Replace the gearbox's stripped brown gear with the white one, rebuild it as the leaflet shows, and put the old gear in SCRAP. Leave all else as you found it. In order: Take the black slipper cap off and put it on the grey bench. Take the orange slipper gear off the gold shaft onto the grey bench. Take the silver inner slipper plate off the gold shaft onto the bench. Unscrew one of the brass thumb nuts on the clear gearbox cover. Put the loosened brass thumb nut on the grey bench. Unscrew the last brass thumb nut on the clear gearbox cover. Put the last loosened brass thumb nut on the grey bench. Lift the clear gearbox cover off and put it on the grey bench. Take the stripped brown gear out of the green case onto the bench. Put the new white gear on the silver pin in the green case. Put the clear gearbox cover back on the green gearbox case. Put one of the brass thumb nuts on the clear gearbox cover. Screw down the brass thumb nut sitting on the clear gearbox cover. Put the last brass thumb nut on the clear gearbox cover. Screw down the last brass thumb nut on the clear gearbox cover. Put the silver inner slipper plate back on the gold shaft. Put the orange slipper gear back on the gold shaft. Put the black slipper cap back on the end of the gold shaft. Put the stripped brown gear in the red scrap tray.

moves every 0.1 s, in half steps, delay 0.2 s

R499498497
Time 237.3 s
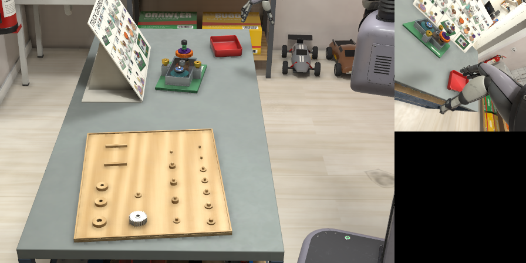C532 R553709764500600500405500530081t513490603i518589604m503589605r489590602e624620724

hold
Re500504493
Re502510487
R501496498e503518478
Re503524473
Re502532468
Re502538465
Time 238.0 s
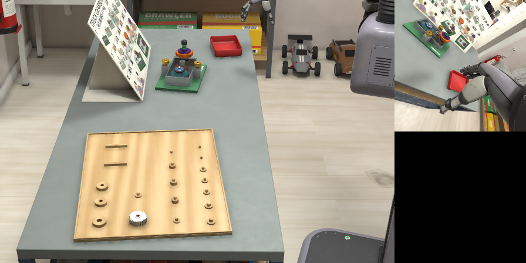C532 R553709764500600500405500530081t513490603i518589604m503589605r489590602e624622721

Re497542457
Re492546451
R499498497e488550449
Re486552452
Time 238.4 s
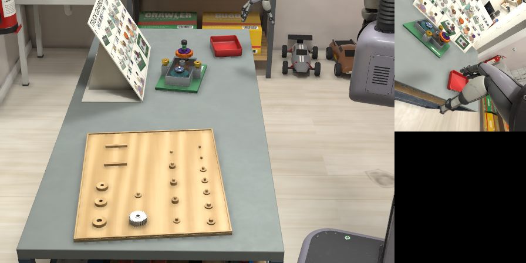C532 R553708764500600500405500530081t513490603i518589604m503589605r489590602e624629715

Re487552458
Re490548464
R499500497e493544471
Re494538479
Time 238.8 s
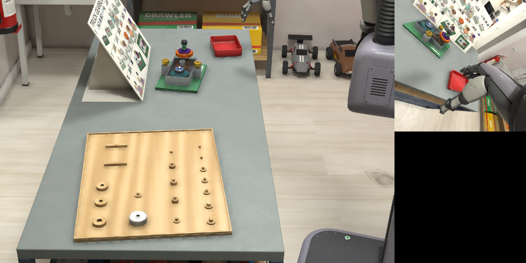C532 R553708764500600500405500530081t513490603i518589604m503589605r489590602e622635709

Re496530485
hold
hold
hold
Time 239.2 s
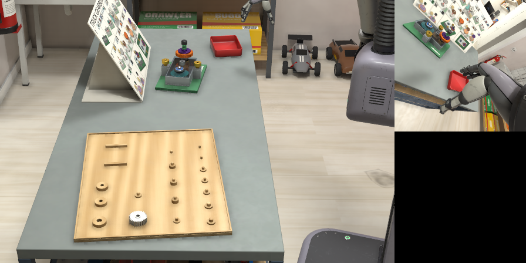C532 R553709764500600500405500530081t513490603i518589604m503589605r489590602e621643704

hold
B500500502
B500499509
B500497521
B499496533
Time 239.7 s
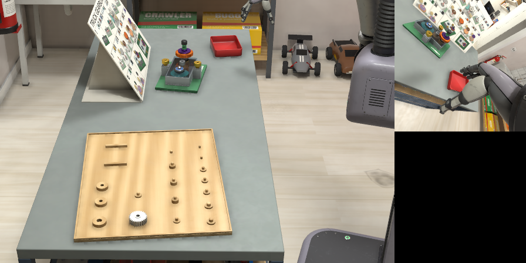C532 R553708763500600500405500530081t513490603i518589604m503589605r489590602e620643704

B499495543
B499494552
B500493561
B500492568
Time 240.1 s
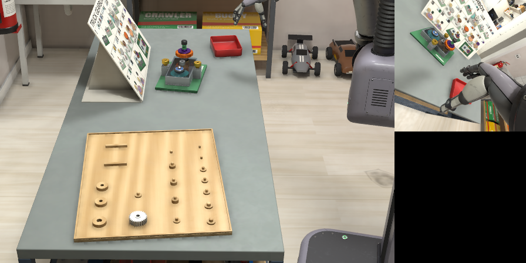C532 R543709755500600500402500519081t513490603i518589604m503589605r489590602e616643703

B499491573
B499491577
B499491579
B499491579
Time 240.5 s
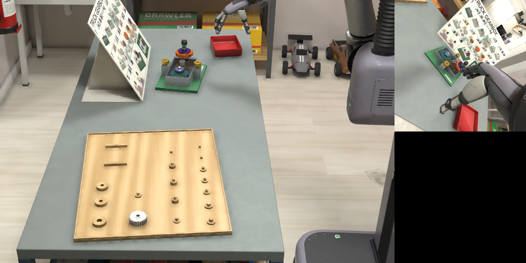C532 R527709735500600500400500499081t513490603i518589604m503589605r489590602e609643699

B499491577
B500492573
B500492568
B499493561
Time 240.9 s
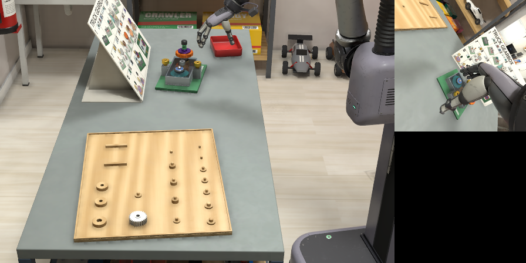C532 R515709709500600500403500476081t513490603i518589604m503589605r489590602e603643693

B499494553
B499495544
B500496533
B500497521
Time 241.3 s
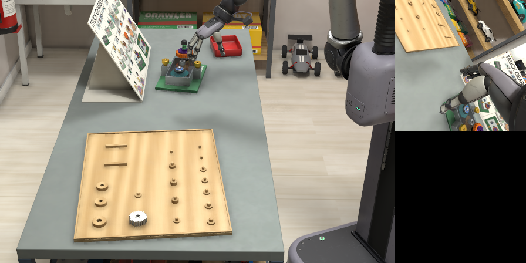C532 R510709688500600500409500459081t513490603i518589604m503589605r489590602e600643689

B500499510
hold
hold
hold
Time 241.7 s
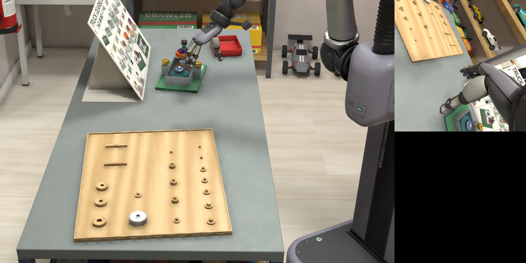C532 R509709682500600500411500454081t513490603i518589604m503589605r489590602e599643687

hold
R492500533500506500500
R483500568500514500500
R476502601500520500500e469504513
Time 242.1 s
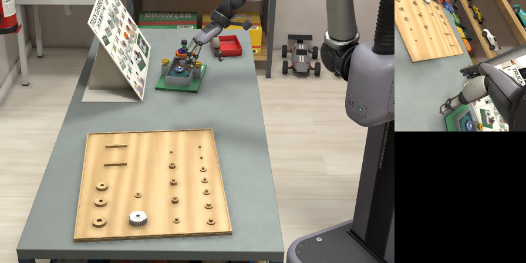C532 R509709683500600500411500455081t513490603i518589604m503589605r489590602e599643688

R471502615500522500500e457512496
R471502620500524500500e448518487
R469502621502524501500e447516503
R469500621502524501500e449514526
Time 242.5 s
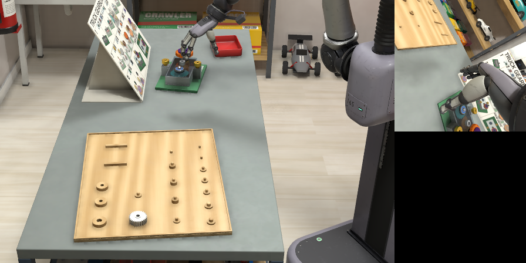C532 R505709698500600499407500464081t513490603i518589604m503589605r489590602e595644690

R468500623502524501500e451512542
R470502624502524501500e451514549
R471502623502526501500
R472502618502524501500
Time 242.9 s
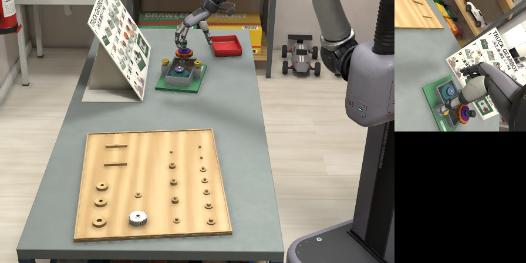C532 R499710722500600499402500479081t513490603i518589604m503589605r489590602e584647695

R473502612502522501500
R478502594502518501500
R483502573502516501500
R490500544
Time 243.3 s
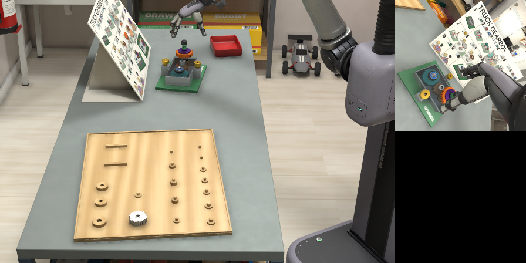C532 R494710741500600500400500492081t513490603i518589604m503589605r489590602e577650704

hold
hold
hold
hold
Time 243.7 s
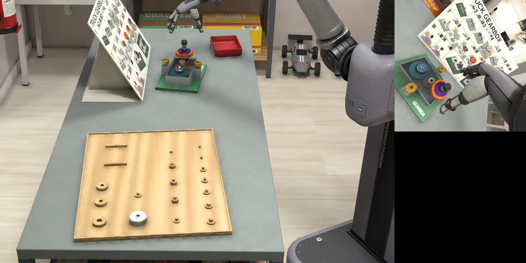C532 R493710747500600500400500496081t513490603i518589604m503589605r489590602e575651707

hold
hold
R501496496
R502496494
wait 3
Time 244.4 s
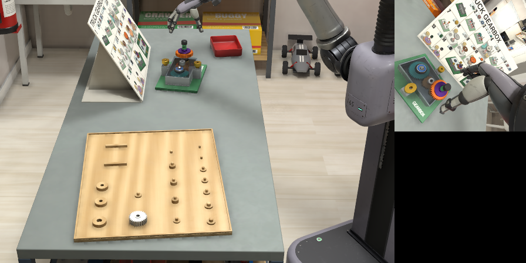C532 R493710747500600500400500496081t513490603i518589604m503589605r489590602e575651706

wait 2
Ri501500500r500493501
Rm501500500r500468497
Ri502500500m502500500r501447475
Rr502454458
Rr502476461
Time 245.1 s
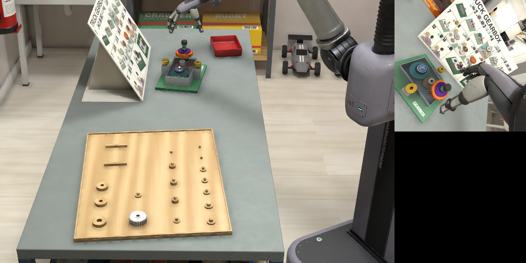C532 R493710746500600500400500496081t513490603i519589604m504589605r489569602e575651706

hold
Rr501499493
Rr500500495
R497510501t500508501i500489501m500492500r500501496
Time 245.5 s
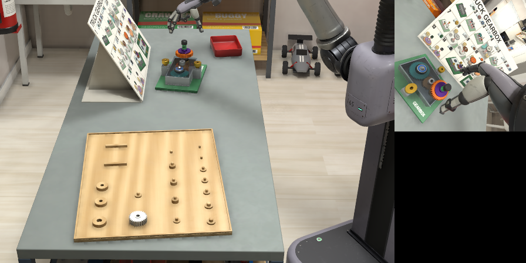C532 R493710746500600500400500496081t513489603i520589604m505589605r492533560e575651706

R492534502t500512501i500485501m500488500
R491550503t500513501i500487500m500488500
R493554503t500512500i500489500m500488500e481514511
R497540501500500500500t500512500i500494500m500488500
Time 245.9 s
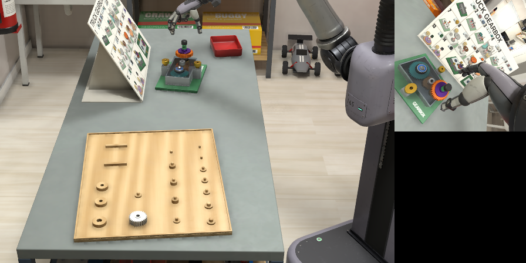C532 R492713747500600500400500496068t513498605i520577605m505581605r492534556e573652708

Rt500506500i500495500m500490500
R501508498t500505500i500495500m500495500
Rt500502500i500499500m500499500
Rt500509499i500496500m500497499r500500499
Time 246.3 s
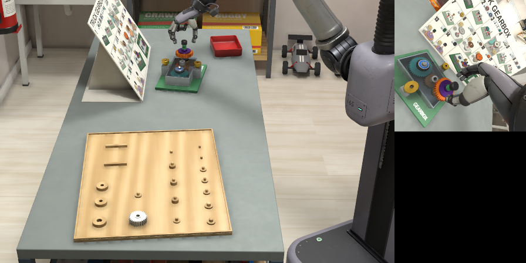C532 R491720747500600500400500496046t513510605i520569605m505567605r492534555e572654708

Rt500504500i500495500m500495500r499500500
Rt500504500
Rt500503500i500495500m500496500r500500501
Rt500504500i500495500m500495500
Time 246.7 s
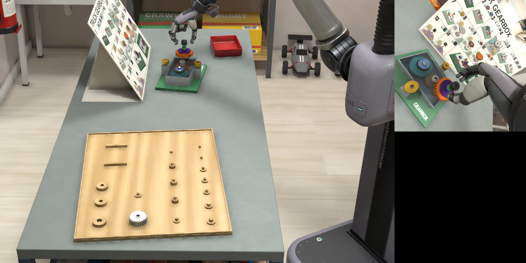C532 R491720747500600500400500496035t513516604i520563605m505564605r491534555e571654708

Rt500504500i500495500m500495500
Rt500504500i500495500m500495500
Rt500504500i500495500m500495500
Rt500504500i500495500m500495500
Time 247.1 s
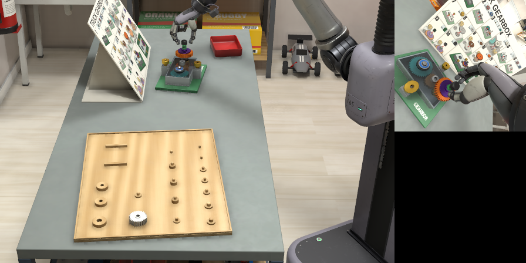C532 R491720747500600500400500496027t513519604i520558605m505559605r492534556e571654708

Rt500504500i500495500m500495500
Rt500504500i500494500m500495500
Rt500504500i500494500m500495500
Rt500501500i500498500m500497500
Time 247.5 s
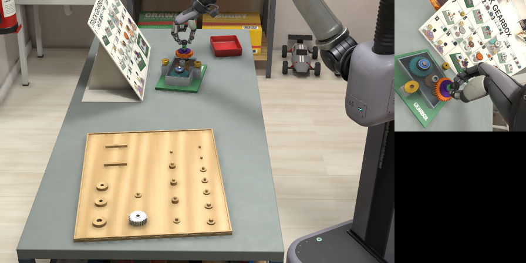C532 R491720747500600500400500496016t513523605i520552606m505552605r492534556e572654708

Rt501511497i499495498m500496498r500500498
Rt502520493i498491496m500493496
Rt502525490i498488495m499490494r500500497
hold
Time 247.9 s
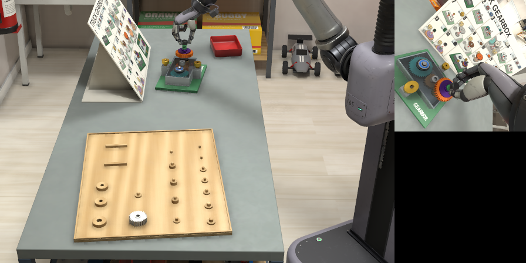C532 R491720747500600500400500496014t513524605i520550606m505550605r492534555e571654708

Rt502523491i497486495m499489495r500500498
Rr500500498
Rr500500498
R503496499
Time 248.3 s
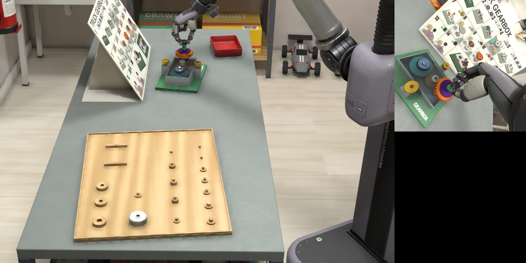C532 R491720747500600500400500496011t513527604i520550606m504549605r492534552e572654708

Rr500500498
hold
R503496499
Rr500501498
hold
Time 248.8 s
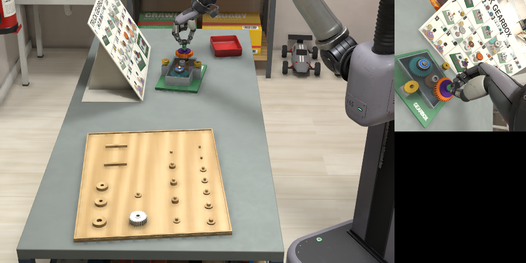C532 R491720747500600500400500496011t513526604i519550606m504549605r492535549e572654708

hold
R503494499
R503492499t501523491r500501499
R503490499
R503488499
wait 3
R501500498
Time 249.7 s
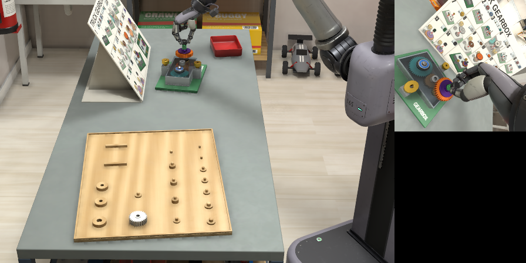C532 R491719747500600500400500496011t513527604i519550606m504549605r492536547e572653708

hold
hold
hold
Rt500522491i498486494
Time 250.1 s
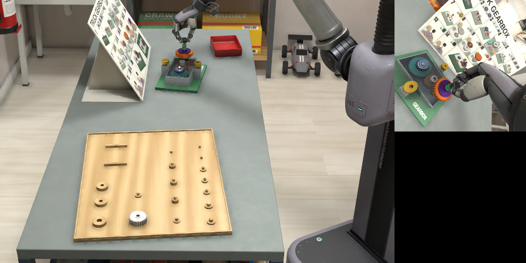C532 R491719747500600500400500496011t513527604i519550606m504549605r492536547e572653708

R501502498
hold
hold
hold
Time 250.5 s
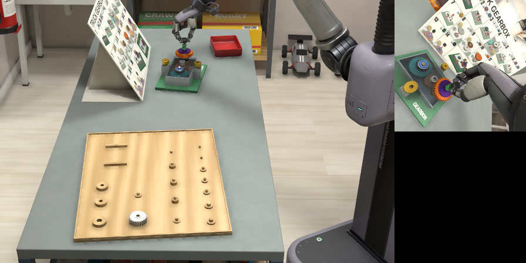C532 R491719747500600500400500496010t511527604i520549605m504549605r492536547e572653708

Rt503519493i498489496m501490495
R501496498t503517494i498490496m501491495
R501486498t503515495i498491497m501492496
R501476498
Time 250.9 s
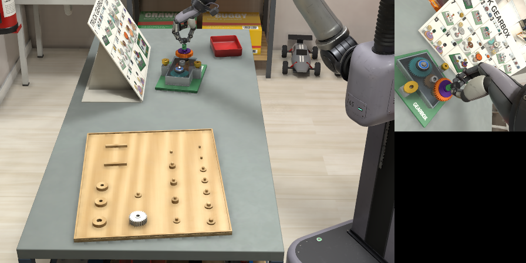C532 R491719747500600500400500496010t511526604i521549605m504550605r492536547e572653708

R501476498t502514496m500493497
Ri498491497
R501494498t501513496
Ri498492497m500494497
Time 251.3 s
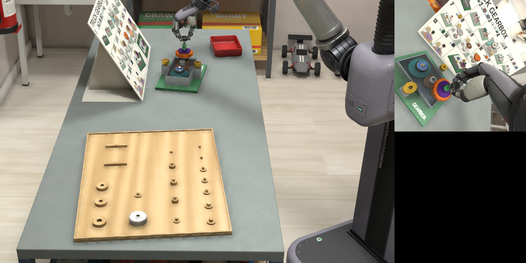C532 R491716747500600500400500496011t512525604i521549606m505550605r492536547e572653708

Rt502513496
hold
R499498480500498500500
R494500448500492500500
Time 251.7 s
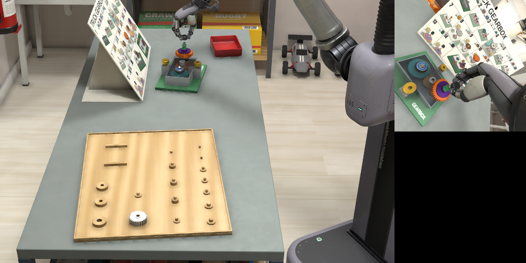C532 R491716747500600500400500496011t512525604i521549606m505550605r492536547e572653708

R487506415500486500500
R484516391500484500500
R482524380500482500500
R481530377500482500500e494506451
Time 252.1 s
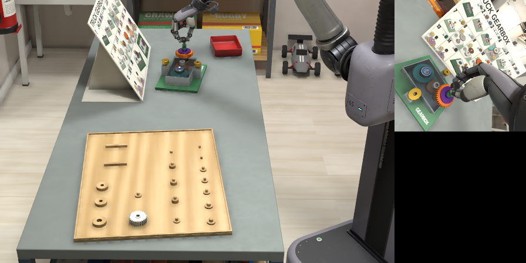C532 R490717738500600500400500491012t512525604i521549606m505550605r492536547e573652703

R481534377500480500500e492510451
R482538375500480500500
R482540375500480500500
R483542378500480500500
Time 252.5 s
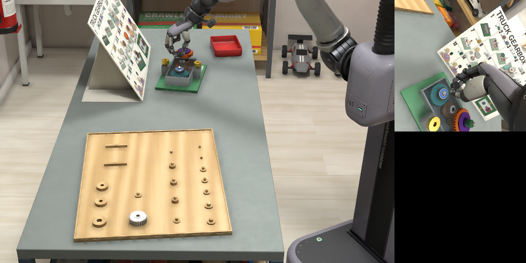C532 R486722718500600500402500481012t512525604i521549606m505550605r492536547e572653695

R482542380500480500500
R482544380497480501500
R482548380497482501500e479528459
R484552384499482502500e476534457
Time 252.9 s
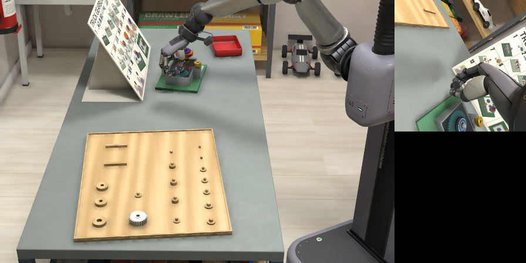C532 R483729698500600501405500470012t512525604i521549606m505550605r492536547e569657688

R484556391500482500500t503513497
R487556400500482500500
R489554423500486500500
R494548451499490502500
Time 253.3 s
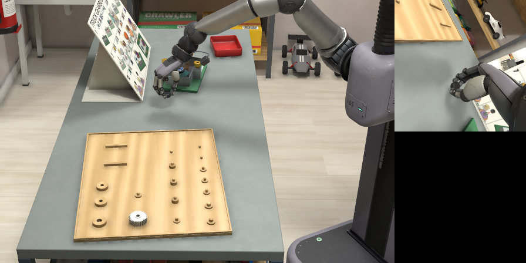C532 R479738678500600500409500460012t513525604i521549606m505549605r492536547e565663681

R499536476499494502500
R501520491
hold
hold
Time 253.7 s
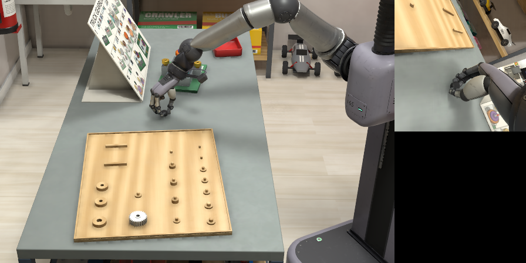C532 R478746670500600500411500454012t514525605i521549606m505549605r492536547e562666681

hold
Rt500507498i499496498m500497499
Rt501500500i500500501m500499500
Rt500498500i500501500m500502500
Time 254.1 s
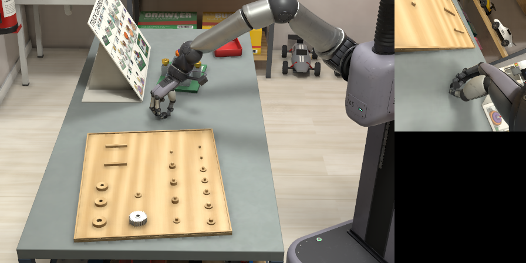C532 R478747670500600500411500454012t514525605i521549605m505549605r492536547e562666681

Rt500497500i500503500m500503500
Rt500497500i500504500m500505500
Rt500493500i501511500m500509500r500499502
Rt499486499i500518499m500513500r500499504
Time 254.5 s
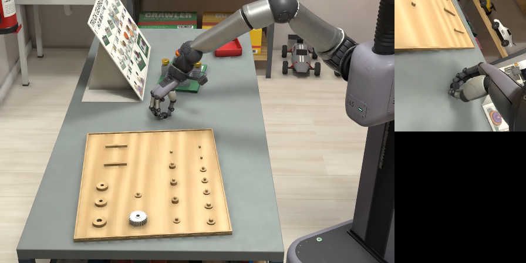C532 R478747670500600500411500454017t514522605i521552606m505553605r492536547e562666681

Rt499485499i499518498r500499504
Rt499488499i498514498r500499505
Rt499493499i499503500r500499504
R504484508t499501500i500496501r500499504
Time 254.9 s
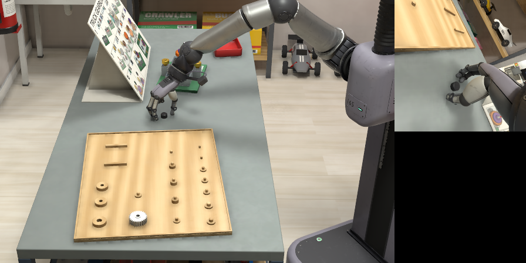C532 R478747670500600500411500454046t513509604i520570604m505564605r492535551e562666681

R505456525500502500500t500508500i500496501m500499500
R509432552500504500500t500506501i500499501m501500500
R515424578500506500500t500498501i500506501m500506501
R520428600500508500500t500488501i500511501m500514501e527460535
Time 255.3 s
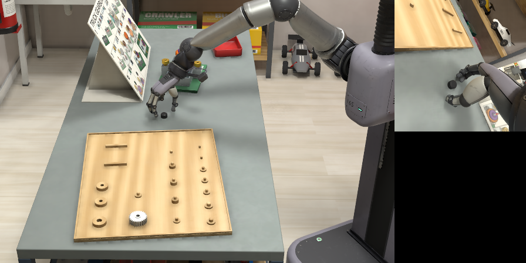C532 R478742674500600500411500455042t512512604i520568605m505564605r492534555e564663682

R522436611500508500500t500486500i500511500m500515500e525464541
R523442617501510498500
R522444618501508498500
R524448619501508498500
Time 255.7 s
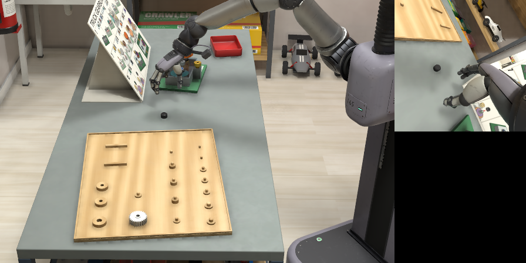C532 R481730691500600500409499459068t512499605i520580606m505579605r492534555e568657689

R523450621500508500500
R523454621500508500500
R522456623502508501500
R523460624502508501500e507496550
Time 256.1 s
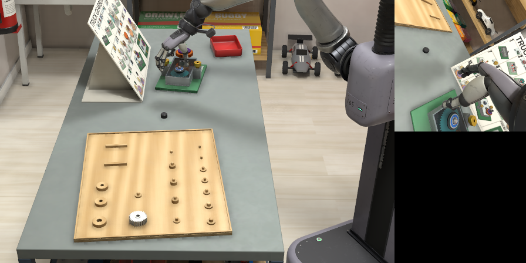C532 R485722712500600499407500463070t512497604i520580606m505580605r492534555e571653699

R523464624500510500500e504500551
R523470621501508498500
R522478615501508498500
R519492597500506500500
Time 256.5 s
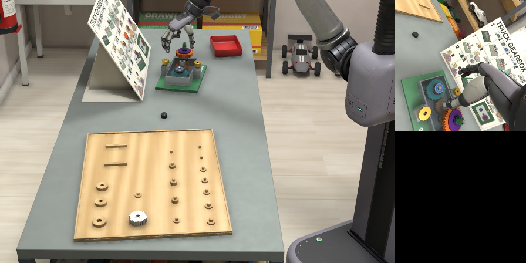C532 R489716733500600500405500468071t512497604i520580606m505580605r492534555e573653708

R514510569500506500500
R509518540
R503514517
hold
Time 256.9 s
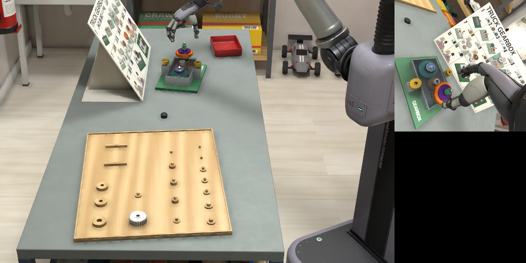C532 R491717746500600499404500471071t512497604i520580606m505580605r492534555e573654716

hold
hold
R501528498
R499554497
R499568497
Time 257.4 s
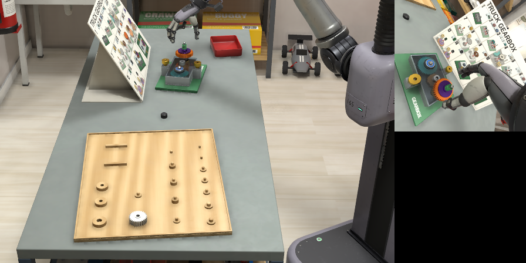C532 R492718747500600500404500472071t512497604i520580606m505580605r492534555e572655716

R499560497
R501538498
hold
hold
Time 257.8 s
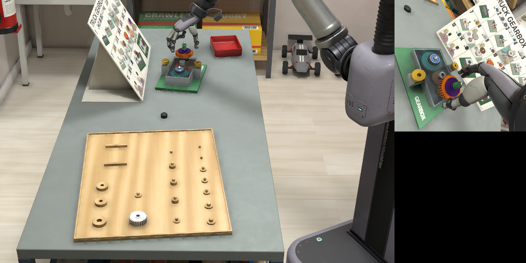C532 R491728747500600500404500471071t512497604i520580606m505580605r492534555e571657719

Rt500505500i500497500m500496500
Rt500512500i500489500m500488500
Rt500512500m500488500
Rt500511500i500490500m500490500
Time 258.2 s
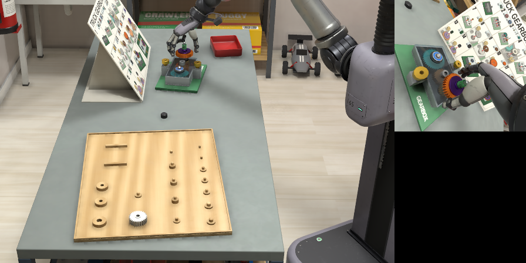C532 R491730747500600500404500472066t512500605i520579606m505578605r492534555e571657720

Rt500499500i500496500m499500500
Rt500504500i500500499m500498500
Rt501512500i499497500m500495499r500500498
Rt501520498i499494499m500491498
R501494498t501520498i499492500m500491498r500500497
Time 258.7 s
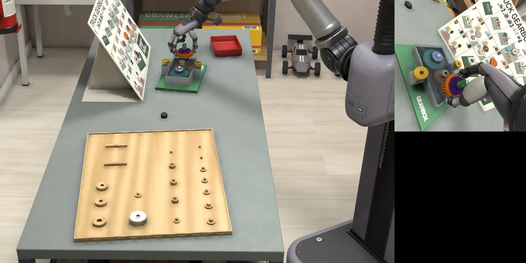C532 R491730747500600500404500472052t512506605i520570605m505570605r492534555e571657720

R501472498t501519497i499490499m500489498
R501448498r500500498e505490482
R501426498r500500498e508486477
R502422497r500500498e507488478
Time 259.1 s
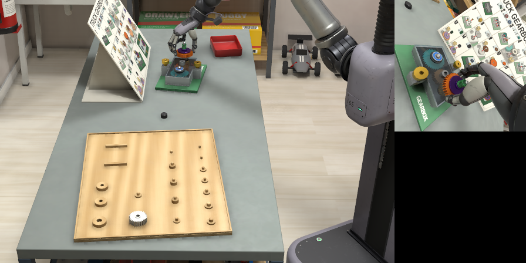C532 R491728747500600500404500471049t513509605i520570605m505570605r492534552e571656719

R501440498
Rr500500498
hold
hold
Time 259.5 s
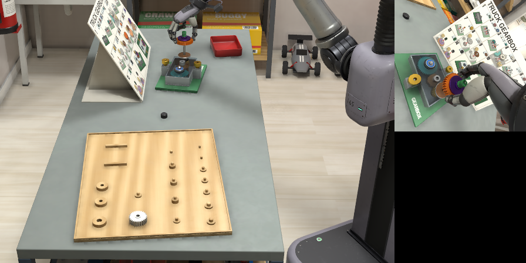C532 R491716747500600500404500471049t513508604i520570605m505570605r492534550e572654716

Rt500519497r500501498
hold
R503492509502502501500
R504480529502506501500
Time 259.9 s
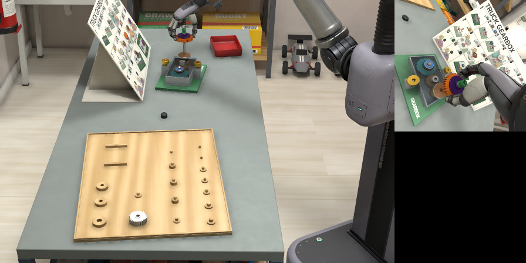C532 R491716747500600500404500472049t512508604i520570605m505570605r492534548e572654716

R505488554500510500500r500501500
R507520572500512500500
R508556582500514500500
R508580582500514500500
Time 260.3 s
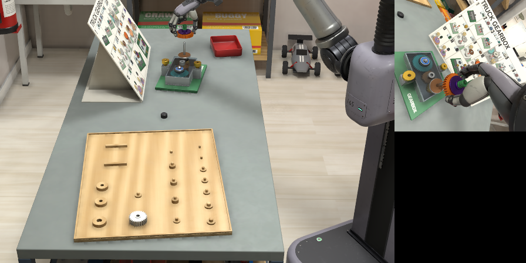C532 R492715754500600500403500476049t512508604i520570605m505570605r492535547e572656719

R507590577500514500500
R506594571500514500500
R507596562502514501500e479546546
R504592551502512501500
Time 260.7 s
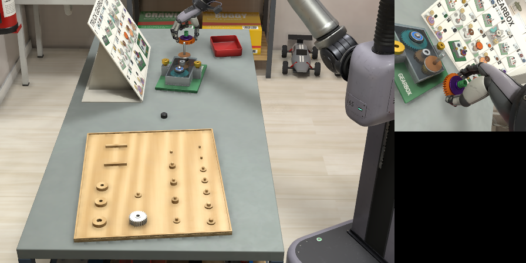C532 R493729768500600499401500484049t512508604i520570605m505570605r492536547e569662729

R506578535502510501500
R504562519
R502540508500504500500
R502522501
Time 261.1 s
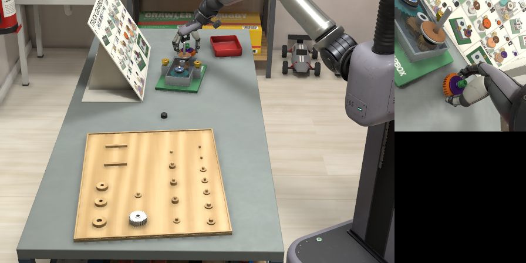C532 R493744775500600500401500490049t512508604i520570605m505570605r492536547e566669735

hold
hold
hold
Rt500510499i500495500m500495499
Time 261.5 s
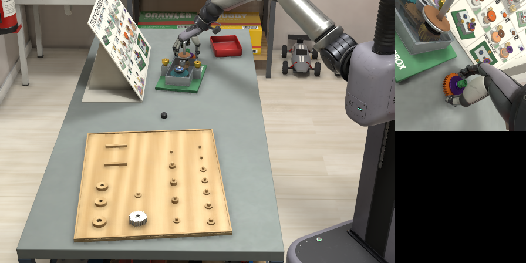C532 R493747775500600500400500491049t512508604i520570605m505570605r492536547e566670736

Rt500499500i500499500m500499500
Rt500499500i500502500m500502500
Rt500498500i500503500m500503500
Rt500498500i500505500m500505500
Rt500493500i500508500m500508500r500499502
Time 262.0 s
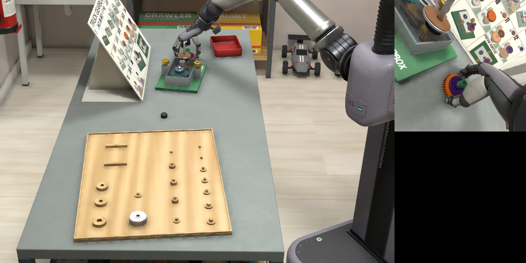C532 R494747775500600500400500491053t512506604i520571605m505571605r492536547e566670736

Rt500492500i500508500m500512500r500499504
Rt501494500m500511500r500498505
Rm500508500r500499505
Rr500500504
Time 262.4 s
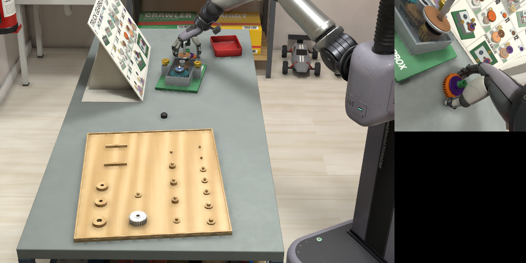C532 R494747775500600500400500491069t512499604i520580605m505580605r492534550e566670736

R501476498m500500499
R501438496m500498500
R500404478t500506500i500495500m500495500r500500501
R499386454m500494500
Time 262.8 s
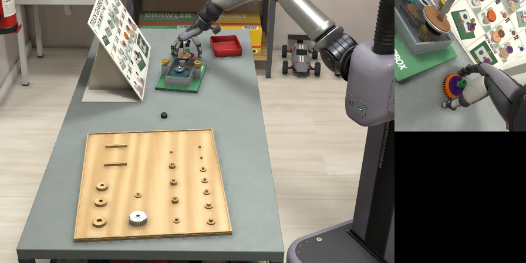C532 R493745775500600500400500491073t513497604i520581605m505585605r492534555e566669735

R498386427m500495500e517444425
R496392408m500495500
R495406396
R494422390m500497500
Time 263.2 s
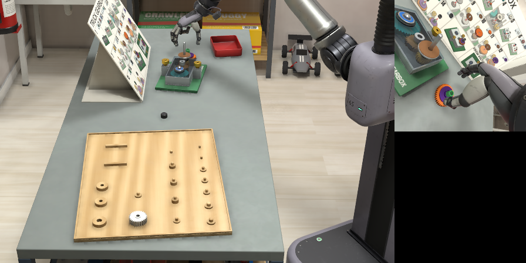C532 R493727768500600500400500491062t513503604i520576605m505579605r492534555e569659724

R496452401
R498488427
R500512457
R499514480500500500500
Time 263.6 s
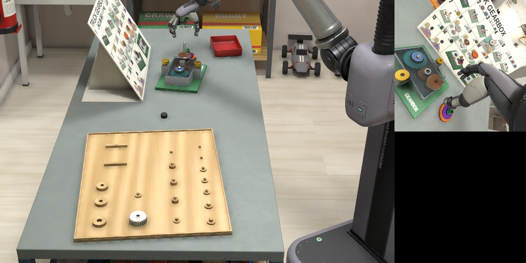C532 R492715751500600500400500491060t513503604i520576605m505576605r492534555e572653711

hold
hold
hold
hold
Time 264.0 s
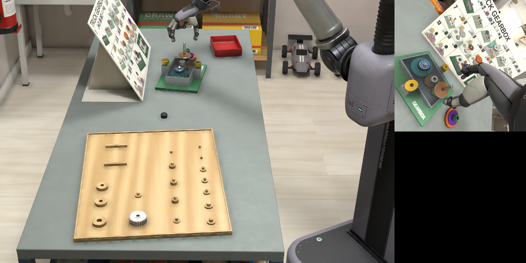C532 R491717747500600500400500491060t513503604i520576605m505576605r492534555e572653710

R502522501
R500546500
R500564500e486512514
R500566500
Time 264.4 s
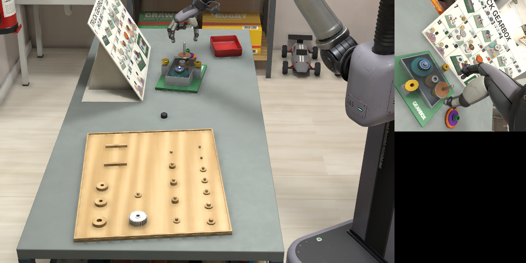C532 R491721747500600500400500491060t513503604i520576605m505576605r492534555e572654711

R503556499
R504544498
R504526498
R501512498
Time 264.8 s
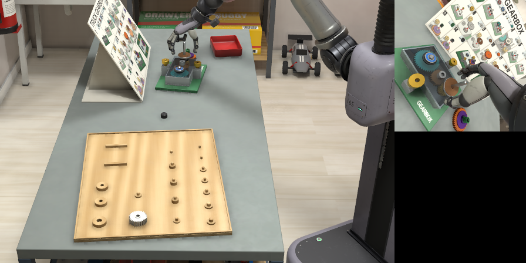C532 R491731747500600500400500491060t513503604i520576605m505576605r492534555e570656714

hold
Rt500505500i500496500m500496500
Rt500513500i500488500m500488500
Rt500513500i500488500m500488500
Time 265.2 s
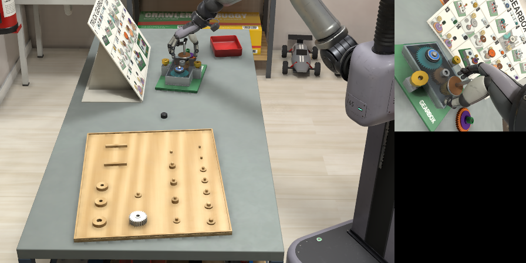C532 R491732747500600500400500491059t513504604i520575605m505575605r492534555e570656715

Rt500510500i500489500m500489500
Rt500503500i500499500m500499500
Rt500508499i500499499m500499499r500500498
R501494498t501512498i499497499m500498499
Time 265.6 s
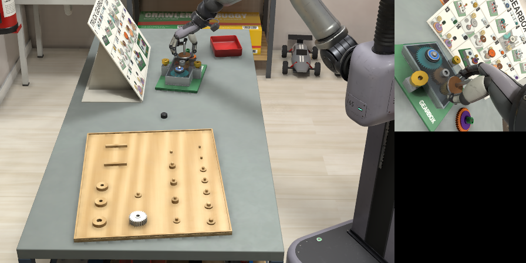C532 R491732747500600500400500491039t513513605i520565606m505564605r492534555e570656715

R501478498t501511498r500500497
R501458498t501511499i499493500m500494499
R501440498m500493499r500500498
R501432498r500500498
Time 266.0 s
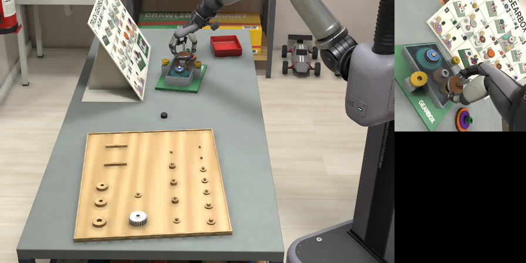C532 R491730747500600500400500491038t513515604i520566605m505565605r492534553e570655714

R503430499t501511498m500495499r500500498
R501434498
R503452499t501512498r500500498
R501474498
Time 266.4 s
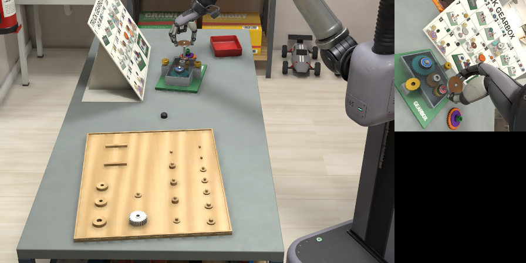C532 R491719747500600500400500491038t513515605i520565606m505564605r492534550e572653711

hold
Rr500501498
hold
hold
R527494511e513492499
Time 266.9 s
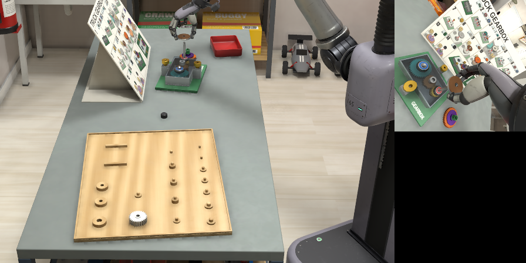C532 R491716747500600500400500491038t513515605i520565606m505564605r492535548e573653710

R553494526500502500500r499501499e526484501
R577510539e530482498
R590534546500502500500e519488496
R591560547500502500500e504496493
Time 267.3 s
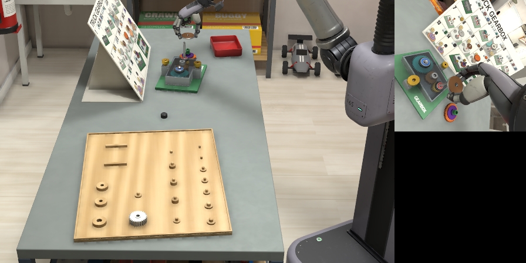C532 R498716751500600500400500492038t513515605i520565606m505564605r491536547e576651710

R588574544500504500500e489506495
R582584543e476514501
R575590538501504498500e477516516
R561592531e472522524
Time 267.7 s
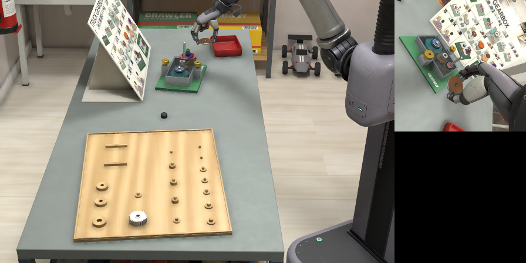C532 R513727758500600500400499493038t513515605i520565606m505564605r491536547e576651709

R547588524e473524530
R529574514501502498500e477522528
R516556506e485518526
R507534500e491510518
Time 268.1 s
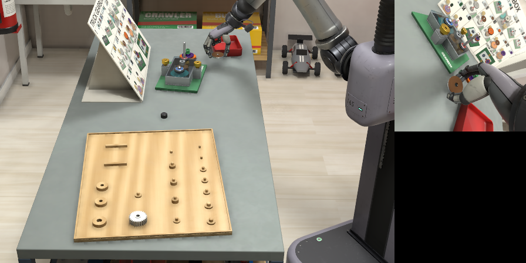C532 R521742763500600500400500494038t513515605i520565606m505564605r491536547e571655714

Re496506509
R501504498
hold
hold
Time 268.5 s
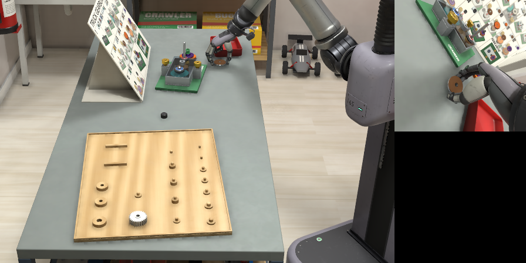C532 R522746763500600500400500495038t513515605i520565606m505564605r491536547e571656716

hold
hold
hold
R498498499
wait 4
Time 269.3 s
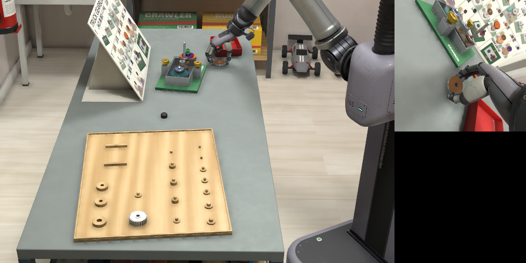C532 R522746763501600500400501495038t513515605i520565606m505564605r491536547e570656716

Rt501506499i500497499m500498499
Rt500499500i500499500m500499500
Rt500498500i500502500m500501500
Rt500497500i500503500m500503500
Rt500497500i500504500m500504500
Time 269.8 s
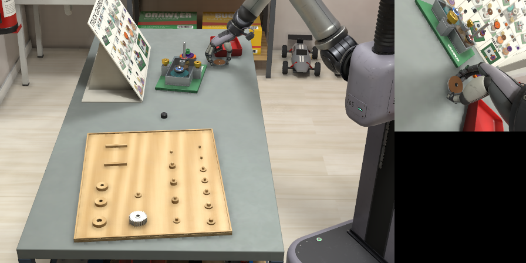C532 R522746763501600500400501495040t513513605i520566606m505565605r491536547e570656716

Rt500493500i500507500m500508500r500499502
Rt500491500i500508500m500508500r501498505
Rt500493500r501498507
Rm500503500
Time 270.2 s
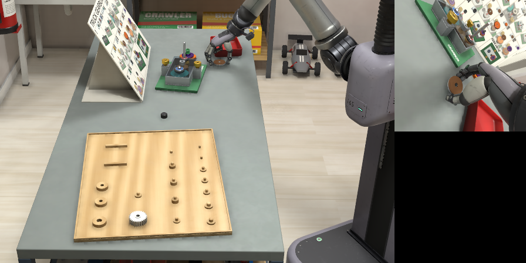C532 R522746763501600500400501495051t513508605i520572606m505571605r491535547e570656716

Rr500500504
R501480498
R498444496
R491410492t500508500i500493500m500492500r500500501
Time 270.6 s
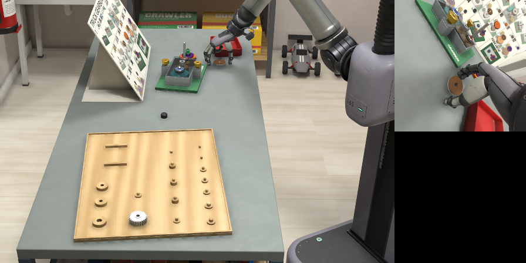C532 R522746763501600500400501495060t513503605i520576606m505575605r492534554e571656716

R481388485t500501500i500501500m500499500e513482444
R463384476t500506500i500498500m500497500r500500499e506488441
R446392466i500497500m500495500r500500501e497498443
R427408454i500491500m500495500r500500501e488506449
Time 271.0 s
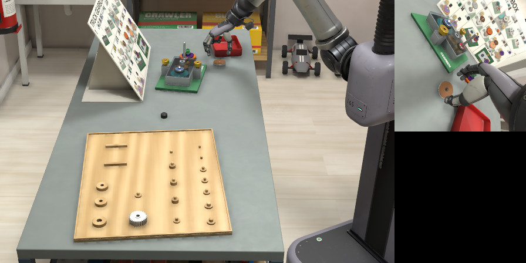C532 R520732762500600500400500495054t513506605i520574606m505572605r492534555e573653707

R411430446t500503500i500496500m500495500r500500501e477516456
R400452438499500502500t500504500i500496500m500497500e467526463
R393474433t500501500i500499500m500499500e461534469
R391496432t500505499i500496499m500497499r500500499
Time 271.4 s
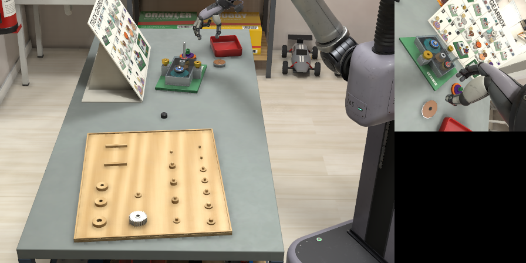C532 R507717755501600500400501495044t513510605i520568606m505567605r492534556e570655699

R391512432t500501500i500499500m500499500
R398528437t500505499i500497499m500497499r500500499
R406542442t500499500i500500501m500501500r500500501
R427550454i499500500r500500501e458550491
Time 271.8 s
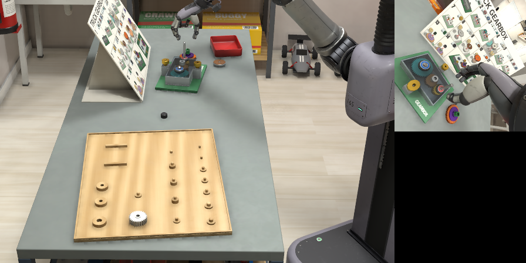C532 R491716745501600500400501495038t513514604i520565605m505564605r492534555e564660696

R453550469t500498500i500501500
R478538483
R493522493
hold
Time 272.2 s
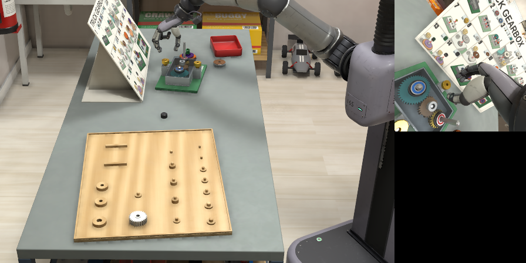C532 R477725737501600500400501495039t513513604i520565605m505565605r492534556e556669695

hold
hold
hold
hold
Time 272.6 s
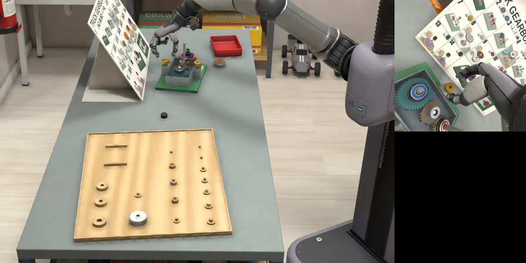C532 R476727737500600500400500495039t513513604i520565605m505565605r492534556e556669695

hold
R503496499
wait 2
R503510499
R506522499
R504530501
R503526499
R501516498
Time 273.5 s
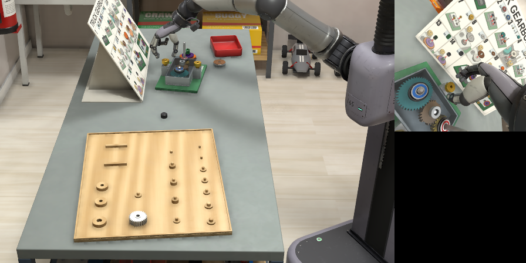C532 R476728737500600500400500495039t513513604i520565605m505565605r492534556e556669695

hold
R503502499
Rt500504500i500496500m500497500
Rt500512500i500488500m500489500
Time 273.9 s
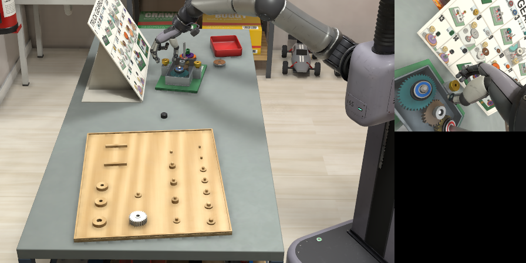C532 R476732737500600500400500495039t513513604i520565605m505565605r492534556e555670695

Ri500488500
Rt500511500i500488500m500489500
Rt500505500i500499500m500496500
Rt500501500i499497499m500500499
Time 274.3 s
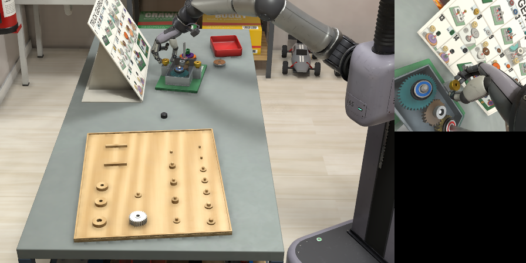C532 R476732737500600500400500495020t513523604i520556606m505556605r492534556e555670695

Rt501507498i499494498m500498499r500500498
Rt501510497i499492498m500495498
Rr500500497
Rt501511497i499491498m500494498
Rr500500498
Rr500500498
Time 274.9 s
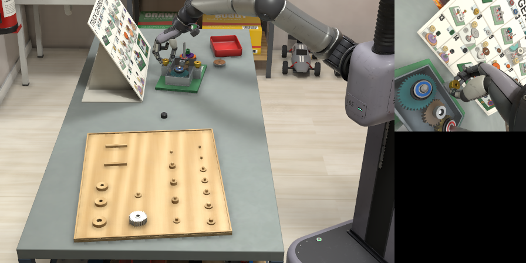C532 R476732737500600500400500495017t513525604i521555606m505554605r492534553e555670695

Rt501512496i498491497r500500498
Rt501514496i498490497m500494498r500500498
Rt501512496i498491497r500500498
R504498498500480500500t501511497m500495499r500500498
R504498498500444500500m500495498r500500498
R504498498500410500500t502513496i498490497m500493497r500501498e487518588
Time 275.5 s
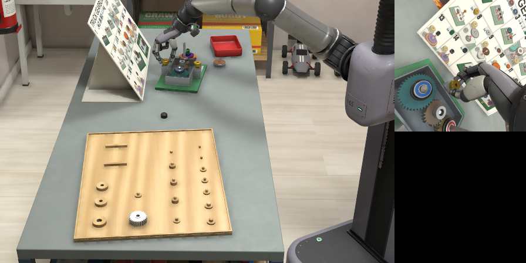C532 R476732737500600500400500493017t512525604i520555606m505554605r492534550e555670696

R503498499500390500500t503515495i498489497
R502498497500388500500t503516495m499492497
R504496498499394502500r500501499
R504496498499406502500t502513496i499492498m500494498
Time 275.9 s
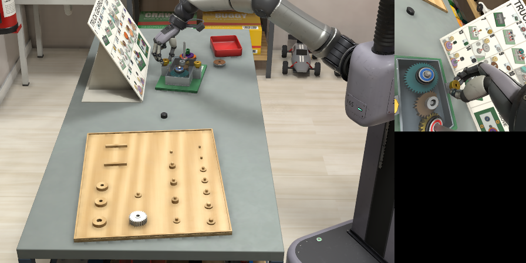C532 R476732737501600500419501441017t512524604i520554606m505553605r492535548e553675711

R504496501499434502500t501505498i500497499m501498499
Rt500499500i500501500m501502500r500499501
Rt500498500i500502500m500503500
R506498499500502500500t500497500i500503500m500504500
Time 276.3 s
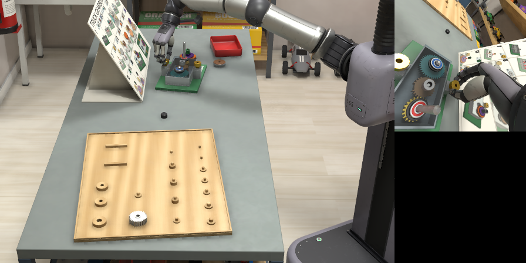C532 R476732737500600500451500413019t512523604i520555606m505554605r492535547e550687723

R504498498500528500500t500496500i500504500m500504500
R502498497500558500500t500492500i500510499m500510500r500500503e516430441
R502496497500582500500i500508499m500508500r500499505
R504496501502606501500
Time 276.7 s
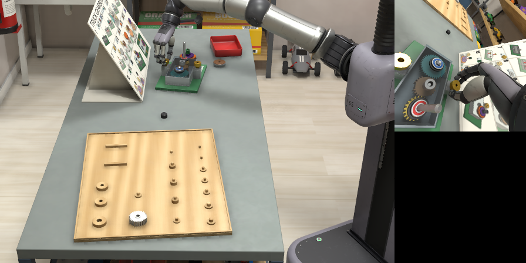C532 R476733737500600499441500420029t512519604i520560606m505560605r492535549e551682720

R503496502502624501500i500501500r500500504e526436385
R505496503503636499500r500500503
R504496501503640499500
R503498499502640501500e500534356
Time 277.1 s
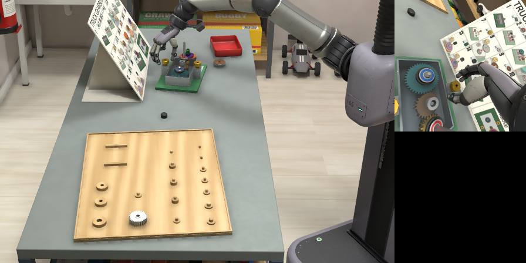C532 R476732737501600500404500474039t512514604i520565605m505565605r492534554e555670702

R501498498502638501500
R499498497502636501500
R499498497502634501500e475620418
R498500496502636501500
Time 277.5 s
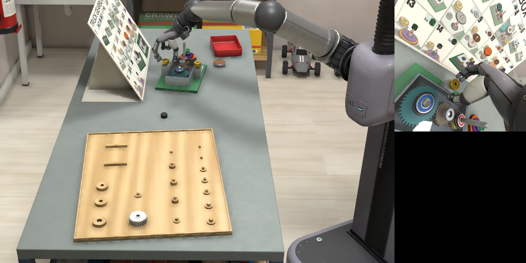C532 R477732737501600499414501551039t512514604i520565605m505565605r492534555e554678680

R499500497502638501500
R501500498504632501500
R503498499504616501500
R503498499503604499500t501501500
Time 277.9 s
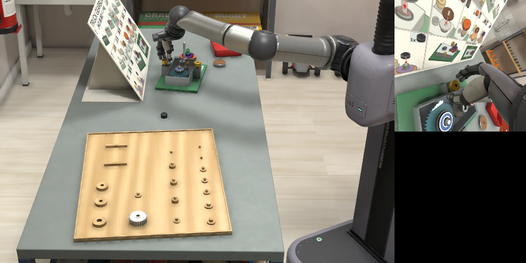C532 R476732737501600498475502597039t512514604i520565605m505565605r492534555e548696677

R504498501502578501500t501509500i500491500m500491500
R506498502502550501500t500512500i500488500m500488500
Rt500511500i500488500m500488500
Rt500509500i500495500m500495500
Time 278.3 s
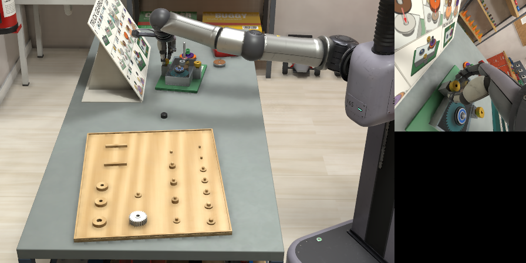C532 R476732737500600500524500597026t513520604i520558605m505558605r492534555e544699692

Rt500497500i499500500m500498500
Rt500505498i499497499m500497499
R501498498500482500500t501512496i499493498m500494498r500500498
R501498498499454502500t501518494i499491497m499493496e514500425
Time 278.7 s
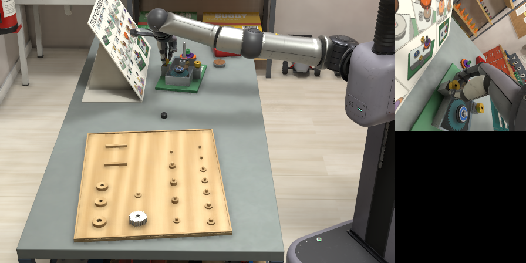C532 R476732737500600500527500596021t513522605i520555606m505554605r492534555e543699694

R504496498500430500500r500500497
R504496498500412500500t501517495i499492498m500492497
R503496499500392500500r500500498e537464419
R504496501502374501500r500500498
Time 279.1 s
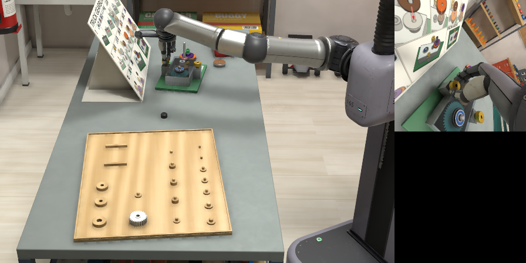C532 R476733737500600499494501600017t513524604i520553605m505554605r492534552e546698681

R504496501502364501500i498491497r500500498
R504498501503364502500e539370536
R504498501503364502500r500500498
R506498499502362501500
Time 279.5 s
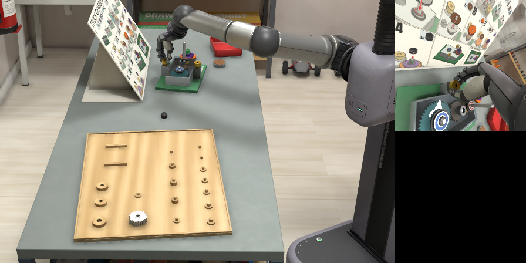C532 R476732737501600499428501569017t514524604i520553605m506554605r492534550e553684676

R504498498502360501500e521416649
R504498498499356502500t498515495i499490497r500501499
R502498497499354502500e494504650
R503498499497358501500
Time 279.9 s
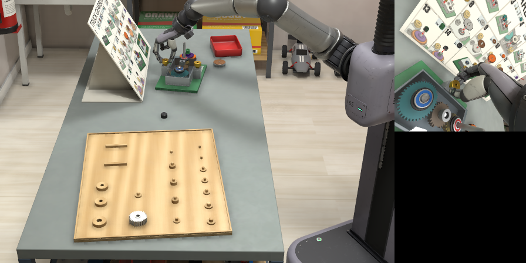C532 R476732737501600501400501497017t514525604i520554605m506554605r492534548e557668698

R503498499499374502500
R504498501499390502500t501516495i499493497r500501499
R503498502499406502500t501513496i499495498m499493497
R505498503500436500500t500505499i500498500m500498499
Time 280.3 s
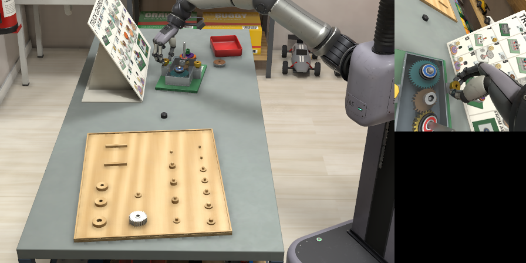C532 R476732736500600500429500429017t512523604i520552605m506553605r492535548e554676718

Rt499500500i500501500m500501500r500499501
Rt499498500i500502500m501502500
R504498501498502499500t499497500i500503500m500503500
R503498499498528499500t500496500i500504500m500504500e509464475
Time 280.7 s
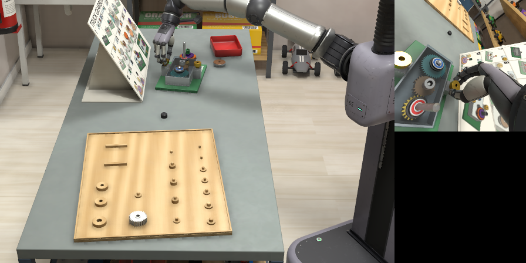C532 R476732737500600500452500413019t513523604i520554605m505555605r492535548e551685725

R501498498500558500500t500492500i500510500m500510500r500500503
R502496497500584500500r500499505
R506496499502606501500m500505500
R506496502502624501500r500500504e531426396
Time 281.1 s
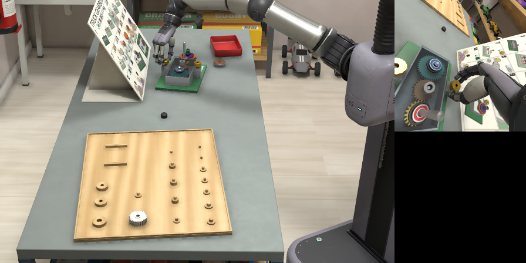C532 R476733736500600500436500423032t512517604i520561605m506562605r492534550e552681722

R505496503503636499500
R503496502503640499500r500500502
R502498501502640501500e494530347
R501498498502638501500
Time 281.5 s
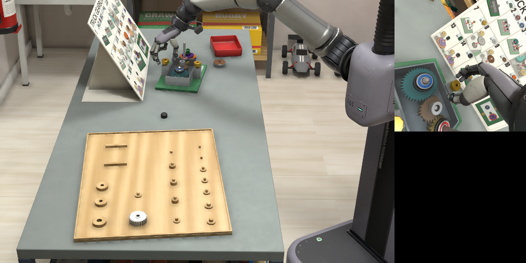C532 R476732737501600500400501494039t512514604i520565605m506565605r492534555e557667700

R499498497501636503500
R499498494502634501500
R499500494502636501500e463630447
R501500496503638499500
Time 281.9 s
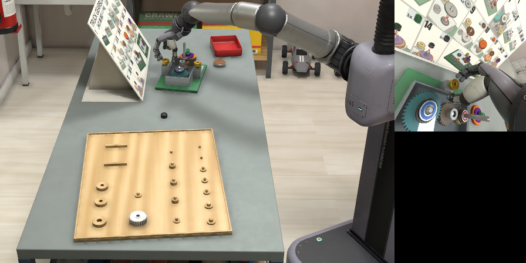C532 R477732737501600499426501567039t512513604i520565605m506565605r492534555e553680678

R502500497503630499500
R503500499503616499500
R502498501502604501500t500501500i499499500m500499500
R504498501502580501500t500509500i499491500m500491500
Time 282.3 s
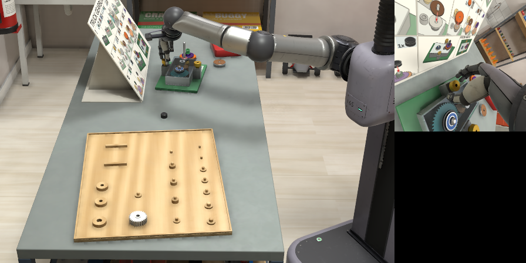C532 R476732737501600499491501600039t512513604i520565605m506565605r492534555e547696681

R506498502502550501500t500512500i500488500m500488500
Rt500511500i500488500m500488500
R504496498t500507500i500495500m500494500
Rt501497500i500497500m500495500
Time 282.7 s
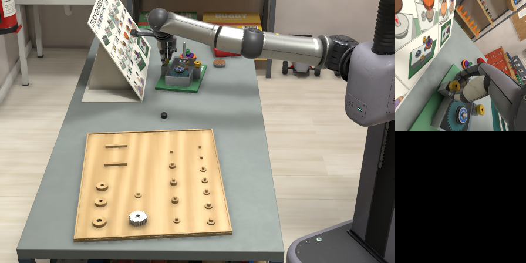C532 R476732737500600500526500596020t512521605i520554605m506554606r492534555e544699694

R503498499500500500500t501506498i499497499m499497498
Rt501513496i499494498m499494497r500500498
Rt502519494i499493497m499493496
R501496498500494500500r500500497
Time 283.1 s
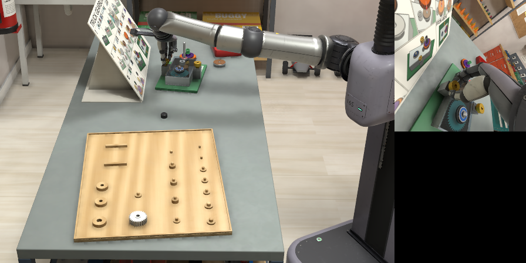C532 R476732737500600500527500596018t512522604i520553605m505552605r492534555e544699694

R501496498500468500500t502517495i499491497m500492497
R501496498500442500500r500500498e519492414
R503496499500422500500r500500498
R503496499502400501500r500500498
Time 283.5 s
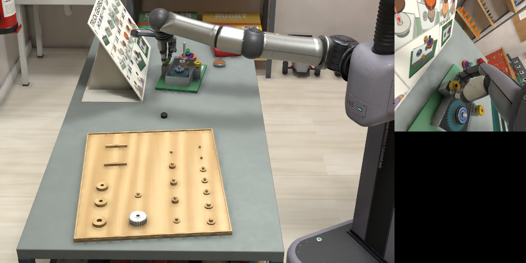C532 R476732737500600499513500599017t512523604i520553605m505552605r492534552e545698688

R503496499501380503500e542440430
R504496498502368501500r500500498
R503496499502364501500
R503496499503362502500
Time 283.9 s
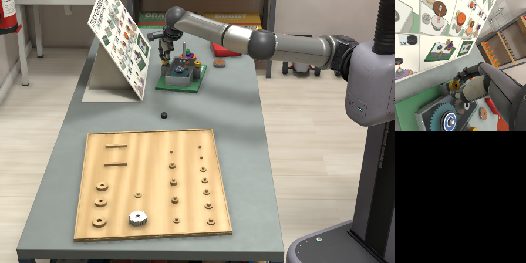C532 R476732737501600498452502587017t512523604i521553605m505552605r492534550e551689675

R504496498502358501500r500501499
R504498498501356503500
R503498495499354502500
R503496495498354503500r500501499
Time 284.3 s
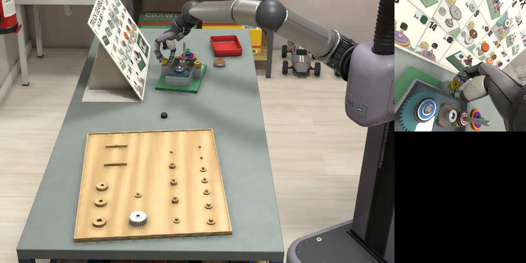C532 R476732737502600500403502526016t513524604i521554605m505552605r492535548e557669691

R503496495498354503500
R503496495498366503500
R504498498499384502500
R504498498497400501500
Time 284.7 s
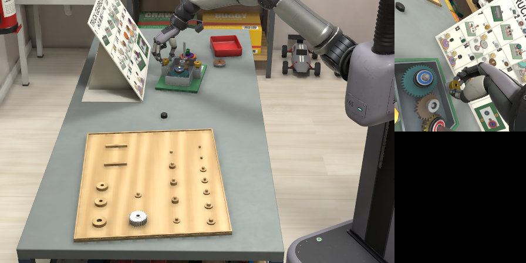C532 R476732737500600501416501446016t512524604i521553605m505552605r492535547e557670716

R506498499498424499500t501508498i499496499m500496498
Rt500501500i500501500m500501500
R509498501500482500500t500499500i500502500m500502500
R507498500t500498500i500503500m500503500
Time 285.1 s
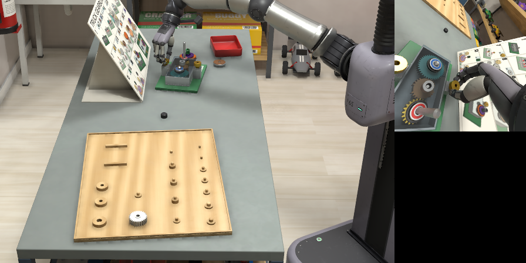C532 R476732737500600500450500414018t512522604i520553605m505552605r492535547e552685726

R504498501500516500500t500497500i500504500m500504500
R503498499500546500500t501493500i500508500m500510500r500499502e520436470
R504496498500572500500t501493500i500509500m500512500r500499504
R504496498502596501500m500508500r500498505
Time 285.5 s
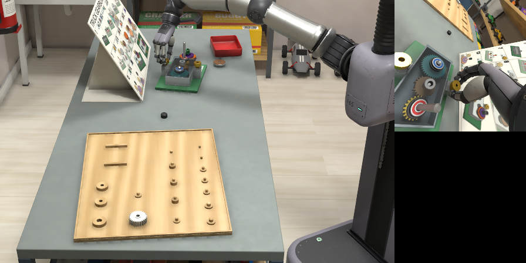C532 R476733737500600500444500417027t512519604i521558605m505558605r492535548e553682725

R504496501502616501500m500503500r500499505e536414413
R505496503502632501500r500500504
R505496503502640501500m500499500
R503496502502642501500r500500502e496508341
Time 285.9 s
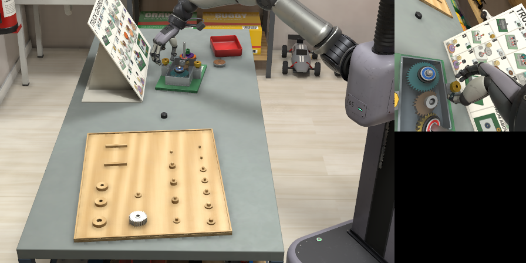C532 R476732736501600500406500466039t512514604i520565605m505566605r492534554e558667712

R502498501502642501500
R499498497502640501500
R499498494502638501500
R497500493502636501500
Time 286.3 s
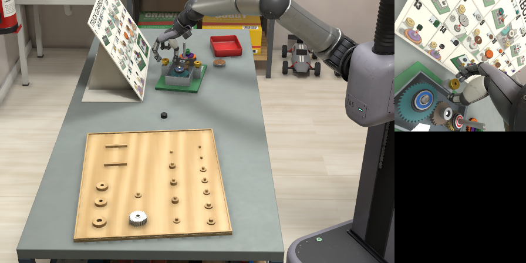C532 R477732737501600499411501546039t512514604i520565605m505565605r492534555e556672685

R499500494502638501500
R501502496503634499500e456606519
R503500499503622499500
R503500499503608499500
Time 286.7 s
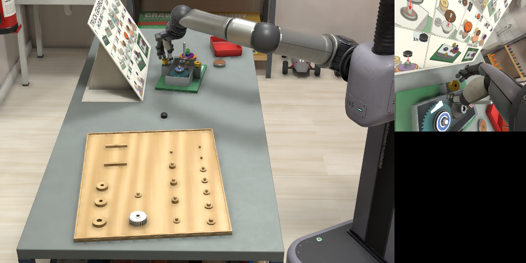C532 R476732737500600498469502595039t512514604i520565605m505565605r492534556e549691677

R504498501503588499500t500506500i499493500m500493500
R506498502503558499500t500512500i499488500m500488500
Ri500488500m500488500
Rt500511500i500490500m500494500
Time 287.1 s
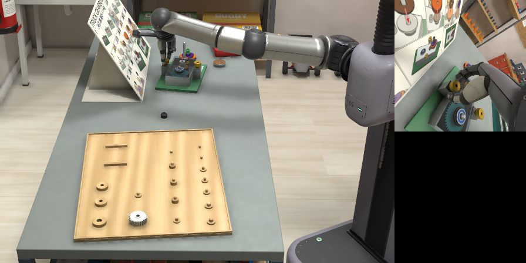C532 R476732737501600500523500597028t512518604i520559605m505559606r492534556e544698692

Rt500498500i500495500m500494500
Rt501504499i499498499m500497499
R501498498499490502500t501511496i499495497m500495497r500500498
R501498496499464502500t502519494i499493497m500494496
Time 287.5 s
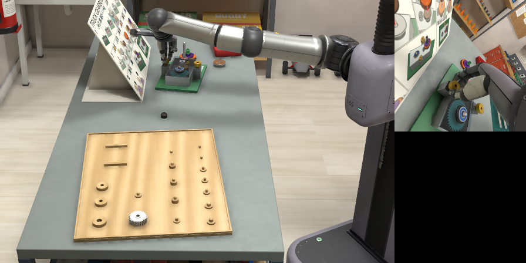C532 R476732737501600501527499596019t512521605i520554606m505552606r492534556e544698694

R502496497499438502500t501516495m500495497r500500497
R504496498500418500500t501512497i499494499m500495498e530478405
R503496499500396500500t501512497i498493498m500494498r500500498
R503496499502378501500t501514496i498492497m500493497r500500498
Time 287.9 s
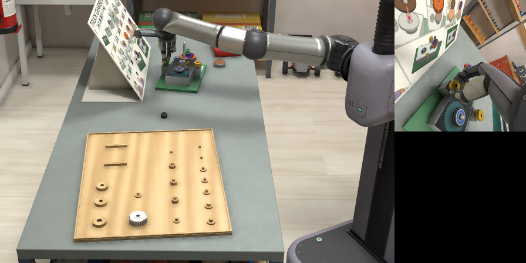C532 R476732737500600499499501600017t513524604i521554605m505553605r492534553e546696683

R503496499502366501500t502515495i498491497r500500498
R506496499503362502500r500500498e542380528
R506496499503362502500r500500498
R504498498503364502500
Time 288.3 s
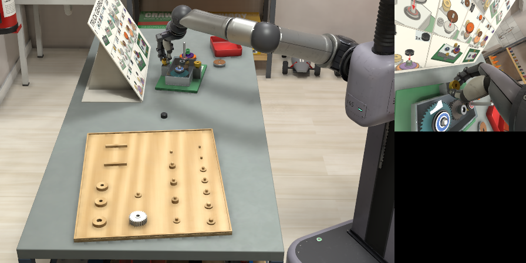C532 R476732737501600499432502573017t513524604i520554605m505553605r492534550e553682678

R504498498501362503500t500514496r500501498e529412654
R502496497499358502500
R502496497497354501500
R503498495497354501500
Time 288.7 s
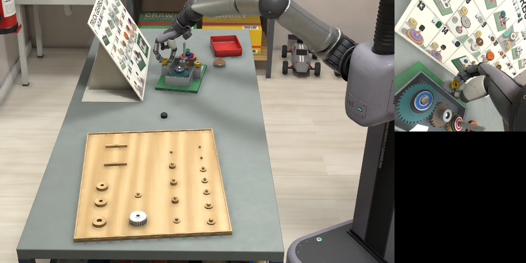C532 R476732737501600501400501503017t514524604i520555605m505553605r492534548e558666699

R504498498498368503500t500514496r499501499e473568616
R504498498498386503500
R504498498499402502500t502514496i499492498
R504496501500428500500t501507498i500496499m500497499
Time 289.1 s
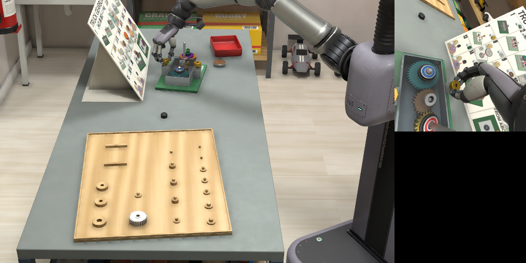C532 R476732737500600500427500432017t511524604i520554605m505553605r491535547e555674720

Rt501500500i500501500m500501500r501499501
R506498502t500499500i500502500m500502500
Rt500497500i499503500m500503500
R504498498500520500500t500496500i500504500m500504500
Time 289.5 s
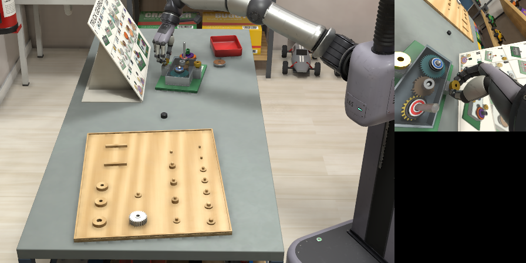C532 R476732737500600500451500413020t512522604i520555605m505554605r492535548e551686726

R502498497500550500500t500492500i500509500m500510500r500500502
R502496497500576500500m500511500r500499504
R506496499500598500500t501495500m500507500r500499505e537406433
R506496502500618500500m500502500r500499505
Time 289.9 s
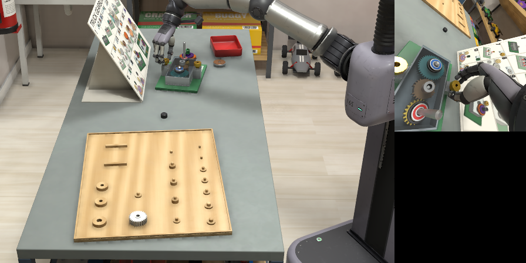C532 R476732736500600500434500425035t512516604i520563605m505563605r492534550e554677723

R505496503502632501500
R505496503502640501500
R503498502502642501500r500501501e493512337
R502498501502642501500
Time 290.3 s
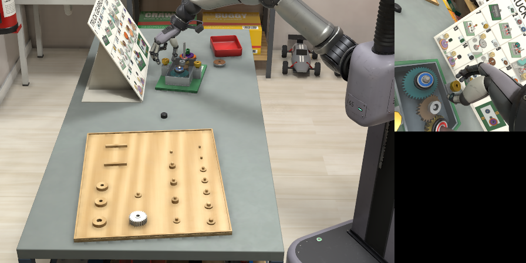C532 R476732737501600500401501488039t512514604i520565605m505565605r492533555e559665706

R499498497502642501500
R499498494502640501500
R497500493502640501500
R499500494503642499500
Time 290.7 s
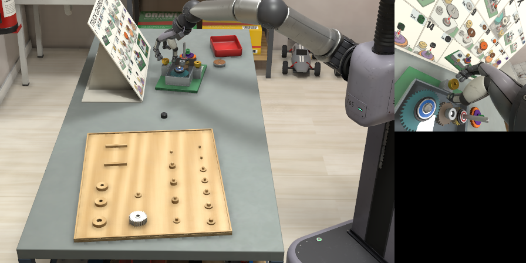C532 R477732737500600499423501564039t513514604i520565605m505565605r492534555e555677680

R501500496503634499500
R501500498503618499500
R503500499503604499500
R504498501503582499500t500508500i500491500m500492500
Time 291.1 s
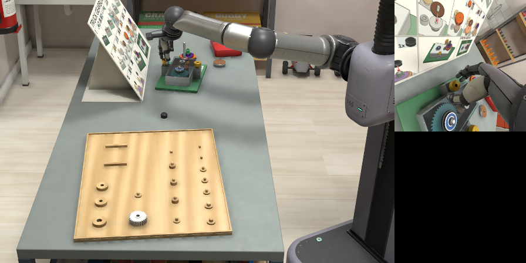C532 R476732737500600499489501599039t513514604i520565605m505565605r492534555e547694681

R506498502503552499500t500512500i500488500m500488500
Rt500511500i500487500m500488500
R504496498500508500500t500510500i500494500
Rt500497500i500496500m500495500
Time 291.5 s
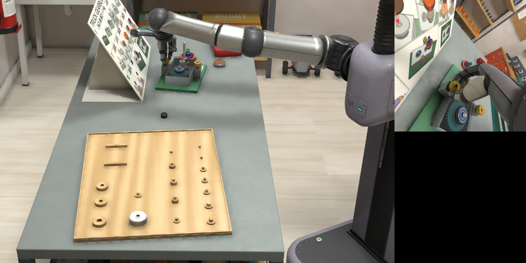C532 R476732737500600500525500597023t513521604i520556606m505557605r492534555e544697693

Rt500505498i499496498m500497498
Rt501512496i499493497m500495497r500500498
Rt502519494i498492497m500493496
Rr499500497
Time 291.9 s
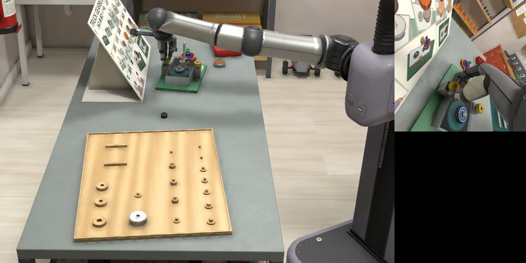C532 R476732737501600500527500596018t513522604i520553605m505553605r492534555e544698695

Rt501517495i499492498
Rt501516495i499491497r500500498
Rr500500498
hold
Rr500500498
hold
Rr500501498
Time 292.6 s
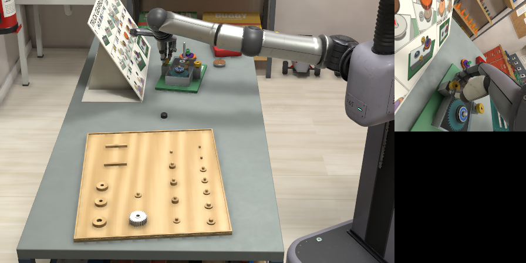C532 R476732737501600500527500596017t513523604i520552605m505553605r492534550e544698695

hold
R504496498499496502500
R504496498499472502500r500501498e508498445
R504496498499446502500
R504494498502424501500
R504494498502402501500
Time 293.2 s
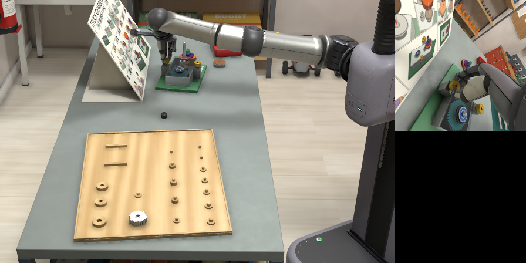C532 R476732737500600499519501598017t513523604i520552605m505553605r491536547e545697688

R504496498502382501500e540438433
R506496499502368501500
R506496499503362502500
R506496499503362502500e540372565
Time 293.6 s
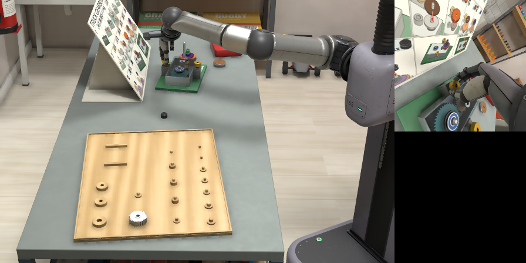C532 R476732737500600498462502593017t513524604i520553605m505553605r491536547e551688676

R506496499503362502500
R506496499502362501500
R504496498499358502500
R502496497499356502500t498514496m499491497e508486664
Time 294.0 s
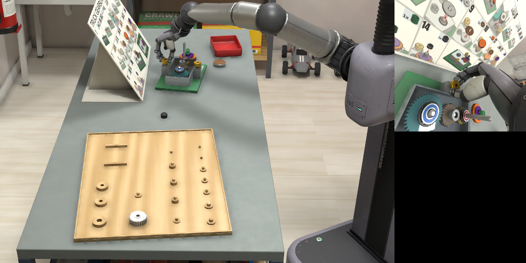C532 R476732737501600500408501538017t514524604i521554605m505554605r491536547e557668691

R502496497498354503500
R502496497498364503500
R503496499498380503500
R504496501499398502500t501516495
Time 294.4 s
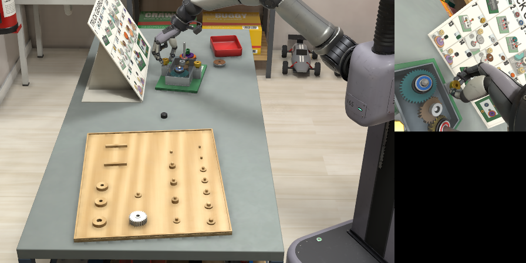C532 R476732736501600501409501458017t512524604i520552605m504554605r491536547e557669716

R504496501500418500500t501510497i499496499m500495498
R506496502500450500500t500502500i500499500m500499500
Rt500499500i500501500m500501500
Rt499498500i500502500m500503500
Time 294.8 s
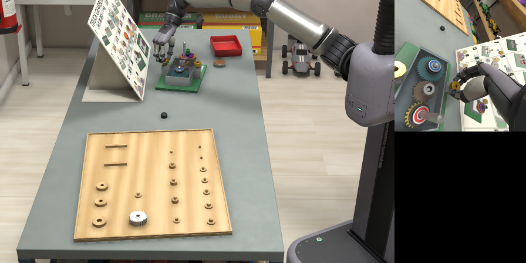C532 R476732736500600500447500415017t513523604i520552605m504553605r491536547e552684726

R503498499500512500500t499496500i500503500m500504500
R501498498500540500500t500494500i500507500m500507500r500499501e517444475
R501498498500568500500t500493500i500511500m501509500r500499504
R504496498500592500500i500508500r500498505
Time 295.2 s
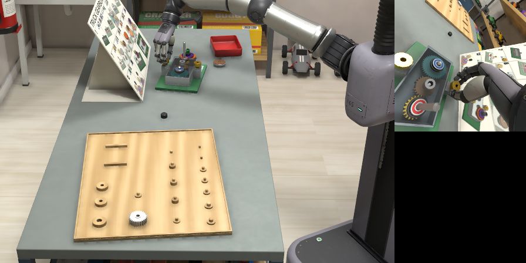C532 R476732737500600500449500414024t512520604i520556605m504557605r491536547e553682725

R504496501500614500500r500498505e538410417
R505496503502630501500r500499505
R505496503502638501500
R503496502502642501500e500498341
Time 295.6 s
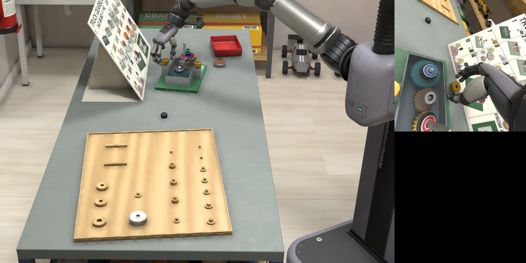C532 R476732736501600499412500453038t512514604i520565605m505565605r492533552e558667713

R502498501502642501500r500500501
R501498498502642501500t501500500
R499498494502640501500
R497498493502640501500
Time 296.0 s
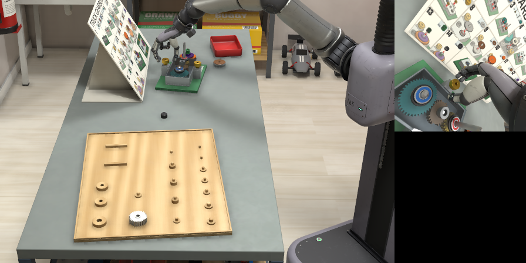C532 R477732737501600499406501533039t512514604i520565605m505565605r491534555e557670687

R497500493503642499500
R501502496503638499500e452612514
R502502497504624501500
R503500499503608499500
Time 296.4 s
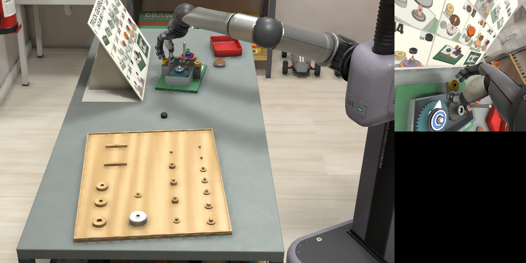C532 R476731737500600498459502591039t513514604i520565605m505565605r491533555e550691677

R504498501503588499500t500506500i499494500m500494500
R506498502503560499500t500512500i499488500m500488500
R507498500502532501500i500488500m500488500
Rt500511500i500493500m500489500
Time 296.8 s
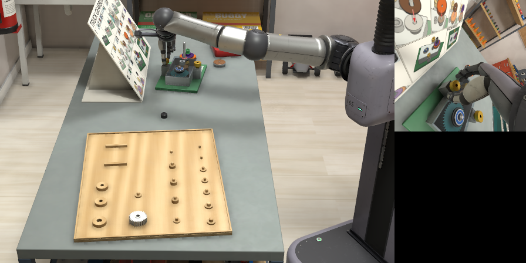C532 R476732737500600500518500598033t513516604i520562605m505563605r491533555e544698691

Rt500498500i500496500m500494500
Rt500503499i499496499m500499499
R500498500498492499500t501510496i499493497m500496497r500501498
R501498498498466499500t501518494i499491497m500494496r500500497
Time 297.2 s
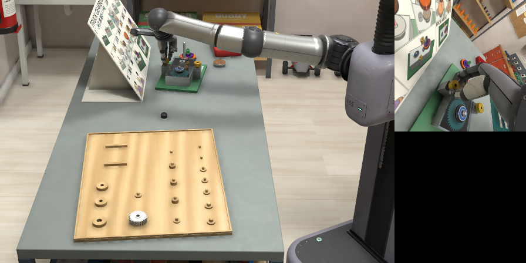C532 R476732737500600501527500596019t513521605i520554606m505552606r491533555e544698693

R501496498500440500500t502518494
R504496498502420501500i498491498r500500498e529478402
R503496499502398501500i498490497m500493497r500500498
R503496499502378501500t502516495r500500498
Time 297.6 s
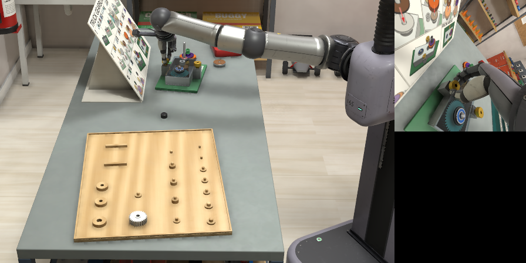C532 R476732737500600499506501600017t512524604i521553606m505552605r492534552e546696683

R503496499502366501500r500500498e544404477
R504496498502364501500
R504496498502364501500r500501498
R504496498502364501500e536382623
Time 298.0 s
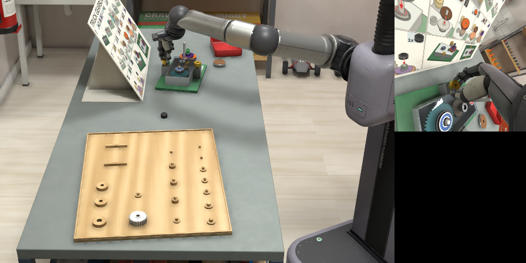C532 R476732737501600499441501581017t512524604i520553606m506552605r491534550e553682677

R505496496501360503500
R503496495499358502500r500501499
R503496495499356502500e505494662
R503496495499356502500
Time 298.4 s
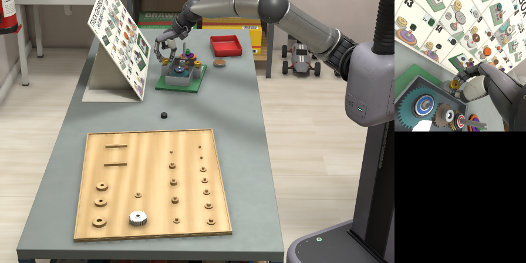C532 R476732737501600501401501515017t513524604i520554606m506553605r491535548e559665700

R505496496496366502500
R505496496497384501500
R506498499497398501500t505516495r500501499
R507496500500424500500t502509498i499495499m500497499
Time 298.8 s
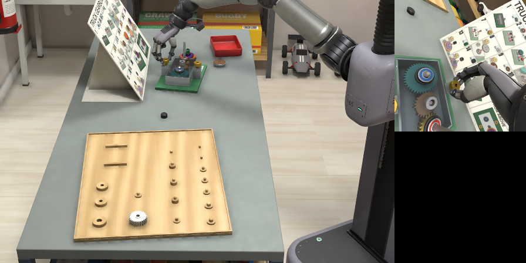C532 R476732737500600500420500440017t511524604i520553606m506552605r491536548e556673721

Rt500501500i500501500m500501500r500499500
Rt499499500i500502500m500502500r500499501
Rt499498500i500503500m500503500
R506498499498516499500t500497500i500504500m500504500
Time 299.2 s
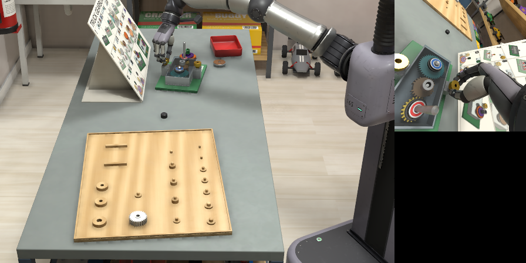C532 R476732737500600500450500413019t512522604i520554606m506553605r491536547e552685727

R503500499498546499500t500493500i500509500m500509500r500500502e519440472
R504498498500572500500t501493500i500509500m500511500r500499504
R504496498502596501500m500508500r500499505
R504496501502616501500m500503500r500499505
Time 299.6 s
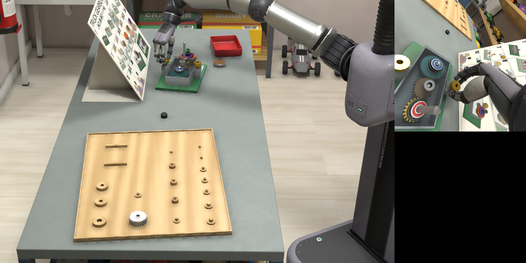C532 R476732736500600499439500420030t511518604i520561606m506560605r491535549e554677723

R505496503500632500500t501499500e527434388
R505498503501640498500r500500502
R505498503503642499500
R502498501502642501500r500500501
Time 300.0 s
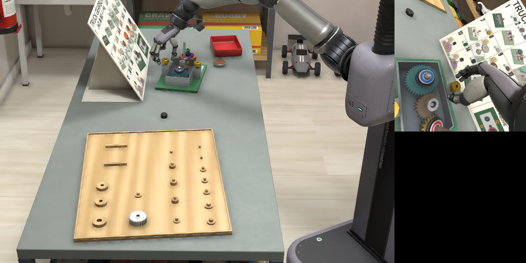C532 R476732736501600499403500475039t512514604i520565606m506565605r491534554e559665706

R500498500503642502500
R498498496502640501500
R497498493502640501500e458640415
R500500493503642499500
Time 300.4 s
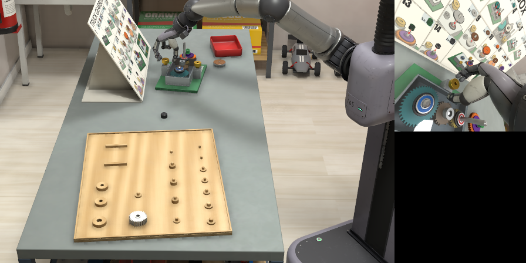C532 R477732738501600499416501555039t512514604i520565606m506565605r491534555e555676681

R501500496503634499500
R502500497504620501500
R503500499503606499500
R504498501503584499500t500507500i500491499m500493500
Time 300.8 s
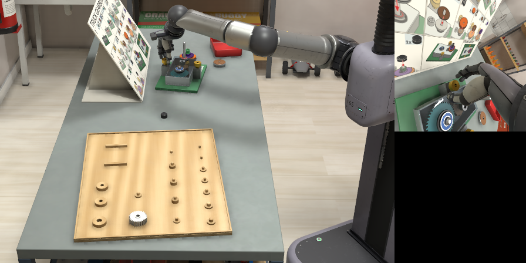C532 R476732737500600499480502598039t512514604i520565606m506565605r491534555e548694680

R506498502503554499500t500512500i500487499m500488500
R506496502502528501500i500487499m500488500
Rt500510500i500495500m500490500
Rt500497500i500501500m500495500
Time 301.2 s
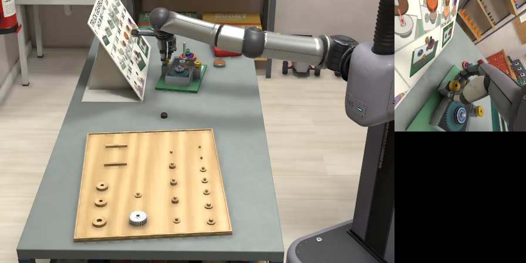C532 R476732737500600500524499597023t513521604i520556605m506557605r491534555e544698693

Rt500503499i499498499m500499499
Rt501509497i499494498m499497498r500500498
Rt501511497i499495499
R501498498500496500500t501512497i499494499m499496498r500500497
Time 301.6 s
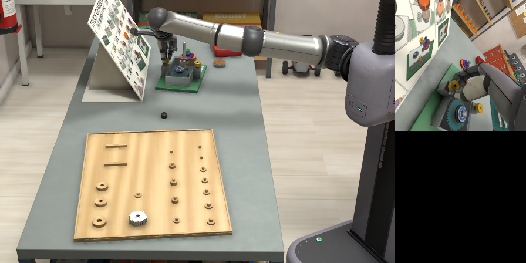C532 R476732737500600500527500596020t513521605i520554605m506553605r491534555e544698694

R501498498500474500500m500496498
R501498498500448500500t501512497i499493498m500495498r500500498e517490420
R504496498500426500500i499493498r500500498
R504496498500404500500t501514496i499492498m500495498r500500498
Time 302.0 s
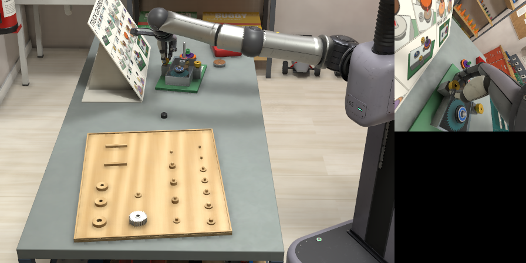C532 R476732737500600500520500598018t513523604i520554605m505552605r492534552e545697688

R503498499500384500500t501515496i499491498m500494498r500500498e542442430
R504498498502368501500t501516495i498490497m500493497r500500498
R503498499502364501500r500501498
R504498501502362501500r500501498e542372564
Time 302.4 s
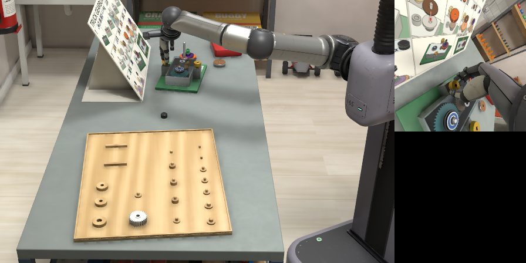C532 R476732737501600499464502593017t512524604i521554606m505553605r492534550e551688676

R506498499502360501500
R504498498501358503500
R505498496501354503500r500501499e524438670
R503498495499354502500
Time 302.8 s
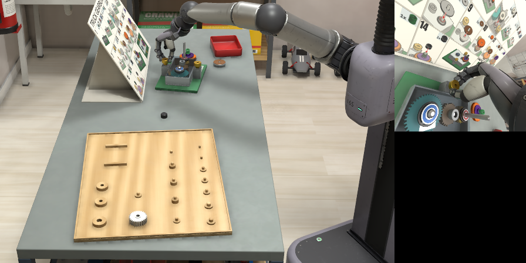C532 R476732737501600500408501540017t513524604i520555606m505553605r491535548e557668691

R503498495499352502500
R503498495496362502500
R504498498496380502500
R504498498497396501500
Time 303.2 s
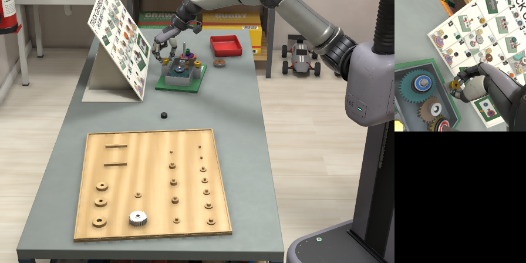C532 R476732737501600501409501458017t511525604i520554605m505553605r491536547e558669716

R504498501500418500500t502510498i499494499m500495499
R506498502500450500500t501502500i500499500m500499500
Rt500500499i500502500m500502500
Rt500498500i500503500m500504500
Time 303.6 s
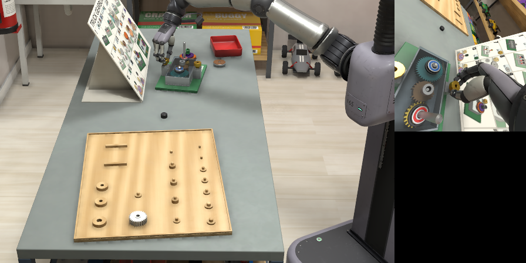C532 R476732736500600500447500415017t510523604i520553606m505552605r491536547e552684726

R504498501500510500500t500497500i500504500m500504500
R504498498500540500500t500494500i500507500m500507500r500499501e517442475
R504496498500568500500t501493500i500509500m500511500r500499504
R504496498500592500500t502494500i500507500m500508500
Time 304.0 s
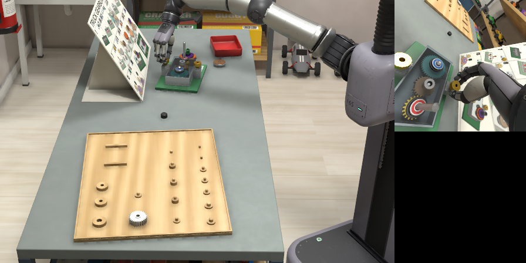C532 R476732737500600500448500414024t510521604i520557606m505557605r491536547e553682726

R504496501500612500500r500499505
R503498502502628501500r500499504e529428392
R505498503502638501500r500499504
R505496503503642499500
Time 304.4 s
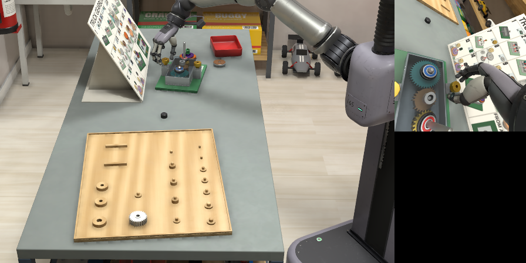C532 R476732736501600499412500453039t512514604i520565606m505565605r492534552e559667714

R503496502502642501500
R500498500502642501500e469594330
R498498496502640501500
R497500493502640501500
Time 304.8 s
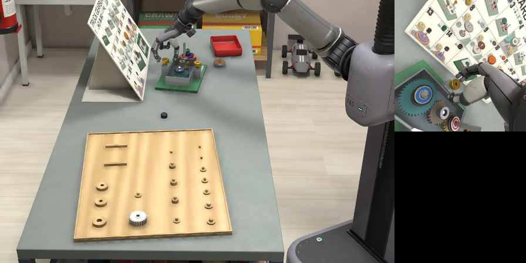C532 R477731737501600499405501533039t512514604i520565606m505566605r492534555e557670687

R498500492503642499500
R501502496503638499500
R502500497504624501500
R503500499504608501500
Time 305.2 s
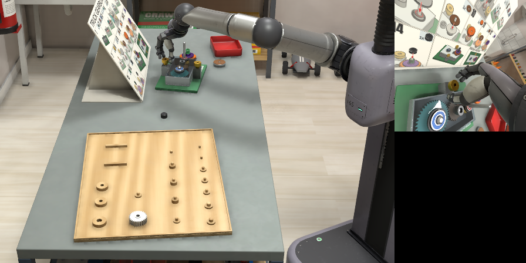C532 R476731737501600498458502591039t512514604i520565606m505566605r492534555e550690677

R504498501503590499500t500506500i500493499m501494500
R506498502502560501500t500512500i500487499m501488500
R506498502500532500500i500487500m500488500
R504496498t500510500i500490500m500489500
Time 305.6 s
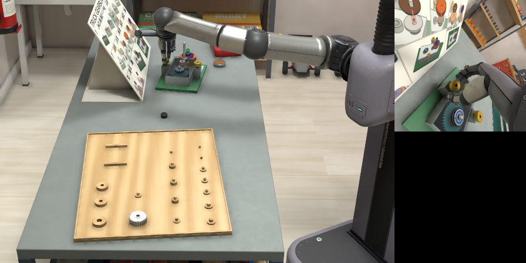C532 R476732737500600500518500598034t512516604i520562605m505563605r492534555e544697692

R504496498500504500500t500497500i500498500m500495500
Rt501503499i499497499m500499499
R501498498500492500500t501510497i499495498m500496497r500500498
R501498498499466502500t501514496i499494498e510496442
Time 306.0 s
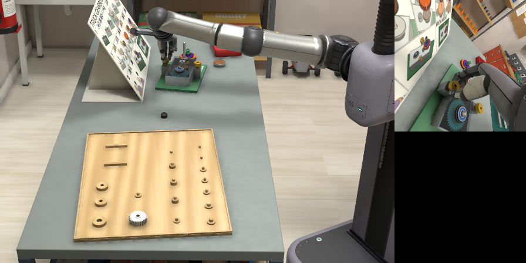C532 R476732737500600500527500596020t512521605i521554606m506553606r492534555e544698694

R502496497499440502500i499494498m500495498r500500497
R504496498500420500500
R504496498502398501500t501513497i499493498m499494498r500500498
R503496499502378501500t501514496i498491497m499492497r500500498e544432438
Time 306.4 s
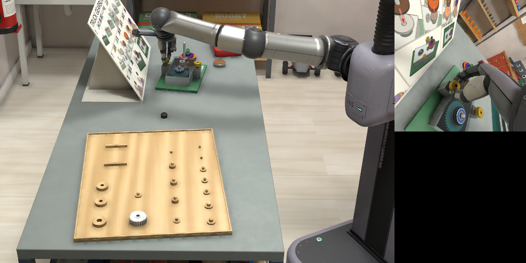C532 R476732737500600499506501600018t513523604i520553605m506554605r492534553e546696683

R506496499502366501500t501516495r500500498
R504496501503362502500i498490497r500500498
R506496499503362502500r500501498e540370580
R506496499502360501500t500516495r500501498
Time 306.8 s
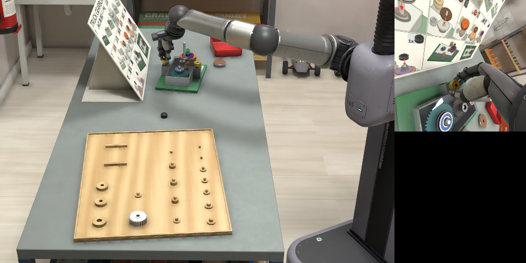C532 R476732737501600499441501581017t514524604i520553605m505553605r492534550e553682677

R504496498502358501500
R504496498499354502500t498515496m500492497r500501499e520452672
R502496497498354503500
R502496497498354503500
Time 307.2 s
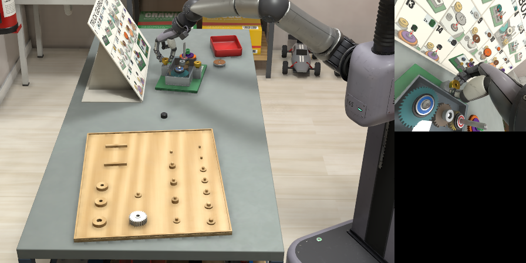C532 R476732737502600501401501514017t514524604i520554606m505554605r492535548e559665700

R504496498498368503500
R504496501499386502500
R504498501499402502500i499492498r500501499
R504498501500428500500t501508498i500496499m500496499
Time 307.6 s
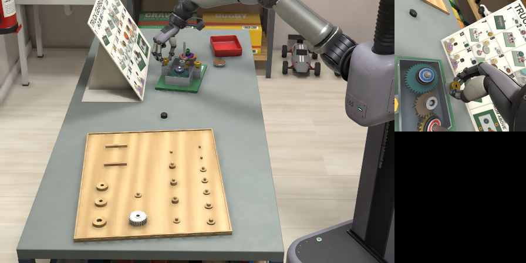C532 R476732736500600500422500438017t511523604i520552605m505553605r492535548e556673721

R505498503t500501500i500501500m500501500r500499500
Rt500499500i500502500m500502500r500499501
R504498501t500497500i499503500m500503500
R503498499498518499500t500496500i499503500m500503500
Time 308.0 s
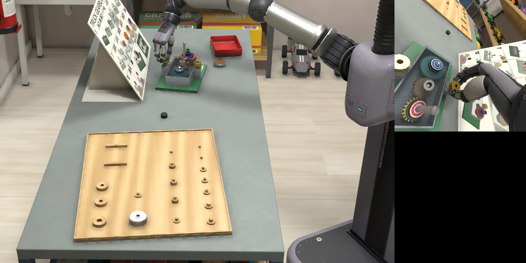C532 R476731737500600501451500413019t512523605i520554606m505555606r492536547e552685727

R501498498498548499500t500492500i500509500m500508500r500499502e523434472
R502498497500576500500t501493500i500511500m500509500r500499504
R504496498502600501500i500507500m500506500r500499505
R504496501502618501500r500499505e538412410
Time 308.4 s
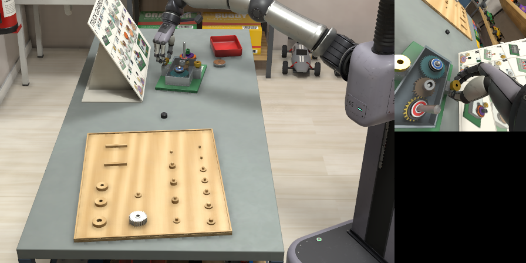C532 R476732737501600500443500418028t511519605i519558606m505559606r492535548e553681726

R505496503502632501500
R505496503502640501500r500500502
R505496503502642501500e495510335
R503496499502642501500r500500501
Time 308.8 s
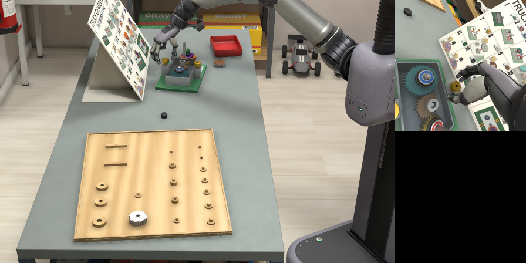C532 R476732736501600500403501477039t512514605i519565606m505565606r492533554e560664706

R499498497502642501500
R497498493502642501500
R497500493502642501500
R499500494503642499500
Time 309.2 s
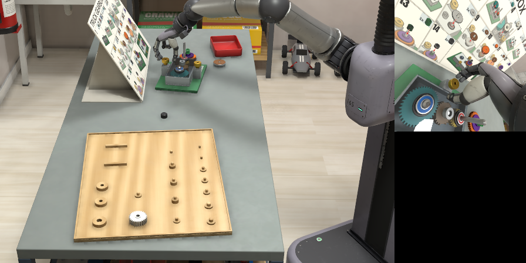C532 R477731737501600499417501556039t512514605i519565606m505565606r492533555e555677680

R502502497503632499500
R503500499503618499500
R503500499503604499500
R504498501503582499500t500509500i500491500m500491500
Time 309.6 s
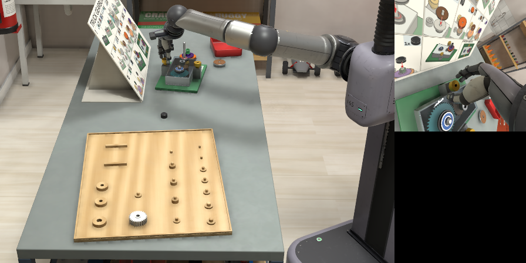C532 R476731737500600499482501598039t512514605i519565606m505565606r492533555e548694681

R506498502503552499500t500512500i500487500m500487500
Rt500512500i500486500m500487500
Rt500510500i500493499m500494499
Rt501502499
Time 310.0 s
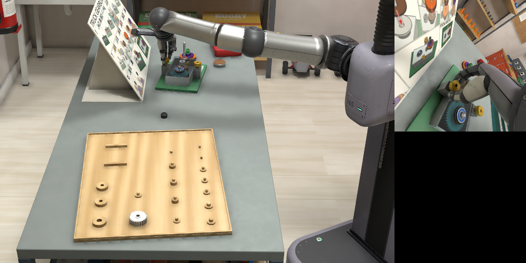C532 R476732737500600500525500597022t512521605i520556606m505556606r492533555e544697694

Rt501509497i499495498m500496498r500500499
R503496499t502515495i499491497m500493497r500500497
Rt502517494i499491497m500493497
R503496499500496500500t502518495i499489497m500492497
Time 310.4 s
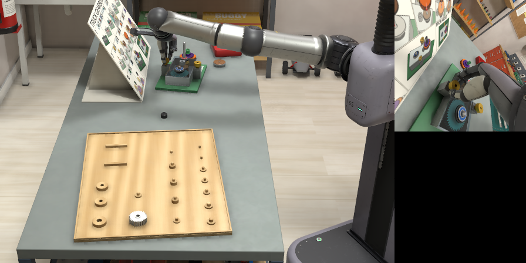C532 R476732737500600500527500596018t512523605i520553606m505552605r492534554e544697694

R501496498499472502500r500500498e510496449
R501496498499446502500t502517495r500500498
R502496497502424501500t503518494r500500498
R501496498502402501500
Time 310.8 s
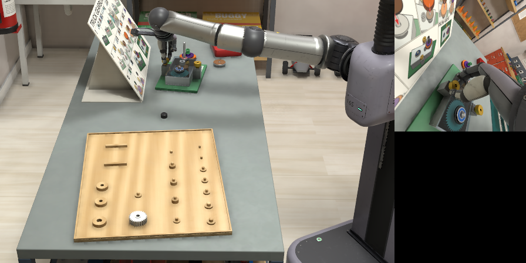C532 R476732737500600499514501599016t512523605i521552606m505552605r492534551e545697688

R501496498502382501500r500500498e543438432
R503496499502368501500
R504496498502362501500e543388514
R504496498502362501500r500501498
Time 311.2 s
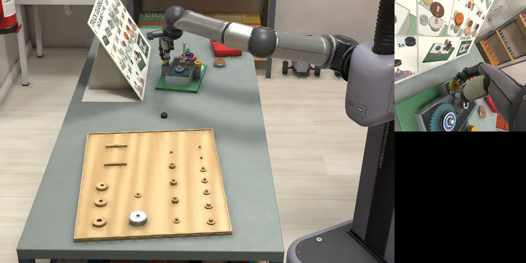C532 R476732737501600499453501588016t512524604i521553606m506552605r492534549e551687676

R504496498502360501500
R503496495501358503500
R503496495501354503500i497488496r500501499e523442671
R503496495499354502500
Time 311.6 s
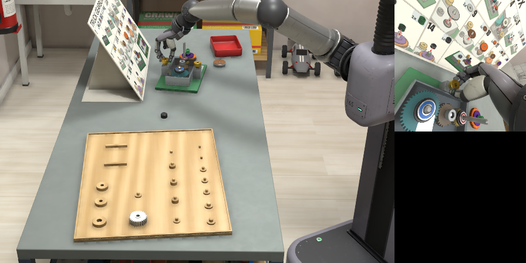C532 R476732737501600500404501528016t514524604i521554606m506552605r492534547e558667692

R503496492499354502500
R503498495497364501500
R505496496497382501500
R507496497497398501500
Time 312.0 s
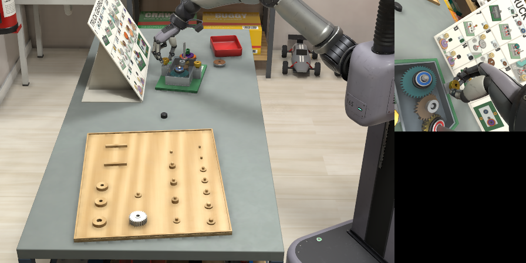C532 R476732737500600501414501448016t512524604i520553606m505552605r492535547e558669717

R507496500498420499500t502510497i499494498m500496498
Rt500501500i500499500m500501500
Rt500499500i500502500m500502500
Rt500498500i500503500m500503500
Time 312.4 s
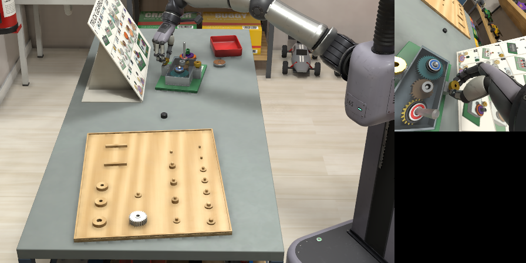C532 R476731737500600500449500414018t512522604i520553606m505552605r492535547e552685727

R507498500500514500500t500497500i500504500m500504500
R504500498500542500500t500494500i500508500m500508500r500499502e522434474
R504498498500570500500t500493500i500510500m500513500r500499504
R504496498502594501500t501495500m500509500r500499505
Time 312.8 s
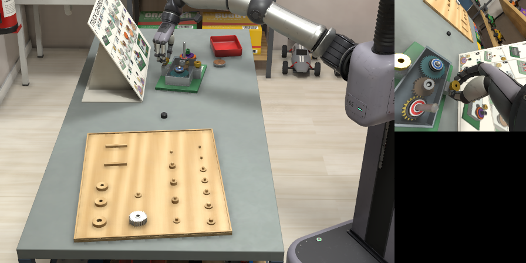C532 R476732737500600500445500417026t512519604i520558606m505557605r492535547e553682726

R506496502502616501500i500504499m500504500r500499505e539408416
R505496503502630501500r500500505
R505496503502638501500
R503498502502642501500r500500502e497502339
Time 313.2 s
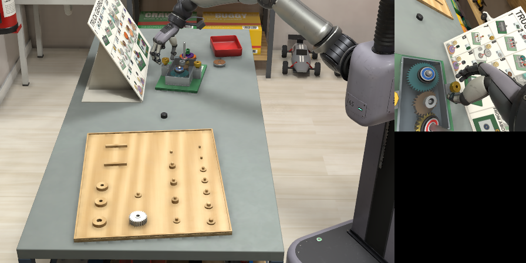C532 R476731736500600500407500464039t512514604i520565605m505566605r492534553e559666713

R503498502502642501500
R501498498502642501500
R498498496502642501500
R497500493502642501500
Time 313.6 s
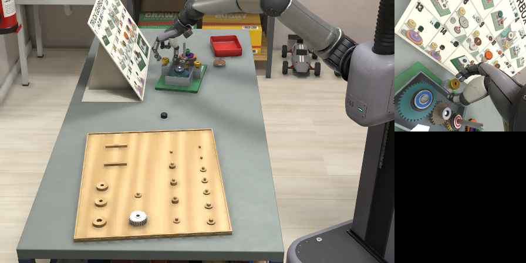C532 R477731737501600499410501544039t513514604i520565605m505565605r492534555e557670687

R497502493503642499500
R501502496503636499500
R504500498503620499500
R503500499503606499500
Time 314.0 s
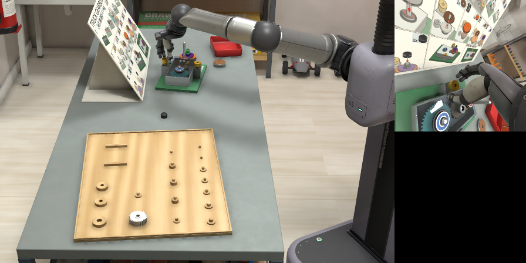C532 R476731737500600499460501592039t513514604i520565605m505565605r492534555e552686676

R504498501503586499500t500507500i500494500m500493500
R506498502503558499500t500512500i500488500m500488500
R507498500502530501500t500512500m500487500
Rt500511500i500489500
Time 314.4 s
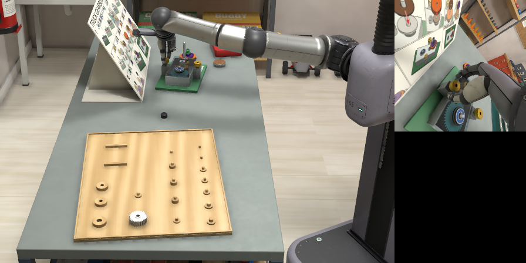C532 R476732737501600500522500598028t513519604i520560605m505560606r492534555e544697692

R504496498t500502499i500501500m500500499
Rt501507497i499499499m500499498r500500498
R500498500497490501500t501514495i498496498m500496497
R500496500497464501500t501514495i499494497r500500497e513496444
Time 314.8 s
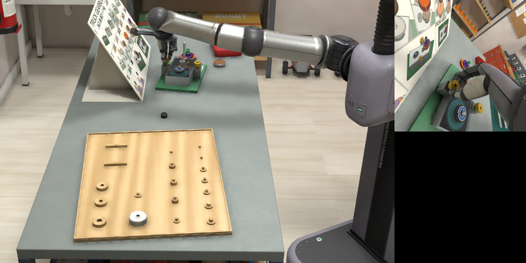C532 R476731737500600500527500596020t513523605i520556605m505554605r492534555e544697694

R503496499500438500500t501516496i499492498m500493498
R503496499502418501500r500500498
R503496499502396501500r500500498
R503496499502378501500t502515495i499492498r500500498
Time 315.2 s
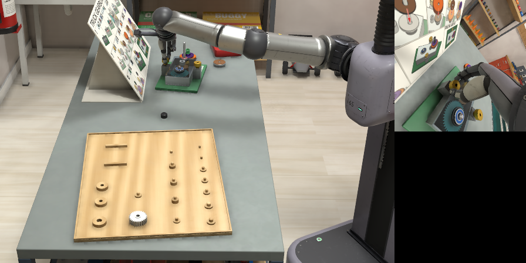C532 R476731737500600499499501600017t512525604i520555605m506554605r492534552e546695683

R503496499502366501500r500500498e545402482
R504496501503364502500
R504498501503362502500r500501498
R503498499503360502500
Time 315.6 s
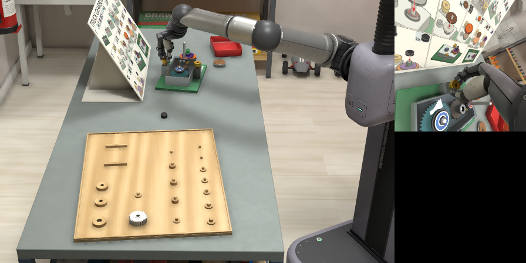C532 R476731737500600498432501573017t513525604i520555605m506554605r492534550e554681678

R502498497502356501500e530414664
R502496497502354501500
R502498497499354502500m499492497r500501499
R502498497499356502500e482548639
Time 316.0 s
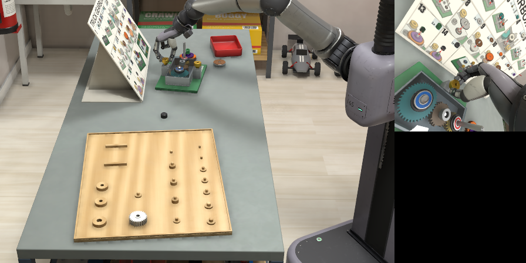C532 R476731737501600500400501501017t512525604i520555605m506554605r492535548e559664701

R502498497499370502500
R503498499499388502500
R503498499500402500500t503513496i499493498m500494498r500501499
R506498502500430500500t502507498i500497499m500498499
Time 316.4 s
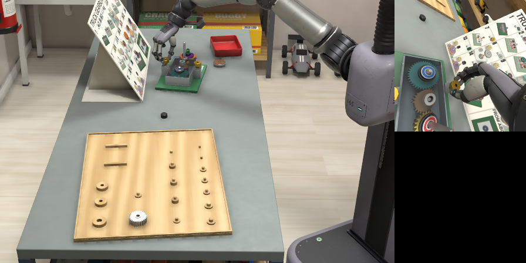C532 R476731736500600500428500431017t511524604i520554605m505553605r492536547e556674721

Rt500501500i500501500m500501500r500499500
R507498500500488500500t500499500i500502500m500503500r500499501
R506498499t500497500i500503500m500503500
R503500499500522500500t500496500i500504500m500504500
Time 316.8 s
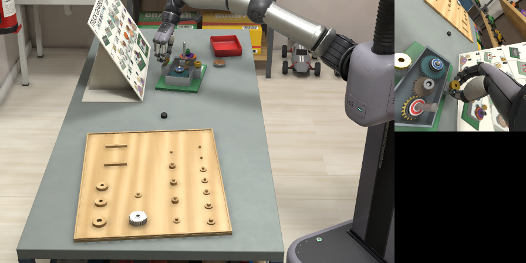C532 R476731737500600500452500412020t511523604i520556605m505554605r492535547e552685727

R501500498500552500500t501491500i500509500m500510500r500499503
R501496498500578500500t501493500i500507500r500499505e536406454
R504496498500602500500m500506500
R504496501500620500500t501498500r500499504
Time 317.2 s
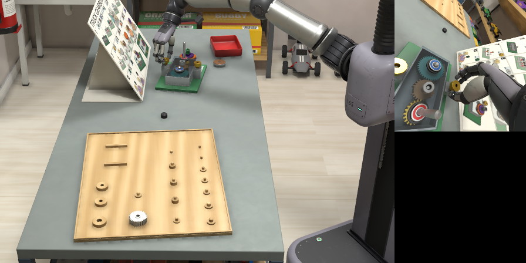C532 R476732736500600500433500426035t512516604i520563605m505563605r492534550e555676723

R505498503503634499500r500499503e527438381
R505496503503640499500
R503496502503642499500
R502496501502642501500r500500501
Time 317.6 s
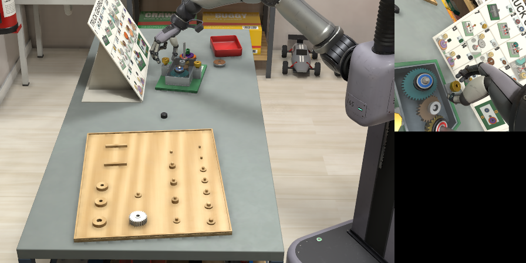C532 R477731737501600500401501490038t512514604i520565605m505565605r492533554e560664706

R501498498502642501500e465606337
R498498496502642501500
R498500492502640501500
R498502492503642499500
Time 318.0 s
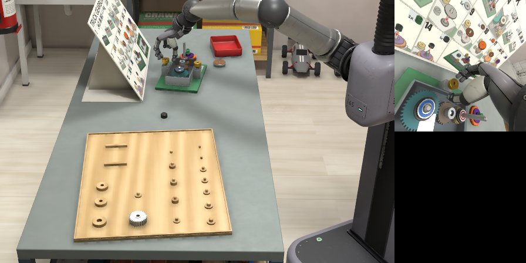C532 R477731737501600498425502566039t512514604i520565605m505565605r492533555e555677680

R501502496504632501500
R503500499504616501500
R503498499504602501500i500499500
R504498501503578499500t500509500i500491500m500491500
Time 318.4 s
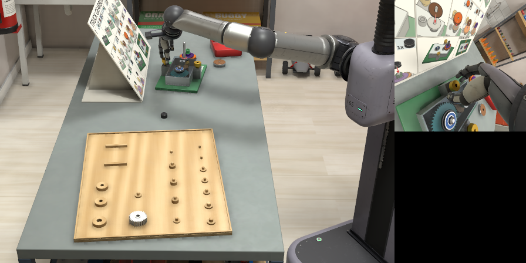C532 R476731736500600499491501600039t512514604i520565605m505565605r492533555e547694681

R506498502503550499500t500512500i500488500m500488500
Rt500511500i500488500m501488500
Rt500509500i500495500m501495500
Rt500498500i499500500m500495500
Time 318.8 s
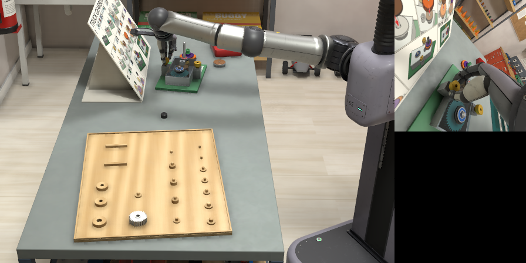C532 R476731737500600501526499596020t512522604i520555606m505554605r492533555e544697694

Rt501503499i499496499m500498499
Rt501510497i499493498m499495498r500501498
Rt501516495i499491497m500495497r500500497
Rt501512496i499494498m500496498
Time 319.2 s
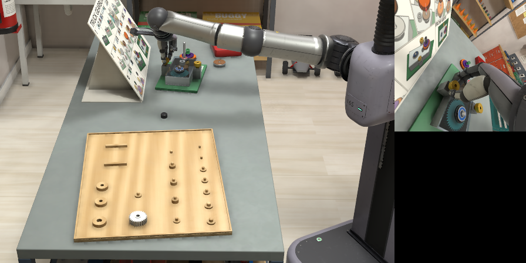C532 R476731737500600501527499596018t512522605i520554606m505552605r492534555e544697694

Rt502513497i499493498m500495498r500500498
R501496498499482502500i499492498r500500498
R501496498497456501500r500500498e515492431
R502496497500432500500
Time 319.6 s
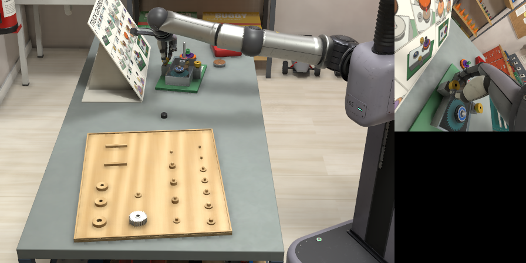C532 R476731737500600500525500597017t512523604i521553605m505552605r492534552e544697693

R504496498500412500500t502513496i498492498r500500498
R503498499502400501500t502515495i498491497m499493497r500500498
R506498499502418501500t503516495i498489497r500501498
R506498499503450502500t503516495m500492497r500501498
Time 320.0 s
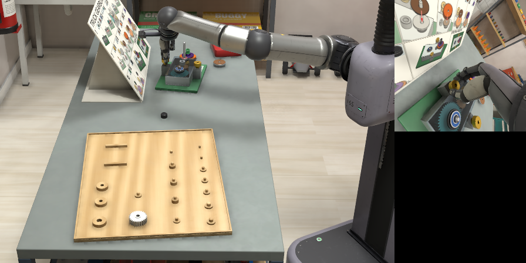C532 R476731737500600499480501598017t512524604i521554606m505552605r492534550e548693679

hold
Rr500501499
hold
hold
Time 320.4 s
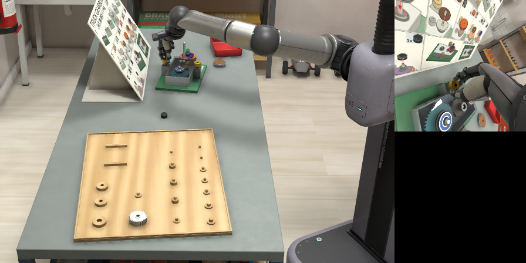C532 R477731737500600500459500591016t512524604i521554606m505552605r492535548e551689675

R501492498
R501488498
R501482498
R504480498
R503484499
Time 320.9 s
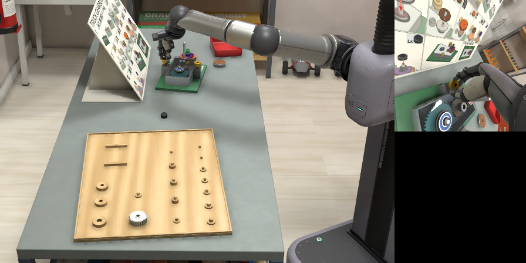C532 R476731737500600500459500591016t512524604i521553606m506552605r492535547e551688675

R503490499
hold
hold
hold
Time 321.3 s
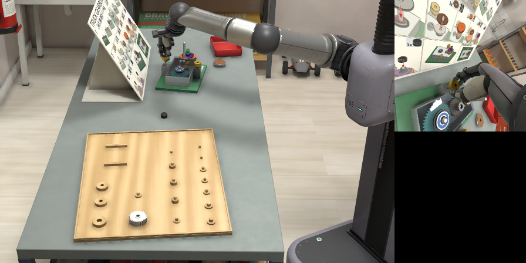C532 R476729737500600500459500591016t512524604i521553606m506552605r492535547e551687676

hold
R512484489500486500500
R520472477500470500500e526468476
R532468463500458500500e538454465
R539476456500454500500
R541488453500454500500
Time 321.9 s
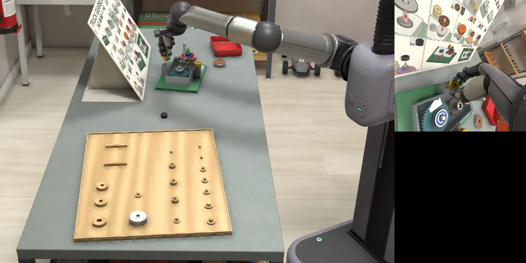C532 R478726735500600500450500587016t512524604i521553606m506552605r492535547e555683672

R542496451501454498500
R542500451501454498500
R543504450500454500500
R542508451500454500500
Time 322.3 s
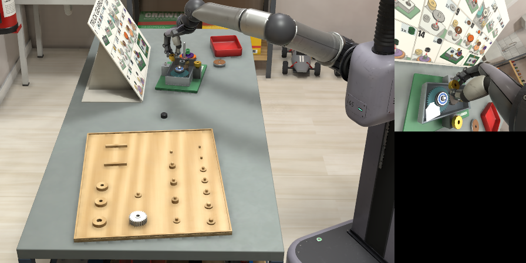C532 R484725727500600500429500570016t512524604i521553606m506552605r492535547e563674667

R542510451500454500500t503516495i497489496m499494498r500501499
R542512451500454500500
R541514453498454499500e549438531
R541518453498454499500
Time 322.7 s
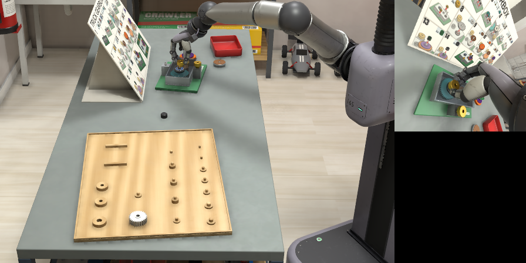C532 R491726719500600500413500549016t513524604i521553606m505551605r492536547e572665667

R540520455500454500500
R540524455500454500500
R539526456500454500500
R536532457500452500500e519462561
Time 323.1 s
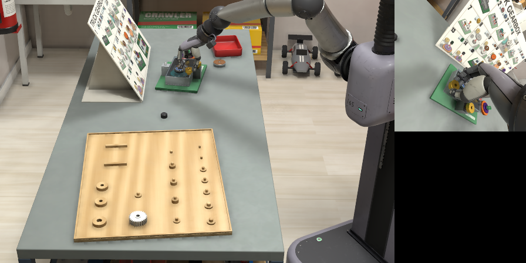C532 R497730711500600500403500524016t513524604i520554606m505551605r492536546e580655674

R533536462500452500500e511470567
R528544466500452500500
R524548471500454500500
R519548479500462500500
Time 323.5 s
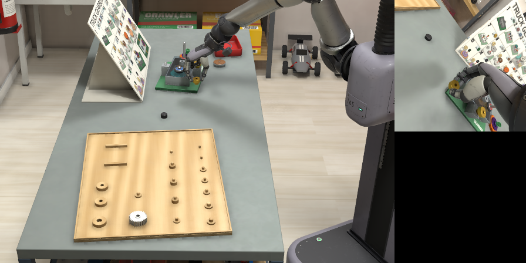C532 R503735704500600500400500497016t513524604i520554606m505551605r492536546e582649685

R512542486500472500500
R507528493500484500500t501516495
R502514497500492500500
hold
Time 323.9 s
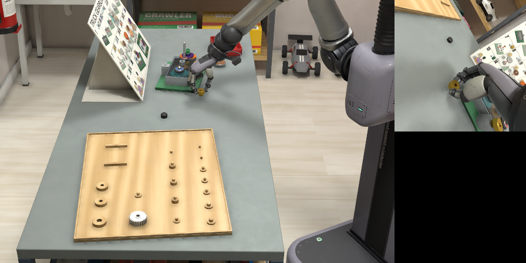C532 R506743701500600500403500476016t513524604i520554606m505551605r492536546e580648698

R501500498
hold
hold
Rt501508498i499494498m500497499
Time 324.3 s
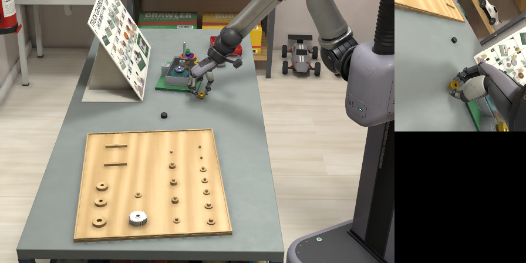C532 R506744701500600500403500474016t512524604i520553606m505551605r492536546e579648699

Rt501500500i500500501m500499500
Rt500499500i500502500m500502500
Rt500498500i500503500m500503500
Rt500497500i500504499m500504500
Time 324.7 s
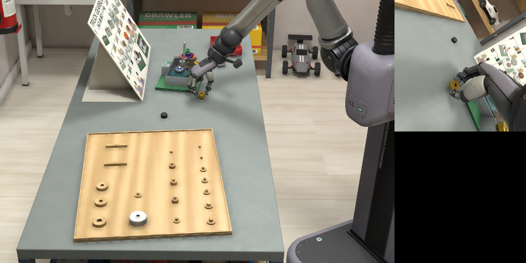C532 R506744701500600500403500474018t512522604i520554606m505551605r492536546e579648699

Rt500492500i500508500m500510500r500499502
Rt500491500i500509500m500511500r500499504
Rt500495500r500499505
Rr500499505
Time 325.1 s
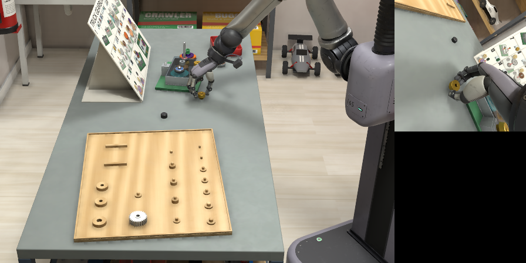C532 R506745701500600500403500474030t512517605i520560606m505559605r492536547e579648700

Rm501501500r500499504
Rr500499504
hold
R501482506
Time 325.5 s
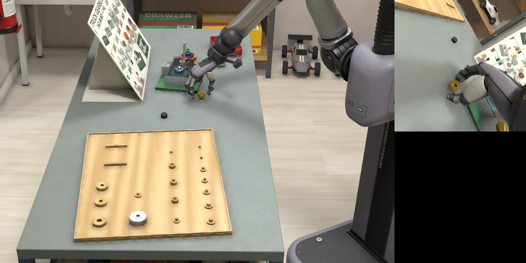C532 R506745701500600500403500474039t512514604i520565606m505565605r492534553e579648700

R498450518
R498424539
R497412563
R496416586e512494493
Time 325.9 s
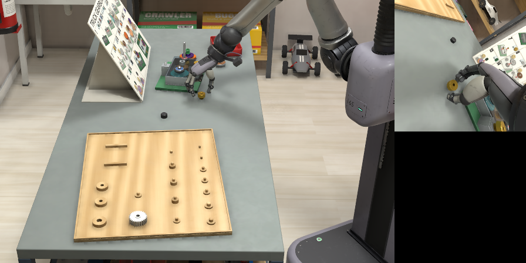C532 R505740703500600500403500474039t512514604i520565606m506565605r492534555e582647695

R492424603e500498514
R490440609e484504523
R490460609e473512530
R493484589e469514532
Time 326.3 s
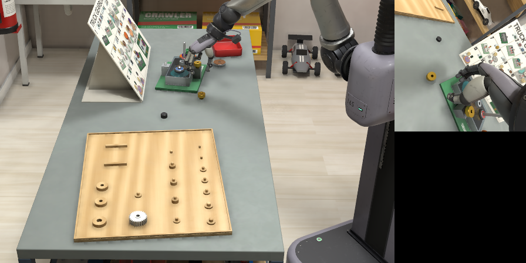C532 R504727717500600500403500474039t512514604i520565606m506565605r492534555e583647696

R497510563e474512531
R499520533
R501518513
hold
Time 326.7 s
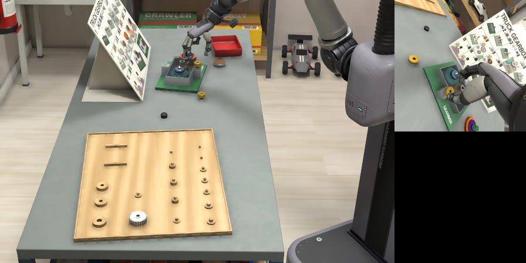C532 R503725731500600500403500474039t512514604i520565606m506565605r492534555e579649701

hold
hold
hold
hold
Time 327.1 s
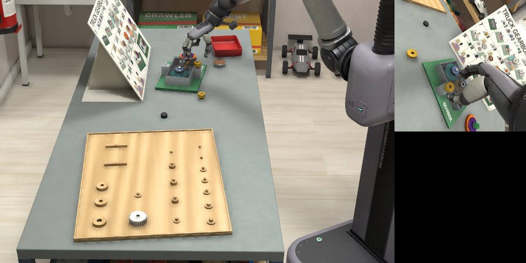C532 R503727732500600500403500474039t512514604i520565606m506565605r492534555e578649702

hold
R499500497
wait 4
R501512498
R499526497
R499532497
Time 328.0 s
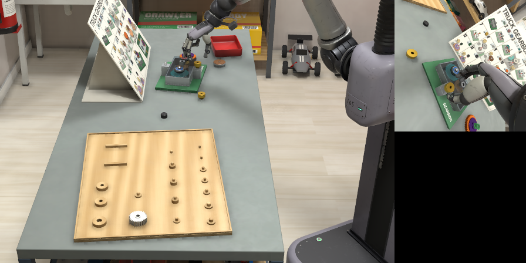C532 R503727732500600500403500474039t512514604i520565606m506565605r492534555e578649702

R499528497
R501516498
hold
hold
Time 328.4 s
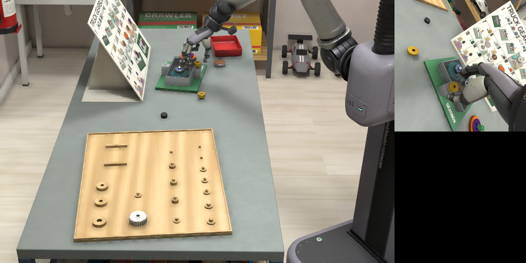C532 R503732732500600500403500474039t512514604i520565606m506565605r492534555e577650705

Rt501504500i500495500m500496500
Rt501512500i500487500m500488500
Ri500486500m500488500
Rt500511500i500492499m500489500
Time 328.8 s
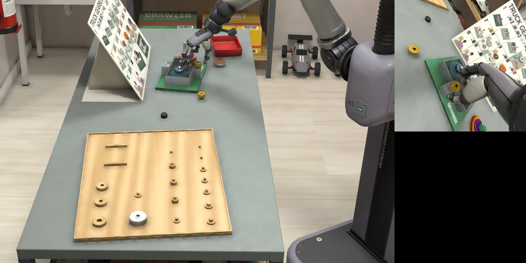C532 R503732732500600500403500474035t512516605i520563606m506563605r492534555e577650705

Rt500499500i500496500m500499500
Rt500506498i499496499m499497498r500500499
Rt501513496i499493498m499494497r500500497
Rt501515495m499493496
Rt501511497i499495498m500494498
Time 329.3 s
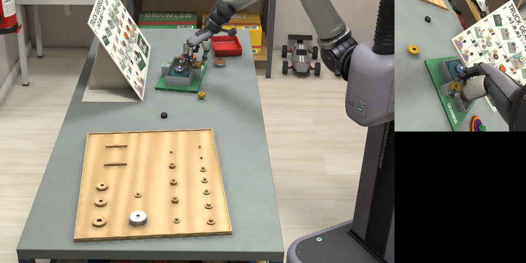C532 R503732732500600500403500474019t513523605i520552606m505555606r492534555e577650705

Rr500500498
Rr500500498
Rr500500498
hold
Rr500500498
hold
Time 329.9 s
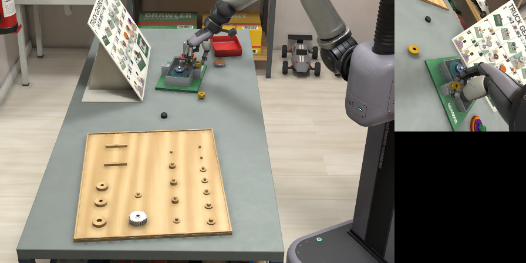C532 R503732732500600500403500474017t513523604i520552605m505554605r492534550e577650705

R501498498500480500500
R501498498500444500500r500501498
R500498500500412500500e477524571
R500498500500394500500
R501500498500386500500t499512497r500501499
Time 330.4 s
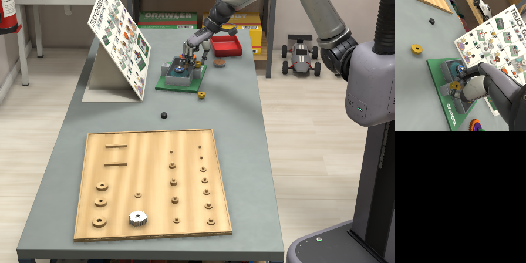C532 R503732732500600500407500464017t513523604i520552605m505554605r492534549e576650708

R501500498500384500500t498514495i499494498m500495497e455554564
R502498501500406500500t499507498i499497499m500498499
R500498500500444500500t501500500i500501500m500500501r500499501
Rt500498500i500502500m500501500
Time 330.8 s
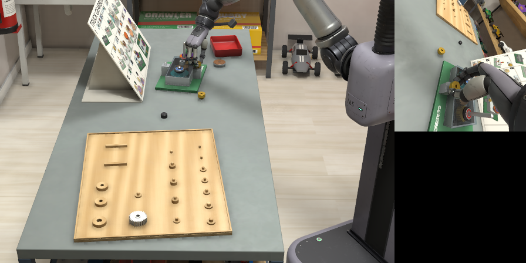C532 R503732732500600500453500412017t515523604i520552605m505553605r492536547e569659722

Rt499497500i500502500m500503500
R501500498500524500500t499496500i500503500m500504500
R501500498500568500500t499492500i500509500m500509500r500500502e528466468
R502498497500608500500t498493500i500510500m500509500r500499504
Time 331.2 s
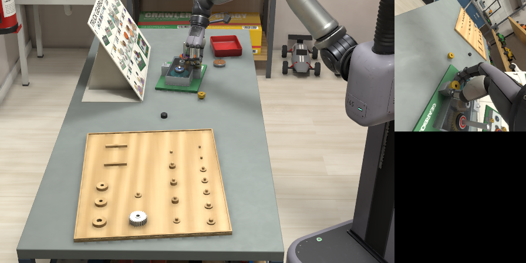C532 R503732732500600500468500405022t515521604i520554605m505556605r492535548e568660723

R504496498500632500500r500499505
R503496499500640500500r500499505e542452401
R503498502500642500500t499500500
R503498502502642501500r500500502
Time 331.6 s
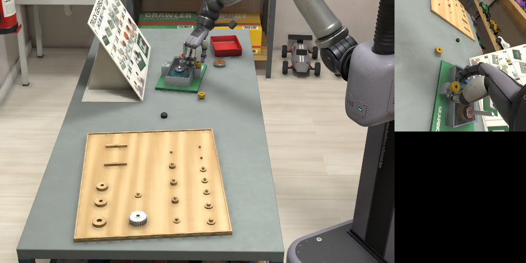C532 R502733732500600500420500440038t513514604i520564605m505565605r492533552e575652712

R504500501503642499500e492524321
R503498499502640501500
R499498497502632501500
R498498496502628501500r500500501
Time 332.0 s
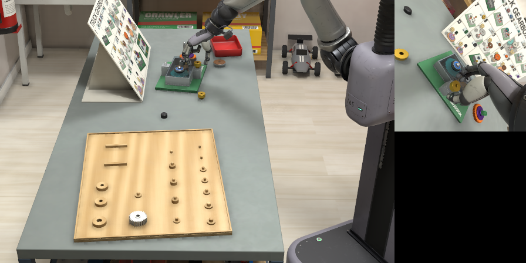C532 R503732732501600500402501518039t513514604i520565605m505565605r492533555e575654685

R498500496502626501500
R499500494502628501500e451664405
R499500494502634501500
R501498496502640501500
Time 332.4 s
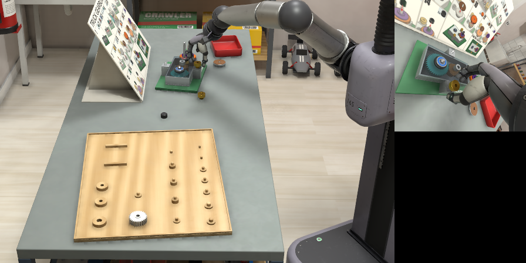C532 R503732732501600499440501580039t513514604i520565605m505565605r492533556e567677660

R503498499503642499500
R503498502504636501500t500504500i500496500m500496500e435562558
R503498502503600499500t500512500i500488500m500488500
R504498501503558499500t500512500i500488500m500488500
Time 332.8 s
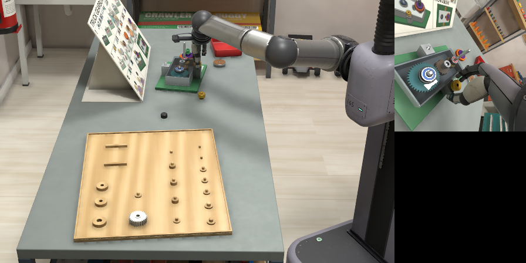C532 R502733732500600499515501599039t513514604i520565605m505565605r492533556e557694662

Rt500511500i500488500m500488500
Rt500500499i499500499m500499499
Rt500506497i499498498m500497497r500501498
R502498497499492502500t501513495i498496497m499495496r500500497
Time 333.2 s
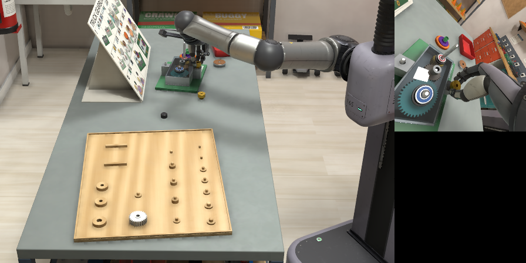C532 R503733732500600500548499588019t513524605i521554606m506555607r492533556e553696667

R502496497499452502500t501514496i499493498m499493497
R502496497499408502500t501513496i499492498m500492497r500500498e546472446
R504496498500376500500r500500498
R503496499502362501500m500491497r500500498
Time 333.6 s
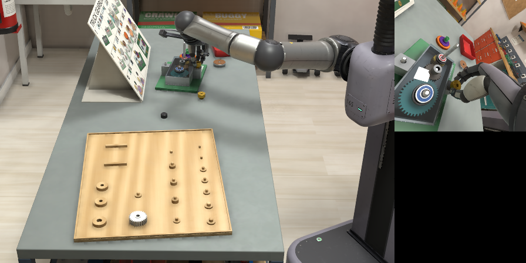C532 R502733732500600500536500593017t513526603i520555605m505556605r492534553e556694662

R503496499502362501500r500500498e560398489
R503496499503364502500t500513496r500500498
R503496499503370502500
R503496499503372502500m500493498r500500498e549342624
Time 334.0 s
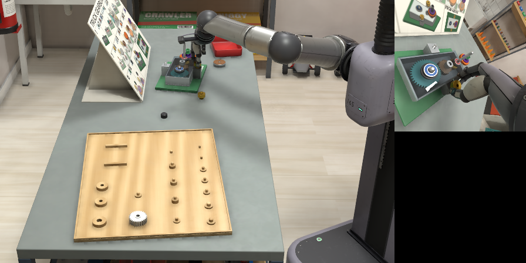C532 R502733732500600498460502592017t514525604i520553605m505555605r492534551e566679659

R503496499502372501500
R503496499502366501500
R501496498502360501500r500501499
R499496497501354503500e514468685
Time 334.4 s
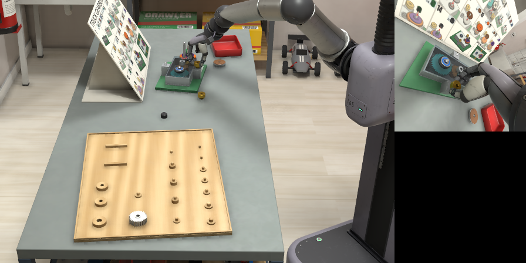C532 R503733732501600500409501540017t514525604i520553605m505554605r492534549e574654683

R499496497499354502500
R499498497499354502500
R501498498500354500500t499515495i499495499r500501499e458548609
R500498500500354500500
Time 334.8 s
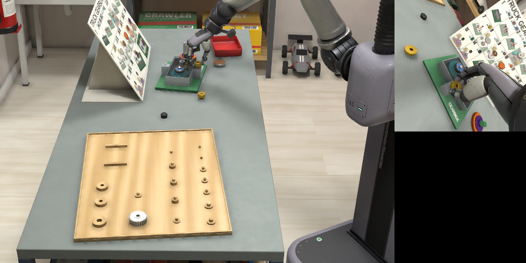C532 R503733732500600500408500460017t514524604i520552604m505553605r492535548e575652711

R502498501500380500500t499508498i500498499m500498499
Rt500501500i500500499m500501500r500499501
Rt499499500i500502500m500502500r500499501
Rt499498500i500503500m500503500
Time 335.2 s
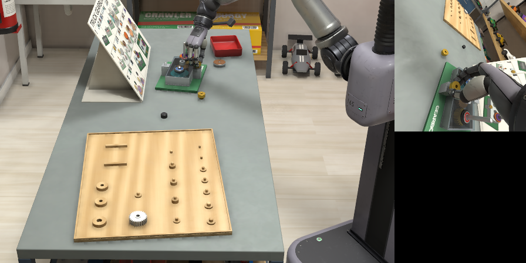C532 R503732732499600500462499408018t515522604i520552605m505553605r492536547e569660724

R502500501501522498500t498497499i500504500m500505500
R502500501499568497500t498493499i500509500m500509500r500500502e523468465
R503500499499608497500t498492500i500509501m500509501r500499504
R504498501501632498500t498495501i500507501r500499505
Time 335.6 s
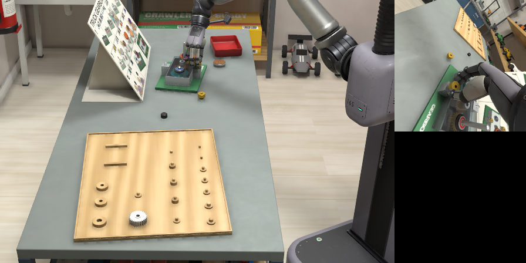C532 R502732732499600500462499408025t515519604i520556604m505557605r492535548e570659722

R504498501501640498500m500503500r500499505e541452400
R503498502501642498500t499501500i500502500
R503498502501642498500t500501500r500500502
R503498502502642501500e491524323
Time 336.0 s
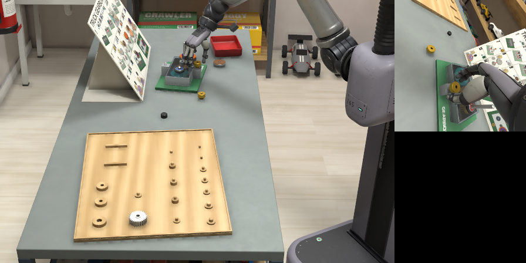C532 R502732732500600499409500457039t512513605i520564605m505565605r492533554e576650707

R503498499502638501500
R499498497503632502500r500500501
R498500496502628501500
R498500496502626501500
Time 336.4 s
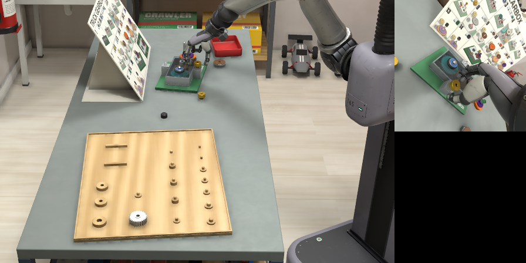C532 R503732732501600499407501537039t513513605i520565605m505565605r492533555e573658677

R499500494502628501500e452660406
R501498496502634501500
R502498497503640499500
R503498499503642499500e436592532
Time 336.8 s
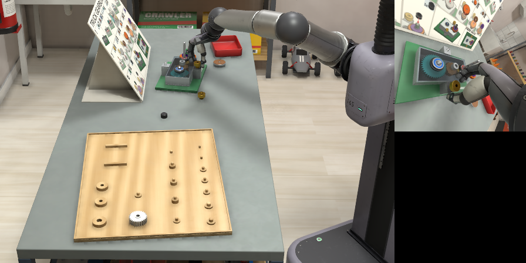C532 R502733732500600499456501590039t513513605i520565605m505565605r492533556e565683658

R503498502503636499500t500505500i500496500m500496500
R503498502503600499500t500513500i500488500m500488500
R504496501503558499500i500488500
Rt500512500i500488500m500489500
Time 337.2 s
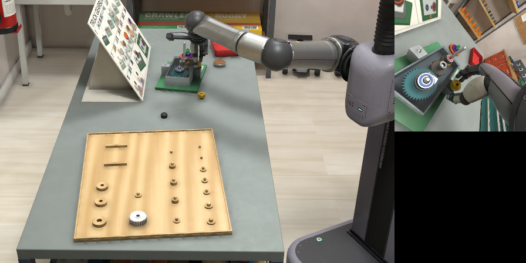C532 R502733732500600499533501595035t513516605i520563605m505563605r492533556e555696665

Rt500503499i500499499m500499499
Rt501509497i499498499m500497498r500500498
R501498498t501515494i498495497m500494496
Ri498493498m500493497r500500497
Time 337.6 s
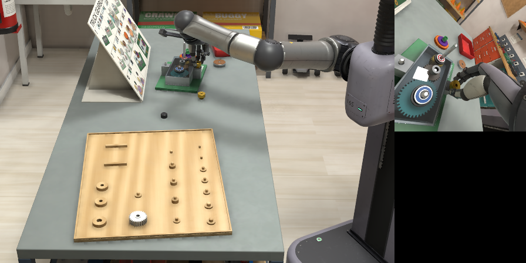C532 R503732732501600500548499588019t513524605i521555606m505556606r492533556e553696667

Rt501516495i499491498m500490497
R503496499499474502500i499491498r500500498
R503496499499430502500r500500498e534484456
R502496497499390502500r500500498
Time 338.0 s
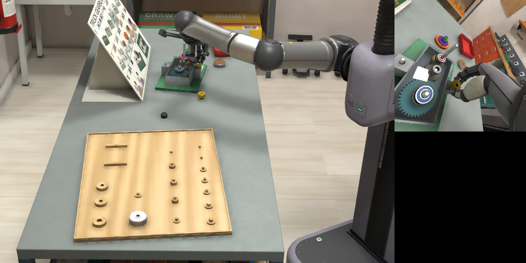C532 R502733732501600500547500588017t513525604i520554605m506555605r492533553e554696666

R502496497500368500500
R502496497502362501500r500500498e564410473
R503496499503362502500
R503498499503366502500
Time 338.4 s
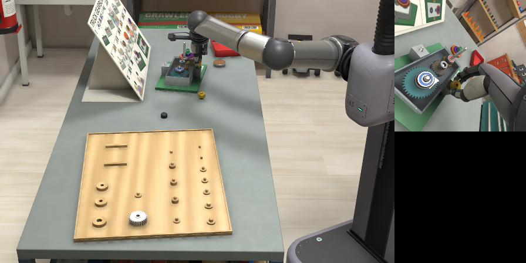C532 R502733732500600498489502599017t513525604i520554605m506555605r492533550e563687658

R503498499503372502500r500501498e549344603
R503498499502374501500
R503498499502368501500e545368684
R501498498502362501500
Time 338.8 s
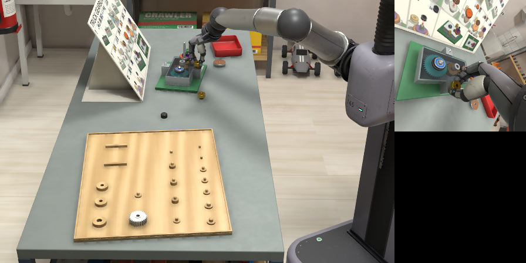C532 R503733732500600499423501564017t513525605i520553605m506554605r492534548e571662671

R499498497501356503500i499493498r500501499
R499498497499354502500
R499498497499354502500e484518643
R499498497500354500500
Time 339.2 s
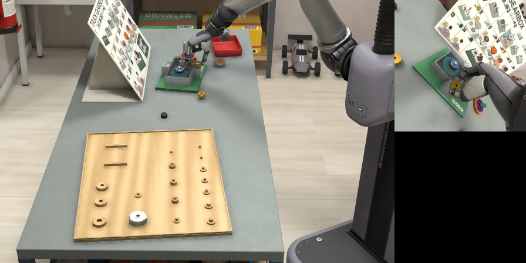C532 R503732732500600500400500490017t514524605i520553605m506554605r492535547e577650703

R501498498500356500500
R501498498500364500500t500514496i499496499m499495498r500501500e446564577
R503498499500404500500t500505499i500499500m500499500r500501500
Rt499500500i500501500m500501500r500499500
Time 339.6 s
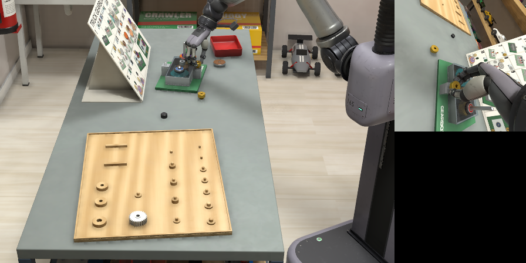C532 R503732732500600500441500420017t514523605i520552605m506553605r492535547e571657721

Rt499499500i500502500m501503500r500499500
R503500499501504498500t499498500i500504500m500504500
R502500501499546497500t499497499i500505500m500505500
R500500500499590497500t498491499i500510500m500510500r500499504e533458457
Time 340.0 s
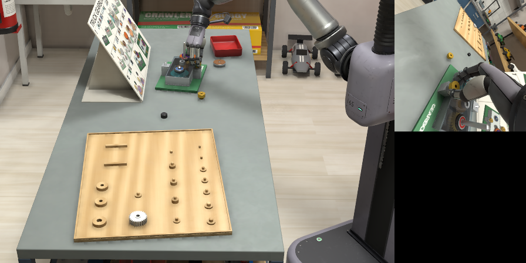C532 R503732732499600500469499405021t515520605i520554605m506554605r492535547e568660724

R503498499501624498500
R504498501501638498500t499495500i500506500m500506500r500499505
R504498501500642500500t499500500r500499505e536460389
R503498502500642500500i500501500r500500504
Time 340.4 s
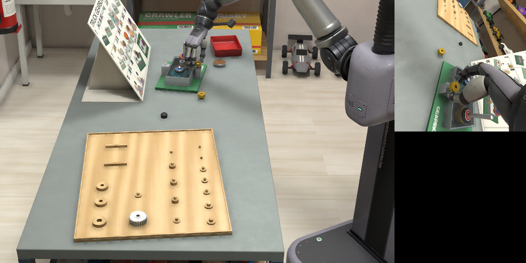C532 R502732731500600500427500432038t513513604i520563605m506564605r492534550e574653714

R503500502503642499500r500500503
R502500501503640499500
R501498498502636501500
R499498497502630501500e456630307
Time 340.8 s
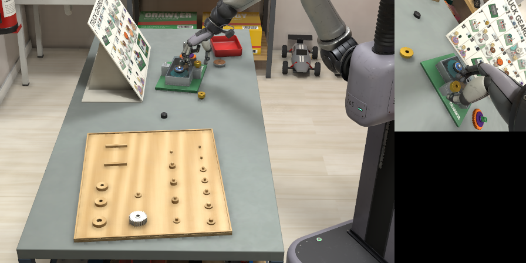C532 R503732732501600499400501508039t513514604i520565605m506565605r492534555e576652689

R498498496502626501500
R499500494502626501500
R499500494502630501500
R501500496503636499500e446632473
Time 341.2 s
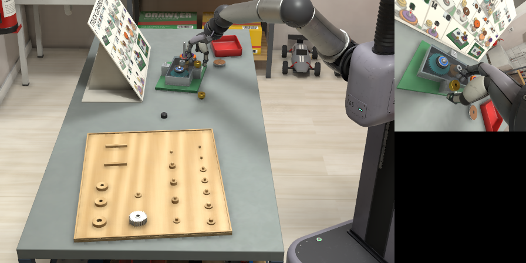C532 R503732732501600499433501574039t513514604i520565605m506565605r492534555e568674662

R501498498503640499500
R503498499503644499500
R503496502504620501500t500508500i500492500m500492500
R505496503503578499500t500512500i500488500m500488500e460528545
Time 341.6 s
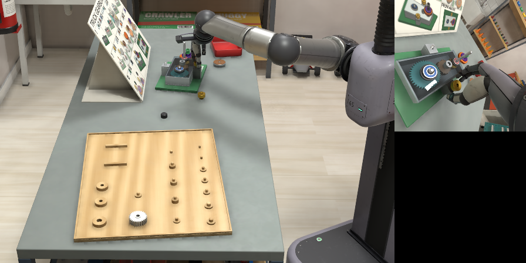C532 R502733732500600499505501600039t513514604i520565605m506565605r492534555e558693661

R504496501502538501500t500512500i500488500m500488500
Rt500506500i500496500m500495500
Rt500503499i499499499m500498499
Rt501509497i499496498m499495497r500500498
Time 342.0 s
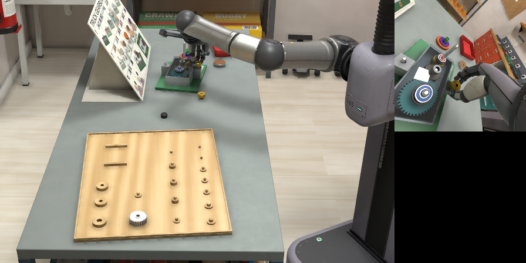C532 R502732732500600500547500588019t513523605i520554606m506556606r492534555e553696666

R501498498500474500500t501514495i499492497m499492496
R503498499498430499500r500500497
R504496498500390500500t501514496i499491498m500491497
R504496498500368500500r500500498e563438448
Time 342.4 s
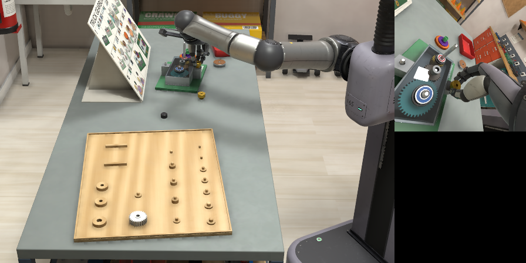C532 R502733732500600500541500591017t513525604i520554605m505555605r492534553e555695664

R504496498502362501500r500500498
R503496499502362501500r500500498
R503498499503366502500e554358553
R503498499503372502500t501515495r500500498
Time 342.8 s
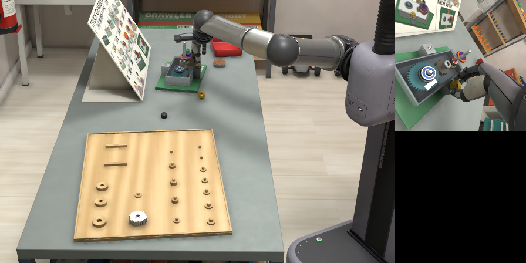C532 R502732732501600498469502595016t513525604i520553605m505555605r492534551e565682658

R503498499503374502500
R503498499502368501500e548366688
R501498498500362500500t500516495i498493498r500501499
R501498498499356502500
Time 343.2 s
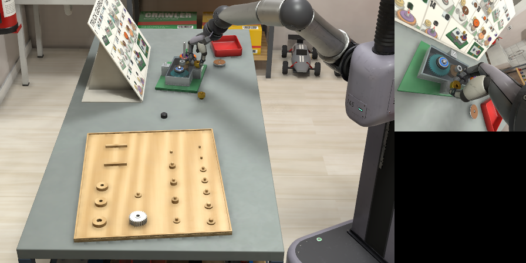C532 R503732732501600500413501549016t514525604i520553605m505554605r492534549e574656679

R499498497499354502500e504486674
R499498497499354502500t499515495r499501499
R501498498499354502500e466538619
R501498498499356502500
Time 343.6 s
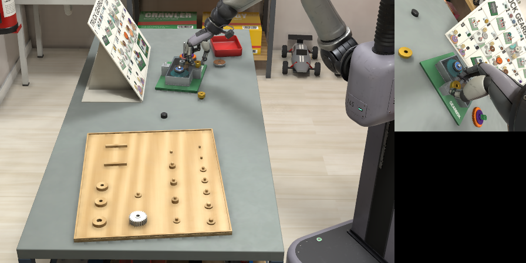C532 R503732732501600500405501470016t514524604i519552605m505554605r492535548e576651709

R502498501500364500500i500495498m500495498r500501499
R502498501500402500500
hold
Rt498518494
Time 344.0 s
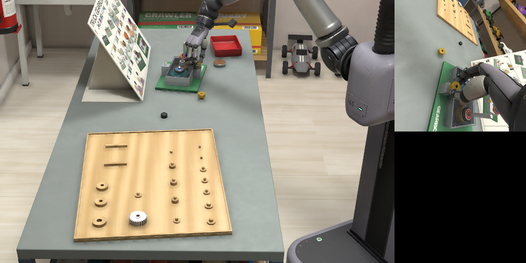C532 R503732732499600500456500410017t513523604i520551605m505553605r491536547e569659723

R500498500501494498500
hold
hold
hold
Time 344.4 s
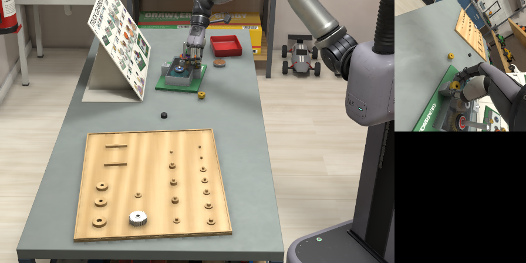C532 R503732732499600500470499405017t513523604i520552605m505553605r491536547e568661725

R499498497501502498500t499509498i499497499m500497499
R499498497501504498500t500499500i500499500m500499500
Rt500499500i500502500m500502500
R500500500501510498500t500498500i500503500m500503500e499498490
R502500501501546498500t499498500i500505500m500505500
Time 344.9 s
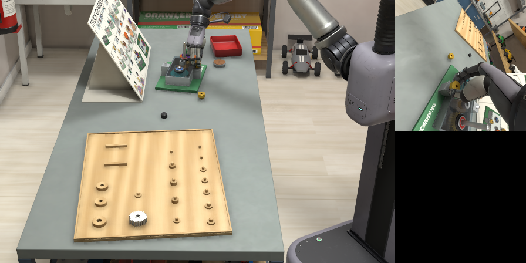C532 R503732732499600500469499405019t514521605i520552605m506553605r491536547e568661725

R503500499501590498500t499494499i500509500m500508500r500499502
R503498499500624500500t499492499i500509500m500508500r500499504e546444432
R504498501500638500500t499494499i500507500m500506500r500499505
R503498502500642500500t499498500r500499505
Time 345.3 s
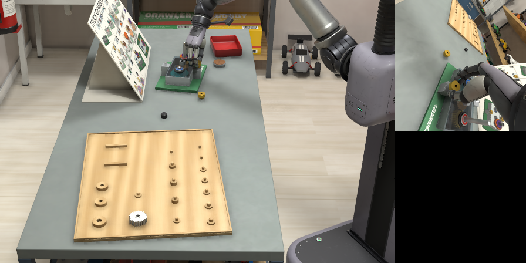C532 R502732732500600500442500419030t513517604i520559605m506560605r491536548e573655718

R503498502500642500500r500499504e519480366
R503498502501642498500i500501500m500501500r500499504
R503498499503640499500
R501498498502636501500
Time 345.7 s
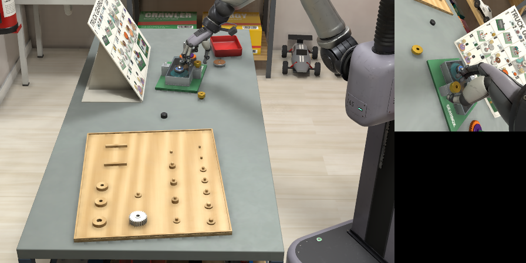C532 R503732732501600499401500487039t512513604i520564605m506564605r491534553e577650697

R499500497503630502500
R498500496502626501500
R499500494502626501500e449666382
R499500494502630501500
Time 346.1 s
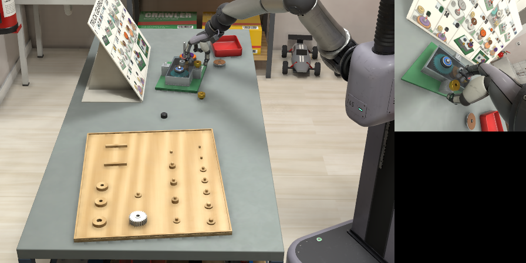C532 R503732733501600500421501561039t512513604i520565605m506565605r491534555e570667666

R501498496502636501500
R501498498503642499500
R503498502503644499500e430578552
R503498502504620501500t500508500i499492500m500492500
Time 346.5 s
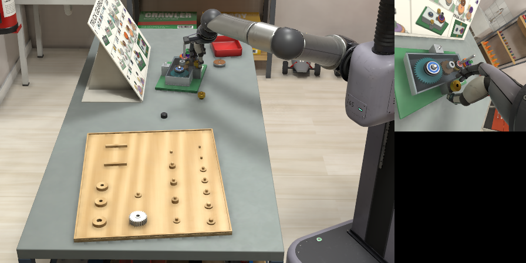C532 R502732732500600498484502599039t512513604i520565605m506565605r491534555e561690659

R504498501503578499500t500512500i499489500m500488500
Rt500511500i500489500m500488500
R506496499500514500500t500510500i500491500
Rt500499500i500501500m499499499
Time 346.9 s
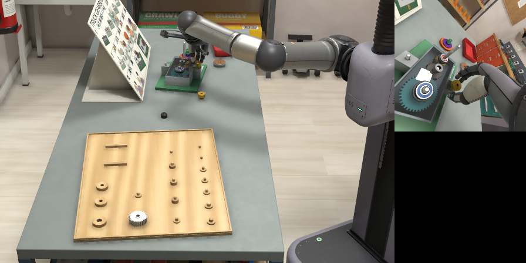C532 R502733732500600500543500590027t512519604i520559605m506559605r491534555e554696665

Rt501505498i499499499m499497498r500500498
R501498498499474502500t501512496i498496498m499494497
R501498498499430502500t501513496i499494498m500493497r500500497
R501496498499390502500t501514496i499491498m500491497e556460441
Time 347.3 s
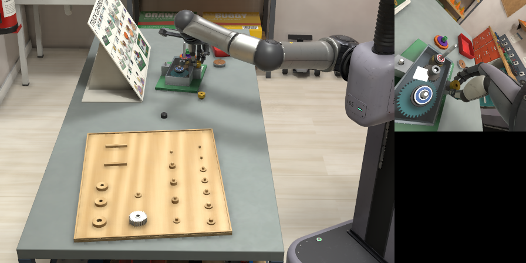C532 R503732732501600500548500588019t513524604i520556605m505556605r491534555e554696666

R501496498500366500500r500500498
R501496498502360501500r500500498e564412473
R503496499503362502500m500491497r500500498
R503496499503368502500i499493498r500500498
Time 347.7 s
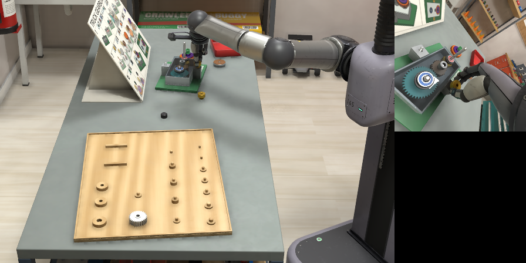C532 R502732732500600498489502599017t513525604i520554605m505555605r491534552e563687658

R503496499503372502500e550344601
R503498499502374501500t500515495i499494498r500501498
R503498499502368501500
R501498498502362501500e540402702
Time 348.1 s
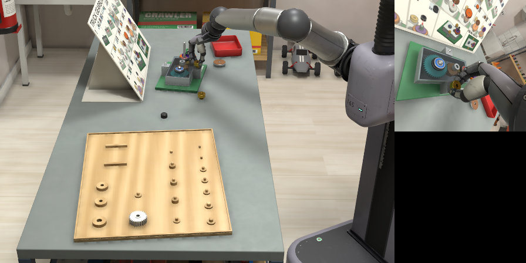C532 R503732732500600499423501564017t513524604i520553605m505554605r491534550e571662671

R499496497501356503500r500501498
R499496497501354503500
R499498497499354502500e484518643
R501498498499354502500
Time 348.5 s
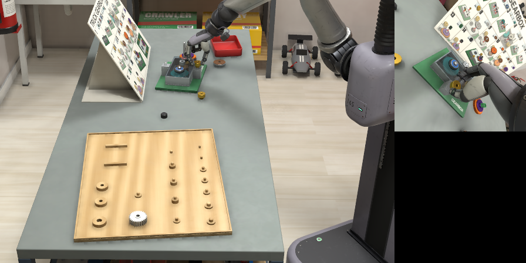C532 R503732732501600500400501491017t513524604i520553605m505554605r491535548e577650703

R501498498500354500500t499515495m500494498r500501500
R501498498500362500500t499512497i499497499m500496499e444564576
R502498501501404498500t500505499i500499500m500499500r500500501
Rt500501500i500501500m500501500r500499500
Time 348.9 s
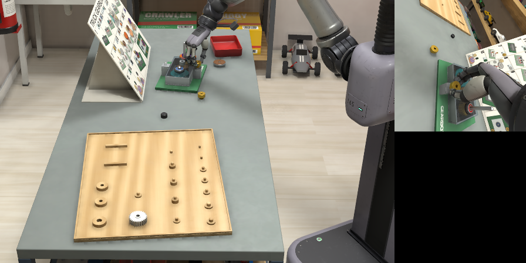C532 R503732732499600500433500426017t513523604i520552604m505553605r491536547e573655718

Rt499499500i500503500m500503500
R503500499501504498500t498498500i500504500m500504500
R502500501499546497500t498497499i500505500m500505500
R503500499499590497500t498492499i500509500m500509500r500499504e537456460
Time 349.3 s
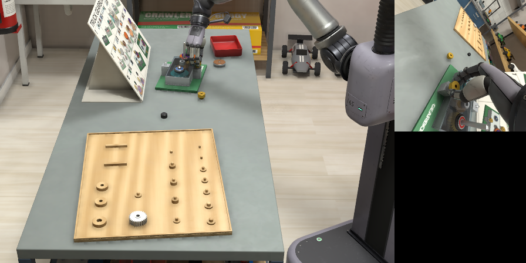C532 R502732732499600500468500405021t515520605i520554605m505554605r491535547e568660724

R503500499501622498500t498492499m500508500
R504498501500636500500t499495500i500506500r500499505e544448409
R503498502502642501500t500499501i500503501r500499505
R503498502502644501500
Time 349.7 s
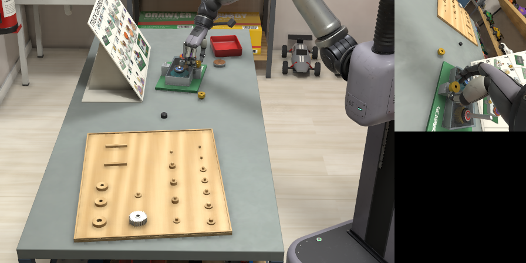C532 R502732731500600500427500432038t513513604i520563605m505563605r491534550e574653715

R503498502503642499500r500500503
R503498502500640500500t500501500e481546309
R503498499502636501500
R499500497502630501500
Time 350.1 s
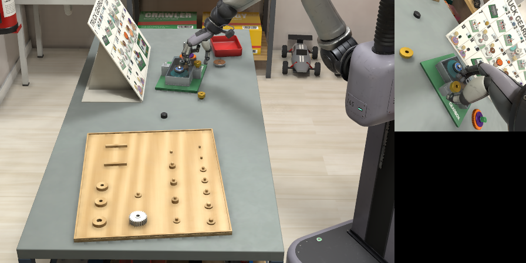C532 R503732732501600500400501508039t513513605i520565606m505565605r491534555e576652690

R497500493502626501500
R499500494502626501500
R501500496502630501500
R499498497502636501500e446630473
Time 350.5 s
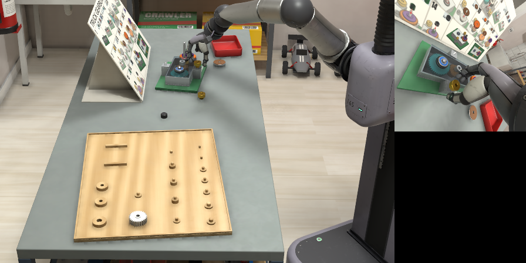C532 R503732732501600499433501574039t513514605i520565606m505565605r491534555e568674661

R501498498503642499500
R502498501503644499500
R503498502503620499500t500509500i500491500m500492500e441550559
R504496501503578499500t500512500i500487500m500488500
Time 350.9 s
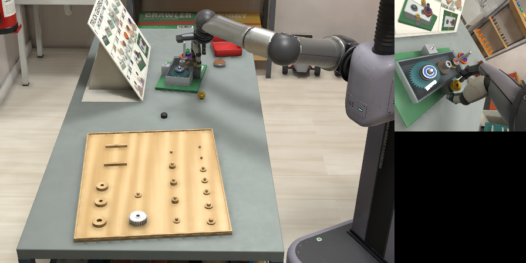C532 R502732732500600499505501600039t513514605i520565606m505565605r491534555e558693661

Rt500512500i500487500m500488500
R504496498500514500500m500495500
Rt500499500i500497499m500498499
Rt500506498i499494498m500496498r500500499
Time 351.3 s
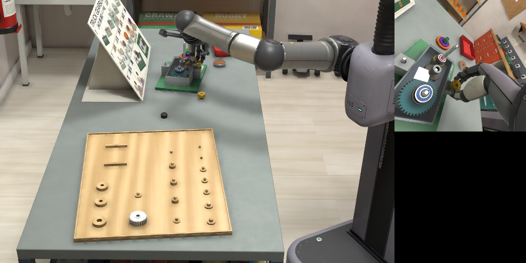C532 R502732732501600500547500588019t513524605i520555606m505556606r491534555e553696667

Rt501513496i498491497m500493497r500500497
Rt502517494i498490496m500491496
R502496497499490502500
R502496497499452502500i498490497r500500498
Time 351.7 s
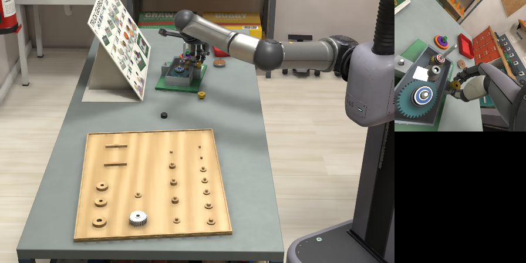C532 R502732732501600500548500588017t513525604i520553606m505555605r491534553e553696667

R502496497499408502500m499491497r500500498
R502496497499374502500t501515495r500500498e562450440
R502496497502362501500
R503496499503360502500i499489496r500501498
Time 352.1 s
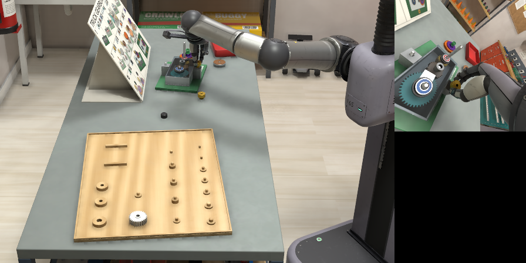C532 R502732732500600498510502600017t514525604i520554606m505555605r491534551e559692660

R503496499503364502500
R503496499503368502500e552348578
R503496499503372502500t500515495i499491497r500501498
R504496498502372501500
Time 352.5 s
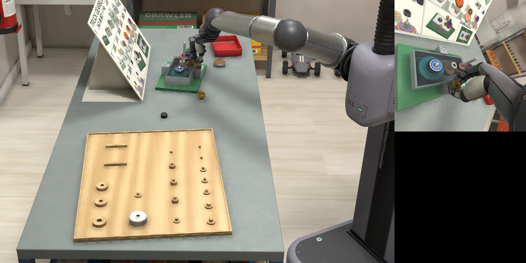C532 R502732732501600499436501576016t514524604i520552605m505554605r491535549e568672663

R504496498502366501500e545384699
R502496497502360501500
R502496497501356503500
R501496498499354502500e494502660
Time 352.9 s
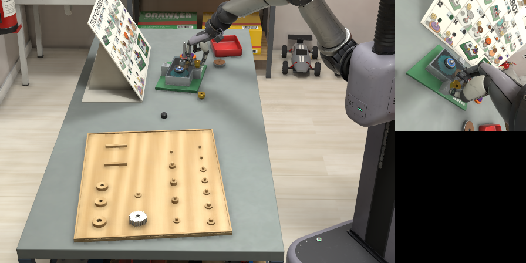C532 R503732732501600500401501511016t514524604i521552605m505554605r491536547e576651692

R501498498499354502500
R501498498499354502500e457548608
R501498498499356502500
R502498501500382500500t499509498i499497499m500497499
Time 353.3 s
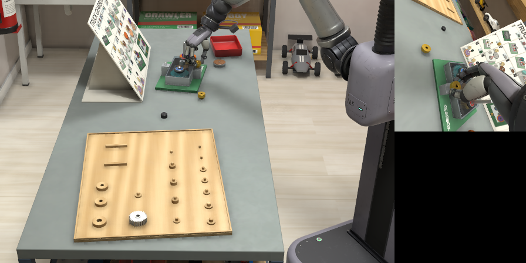C532 R503732732500600500426500433016t514523604i521551605m505553605r491536547e574653716

Rt500501500i500501500m500501500
R500498500501470498500t499499500i500502500m500502500
R501498498t499498500i500502500m500503500
R501498498501522498500t499497500i500503500m500504500
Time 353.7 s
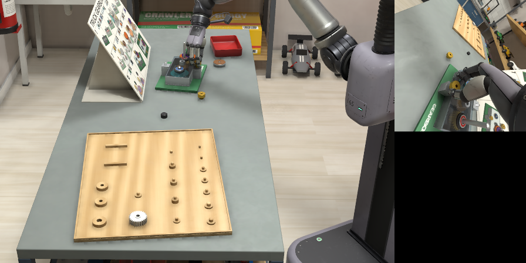C532 R503732732499600500468500405019t515522605i521553605m505554605r491536547e568660724

R501500498500568500500t499493500i500509500m500508500r500499502e527466467
R501498498500610500500t498491500i500510500m500509500r500499504
R503498499500634500500t499495500i499508500r500499504
R504498501500640500500r500499505e542454401
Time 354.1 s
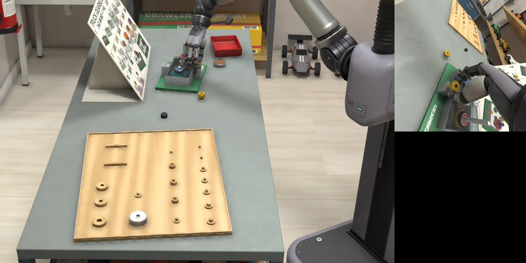C532 R502732732500600500442500419033t513516605i521560605m505561605r491535549e572656720

R503498502500642500500m501501500r500499504
R503498502500642500500i500501500
R503498502502642501500r500500502e490524320
R503498499502638501500
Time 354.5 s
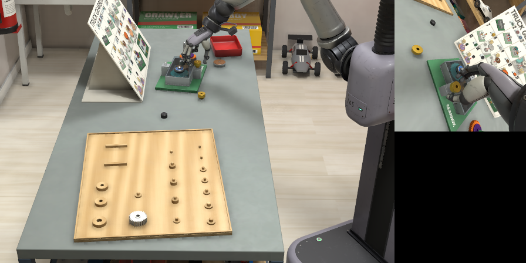C532 R502732732501600499401500487039t513514605i520564605m505565605r491534554e577650701

R499498497502632501500
R499500494502628501500
R499500494502626501500
R499500494502628501500
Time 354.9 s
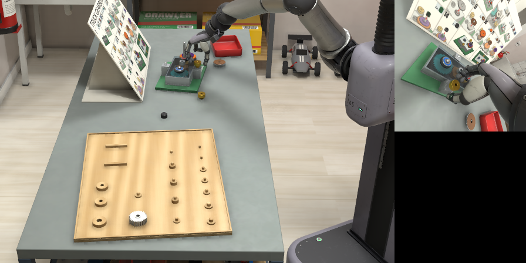C532 R503732733500600499421501561039t513514605i520565605m506565605r491534555e571664669

R501498496502634501500e445646453
R501498498503640499500
R501498498503642499500
R502498501503636499500t500505500i500496500m500496500
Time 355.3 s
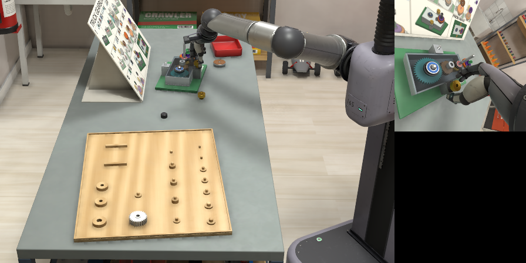C532 R502732732500600499484501599039t513514605i520565605m506565605r491534555e562688658

R503498502503600499500t500512500i500488500m500488500
R504496501502558501500t500512500m500488500
Rt500512500i500489500m500489500
R504496498t500502499i500500499m500499499
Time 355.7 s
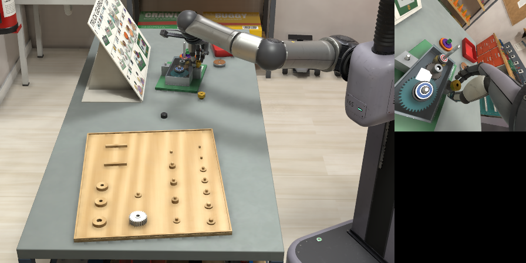C532 R502732732500600500545500589021t513523605i520556605m506557606r491534555e554695666

Rt500507497i499498498m499497497r500500498
R502498497500492500500t501513495i498495498m499494496e502506494
R503498499500452500500t501513495i499494498r500500497e521498468
R503496499500408500500t501514496i499492498m500491497
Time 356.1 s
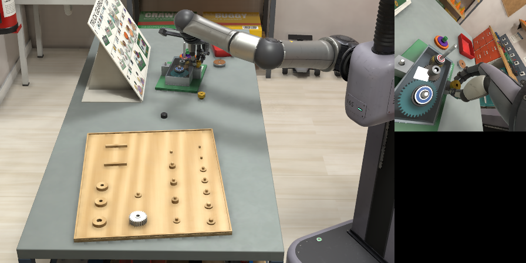C532 R502732732500600500547500588018t513525604i520555605m505556605r491534554e554695666

R504496498500376500500r500500498
R504496498500362500500t500513496r500500498e565422460
R503496499502362501500r500500498
R503496499503366502500r500500498
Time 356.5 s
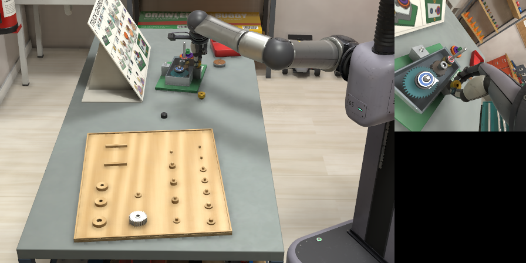C532 R502732732501600499489501599017t514526604i520554605m506556605r491534551e562689658

R503496499503370502500e552348578
R504496501502372501500r500501498
R503496499502370501500e550354670
R503496499502366501500
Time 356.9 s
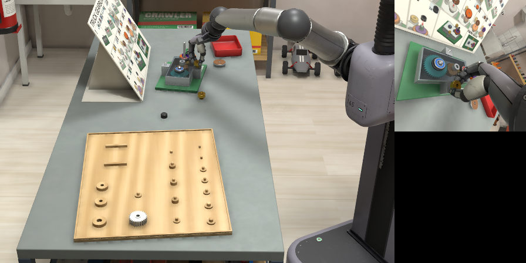C532 R503732732501600499423501564017t514525604i520553605m506555605r491534549e571665668

R501496498501360503500t499515495r500501499
R499496497499356502500e515468686
R499496497499354502500
R499498497499354502500e473530631
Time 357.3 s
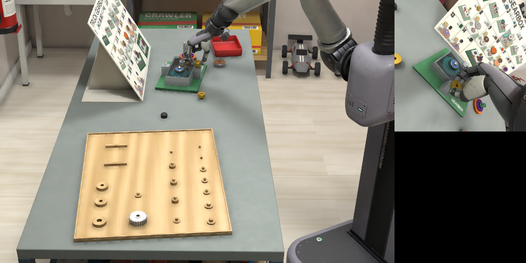C532 R503732732501600500400501491016t514525604i520553605m506555605r491535548e577650700

R498498499499354502500
R500498500500354500500t499516495i499496499m499494498r500501499
R502498501500380500500e448560564
R502498501498426499500
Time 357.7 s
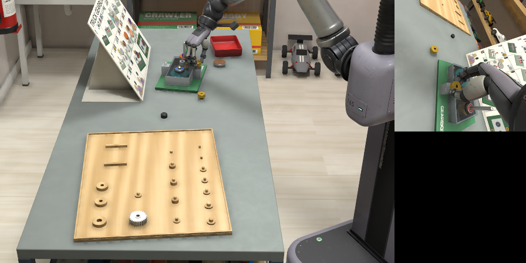C532 R503732732499600500441500419017t514523604i520552604m505553604r491536547e572656720

hold
hold
R500498500501496498500t497517494m500496498
hold
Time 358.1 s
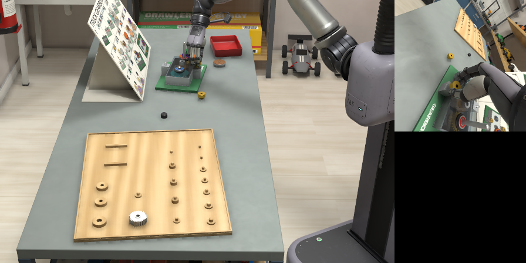C532 R503732732499600499469499405017t514524604i519552605m505553605r491537547e568661724

hold
R499498497501502498500t498512497i500496499m500496499
Rt499504499i500499499m500498499
R499498497501504498500t500499500i500501500m500501500
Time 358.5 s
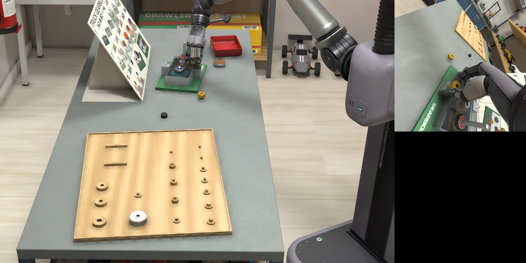C532 R503732732499600499470499405017t514524604i520553605m505554605r491537547e568661724

R499498497501510498500t500498500i500502500m500502500
R498498499501546498500t500498499i500504500m500504500
R501500498501590498500t499497499i500505500m500505500e536456457
R503500499501624498500t498493500i500509501m500509501r500499504e540446418
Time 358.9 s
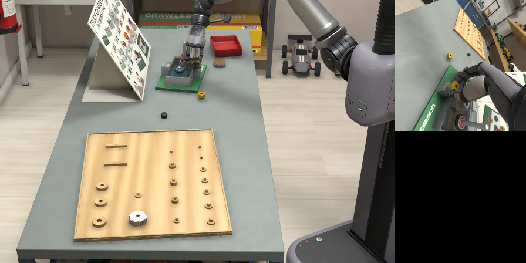C532 R502732732499600499462499407023t515520604i520555605m505556605r491537547e569659723

R504498501501638498500t498492500m500507500r500497505e534452388
R503498502500642500500t499494500i500506500r500498505
R503498502500642500500t499499500i500503500r500499505e516486357
R503500502502642501500
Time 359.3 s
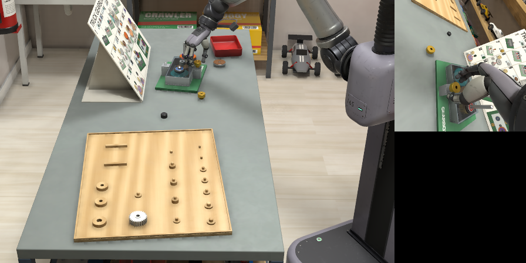C532 R502732731500600500409500458039t513512604i520563605m505564605r491534551e575651708

R503498502503640499500r500500503
R501498498502636501500
R499498497502630501500
R498498496502626501500
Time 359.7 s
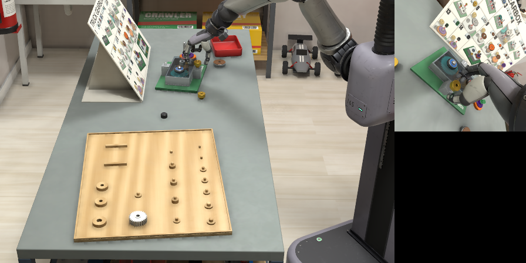C532 R503732732501600500407501537039t512513604i520565605m505564605r491534555e574656679

R499500494502626501500
R501500496502630501500
R501500498503636499500e445632475
R501498498503642499500
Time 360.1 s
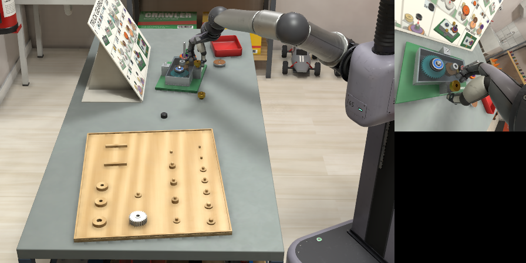C532 R502732732500600499456501590039t512513604i520565605m505564605r491534555e566680659

R502498501503644499500
R503496502504620501500t500508500i500491500m501492500
R504496501503578499500t500512500i500488500m501489500
R504496501502538501500t500512500i500487500m500489500
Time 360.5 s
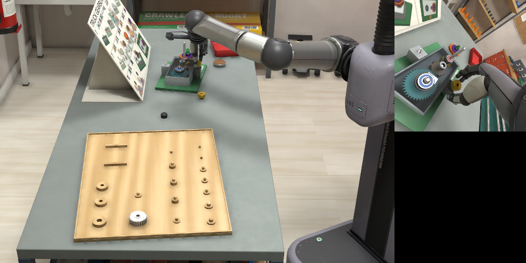C532 R502732732500600500533500595036t512515604i520563605m505563605r491534555e556695664

Rt500510500i500494500m500495500
Rt500499499i500499499m500499499
Rt501505498i499497498m500497498r500500499
R502498497498474499500t501511496i498493497m499493497r500500497e512500482
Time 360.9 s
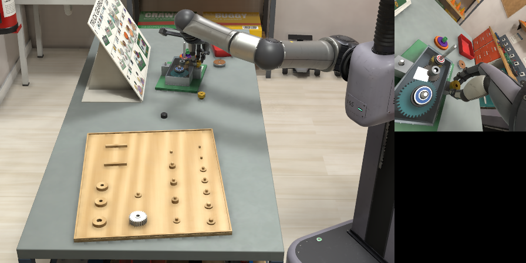C532 R502732732500600501548500588019t512524605i520554606m506556606r491534555e554695667

R502498497498430499500t502514496i498492498m499492497
R502496497500390500500t501514496i499491498m499491497
R502496497499366502500r500500498e564440447
R503496499502360501500r500500498
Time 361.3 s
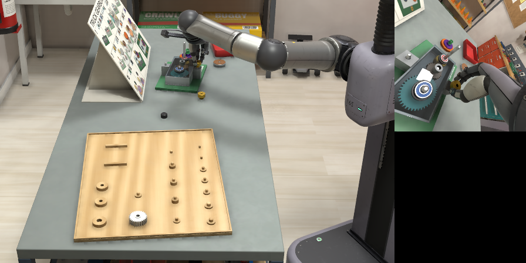C532 R502732732500600499519501598017t514525604i520554605m505555605r491534553e558693661

R503496499503362502500r500500498
R503496499503368502500r500500498
R503496499503372502500e552344599
R503498499502374501500r500501498
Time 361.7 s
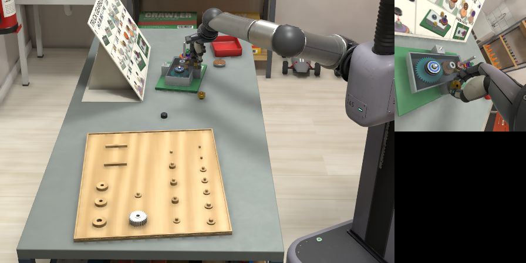C532 R502732732500600499443501582016t513525604i520553605m504554605r491534550e567676661

R503498499502368501500e546368683
R503498499502362501500t499515495m501494498r500501498
R501498498499356502500e523446693
R501498498499354502500
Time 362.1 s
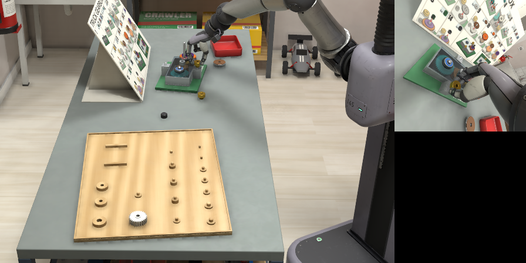C532 R503732732501600500402501521016t514524604i520552605m505554605r491535548e575653687

R501498498499354502500
R501498498499354502500e468536620
R501498498499356502500
R500498500500364500500t499512497i499496499m500496499r500501499
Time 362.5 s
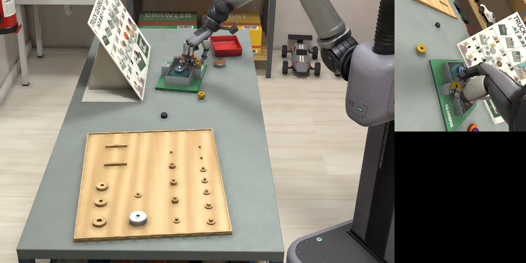C532 R503732732500600500419500442017t513523604i520551605m506554605r491535547e575652713

R502498501500404500500t500504499i500499500m500499500r500501500
Rt499500500i500501500m500501500r500499500
Rt499499500i500502500m500503500r500499501
R500500500499504497500t498498500i500503500m500504500
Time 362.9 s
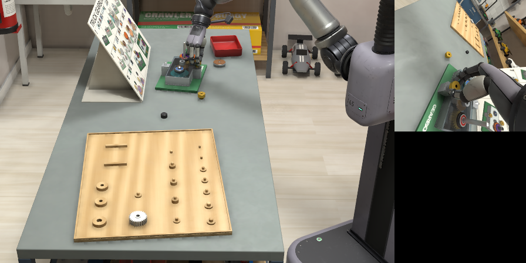C532 R503732732499600500467499406019t515522604i520552605m506554605r491536547e569660724

R500500500499544497500t499497500i500505500m500505500e514480476
R501500498499590497500t498491500i500511500m500509500r500499503
R504498498501624498500t498491499r500499505
R504498501501638498500t499495500r500499505e545448407
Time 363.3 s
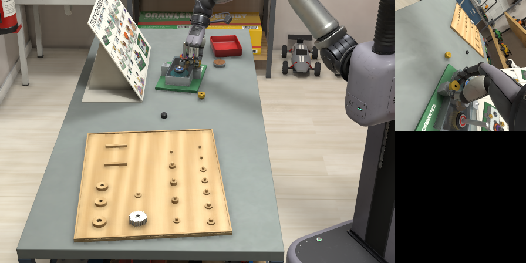C532 R502732732500600499449499414029t513517605i520558605m506559605r491535548e570657721

R505498503501642498500t500499500r500500505
R503500502502642501500t500502500
R503498502502642501500e502508338
R504498501502640501500t500501500
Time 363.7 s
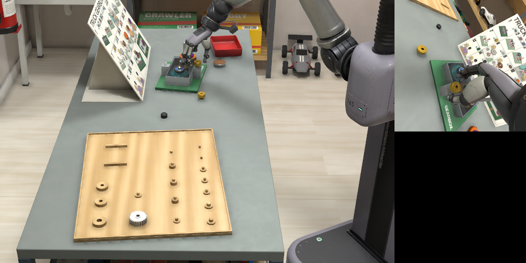C532 R502732732501600499403501477039t513513604i520564605m506565605r491534555e577650704

R501498498502636501500
R498498496502630501500
R498500496502626501500
R498500496502626501500e451664383
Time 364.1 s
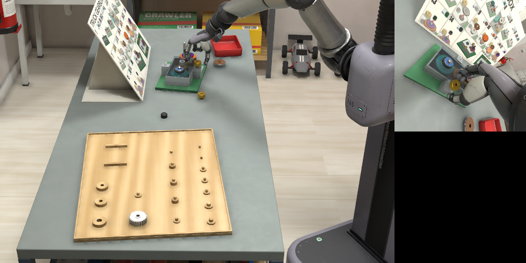C532 R503732732501600499416501554039t513514604i520564605m506565605r491534555e572661672

R501500496502630501500
R501500496502636501500
R501498498503642499500
R502498501503644499500e433576549
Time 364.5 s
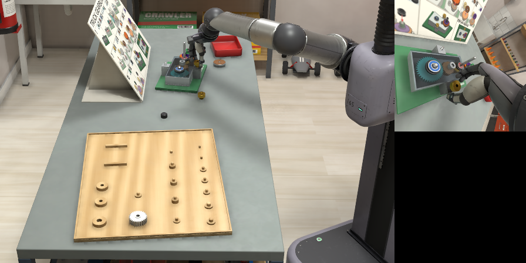C532 R502732732500600499474501597038t513514604i520564605m506565605r491534555e564686658

R503496502503620499500t500508500i500492500m500492500
R504496501503578499500t500512500i500488500m500488500
R504496501502538501500t500512500i500488500m500488500
Rt500510500i499494500m500495500
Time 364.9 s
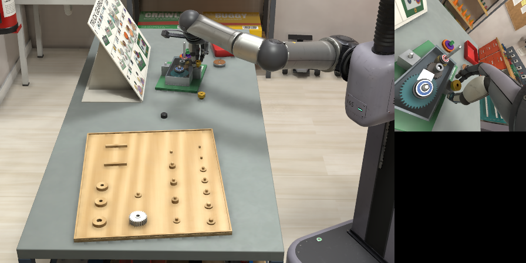C532 R502732732500600500543500590026t513519605i520558605m506558605r491534555e554696666

Rt500499500i499499500m499498500
Rt501505498i499496499m499496498
Rt501511496i499493498m499492497r500500497
Rt502516495i499491497m500490496
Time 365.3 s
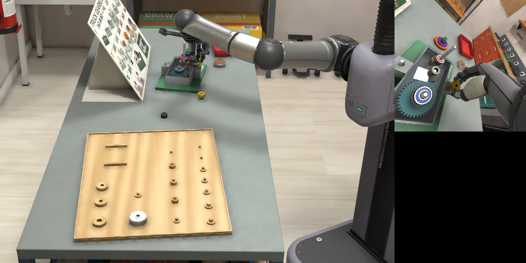C532 R502732732500600500548500588019t513523605i520554606m505556606r491534555e553696667

R502498497500492500500t501515495
R502498497500454500500t501516495i498491497m500490496r500500498
R502498497498410499500r500500498e546474446
R502496497500376500500r500500498
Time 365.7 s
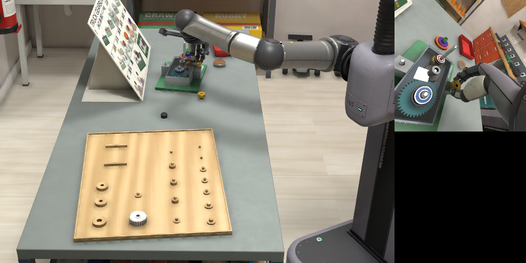C532 R502732732500600500542500591017t513525604i520553605m506555605r491534552e554695665

R504496498500362500500r500500498e565426457
R504498498502360501500
R504498498503364502500r500501498
R503498499503368502500e553350576
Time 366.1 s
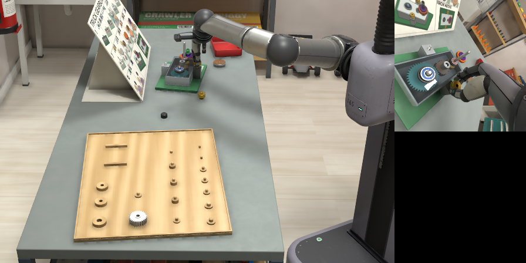C532 R502732732501600498469502595017t513525604i520553605m506555605r491534550e564684658

R503498499503372502500
R503498499502372501500t500516495r500501498
R503498499502366501500e545384696
R501498498500360500500
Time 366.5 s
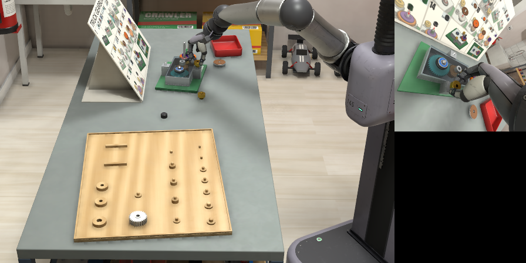C532 R503732732501600500413501549016t514525604i519553605m506554605r491535548e573659675

R501498498499356502500
R501498498499354502500e493500659
R501498498499354502500
R501498498499354502500e458546609
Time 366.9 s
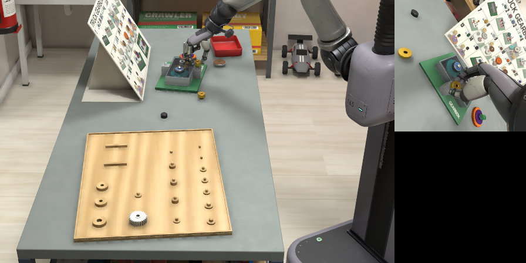C532 R503732732501600500405501470016t514524604i519552605m506554605r491536547e576650706

R501498498499356502500t498517494i500493498m499493497
R502498501500382500500
R502500501500426500500
hold
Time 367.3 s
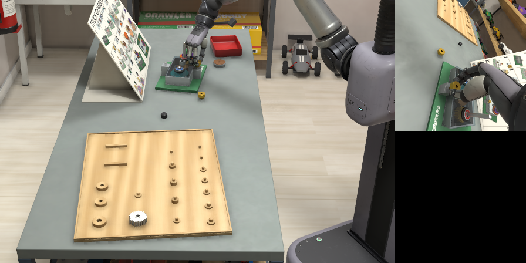C532 R503732732499600500456500410016t512523604i520551605m505553605r491536547e570658722

hold
R500500500
hold
R500498500501500498500
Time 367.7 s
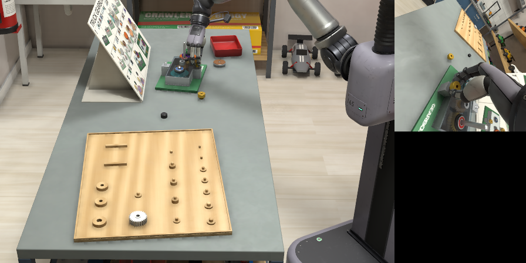C532 R503731732499600499470499405016t512524604i521551605m505554605r491536547e568661724

R500496500
R500492500
R501486498
R501482498501508498500
R501484498501544498500t501517495i498495498e518474473
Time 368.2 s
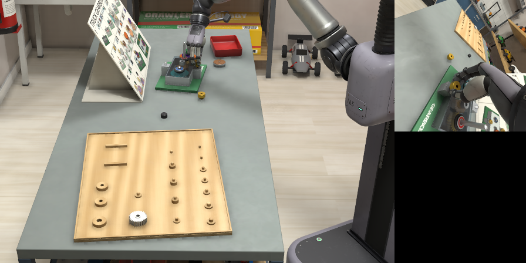C532 R503731732499600499470499405016t511524604i521551605m505554605r491536547e568660724

R501492498501586498500e535456451
R503496499501618498500e545446429
R504496501500624500500
R503496502500592500500
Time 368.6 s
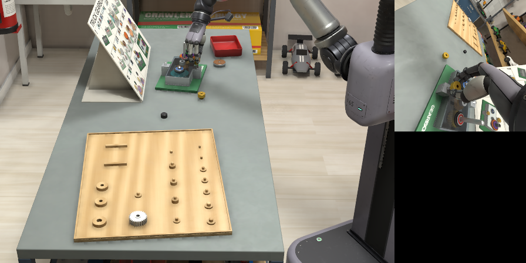C532 R502729732500600500444500417016t510525604i520552605m505555605r491536547e573654718

R503498502
Rt503516495i499493498m500490496
hold
R501498498
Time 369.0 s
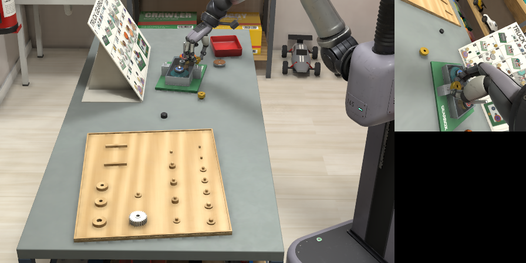C532 R503729732500600500412500453016t511525604i520552605m505555605r491536547e577650710

R501498498502500501500
R501498498
R501498498
hold
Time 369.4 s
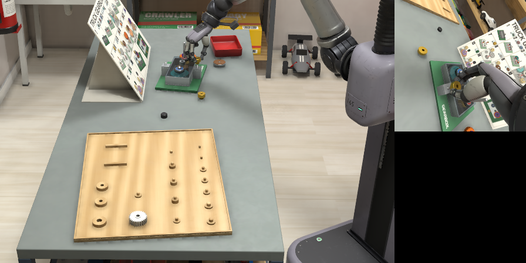C532 R503729732500600500411500454016t512525604i520552605m505555605r491536547e577650710

R516498506500504500500e501498488
R539500521500512500500e508494474
R565512536500522500500e508494462
R583532546500528500500e499500461
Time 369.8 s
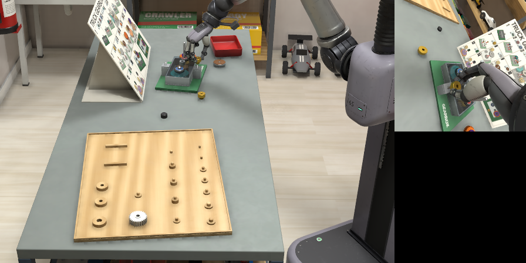C532 R505729733500600500410500456016t512525604i520552605m505555605r491536547e577650708

R581552544500528500500e484508466
R568566538500528500500e478512486
R549566528501522498500e479512506
R529558517501516498500e483510518
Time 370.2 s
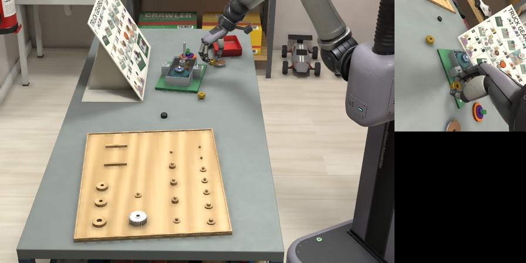C532 R517736740499600500404499471016t512525604i520552605m505555605r491536547e576650703

R514540507e489508517
R506522502
R501508498500502500500
hold
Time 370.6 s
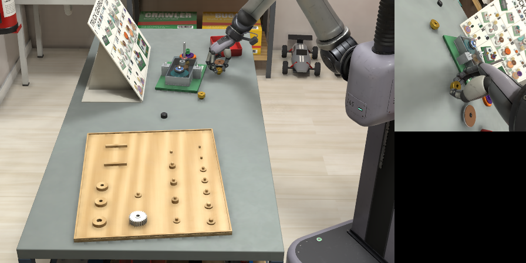C532 R521745743500600500403500478016t512525604i520552605m505555605r491536547e574652705

R501500498
hold
Rt501512497i499495499m500493498
Rt500504499i500498499m500498499
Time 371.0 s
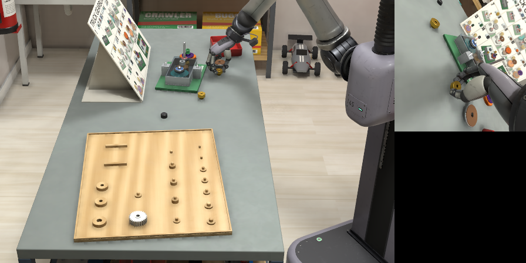C532 R521745743500600500402500478016t512525604i520552605m505554605r491536547e574652705

Rt500499500i500501500m500501500
Rt500498500i500502500m500502500
Rt500497500i500503500m500503500
Rt500496500i500504500m500504500
Rt501491500i500511500m500509500r500499504
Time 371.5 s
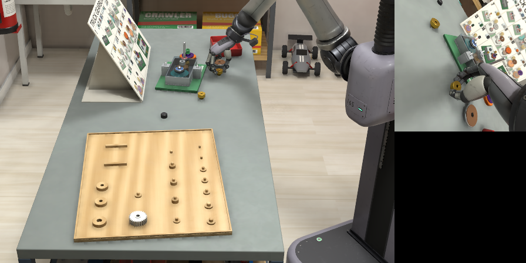C532 R521745743500600500402500478021t512522604i520554605m505557605r491536547e574652705

Rt501493500m500507500
Rr500500505
Rr500499505
hold
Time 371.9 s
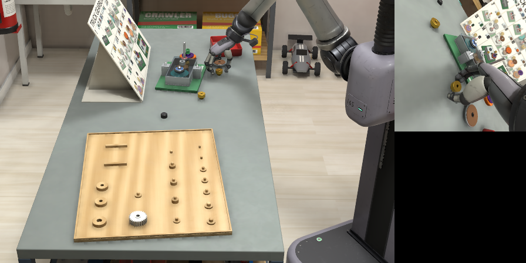C532 R521745743500600500402500478038t512514604i520564605m505565605r491535551e574652705

Rr500499503
R501494498
R499466497500502500500
R495434497500504500500t500496500i500504500m500504500
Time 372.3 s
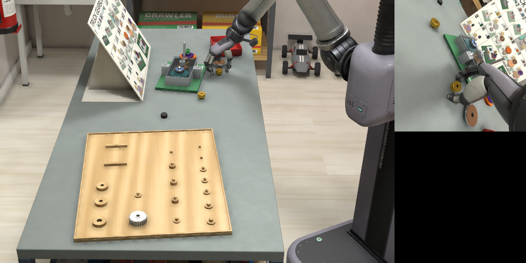C532 R521745743500600500402500478039t512514604i520565605m505565605r491534555e574652705

R474414485500512500500t500487500i500512500m500513500
R450414474500522500500t500480500i500520500m500520500e504502426
R425426462500528500500t500480499i500519499m500520500e487516419
R407440455500530500500e473528422
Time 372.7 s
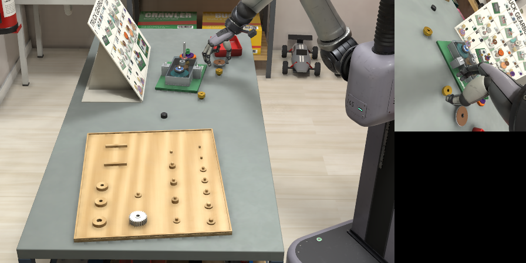C532 R518733741500600500401500484061t512503605i520577606m505577606r491534555e577650697

R399456449500530500500i500505499e466538432
R396470450502530501500e461546440
R401486451502530501500e458550448
R412502456501526503500e457550459
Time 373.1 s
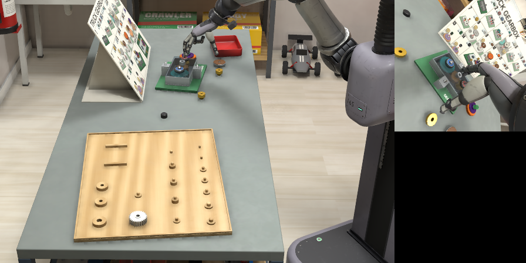C532 R501725734501600500400501502081t512490603i520589604m505589606r491534555e572656685

R437520468499520502500
R465528481499514502500
R487524491
hold
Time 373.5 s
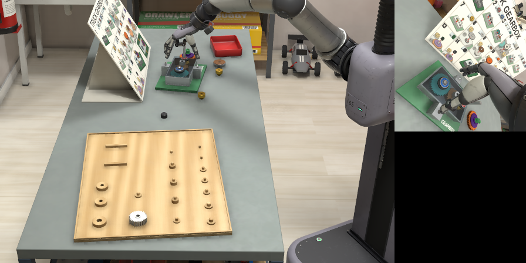C532 R489727728501600500401501514081t512490603i520589604m505589606r491534555e565663680

hold
hold
hold
R501518498
R501538498
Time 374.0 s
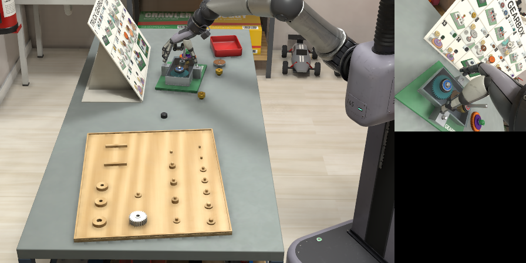C532 R488729728500600500401500516081t512490603i520589604m505589606r491534555e565664679

R501548498
R501542498
R504526498
hold
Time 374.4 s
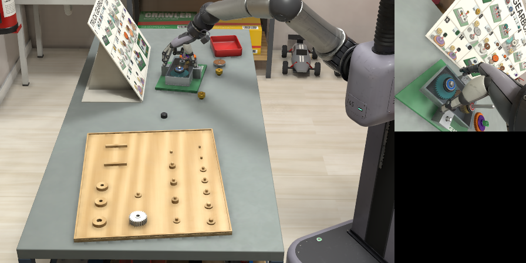C532 R488735728500600500401500516081t512490603i520589604m505589606r491534555e563665681

hold
R501500498t500503501i500496501m500496500
Rt500511501i500488501m500488500
Ri500487501
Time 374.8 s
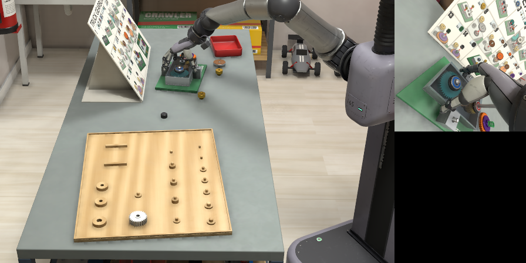C532 R488737728500600500401500516081t512490603i520588605m505589606r491534555e563665681

Rt500509501i500499500m500498500
Rt501517503i499494502m500494500r500500499
Rt501534502i499484503m500486500r500500497
Rt502546497i498475502m500477498
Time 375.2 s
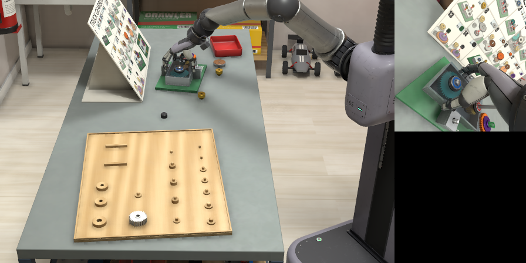C532 R488737728500600500401500516076t512496604i520585605m505584605r491534555e563665681

hold
Rt503545495i498475501m500477498r500500498
Rr500500498
Rr500500498
hold
Rr500501498
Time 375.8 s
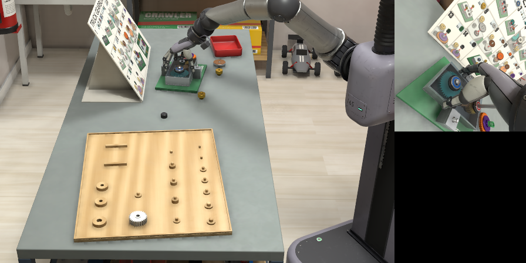C532 R488737728500600500401500516074t512497605i520583606m505583605r491534550e563665681

R501496498507500500500
R499492497516500498500
R501482496520500499500r500501498
R502468497e508510469
R501454498e510502478
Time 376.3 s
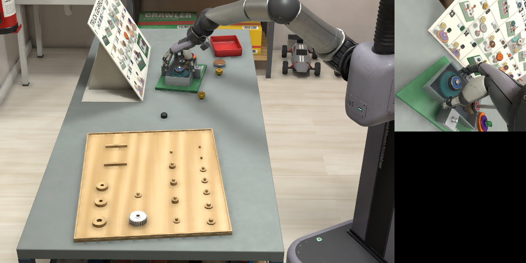C532 R488736728501600506401500516074t513497605i520583606m505583605r491535548e563666678

R503444499503500499500
R501440498
R503438499
R503438499
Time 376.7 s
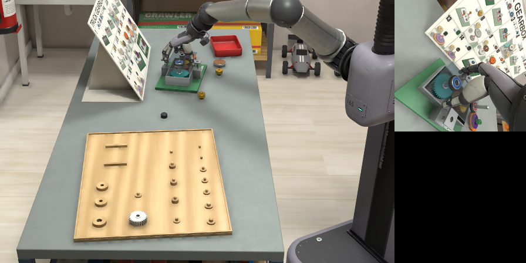C532 R488728728502600509401500516074t513497605i520583606m505583605r491536547e565666675

R503438499
R503448499
R501466498
hold
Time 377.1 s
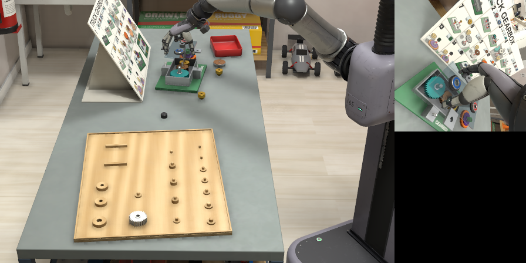C532 R488719728502600510401500516074t513497605i520583606m505583605r491536547e567664675

hold
hold
Rt501545495i499476501
R502496494
R498488470
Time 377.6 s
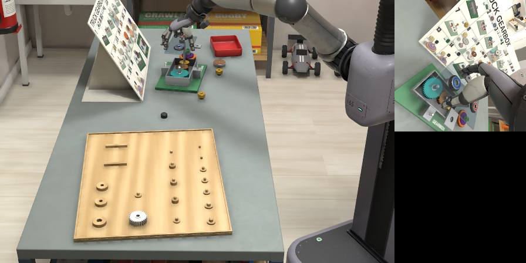C532 R488717728502600509401500516074t513497605i520583606m505583605r491536547e567663675

R491482441497498501500
R485492411496496502500e513518456
R481510391494494501500e512526450
R480528383494494501500e511532447
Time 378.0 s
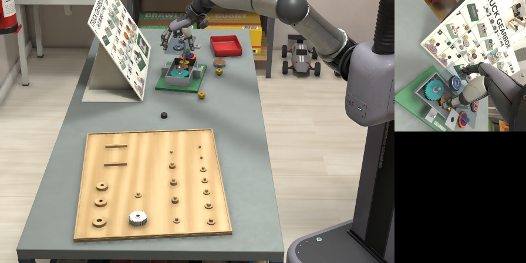C532 R487716722501600509401500515074t512497605i520583606m506583605r491536547e569664671

R480540383494494501500e513522458
R482550387494494501500e513510473
R482558390494494501500e512498489
R483566395494494501500t504545496i499476501m499477498e504494501
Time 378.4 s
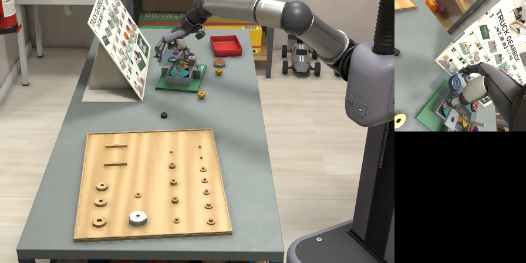C532 R483721703501600506401500512074t511497605i520583606m506583605r491536547e571669664

R485572401494494501500e497494508
R488578417494494501500e487498516
R490578436494494501500e481502521
R496566459e481504518
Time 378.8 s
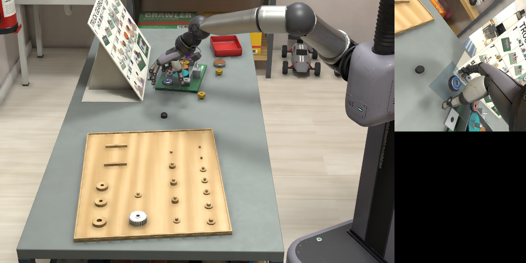C532 R480733686501600503400500509074t512496605i521583606m505583606r491536547e571668664

R500550478e483504515
R503530492e490504508
Re492502504
hold
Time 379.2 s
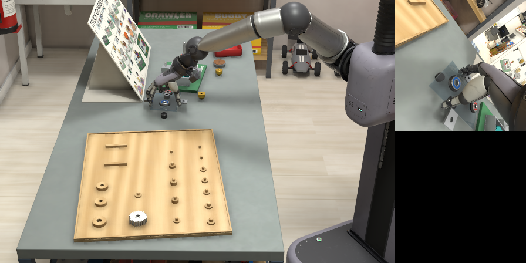C532 R478743679500600501400500507074t513496605i521583606m505583606r491536547e569669666

hold
hold
hold
hold
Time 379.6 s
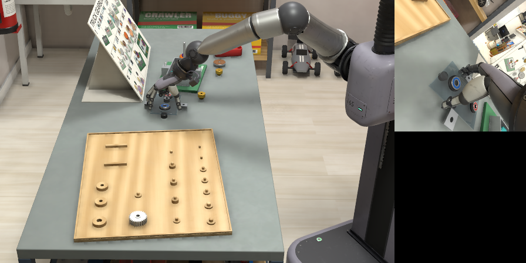C532 R478745679500600501400500506074t513496605i521583606m505583606r491536547e568669667

hold
hold
R503496499
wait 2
Rt501523501i499488501m499489500
Rt501500500i500499500m500499500
Rt500499500i500501500m500501500
R503498499t500498500i500502500m500503500
Rt500498500i500503500m500504500
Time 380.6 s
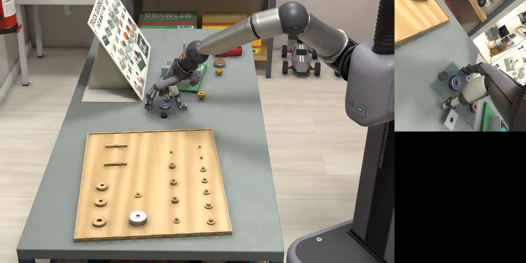C532 R478745679500600501400500506078t513493604i520584605m505584606r491536547e568669667

Ri500503499
Rm500502500
Rt500499500i500501500m500502500r500499503
Rt500499500i500503499r500499504
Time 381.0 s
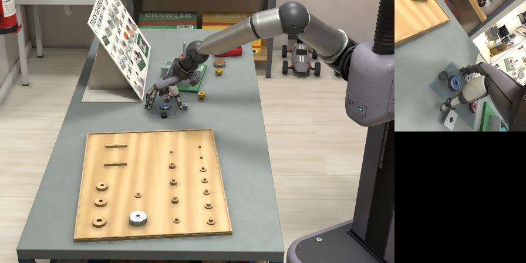C532 R479745679500600501400500506081t513492604i520586605m505587606r491536547e568669667

Rt500499500r500499504
Rt500499500r500499504
Rr500499504
R503478499t500499500m500501500
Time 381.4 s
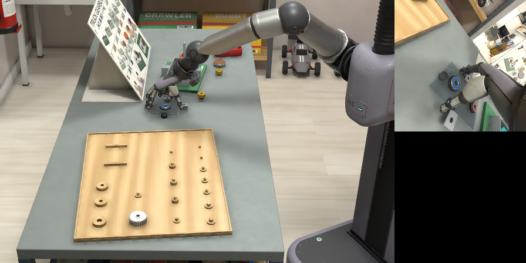C532 R479745679500600501400500506081t513491604i520589604m505589606r491535551e568669667

R503442502r500500502
R506410521503500499500t500507501i499490501m500492500
R513400549507500500500t500513501i499486501m500488499r500500501e526470508
R518410582510500499500i500487500e522466522
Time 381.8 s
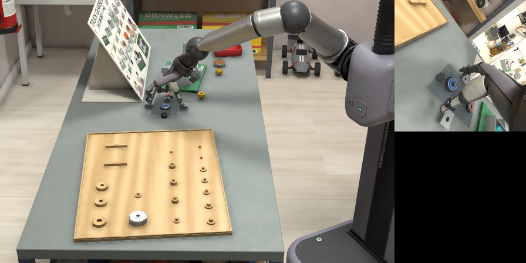C532 R479738680500600501400500506081t513491604i520586605m505588606r491534555e570666667

R522426604513500499500t500509501i500489500m500489500e516464534
R523442617513500499500t500505500i500496500m500488500e511464545
R526454623513500499500i500495500m500495500e506466552
R527464629513500499500t500502498i500496500m500495500e504468555
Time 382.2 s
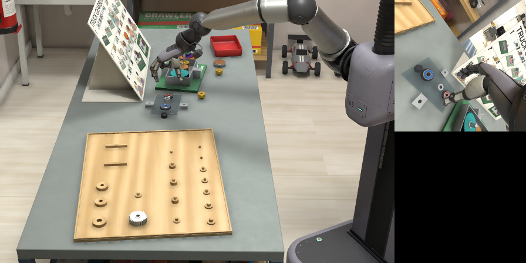C532 R482724695500600507400500506054t513505606i520571606m505572605r491534555e573660672

R526472630513500499500t500501500i500499500m500499500e501472560
R526482630513500499500t500509500i500494500m500492499r500500499e497476563
R526492630514500500500t500503500i500499500m500498500r501500500
R525508620513500499500t500503500
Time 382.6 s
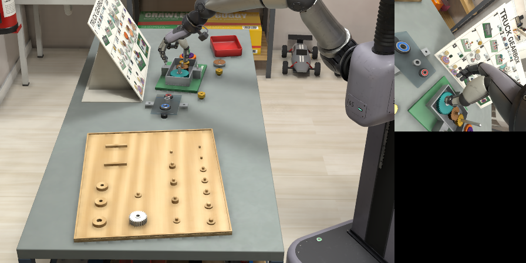C532 R486720718501599514400500506048t513508605i520568605m505567605r491534555e574655682

R523532602512500501500t500501500r500500501
R516548573510500499500
R509556540m500501500
R504546515503500499500
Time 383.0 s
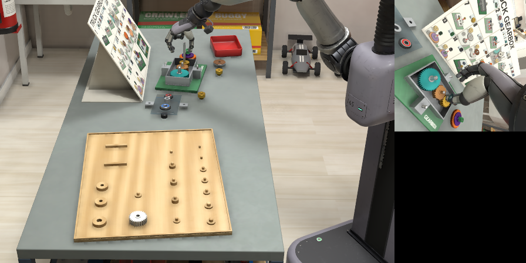C532 R490723736501598521400500506043t513511605i520567605m505566605r492534556e572653693

hold
hold
hold
hold
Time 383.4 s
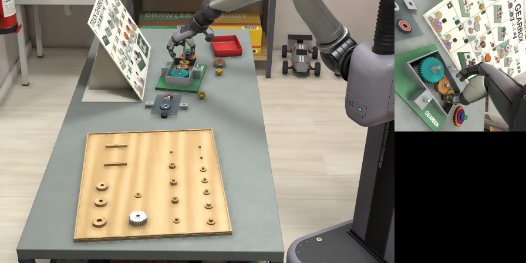C532 R490729738501598522400500506043t513511605i520567605m505567605r492534556e571654696

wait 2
R502520497
R501542496
R502554497
R501548498
R501530498
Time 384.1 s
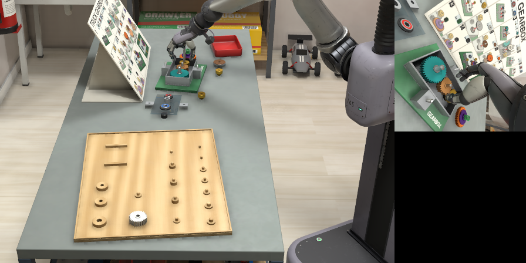C532 R490734738502598522400500506043t513511605i520567605m505567605r492534556e569655698

hold
hold
Rt500504500i500496500m500496501
Rt500508500i500492500m500492501
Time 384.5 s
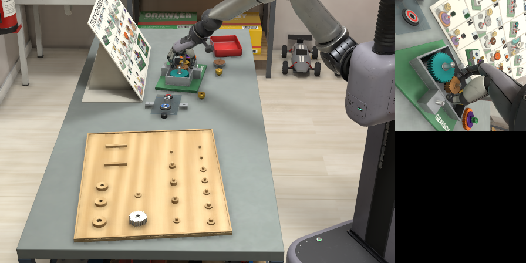C532 R490738738501598522400500506042t513512605i520567605m505566605r492534556e569655700

Rt500506499i500497500m500498500r500500499
Rt500512498i500495499m500495498r500500497
R503496499t501515497i499494499m500495498
R501478498
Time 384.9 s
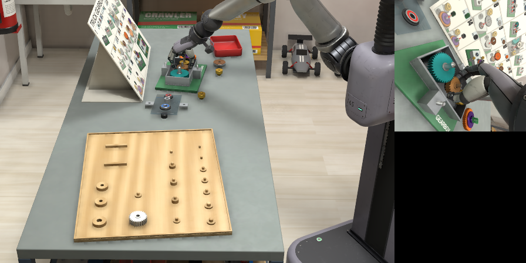C532 R490739738501598522400500506035t513516605i520563606m505562606r492534555e569656700

R501458498t501514497i499492498m500493498r500500498
R501440498r500500498
R503436499t500509498i500494499m500494499r500500498e514494468
R501450498m500495499r500500498
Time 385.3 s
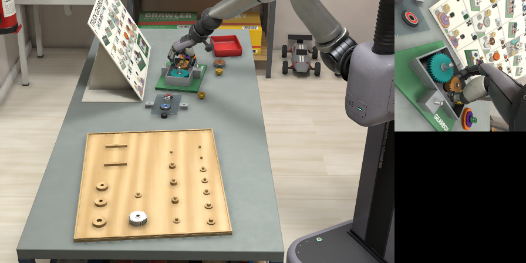C532 R490735738501598522400500506032t513518604i520562605m505562605r492534552e570655698

Rr500500498
R501490498t501510498r500500498
hold
Rr500501498
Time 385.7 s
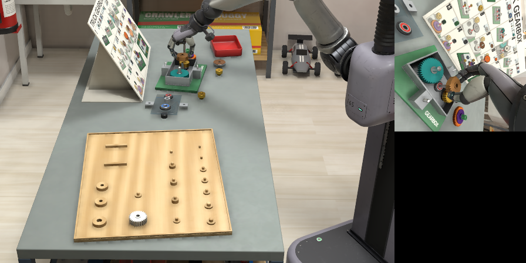C532 R490728738501598522400500506033t513517604i520562605m505562605r492534550e571654694

hold
Re497502493
Re490510479
Rr500501499e484518463
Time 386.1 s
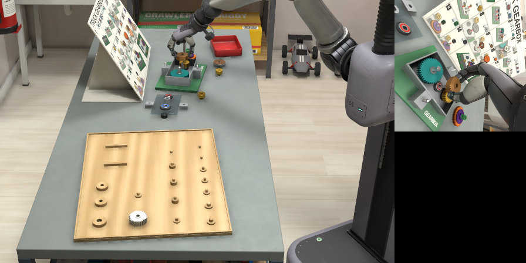C532 R490728738501598522400500506033t513517604i520562605m505562605r492535548e571654694

Re480526455
Re476532450
R520496492e494520451
R550490478500498500500e528494454
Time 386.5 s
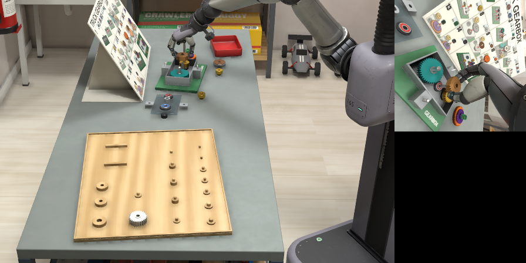C532 R490728738502598522400500506033t513517604i520562605m505562605r492536547e569656689

R585490466500496500500e563468460
R610494458e585454466
R618512453500496500500t501512498i499494499e592454475
R615534454500496500500t501513498i499493499m500494499e587458493
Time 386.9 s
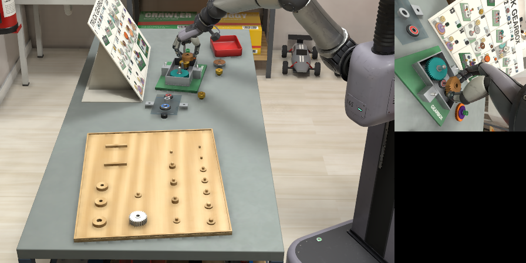C532 R499727734501598522400500505033t513517604i520562605m505562605r492536547e576655680

R599558460500494500500t501515497i498492499m500493498e561468509
R575578471t501514497e527478525
R548582482499496497500t501512498i499493499m500494499e491496521
R526572491t501510498i499494499m500495499r500501500e469512506
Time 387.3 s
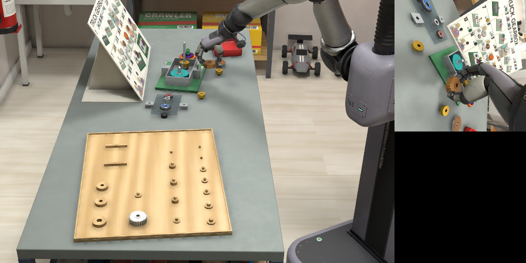C532 R516733727499598522400499502032t513517604i520562605m505562605r492536547e587648680

R512550496e467518492
Re478512490
hold
hold
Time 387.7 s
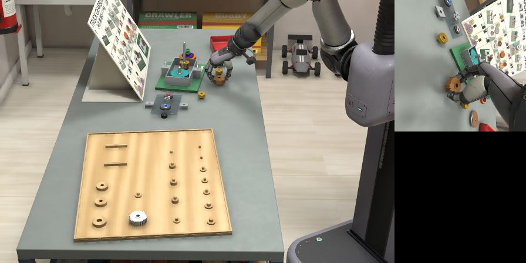C532 R521744725500598522400500501033t513517605i520562605m505562606r492537547e583650681

hold
hold
R500500500502500501500t500505499i500497499m500498499
Rt500501500i500500501m500499500
Rt500499500i500502500m500502500
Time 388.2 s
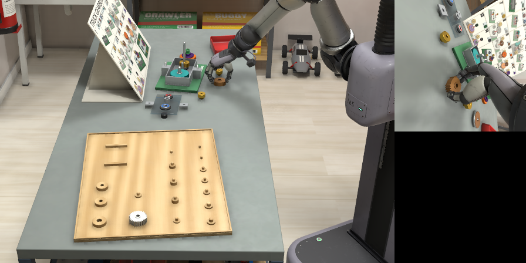C532 R521745725500598522400500501033t513517604i520562605m505562605r492537547e582651680

R501500498t500498500i500503500m500503500
Rt500496500i500504500m500504500
Rt500492500i500507500m500508500r500499502
Rr500498505
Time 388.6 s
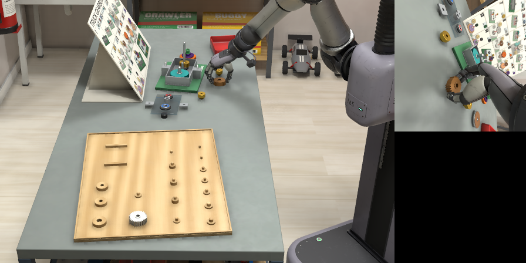C532 R521745725500598522400500501038t513514605i520565606m505565605r492537547e582651679

Rr500498505
Rm501501500r500498506
hold
Rr500500503e506492516
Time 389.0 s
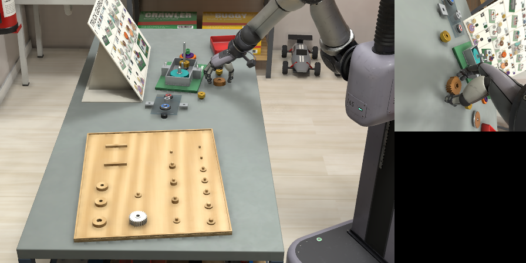C532 R521745725500598522400500501051t513507605i520571606m505571605r492534552e582651679

Re509486533
Rr500500501e514480543
R501486498498500499500
R502466497e541472547
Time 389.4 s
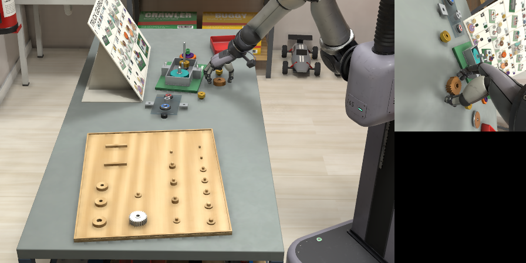C532 R521745725500598522400500501051t513507605i520571606m506571605r492534555e583649683

R502448497
R500424500e555482496
R497404501501500503500e546502435
R500390500
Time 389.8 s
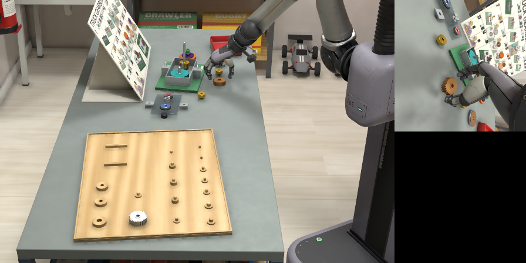C532 R521740725501598521400501501051t513507605i520571606m506571605r492534555e589645690

R503386495501500498500
R505392496e535512444
R503404499e535500480
R503432499e529494500
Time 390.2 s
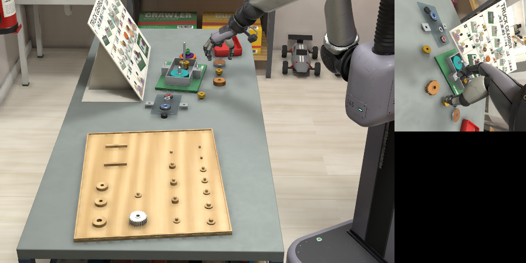C532 R521720725500598522400500500051t513507605i520571606m506571605r492534555e597647675

R502462501e517494504
Re506498502
R501496498
hold
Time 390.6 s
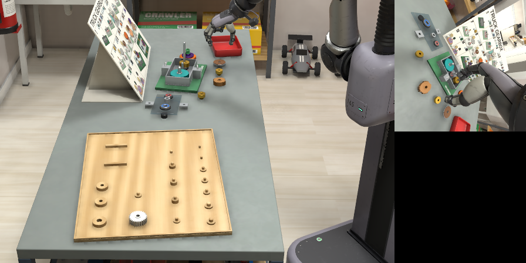C532 R521711725500598522400500500051t513507605i520571606m506571605r492534555e601646675

hold
hold
hold
R499500497
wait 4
B503502505
B509507515
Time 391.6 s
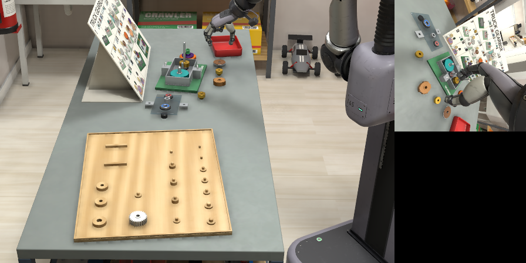C532 R521711725500598522400500500051t513507605i520571606m506571605r492534555e601646675

B517513529
B524520542
B530526553
B535530562
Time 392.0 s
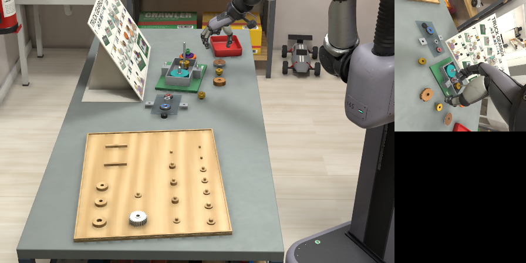C532 R516711712499598521400500494051t513507605i520571606m506571605r492534555e598647664

B539533569
B541536574
B542537576
B542537575
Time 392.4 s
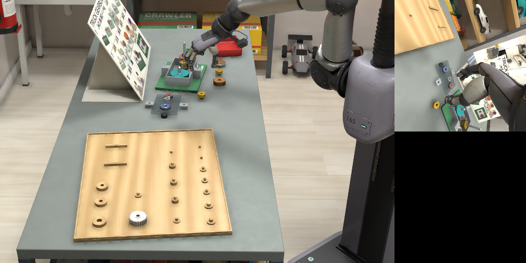C532 R504711667495598521403500475051t513507605i520571606m506571605r492534555e594647634

B540535571
B536531564
B531526555
B525521545
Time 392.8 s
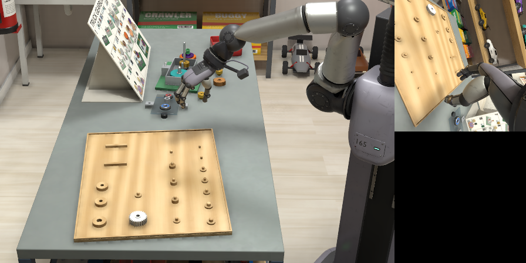C532 R501711613490598520411500455051t513507605i520571606m506571605r492534555e596647603

B518515533
B511509519
hold
hold
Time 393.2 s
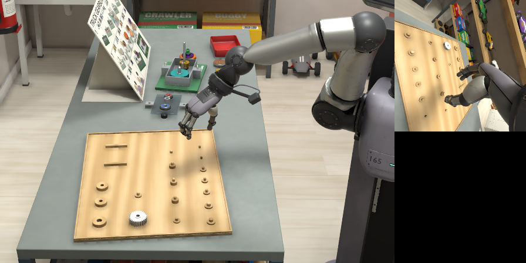C532 R505711584488598518417500444051t513507605i520571606m506571605r492534555e599647588

hold
hold
hold
hold
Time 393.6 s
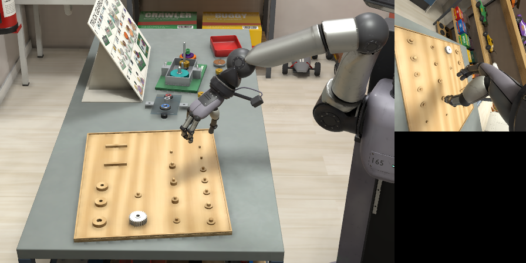C532 R505711584488598518417500444051t513507605i520571606m506571605r492534555e599646588

hold
R479508474500496500500t499501500i500499500
R456518444500494500500t500504500m500498500
R433528417500490500500t500501500i500501500m500499500
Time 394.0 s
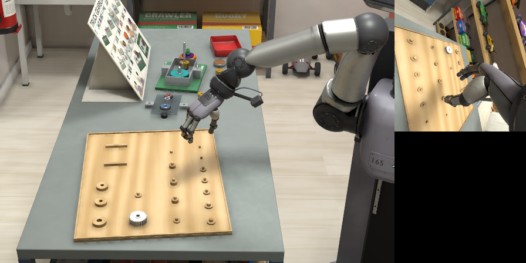C532 R505712583488598518417500444051t513507605i520571606m506571605r492534555e599647588

R424534406500488500500i500500499
R420538403499488502500e411532460
R420540403499488502500i500499500
R420546403499488502500
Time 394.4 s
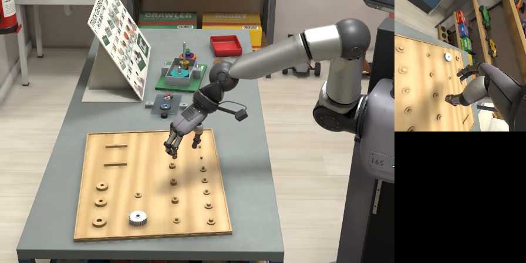C532 R492717569487598517421501439049t513509605i520570605m506570606r492534555e585650582

R422550405499488502500
R429554412499488502500
R438556423499488502500
R456554444
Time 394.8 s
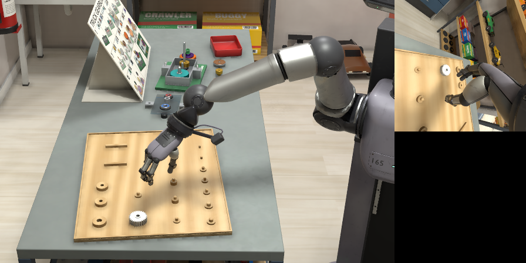C532 R479725553486598517425501434049t513508605i520570605m506570606r492534555e570659575

R472548467499494502500e461536486
R488532485
hold
hold
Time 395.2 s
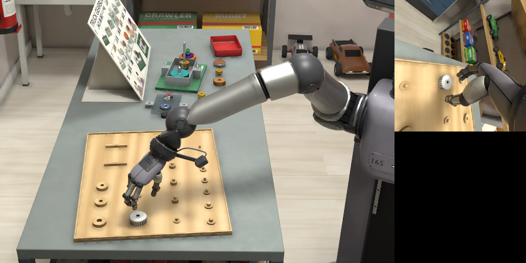C532 R472734546485598516428501431049t513508605i520570605m506570606r492534555e562666573

hold
hold
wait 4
R492514494
R483530489
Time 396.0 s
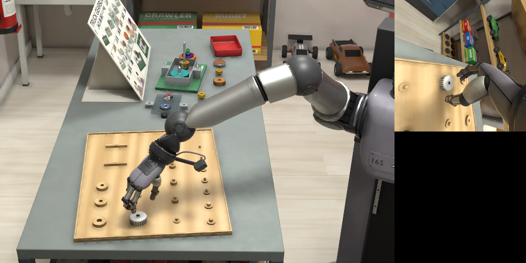C532 R472734546485598516428500430049t513508605i520570605m506570606r492534555e562666573

R483544489
R490546493
R499532497
hold
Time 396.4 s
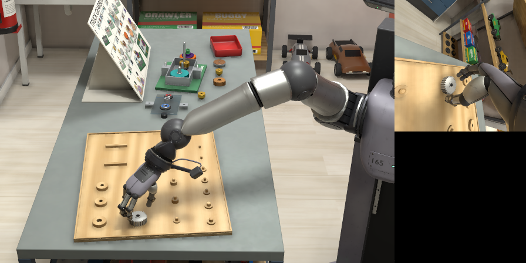C532 R470741544485598516428500430049t513508605i520570605m506570606r492534555e558669572

hold
Rt500504500i500496500m500495500
R502498501t500512500i500488500m500488500
Ri500488500m500488500
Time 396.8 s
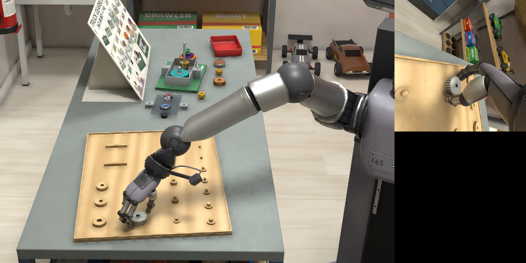C532 R470743544485598516428500430048t513509605i520569605m506569606r492534555e557670572

Rt500510500i500495500m500494500
Rt500502499m500498499
Rt500507498i500496499m500496498r500500499
Rt501513497i499493498m499493497r500500497
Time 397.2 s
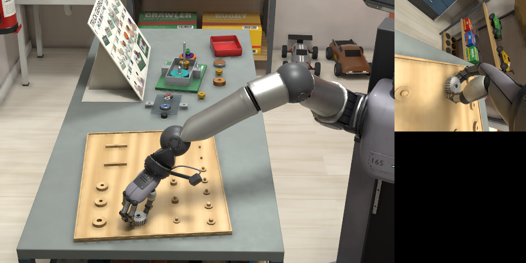C532 R470743544485598516428500430034t513515605i520562606m506562606r492534555e557670572

Rt501514497i499492498
R502494501t501515497i499492498m500492498
R502484501r500500498
R502470501r500500498
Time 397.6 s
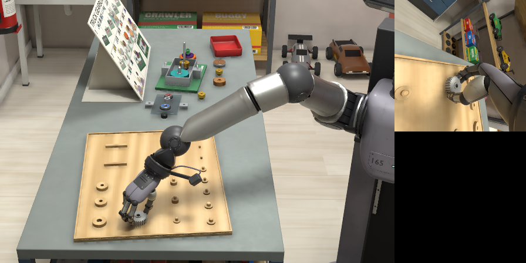C532 R470743544485598516428500430032t513516604i520561605m505561605r492534553e557670572

R503458499r500500498
R503454499
R503466499r500500498
R502480501
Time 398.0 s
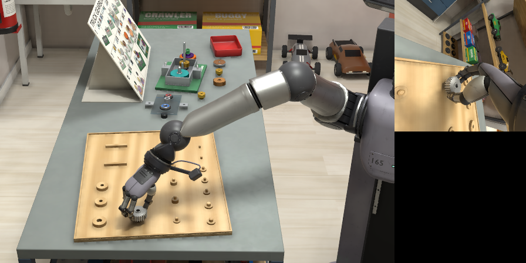C532 R470738544485598516428500430032t513516604i520561605m506560605r492534550e559669572

hold
Rr500501498
hold
hold
R505464518500506500500
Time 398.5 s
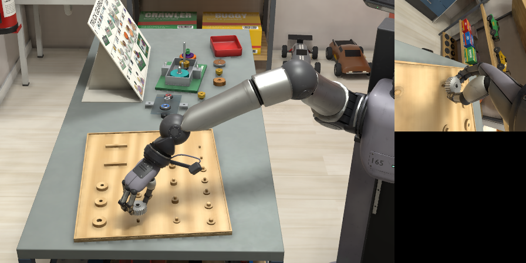C532 R469735544485598516428500430032t513516604i520561605m506560605r492535548e559668572

R507432540500512500500r500501499e527474506
R512410573500516500500e538460516
R514410598500520500500
R514418615500522500500
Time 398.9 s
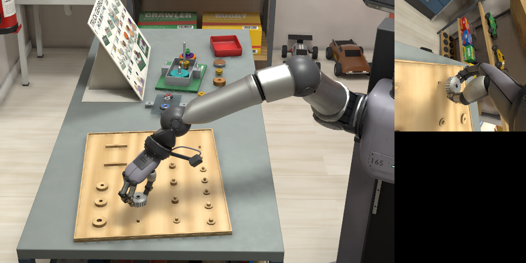C532 R470727549486598516425500434032t513516604i520561605m506560605r492535547e563664573

R514428623500524500500
R517440615500522500500
R515452599500518500500
R511468567
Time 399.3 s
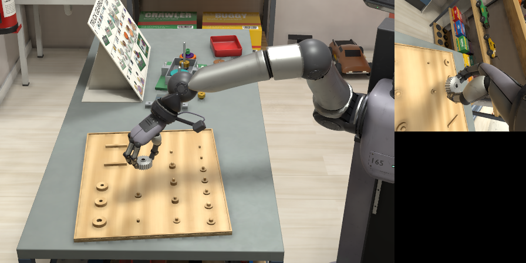C532 R473715569488598518417500444032t513516604i520561605m506560605r492536547e569656579

hold
hold
hold
hold
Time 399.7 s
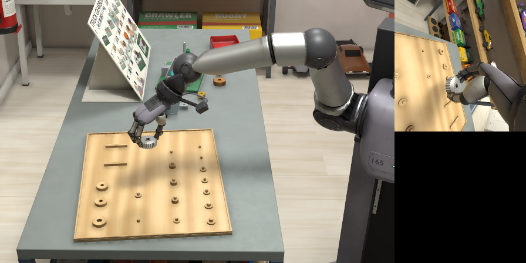C532 R474711577489598518415500448032t513516604i520561605m506560605r492536547e570654582

hold
B496497493
B489492481
R501498506500502500500 B482485468
B475480455
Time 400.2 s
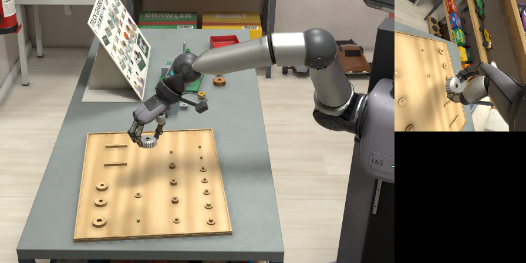C532 R473711580489598519414500449032t513516604i520561605m506560605r492536547e569654586

B468476444
B463473436
B460470430
B457469425
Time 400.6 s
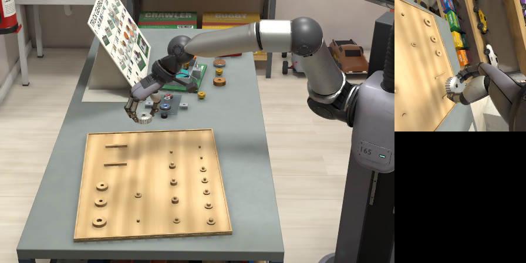C532 R468711619492598520407500463032t513516604i520561605m506560605r492536547e564654613

B456469424
R506496499 B457470425
B460471429
B464473436
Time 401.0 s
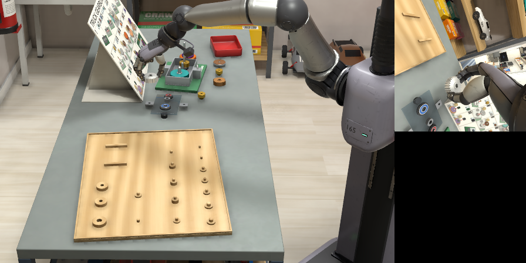C532 R472711680497598521401500484032t513516604i520561605m506560605r492536547e564654652

B469477445
B475481456
Rt502515497r500501500 B482486468
B490492481
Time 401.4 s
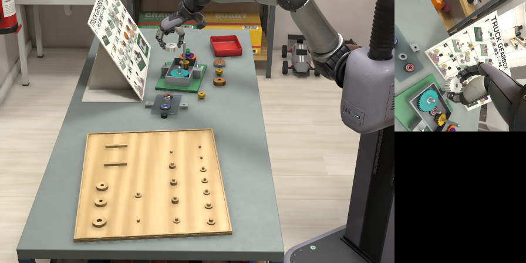C532 R485711727501598521400500503032t513516604i520561605m506560605r492536547e570654681

hold
hold
hold
hold
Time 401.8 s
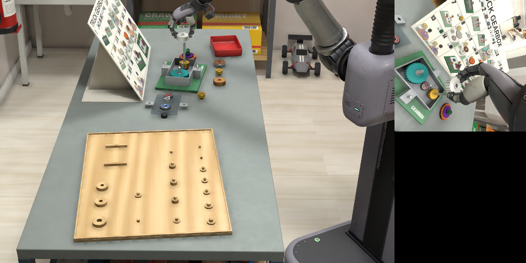C532 R490711739501598521400500508032t513516604i520561605m506560605r492537547e572654686

hold
hold
hold
hold
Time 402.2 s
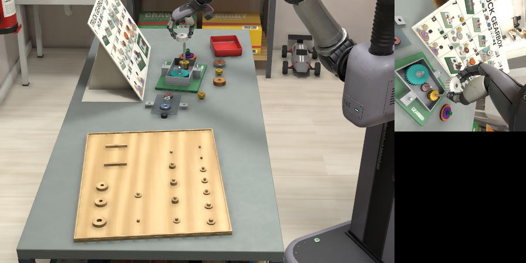C532 R490711738502598522400500507032t513516604i520561605m506560605r492537547e571654686

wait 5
R504526498
R504556498
R504582498500498500500
R502588497
R502574497
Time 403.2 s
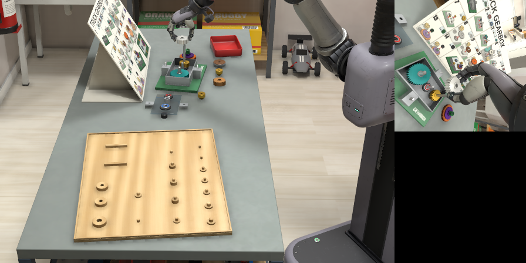C532 R490717738502598522400500507032t513516604i520561605m506560605r492537547e570654688

R504554498
R504530498
R502514497
R501504498
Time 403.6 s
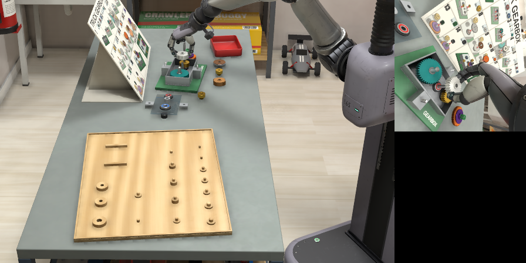C532 R490728738502598522400500506032t513516604i520561605m506560605r492537547e569655691

hold
hold
hold
R500500500
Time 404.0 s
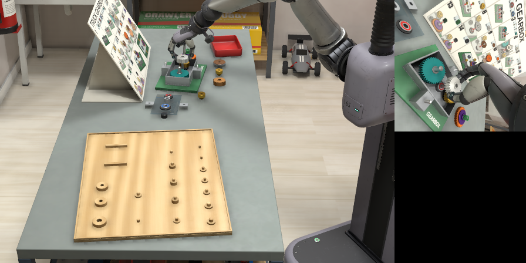C532 R490730738501598522400500506032t513516604i520561605m506560605r492537547e569655692

R498502503
R498506503
R499508502
R501508498
R501508498
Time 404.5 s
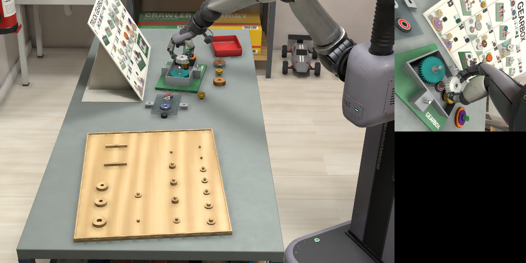C532 R489731738502598522400500506032t513516604i520561605m506560605r492537547e568655693

hold
hold
hold
hold
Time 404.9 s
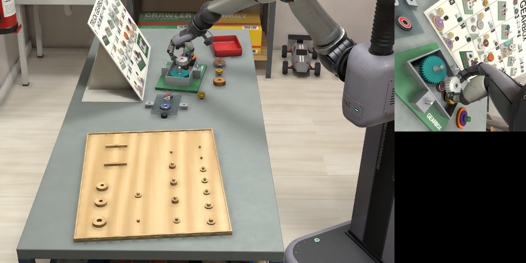C532 R489732738501598522400500506032t513516604i520561605m506560605r492537547e568655694

R503514499e495504504
R503530499e492506512
R503536499e489506517
R501532498
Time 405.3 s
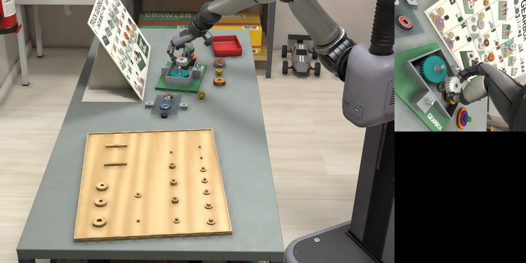C532 R489735738501598522400500506032t513516604i520561605m506560605r492537547e567656694

R501518498t500515497
hold
hold
hold
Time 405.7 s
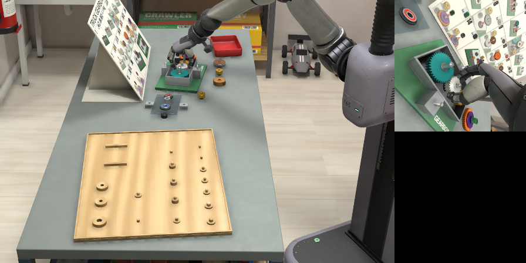C532 R489739738501598522400500507032t513516604i520561605m505560605r492537547e566656696

Rt500511498i499495499m500495498
Rt500504500i500498500m500498500
Rt500499500i500501500m500501500
Rt500498500i500502500m500502500
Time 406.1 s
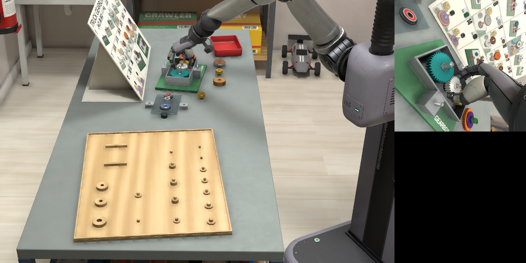C532 R489739738501598522400500507032t513515604i520561605m505560605r492537547e566656697

Rt500497500i500504500m500504500
hold
Rm500505500
Rm500505501
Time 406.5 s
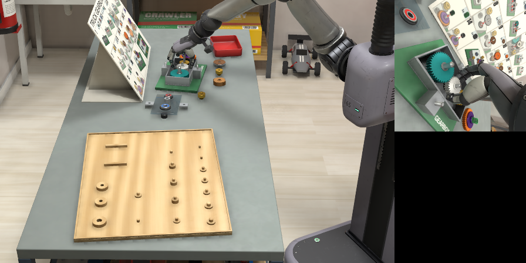C532 R490739738501598522400500506038t513512605i520564605m505561605r492537547e566656697

R501494498m500505501
R499464497t500501500m500505501
R498432492497500501500t500498500i500504500m500510500r500499501
R494414462493500500500t500489500i500512500m500514499r500499504
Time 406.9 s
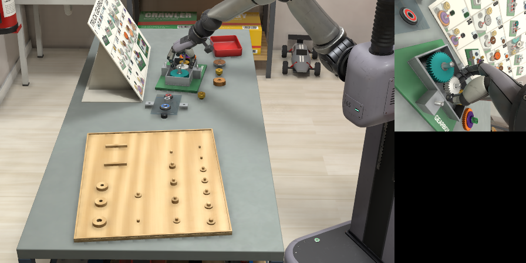C532 R490737738501598522400500506041t513511605i520565605m505565606r492537547e566656696

R491414431487500501500t500481499i500520500m500519499r500499504
R486436402486500500500t500481498i500520499m500518500r500499504
R481458384483500501500m500511500r500499504e517510432
R480478376483500501500t500494499r500499504e511516433
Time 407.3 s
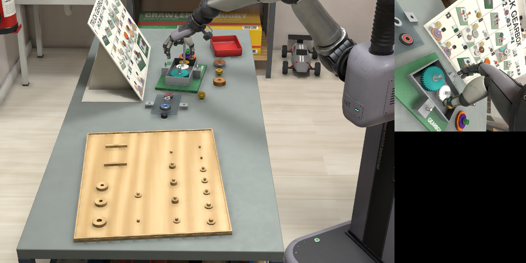C532 R488724729501599516400500506077t513496604i521584605m505585605r492535551e570655686

R480490371483500501500m500501500r500499504e509518439
R480502371483500501500e508520445
R482510372483500501500e506522448
R481522374483498501500e502524453
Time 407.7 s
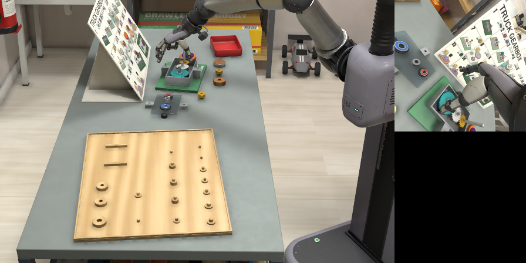C532 R484722708501600506400500507081t512489603i520589604m505590605r492534555e572658675

R481532377483500501500e499520466
R484546391484500502500e495516482
R487554407484500502500e489514491
R491556438487500501500e486514500
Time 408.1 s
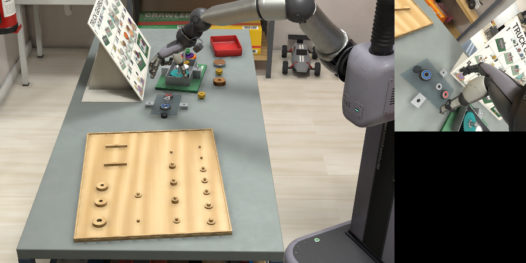C532 R480727687500600497400500506081t513489603i520589604m505590605r492534556e572661669

R496552463490500501500e483510503
R498534484e488506507
Re495502504
R503504499
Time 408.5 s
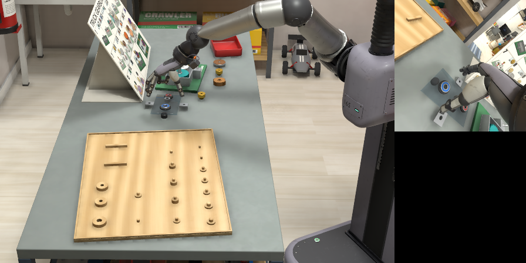C532 R479736679500600491400500506081t513489603i520589604m505590605r492534556e569663669

hold
hold
hold
R503520502
R503540502500502500500
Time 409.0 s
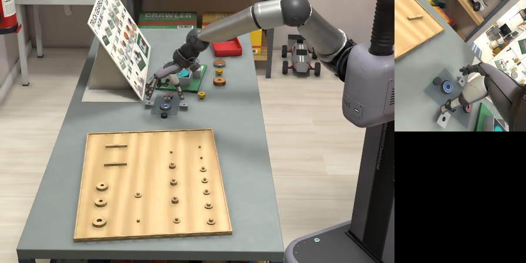C532 R479737679500600491400500506081t513489603i520589604m505590605r492534556e569663669

R503552502
R502544501
R503528499
hold
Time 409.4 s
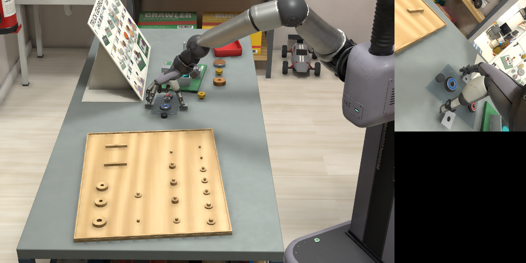C532 R479744679500600490400501507081t513489603i520589604m505590605r492534556e566665671

hold
Rt500509501i499496501m500496500
Rt500517501i499488501m500488500
Ri500487501m500488500
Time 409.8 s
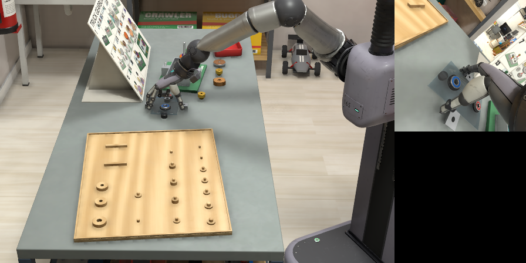C532 R479746679500600490400500507081t513491604i520588605m505589605r492534556e566665672

Rt500502500i500499500m500498500
Rt500517501i499492502m500492500r500500499
Rt501534499i499482503m499483500r500500497
Rt502547493i499475502m499476498
hold
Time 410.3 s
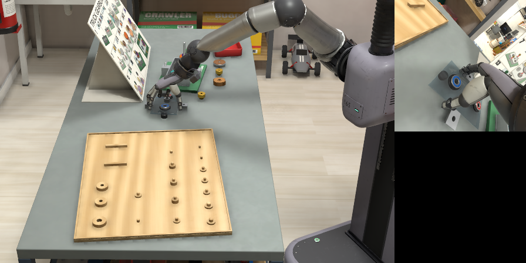C532 R479746679500600490400501507076t513497604i520585605m506585605r492534555e566665672

Rt503547492i499475501m500476498r500500498
Rr500500498
Rr500500498
hold
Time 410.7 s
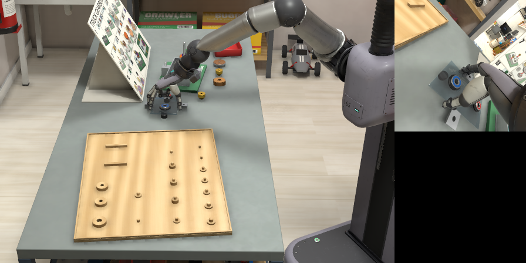C532 R479746679500600490400501507074t512498604i520584605m505584605r492534552e566665672

Rr500500498
hold
R502482501502500501500
R502454504t504547492i498476501r500501498
R506424521504502501500
R511402545509504501500e533480486
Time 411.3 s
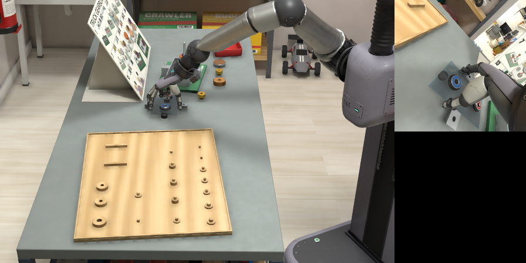C532 R479745680500600491400500507074t512498604i520584605m506584605r492534549e567664671

R517400572512506501500
R521404591513506499500i498475501r500501499
R524416605513506499500
R523426614513506499500
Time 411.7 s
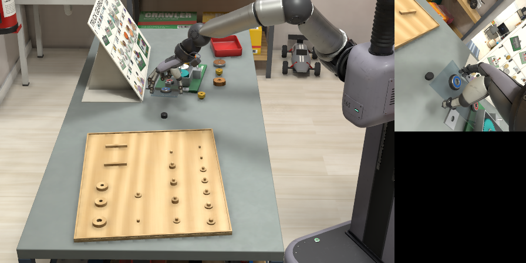C532 R480730688499600495400500509074t513498604i520584605m506584605r492535548e572660670

R524436619513506499500
R524446622514506497500e501480542
R525460620513506499500e497484541
R524476615511506498500
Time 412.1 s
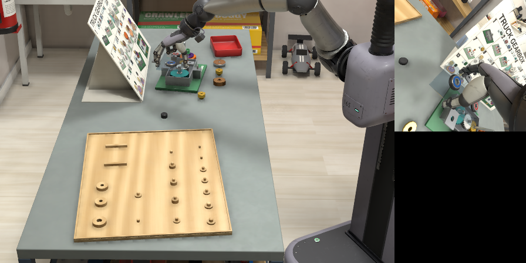C532 R484718707500600502401500513074t513498604i519584605m505584605r492536547e574656677

R520496593510504499500
R513514559
R508520527506502499500
R504516508
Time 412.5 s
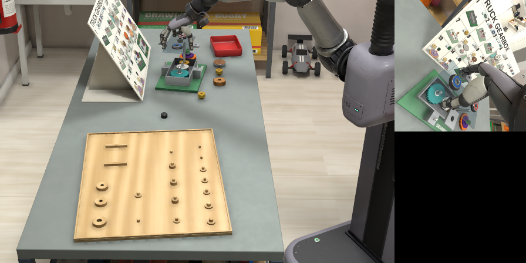C532 R488715726501600508401500516074t513498604i519584605m505584605r492536547e573654684

R502508501
hold
hold
hold
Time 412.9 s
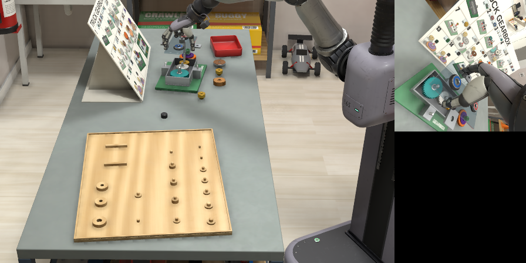C532 R488718728502599510401500516074t513498604i519584605m505584605r492536547e572654684

hold
R504500498500498500500t501547492i500475501
R506504499500496500500
R506510499
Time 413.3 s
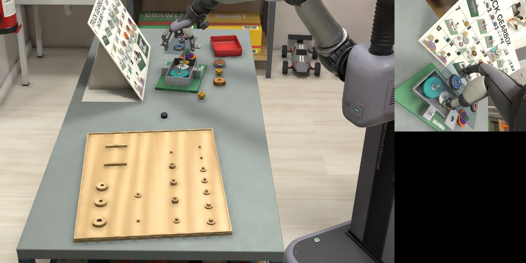C532 R488718728502599510401500516074t513498604i520584605m505584605r492536547e572654684

R504516498
R504526498
R501534498
R503542499
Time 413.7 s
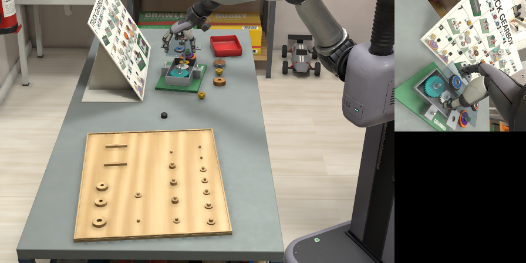C532 R489721728502600510401500515074t511498604i521583605m506584605r492536547e572654686

R503548499t505547492i498476501
R503544499
R501534498
hold
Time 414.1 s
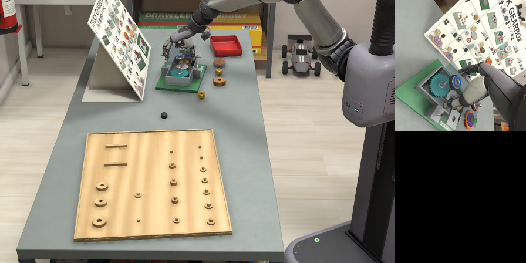C532 R489728728502600510401500515074t512498604i521584605m506584605r492536547e570654688

hold
R501500498
hold
hold
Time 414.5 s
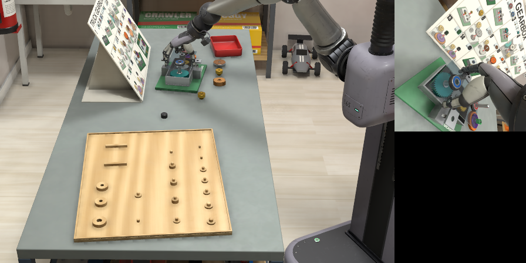C532 R489731728502600510401500515074t513498604i520584605m506584605r492536547e569655689

R501500498
R501504498500502500500
R501508498
R501510498
R501510498
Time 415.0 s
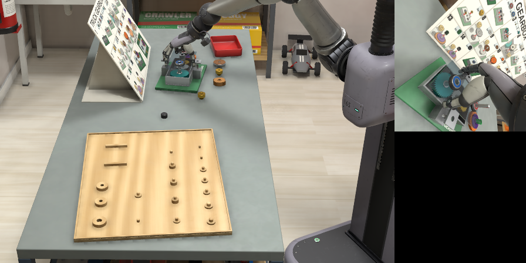C532 R489732728502600510401500515074t513498604i520584605m506584605r492536547e569655689

R503508499
hold
hold
R501498498
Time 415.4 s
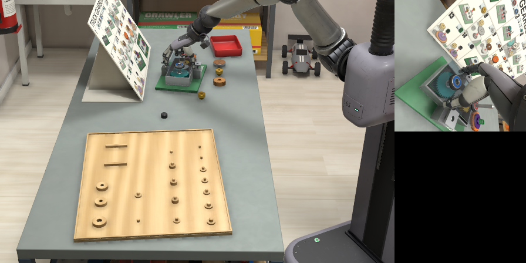C532 R489734728502600510401500516074t513498604i520584605m506584605r492536547e568655690

hold
hold
R504498498t504547492i498475501
hold
R504500498
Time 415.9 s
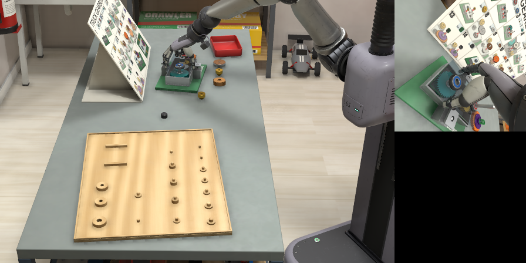C532 R489734728502600510401500516074t513498604i520584605m506584605r492536547e568655690

hold
R500500500
R497498501
hold
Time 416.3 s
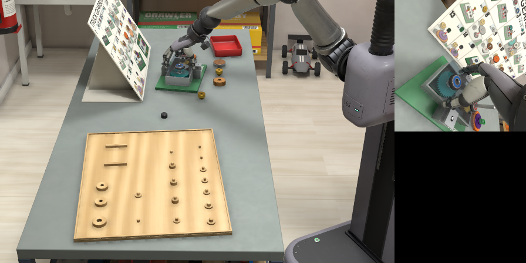C532 R489735728502600510401500516074t514498604i520584605m506584605r492536547e568655690

R498498499
R503498499
hold
R504498498
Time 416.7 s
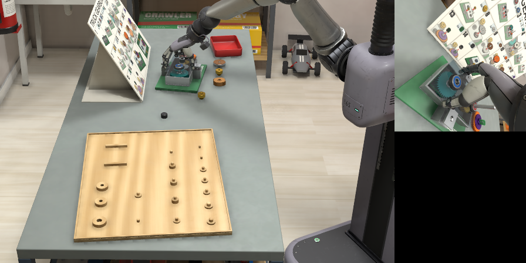C532 R488735728502600509401500516074t514498604i520584605m506584605r492536547e568655691

R503498495t501547492m499477498
hold
R502500497
R503500499
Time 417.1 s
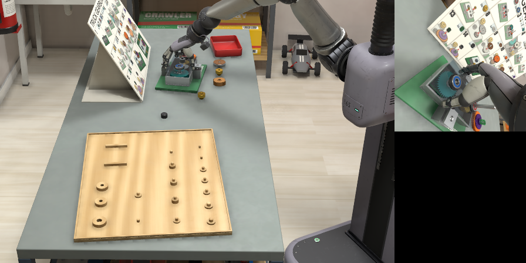C532 R488735728502600510401500516074t514498604i520584605m505584605r492536547e568655690

hold
hold
hold
R501504498
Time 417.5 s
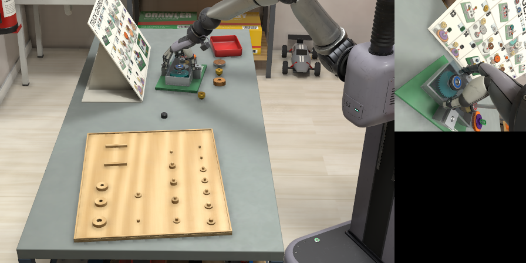C532 R489735728502600509401500516074t513498604i519584605m505584605r492536547e568655691

R501510498
R501512498
R503506499e495504497
hold
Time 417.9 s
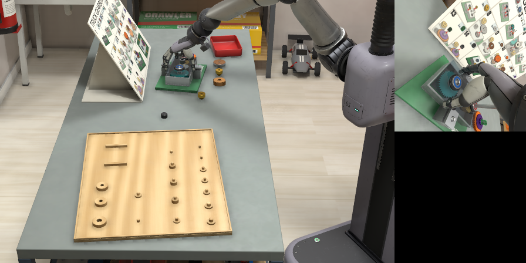C532 R488736728502600510401500516074t512498604i519584605m505584605r492536547e568655691

R503498499
hold
hold
Rt501524500i500488502m500488500
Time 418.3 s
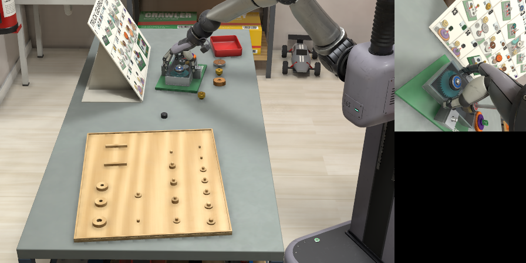C532 R488737728502600510401500516074t512498604i519584605m505584605r492536547e567656691

Rt501500500i500500501m500500501
Rt500499500i500501500m500501500
Rt500498500i500502500m500502500
Rt500497500i500502499m500503499
Rt500494499i500503499m500504500r500499502
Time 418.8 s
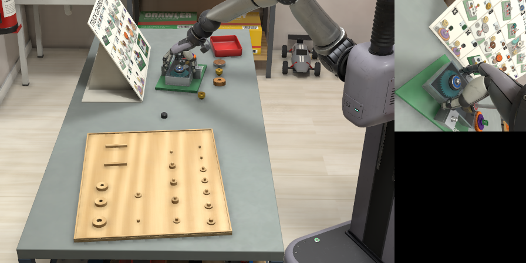C532 R489737728502600510401500516079t513495604i520586605m505586606r492536547e567656691

Rr500499504
Rt500497499r500498505
Rr500499505
Ri500503499r500499505
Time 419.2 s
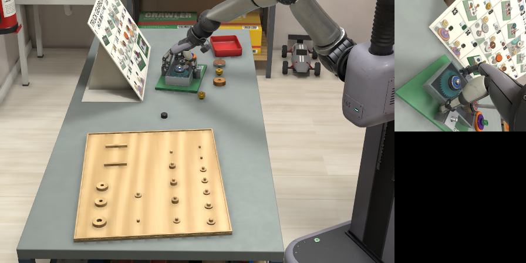C532 R489737728502600510401500516081t513489603i520588605m505590605r492534550e567656691

hold
Rr500500502
Ri501500500
Ri500499500
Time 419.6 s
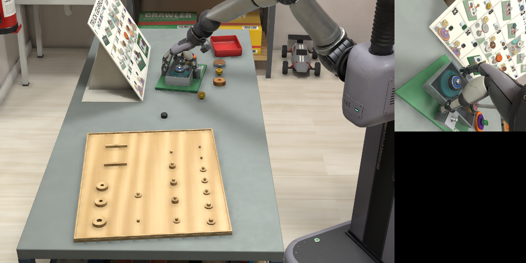C532 R489737728502600510401500516081t513489603i520590604m505590605r492533555e567656691

hold
hold
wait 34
R504480501
R508444503
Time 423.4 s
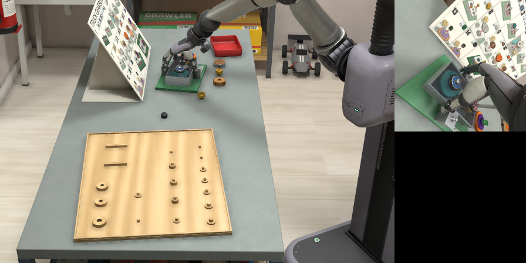C532 R489737728502600510401500516081t513489603i520589604m505590605r492534555e567656691

R530428513497496501500t500514502i500487502m500491500
R568442531494494501500t500518502i500484502m500488500
R600474548492490502500i500486501m500489500
R618506557490490501500t500511500i500490500m500489500e582450586
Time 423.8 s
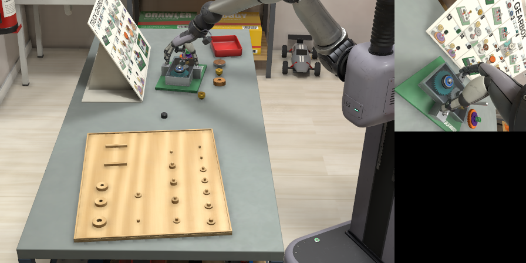C532 R491729729502600509401500514076t513495604i520582605m505585606r492534555e570654689

R618528554490488501500t500505500i500491500m500488500e571466581
R609542549490490501500t500506500i500497500m500488500e556480571
R592544539493490500500t500505500i500496500m500495500e538490559
R568544531496492499500t500503500m500496500e517498543
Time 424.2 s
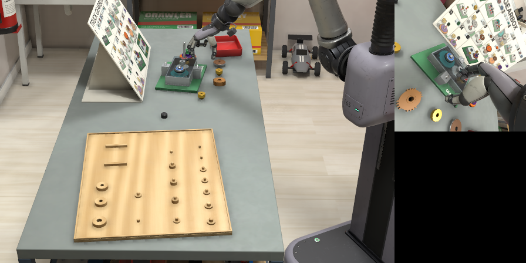C532 R512731739500600503400500508046t513510605i520568606m505569606r492534555e586645705

R543534519497494501500t500502499i500498499m500497499e502502526
R521520509t501514498i500492499m500491498r500500498e495502511
R509508501t500501500i500499500m500499500r500501500e496502502
Rm500502500r500500501e497500501
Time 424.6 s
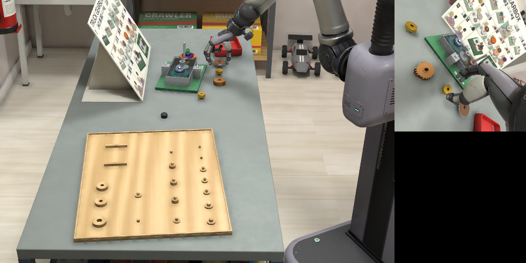C532 R521737743499600500400499504036t513516604i520564605m505563605r492534555e588644711

Rm500504501r500500501
hold
R501502498
R499516497
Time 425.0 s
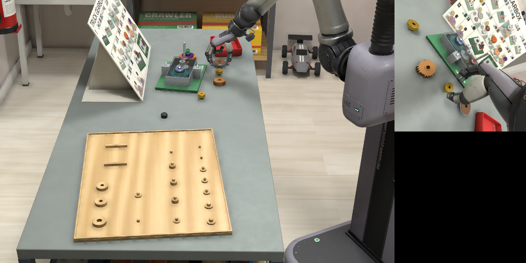C532 R521738743499600500400499504038t513514605i520564606m505565605r492534555e588644711

R498532499e486510524
R498538499
R501534498
R501522498
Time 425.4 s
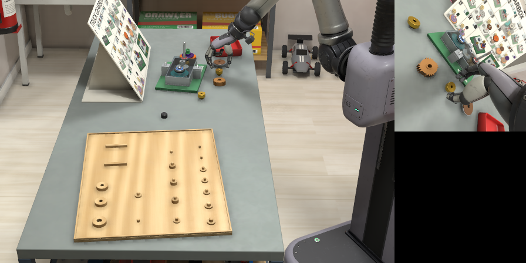C532 R521742743500600500400499504038t513514605i520564606m505565605r492534555e587646714

hold
R501502498
Rt500506500i500495500m500496500
Rt500514500i500488500m500488500
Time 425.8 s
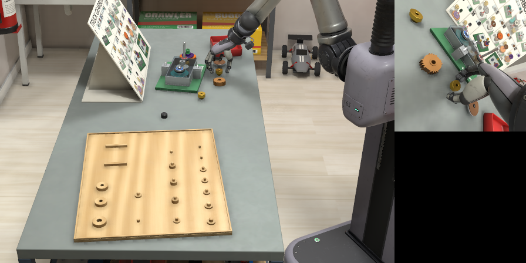C532 R521745743500600500400500504038t513514605i520564606m505565605r492534555e587646717

Ri500487500m500488500
Ri500493500m500491500
Rt500505498i500497499m500499499
Rt501512496i499495498m500497498r500500498
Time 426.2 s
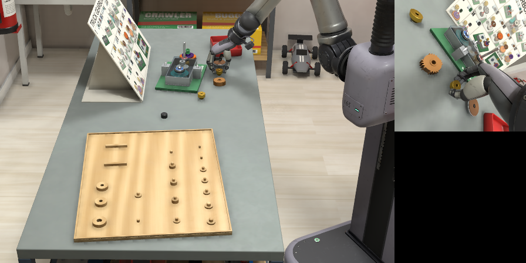C532 R521745743499600500400499504019t513523605i520555606m505555606r492534555e587646717

Rt502517493i499492496m500494496
Rt502516495i499492497r500500497
Rt502517495i498489497m500492497
Rt502516495r500500498
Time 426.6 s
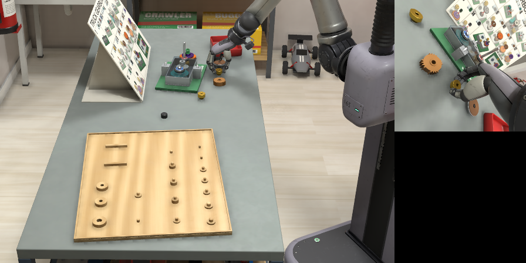C532 R521745743500600500400500504017t513526604i520555605m505555605r492534553e587646717

Rr500500498
hold
Rr500500498
hold
Rr500500498
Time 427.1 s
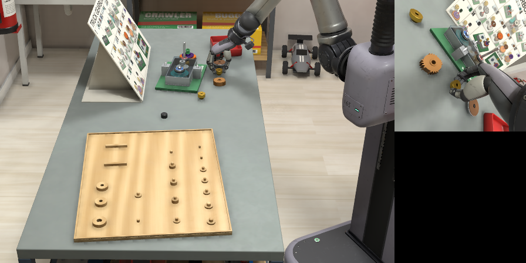C532 R521745743499600500400499504017t513525604i520555606m505555605r492534550e587646717

hold
hold
R499498497r500501499
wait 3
R493476496500492500500r500501499e479498452
R485452490500482500500e467500420
R472438481501468498500e457506406
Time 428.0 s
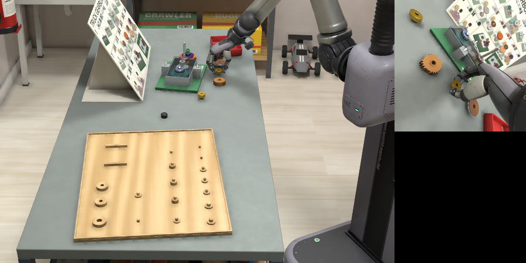C532 R521745743499600500400499504017t513525604i520555606m505555605r492535548e586646715

R460436471501458498500e454516421
R450442467500454500500e450524438
R445446463500452500500e455524460
R440452460500452500500e462522484
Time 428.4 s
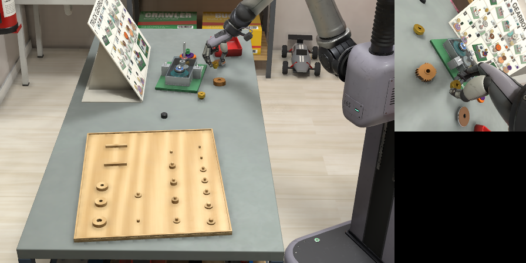C532 R516735740500600501401500486017t513525604i520555606m505555605r492536547e578648701

R440460460500452500500e468518505
R452482468498462499500
R468502479500472500500
R483510489
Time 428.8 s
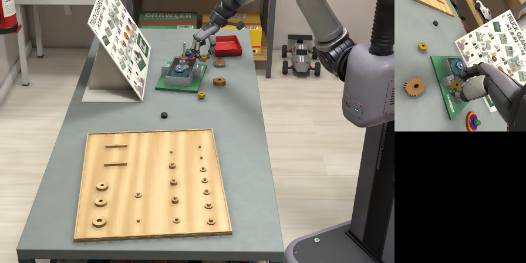C532 R506727734500600500409500459017t513525604i520555606m505555605r492536547e572651700

R493508493
R498502496499498502500
hold
hold
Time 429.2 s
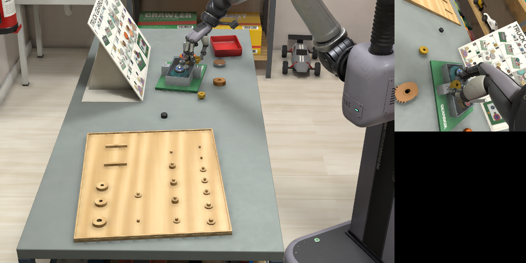C532 R502729732500600501413500451017t513525604i520555606m505555605r492536547e570653701

hold
R504500498
R506504499
R506506499
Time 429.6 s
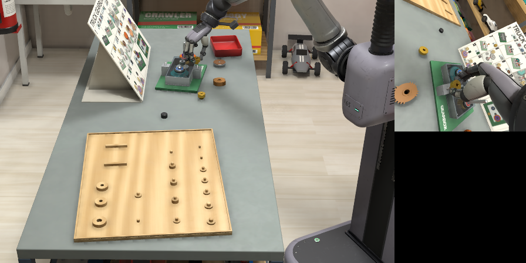C532 R502729732500600500413500451017t513525604i520555606m505555605r492536547e570653702

R504510501
R503510499
R501512498
hold
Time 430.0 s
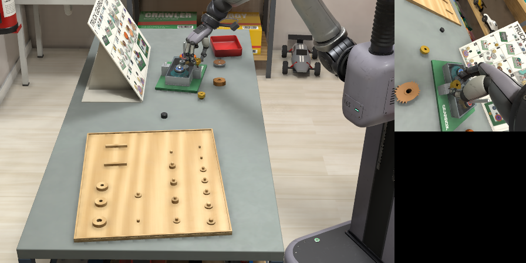C532 R503731732500600500413500451017t513525604i520555606m505555605r492536547e570653702

hold
hold
hold
R501498498500540500500
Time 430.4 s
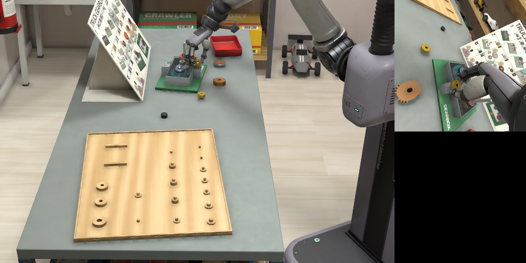C532 R503732732500600500413500451017t513525604i520554606m505554605r492536547e570653703

R501498498500582500500e511498418
R502498497501614498500
R502498497501626498500
R501498498500628500500e495554350
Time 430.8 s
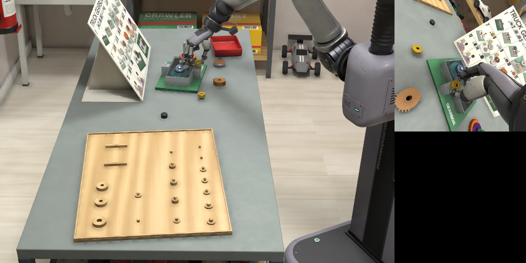C532 R503732732500600500401500484017t512525604i520554606m505554605r492536547e571653692

R501498498502628501500
R501498498502626501500
R501498498502622501500
R501498498502620501500
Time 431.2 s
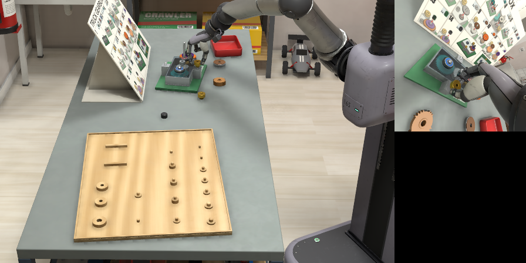C532 R503732732501600499416501555017t512525604i520554606m505554605r492536547e569664668

R501498498502620501500
R501498498502622501500t504517495m499494498
R503498499502626501500
R503498499502628501500
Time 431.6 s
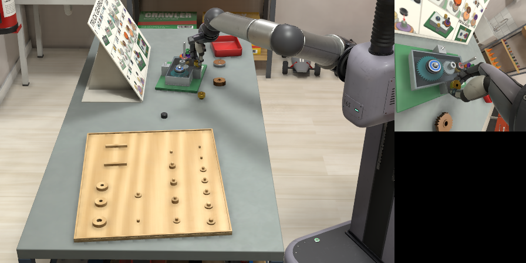C532 R503732732501600499470501595017t512525604i520554606m505555605r492536547e562685656

R503498499503628499500t503515495i499490497
R503498499503598499500t501507498i500495499m500497499
Rt499500500i500501500m500501500
Rt500498500i499502500m500502500
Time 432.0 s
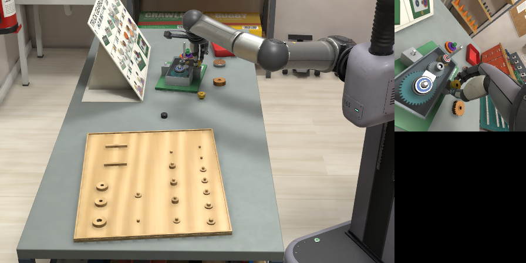C532 R503732732501600500539500592017t512525604i520555606m505554605r492536547e553695663

Rt501497500i499503500m500503500
R503498499500468500500t501496500i500504500m500504500e514500478
R503498499499422502500t500491500i500509500m500509500r500499503
R504498498499384502500t500492500r500498505
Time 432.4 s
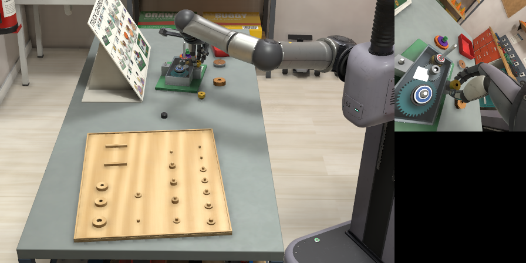C532 R503732732501600500544500590024t512521605i519558606m505558605r492536547e553695664

R504496498502366501500i500505499m501505500r500498505e566428455
R504496501502362501500r500499505
R503496502503366502500r500500504e556378521
R504496501503370502500
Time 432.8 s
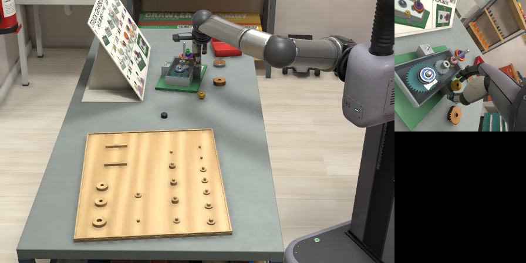C532 R502732732500600499475501597039t512514605i520565605m505565605r492534553e562685657

R504496501503374502500
R504498498503374499500e551350657
R504498498502368501500
R501498496502362501500e540416700
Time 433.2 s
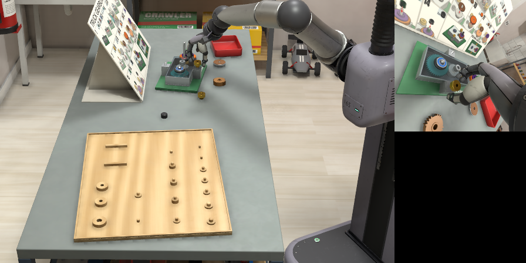C532 R503732732501600499416501554039t512514605i520565605m506565605r492534555e571660672

R499496497501358503500e519458684
R499496497501356503500e489498642
R501496498501356503500e470522617
R503498499499356502500
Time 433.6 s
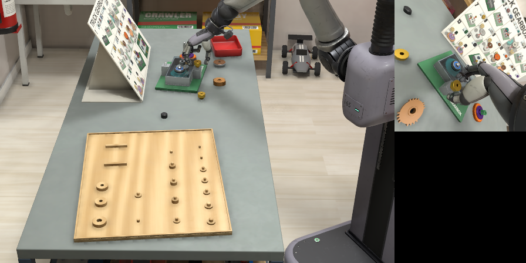C532 R503732732501600500403501477039t512514605i520565605m506565605r492534555e575649702

R502500501500358500500
R503500502500372500500t500506500i500495500m500494500e448558574
R502500504500412500500t500512500i500489500m500488500
R502498501500454500500t500512500i500489500m500488500
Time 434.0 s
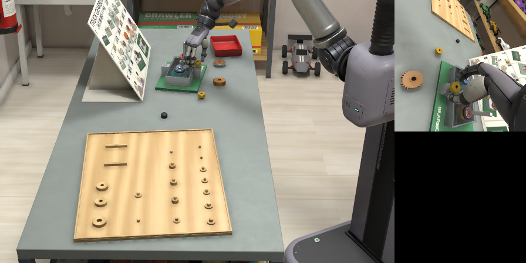C532 R503732732500600500450500413037t512514605i520564605m506564605r492534555e569657718

R501498498t500511500i500489500m500490500
Rt500499500i500496500m500497500
Rt501504499i500500499m500498499
R501500498500514500500t501511496i499498498m499495497r500500498
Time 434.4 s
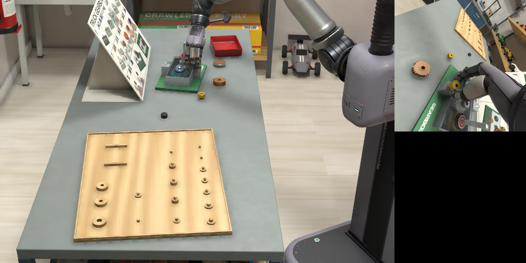C532 R503732732500600500469500405019t512522605i520554606m506554606r492534555e566660721

R501500498500556500500t502518494i499495498m499493496
R502498497500598500500t502518494i499493498r500500497e539454452
R502496497500628500500m500493498
R502496497500640500500r500500498e542454401
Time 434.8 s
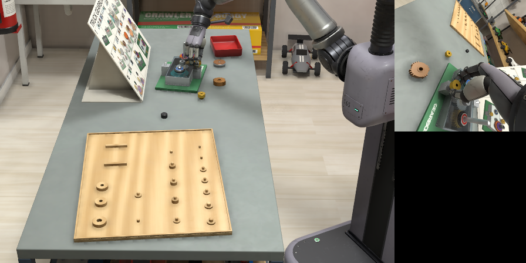C532 R502732732500600500447500415017t512524604i520554604m505552604r492534553e569656718

R502496497500644500500r500500498
R502498497500646500500m500493497r500500498
R502498497502646501500e501518332
R502498497502644501500r500500498
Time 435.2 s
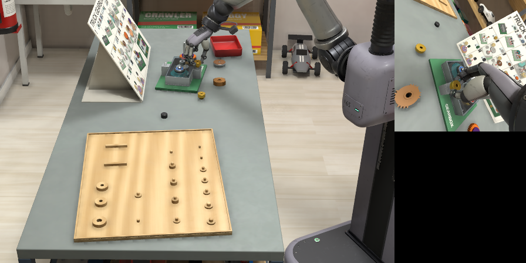C532 R503732732501600500405501470017t511524604i520553604m505553605r492534551e574651706

R502496497502638501500
R501496496501632503500
R501496496502630501500t504515495i499493498r500501498
R499496494503630502500e451666390
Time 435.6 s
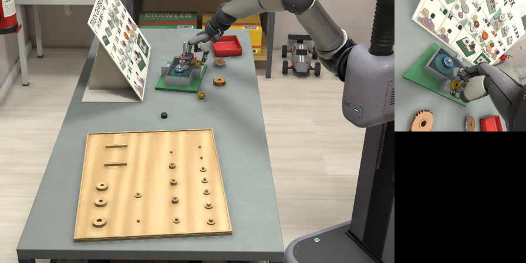C532 R503732732501600499418501557017t512525604i520554605m505553605r492534549e570662670

R499498494504634501500
R499498494504640501500
R499496497503644499500r499501500
R499496497503644499500e433572554
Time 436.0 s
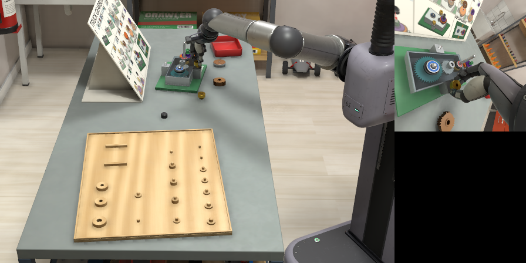C532 R503732732501600499480502598017t511525604i520554605m505553605r492535547e561687656

R499496497504612501500
R501496498506568499500
R501496498
hold
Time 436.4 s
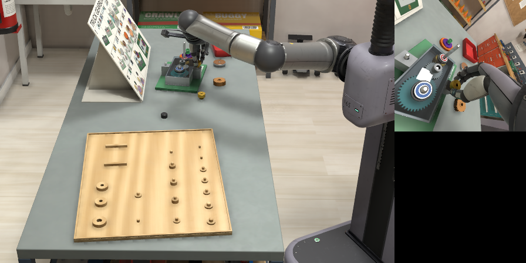C532 R503732732500600500545500589017t511525604i520554605m505553605r491536547e552696664

hold
hold
R501496498499498502500t503510498i499495499m500494498
R501496498499496502500t501502500i500499500m500499500
Rt500499500i500501500m500501500
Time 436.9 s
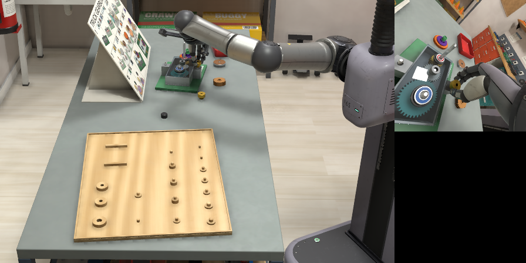C532 R503732732501600500549499587017t512525604i520555605m505553605r491536547e552697665

R499498497500490500500t500498500i500502500m500502500
R499498497500454500500t500497500i500503500m500503500
R501498498500410500500t500495500i500505500m500507500r500500501
R503498499500378500500t501492500i500509500m500511499r500499504e561448445
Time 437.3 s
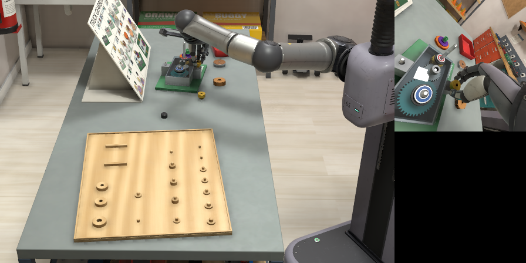C532 R503732732500600500545500589021t511523604i520557605m505556606r491536547e552696664

R504496498502364501500t501493500i500506500
R504496501502364501500m500504499r500499505e559400491
R504496501502366501500r501499504
R505496503503372502500m500499500r501499504
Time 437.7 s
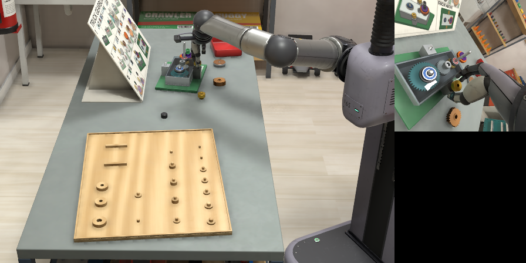C532 R502732732500600498469502595038t512515604i520564605m505566605r491535551e563684656

R504498501503374502500e550346620
R503498499503372502500
R502498497502366501500
R499496497502360501500e529424690
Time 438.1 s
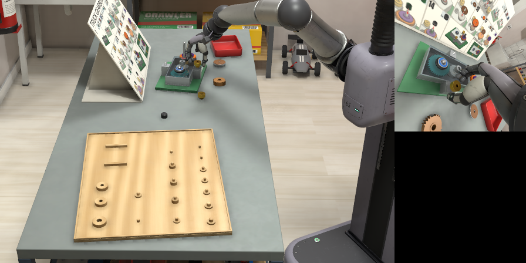C532 R503732732500600499413501550038t512514604i520564605m505566605r492534555e571659673

R499496497501356503500
R501496498501356503500e493498651
R501498498501356503500
R503498499500358500500
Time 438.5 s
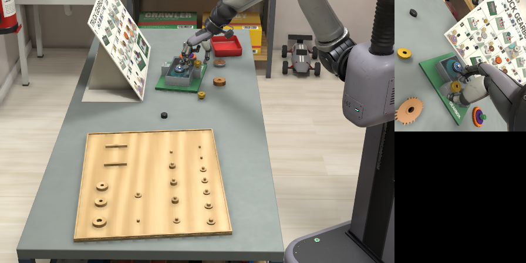C532 R502732732500600500404500471038t512514604i520564605m505565605r492534555e575650703

R503500502500358500500e449556591
R505500503500382500500t500508500i499492500m500492500
R503500502500426500500t500512500i499488500m500489500
R503500499500466500500t500512500i500488500m500489500
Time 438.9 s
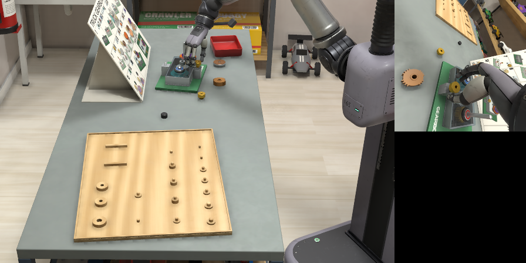C532 R502732732500600500455500411036t512515604i520563605m505564605r492534555e568657719

Ri500495500m500492500
Rt501503499i500501500m500501500
Rt501509497i499498499m500500499r500500498
R501498498500524500500t502515494i499494497m500497497
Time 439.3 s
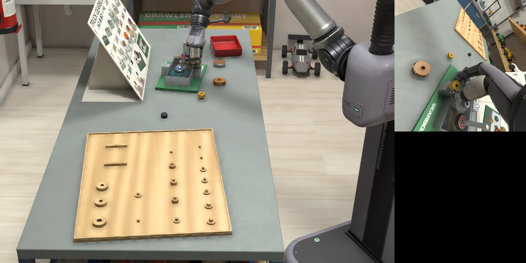C532 R503732732500600500469500405020t512522605i520555606m505554605r492534555e566660721

R499498497500568500500r500500497
R501496496500610500500t502516495i499491497m500493498e543452442
R501496496500634500500r500500498
R502496497500644500500i499492498r500500498e539456394
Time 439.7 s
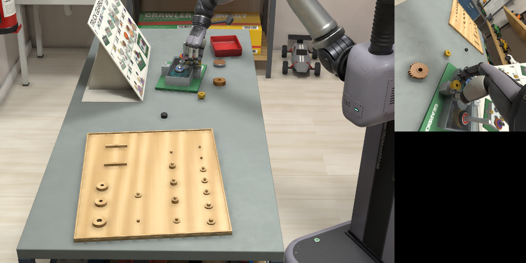C532 R502732732500600500442500418017t511524604i520554604m505553603r492534552e570656718

R501496498500646500500m499496499r500500498
R503496499500646500500t505518495i499494499r500500498e512494349
R503496499502646501500
R501496498502644501500t506516495i498493498m500495498r500501498
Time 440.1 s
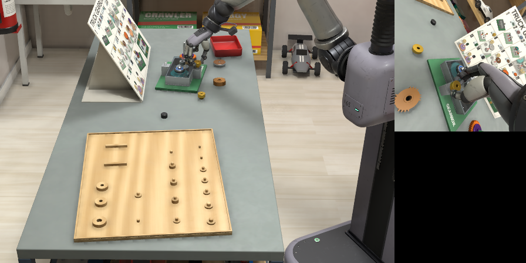C532 R503732732501600500401501486017t510524604i520553605m505553604r492534550e575650699

R499498497503638502500
R499498497503632502500t505515496i498490497
R501496496503630502500r499501499e455664359
R501498496503632502500
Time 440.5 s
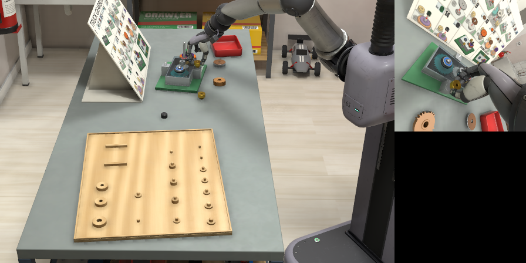C532 R503732732501600499421501562017t512525604i520554605m505554604r492535548e569664668

R501498496502636501500
R499498497503640502500e441620494
R499498497504644501500
R499496497506638499500t503511497i499492498m500496499r500501499
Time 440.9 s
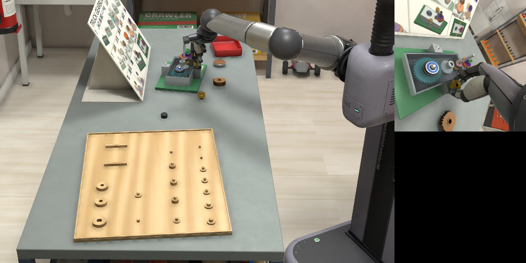C532 R503732732501600498486502599017t512525604i520554605m505554604r491535548e561688657

R501496498504600501500t501504499i499497499m500498499r500500499
Rt500499500i500501500m500501500r500499500
Rt501498500i500502500m500502500r500499501
R501498498500496500500t501497500i500503500m500503500r500500501
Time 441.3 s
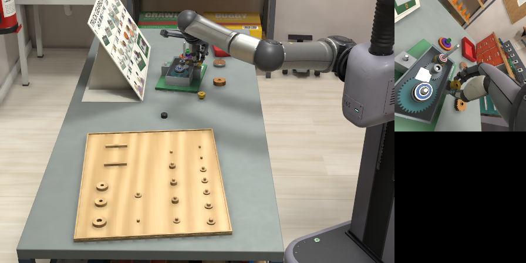C532 R502732732500600500546500589019t511524604i520555606m505555605r491536547e552696664

R501498498500454500500t501496500i500504500m500504500e522494471
R501498498500410500500t501491500i500508500m500509500r500499503
R504496498500378500500r500499505
R506496499500364500500m500505500r501498505e564424461
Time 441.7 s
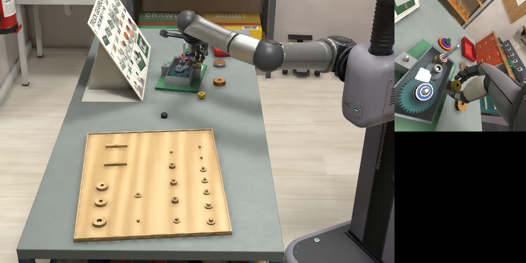C532 R502733732500600499527501596029t512519604i521560606m505560605r491535548e555694661

R504496501502364501500r501500505
R503496502503366502500
R504496501503372502500r500500502e551350575
R504496501503374502500
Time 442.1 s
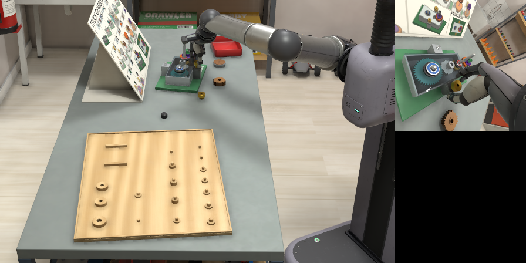C532 R502732732500600498451501587039t513514604i521565606m505565605r492534555e565679658

R504498501502372501500e548358662
R501498498502366501500
R499498497502360501500
R499496497501356503500e514464678
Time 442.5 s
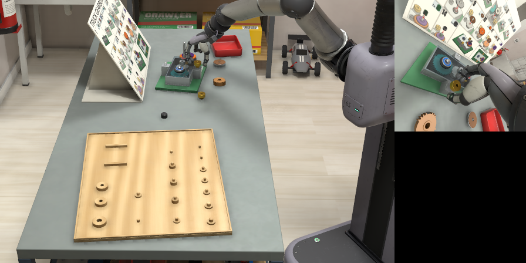C532 R503732732501600499405501532039t513514604i521565606m505565605r492534555e573654682

R499496497501356503500
R501498498501356503500
R503498499499358502500e463542610
R504500501500358500500
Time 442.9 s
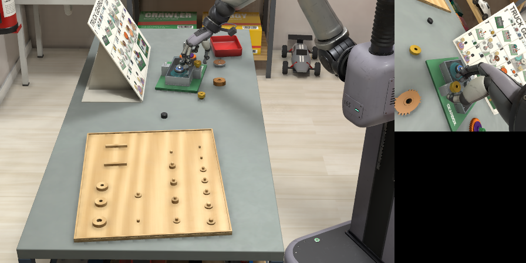C532 R502732732500600500413500452039t513514604i521565606m505565605r492534555e574651709

R503500502500382500500t500508500i499491499m501492500
R503500502500426500500t500512500i499487499m501489500
R503498499500466500500t500512500i500487500m500489500
R503498499t500510500i500493500m500490500
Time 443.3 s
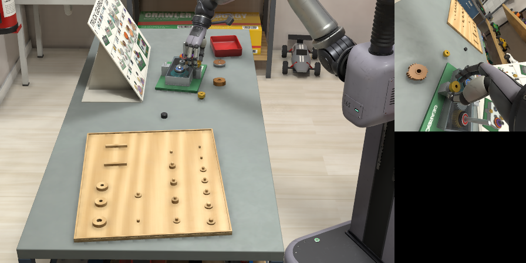C532 R502732732500600500464500407027t513519604i520558605m506559605r492534555e567659721

Rt500502499i500501500m500501500
Rt501509497i499499498m500500498r500500498
Rt502515494i498495497m499497497
Rr500500497
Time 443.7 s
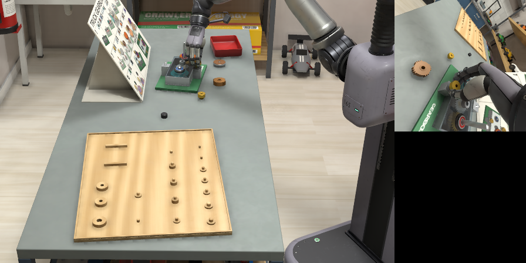C532 R503732732500600500469500405020t512523605i520555605m506555605r492534555e566660722

R501498496500508500500t502515495i499491498m500493498
R501496496500546500500r500500498e517476478
R501496496500590500500t502515496r500500498
R501496496500624500500r500500498e545446429
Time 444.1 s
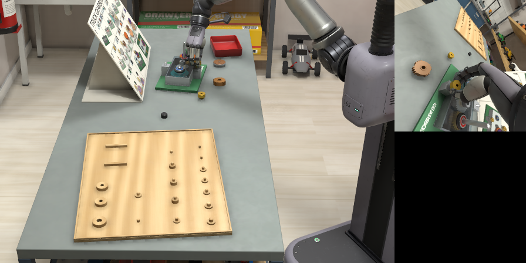C532 R502732732500600500462500407017t512524604i520554605m505553604r492534552e567659721

R502496497500640500500
R501498498500644500500t503517495r500500498e535462386
R503498499500646500500
R503498499502646501500e502510335
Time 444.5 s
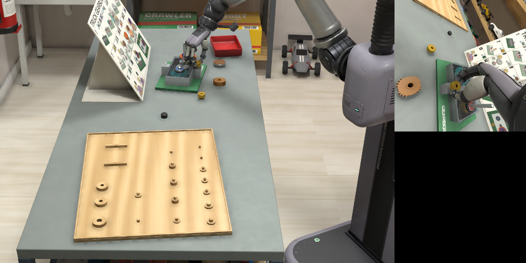C532 R502732732500600500410500457017t511523604i520553605m506553604r492534550e574651708

R504498498502644501500t505517495r500501498
R502498497502640501500
R502498497502634501500
R501498496502630501500
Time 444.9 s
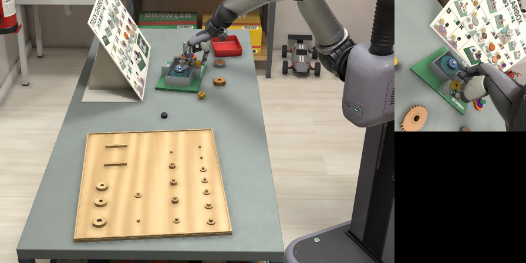C532 R503732732501600500407501537017t511525604i520554605m506554604r492534548e572655679

R501498496502630501500t505515495i498491497r500501500e450666380
R501498496503632502500
R501498496504638501500
R499498497503642499500e437608515
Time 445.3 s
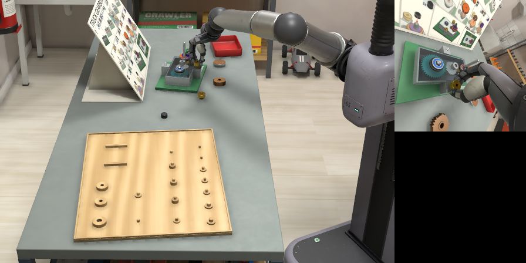C532 R503732732501600498458502591017t512524604i520554605m506554604r492535547e564681657

R499498497503644499500
R501496498504620498500t502507498i499495499m500497499
R501496498503574499500t500499500i500499500m500499500
Rt500498500i500501500m500501500
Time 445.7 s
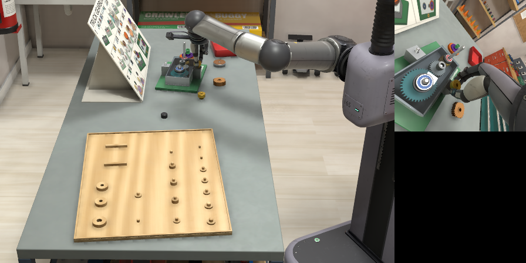C532 R503732732500600499535501594017t512525604i520555605m506554605r492536547e554695662

Rt500497500i500503500m500503500
R501498498500476500500t501497500i500504500m500504500
R501498498500432500500t501492500i500508500m500508500r500499502
R501498498500390500500m500507500r500499504e554464445
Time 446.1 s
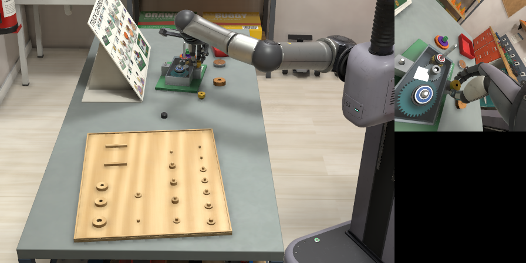C532 R502732732500600500545500589024t512522604i520558605m506558605r492536547e552696664

R504496498500368500500t500494500r500498505
R504496501502362501500r500499505
R506496502503366502500r500500504e557382512
R504496501503370502500
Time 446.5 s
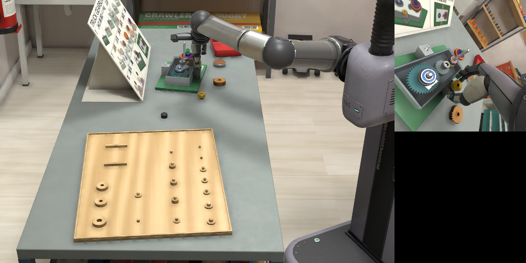C532 R502732732500600498478502598037t512515604i520564605m506564605r492534552e561686657

R504498501504374501500
R504498501504374501500r500500501e549348646
R503498499502370501500
R501496498502362501500e538406696
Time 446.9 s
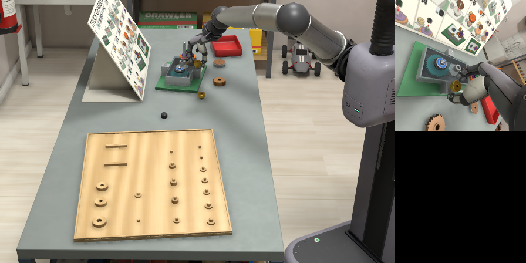C532 R503732732501600500418501557038t512514604i520565605m506564605r492534555e570662670

R501496496501358503500
R499496497501356503500
R499498497499356502500e485514641
R501498498499356502500
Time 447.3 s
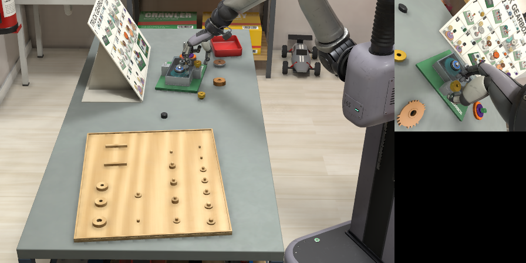C532 R503732732500600500402500481038t512514604i520565605m506564605r492534555e575650701

R502500501500358500500e453552599
R503498502500366500500t501504501i500496500m500496501
R505500503500404500500t501511501i500488500m500488501
R503500502500446500500t500511500i500488500m500488500
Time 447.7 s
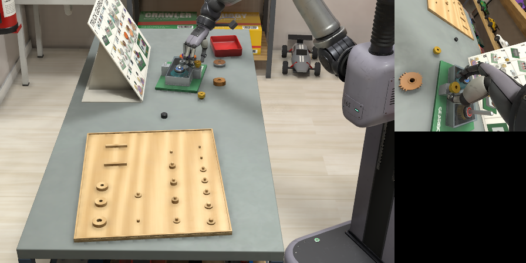C532 R502732732500600500447500415037t512515604i520564605m506564605r492534555e569656719

Rt500512500i500489500
Rt500500499m500494499
Rt500506498i499497498m500497498
R503500499500508500500t501513496i499494497m499494497r500500498
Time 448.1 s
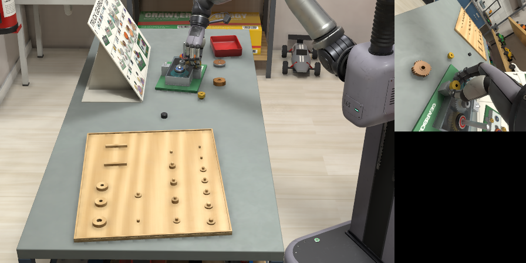C532 R502732732500600500469500405019t513522605i520554606m506554606r492534555e567660723

R503498499500546500500t502519494i499492497m499493497e517476478
R501496498500590500500r500500497
R502496497500624500500i498491497m500493497e546446427
R502496497500640500500r500500498
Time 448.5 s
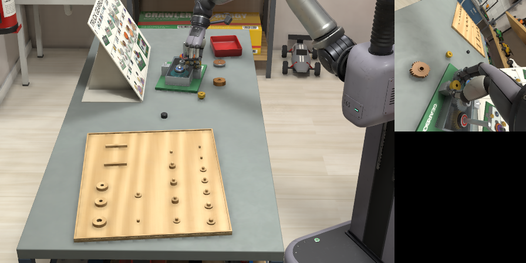C532 R502733732500600500450500414017t512523604i521553605m505552605r492534553e569657720

R502498497500644500500r500500498e535462386
R504496498500646500500
R504496498502644501500t505517495r500500498
R504496498502644501500e482546310
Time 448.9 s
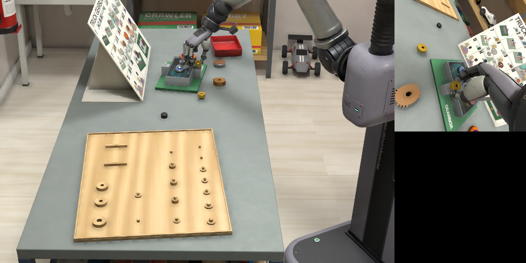C532 R502733732501600500403501477017t510523604i520553605m505552605r492534551e575650703

R502496497502638501500m500492497r500500498
R501496496502632501500
R501498496502630501500
R501498496502630501500i498490497r500501499
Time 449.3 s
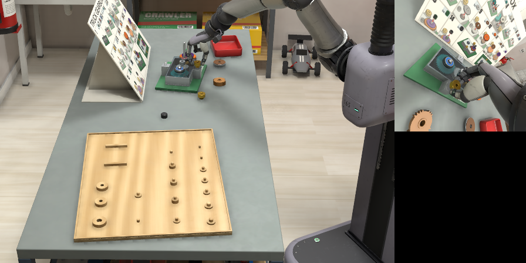C532 R503733732501600499416501554017t512524604i520554605m505553605r492534549e570661672

R499498494503634502500e449658425
R499498494504638501500
R501498496503642499500
R501496496503644499500t505516495i499490497r499501499e433580547
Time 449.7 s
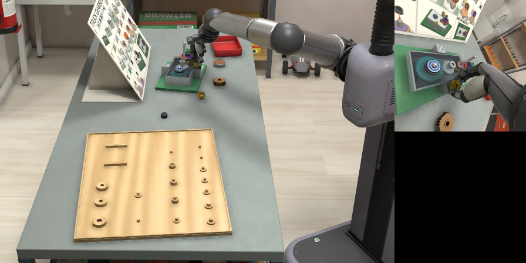C532 R503733732500600498476502597017t512524604i519554605m505553605r492535548e562686657

R501496496504620498500
R501496496504576498500
R499496497503536499500
hold
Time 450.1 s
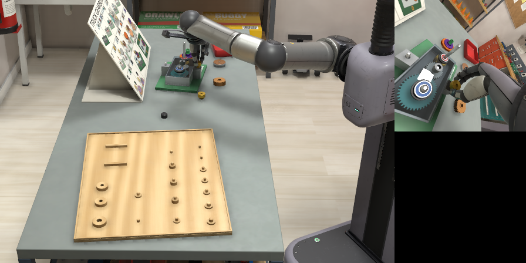C532 R503733732500600500544500590017t512524604i520554605m505553605r491536547e553696664

hold
hold
R499498497500498500500t503512497i499492498m500494498
R499498497500496500500t501504499i500497499m500498499
Rt500499500i500501500m500501500
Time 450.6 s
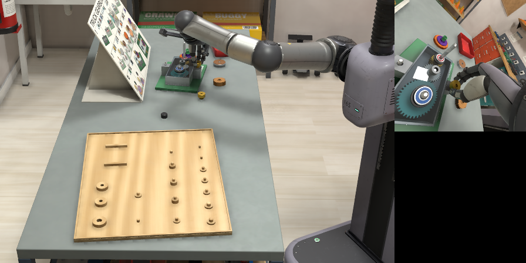C532 R503733732500600500549500587017t512524604i520554605m505553605r491536547e552696665

R499498497500490500500t500498500i500502500m500502500
R499498497498452499500t500497500i499503500m500503500
R499498497498410499500t500496500i500504500m500504500
R502496497500376500500t500492500i500510499m500511499r500499504e561450445
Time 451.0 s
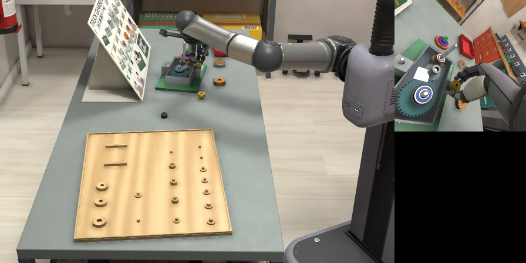C532 R502733732500600500541500591022t512522604i520557606m505556606r491536547e553696663

R504496498502364501500i500508500m500511499r501498505
R504496501502364501500t501495500i500505500m500507499r501498506
R506496502503368502500m500501500r500499504e554368534
R504498501503372502500r500500503
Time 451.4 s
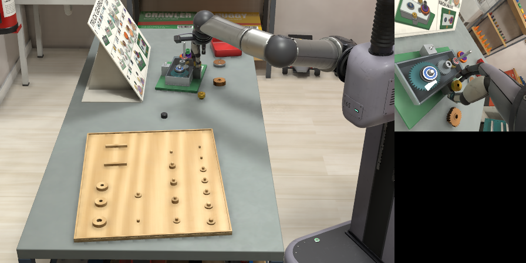C532 R502733732500600498469502595039t512515604i520565605m505567605r492534552e563684657

R504498501503374502500r500500502e549346624
R503498499503372499500m500499500
R503498499502366501500r500500501
R499496497502360501500e534424698
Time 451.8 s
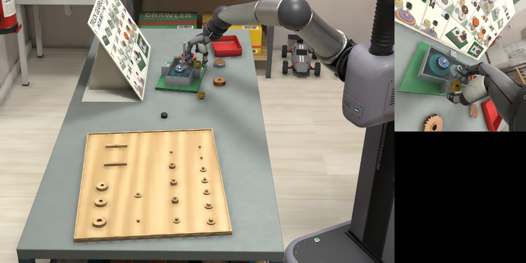C532 R503733732500600499418501558039t513514604i520565605m505566605r492534555e569665667

R499496497501356503500
R499496497501356503500e494500653
R501498498499356502500
R503498499499358502500e461544606
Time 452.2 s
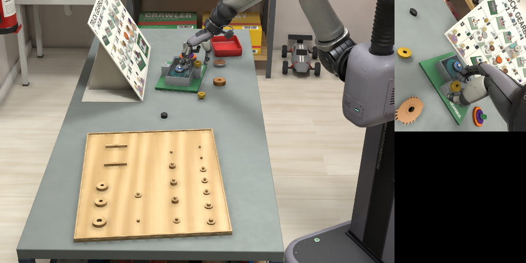C532 R502732732501600500404501471039t513514604i520565605m505565605r492534555e575650705

R503498502499358502500
R503500502500382500500t500508500i500491500m500492500
R503500502500424500500t500512500i500488500m500488500
Rt500511500i500487500m500488500
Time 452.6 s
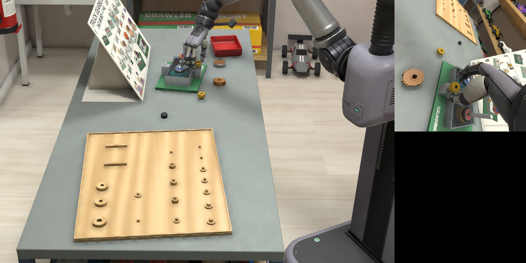C532 R502732732499600500455500411036t513515604i520564606m505564605r492534555e569658721

Rt500510500i500493500
Rt500497500m500495500
Rt501505499i499497499m500498499
R501500498500526500500t501512496i498494497m500495497r500500498
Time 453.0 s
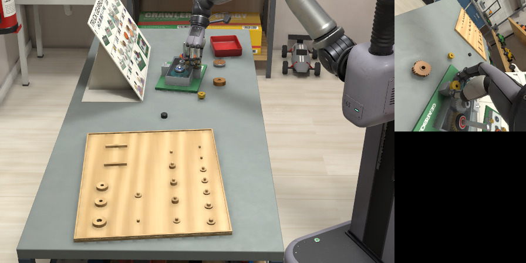C532 R503732732500600500469500405019t512522605i521553606m505554606r492534555e567660723

R501500498500570500500t502519494i498492497m499493496e525466466
R501498498500610500500r500500497
R501498498500632500500i499491498m500493498e534450398
R501498498500642500500r500500498
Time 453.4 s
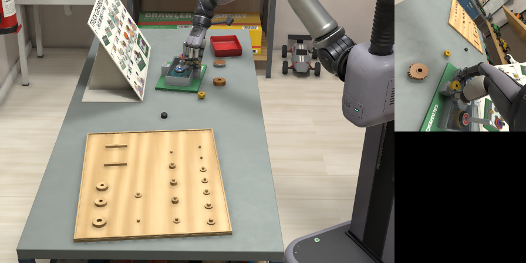C532 R503733732500600500442500419017t512523604i520552605m505553604r492534553e570656719

R501498498500644500500r500500498e519478359
R503498499500646500500
R503498499503644499500t504518495m499492497r500500498
R504498498503642499500
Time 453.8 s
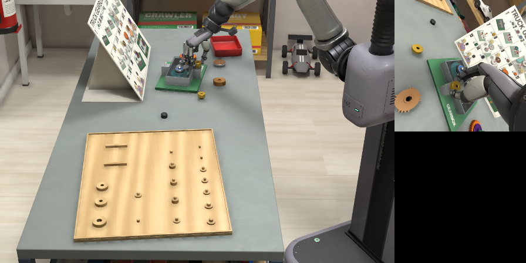C532 R502733732500600499401500487017t511523604i521552606m506553605r492534551e574651697

R502498497502636501500t504517495r500500498
R501498496501630503500
R501498496502628501500t503516495i497490496r500501498
R501498496502630501500
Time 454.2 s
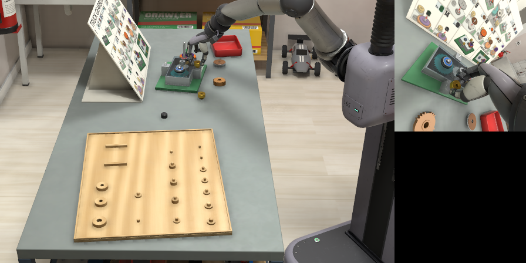C532 R503733732501600499422501562016t513524604i521553606m505553605r492534549e569664668

R501498496503636499500e446648452
R501498496503640499500
R502498497503644499500r500501499
R502498497503638499500t502512497i499492498m500493498
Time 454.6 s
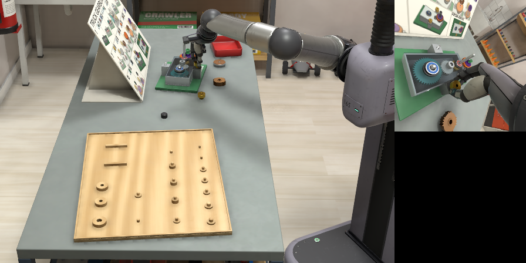C532 R502733732500600498476502597016t513524604i520553605m504553605r492535548e563683657

R502498497503598499500t501504499i500497499m500498499r500501500
Rt500499500i500501500m500501500r500499501
Rt500498500i499502500m500502500
R503498499500496500500t500496500i499503500m500502500e498506499
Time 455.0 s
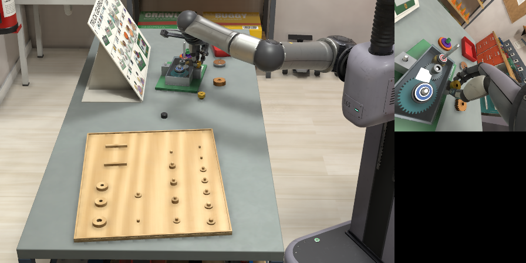C532 R502733732500600500546500589018t512524604i521555606m504555606r492536547e552695664

R501498498500454500500t500495500i499503500m500503500e522494471
R501498498500410500500t500491500i499510499m500510499r500499503
R504496498500376500500i500509499m501510499r500499505e560448446
R506496499500364500500i500506499m501507499
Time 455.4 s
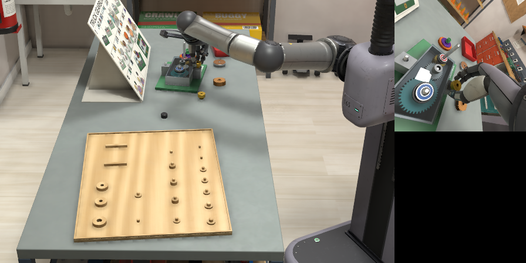C532 R502733732500600500528501596029t512519604i520560606m504560606r492534548e555694661

R504496501502364501500i500501500m501501500r500500504e558398493
R503496502503366502500r500500503
R503496502504370501500
R504498501504374501500e549344624
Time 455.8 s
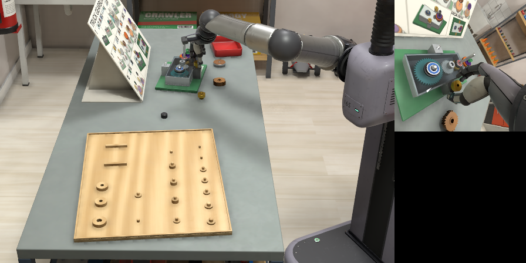C532 R502733732500600498451502587039t512514604i520565605m505566605r492534554e565679658

R504498498502372501500r500500501
R504498498502368501500e544386690
R499496497501360503500
R499496497501356503500e513468675
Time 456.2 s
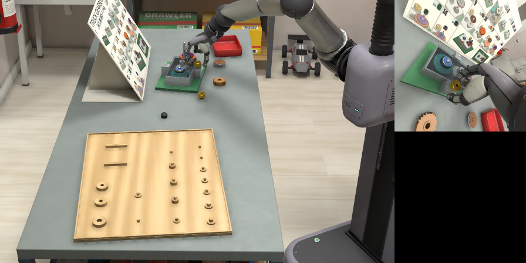C532 R503733732501600500405501532039t512514604i520565605m505565605r492534555e573654682

R499496497501356503500
R501498498499356502500
R503498499499358502500e461542609
R503500502500358500500
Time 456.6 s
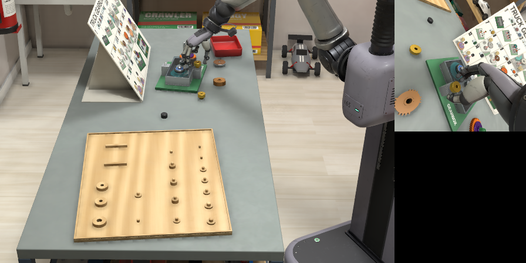C532 R502732731500600500412500452039t512514604i520565605m505565605r492534555e574651709

R503500502500382500500t500508500i500492500m500492500
R503500502500426500500t500512500i500488500m500488500
R504500501500466500500t500512500i500488500m500488500
R503498499t500510500i500494500m500495500
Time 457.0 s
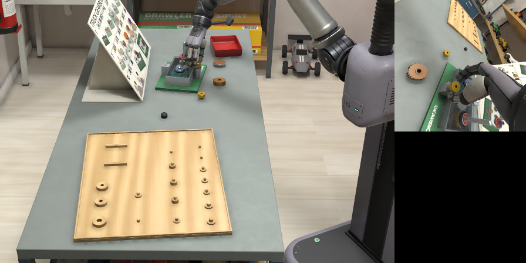C532 R502733732500600500464500407027t512519604i520559605m505559605r492534555e567659722

Rt500499500i500499500
Rt501506498i500498499m500497498r500500499
R501500498500500500500t502512496i499495498m500494497r500500498
Rt502518494i499492497m500492496r500500497
R501498498500508500500i499493498m500493497
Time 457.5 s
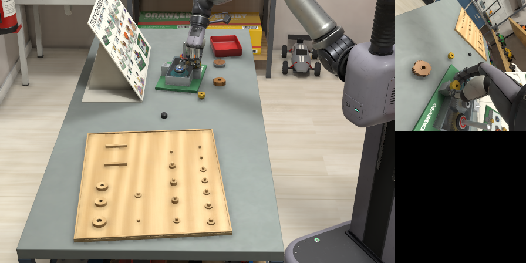C532 R503733732500600500469500405019t512522605i520554605m505554605r492534555e566660722

R501498496500546500500i499492498m499492497r500500498e517478478
R501498496500590500500r500500498
R501496496500624500500r500500498e545446429
R501496498500640500500i499494498r500500498
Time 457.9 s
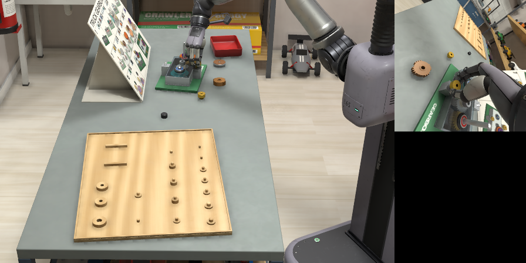C532 R503733732500600500462500407017t513524604i520553605m505554605r492534552e567659721

R501498498500644500500e535462386
R503498499500646500500t503518495r500500498
R503498499502646501500
R503498499502644501500e482546310
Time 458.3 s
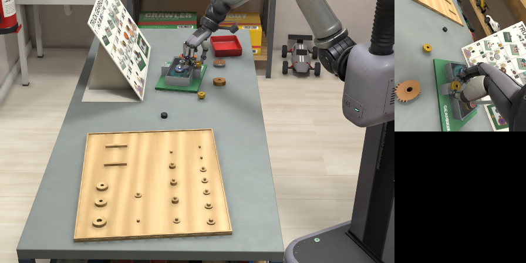C532 R502733732500600500406500467017t511523604i520552605m504553605r492534550e575650702

R501498498502640501500t504517495i498493498r500501499
R499498497502632501500
R501498496502628501500
R501498496502628501500
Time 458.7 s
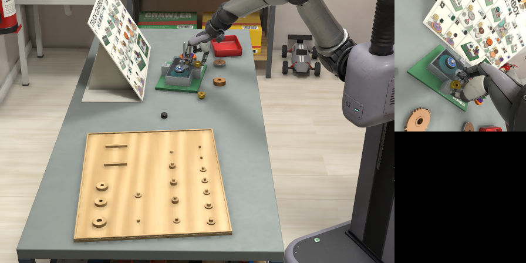C532 R503733732501600500411501547017t512525604i521553605m504554605r492534548e570661671

R501498496502634501500t502516495r500501499e450656428
R499498497502640501500
R501498498502644501500
R501498498503644499500e433576549
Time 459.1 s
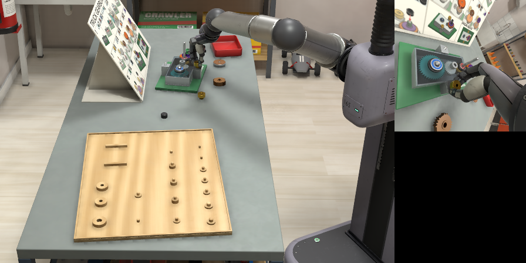C532 R503733732501600499457502590017t512525604i520553605m504554605r492535548e564681657

R503496499503620499500t502508498i499495499m501495499
R503496499503574499500t500499500i500499500m500499500
Rt500498500i500501500m500501500
Rt500497500i500503500m499502500
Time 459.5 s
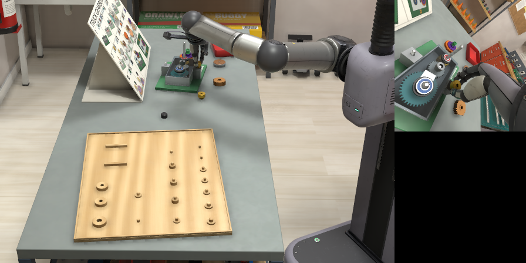C532 R502733732500600500540500591017t511525604i520554606m505555605r492536547e553696664

R502498497500476500500t500497500i500504500m500503500
R501498498497432501500t501493500i500509499m500508499r500499502
R501498498497390501500t501492500i499509499m501509499r500499504e554462445
R503498499500368500500i499506500m501506500r500499505
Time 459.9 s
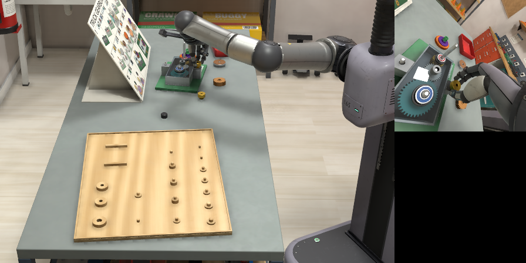C532 R502733732500600500541500591024t511521604i521558606m504558606r492536547e554695662

R504496501502362501500t501496500r500499505
R504496501503366502500r500499504
R506496502503370502500r500500503e554358553
R506498502503374502500
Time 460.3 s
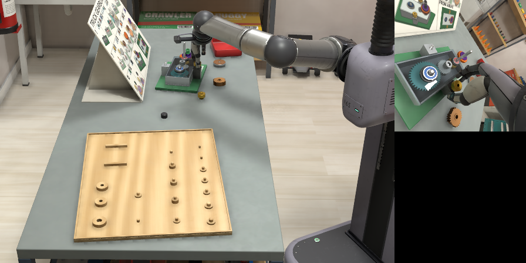C532 R502733732501600498469502595039t512514604i520565605m505565605r492534553e564681657

R504498501503374502500
R503498499502370501500e548366684
R502496497502362501500
R501496496502358501500
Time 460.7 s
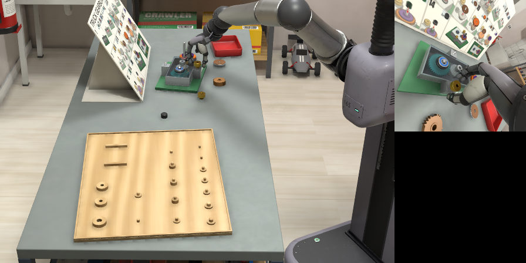C532 R503733732501600499413501550039t512514604i520565606m505565605r492534555e572656678

R498496496501356503500e504486666
R499498497501356503500
R501498498499356502500e467536618
R502498501499358502500
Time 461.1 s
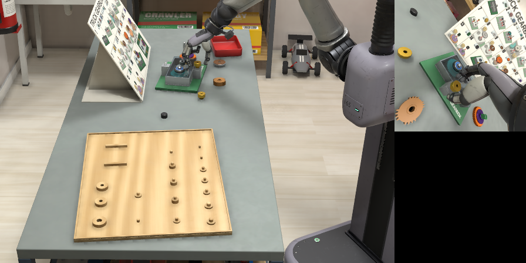C532 R502733732500600500404501471039t512514604i520565606m505565605r492534555e575650707

R503498502500366500500t500504500i500495500m500495500
R505500503500404500500t500512500i500488500m500488500
R503500502500446500500i500487500m500488500e473530523
Rt500511500m500489500
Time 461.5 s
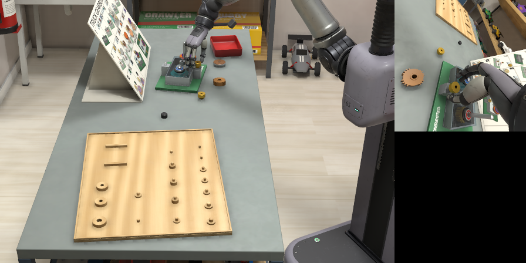C532 R502733732500600500455500411035t512515604i520562606m505563606r492534555e568659722

Rt500498500i500494500
Rt500503499i500497499m500498499
R503500499500508500500t501511497i499495498m500496497r500500498
R503500499500546500500t502519494i499493497m500494496
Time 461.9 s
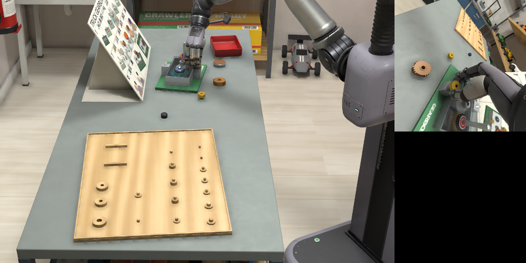C532 R502733732500600500469500405019t512521605i520553606m505553606r492534555e566660722

R501498498500590500500m500493496r500500498
R501498498500624500500t502518495i498491497m500491497r500500498e547446430
R501496498500640500500r500500498
R501498498500644500500r500500498
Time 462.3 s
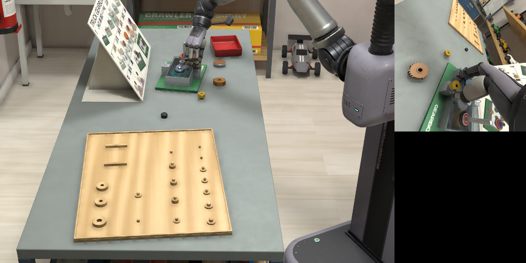C532 R502733732500600500442500419017t512523604i521552605m505553605r492534553e571654717

R503498499500646500500r500500498e521480365
R503498499500644500500
R503498499501644498500r500500498
R504498498502638501500
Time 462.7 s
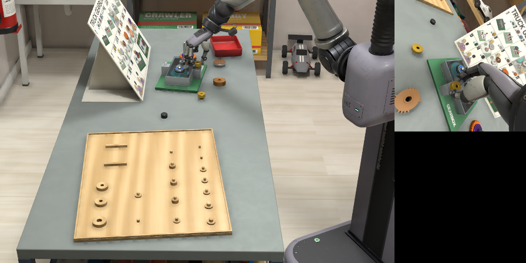C532 R502733732500600500401500487017t512523604i520552605m506553606r492534551e575650696

R502498497502632501500m499490496r500501498
R502498497503630502500e452660334
R501498496502630501500
R502498494502632501500r500501499
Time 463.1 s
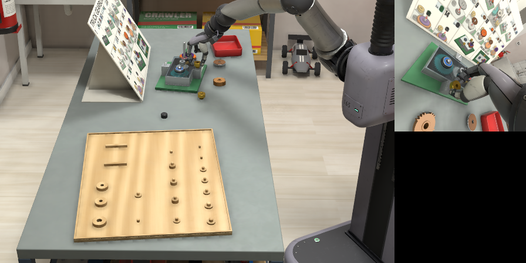C532 R502733732501600499421501562017t513524604i520552605m505553606r492535549e568667665

R502498497502638501500e443636474
R502498497503642499500
R502498497503644499500
R502498497503620499500
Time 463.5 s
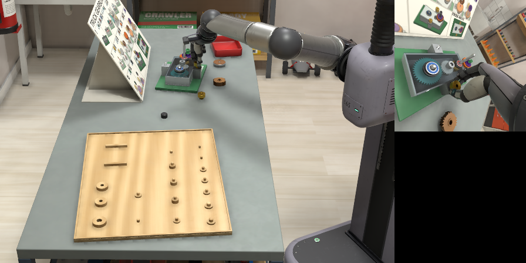C532 R502733732500600498476502597017t512524604i520552605m505554606r492536548e562686657

R502498497503576499500
hold
R502498497500512500500
hold
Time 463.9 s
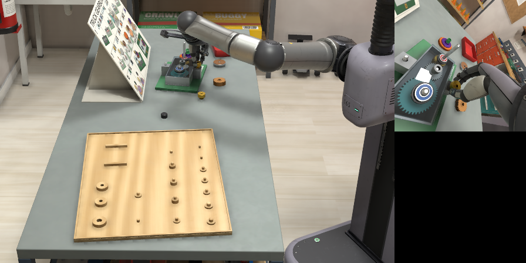C532 R502733732500600501546499589017t513524604i520553605m505554606r492536547e552696664

hold
hold
R502498497497498501500t501512496i499493498m500492496
R502498497497496501500t500504499i500498499m500497499
Rt500499500i500501500m500501500
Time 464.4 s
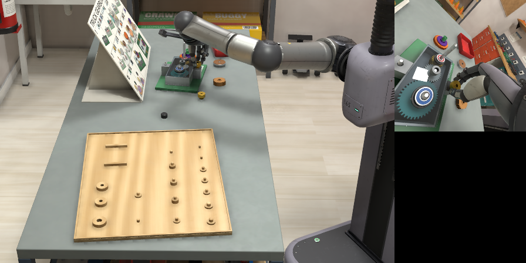C532 R503733732500600501549499587017t513524604i520553606m505554606r492536547e552696665

R501498496498488499500t500498500i500502500m500502500
R499498497498452499500t500497500i499503500m500503500e522494471
R501498498499408502500t500496500i499504500m500504500
R501498498499376502500t500491500i499511499m500511499r500499503
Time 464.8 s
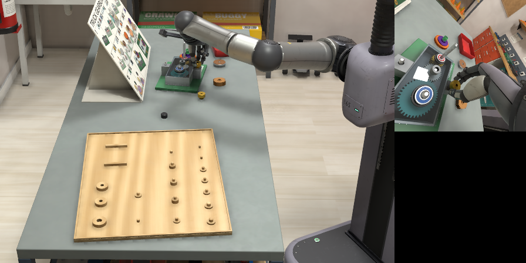C532 R502733732501600500545500589021t513522604i520555606m505556606r492536547e553695663

R506496499502364501500t500493500i500509500m500509499r500499504e564422461
R504496501502364501500i500506500m500505499r500499504
R506496502503368502500i501501500r500499505
R504496501503372502500m500499500r500499504e550350579
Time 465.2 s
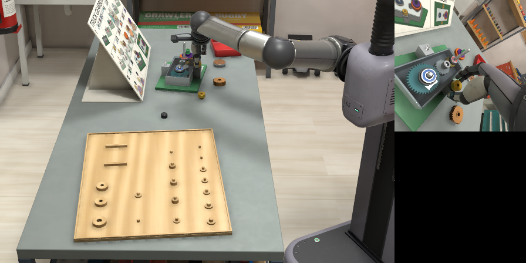C532 R502733732500600498478502598038t513515604i519565605m505566605r492535550e563684656

R504498501503374502500
R503498499503372499500
R501498498502366501500r500500501e545386696
R501496496502360501500
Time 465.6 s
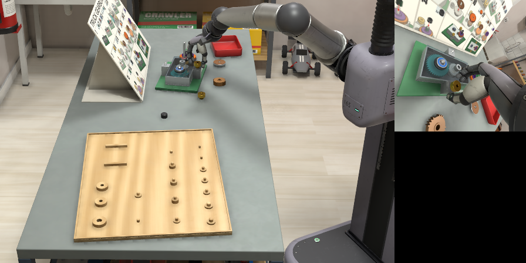C532 R502733732500600499423501564039t513514604i520565605m505565605r492534555e569665667

R499496497501358503500
R499496497501356503500e495500655
R501498498499356502500
R503500499499356502500e461544609
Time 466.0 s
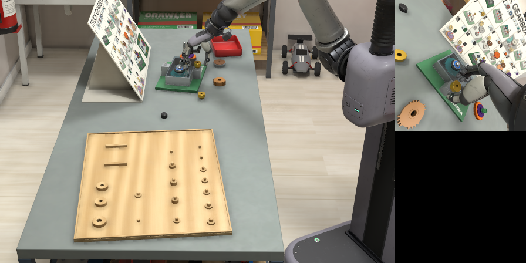C532 R502733732501600500402501481039t513514604i520565605m505565605r492534555e575650704

R503500502500358500500
R505500503500382500500t500508500i500491500m500492500
R503498502500426500500t500512500i500488500m500488500
R504498501500466500500t500512500i500488500m500488500
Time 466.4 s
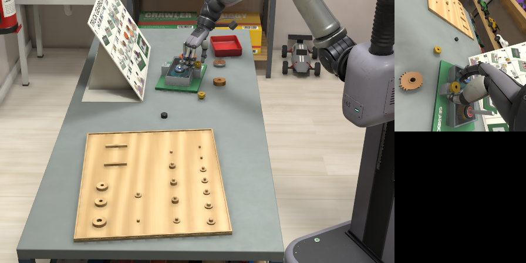C532 R502733731500600500440500420039t513514604i520565605m505565605r492534555e570655718

Rt500510500i499494500m500495500
Rt500497500i499495500m500495500
Rt500504498i499497499m500498499
R499500497500520500500t501511496i499495498m500495497r500500498
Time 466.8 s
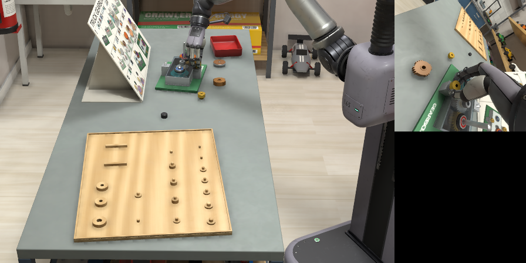C532 R503733732500600500469500405019t513522605i520554606m505554606r492534555e567660723

R500500500500554500500t502519494i499493497m500493496e519474474
R501498498500586500500t501519494r500500497
R501496498500604500500t501518495i499493498e532456430
R501496498500612500500r500500498e527462410
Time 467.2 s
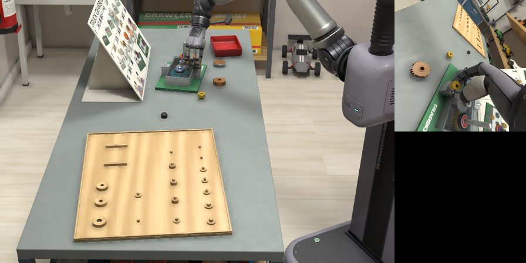C532 R503733732500600500454500411017t513523604i520552605m506553605r492534554e569657720

R501496498500614500500t503517495r500500498
R501498498502594501500m499492497r500500498
R503498499502558501500e509490446
Rr500500498
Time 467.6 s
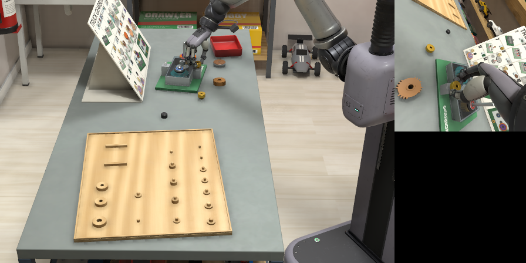C532 R503733732500600500410500457017t511523604i520551605m506553605r492534551e574651705

hold
hold
R501496498500500500500r500501498
hold
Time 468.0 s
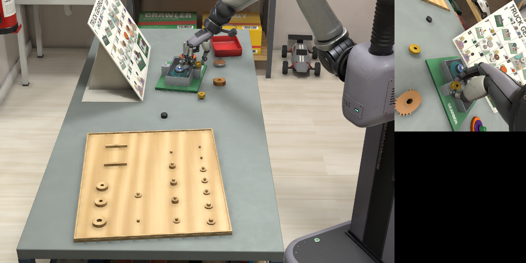C532 R503733732500600500404500473017t512523604i520552605m505553605r492534549e574650702

hold
R501498498500528500500
R501498498500556500500t504517495r500501499
R501498498500576500500e498510412
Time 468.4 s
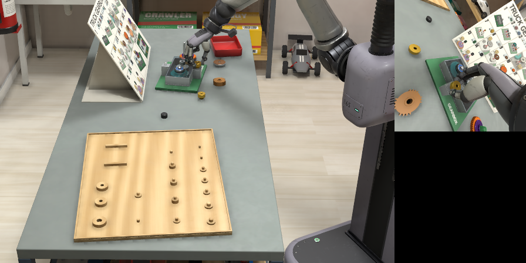C532 R503733732500600500404500473017t512523604i520552605m505553605r492535547e574650701

R501498498500578500500
R501498498502558501500
hold
hold
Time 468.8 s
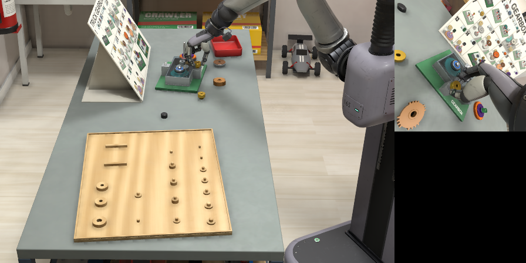C532 R502733732500600500400500509017t512524604i520552605m505553605r492536547e574651690

hold
hold
R503496499500500500500
hold
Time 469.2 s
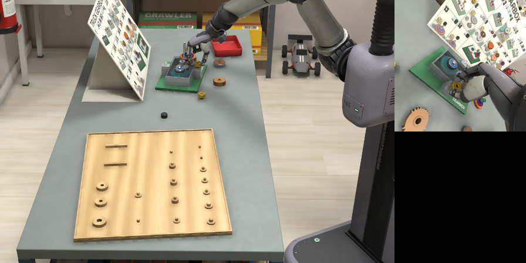C532 R502733732500600500402500522017t512524604i520552605m505553605r492536547e573653685

hold
hold
hold
R501498498
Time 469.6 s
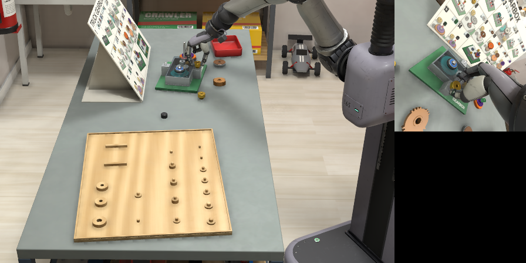C532 R502733732500600500402500522017t512524604i520552605m505554605r492536547e574653685

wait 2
R501498498500528500500
R501498498500556500500
R501498498500578500500
R502498497500580500500
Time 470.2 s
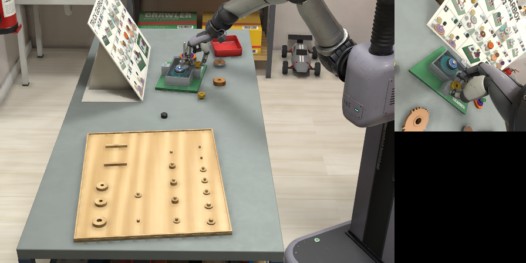C532 R502733732500600500404500529017t513524604i520552605m505554605r492536547e572655680

R502498497500558500500
R502496497502532501500
R503496499
Rt506515495i499492497m499490496
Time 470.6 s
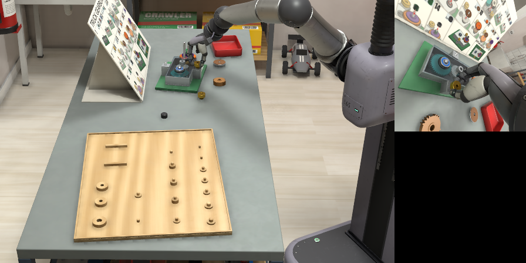C532 R502733732500600500423500564017t511524604i520552605m505554605r492536547e569666666

hold
hold
hold
hold
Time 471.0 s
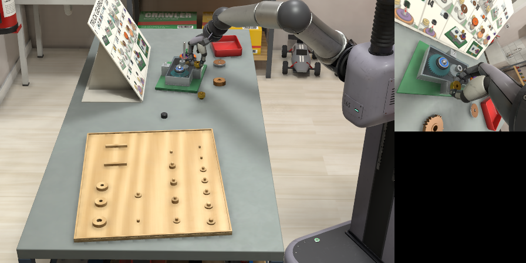C532 R502733732500600501425500566016t512524604i521551605m505554605r492536547e569667665

R506496499
Re499504494
hold
hold
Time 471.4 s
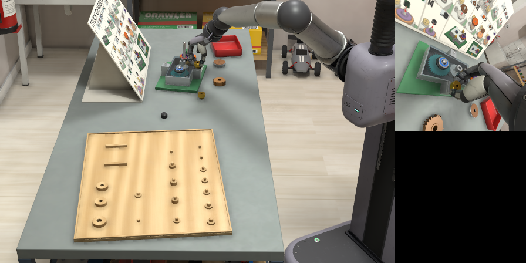C532 R502733732500600501425499566016t512524604i521552605m505554605r492536547e569667665

hold
hold
hold
hold
hold
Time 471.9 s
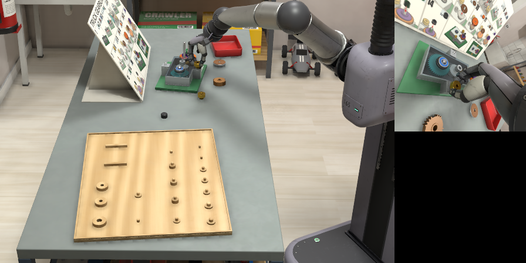C532 R502733732500600501425499566016t513524604i521552605m505554605r492536547e569667664

hold
R506496499498528499500
R506496499498556499500
R504496498500578500500
R504496498502582501500
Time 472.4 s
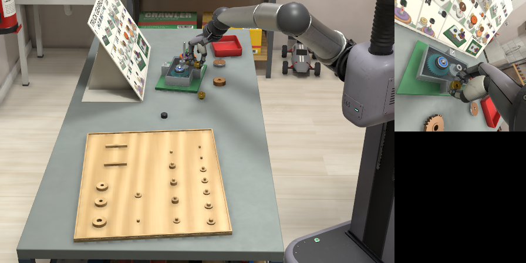C532 R503733732500600500433500575016t513524604i521552605m505554605r492536547e567671661

R506496499502560501500
R506496499502534501500
Rt507514496i497492497m500489495
hold
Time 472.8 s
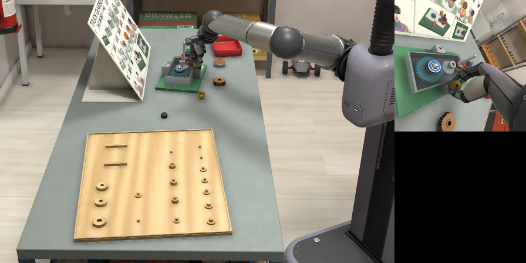C532 R502733732500600500464500593016t511525604i522552605m504554605r492536547e564683656

hold
hold
hold
hold
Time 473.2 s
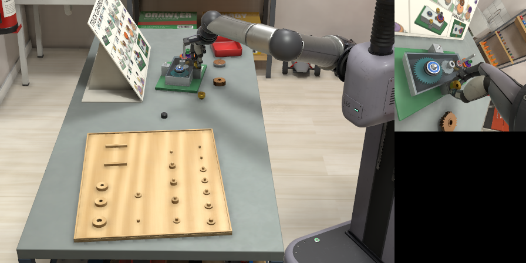C532 R502733732500600500466500594016t512525604i521552605m504554605r492536547e564684656

hold
hold
hold
hold
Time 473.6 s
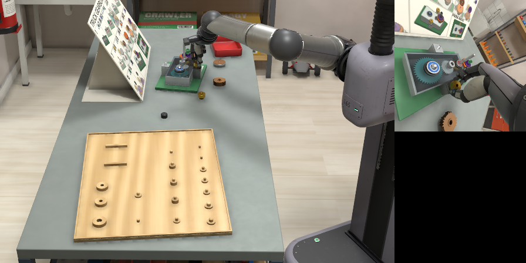C532 R503733732500600500466500594016t512525604i521552605m504554605r492536547e564684656

hold
Rt507514496i497490497
hold
hold
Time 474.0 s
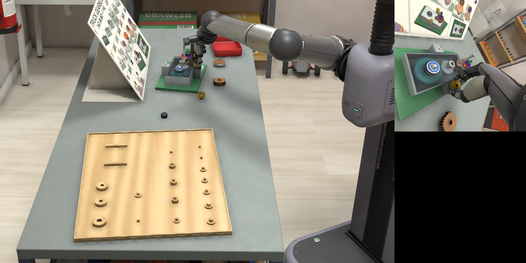C532 R503733732500600500466500594016t513525604i521552605m504554605r492536547e564684656

hold
hold
hold
hold
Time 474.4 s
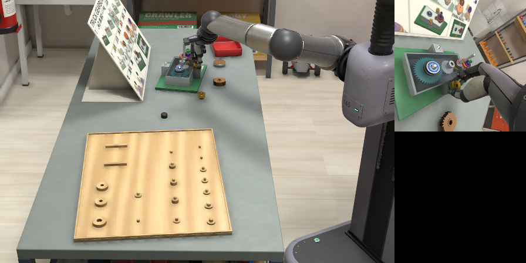C532 R503733732500600500466500594016t513525604i521552605m504554605r492536547e564684656

hold
hold
hold
hold
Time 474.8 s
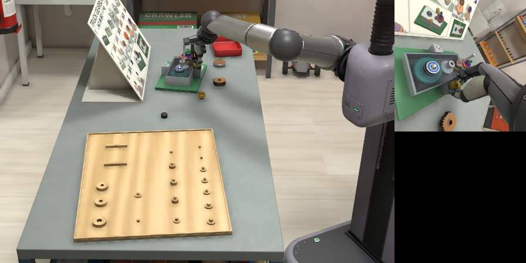C532 R503733732500600500466500594016t513525604i521553605m504554605r492536547e564684656

R504496498500530500500e484534499
R504496498500556500500
R504496498500554500500t504514496
R506496499500534500500
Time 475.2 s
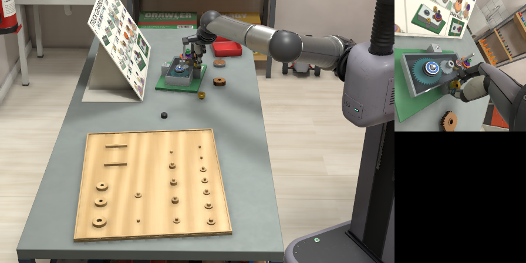C532 R503733732500600500478500598016t513525604i521552605m504554605r492536547e562688655

R506496499500514500500
hold
hold
hold
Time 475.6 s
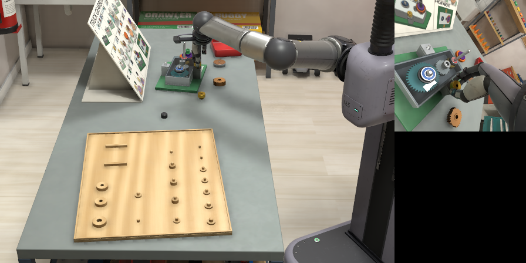C532 R502733732500600500492500600016t512524604i520552605m504554605r492536547e560690656

hold
hold
hold
hold
hold
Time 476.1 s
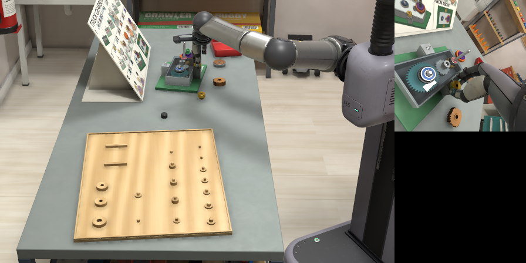C532 R502733732500600500492500600016t512524604i520552605m504554605r492536547e560691656

hold
hold
hold
hold
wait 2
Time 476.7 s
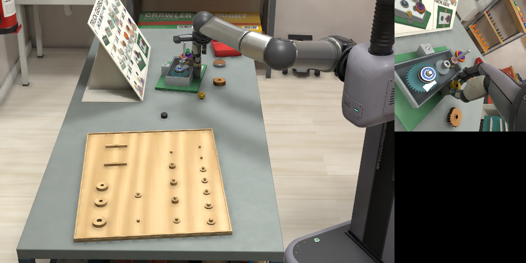C532 R502733732500600500492500600016t512524604i520552605m504554605r492536547e560691656

hold
hold
hold
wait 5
Rt506514496i497489496
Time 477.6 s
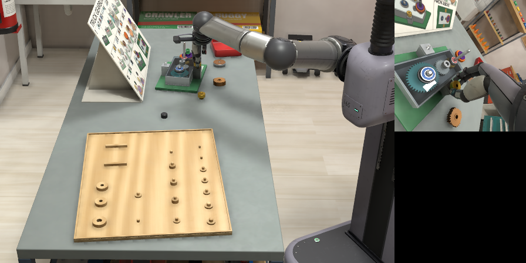C532 R502733732500600500492500600016t513524604i520552605m504554605r492536547e560691656

hold
hold
hold
hold
hold
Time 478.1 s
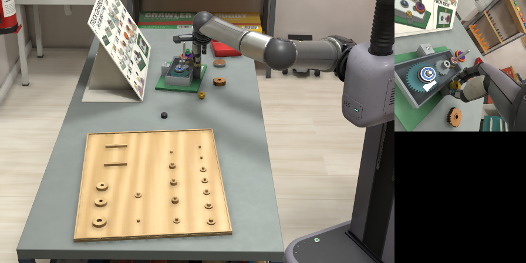C532 R502733732500600500492500600016t513524604i520552605m504554605r492536547e560691656

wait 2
R507496497500498500500t504513496i498490496m500491496
Rt502506499i499496499m500496499
Rt500499500i500501500m500501500
R504496498500492500500t500498500i500502500m500502500
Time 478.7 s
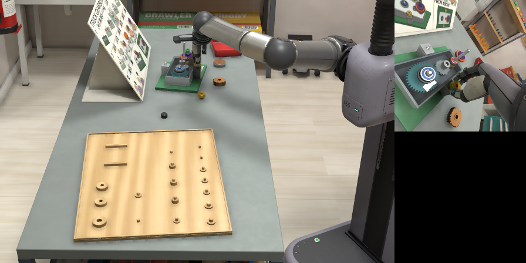C532 R502733732500600500492500600016t513524604i520552605m504554605r492536547e560690656

R504498498498456499500t500497500i499502500m500503500
R503498499498416499500t500496500i499503500m500503500e532426507
R504496501500388500500t500491500i500511500m500509500r500499503
R504496501502380501500i500511499m501508500r500499504e545364562
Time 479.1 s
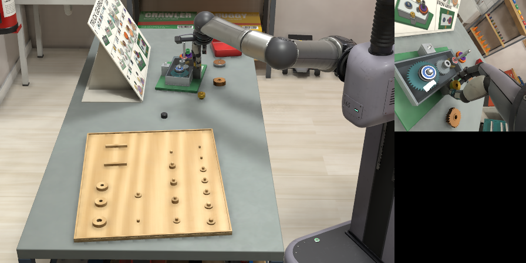C532 R503733732500600500479500598022t513522604i520556606m504557605r492536547e563685656

R504498501502380501500i500507499r500500505
R503498499502380501500t500498500m501502500r500499505
R503498499502376501500i500499500r500499504e543376670
R502496497502370501500r500499503
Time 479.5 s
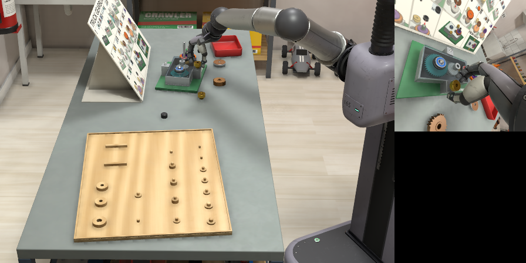C532 R503733732501600499422501562039t513514604i520566605m505565606r492535551e570662670

R501496496501366503500r500500502
R499498497501366503500t500501500m500499500e503482654
R501498498499392502500t500509500i500491500m500490500
R503498499499432502500t500512500i500489500m500488500
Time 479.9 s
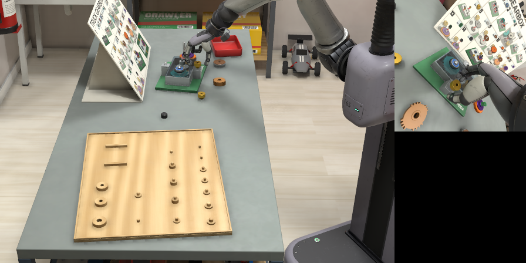C532 R503733732501600500400501493039t513514604i520565605m505565606r492534555e575650699

Rt500511500i500488500m500487500
R503498499500490500500t500509500i500495500m500494499
R501498498t500498500i500495500m500499499
Rt500504499i499498500m500496498
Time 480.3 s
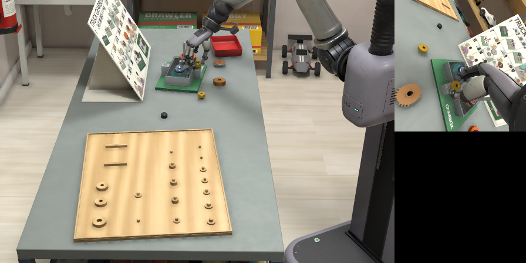C532 R503732732500600500411499455019t513523605i520554605m505555606r492534555e574651707

Rt501510496i499495498m500492497r500500498
Rt501516495i499494498m500491497
Rt500512496i499496498m500493497r500500497
Rt500511497
Rr500500498
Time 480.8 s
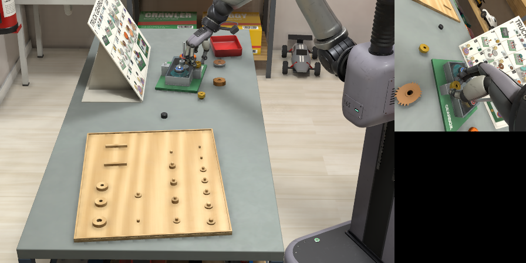C532 R503733732500600500411500455017t513524604i520553605m506554606r492534553e574651707

R501500498r500500498
hold
Rr500500498
hold
Rm499493498r500500498
hold
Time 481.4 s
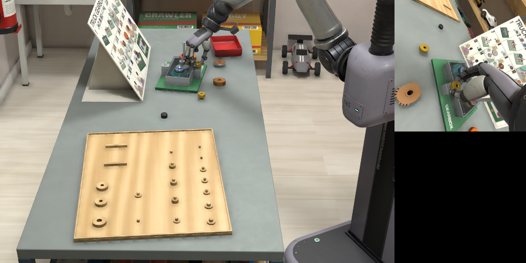C532 R503733732500600500411500455017t513524604i520553605m506554605r492534549e574651707

hold
Rt499511497r500501499
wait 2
R500498500
Rr499501499
hold
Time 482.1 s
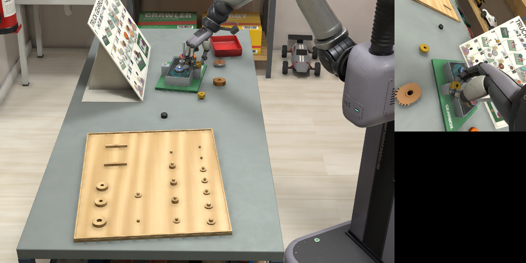C532 R503733732500600500411500455017t513524604i520553605m505554606r492535548e574651707

hold
R500498500500530500500t499512496i500495499m500492497
R500498500500554500500t500514496i500494499
R503498499502552501500t500516495i499493498m500491496
R502498501502532501500i499494498
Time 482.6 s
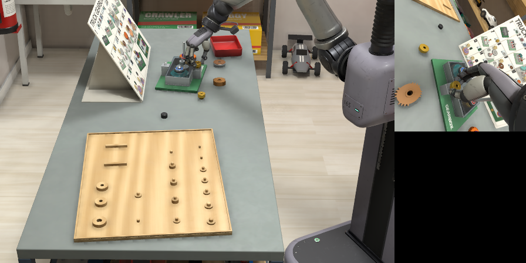C532 R503733732500600499407500462017t512524604i520553605m505554606r491536547e574650704

R502500501t503514496i499496499
Rt504516495m499489496
Ri499496498
Rt505516495
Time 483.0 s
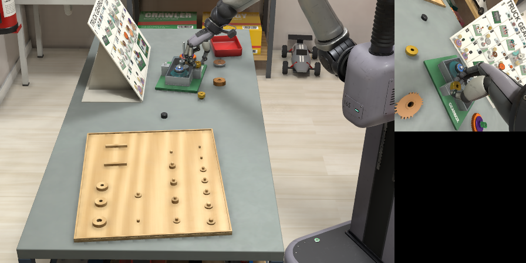C532 R503733732500600500402500480016t510524604i520551605m506555606r491536547e575650701

hold
hold
hold
hold
R502498501500532500500t506515496e496504459
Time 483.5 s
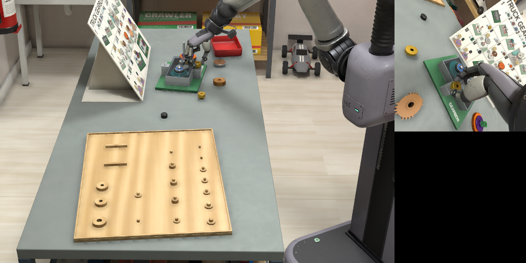C532 R503733732500600500402500480016t510524604i520552604m505555606r491536547e575650701

R502498501500560500500
R502498501500558500500
hold
R501498503500514500500t508516495m499488495
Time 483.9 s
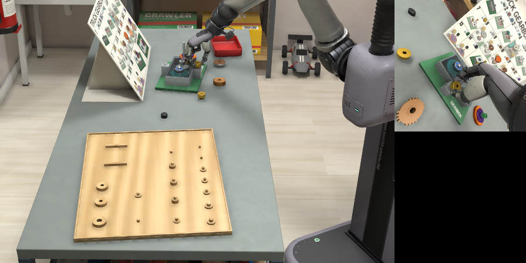C532 R503733732500600500400500499016t510525604i520551604m506555606r491536547e575650696

hold
hold
hold
hold
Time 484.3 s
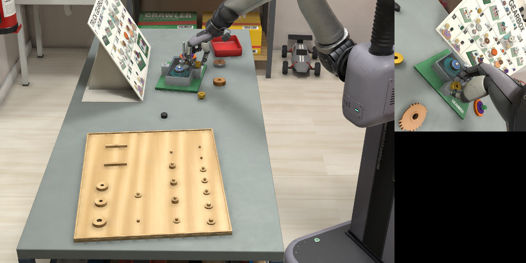C532 R503733732500600500400500509016t510524604i521551604m505555606r491536547e574651691

hold
hold
hold
Rt508516495i498495499
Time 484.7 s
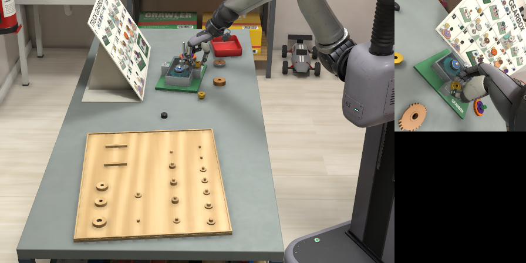C532 R503733732500600500400500509016t511524604i521551604m505555606r491536547e574651691

hold
Rt507515496i498495499m500490496
Rt503507498i499498499m500495498
Rt499500500i500500499m500501500
Rt500498500i500502500m500502500
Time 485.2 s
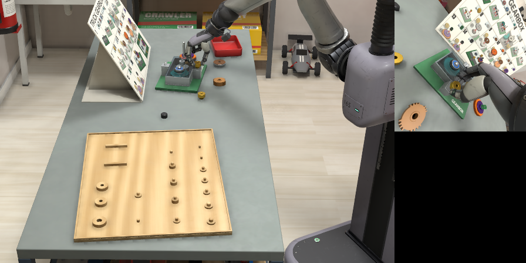C532 R503733732500600500400500509017t511524604i520552605m505555606r491536547e574651691

Rt500497500i500503500m500503500
R503500499t501496500i500504500m500504500
Rt501492500i500510500m500509499r500499503
Ri500511500m500507499r501498505
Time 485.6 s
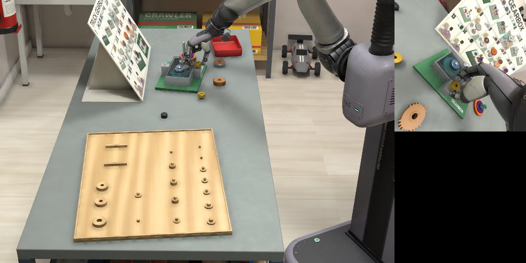C532 R503733732500600500400500509024t511521604i521555604m505558606r491536547e574651691

Rt501495500i499507500r501498506
Ri499503501r500499505
R501496498r500500504
R502484487500494500500
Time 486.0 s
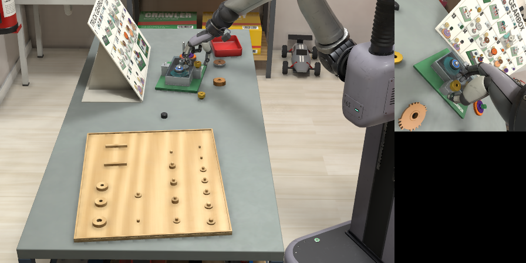C532 R503733732500600500400500509038t512514604i520565605m505565605r492534553e574651691

R506464470500484500500
R509466443500472500500
R513484420500464500500
R514510406500460500500e525490488
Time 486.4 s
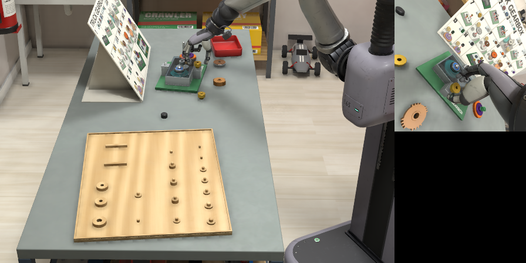C532 R503729728500600500400500502039t512514604i520565606m505565605r492534555e577650689

R515526402500458500500
R514534403500460500500
R514536406500460500500
R512532421500466500500
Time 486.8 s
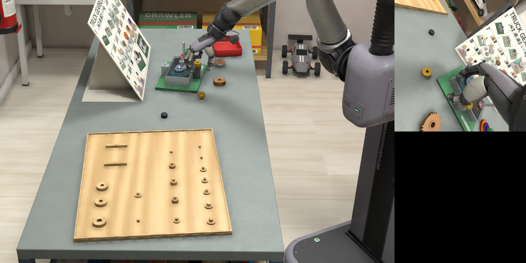C532 R505732712500600500402500478039t512514604i520565606m505565605r492534555e581648688

R511528437500472500500e495500504
R506518458500482500500e494502501
Re496502499
hold
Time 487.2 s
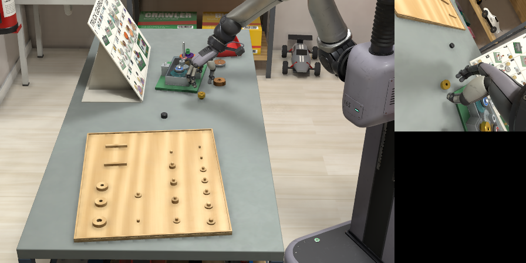C532 R507737702500600501407500463039t512514604i520565606m505565605r492534555e581648688

hold
hold
R501516496
R501532496
R501540496
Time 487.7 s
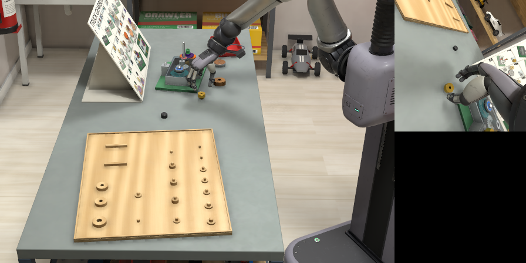C532 R507738700500600500408500461039t512514604i520565606m505565605r492534555e580648689

R501534498
R501522498
hold
hold
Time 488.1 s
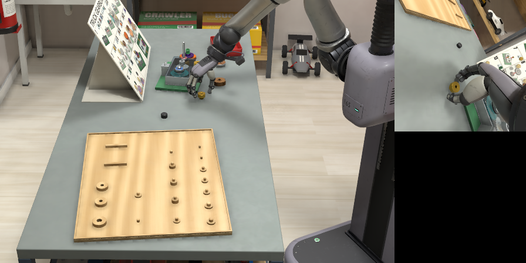C532 R507744700500600500408500461039t512514604i520565606m505565605r492534555e577649692

Rt500504500i500495500m500496500
Rt500512500i500487500m500488500
Ri500487500
Rt500511500m500488500
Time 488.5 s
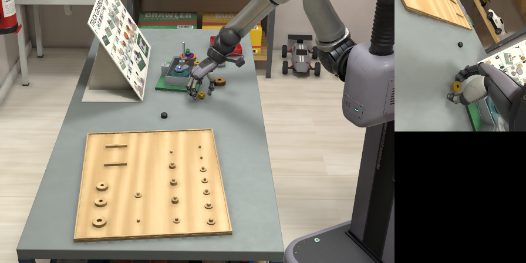C532 R507745700500600500408500461031t512518604i520560606m505561605r492534555e577649692

Rt500499500m500499500
Rt501505498i500497498m500497498
Rt501512496i499495498m500495497r500500497
Rt502517495i499494498m500493497
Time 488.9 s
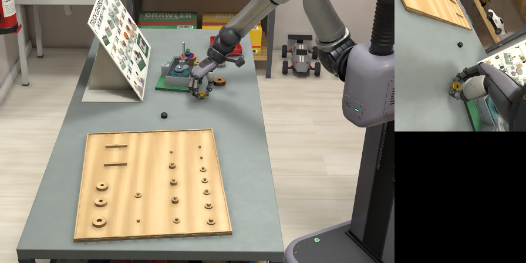C532 R507745700500600500408500461019t512522605i520552605m505555606r492534555e577649692

Rt501510497i499497499m500495498
Rt500510498i499495499m499494498r500500498
Rr500500498
Rr500500498
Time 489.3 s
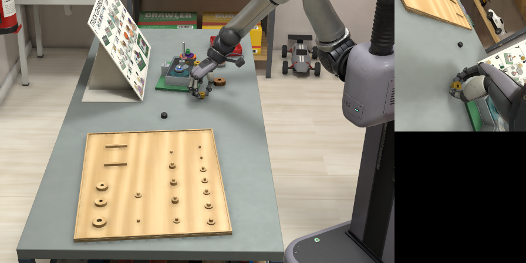C532 R507745700500600500408500461017t513524604i520552605m506555605r492534552e577649692

hold
Rt500511497r500500498
hold
R500482500500498500500
R497456505r500501498e516496479
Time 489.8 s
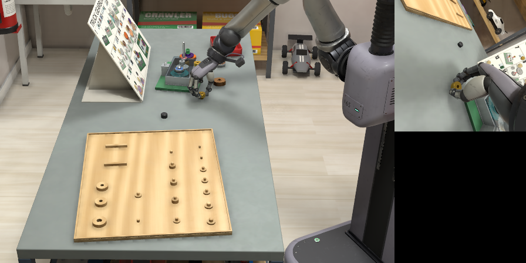C532 R507745700500600500408500461016t513524604i520551605m505555605r492534549e577649692

R483432518500496500500e517496478
R467418538500494500500e503500488
R450422560500492500500e482508509
R439432577500492500500r500501499e463516530
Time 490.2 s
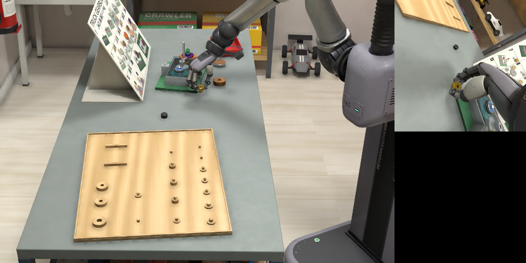C532 R504736702500600500409500459016t513524604i520551605m505555605r492535547e579649690

R431446586500492500500e448524545
R427456591500492500500t500512496m500493497e440532558
R423468593500492500500t500514495i499494498m500492497e434542567
R422478595502492501500t500515495i499493498m500491497e432554573
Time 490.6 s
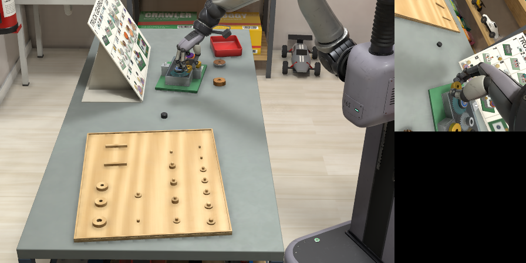C532 R493726716500600500411500454016t513524604i520551605m505555605r492536547e571652696

R427492591502492501500e434562574
R434508581502494501500e438568572
R452522562m500491496e451558559
R470528538499496502500e467544538
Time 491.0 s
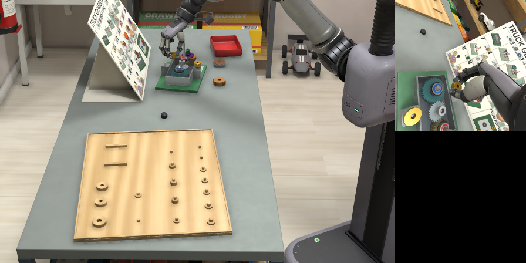C532 R480724732501600500413500450016t512525604i520551605m505555605r492536547e560662708

R487526516e482524519
Rt500512496i499495498m500492497e492512509
R500508500t499510497i500496498m500494497
R501502498502500501500
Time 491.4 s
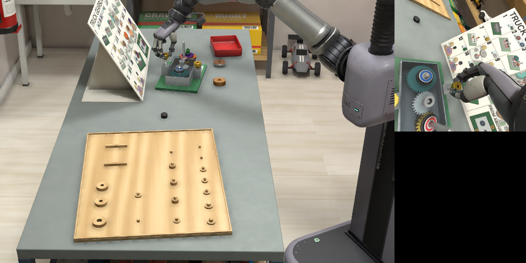C532 R476729736500600499414500448016t512524604i520551605m505555605r492536547e556668713

Ri500497499m500494498
hold
hold
R502498497
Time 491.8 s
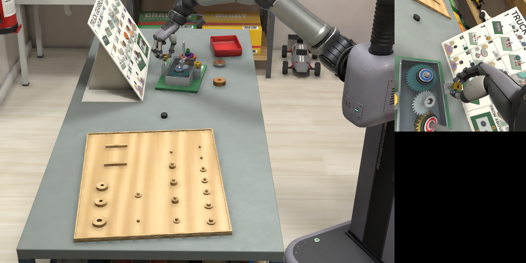C532 R476729736500600500414500448016t511524604i520551605m505555605r492536547e556668713

R503502495
R503504495
R503508495t501510497m500492497
R504510498
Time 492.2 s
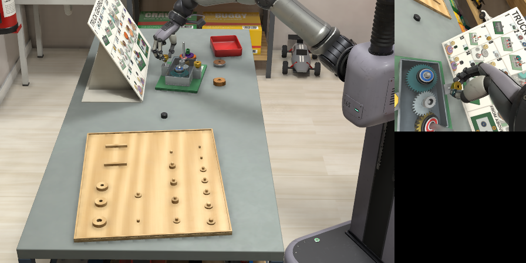C532 R476730736500600500414500448016t511524604i520551605m505555605r492536547e556668713

R503512499
hold
hold
hold
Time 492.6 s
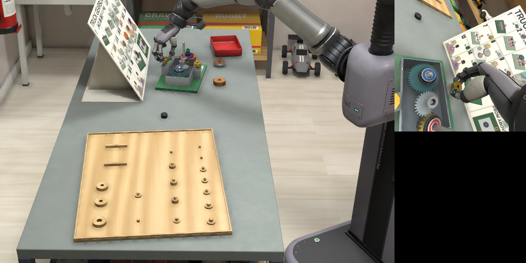C532 R476732736500600500414500448016t512524604i520551605m505555605r492536547e556668713

Rt501512497i499495499
Rt501510497i499496499m500493497
Rt501512497m500492497
Rt501514496i499495498
R501498498500524500500t501516495i499494498m499491496
R501498498500566500500
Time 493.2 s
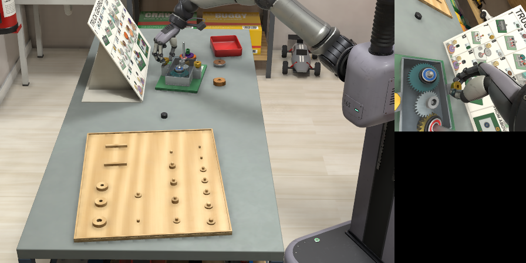C532 R476732736500600500414500448016t512524604i520550605m506555605r492536547e556668713

R501498498500606500500e511476397
R503498499500628500500t501513496i499496498m500492497
R504498501502634501500t501511497i499497499m500493497
R504498501502636501500i499496499m500492497
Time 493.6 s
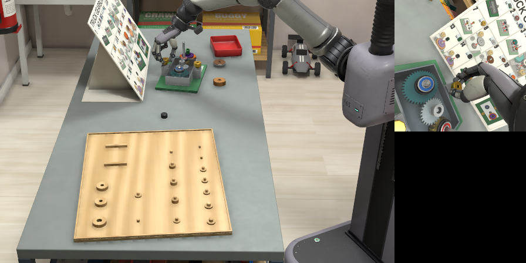C532 R476732736501600500400500495016t512525604i520550605m505555605r492536547e557665699

R504498501502636501500t501511497i498494499m500490497e468612356
R504498501502638501500t501512496i498492497m500489496
R506498499502638501500t500513496i498491497
R506498499503638499500
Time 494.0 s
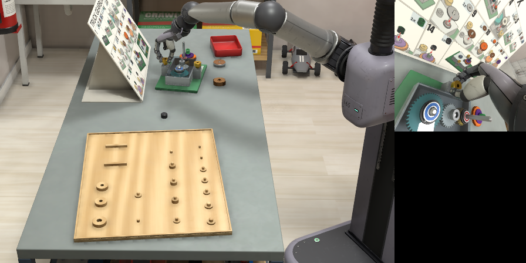C532 R476732736500600499426501567016t513526604i520552606m506556605r492536547e553679676

R508498498501634498500
R508498498502626497500
R508498498502612497500t500510497i499494498m499491497
R511498498502578497500t500503499i499498499m500497499
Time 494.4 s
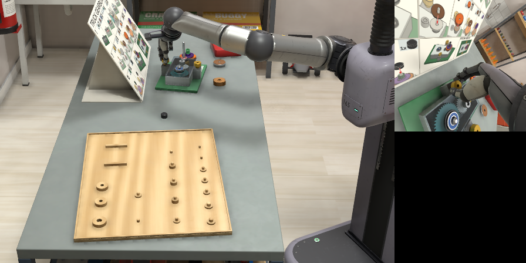C532 R475732736499600499493501600016t513526604i520552605m506556605r492536547e546695678

R511498498501540498500t500499500i500501500m500501500
Rt499498500i500502500m500502500
R509498497498498499500t499497500i500502500m500503500
R507498497498464499500t499495500i499503500m500504500e513500451
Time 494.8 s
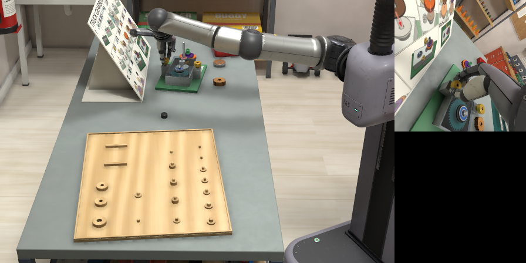C532 R476732736499600500525500597020t514525604i521555606m506558606r492536547e542697688

R504498498498428499500t500491500i500510499m500508499r500499504
R504498498501396498500t500492501i499511499m500505500
R506496499503376499500t500494501i499508500r500499504
R506498502503366499500i499502500r500499505e546414461
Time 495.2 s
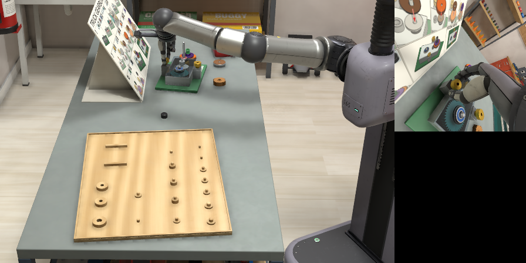C532 R476732735500600499493501600035t513517604i521564605m506565605r492535549e546695678

R508498503502364501500i500498500m499500500
R505498503503364502500t500499500i500498500r500499504e538378554
R504498501503366502500
R503496499503364502500
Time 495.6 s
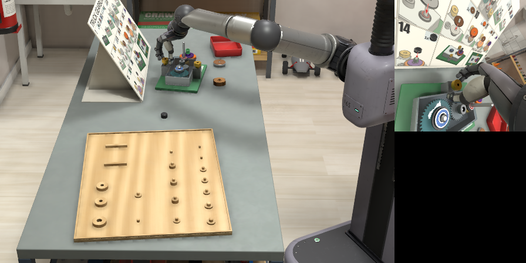C532 R476732736501600499425502566039t513514605i520565605m505565605r492534554e553679676

R502496497502362501500
R499496497501358503500e509470660
R499496497499356502500
R500496500499358502500
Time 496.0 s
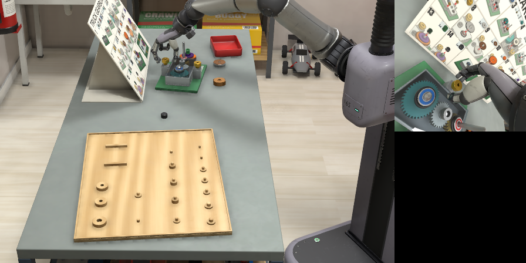C532 R476732736501600500400501494039t513514605i520565605m505565605r492534555e557665700

R502496501499366502500
R504498505499378502500t500504500i500496500m500496500
R506498509500412500500t500512500i500488500m500488500
R506498513500450500500t500512500i500488500m500488500
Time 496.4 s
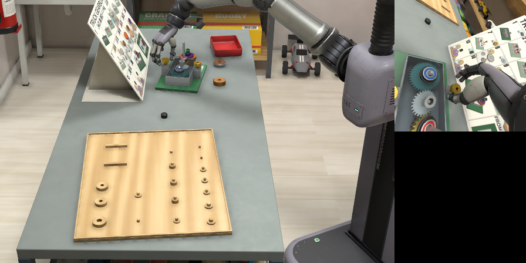C532 R476732735500600500434499425038t513514605i520564605m505564605r492534555e553675720

Rt499501500i500490500m500491500
Rt500502498i500502499m500502499
Rt500507497i499500498m500500498r500500498
R503500502500504500500t501515496i499497498m500497497
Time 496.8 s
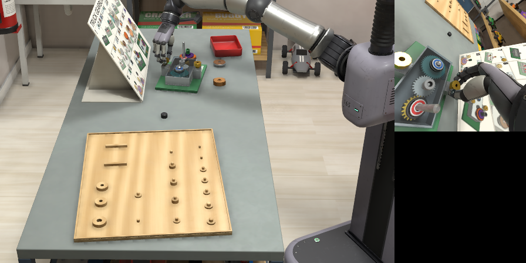C532 R476732736500600500452499412021t513521605i520555606m505555606r492534555e550683725

R501500498500532500500r500500497e511458476
R501498496500566500500t501513497i499492499m500493498
R501496496503598499500t501513496i499491498r500500498
R501498498503622499500t502514496r500500498e538410407
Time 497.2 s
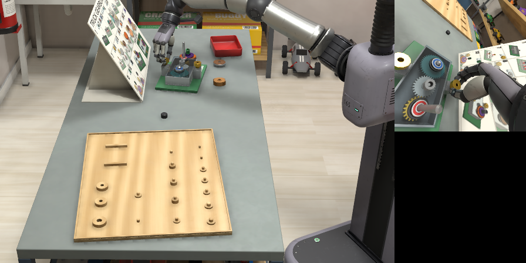C532 R476732737500600499440499420018t513524604i520555605m505554604r492534553e552678722

R503498499503636499500t503515495i499494498r500500498
R504498501502642501500t503516495r500500498e517462360
R504498501502644501500t504516495r500500498
R502498501502642501500
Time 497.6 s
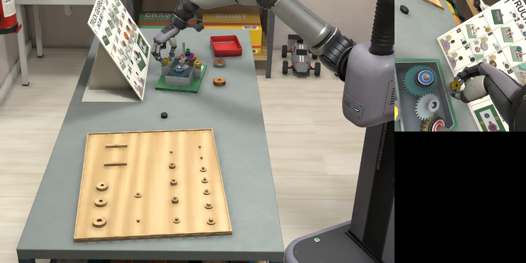C532 R476732737501600500402501480017t511524604i520554605m505553604r492534550e557665705

R502498501502642501500
R500498500501640503500t503514496i499492498r500501498
R499498497503638502500e462634405
R499498497503640502500
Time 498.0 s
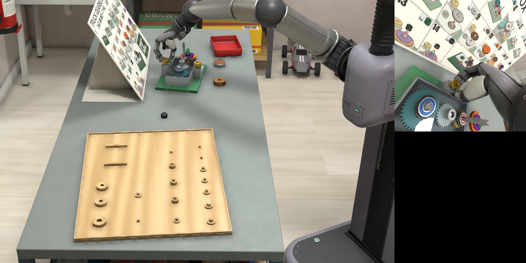C532 R476732737501600499418502558017t513525604i520555605m505553604r492534549e553675680

R499498497503640502500
R501498498503632502500r500501500
R500498500503620499500
R502498501503596499500t503508498i499496499m500497499
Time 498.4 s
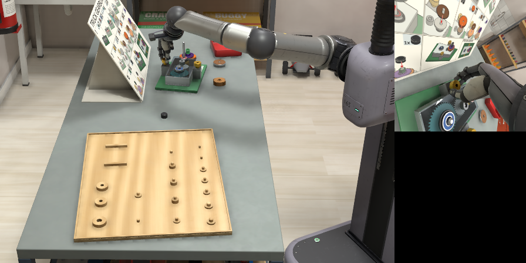C532 R476732737500600499484501599017t511524604i520554605m505553604r492535547e546694677

R502498501503558499500t501501500i500499500m500499500r500499500
Rt501498500i500501500m500501500r500499500
R503498499t501498500i500503500m500503500
R503498499497486501500t501497500i500504500m500504500e503502481
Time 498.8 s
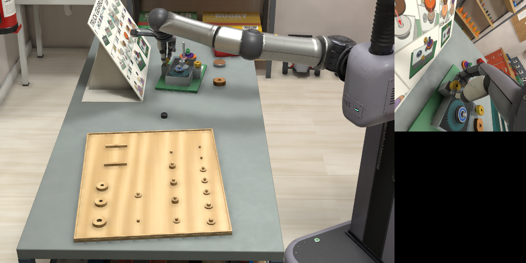C532 R476732737500600501525499597019t510523604i520554605m505554605r492535547e542698689

R503498499497450501500t501493500i500508500m500507500r500500502
R503496499497418501500t501492500i500508500m500508500r500499504
R504494498500390500500t501494500r500499505
R506496499502374501500r500499505e543434435
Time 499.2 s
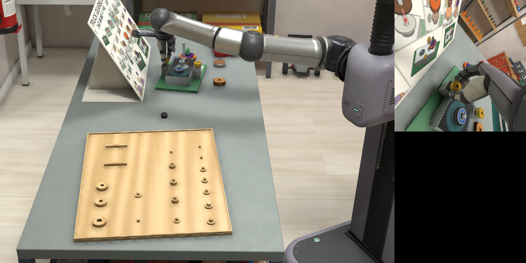C532 R476732737500600499504501600032t512517604i520562605m505561605r492534549e544697681

R504498501502366501500r500500504
R506498502503364502500
R506496502503366502500e539374572
R504498501503366502500r500500501
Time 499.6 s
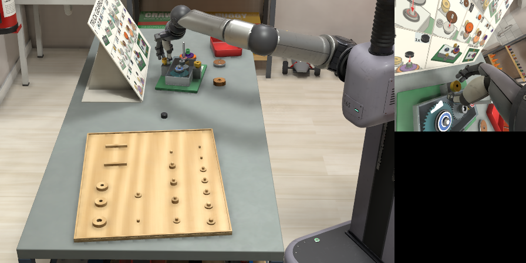C532 R476732737501600498435502576038t512514604i520564605m505564605r492534554e551682675

R501496498503364502500
R499496497501360503500e519442659
R501496496501356503500
R501496498499356502500
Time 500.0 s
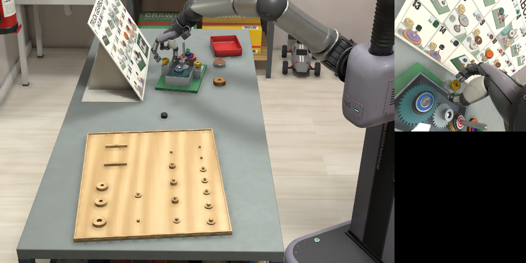C532 R476732737501600500400501508038t512514604i520565605m505564605r492534555e557666696

R500496500499362502500
R502498504499374502500e464588601
R506498506500388500500t500504500i500497500m500497500
R507500504500422500500t500512500i500489500m500489500
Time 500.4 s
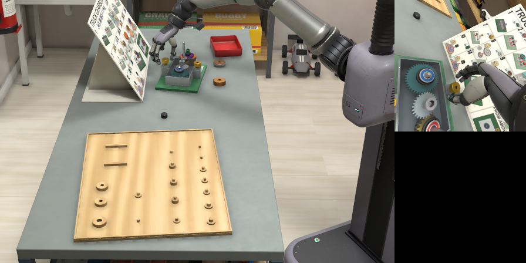C532 R475732736500600500425500434038t512514604i520565605m505564605r492534555e554672718

R508500503500456500500i500489500
Rt500511500i500489500m500489500
R506498499t500499500i500501500m500502500
Rt501505498i499500499m500500499r500500499
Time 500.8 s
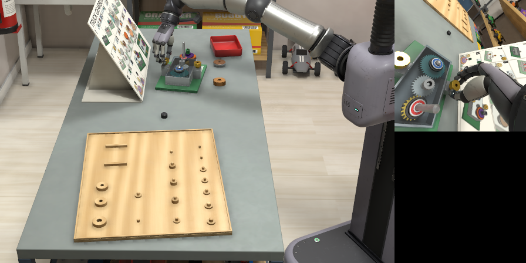C532 R476732737500600500452499412020t512522605i520555605m505554605r492534555e550683725

Rt502512496i499497498m500497498r500500497
Rt502515495i499494498m500494497
Rt502514496i499492498m500492498
R499496497500518500500t501511497i499493498m500494498r500500498
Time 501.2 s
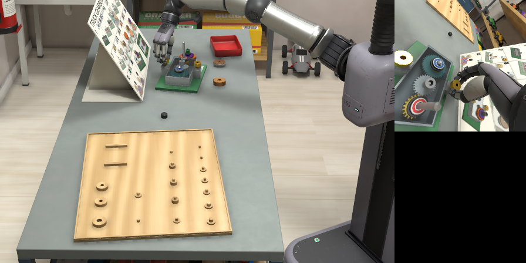C532 R476732737500600500453500412018t513524604i520555605m505555604r492534553e550684725

R501496496500552500500t500508498i499495499m500495499r500500498
R502498497502582501500t500509498r500500498e534408446
R502498497502610501500t501512497r500500498
R503498499503628499500t502514496i499496499m500495498r500500498
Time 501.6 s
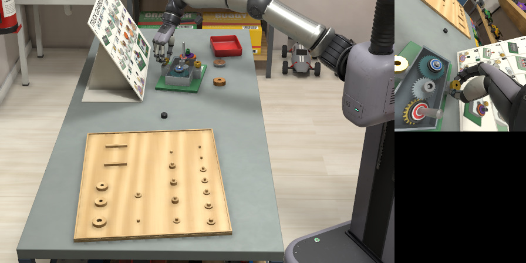C532 R476732737500600499434499425018t512523604i520553604m505554604r492534551e553675721

R502496501501640498500t503516495i499495499r500501498e524446374
R503498502502644501500
R503498502502644501500t503516495i499494498m499493497r500501499
R502496501502642501500i499493498m499492497r500501499e478568334
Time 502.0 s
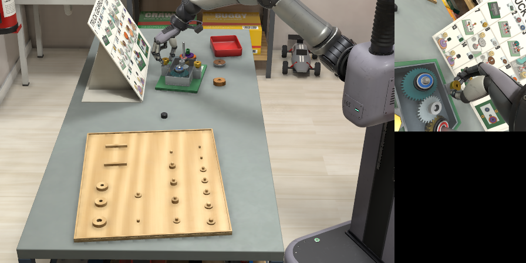C532 R476732737501600500400501491018t512524604i520553605m506554605r492534548e557665702

R502496501502638501500t502514496
R500496500503636502500t500510498i499494499m500494499
R501496498503638502500m500495499r500501499
R501498498503642502500t500513496m500495498
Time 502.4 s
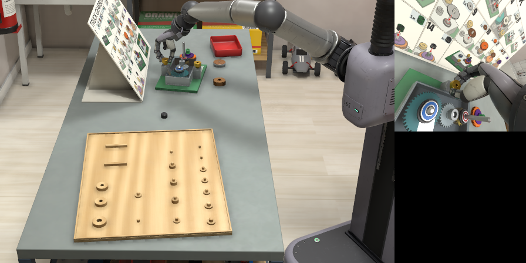C532 R476732737502600499418502558017t513524604i520554605m505554604r492535548e554673682

R503498499503638502500t501515495i499494498m500494497
R503498499503626502500t502517495m500493497
R503498499502612501500t502513496i499495498m500494497
R504496501502578501500t501505499i500498499m500498499
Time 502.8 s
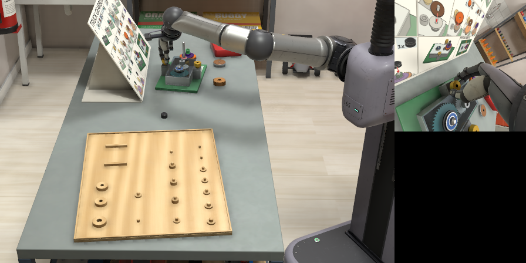C532 R476732737501600500492500600017t511524604i520553605m505554605r492536547e546695679

Rt500499500i500501500m500501500
Rt500498500i500502500m500502500
R503498499497498501500t501497500i500504500m500503500
R501498498497468501500t501496500i500504500m500504500e513498456
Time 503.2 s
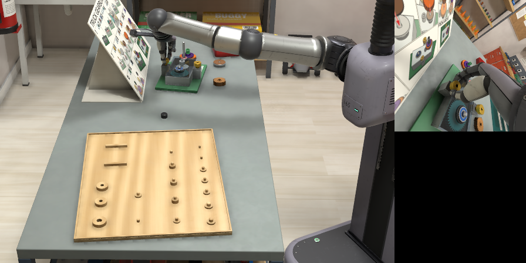C532 R476732737501600501526499597021t511522604i520554605m505556605r492536547e542698689

R501498498497432501500t501491500i500510500m500508500r500499503
R504496498499402502500t501494500r500498505
R506496499502382501500m500505500r500498506e543448418
R506496502502370501500r500499505
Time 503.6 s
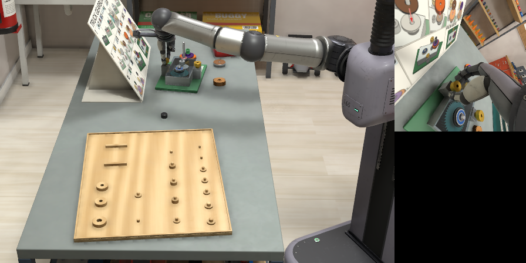C532 R476732736501600499496501600036t512515604i520563605m505563605r492535549e545695680

R506498502503366502500r500500504e541398496
R504496501503364502500
R504498501503364502500
R503496499503364502500e533390635
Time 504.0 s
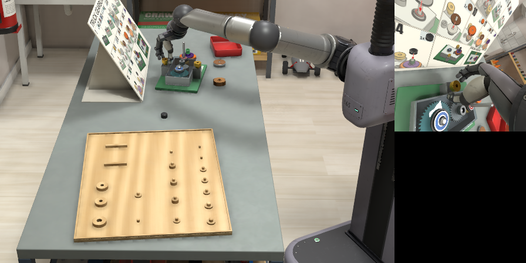C532 R476732737501600499428501569039t512514604i520565605m505565605r492534555e552680676

R501498498502362501500
R501496496501358503500
R499496497499356502500e499506653
R500496500499358502500
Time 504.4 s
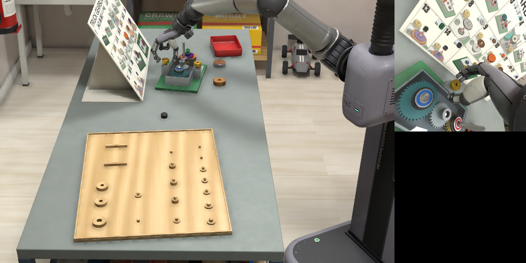C532 R476732737501600500400501498039t512514604i520565605m505565605r492534555e557665700

R502496501499368502500
R503498502499378502500
R507498504500404500500t500508500i500492500m500492500
R507498507500440500500t500512500i500488500m500489500
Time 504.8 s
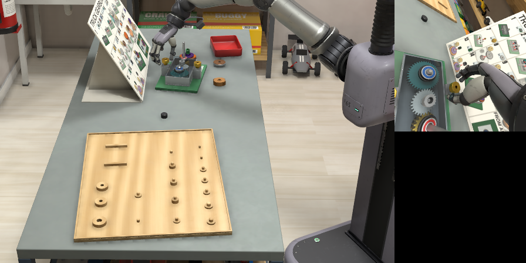C532 R475732736500600500431500428039t512514604i520565605m505565605r492534555e553674720

R507498504t500511500i500489500m500489500
Rt500510500i500490500m500493500
Rt501502499i500499499m500499499
Rt501508497i499497498m500498498r500500498
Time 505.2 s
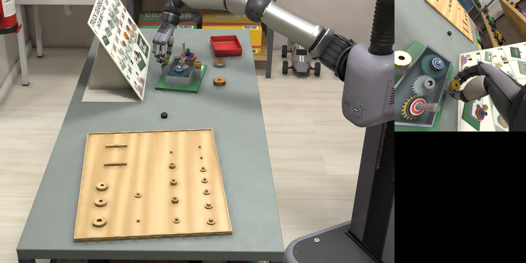C532 R476732737500600500452500412019t512523605i520555606m505554605r492534555e550683725

R503500499500518500500t502515494i498494497m500495497
R502498497500550500500r500500498e521436466
R502496497500582500500t502514496i499492498m500493498r500500498
R502496497502610501500r500500498
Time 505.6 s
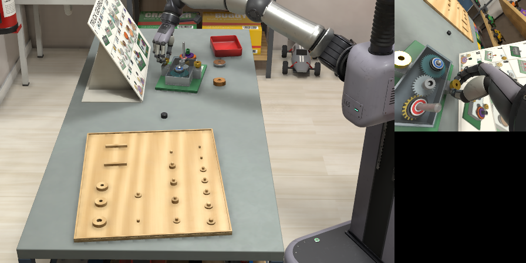C532 R476732737500600499444499417017t512525603i520555605m505554604r492534553e551680724

R504496498503628499500r500500498e534418398
R503496499503638499500t503516496i499494499r500500498
R504498501500644500500e507482349
R503498499502644501500t505515496r500500498
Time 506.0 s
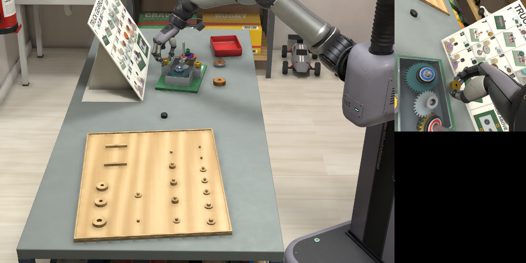C532 R476732737501600500405501470017t511524604i520554605m506553604r492534551e557666709

R503498499502642501500
R501498498502638501500i499492497r500500498
R499498497502638501500
R499498497503638502500
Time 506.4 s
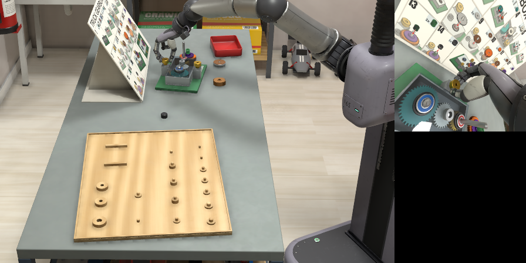C532 R476732737501600499413502550017t513525604i520555605m506553605r492534549e554673682

R499498497503642502500t502515495r500501499e456626480
R499498497503636502500
R499498497504626501500
R500498500503612499500t503512496i499495499m499496498
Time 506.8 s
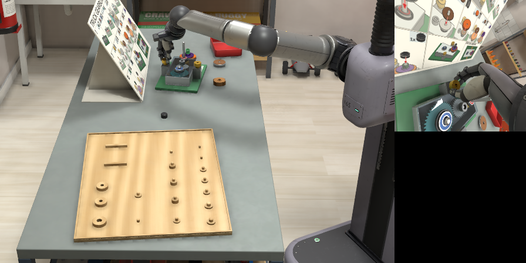C532 R476732737500600499475501597017t511524604i520554604m506553605r492535548e547693675

R502498501503578499500t502505499i500498500m500498499
Rt501499500i500501500m501500500
Rt502498500i500502500m501502500
R503498499499498502500t502497500i500504500m500503500
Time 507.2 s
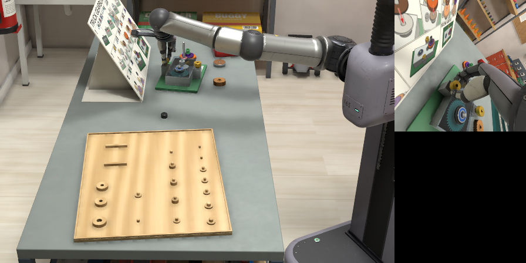C532 R476732737500600501525499597018t510523604i521554605m506554605r492535547e542698689

R501498498497468501500t502496500i500505500m500504500
R501496498497432501500t502491500i500508500m500509500r500499503e524486420
R502496497500402500500t501493500r500499505
R504496498502382501500i500505500
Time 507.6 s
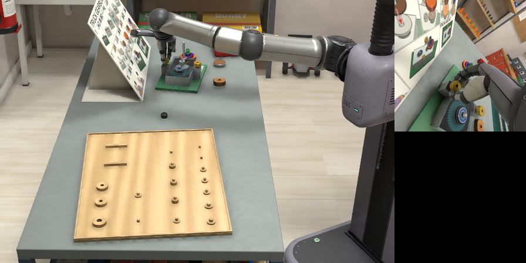C532 R476732737500600500517500599026t512519604i520559605m506557605r492535547e543698687

R504496501502370501500r500499505
R506496502502366501500e544390498
R506498502503364502500
R504498501503364502500
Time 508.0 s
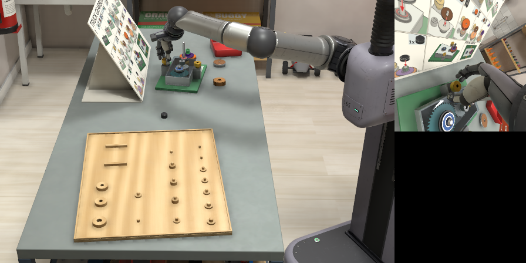C532 R476732737501600498443502582039t512513604i520565605m506564605r492533554e550685675

R503498499503364502500m499501500e533392635
R501496498502362501500
R501496498501358503500
R499496497501356503500e497506652
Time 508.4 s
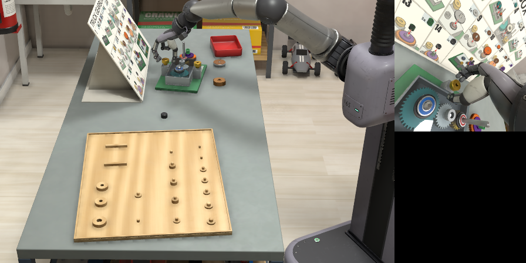C532 R476733737501600500402501518039t512513604i520565605m505565605r492533555e556666693

R500496500501358503500
R502496501499368502500
R503498502500378500500r500500501
R506498506500404500500t500508500i499493500m500492500
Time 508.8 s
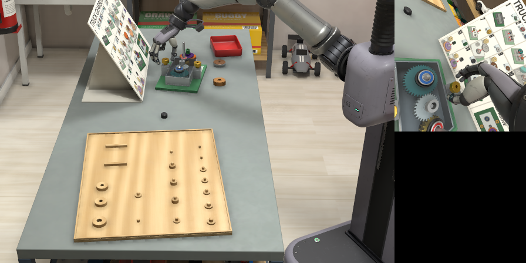C532 R475732736500600500419500441039t512513604i520565605m505565605r492533555e555670716

R508500506500442500500t500512500i499489500m500489500
R508500503500474500500t500511500i500489500m500489500
Rt500510500i500490500m500490500
R503498499t501501500i500501500m500501500r500500499
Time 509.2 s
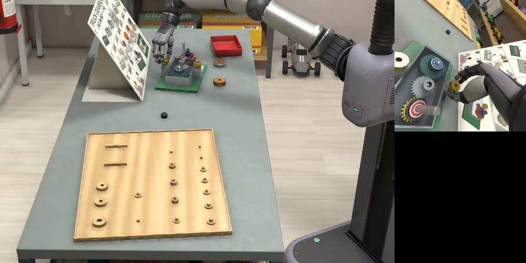C532 R476732737500600500451500413021t512522604i520556605m505556605r492533556e550682725

Rt502507497i499500499m500499498r500500498
Rt502514495i499497498m500496497r500500497
Ri499494498
R502498497500504500500t501514496i499492498m500492498r500500497
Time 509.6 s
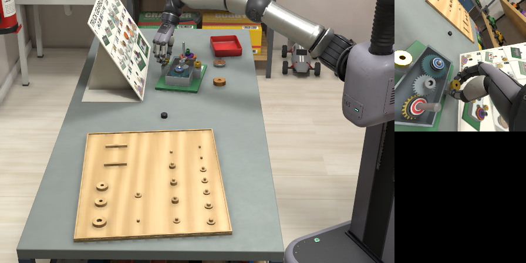C532 R476732737500600500452500412019t513524604i520556605m505555604r492533554e550683725

R501498496500534500500e513458477
R501496496500566500500r500500498
R502496497500596500500r500500498
R503496499500618500500t501515496r500500498e537410412
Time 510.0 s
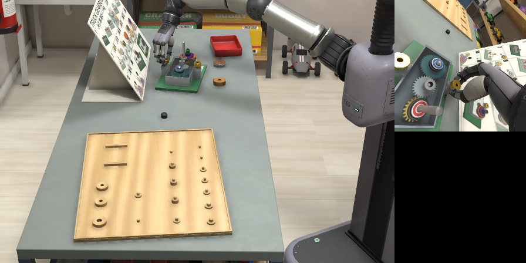C532 R476732737500600500439500421018t513524604i520553605m505554605r492533551e552678722

R503498499502634501500
R503498499503642499500i499495499r500501498
R503498502502644501500
R503498502502644501500e485544331
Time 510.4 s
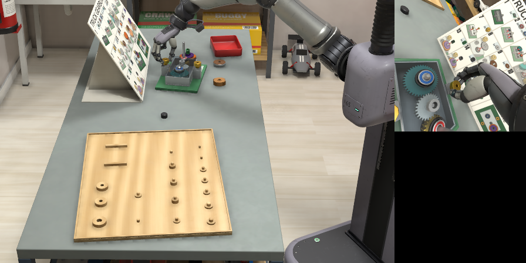C532 R476732736501600500402501480017t511524604i520553605m505554605r492534549e557665706

R502498501502640501500
R500498500502638501500i499493498r499501499
R501498498502638501500
R501498498502640501500
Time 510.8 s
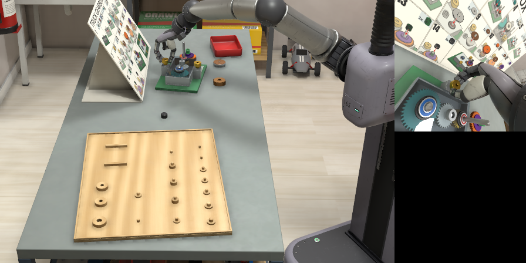C532 R476732737501600499418502558018t513524604i520554605m505554605r492535548e553675680

R501498498503640502500e453614505
R503498499504632501500
R503498499504622501500
R503498499503596499500t502508498i499497499m500496498
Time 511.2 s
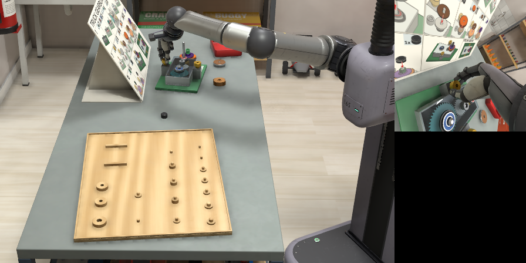C532 R476732737500600499483501599017t511524604i520553605m505554605r491535547e546694677

R504496501502558501500t501501500i500499500m500499500
Rt501498500i500501500m500501500
Rt501497500i500503500m500502500
R503498499497486501500t501497500i500504500m500504500
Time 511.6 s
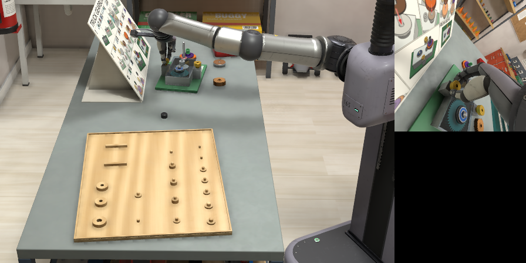C532 R476732737500600501525499597020t511522604i520554605m505555605r491535547e542698689

R501498498498450499500t501494500i500508500m500507500r500499502
R501498498498418499500t501493500i500509500m500508500r500499504e532480413
R504496498500390500500r500500505
R504496501502374501500r501499505
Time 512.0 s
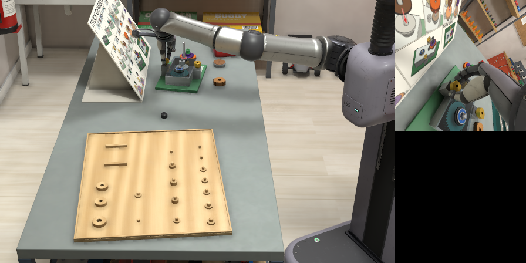C532 R476733736500600499503501600032t512517604i520562605m505562605r491534549e544696682

R506496502502366501500r501499504e544406474
R506498502503364502500r500499503
R506498502503366502500r500500502
R504498501503366502500
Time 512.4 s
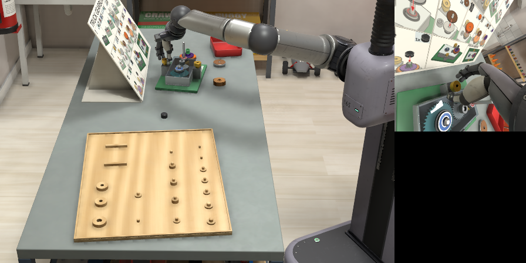C532 R476732737501600498435502576039t513514604i520565605m505565605r492533554e551682675

R503496499502364501500e532406651
R501496496501360503500
R499496497501356503500
R499496497501356503500e488528644
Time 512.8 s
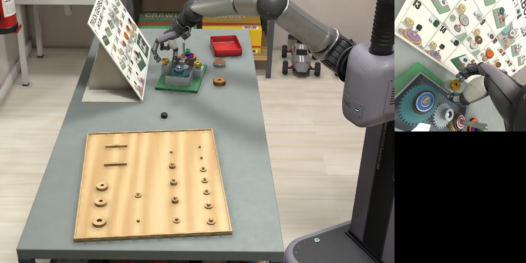C532 R476733737501600500400501508039t513514604i520565605m505565605r492534555e557665697

R500496500499362502500
R502498501499374502500
R505498503500388500500t500504500i500496500m500496500
R507498507500422500500t500512500i500489500m500488500
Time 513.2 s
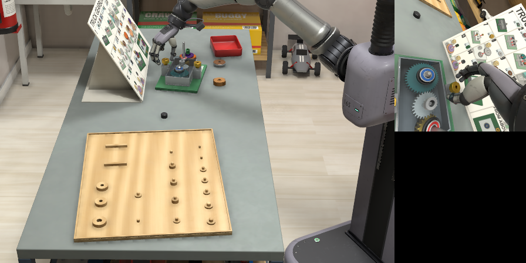C532 R475732736500600500425500434039t513514604i520565605m505565605r492534555e554672719

R508498506500458500500i500489500m500488500
R508500503500484500500t500511500i500488500m500489500
Rt500498500i500495500
Rt501502499i499499499m500498499
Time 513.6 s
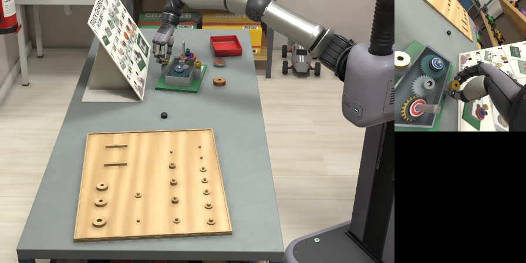C532 R476732737499600500452499412019t512523605i520555606m505554606r492534555e550683725

R503500499501506498500t501510497i499497498m500496497r500500498
R503500499501534498500t502517495i499494498m499494497
R503498499500568500500t502517495i499493498m499493497r500500497e526422457
R504498498500596500500i499492498m499492497
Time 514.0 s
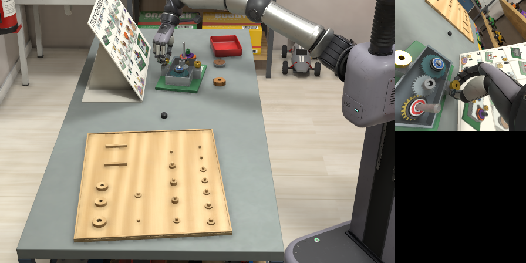C532 R476732737500600500448500415017t512524604i520554605m505553605r492534554e551682725

R503496499500620500500t503517495m500493497r500500498
R503496499500634500500r500500498
R504498501503642499500r500500498e517458362
R504498501503644499500
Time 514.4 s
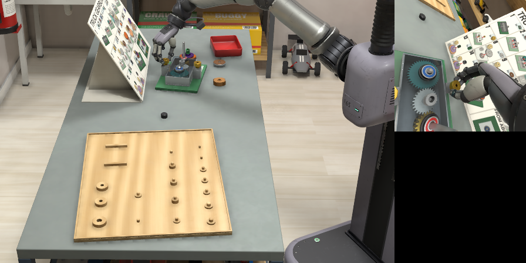C532 R476732737500600499408500461016t511524604i520553605m505552605r492534551e557666712

R503498499502642501500r500500498
R503496499502640501500e471588334
R501496498502638501500
R499498497503638502500t503515495i498491497m500492497r500501498
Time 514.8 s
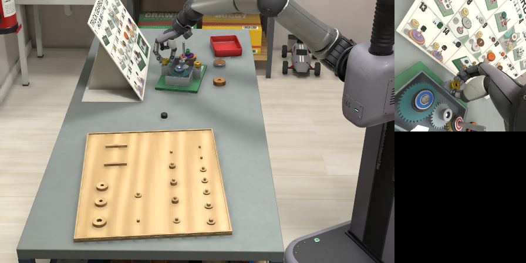C532 R476732737501600499409502540016t512525604i521554605m505553605r492534549e555670686

R499498497503640502500
R499498497503640502500
R499498497504632501500
R499498497503622499500t503517495i499493498r500501500
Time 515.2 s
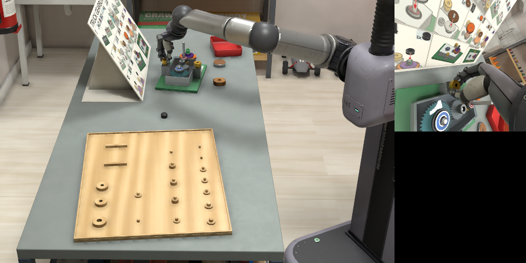C532 R476732737501600498465502594017t512524604i520553605m505552605r492535547e548690675

R501498498503596499500t502510498i499496499m500496499
R503498499502558501500t501501500i500499500m500499500r500499500
Rt501498500i500501500m500501500r500499500
Rt502497500i500503500m500502500
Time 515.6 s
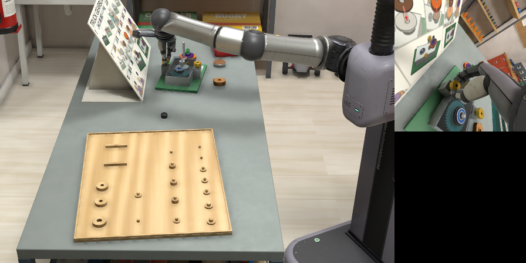C532 R476732737500600500523500597018t510523604i520553605m505553605r492535547e543697688

R501498498500484500500t502497500i500504500m500503500e503504481
R500498500498450499500t501493500i500508500m500509500r500500502
R501496498500418500500t501493500i500508500m500511499r500499504
R504494498500392500500m500508500r500499505e540456411
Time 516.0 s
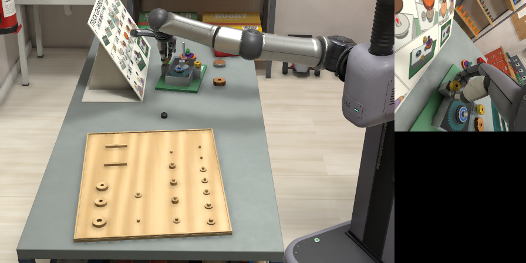C532 R476733737500600500517500599026t512519604i520558605m505557606r492534548e543698686

R506496499502374501500i500503500r500499505
R506498502502366501500r500500504e544406474
R506498502502364501500i500501500
R505498503503366502500
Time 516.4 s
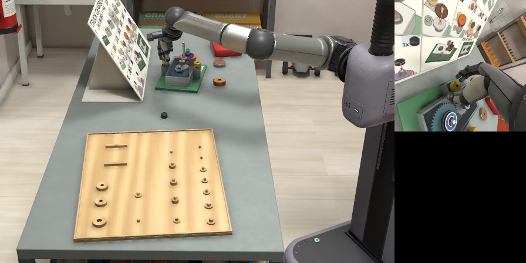C532 R476732736500600498451502587038t512514604i520564605m505565605r492533554e550687674

R504496501503364502500r500500501
R502496497503362502500e532406651
R501496496501360503500
R499496497501358503500
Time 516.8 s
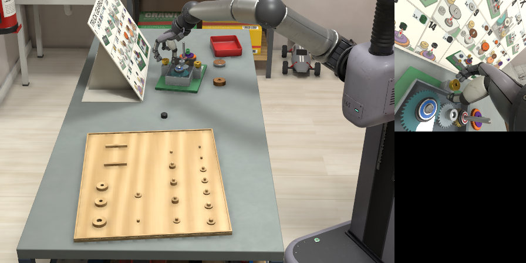C532 R476733737501600500404501527039t512513604i520565605m505565605r492533555e556667691

R499496497499356502500e488530644
R500496500499362502500
R502498501499372502500
R504498505500388500500t500504500i500496500m500495500
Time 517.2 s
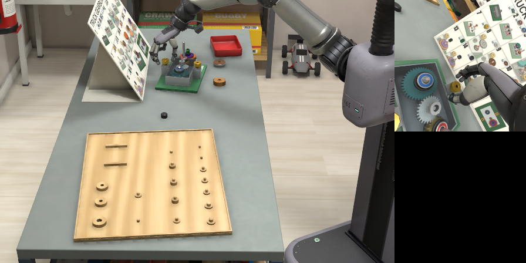C532 R475732736500600500414500449039t512513604i520565605m505565605r492533555e556668715

R507500507500422500500t500512500i500489500m500488500
R508500506500458500500t500512500i500489500m500487500
Rt500511500i500488500m500489500
Rt500499500i500495500
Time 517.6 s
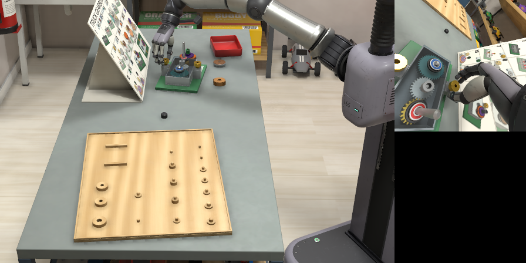C532 R476732737500600500451500413022t512522605i520556605m505555606r492533555e551683725

Rt501503498i499499499m500497498
Rt501511496i499498498m500495496r500501498
Rt502518495i499495498m500493496r500500497
Rt502517495i499494498m499492496
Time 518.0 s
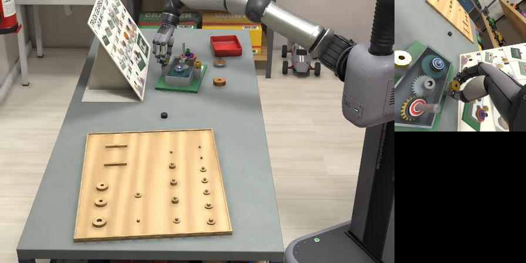C532 R476733737500600499452499412019t513522604i520554605m505553606r492534555e550684726

Ri499493498m499491496r500500498
R503496499500506500500m499490496r500500498
R501496498500534500500r500500498
R502496497500566500500t501515496r500500498e529420457
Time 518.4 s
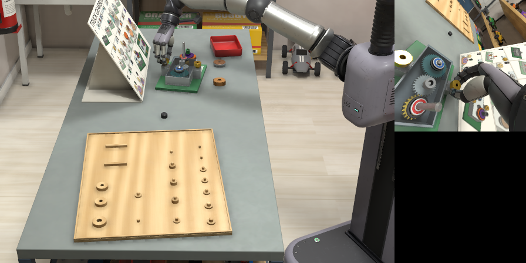C532 R476733737500600499452499412017t513524604i520554605m505554605r492534552e550683726

R502496497503596499500
R504496498503618499500t501516495m500492497r500500498
R503496499503634499500e531428389
R504496501502642501500
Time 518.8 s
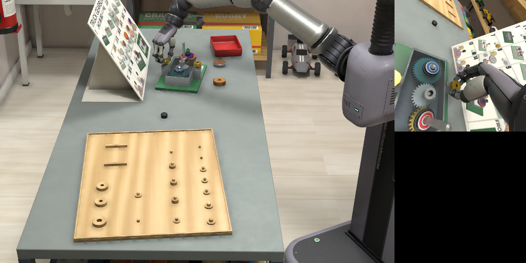C532 R476733737500600500418500443017t512523604i520553605m505553605r492534550e555670717

R504498501502644501500r500501499e500498341
R504496501502642501500
R503496499502640501500
R501496498501638503500
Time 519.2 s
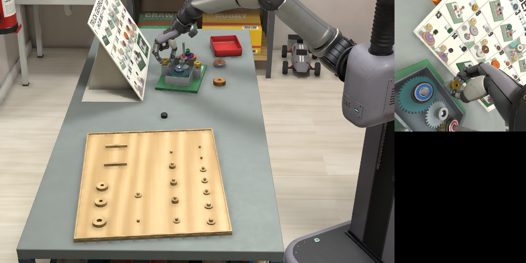C532 R476733737501600500402501521017t512525604i521554605m505554605r492534548e557666693

R499496497503638502500t502514496i498492498m500491496r500501499
R499496497503640502500e456634451
R499498497503640502500
R501498498503632502500
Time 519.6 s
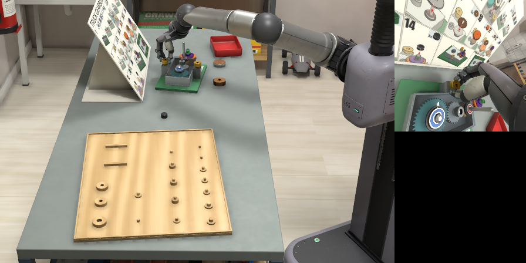C532 R476733737501600499447502585017t512524604i520553605m504553605r492535547e550686674

R501498498502620501500
R503498499503596499500t502509498i499497499m500495498
R503496499503558499500t501501500i500499500m500499500
R503496499500526500500t501498500i500501500m500501500
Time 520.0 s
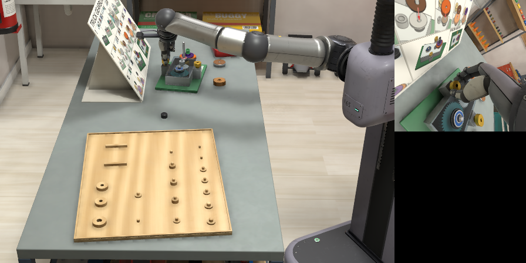C532 R476733737500600500515500599017t511524604i520553605m504553605r492536547e543697685

Rt501497500i500503500m500503500
R503498499497486501500t501497500i500504500m500503500
R501498498497450501500t501494500i500508500m500508500r500499502e518492437
R504498498500418500500t501493500i500509500m501509500r500499504
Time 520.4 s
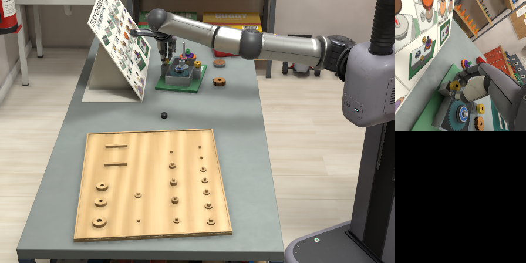C532 R476732737500600500524500597023t511520604i520556605m504556606r492536547e542698689

R504496498500390500500r500498505
R506496499502374501500r500499505
R506498502502366501500r500500504e544404477
R506498502503364502500r500500503
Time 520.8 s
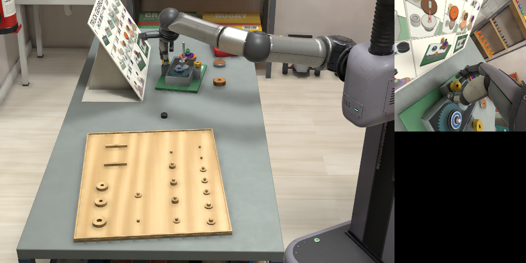C532 R476733736500600499478501598037t512514604i520564605m505564606r492534551e546695678

R505498503503366502500
R504498501503366502500e537380621
R501496498502362501500
R501496496502360501500
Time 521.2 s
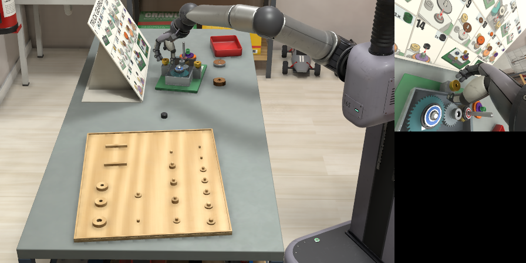C532 R476733737501600499416501554039t512513604i520565605m505565606r492534555e553676679

R499494497501356503500e506488660
R501496498501356503500
R500496500499362502500
R502498501499374502500
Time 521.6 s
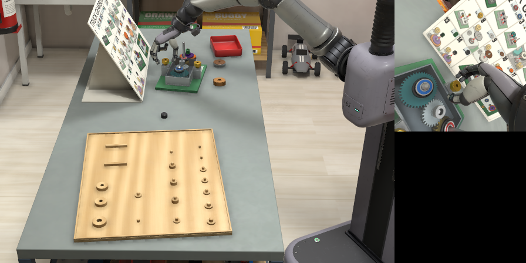C532 R476733736501600500406501467039t512513604i520565605m505565606r492534555e557666710

R504498505500388500500t500504500i500496500m500495500
R507500507500422500500t500512500i500488500m500487500
R508500506500458500500t500512500m500487500
Rt500511500i500489500
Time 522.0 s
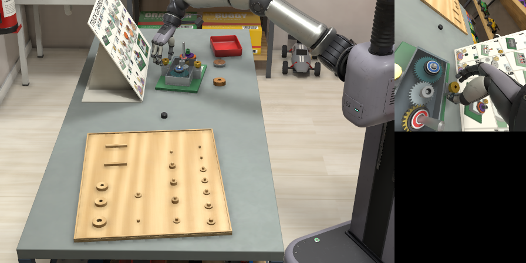C532 R475732736500600500446500416031t512517604i520560605m505560606r492534555e551681724

Rt500501500i500497500m500494499
Rt501505498i499498499m500497498
R503498499500506500500t502512496i498495498m500494497r500500498
R503498499500534500500t503517494i498493497m500493496e513458477
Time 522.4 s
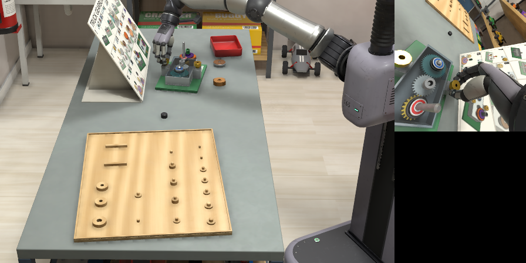C532 R476733737499600500452500412019t512522605i521554606m505553606r492534555e550683726

R504496498500566500500r500500497
R504496498500596500500t503516495i499491498m499491497
R504496498501618498500m499492497r500500498
R504496501501634498500t503517495i499492498r500500498e530428390
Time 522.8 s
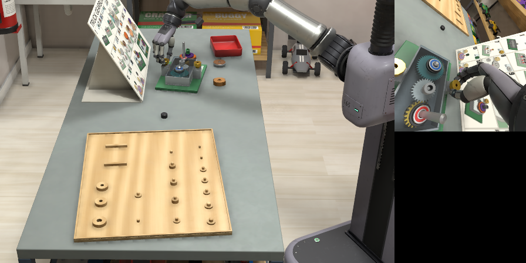C532 R476733737500600500429500430017t511524604i520553605m505552605r492534552e554674720

R504496501503642499500
R504496501502644501500t504517495r500500498
R504496501502644501500e485542329
R503496499502640501500r500500498
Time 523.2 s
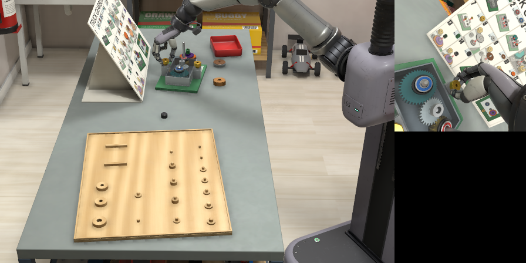C532 R476733737501600500400501501016t511524604i520553605m505552605r492534550e557664700

R502496497503638502500
R501496496503638502500
R499496497503640502500i498490497r500501499
R499496497503640502500
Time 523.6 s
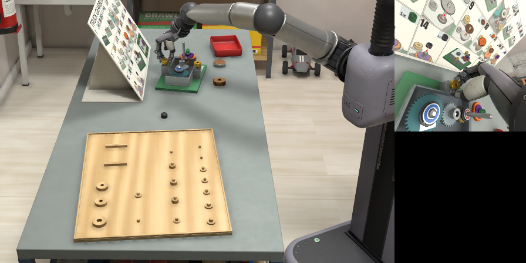C532 R476733737501600499431502572016t513524604i520554605m505552605r492534548e552680676

R499496497503632502500
R501496498502622501500
R501496498503596499500t502509498i500495499m500496499
R503496499503558499500t501501500i500499500m500499500
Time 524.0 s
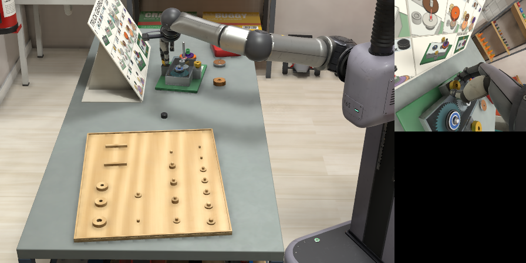C532 R476733737500600499501501600016t511524604i519553605m504552605r492535548e545695680

Rt501498500i500501500m500501500
Rt501498500i500503500m500502500
R501498498497486501500t502497500i500504500m500503499e501504484
R500498500497450501500t502493500i500507500m500508499r500500502
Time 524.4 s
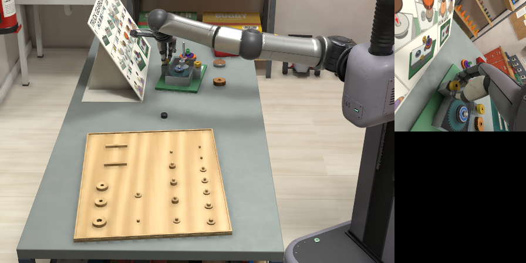C532 R476733737500600501526499597020t510522604i520555606m504554606r492535548e542698689

R503498499499418502500t501492500i500509500m500511500r500499504
R504496498500390500500t501494500m501508500r500499505
R506496499502374501500r500499505
R506498502502366501500r500500504e544402477
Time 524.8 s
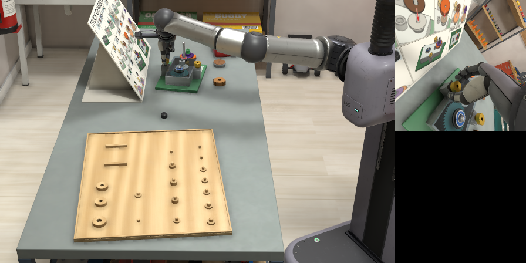C532 R476733736500600499487501599037t512514604i520564606m505564605r492534551e546695678

R506498502503364502500
R506498502503364502500
R503496499503364502500
R501496498502364501500e532408654
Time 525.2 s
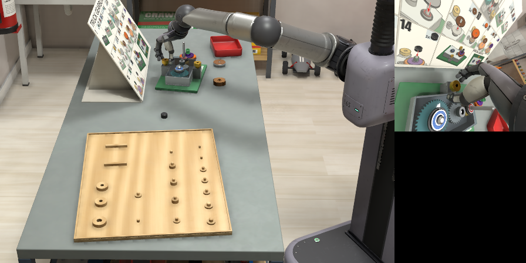C532 R476733737501600499421501562039t512513604i520565606m505565605r492534555e553676679

R501496496502360501500
R501496496501358503500e507490656
R499496497501356503500
R500496500499362502500
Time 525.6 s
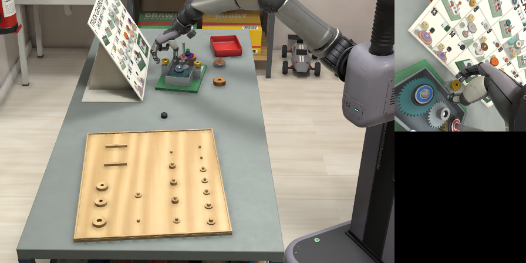C532 R476733736501600500401501487039t512513604i520565606m505565605r492534555e558664704

R503498502499372502500
R506498506500388500500t500505500i500495500m500496500
R507498507500424500500t500512500i500487500m500488500
R507498504500458500500t500512500i500487500m500488500
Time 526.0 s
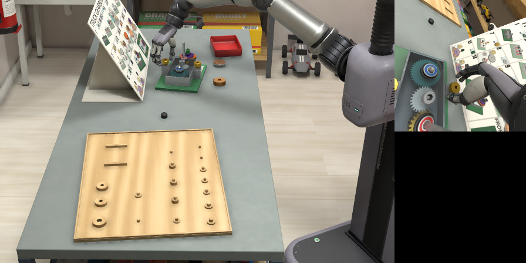C532 R475733736500600500437500422038t512514604i520564606m505564605r492534555e553676723

R506498502t500511500i500493500m500489500
Rt500499500i500498499m500497500
Rt501505498i499495498m500498498
R503500499t501512496i499492497m499494496r500500498
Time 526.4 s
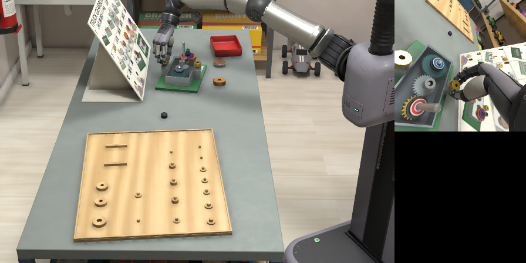C532 R476732737500600500452500412020t512522605i520555606m506554606r492534555e551683726

Rt502517494i498490497m499492496
Rt502516495r500500497
Rm500492497
Ri499490497r500500498
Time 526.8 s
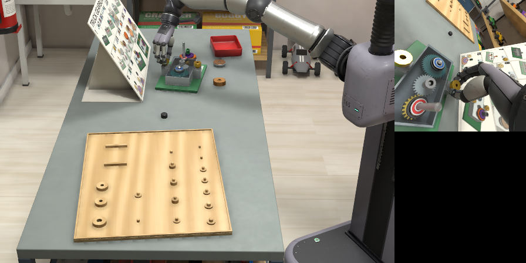C532 R476733737500600500452500412017t513524604i520554605m505554605r492534553e550684726

Rr500500498
R501498498500516500500t501515495r500500498
R501498498500548500500e520440470
R501498498500578500500r500500498
R503498499502606501500
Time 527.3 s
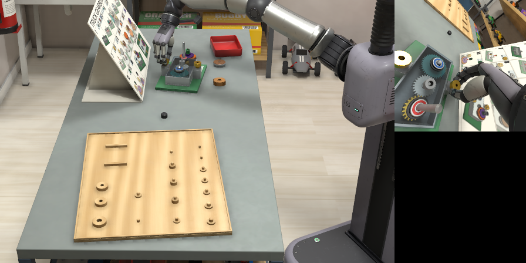C532 R476733737500600499445500417017t512523604i521552605m505553605r492534550e552680725

R503498499503626499500e537414405
R504498501503638499500t503517495i498493498r500501499
R503498502500642500500e510474352
R503498502502642501500
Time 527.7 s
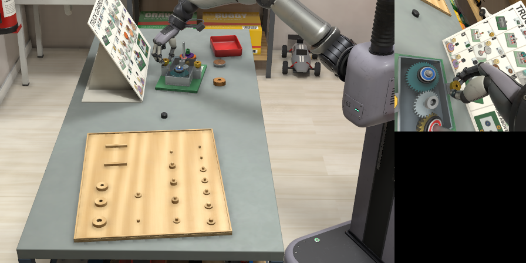C532 R476733736501600500405501469017t511523604i521552605m505553605r492534548e557665710

R503498502502640501500r499501499
R503498499502638501500
R501498498502636501500
R501498498502638501500
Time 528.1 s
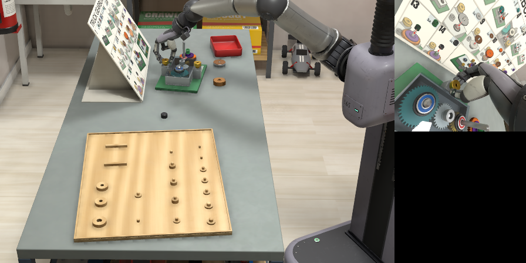C532 R476733737501600500412501548017t513524604i521553606m505554605r491535547e555672683

R501498498502640501500
R501498498502638501500e457604522
R501498498502628501500
R501498498503616499500t502514496i499493498m500494498r500501500
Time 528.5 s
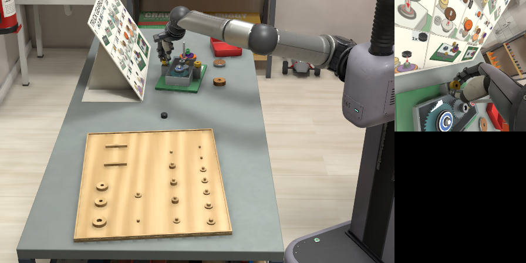C532 R476733737500600499472501596017t512523604i520552605m505553605r491536547e548692675

R503498499503582499500t501506499i500497499m500497499
Rt501499500i500501500m500500499r500499500
Rt502498500i500502500m500501500r500499500
R504498498497500501500t502497500i500504500m500503500
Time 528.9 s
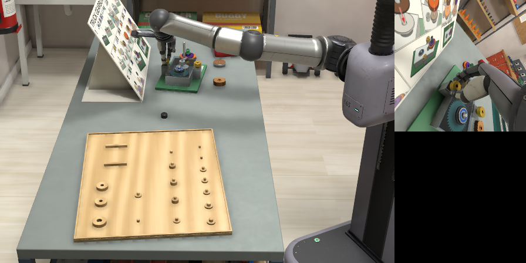C532 R476733737500600501525499597019t510523604i521552605m505554605r491536547e542698689

R503496499497470501500t501496500i500504500m500504500
R503496499497434501500t501492500i499511500m500509500r500499503e523484422
R504496498500402500500t500494500r500499504
R504496498502380501500r500499506
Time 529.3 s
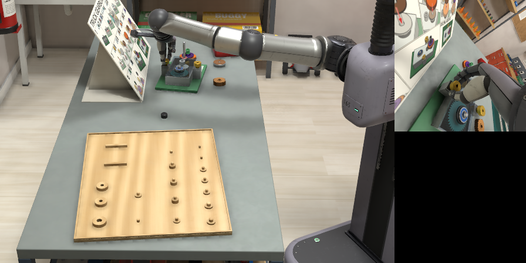C532 R476733737500600499512501599029t512518604i520558606m505559605r491535548e543697684

R504496501502368501500t500498500i500502500
R506498502503364502500r501500504e543390500
R506498502503364502500
R506498502503364502500
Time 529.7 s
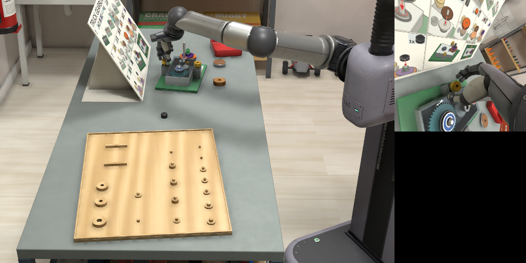C532 R476733737500600498443502582039t512514604i520565606m505565605r491534554e551684675

R503498499503364502500r500500501e535390641
R501496498502362501500
R501496496501358503500
R499496497501356503500e499510653
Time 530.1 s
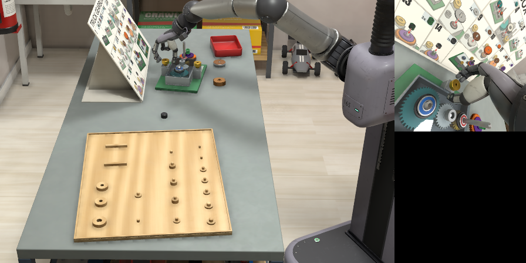C532 R476733737501600500402501518039t512514604i520565606m505565605r492534555e557666694

R501496498501358503500
R502496501499368502500
R503498502500378500500
R506498506500406500500t500508500i500491500m500492500
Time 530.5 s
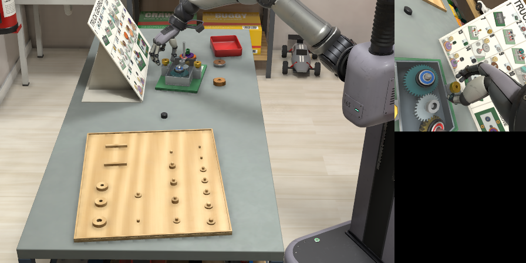C532 R475733736500600500420500441039t512513604i520565606m505565605r492534556e555670717

R507498507500442500500t500512500i500488500m500488500
R507498504500472500500t500511500i500487500m500488500
Rt500510500i500493500m500495500
Rt500498500i500499499m500495500
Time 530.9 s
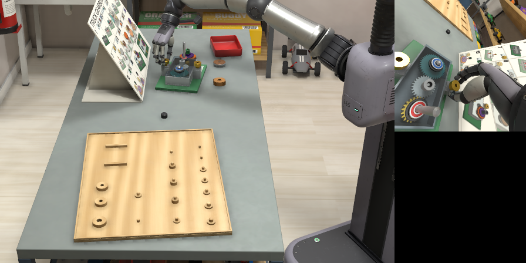C532 R476732737500600500451500413020t512522604i520555606m505555605r492534556e551683726

Rt501504498i499495498m500497498
R503500499500520500500t502511496i499492497m500494497r500500497
R501500498500552500500t502517495i498489497m500493496e523434470
R504498498500582500500
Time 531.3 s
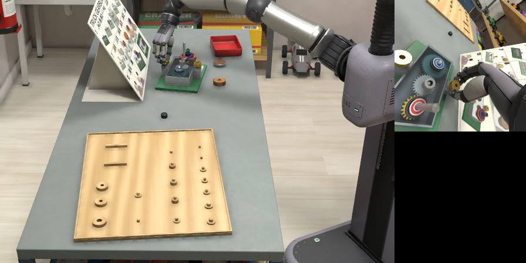C532 R476733737500600500451500413018t512523604i520554605m505553605r492534555e551683726

R506496499500602500500r500500498
R504496501500610500500r500500498e534422420
R504496501502612501500t505517495i499492497r500500498
R504496501503612499500
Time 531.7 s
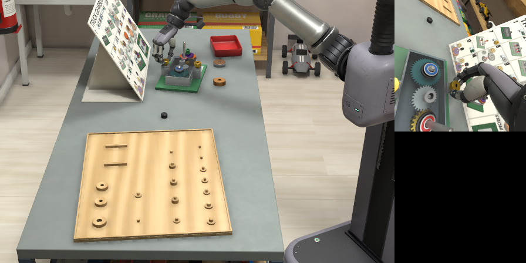C532 R476733737500600499414500449017t510523604i520552605m505552604r492534552e556668716

R504498501503612499500t505516495r500500498
R503496499502596501500
R501496498501562503500
Ri498490497r500501498
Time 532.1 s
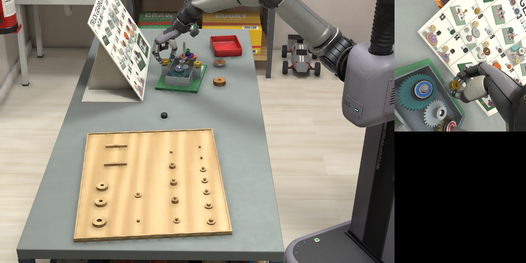C532 R476733737501600500400501509016t511524604i520554605m505553605r492534549e558664698

hold
hold
hold
R501498498500528500500t505515495r499501499e490522457
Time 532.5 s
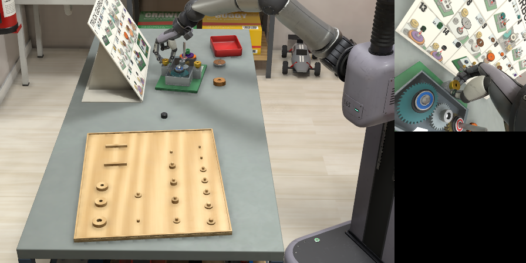C532 R476733737499600500402499521016t511524604i520553605m505553604r492535548e557665694

R503498499500556500500
R502498497500578500500
R502496497500580500500
R502496497502558501500
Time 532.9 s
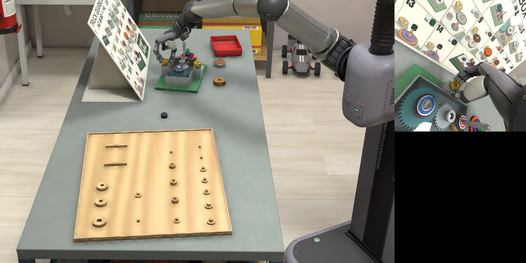C532 R476733737500600500410500544016t511524604i520553605m505553604r491536547e555670684

R501496498502532501500t507516495
hold
R503496499500504500500
Rt509516495m499492497
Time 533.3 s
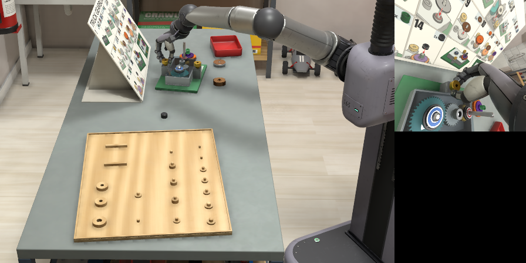C532 R476733737500600500424500565016t509524604i520552605m506553605r491536547e553677677

hold
R503496499500520500500
R503498499500550500500t510516495
R503498499500562500500
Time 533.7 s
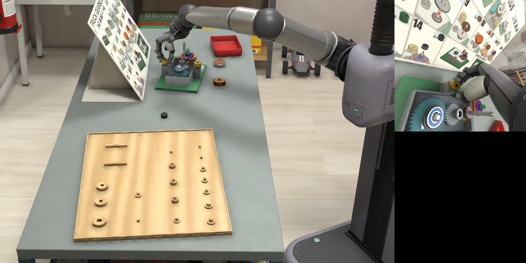C532 R476733737500600500426500567016t510524604i520552605m505553605r491536547e553678677

R501496498502546501500
R501496498502524501500
hold
hold
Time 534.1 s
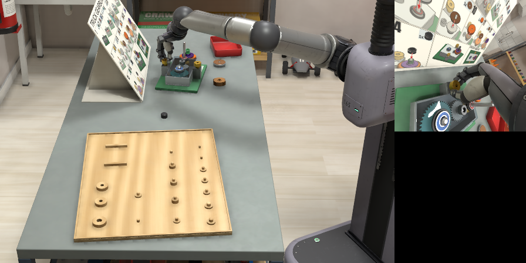C532 R476733737500600500447500585017t510524604i520552605m505553605r491536547e551686673

Rt510517495
R503498499500508500500
R501498498498538499500e486536503
R501498498500568500500
R501498498500564500500t511517495
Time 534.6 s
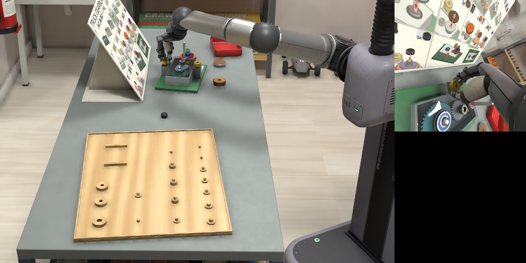C532 R476733737500600500449500586017t510524604i520552605m505553605r491536547e550687673

R503498499502540501500
hold
R504496501500506500500
hold
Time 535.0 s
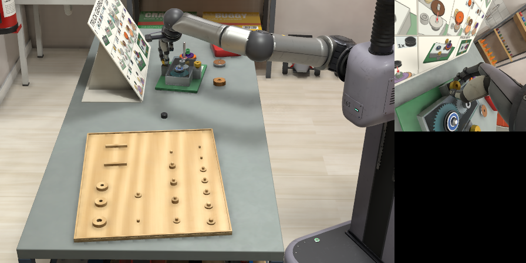C532 R476733737500600500477500597016t515524604i520551605m505553605r491536547e547693675

Rt504516495
hold
R506498499500522500500
R503498499500558500500
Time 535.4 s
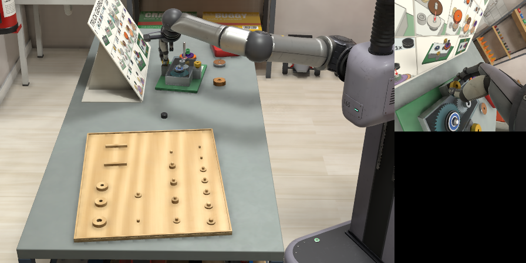C532 R476733737500600500479500598016t516524604i520551605m505553605r491536547e547693675

R503498499500570500500t503516495
R504496501500554500500
hold
Rt507516495i498494498m500489496
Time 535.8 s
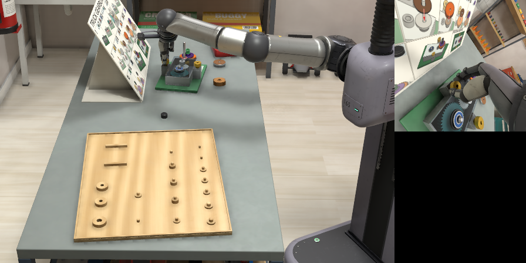C532 R475733737500600500506500600016t512524604i520551605m505555605r491536547e544697683

hold
hold
Rt506512496i499495498m499492497
Rt502504499i499498499m500497499
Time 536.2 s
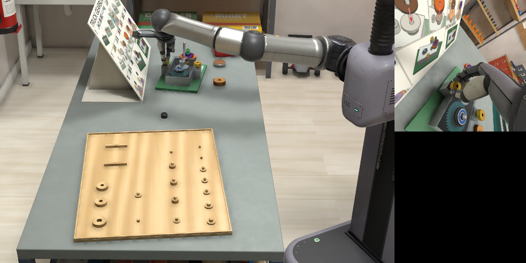C532 R475733737500600500513500599017t511523604i521551605m505555605r491536547e543697684

Rt500499500i500501500m500501500
Rt500498500i500502500m500502500
R506498499t501497500i500503500m500503500
Rt501496500i500504500m500504500
Rt501491500i500512500m500508500r500499504
Rt501493500i499511500
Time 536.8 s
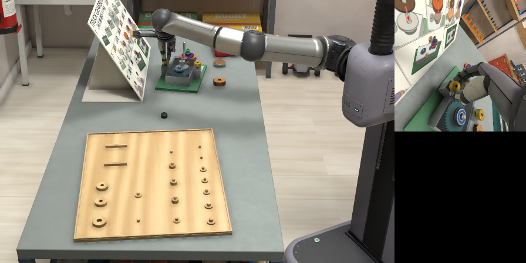C532 R476733737500600500513500599023t511520604i521554605m505557605r491536547e543697684

Rt501496500r501499504
Ri499502500r501499505
R504492501500498500500
R508472503500488500500r500499504
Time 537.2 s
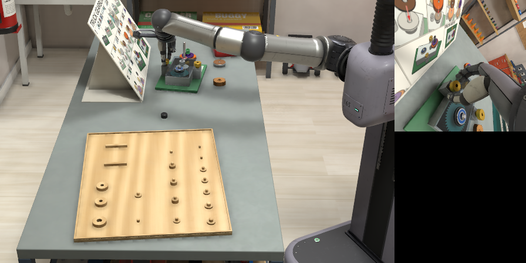C532 R476733737500600500513500599039t512514604i520565605m505565605r492535552e543697684

R517452507500476500500t500496500i500504500m500504500e513476473
R532446517500466500500t500489500i500511500m500511500
R548454525502458501500
R560470533502454501500
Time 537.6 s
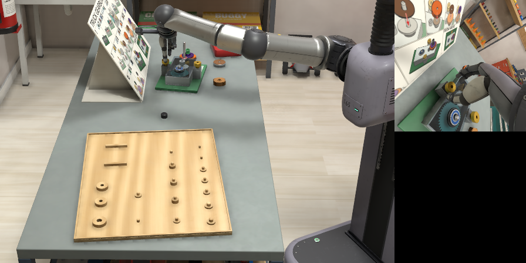C532 R478727738500600500502500600046t512510604i520569605m505569606r492534556e545693680

R567484537502452501500
R569494537500452500500
R571502538501452498500
R569506537501452498500
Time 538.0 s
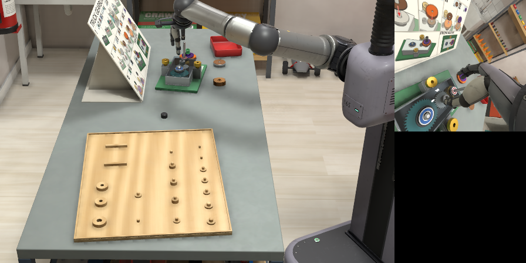C532 R488724744500600500475500597060t512503604i520576605m505575605r492534556e552685672

R568510538503452499500e538430508
R568512538500452500500e540422527
R568516538500452500500
R567520537500452500500
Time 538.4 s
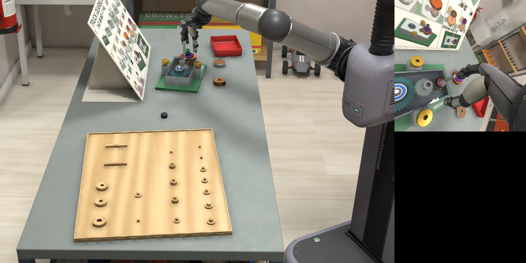C532 R499725750500600500449500586060t512503604i520576605m505576605r492534556e558673672

R565522536501452498500
R565526536501452498500
R564528533501452498500
R561534531500450500500e574434634
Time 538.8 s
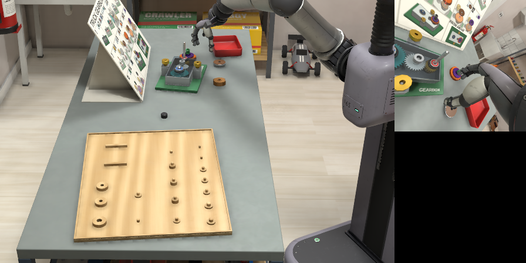C532 R510729757500600500428500569060t512503604i520576605m505576605r492534556e567657685

R556538528500450500500e566454628
R547544524500454500500e548476612
R534544518500460500500e531492590
R521532509502474501500e515500556
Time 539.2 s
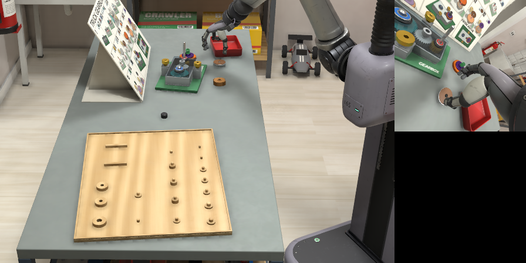C532 R520735762500600500411500546060t512503604i520576605m505576605r492534556e579648706

Re506502528
hold
hold
hold
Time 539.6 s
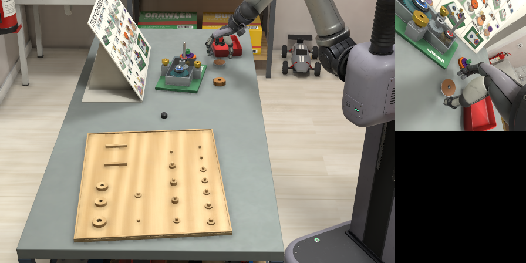C532 R522739763499600500407499536060t512503604i520576605m505576605r492534556e581648714

hold
R498516499e490506508
R497532498e484512516
R497540498e481514521
R497534498
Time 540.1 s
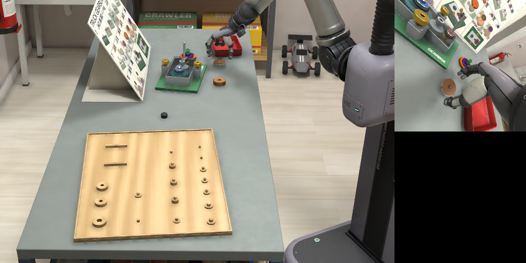C532 R522742763499600500407499536060t512503604i520576605m505576605r492534556e580649715

R499522497
hold
hold
Rt500506500i500495500m500496500
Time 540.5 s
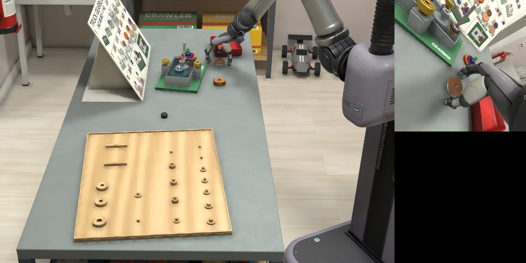C532 R521747763500600500407499536060t512503604i520576605m505576605r492534556e579650718

Rt500514500i500487500m500488500
Ri500487500m500488500
Rt500507500i500493500
Rt501503500i500499500m500499500r500500499
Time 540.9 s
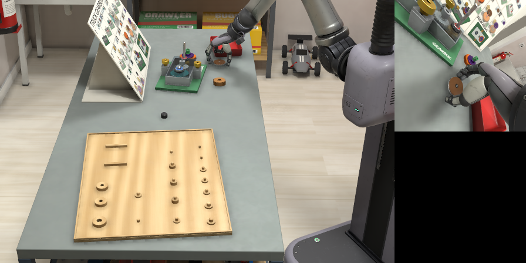C532 R521747763499600500407499536041t512513604i520565605m505567606r492534556e579650718

Rt501508499i499498500m500499499r500500498
Rt501511498i499496499m500497498r500500497
hold
Rt500511498i500493499m500494499r500500498
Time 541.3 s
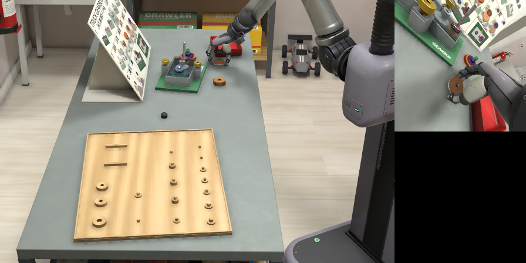C532 R521747763499600500407499536038t513515604i520565605m505566605r492534554e579650718

Rr500500498
Rr500500498
Rr500500498
hold
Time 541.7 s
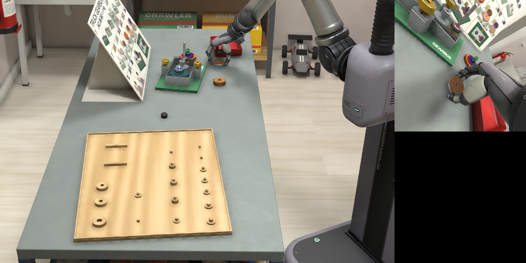C532 R521747763499600500407499536037t513515604i521564605m505566605r492534551e579650718

R497482498500498500500r500500498e487502472
R492456494500496500500e473502436
R477428484500490500500e459508403
R458408472501486498500r500501499e463510401
R441402463501484498500e472514416
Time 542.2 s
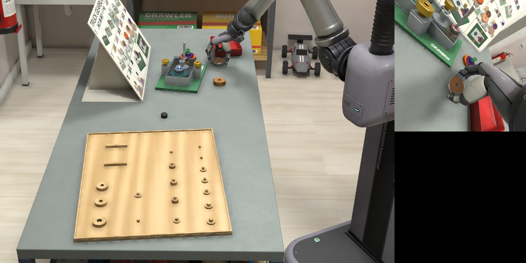C532 R520743763499600500406499535037t512515604i521564605m505566605r492534549e575650710

R430402458500482500500e480514436
R422406455500482500500
R417410452500482500500i499494499r500501499
R415424451500482500500
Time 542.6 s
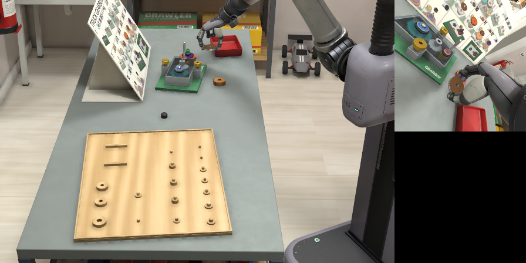C532 R510727757500600500403500525037t512515604i521564605m505566605r492535548e571652697

R415442451500484500500
R430470461500486500500
R455500474
R480514487499494502500
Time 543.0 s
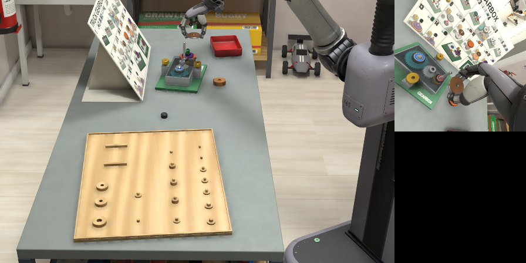C532 R498716751500600501401500517037t512515604i520564605m505566605r492535547e568655694

R494514494
R499508497
hold
hold
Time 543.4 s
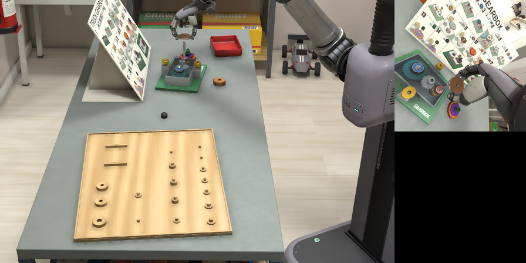C532 R492717747500600500401500512037t512515604i520564605m505566605r492536547e566657695

R503498499
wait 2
R502498497
R503500495
R503504495
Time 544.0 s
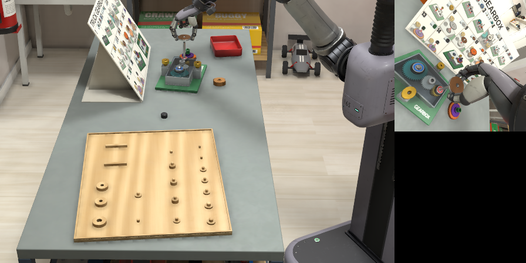C532 R492717747500600500401500512037t512515604i520564605m505566605r492536547e566656695

R503508495
R502508497
R501508498
hold
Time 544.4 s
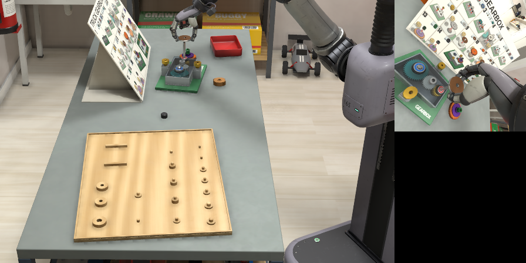C532 R492718747500600500401500512037t512515604i520564605m505566605r492536547e566656695

hold
hold
R503522499
R503544499
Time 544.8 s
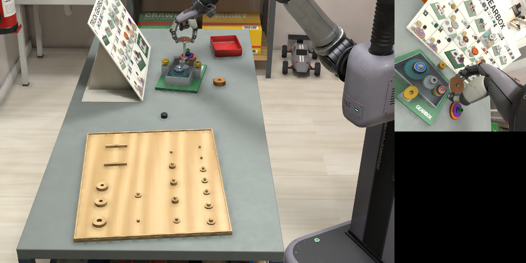C532 R492719747500600500401500512037t512515604i520564605m505566605r492536547e566656695

R501560498
R501562498
R502552497
R504540498
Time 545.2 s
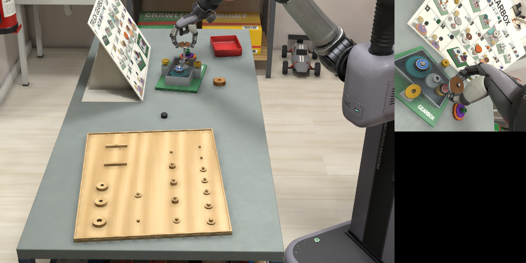C532 R492726747500600500401500512037t512515604i520564605m505566605r492536547e564657697

R503522499
hold
hold
hold
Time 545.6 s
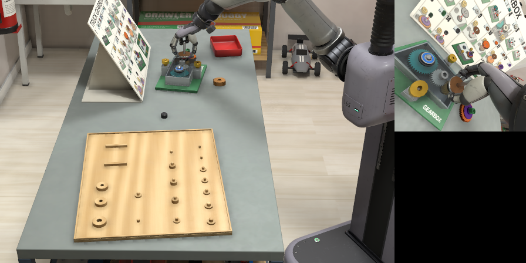C532 R492733747500600500401500512037t512515604i520564605m505566605r492536547e564658699

Rt501508499i499495499m500496499
Rt500503500i500498500m500499500
Rt500499500i500501500m500501500
Rt500498500i500502500m500502500
Rt500497500i500503500m500503500
Rt500496500i500504500m500504500
Rt500490500i500509500m500508500r500499504
Rm500506500
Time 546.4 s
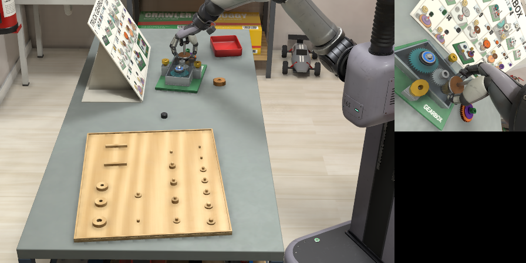C532 R492733747500600500401500512044t512512604i521568605m505569605r492536547e564658699

Rr500499505
Ri499501500r500499505
hold
hold
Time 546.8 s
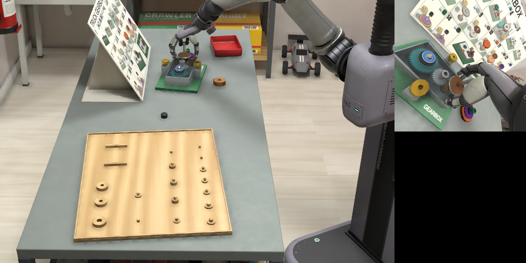C532 R492733747500600500401500512059t512504604i520576605m505575605r492534553e564658699

R502494501
R502476518
R503460543t500497500i500503500m500503500
R505470575t500494500i500506500m500506500
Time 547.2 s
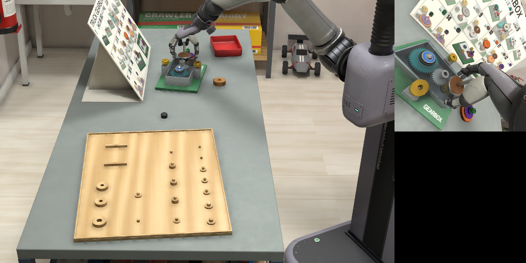C532 R492732748500600500401500512059t512503604i520575605m505575605r492534555e564658699

R507494601m500505500e482520570
R508520611i500503500
R508532607
R507530587
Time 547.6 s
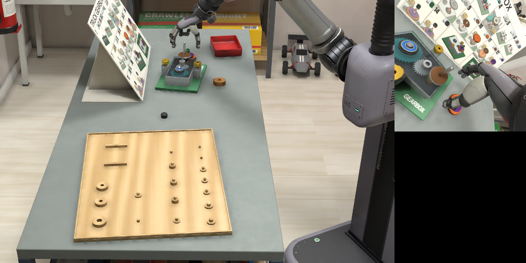C532 R493729762500600500401500512070t512498604i520581605m505580605r492534555e562660709

R506524564
R503514538
hold
hold
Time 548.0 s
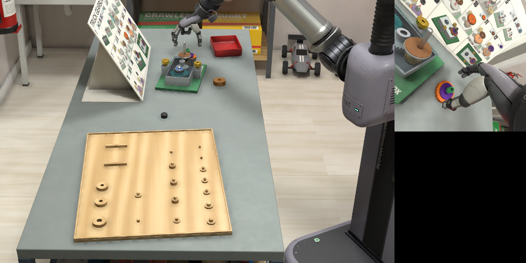C532 R494734775500600500401500512071t512497604i520581605m505581605r492534555e560665720

hold
hold
R503526499
R502554501
R502568501e488524518
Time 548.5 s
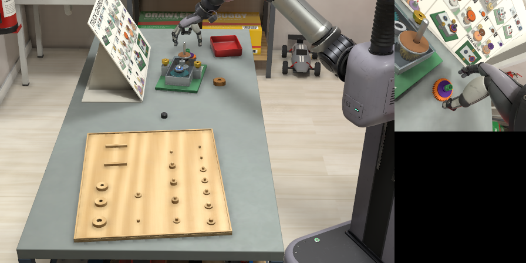C532 R494735776500600500401500512071t512497604i520581605m505581605r492534555e560665721

R502560501
R503538499
hold
hold
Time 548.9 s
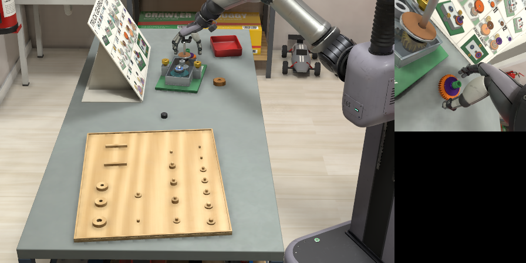C532 R494745776500600500401500512071t512497604i520581605m505581605r492534555e559669724

Rt500506500i500496500m500496500
Rt500514500i500488500m500488500
Ri500488500m500488500
Rt500503500i500498500m500496500
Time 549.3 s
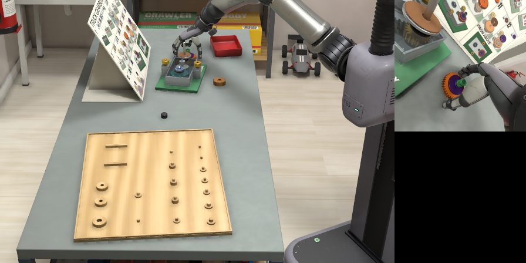C532 R494746776500600500401500512066t512500604i520579605m505579605r492534555e558669724

Rt501506500i500499500m500499500
Rt501513499i500495500m500497499r500500498
Rt501520498i499491500m500492499
Rt501517498r500500497
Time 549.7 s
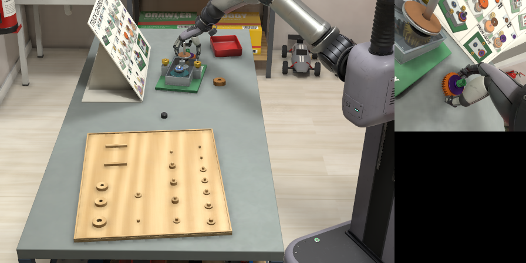C532 R494746776500600500401500512052t512508604i520573605m505571605r492534555e558669724

Rt501519497i499488499m500489498
Rr500500498
Rr500500498
Rr500500498
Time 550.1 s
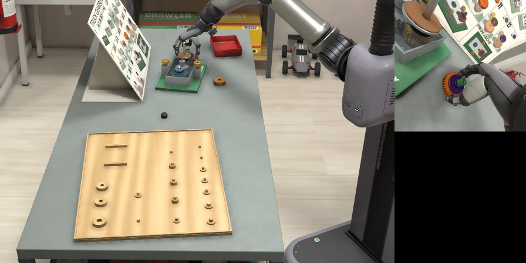C532 R494746776500600500401500512049t512510604i520572605m505570605r492534552e559669724

hold
R501482496m500491498r500500498
R500456493
R501426481
R499402466r500501499
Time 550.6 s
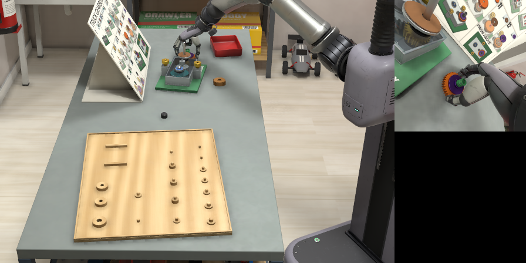C532 R494745776500600500401500512049t512510604i520571605m505570605r492534549e559668723

R499392447
R498392431e517462425
R497400418
R496408408t502519497m500492499r500501499
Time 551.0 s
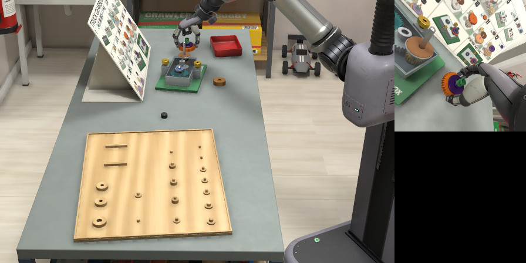C532 R493730770499600500401499512048t512510604i520571605m505569605r492535548e562661714

R496426406
R496448406
R496478423
R499504451
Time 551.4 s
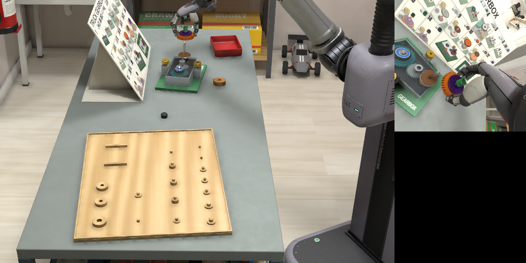C532 R492716755499600500401499512048t512510604i520571605m505569605r492535547e565657700

R500516478
R500516493
hold
hold
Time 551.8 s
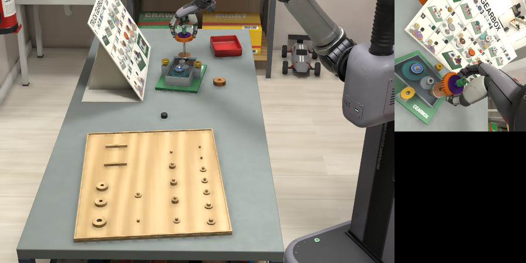C532 R492716747500600500401500512048t512510604i520571605m505569605r492536547e566656696

hold
hold
R504500501
R503502502
R503504502
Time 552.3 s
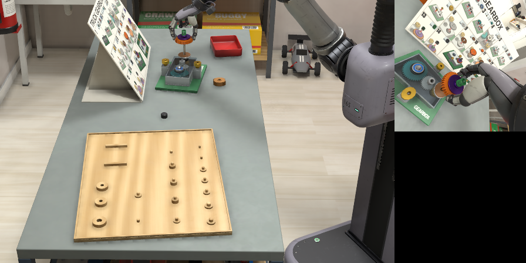C532 R491717747500600500401500512048t512510604i520571605m505569605r492536547e566656696

R502506501e494506498
R503508499
R503508499
hold
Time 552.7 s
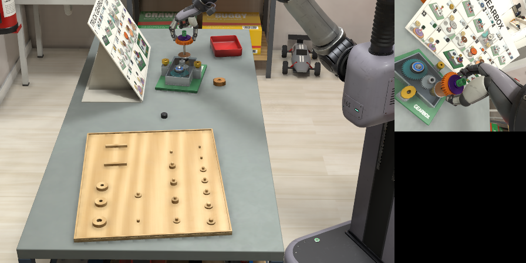C532 R492718748500600500401500512048t512510604i520571605m505569605r492536547e566657696

hold
R501502498
hold
hold
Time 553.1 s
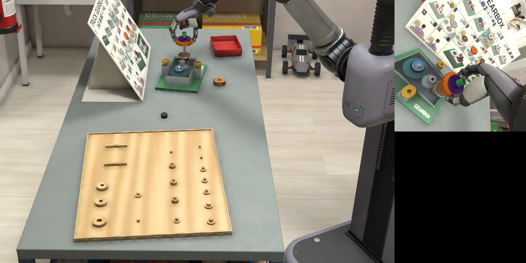C532 R492719748500600500401500512048t512510604i520571605m505570605r492536547e565657696

hold
hold
R502524497
R502548497
R502560497
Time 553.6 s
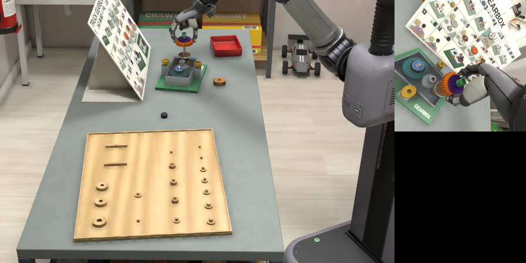C532 R492720748500600500401500512048t512510604i520571605m505570605r492536547e565657696

R501552498
R501532498
hold
hold
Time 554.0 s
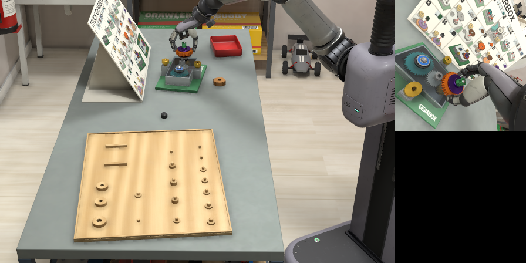C532 R492729748500600500401500512048t512510604i520571605m505570605r492536547e564658698

hold
Rt502514498i499492499m500494499
Rt501505500i500497500m500498500
Rt500499500i500501500m500501500
Rt500498500i500502500m500502500
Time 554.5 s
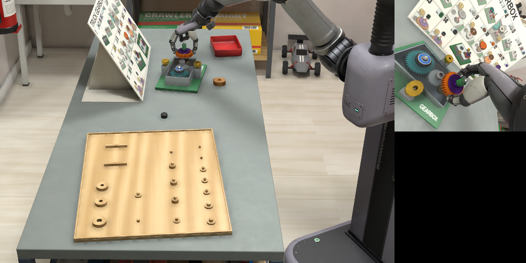C532 R492729748500600500401500512049t512510604i520572605m505570605r492536547e564658699

Rt500497500i500503500m500503500
Rt500496500i500504500m500504500
Rt500489500i500509500m500510500r500499504
Rt500491500i500506500m500508500r500498505
Rm500505500r500499506
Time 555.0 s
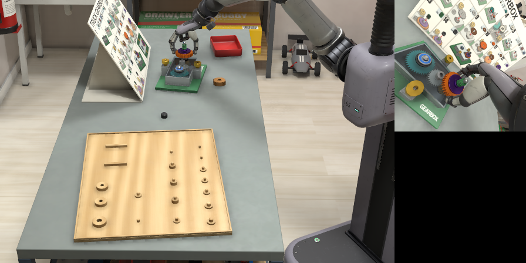C532 R492730748500600500401500512057t512505604i520576605m505574605r492536547e564658699

Rt501498500r500499505
R501492498r500500503
R501462496500498500500r500500502
R500430486500494500500t500505500i500495500m500496500e510492478
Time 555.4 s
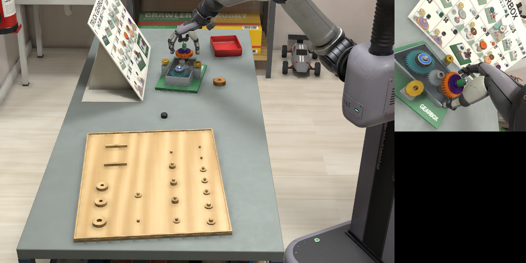C532 R492729748500600500401500512071t513497604i520581605m505581605r492534555e564658699

R493428452500488500500t500512500i500487500m500488500
R488448413500480500500t500512500i500487500m500488500
R483482385500476500500t500511500i500493500m500489500
R482504372500472500500t500504500i500495500m500495500
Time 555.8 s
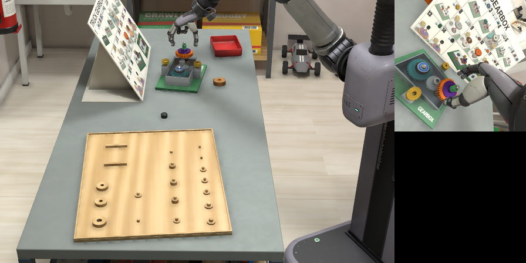C532 R491719742500600500400500506052t513507605i520570605m505571605r492534555e566656693

R480520371500472500500t500504500m500497500e510506449
R481528370500472500500t500502500
R481534370500472500500t500508499i499495500m500495499r500500498
R480536371500472500500t500502500i499498500m500498500r499500500
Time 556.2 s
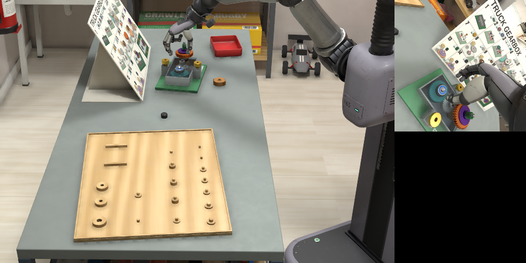C532 R487722720500600500400500491041t513512605i520566605m505566605r492534555e568657685

R482538372500474500500t500499500i500501500m500501500r500500501
R482542372500474500500t500497500r500500501e493522460
R482544372500472500500e491526460
R481544374500472500500e487530462
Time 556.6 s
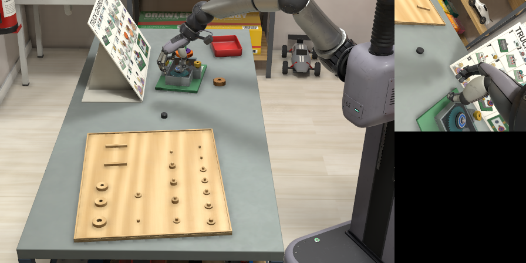C532 R483728699500600501403500475039t513514604i520565605m505565605r492534555e568659678

R482544382499474502500e486530467
R484540391497476501500
R488532410499480502500
R492524432500484500500
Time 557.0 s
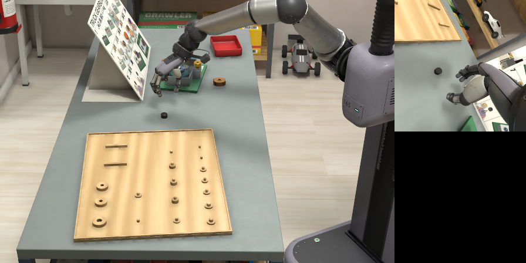C532 R480736679500600500408500460040t513513604i520566605m505566605r492534555e566664672

R496514459
hold
hold
hold
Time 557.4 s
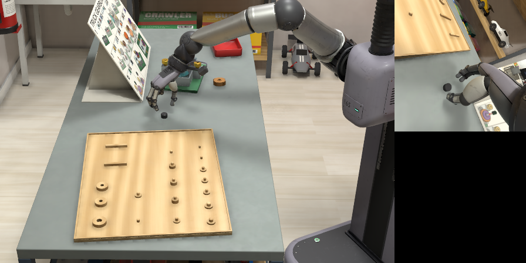C532 R478739670500600500411500454040t513513604i520566605m505566605r492534555e565667670

hold
R504516498
R505532496
R505540496
R502534497
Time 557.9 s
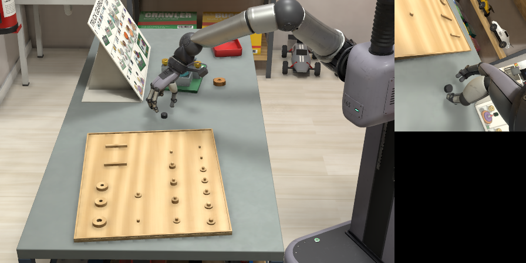C532 R478742670500600500411500454040t513513604i520566605m505566605r492534555e564668670

hold
R503508499
hold
Rt500504500i500496500m500496500
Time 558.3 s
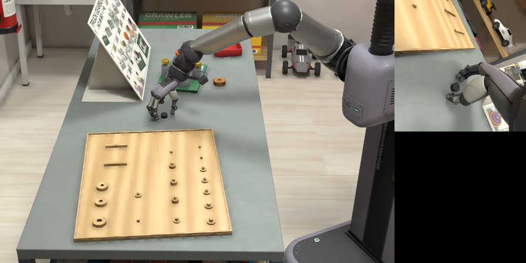C532 R478746670500600500411500454040t513513604i520566605m505566605r492534555e563669670

Rt500505500i500495500m500495500
Rt500505500i500495500m500495500
Rt500504500i500495500m500495500
Rt500504500i500495500m500495500
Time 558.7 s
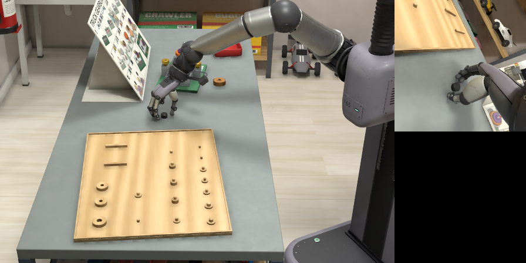C532 R478746670500600500411500454032t513517604i520561605m505561605r492534555e563669670

Ri500495500m500495500
Rt500503500i500495500m500495500
Rt500504500i500495500m500495500
Ri500495500m500495500
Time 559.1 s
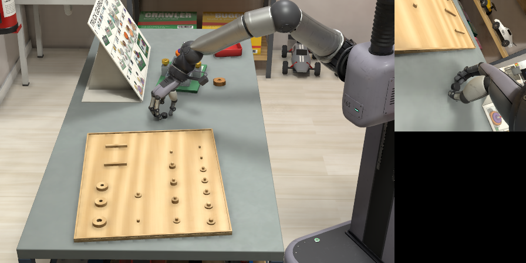C532 R478746670500600500411500454022t513521604i520555605m505555605r492534555e563669670

Rt500504500i500495500m500495500
Rt500499500i500495500m500499500
Rt500503499i500499499m500498499
Rt500510497i499497498m500495497r500500498
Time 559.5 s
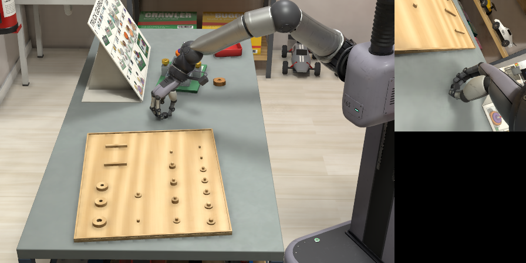C532 R478746670500600500411500454015t513523605i520549605m505552606r492534555e563669670

Rt501517495i499495497m500493496
Rt501516495m499492497r500500497
Ri499495499m499492497
Rm499491497r500500498
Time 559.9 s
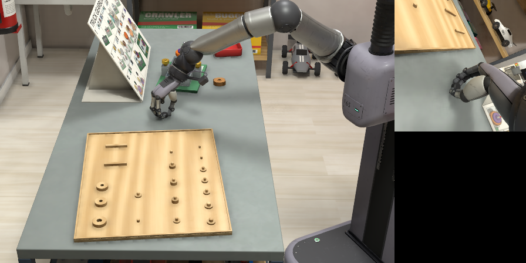C532 R478746670500600500411500454011t514526604i520548604m505552605r492534553e563669670

Rt500513496m500491496r500500498
Ri499494498r500500498
hold
Rr500500498
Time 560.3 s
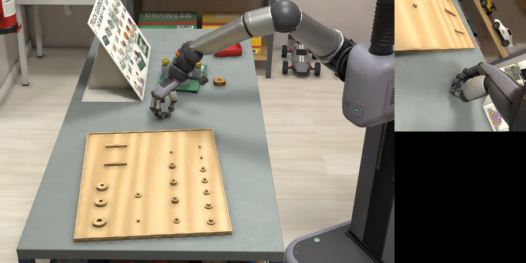C532 R478746670500600500411500454011t514526604i520548605m505551605r492534551e563669670

R503484507
R505458518500502500500e514486500
R510436543500504500500t499514496r500501498e519474508
R513424574500506500500e522466522
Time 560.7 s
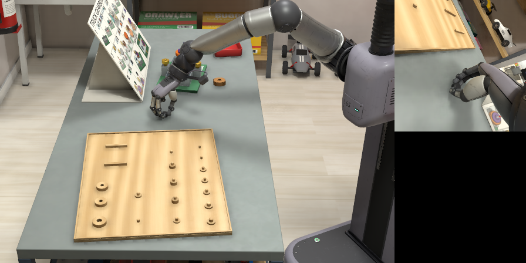C532 R479744671500600500411500454011t514526604i520547605m505551605r492534549e563668671

R518426599500508500500e519460537
R520430614500510500500e515462546
R523436621500510500500r500501499e512464551
R523440624500510500500e509468554
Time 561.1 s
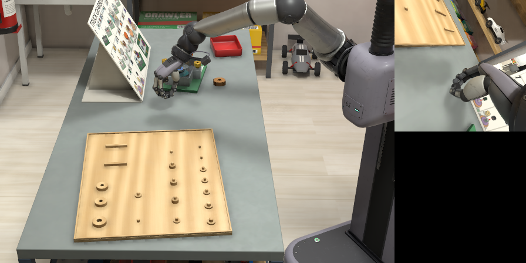C532 R481732685500600500409500458011t513526604i520547605m505551605r492535547e567662675

R522444625500508500500e506472557
R522448625500510500500e503478560
R524452626500508500500e501482560
R523454628500510500500
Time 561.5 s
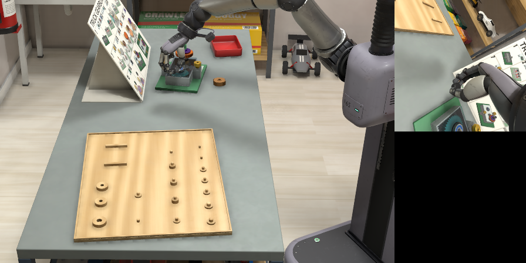C532 R485723706500600500407500463011t513526604i520547604m505551605r492536546e568657685

R524458629500510500500
R523462631501510498500
R524470626503508499500
R521480620503508499500
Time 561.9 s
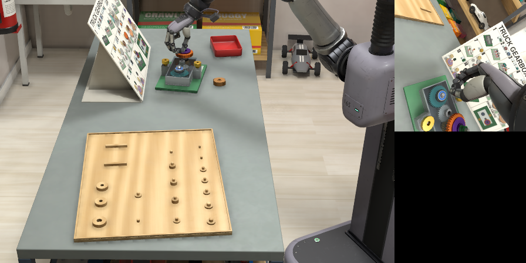C532 R488716728500600499405500468011t513526604i520547604m505551605r492536546e568654696

R518496596e489510555
R511514563500504500500
R506522531
R502516511
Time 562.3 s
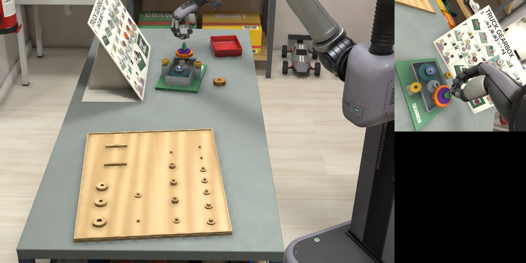C532 R491714745500600500404500472011t513526604i520547604m505551605r492536546e567655706

R503508502502502501500
hold
hold
R501498498500500500500
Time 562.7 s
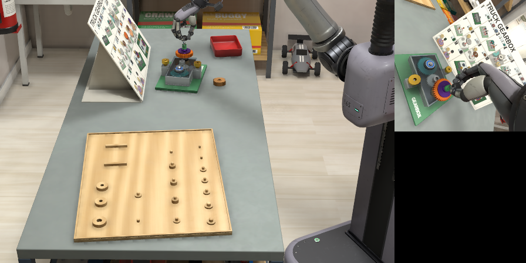C532 R492717747500600500404500473011t513526604i520547604m505551605r492536546e567656707

hold
hold
R501500496
R500502493
R500504493
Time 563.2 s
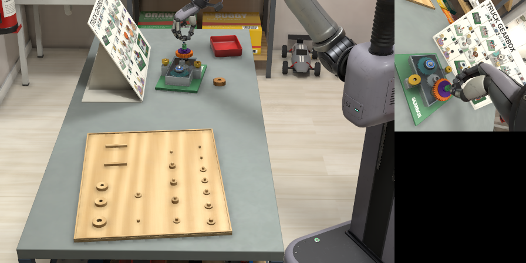C532 R492717747500600500404500473011t513526604i520547604m505551605r492536546e567656707

R501506496
R502506497
R503508499
hold
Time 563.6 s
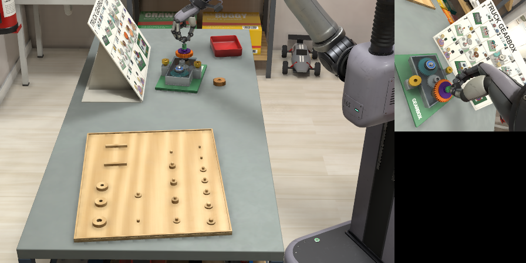C532 R491718746500600500404500473011t513526604i520547604m505551605r492536546e566656707

Rt498514495
hold
hold
R501502498t501521492i498492496m499487494
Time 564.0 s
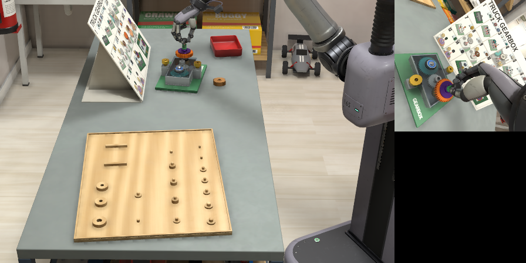C532 R492719746500600500404500473011t513526604i520547604m505552605r492536546e566656707

Rt501517494i498493497m500490495
R501502498t500506499i500498500m500496499
Rt500499500i501501500m501501500
Rt500498500i501503500m500502500
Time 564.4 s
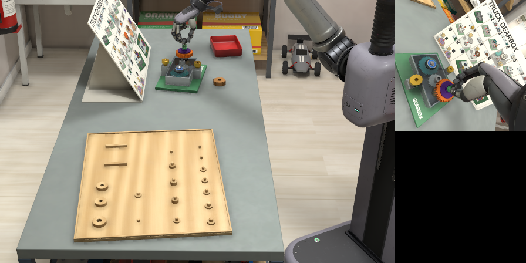C532 R492719746500600500404500473010t512526604i519546604m505552605r492536546e566656707

Rt500497500i500504500m500503500
Rt500496500i500505501m500504500
Rt501493500i500510501m500507500r500499504
Rt501496500m500505499r500498506
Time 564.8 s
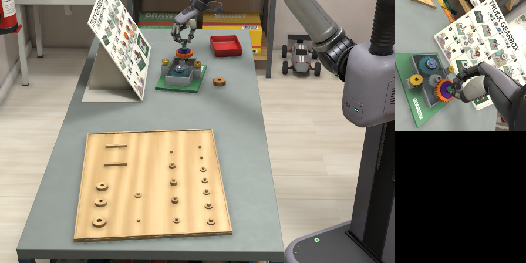C532 R492719746500600500404500473017t512523604i520550604m505555606r492536546e566656707

Ri500507500r500498507
Rm500501500
R501496498r500500503
R502486504
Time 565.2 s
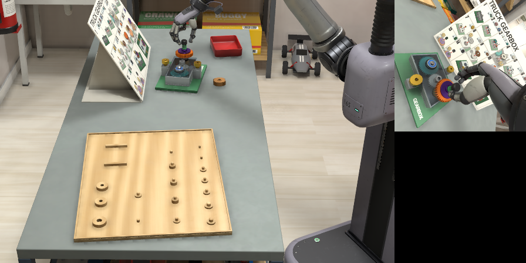C532 R492719746500600500404500473029t512519604i520559605m505560605r492534553e566656707

R501474510t500504500i500496500m500496500
R501476510m500495500r500500501
R501484506t500504500i500496500m500495500
Rt500503500i500496500m500495500
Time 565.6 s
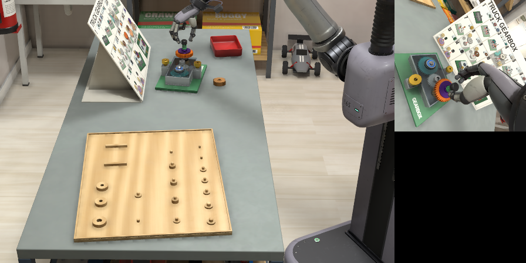C532 R492717747500600500404500472026t513520604i520558605m505559605r492534555e567656708

Rt500503500i500496500m500495500
Rt500503500i500495500m500495500
Rt500503500i500495500m500495500
Rt500503500i500495500m500495500
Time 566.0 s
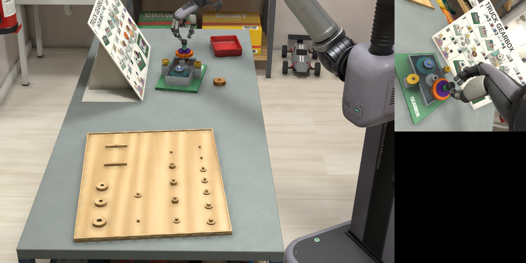C532 R491716748500600500404500473016t513524604i520553605m505553605r492534555e567656708

Rt500503500i500495500m500495500
Rt500504500i500495500m500495500
Rt500504500i500495500m500495500
Rt500504500i500495500m500496500
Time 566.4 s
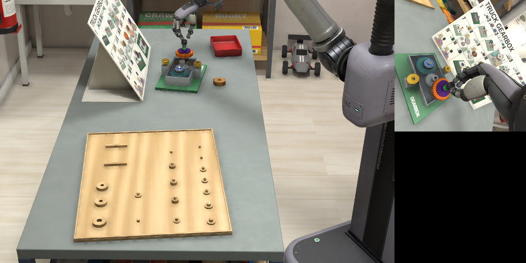C532 R491716748500600500404500473007t513527604i520547605m505547605r492534555e567656708

Rt500504500
Rt500504500
R501500498t500504500
R501506498t500504500
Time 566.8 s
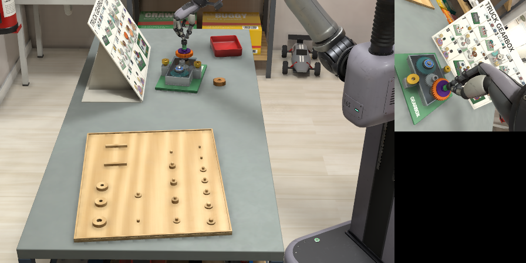C532 R491716748500600500404500473000t513532604i521542606m505542606r492534555e567656708

R501514498t500503499i499498499m500498499
R503518499t501512495i498494497m499494496r500500498
R503522499t502521490i496490495m499490494
R502522501t502517493i497489496m499491496r500500497
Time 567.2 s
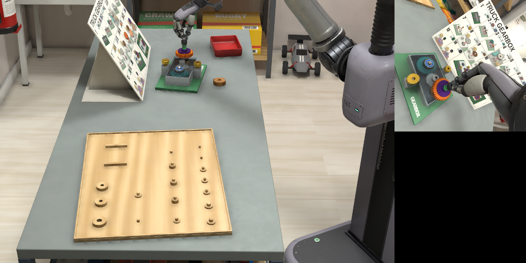C532 R491717748500600500404500472000t513534605i520542605m505541605r492534555e566656708

Rt502510496i498493497m500495498
Rt501505499i500495499m501498500r500500498
Rr500501499
Rt501506498
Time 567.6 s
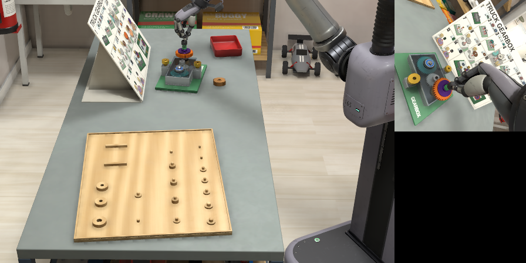C532 R492717748499600500404499473000t512536604i520538604m504538604r492534552e566656709

hold
R500510500
R500496500
R512480493e508492484
R533466476t501505498i499501500m500501499r500500501
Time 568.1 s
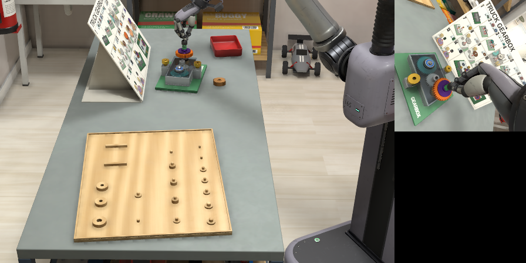C532 R492717747499600500404499473000t512534604i520538604m505538604r492535552e567656709

R559472455t500502499i499503501m500503500
R584502436t500490501i501512502m501515502r500499502
R595540429t500476501i501525501m501526501r500499503e563462441
R599566427t500473500i500528500m500527500e548478428
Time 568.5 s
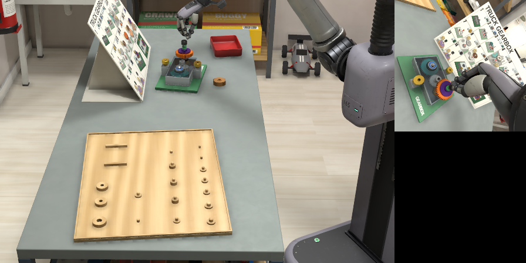C532 R496714745500600500404500473000t513535604i520541605m505540604r492535552e570653704

R594580431i499520499m500520499e524496420
R585586437i499511499e514502435
R569582450t500496500m500504500e507502464
R547572466e501500491
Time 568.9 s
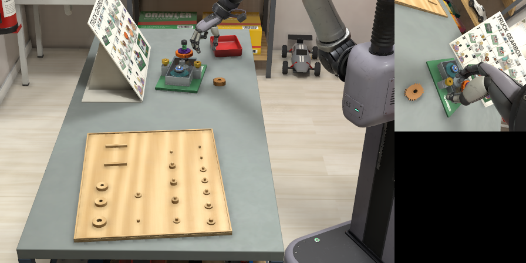C532 R513724731499600500404499473048t513509604i520569606m506570605r492534555e580648690

R528552480e497502505
R514530490e497502505
R506512494
hold
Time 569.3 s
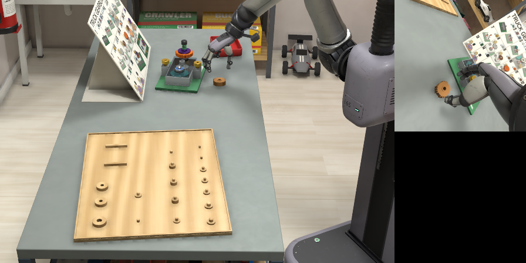C532 R521736726500600500404500473053t513506604i520572606m506572605r492534555e580648689

hold
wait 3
R498500499
hold
hold
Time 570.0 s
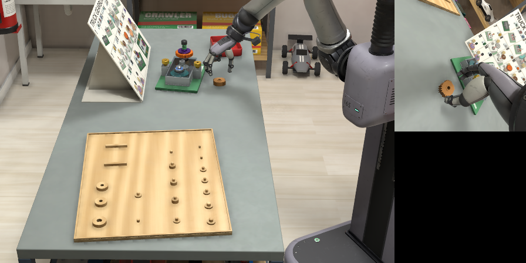C532 R521737726500600500404500473053t513506604i520572606m506572605r492534555e580649689

hold
hold
R500518500
R497538501
R497548501
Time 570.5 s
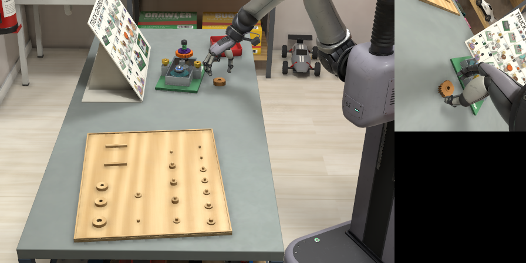C532 R521738726500600500404500473053t513506604i520572606m506572605r492534555e579649689

R498542499
R501526498
hold
hold
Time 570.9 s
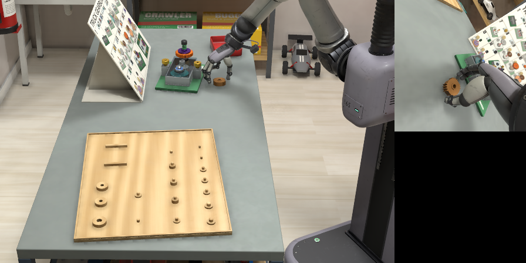C532 R520745726500600500404500473053t513506604i520572606m506572605r492534555e575650693

Rt500505500i500496500m500496500
Rt500513500i500489500m500488500
Ri500489500m500488500
Rt500511500i500488500m500488500
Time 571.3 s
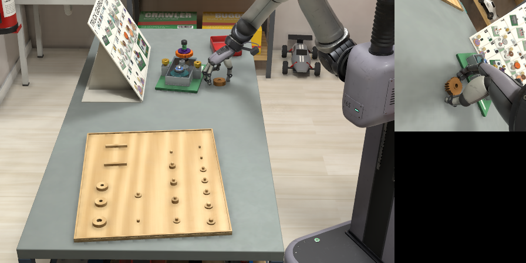C532 R520746726500600500404500473045t513511605i520568606m506568605r492534555e575650693

Rt500502499i499498499m500499499
Rt500507498i499498499m500498498r500500499
Rt501514497i499496499m500496498r500500497
hold
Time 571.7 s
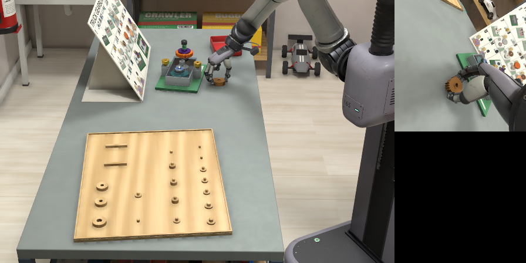C532 R520745726500600500404500473034t513515604i520562605m506562605r492534555e575650693

Rt501514498i499492499m499493499
Ri499491498m499492498r500500498
Rr500500498
Rt501514497r500500498
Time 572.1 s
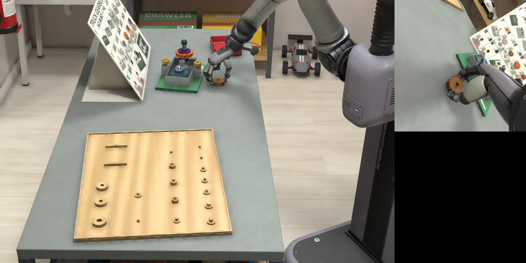C532 R520746726500600500404500473032t513517604i520562605m505562605r492534552e575650693

hold
Rr500500498
hold
R501486513500504500500
R504462537500510500500r500501499
R508446570500516500500e508494510
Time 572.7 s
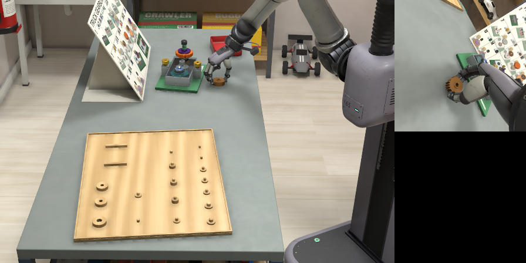C532 R520745726500600500404500473032t513517605i520562605m505561605r492534549e575650694

R513448603500522500500e498498528
R513460624500526500500e488504547
R515472635500528500500r500501499e482508563
R515478640500528500500e478512569
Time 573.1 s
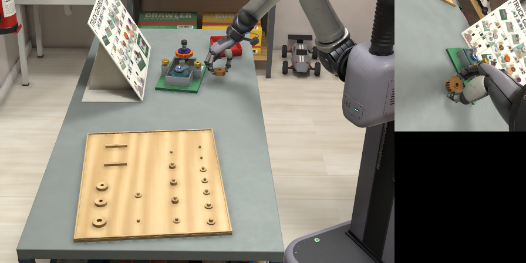C532 R521738738500600500402500482032t513517605i520562605m505561605r492535548e576650697

R518482639502528501500e478518572
R518484639502526501500e479522575
R515488640503526499500
R514488637501526498500
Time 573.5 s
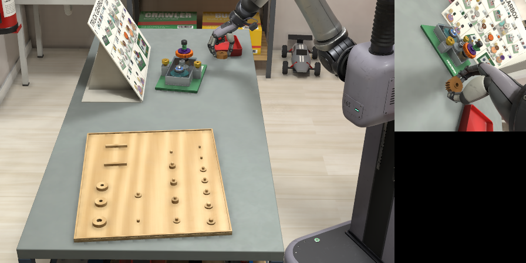C532 R524734762500600499400500498032t513517605i520562605m505561605r492536547e572652709

R514492630501526498500
R513494610502522501500
R510494586502518501500
R508496556502512501500
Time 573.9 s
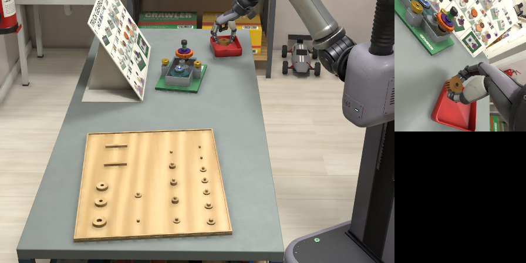C532 R526733785500600499401501513032t513517605i520562605m505561605r492536547e570657722

R504496529
hold
hold
hold
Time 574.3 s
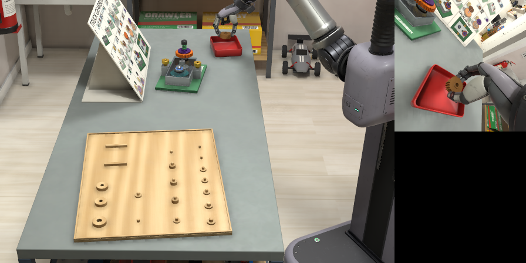C532 R528733794500600500402500519032t513517605i520562605m505561605r492536547e570659727

R502528501e491512511
R502556504
R502570504t500515497i499493499r500501499
R501560503
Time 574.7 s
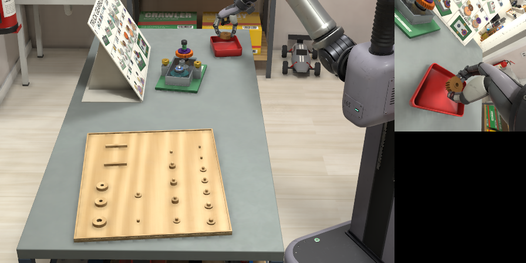C532 R528736795500600500402500519032t513517605i520562605m505561605r492536547e569661728

R501536498
hold
hold
R501500498
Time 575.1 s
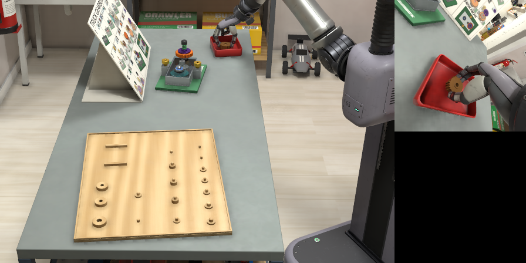C532 R528744795500600500402500519032t512517605i520562605m505561605r492537546e569663732

hold
hold
Rt500507499i500496500m500497500
Rt501500500i500499500m500499500
Rt500498500i500501500m500501500
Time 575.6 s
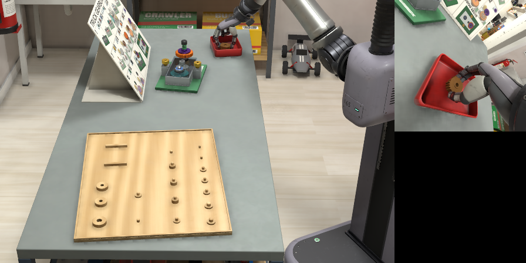C532 R528744795500600500402500519033t512517605i520562605m505561605r492537546e569663732

Rt500497500i500503500m500503500
Rt500497500i500504500m500504500
Rt500497500i500504500m500504500
Ri500502500r500499503
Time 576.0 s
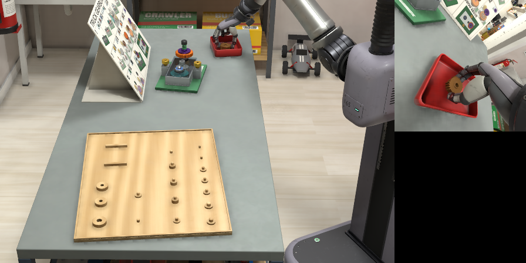C532 R528744795500600500402500519039t512513605i520565606m505564605r492537546e569663732

Rr500499504
R501482498r500499505
R501450498t501500500r500499505
R507418490t501493500i500508500m500508500r500499504
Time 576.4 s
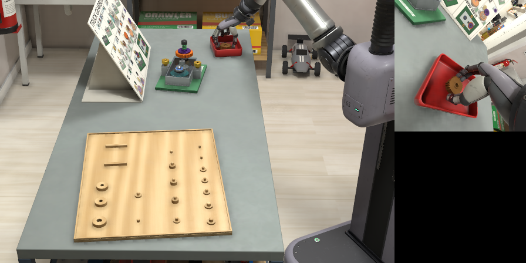C532 R528744795500600500402500519043t512511605i520567606m505567605r492535550e569663732

R517398478t500484500i500516500m501516500r500499504e510466449
R529392467t500479499i500521499m501522500
R535392458
R539396456
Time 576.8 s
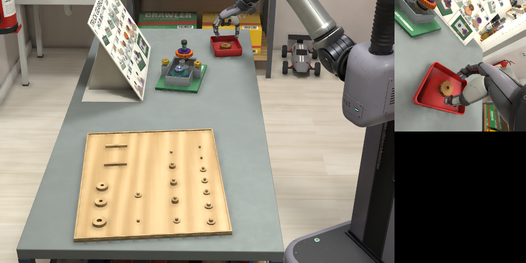C532 R530729793500600500402500519072t512497605i520582606m505581606r492534555e570658724

R540400455e526466436
R539410456e523472441
R533422462
R523446472
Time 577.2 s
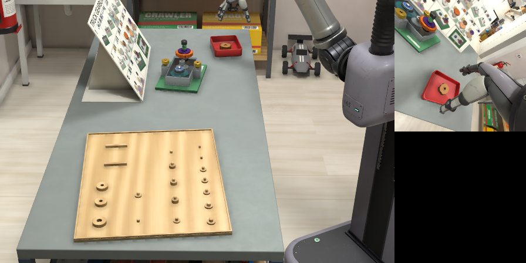C532 R536712786500600500402499519081t513490603i520589604m506590606r492534556e575651713

R513468484
hold
R502496497
hold
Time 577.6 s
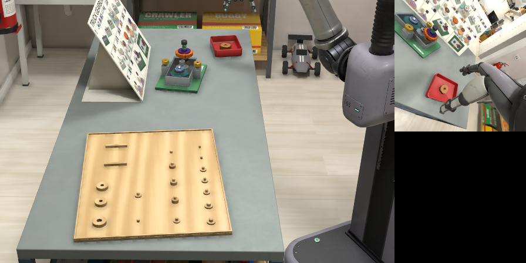C532 R539706782500600500402500520081t513490603i520589604m506590606r492534556e577649709

hold
hold
hold
hold
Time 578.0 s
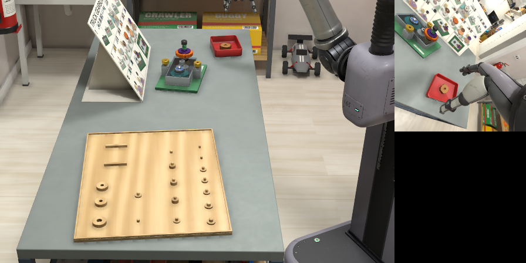C532 R539706782500600500402500519081t513490603i520589604m506590606r492534556e577649709

hold
hold
hold
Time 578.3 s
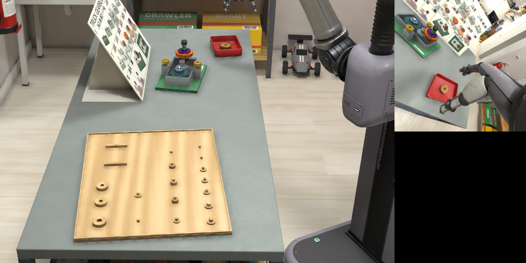C532 R539706782500600500402500519081t513490603i520589604m506590606r492534556e577649709

hold
hold
hold
hold
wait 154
done
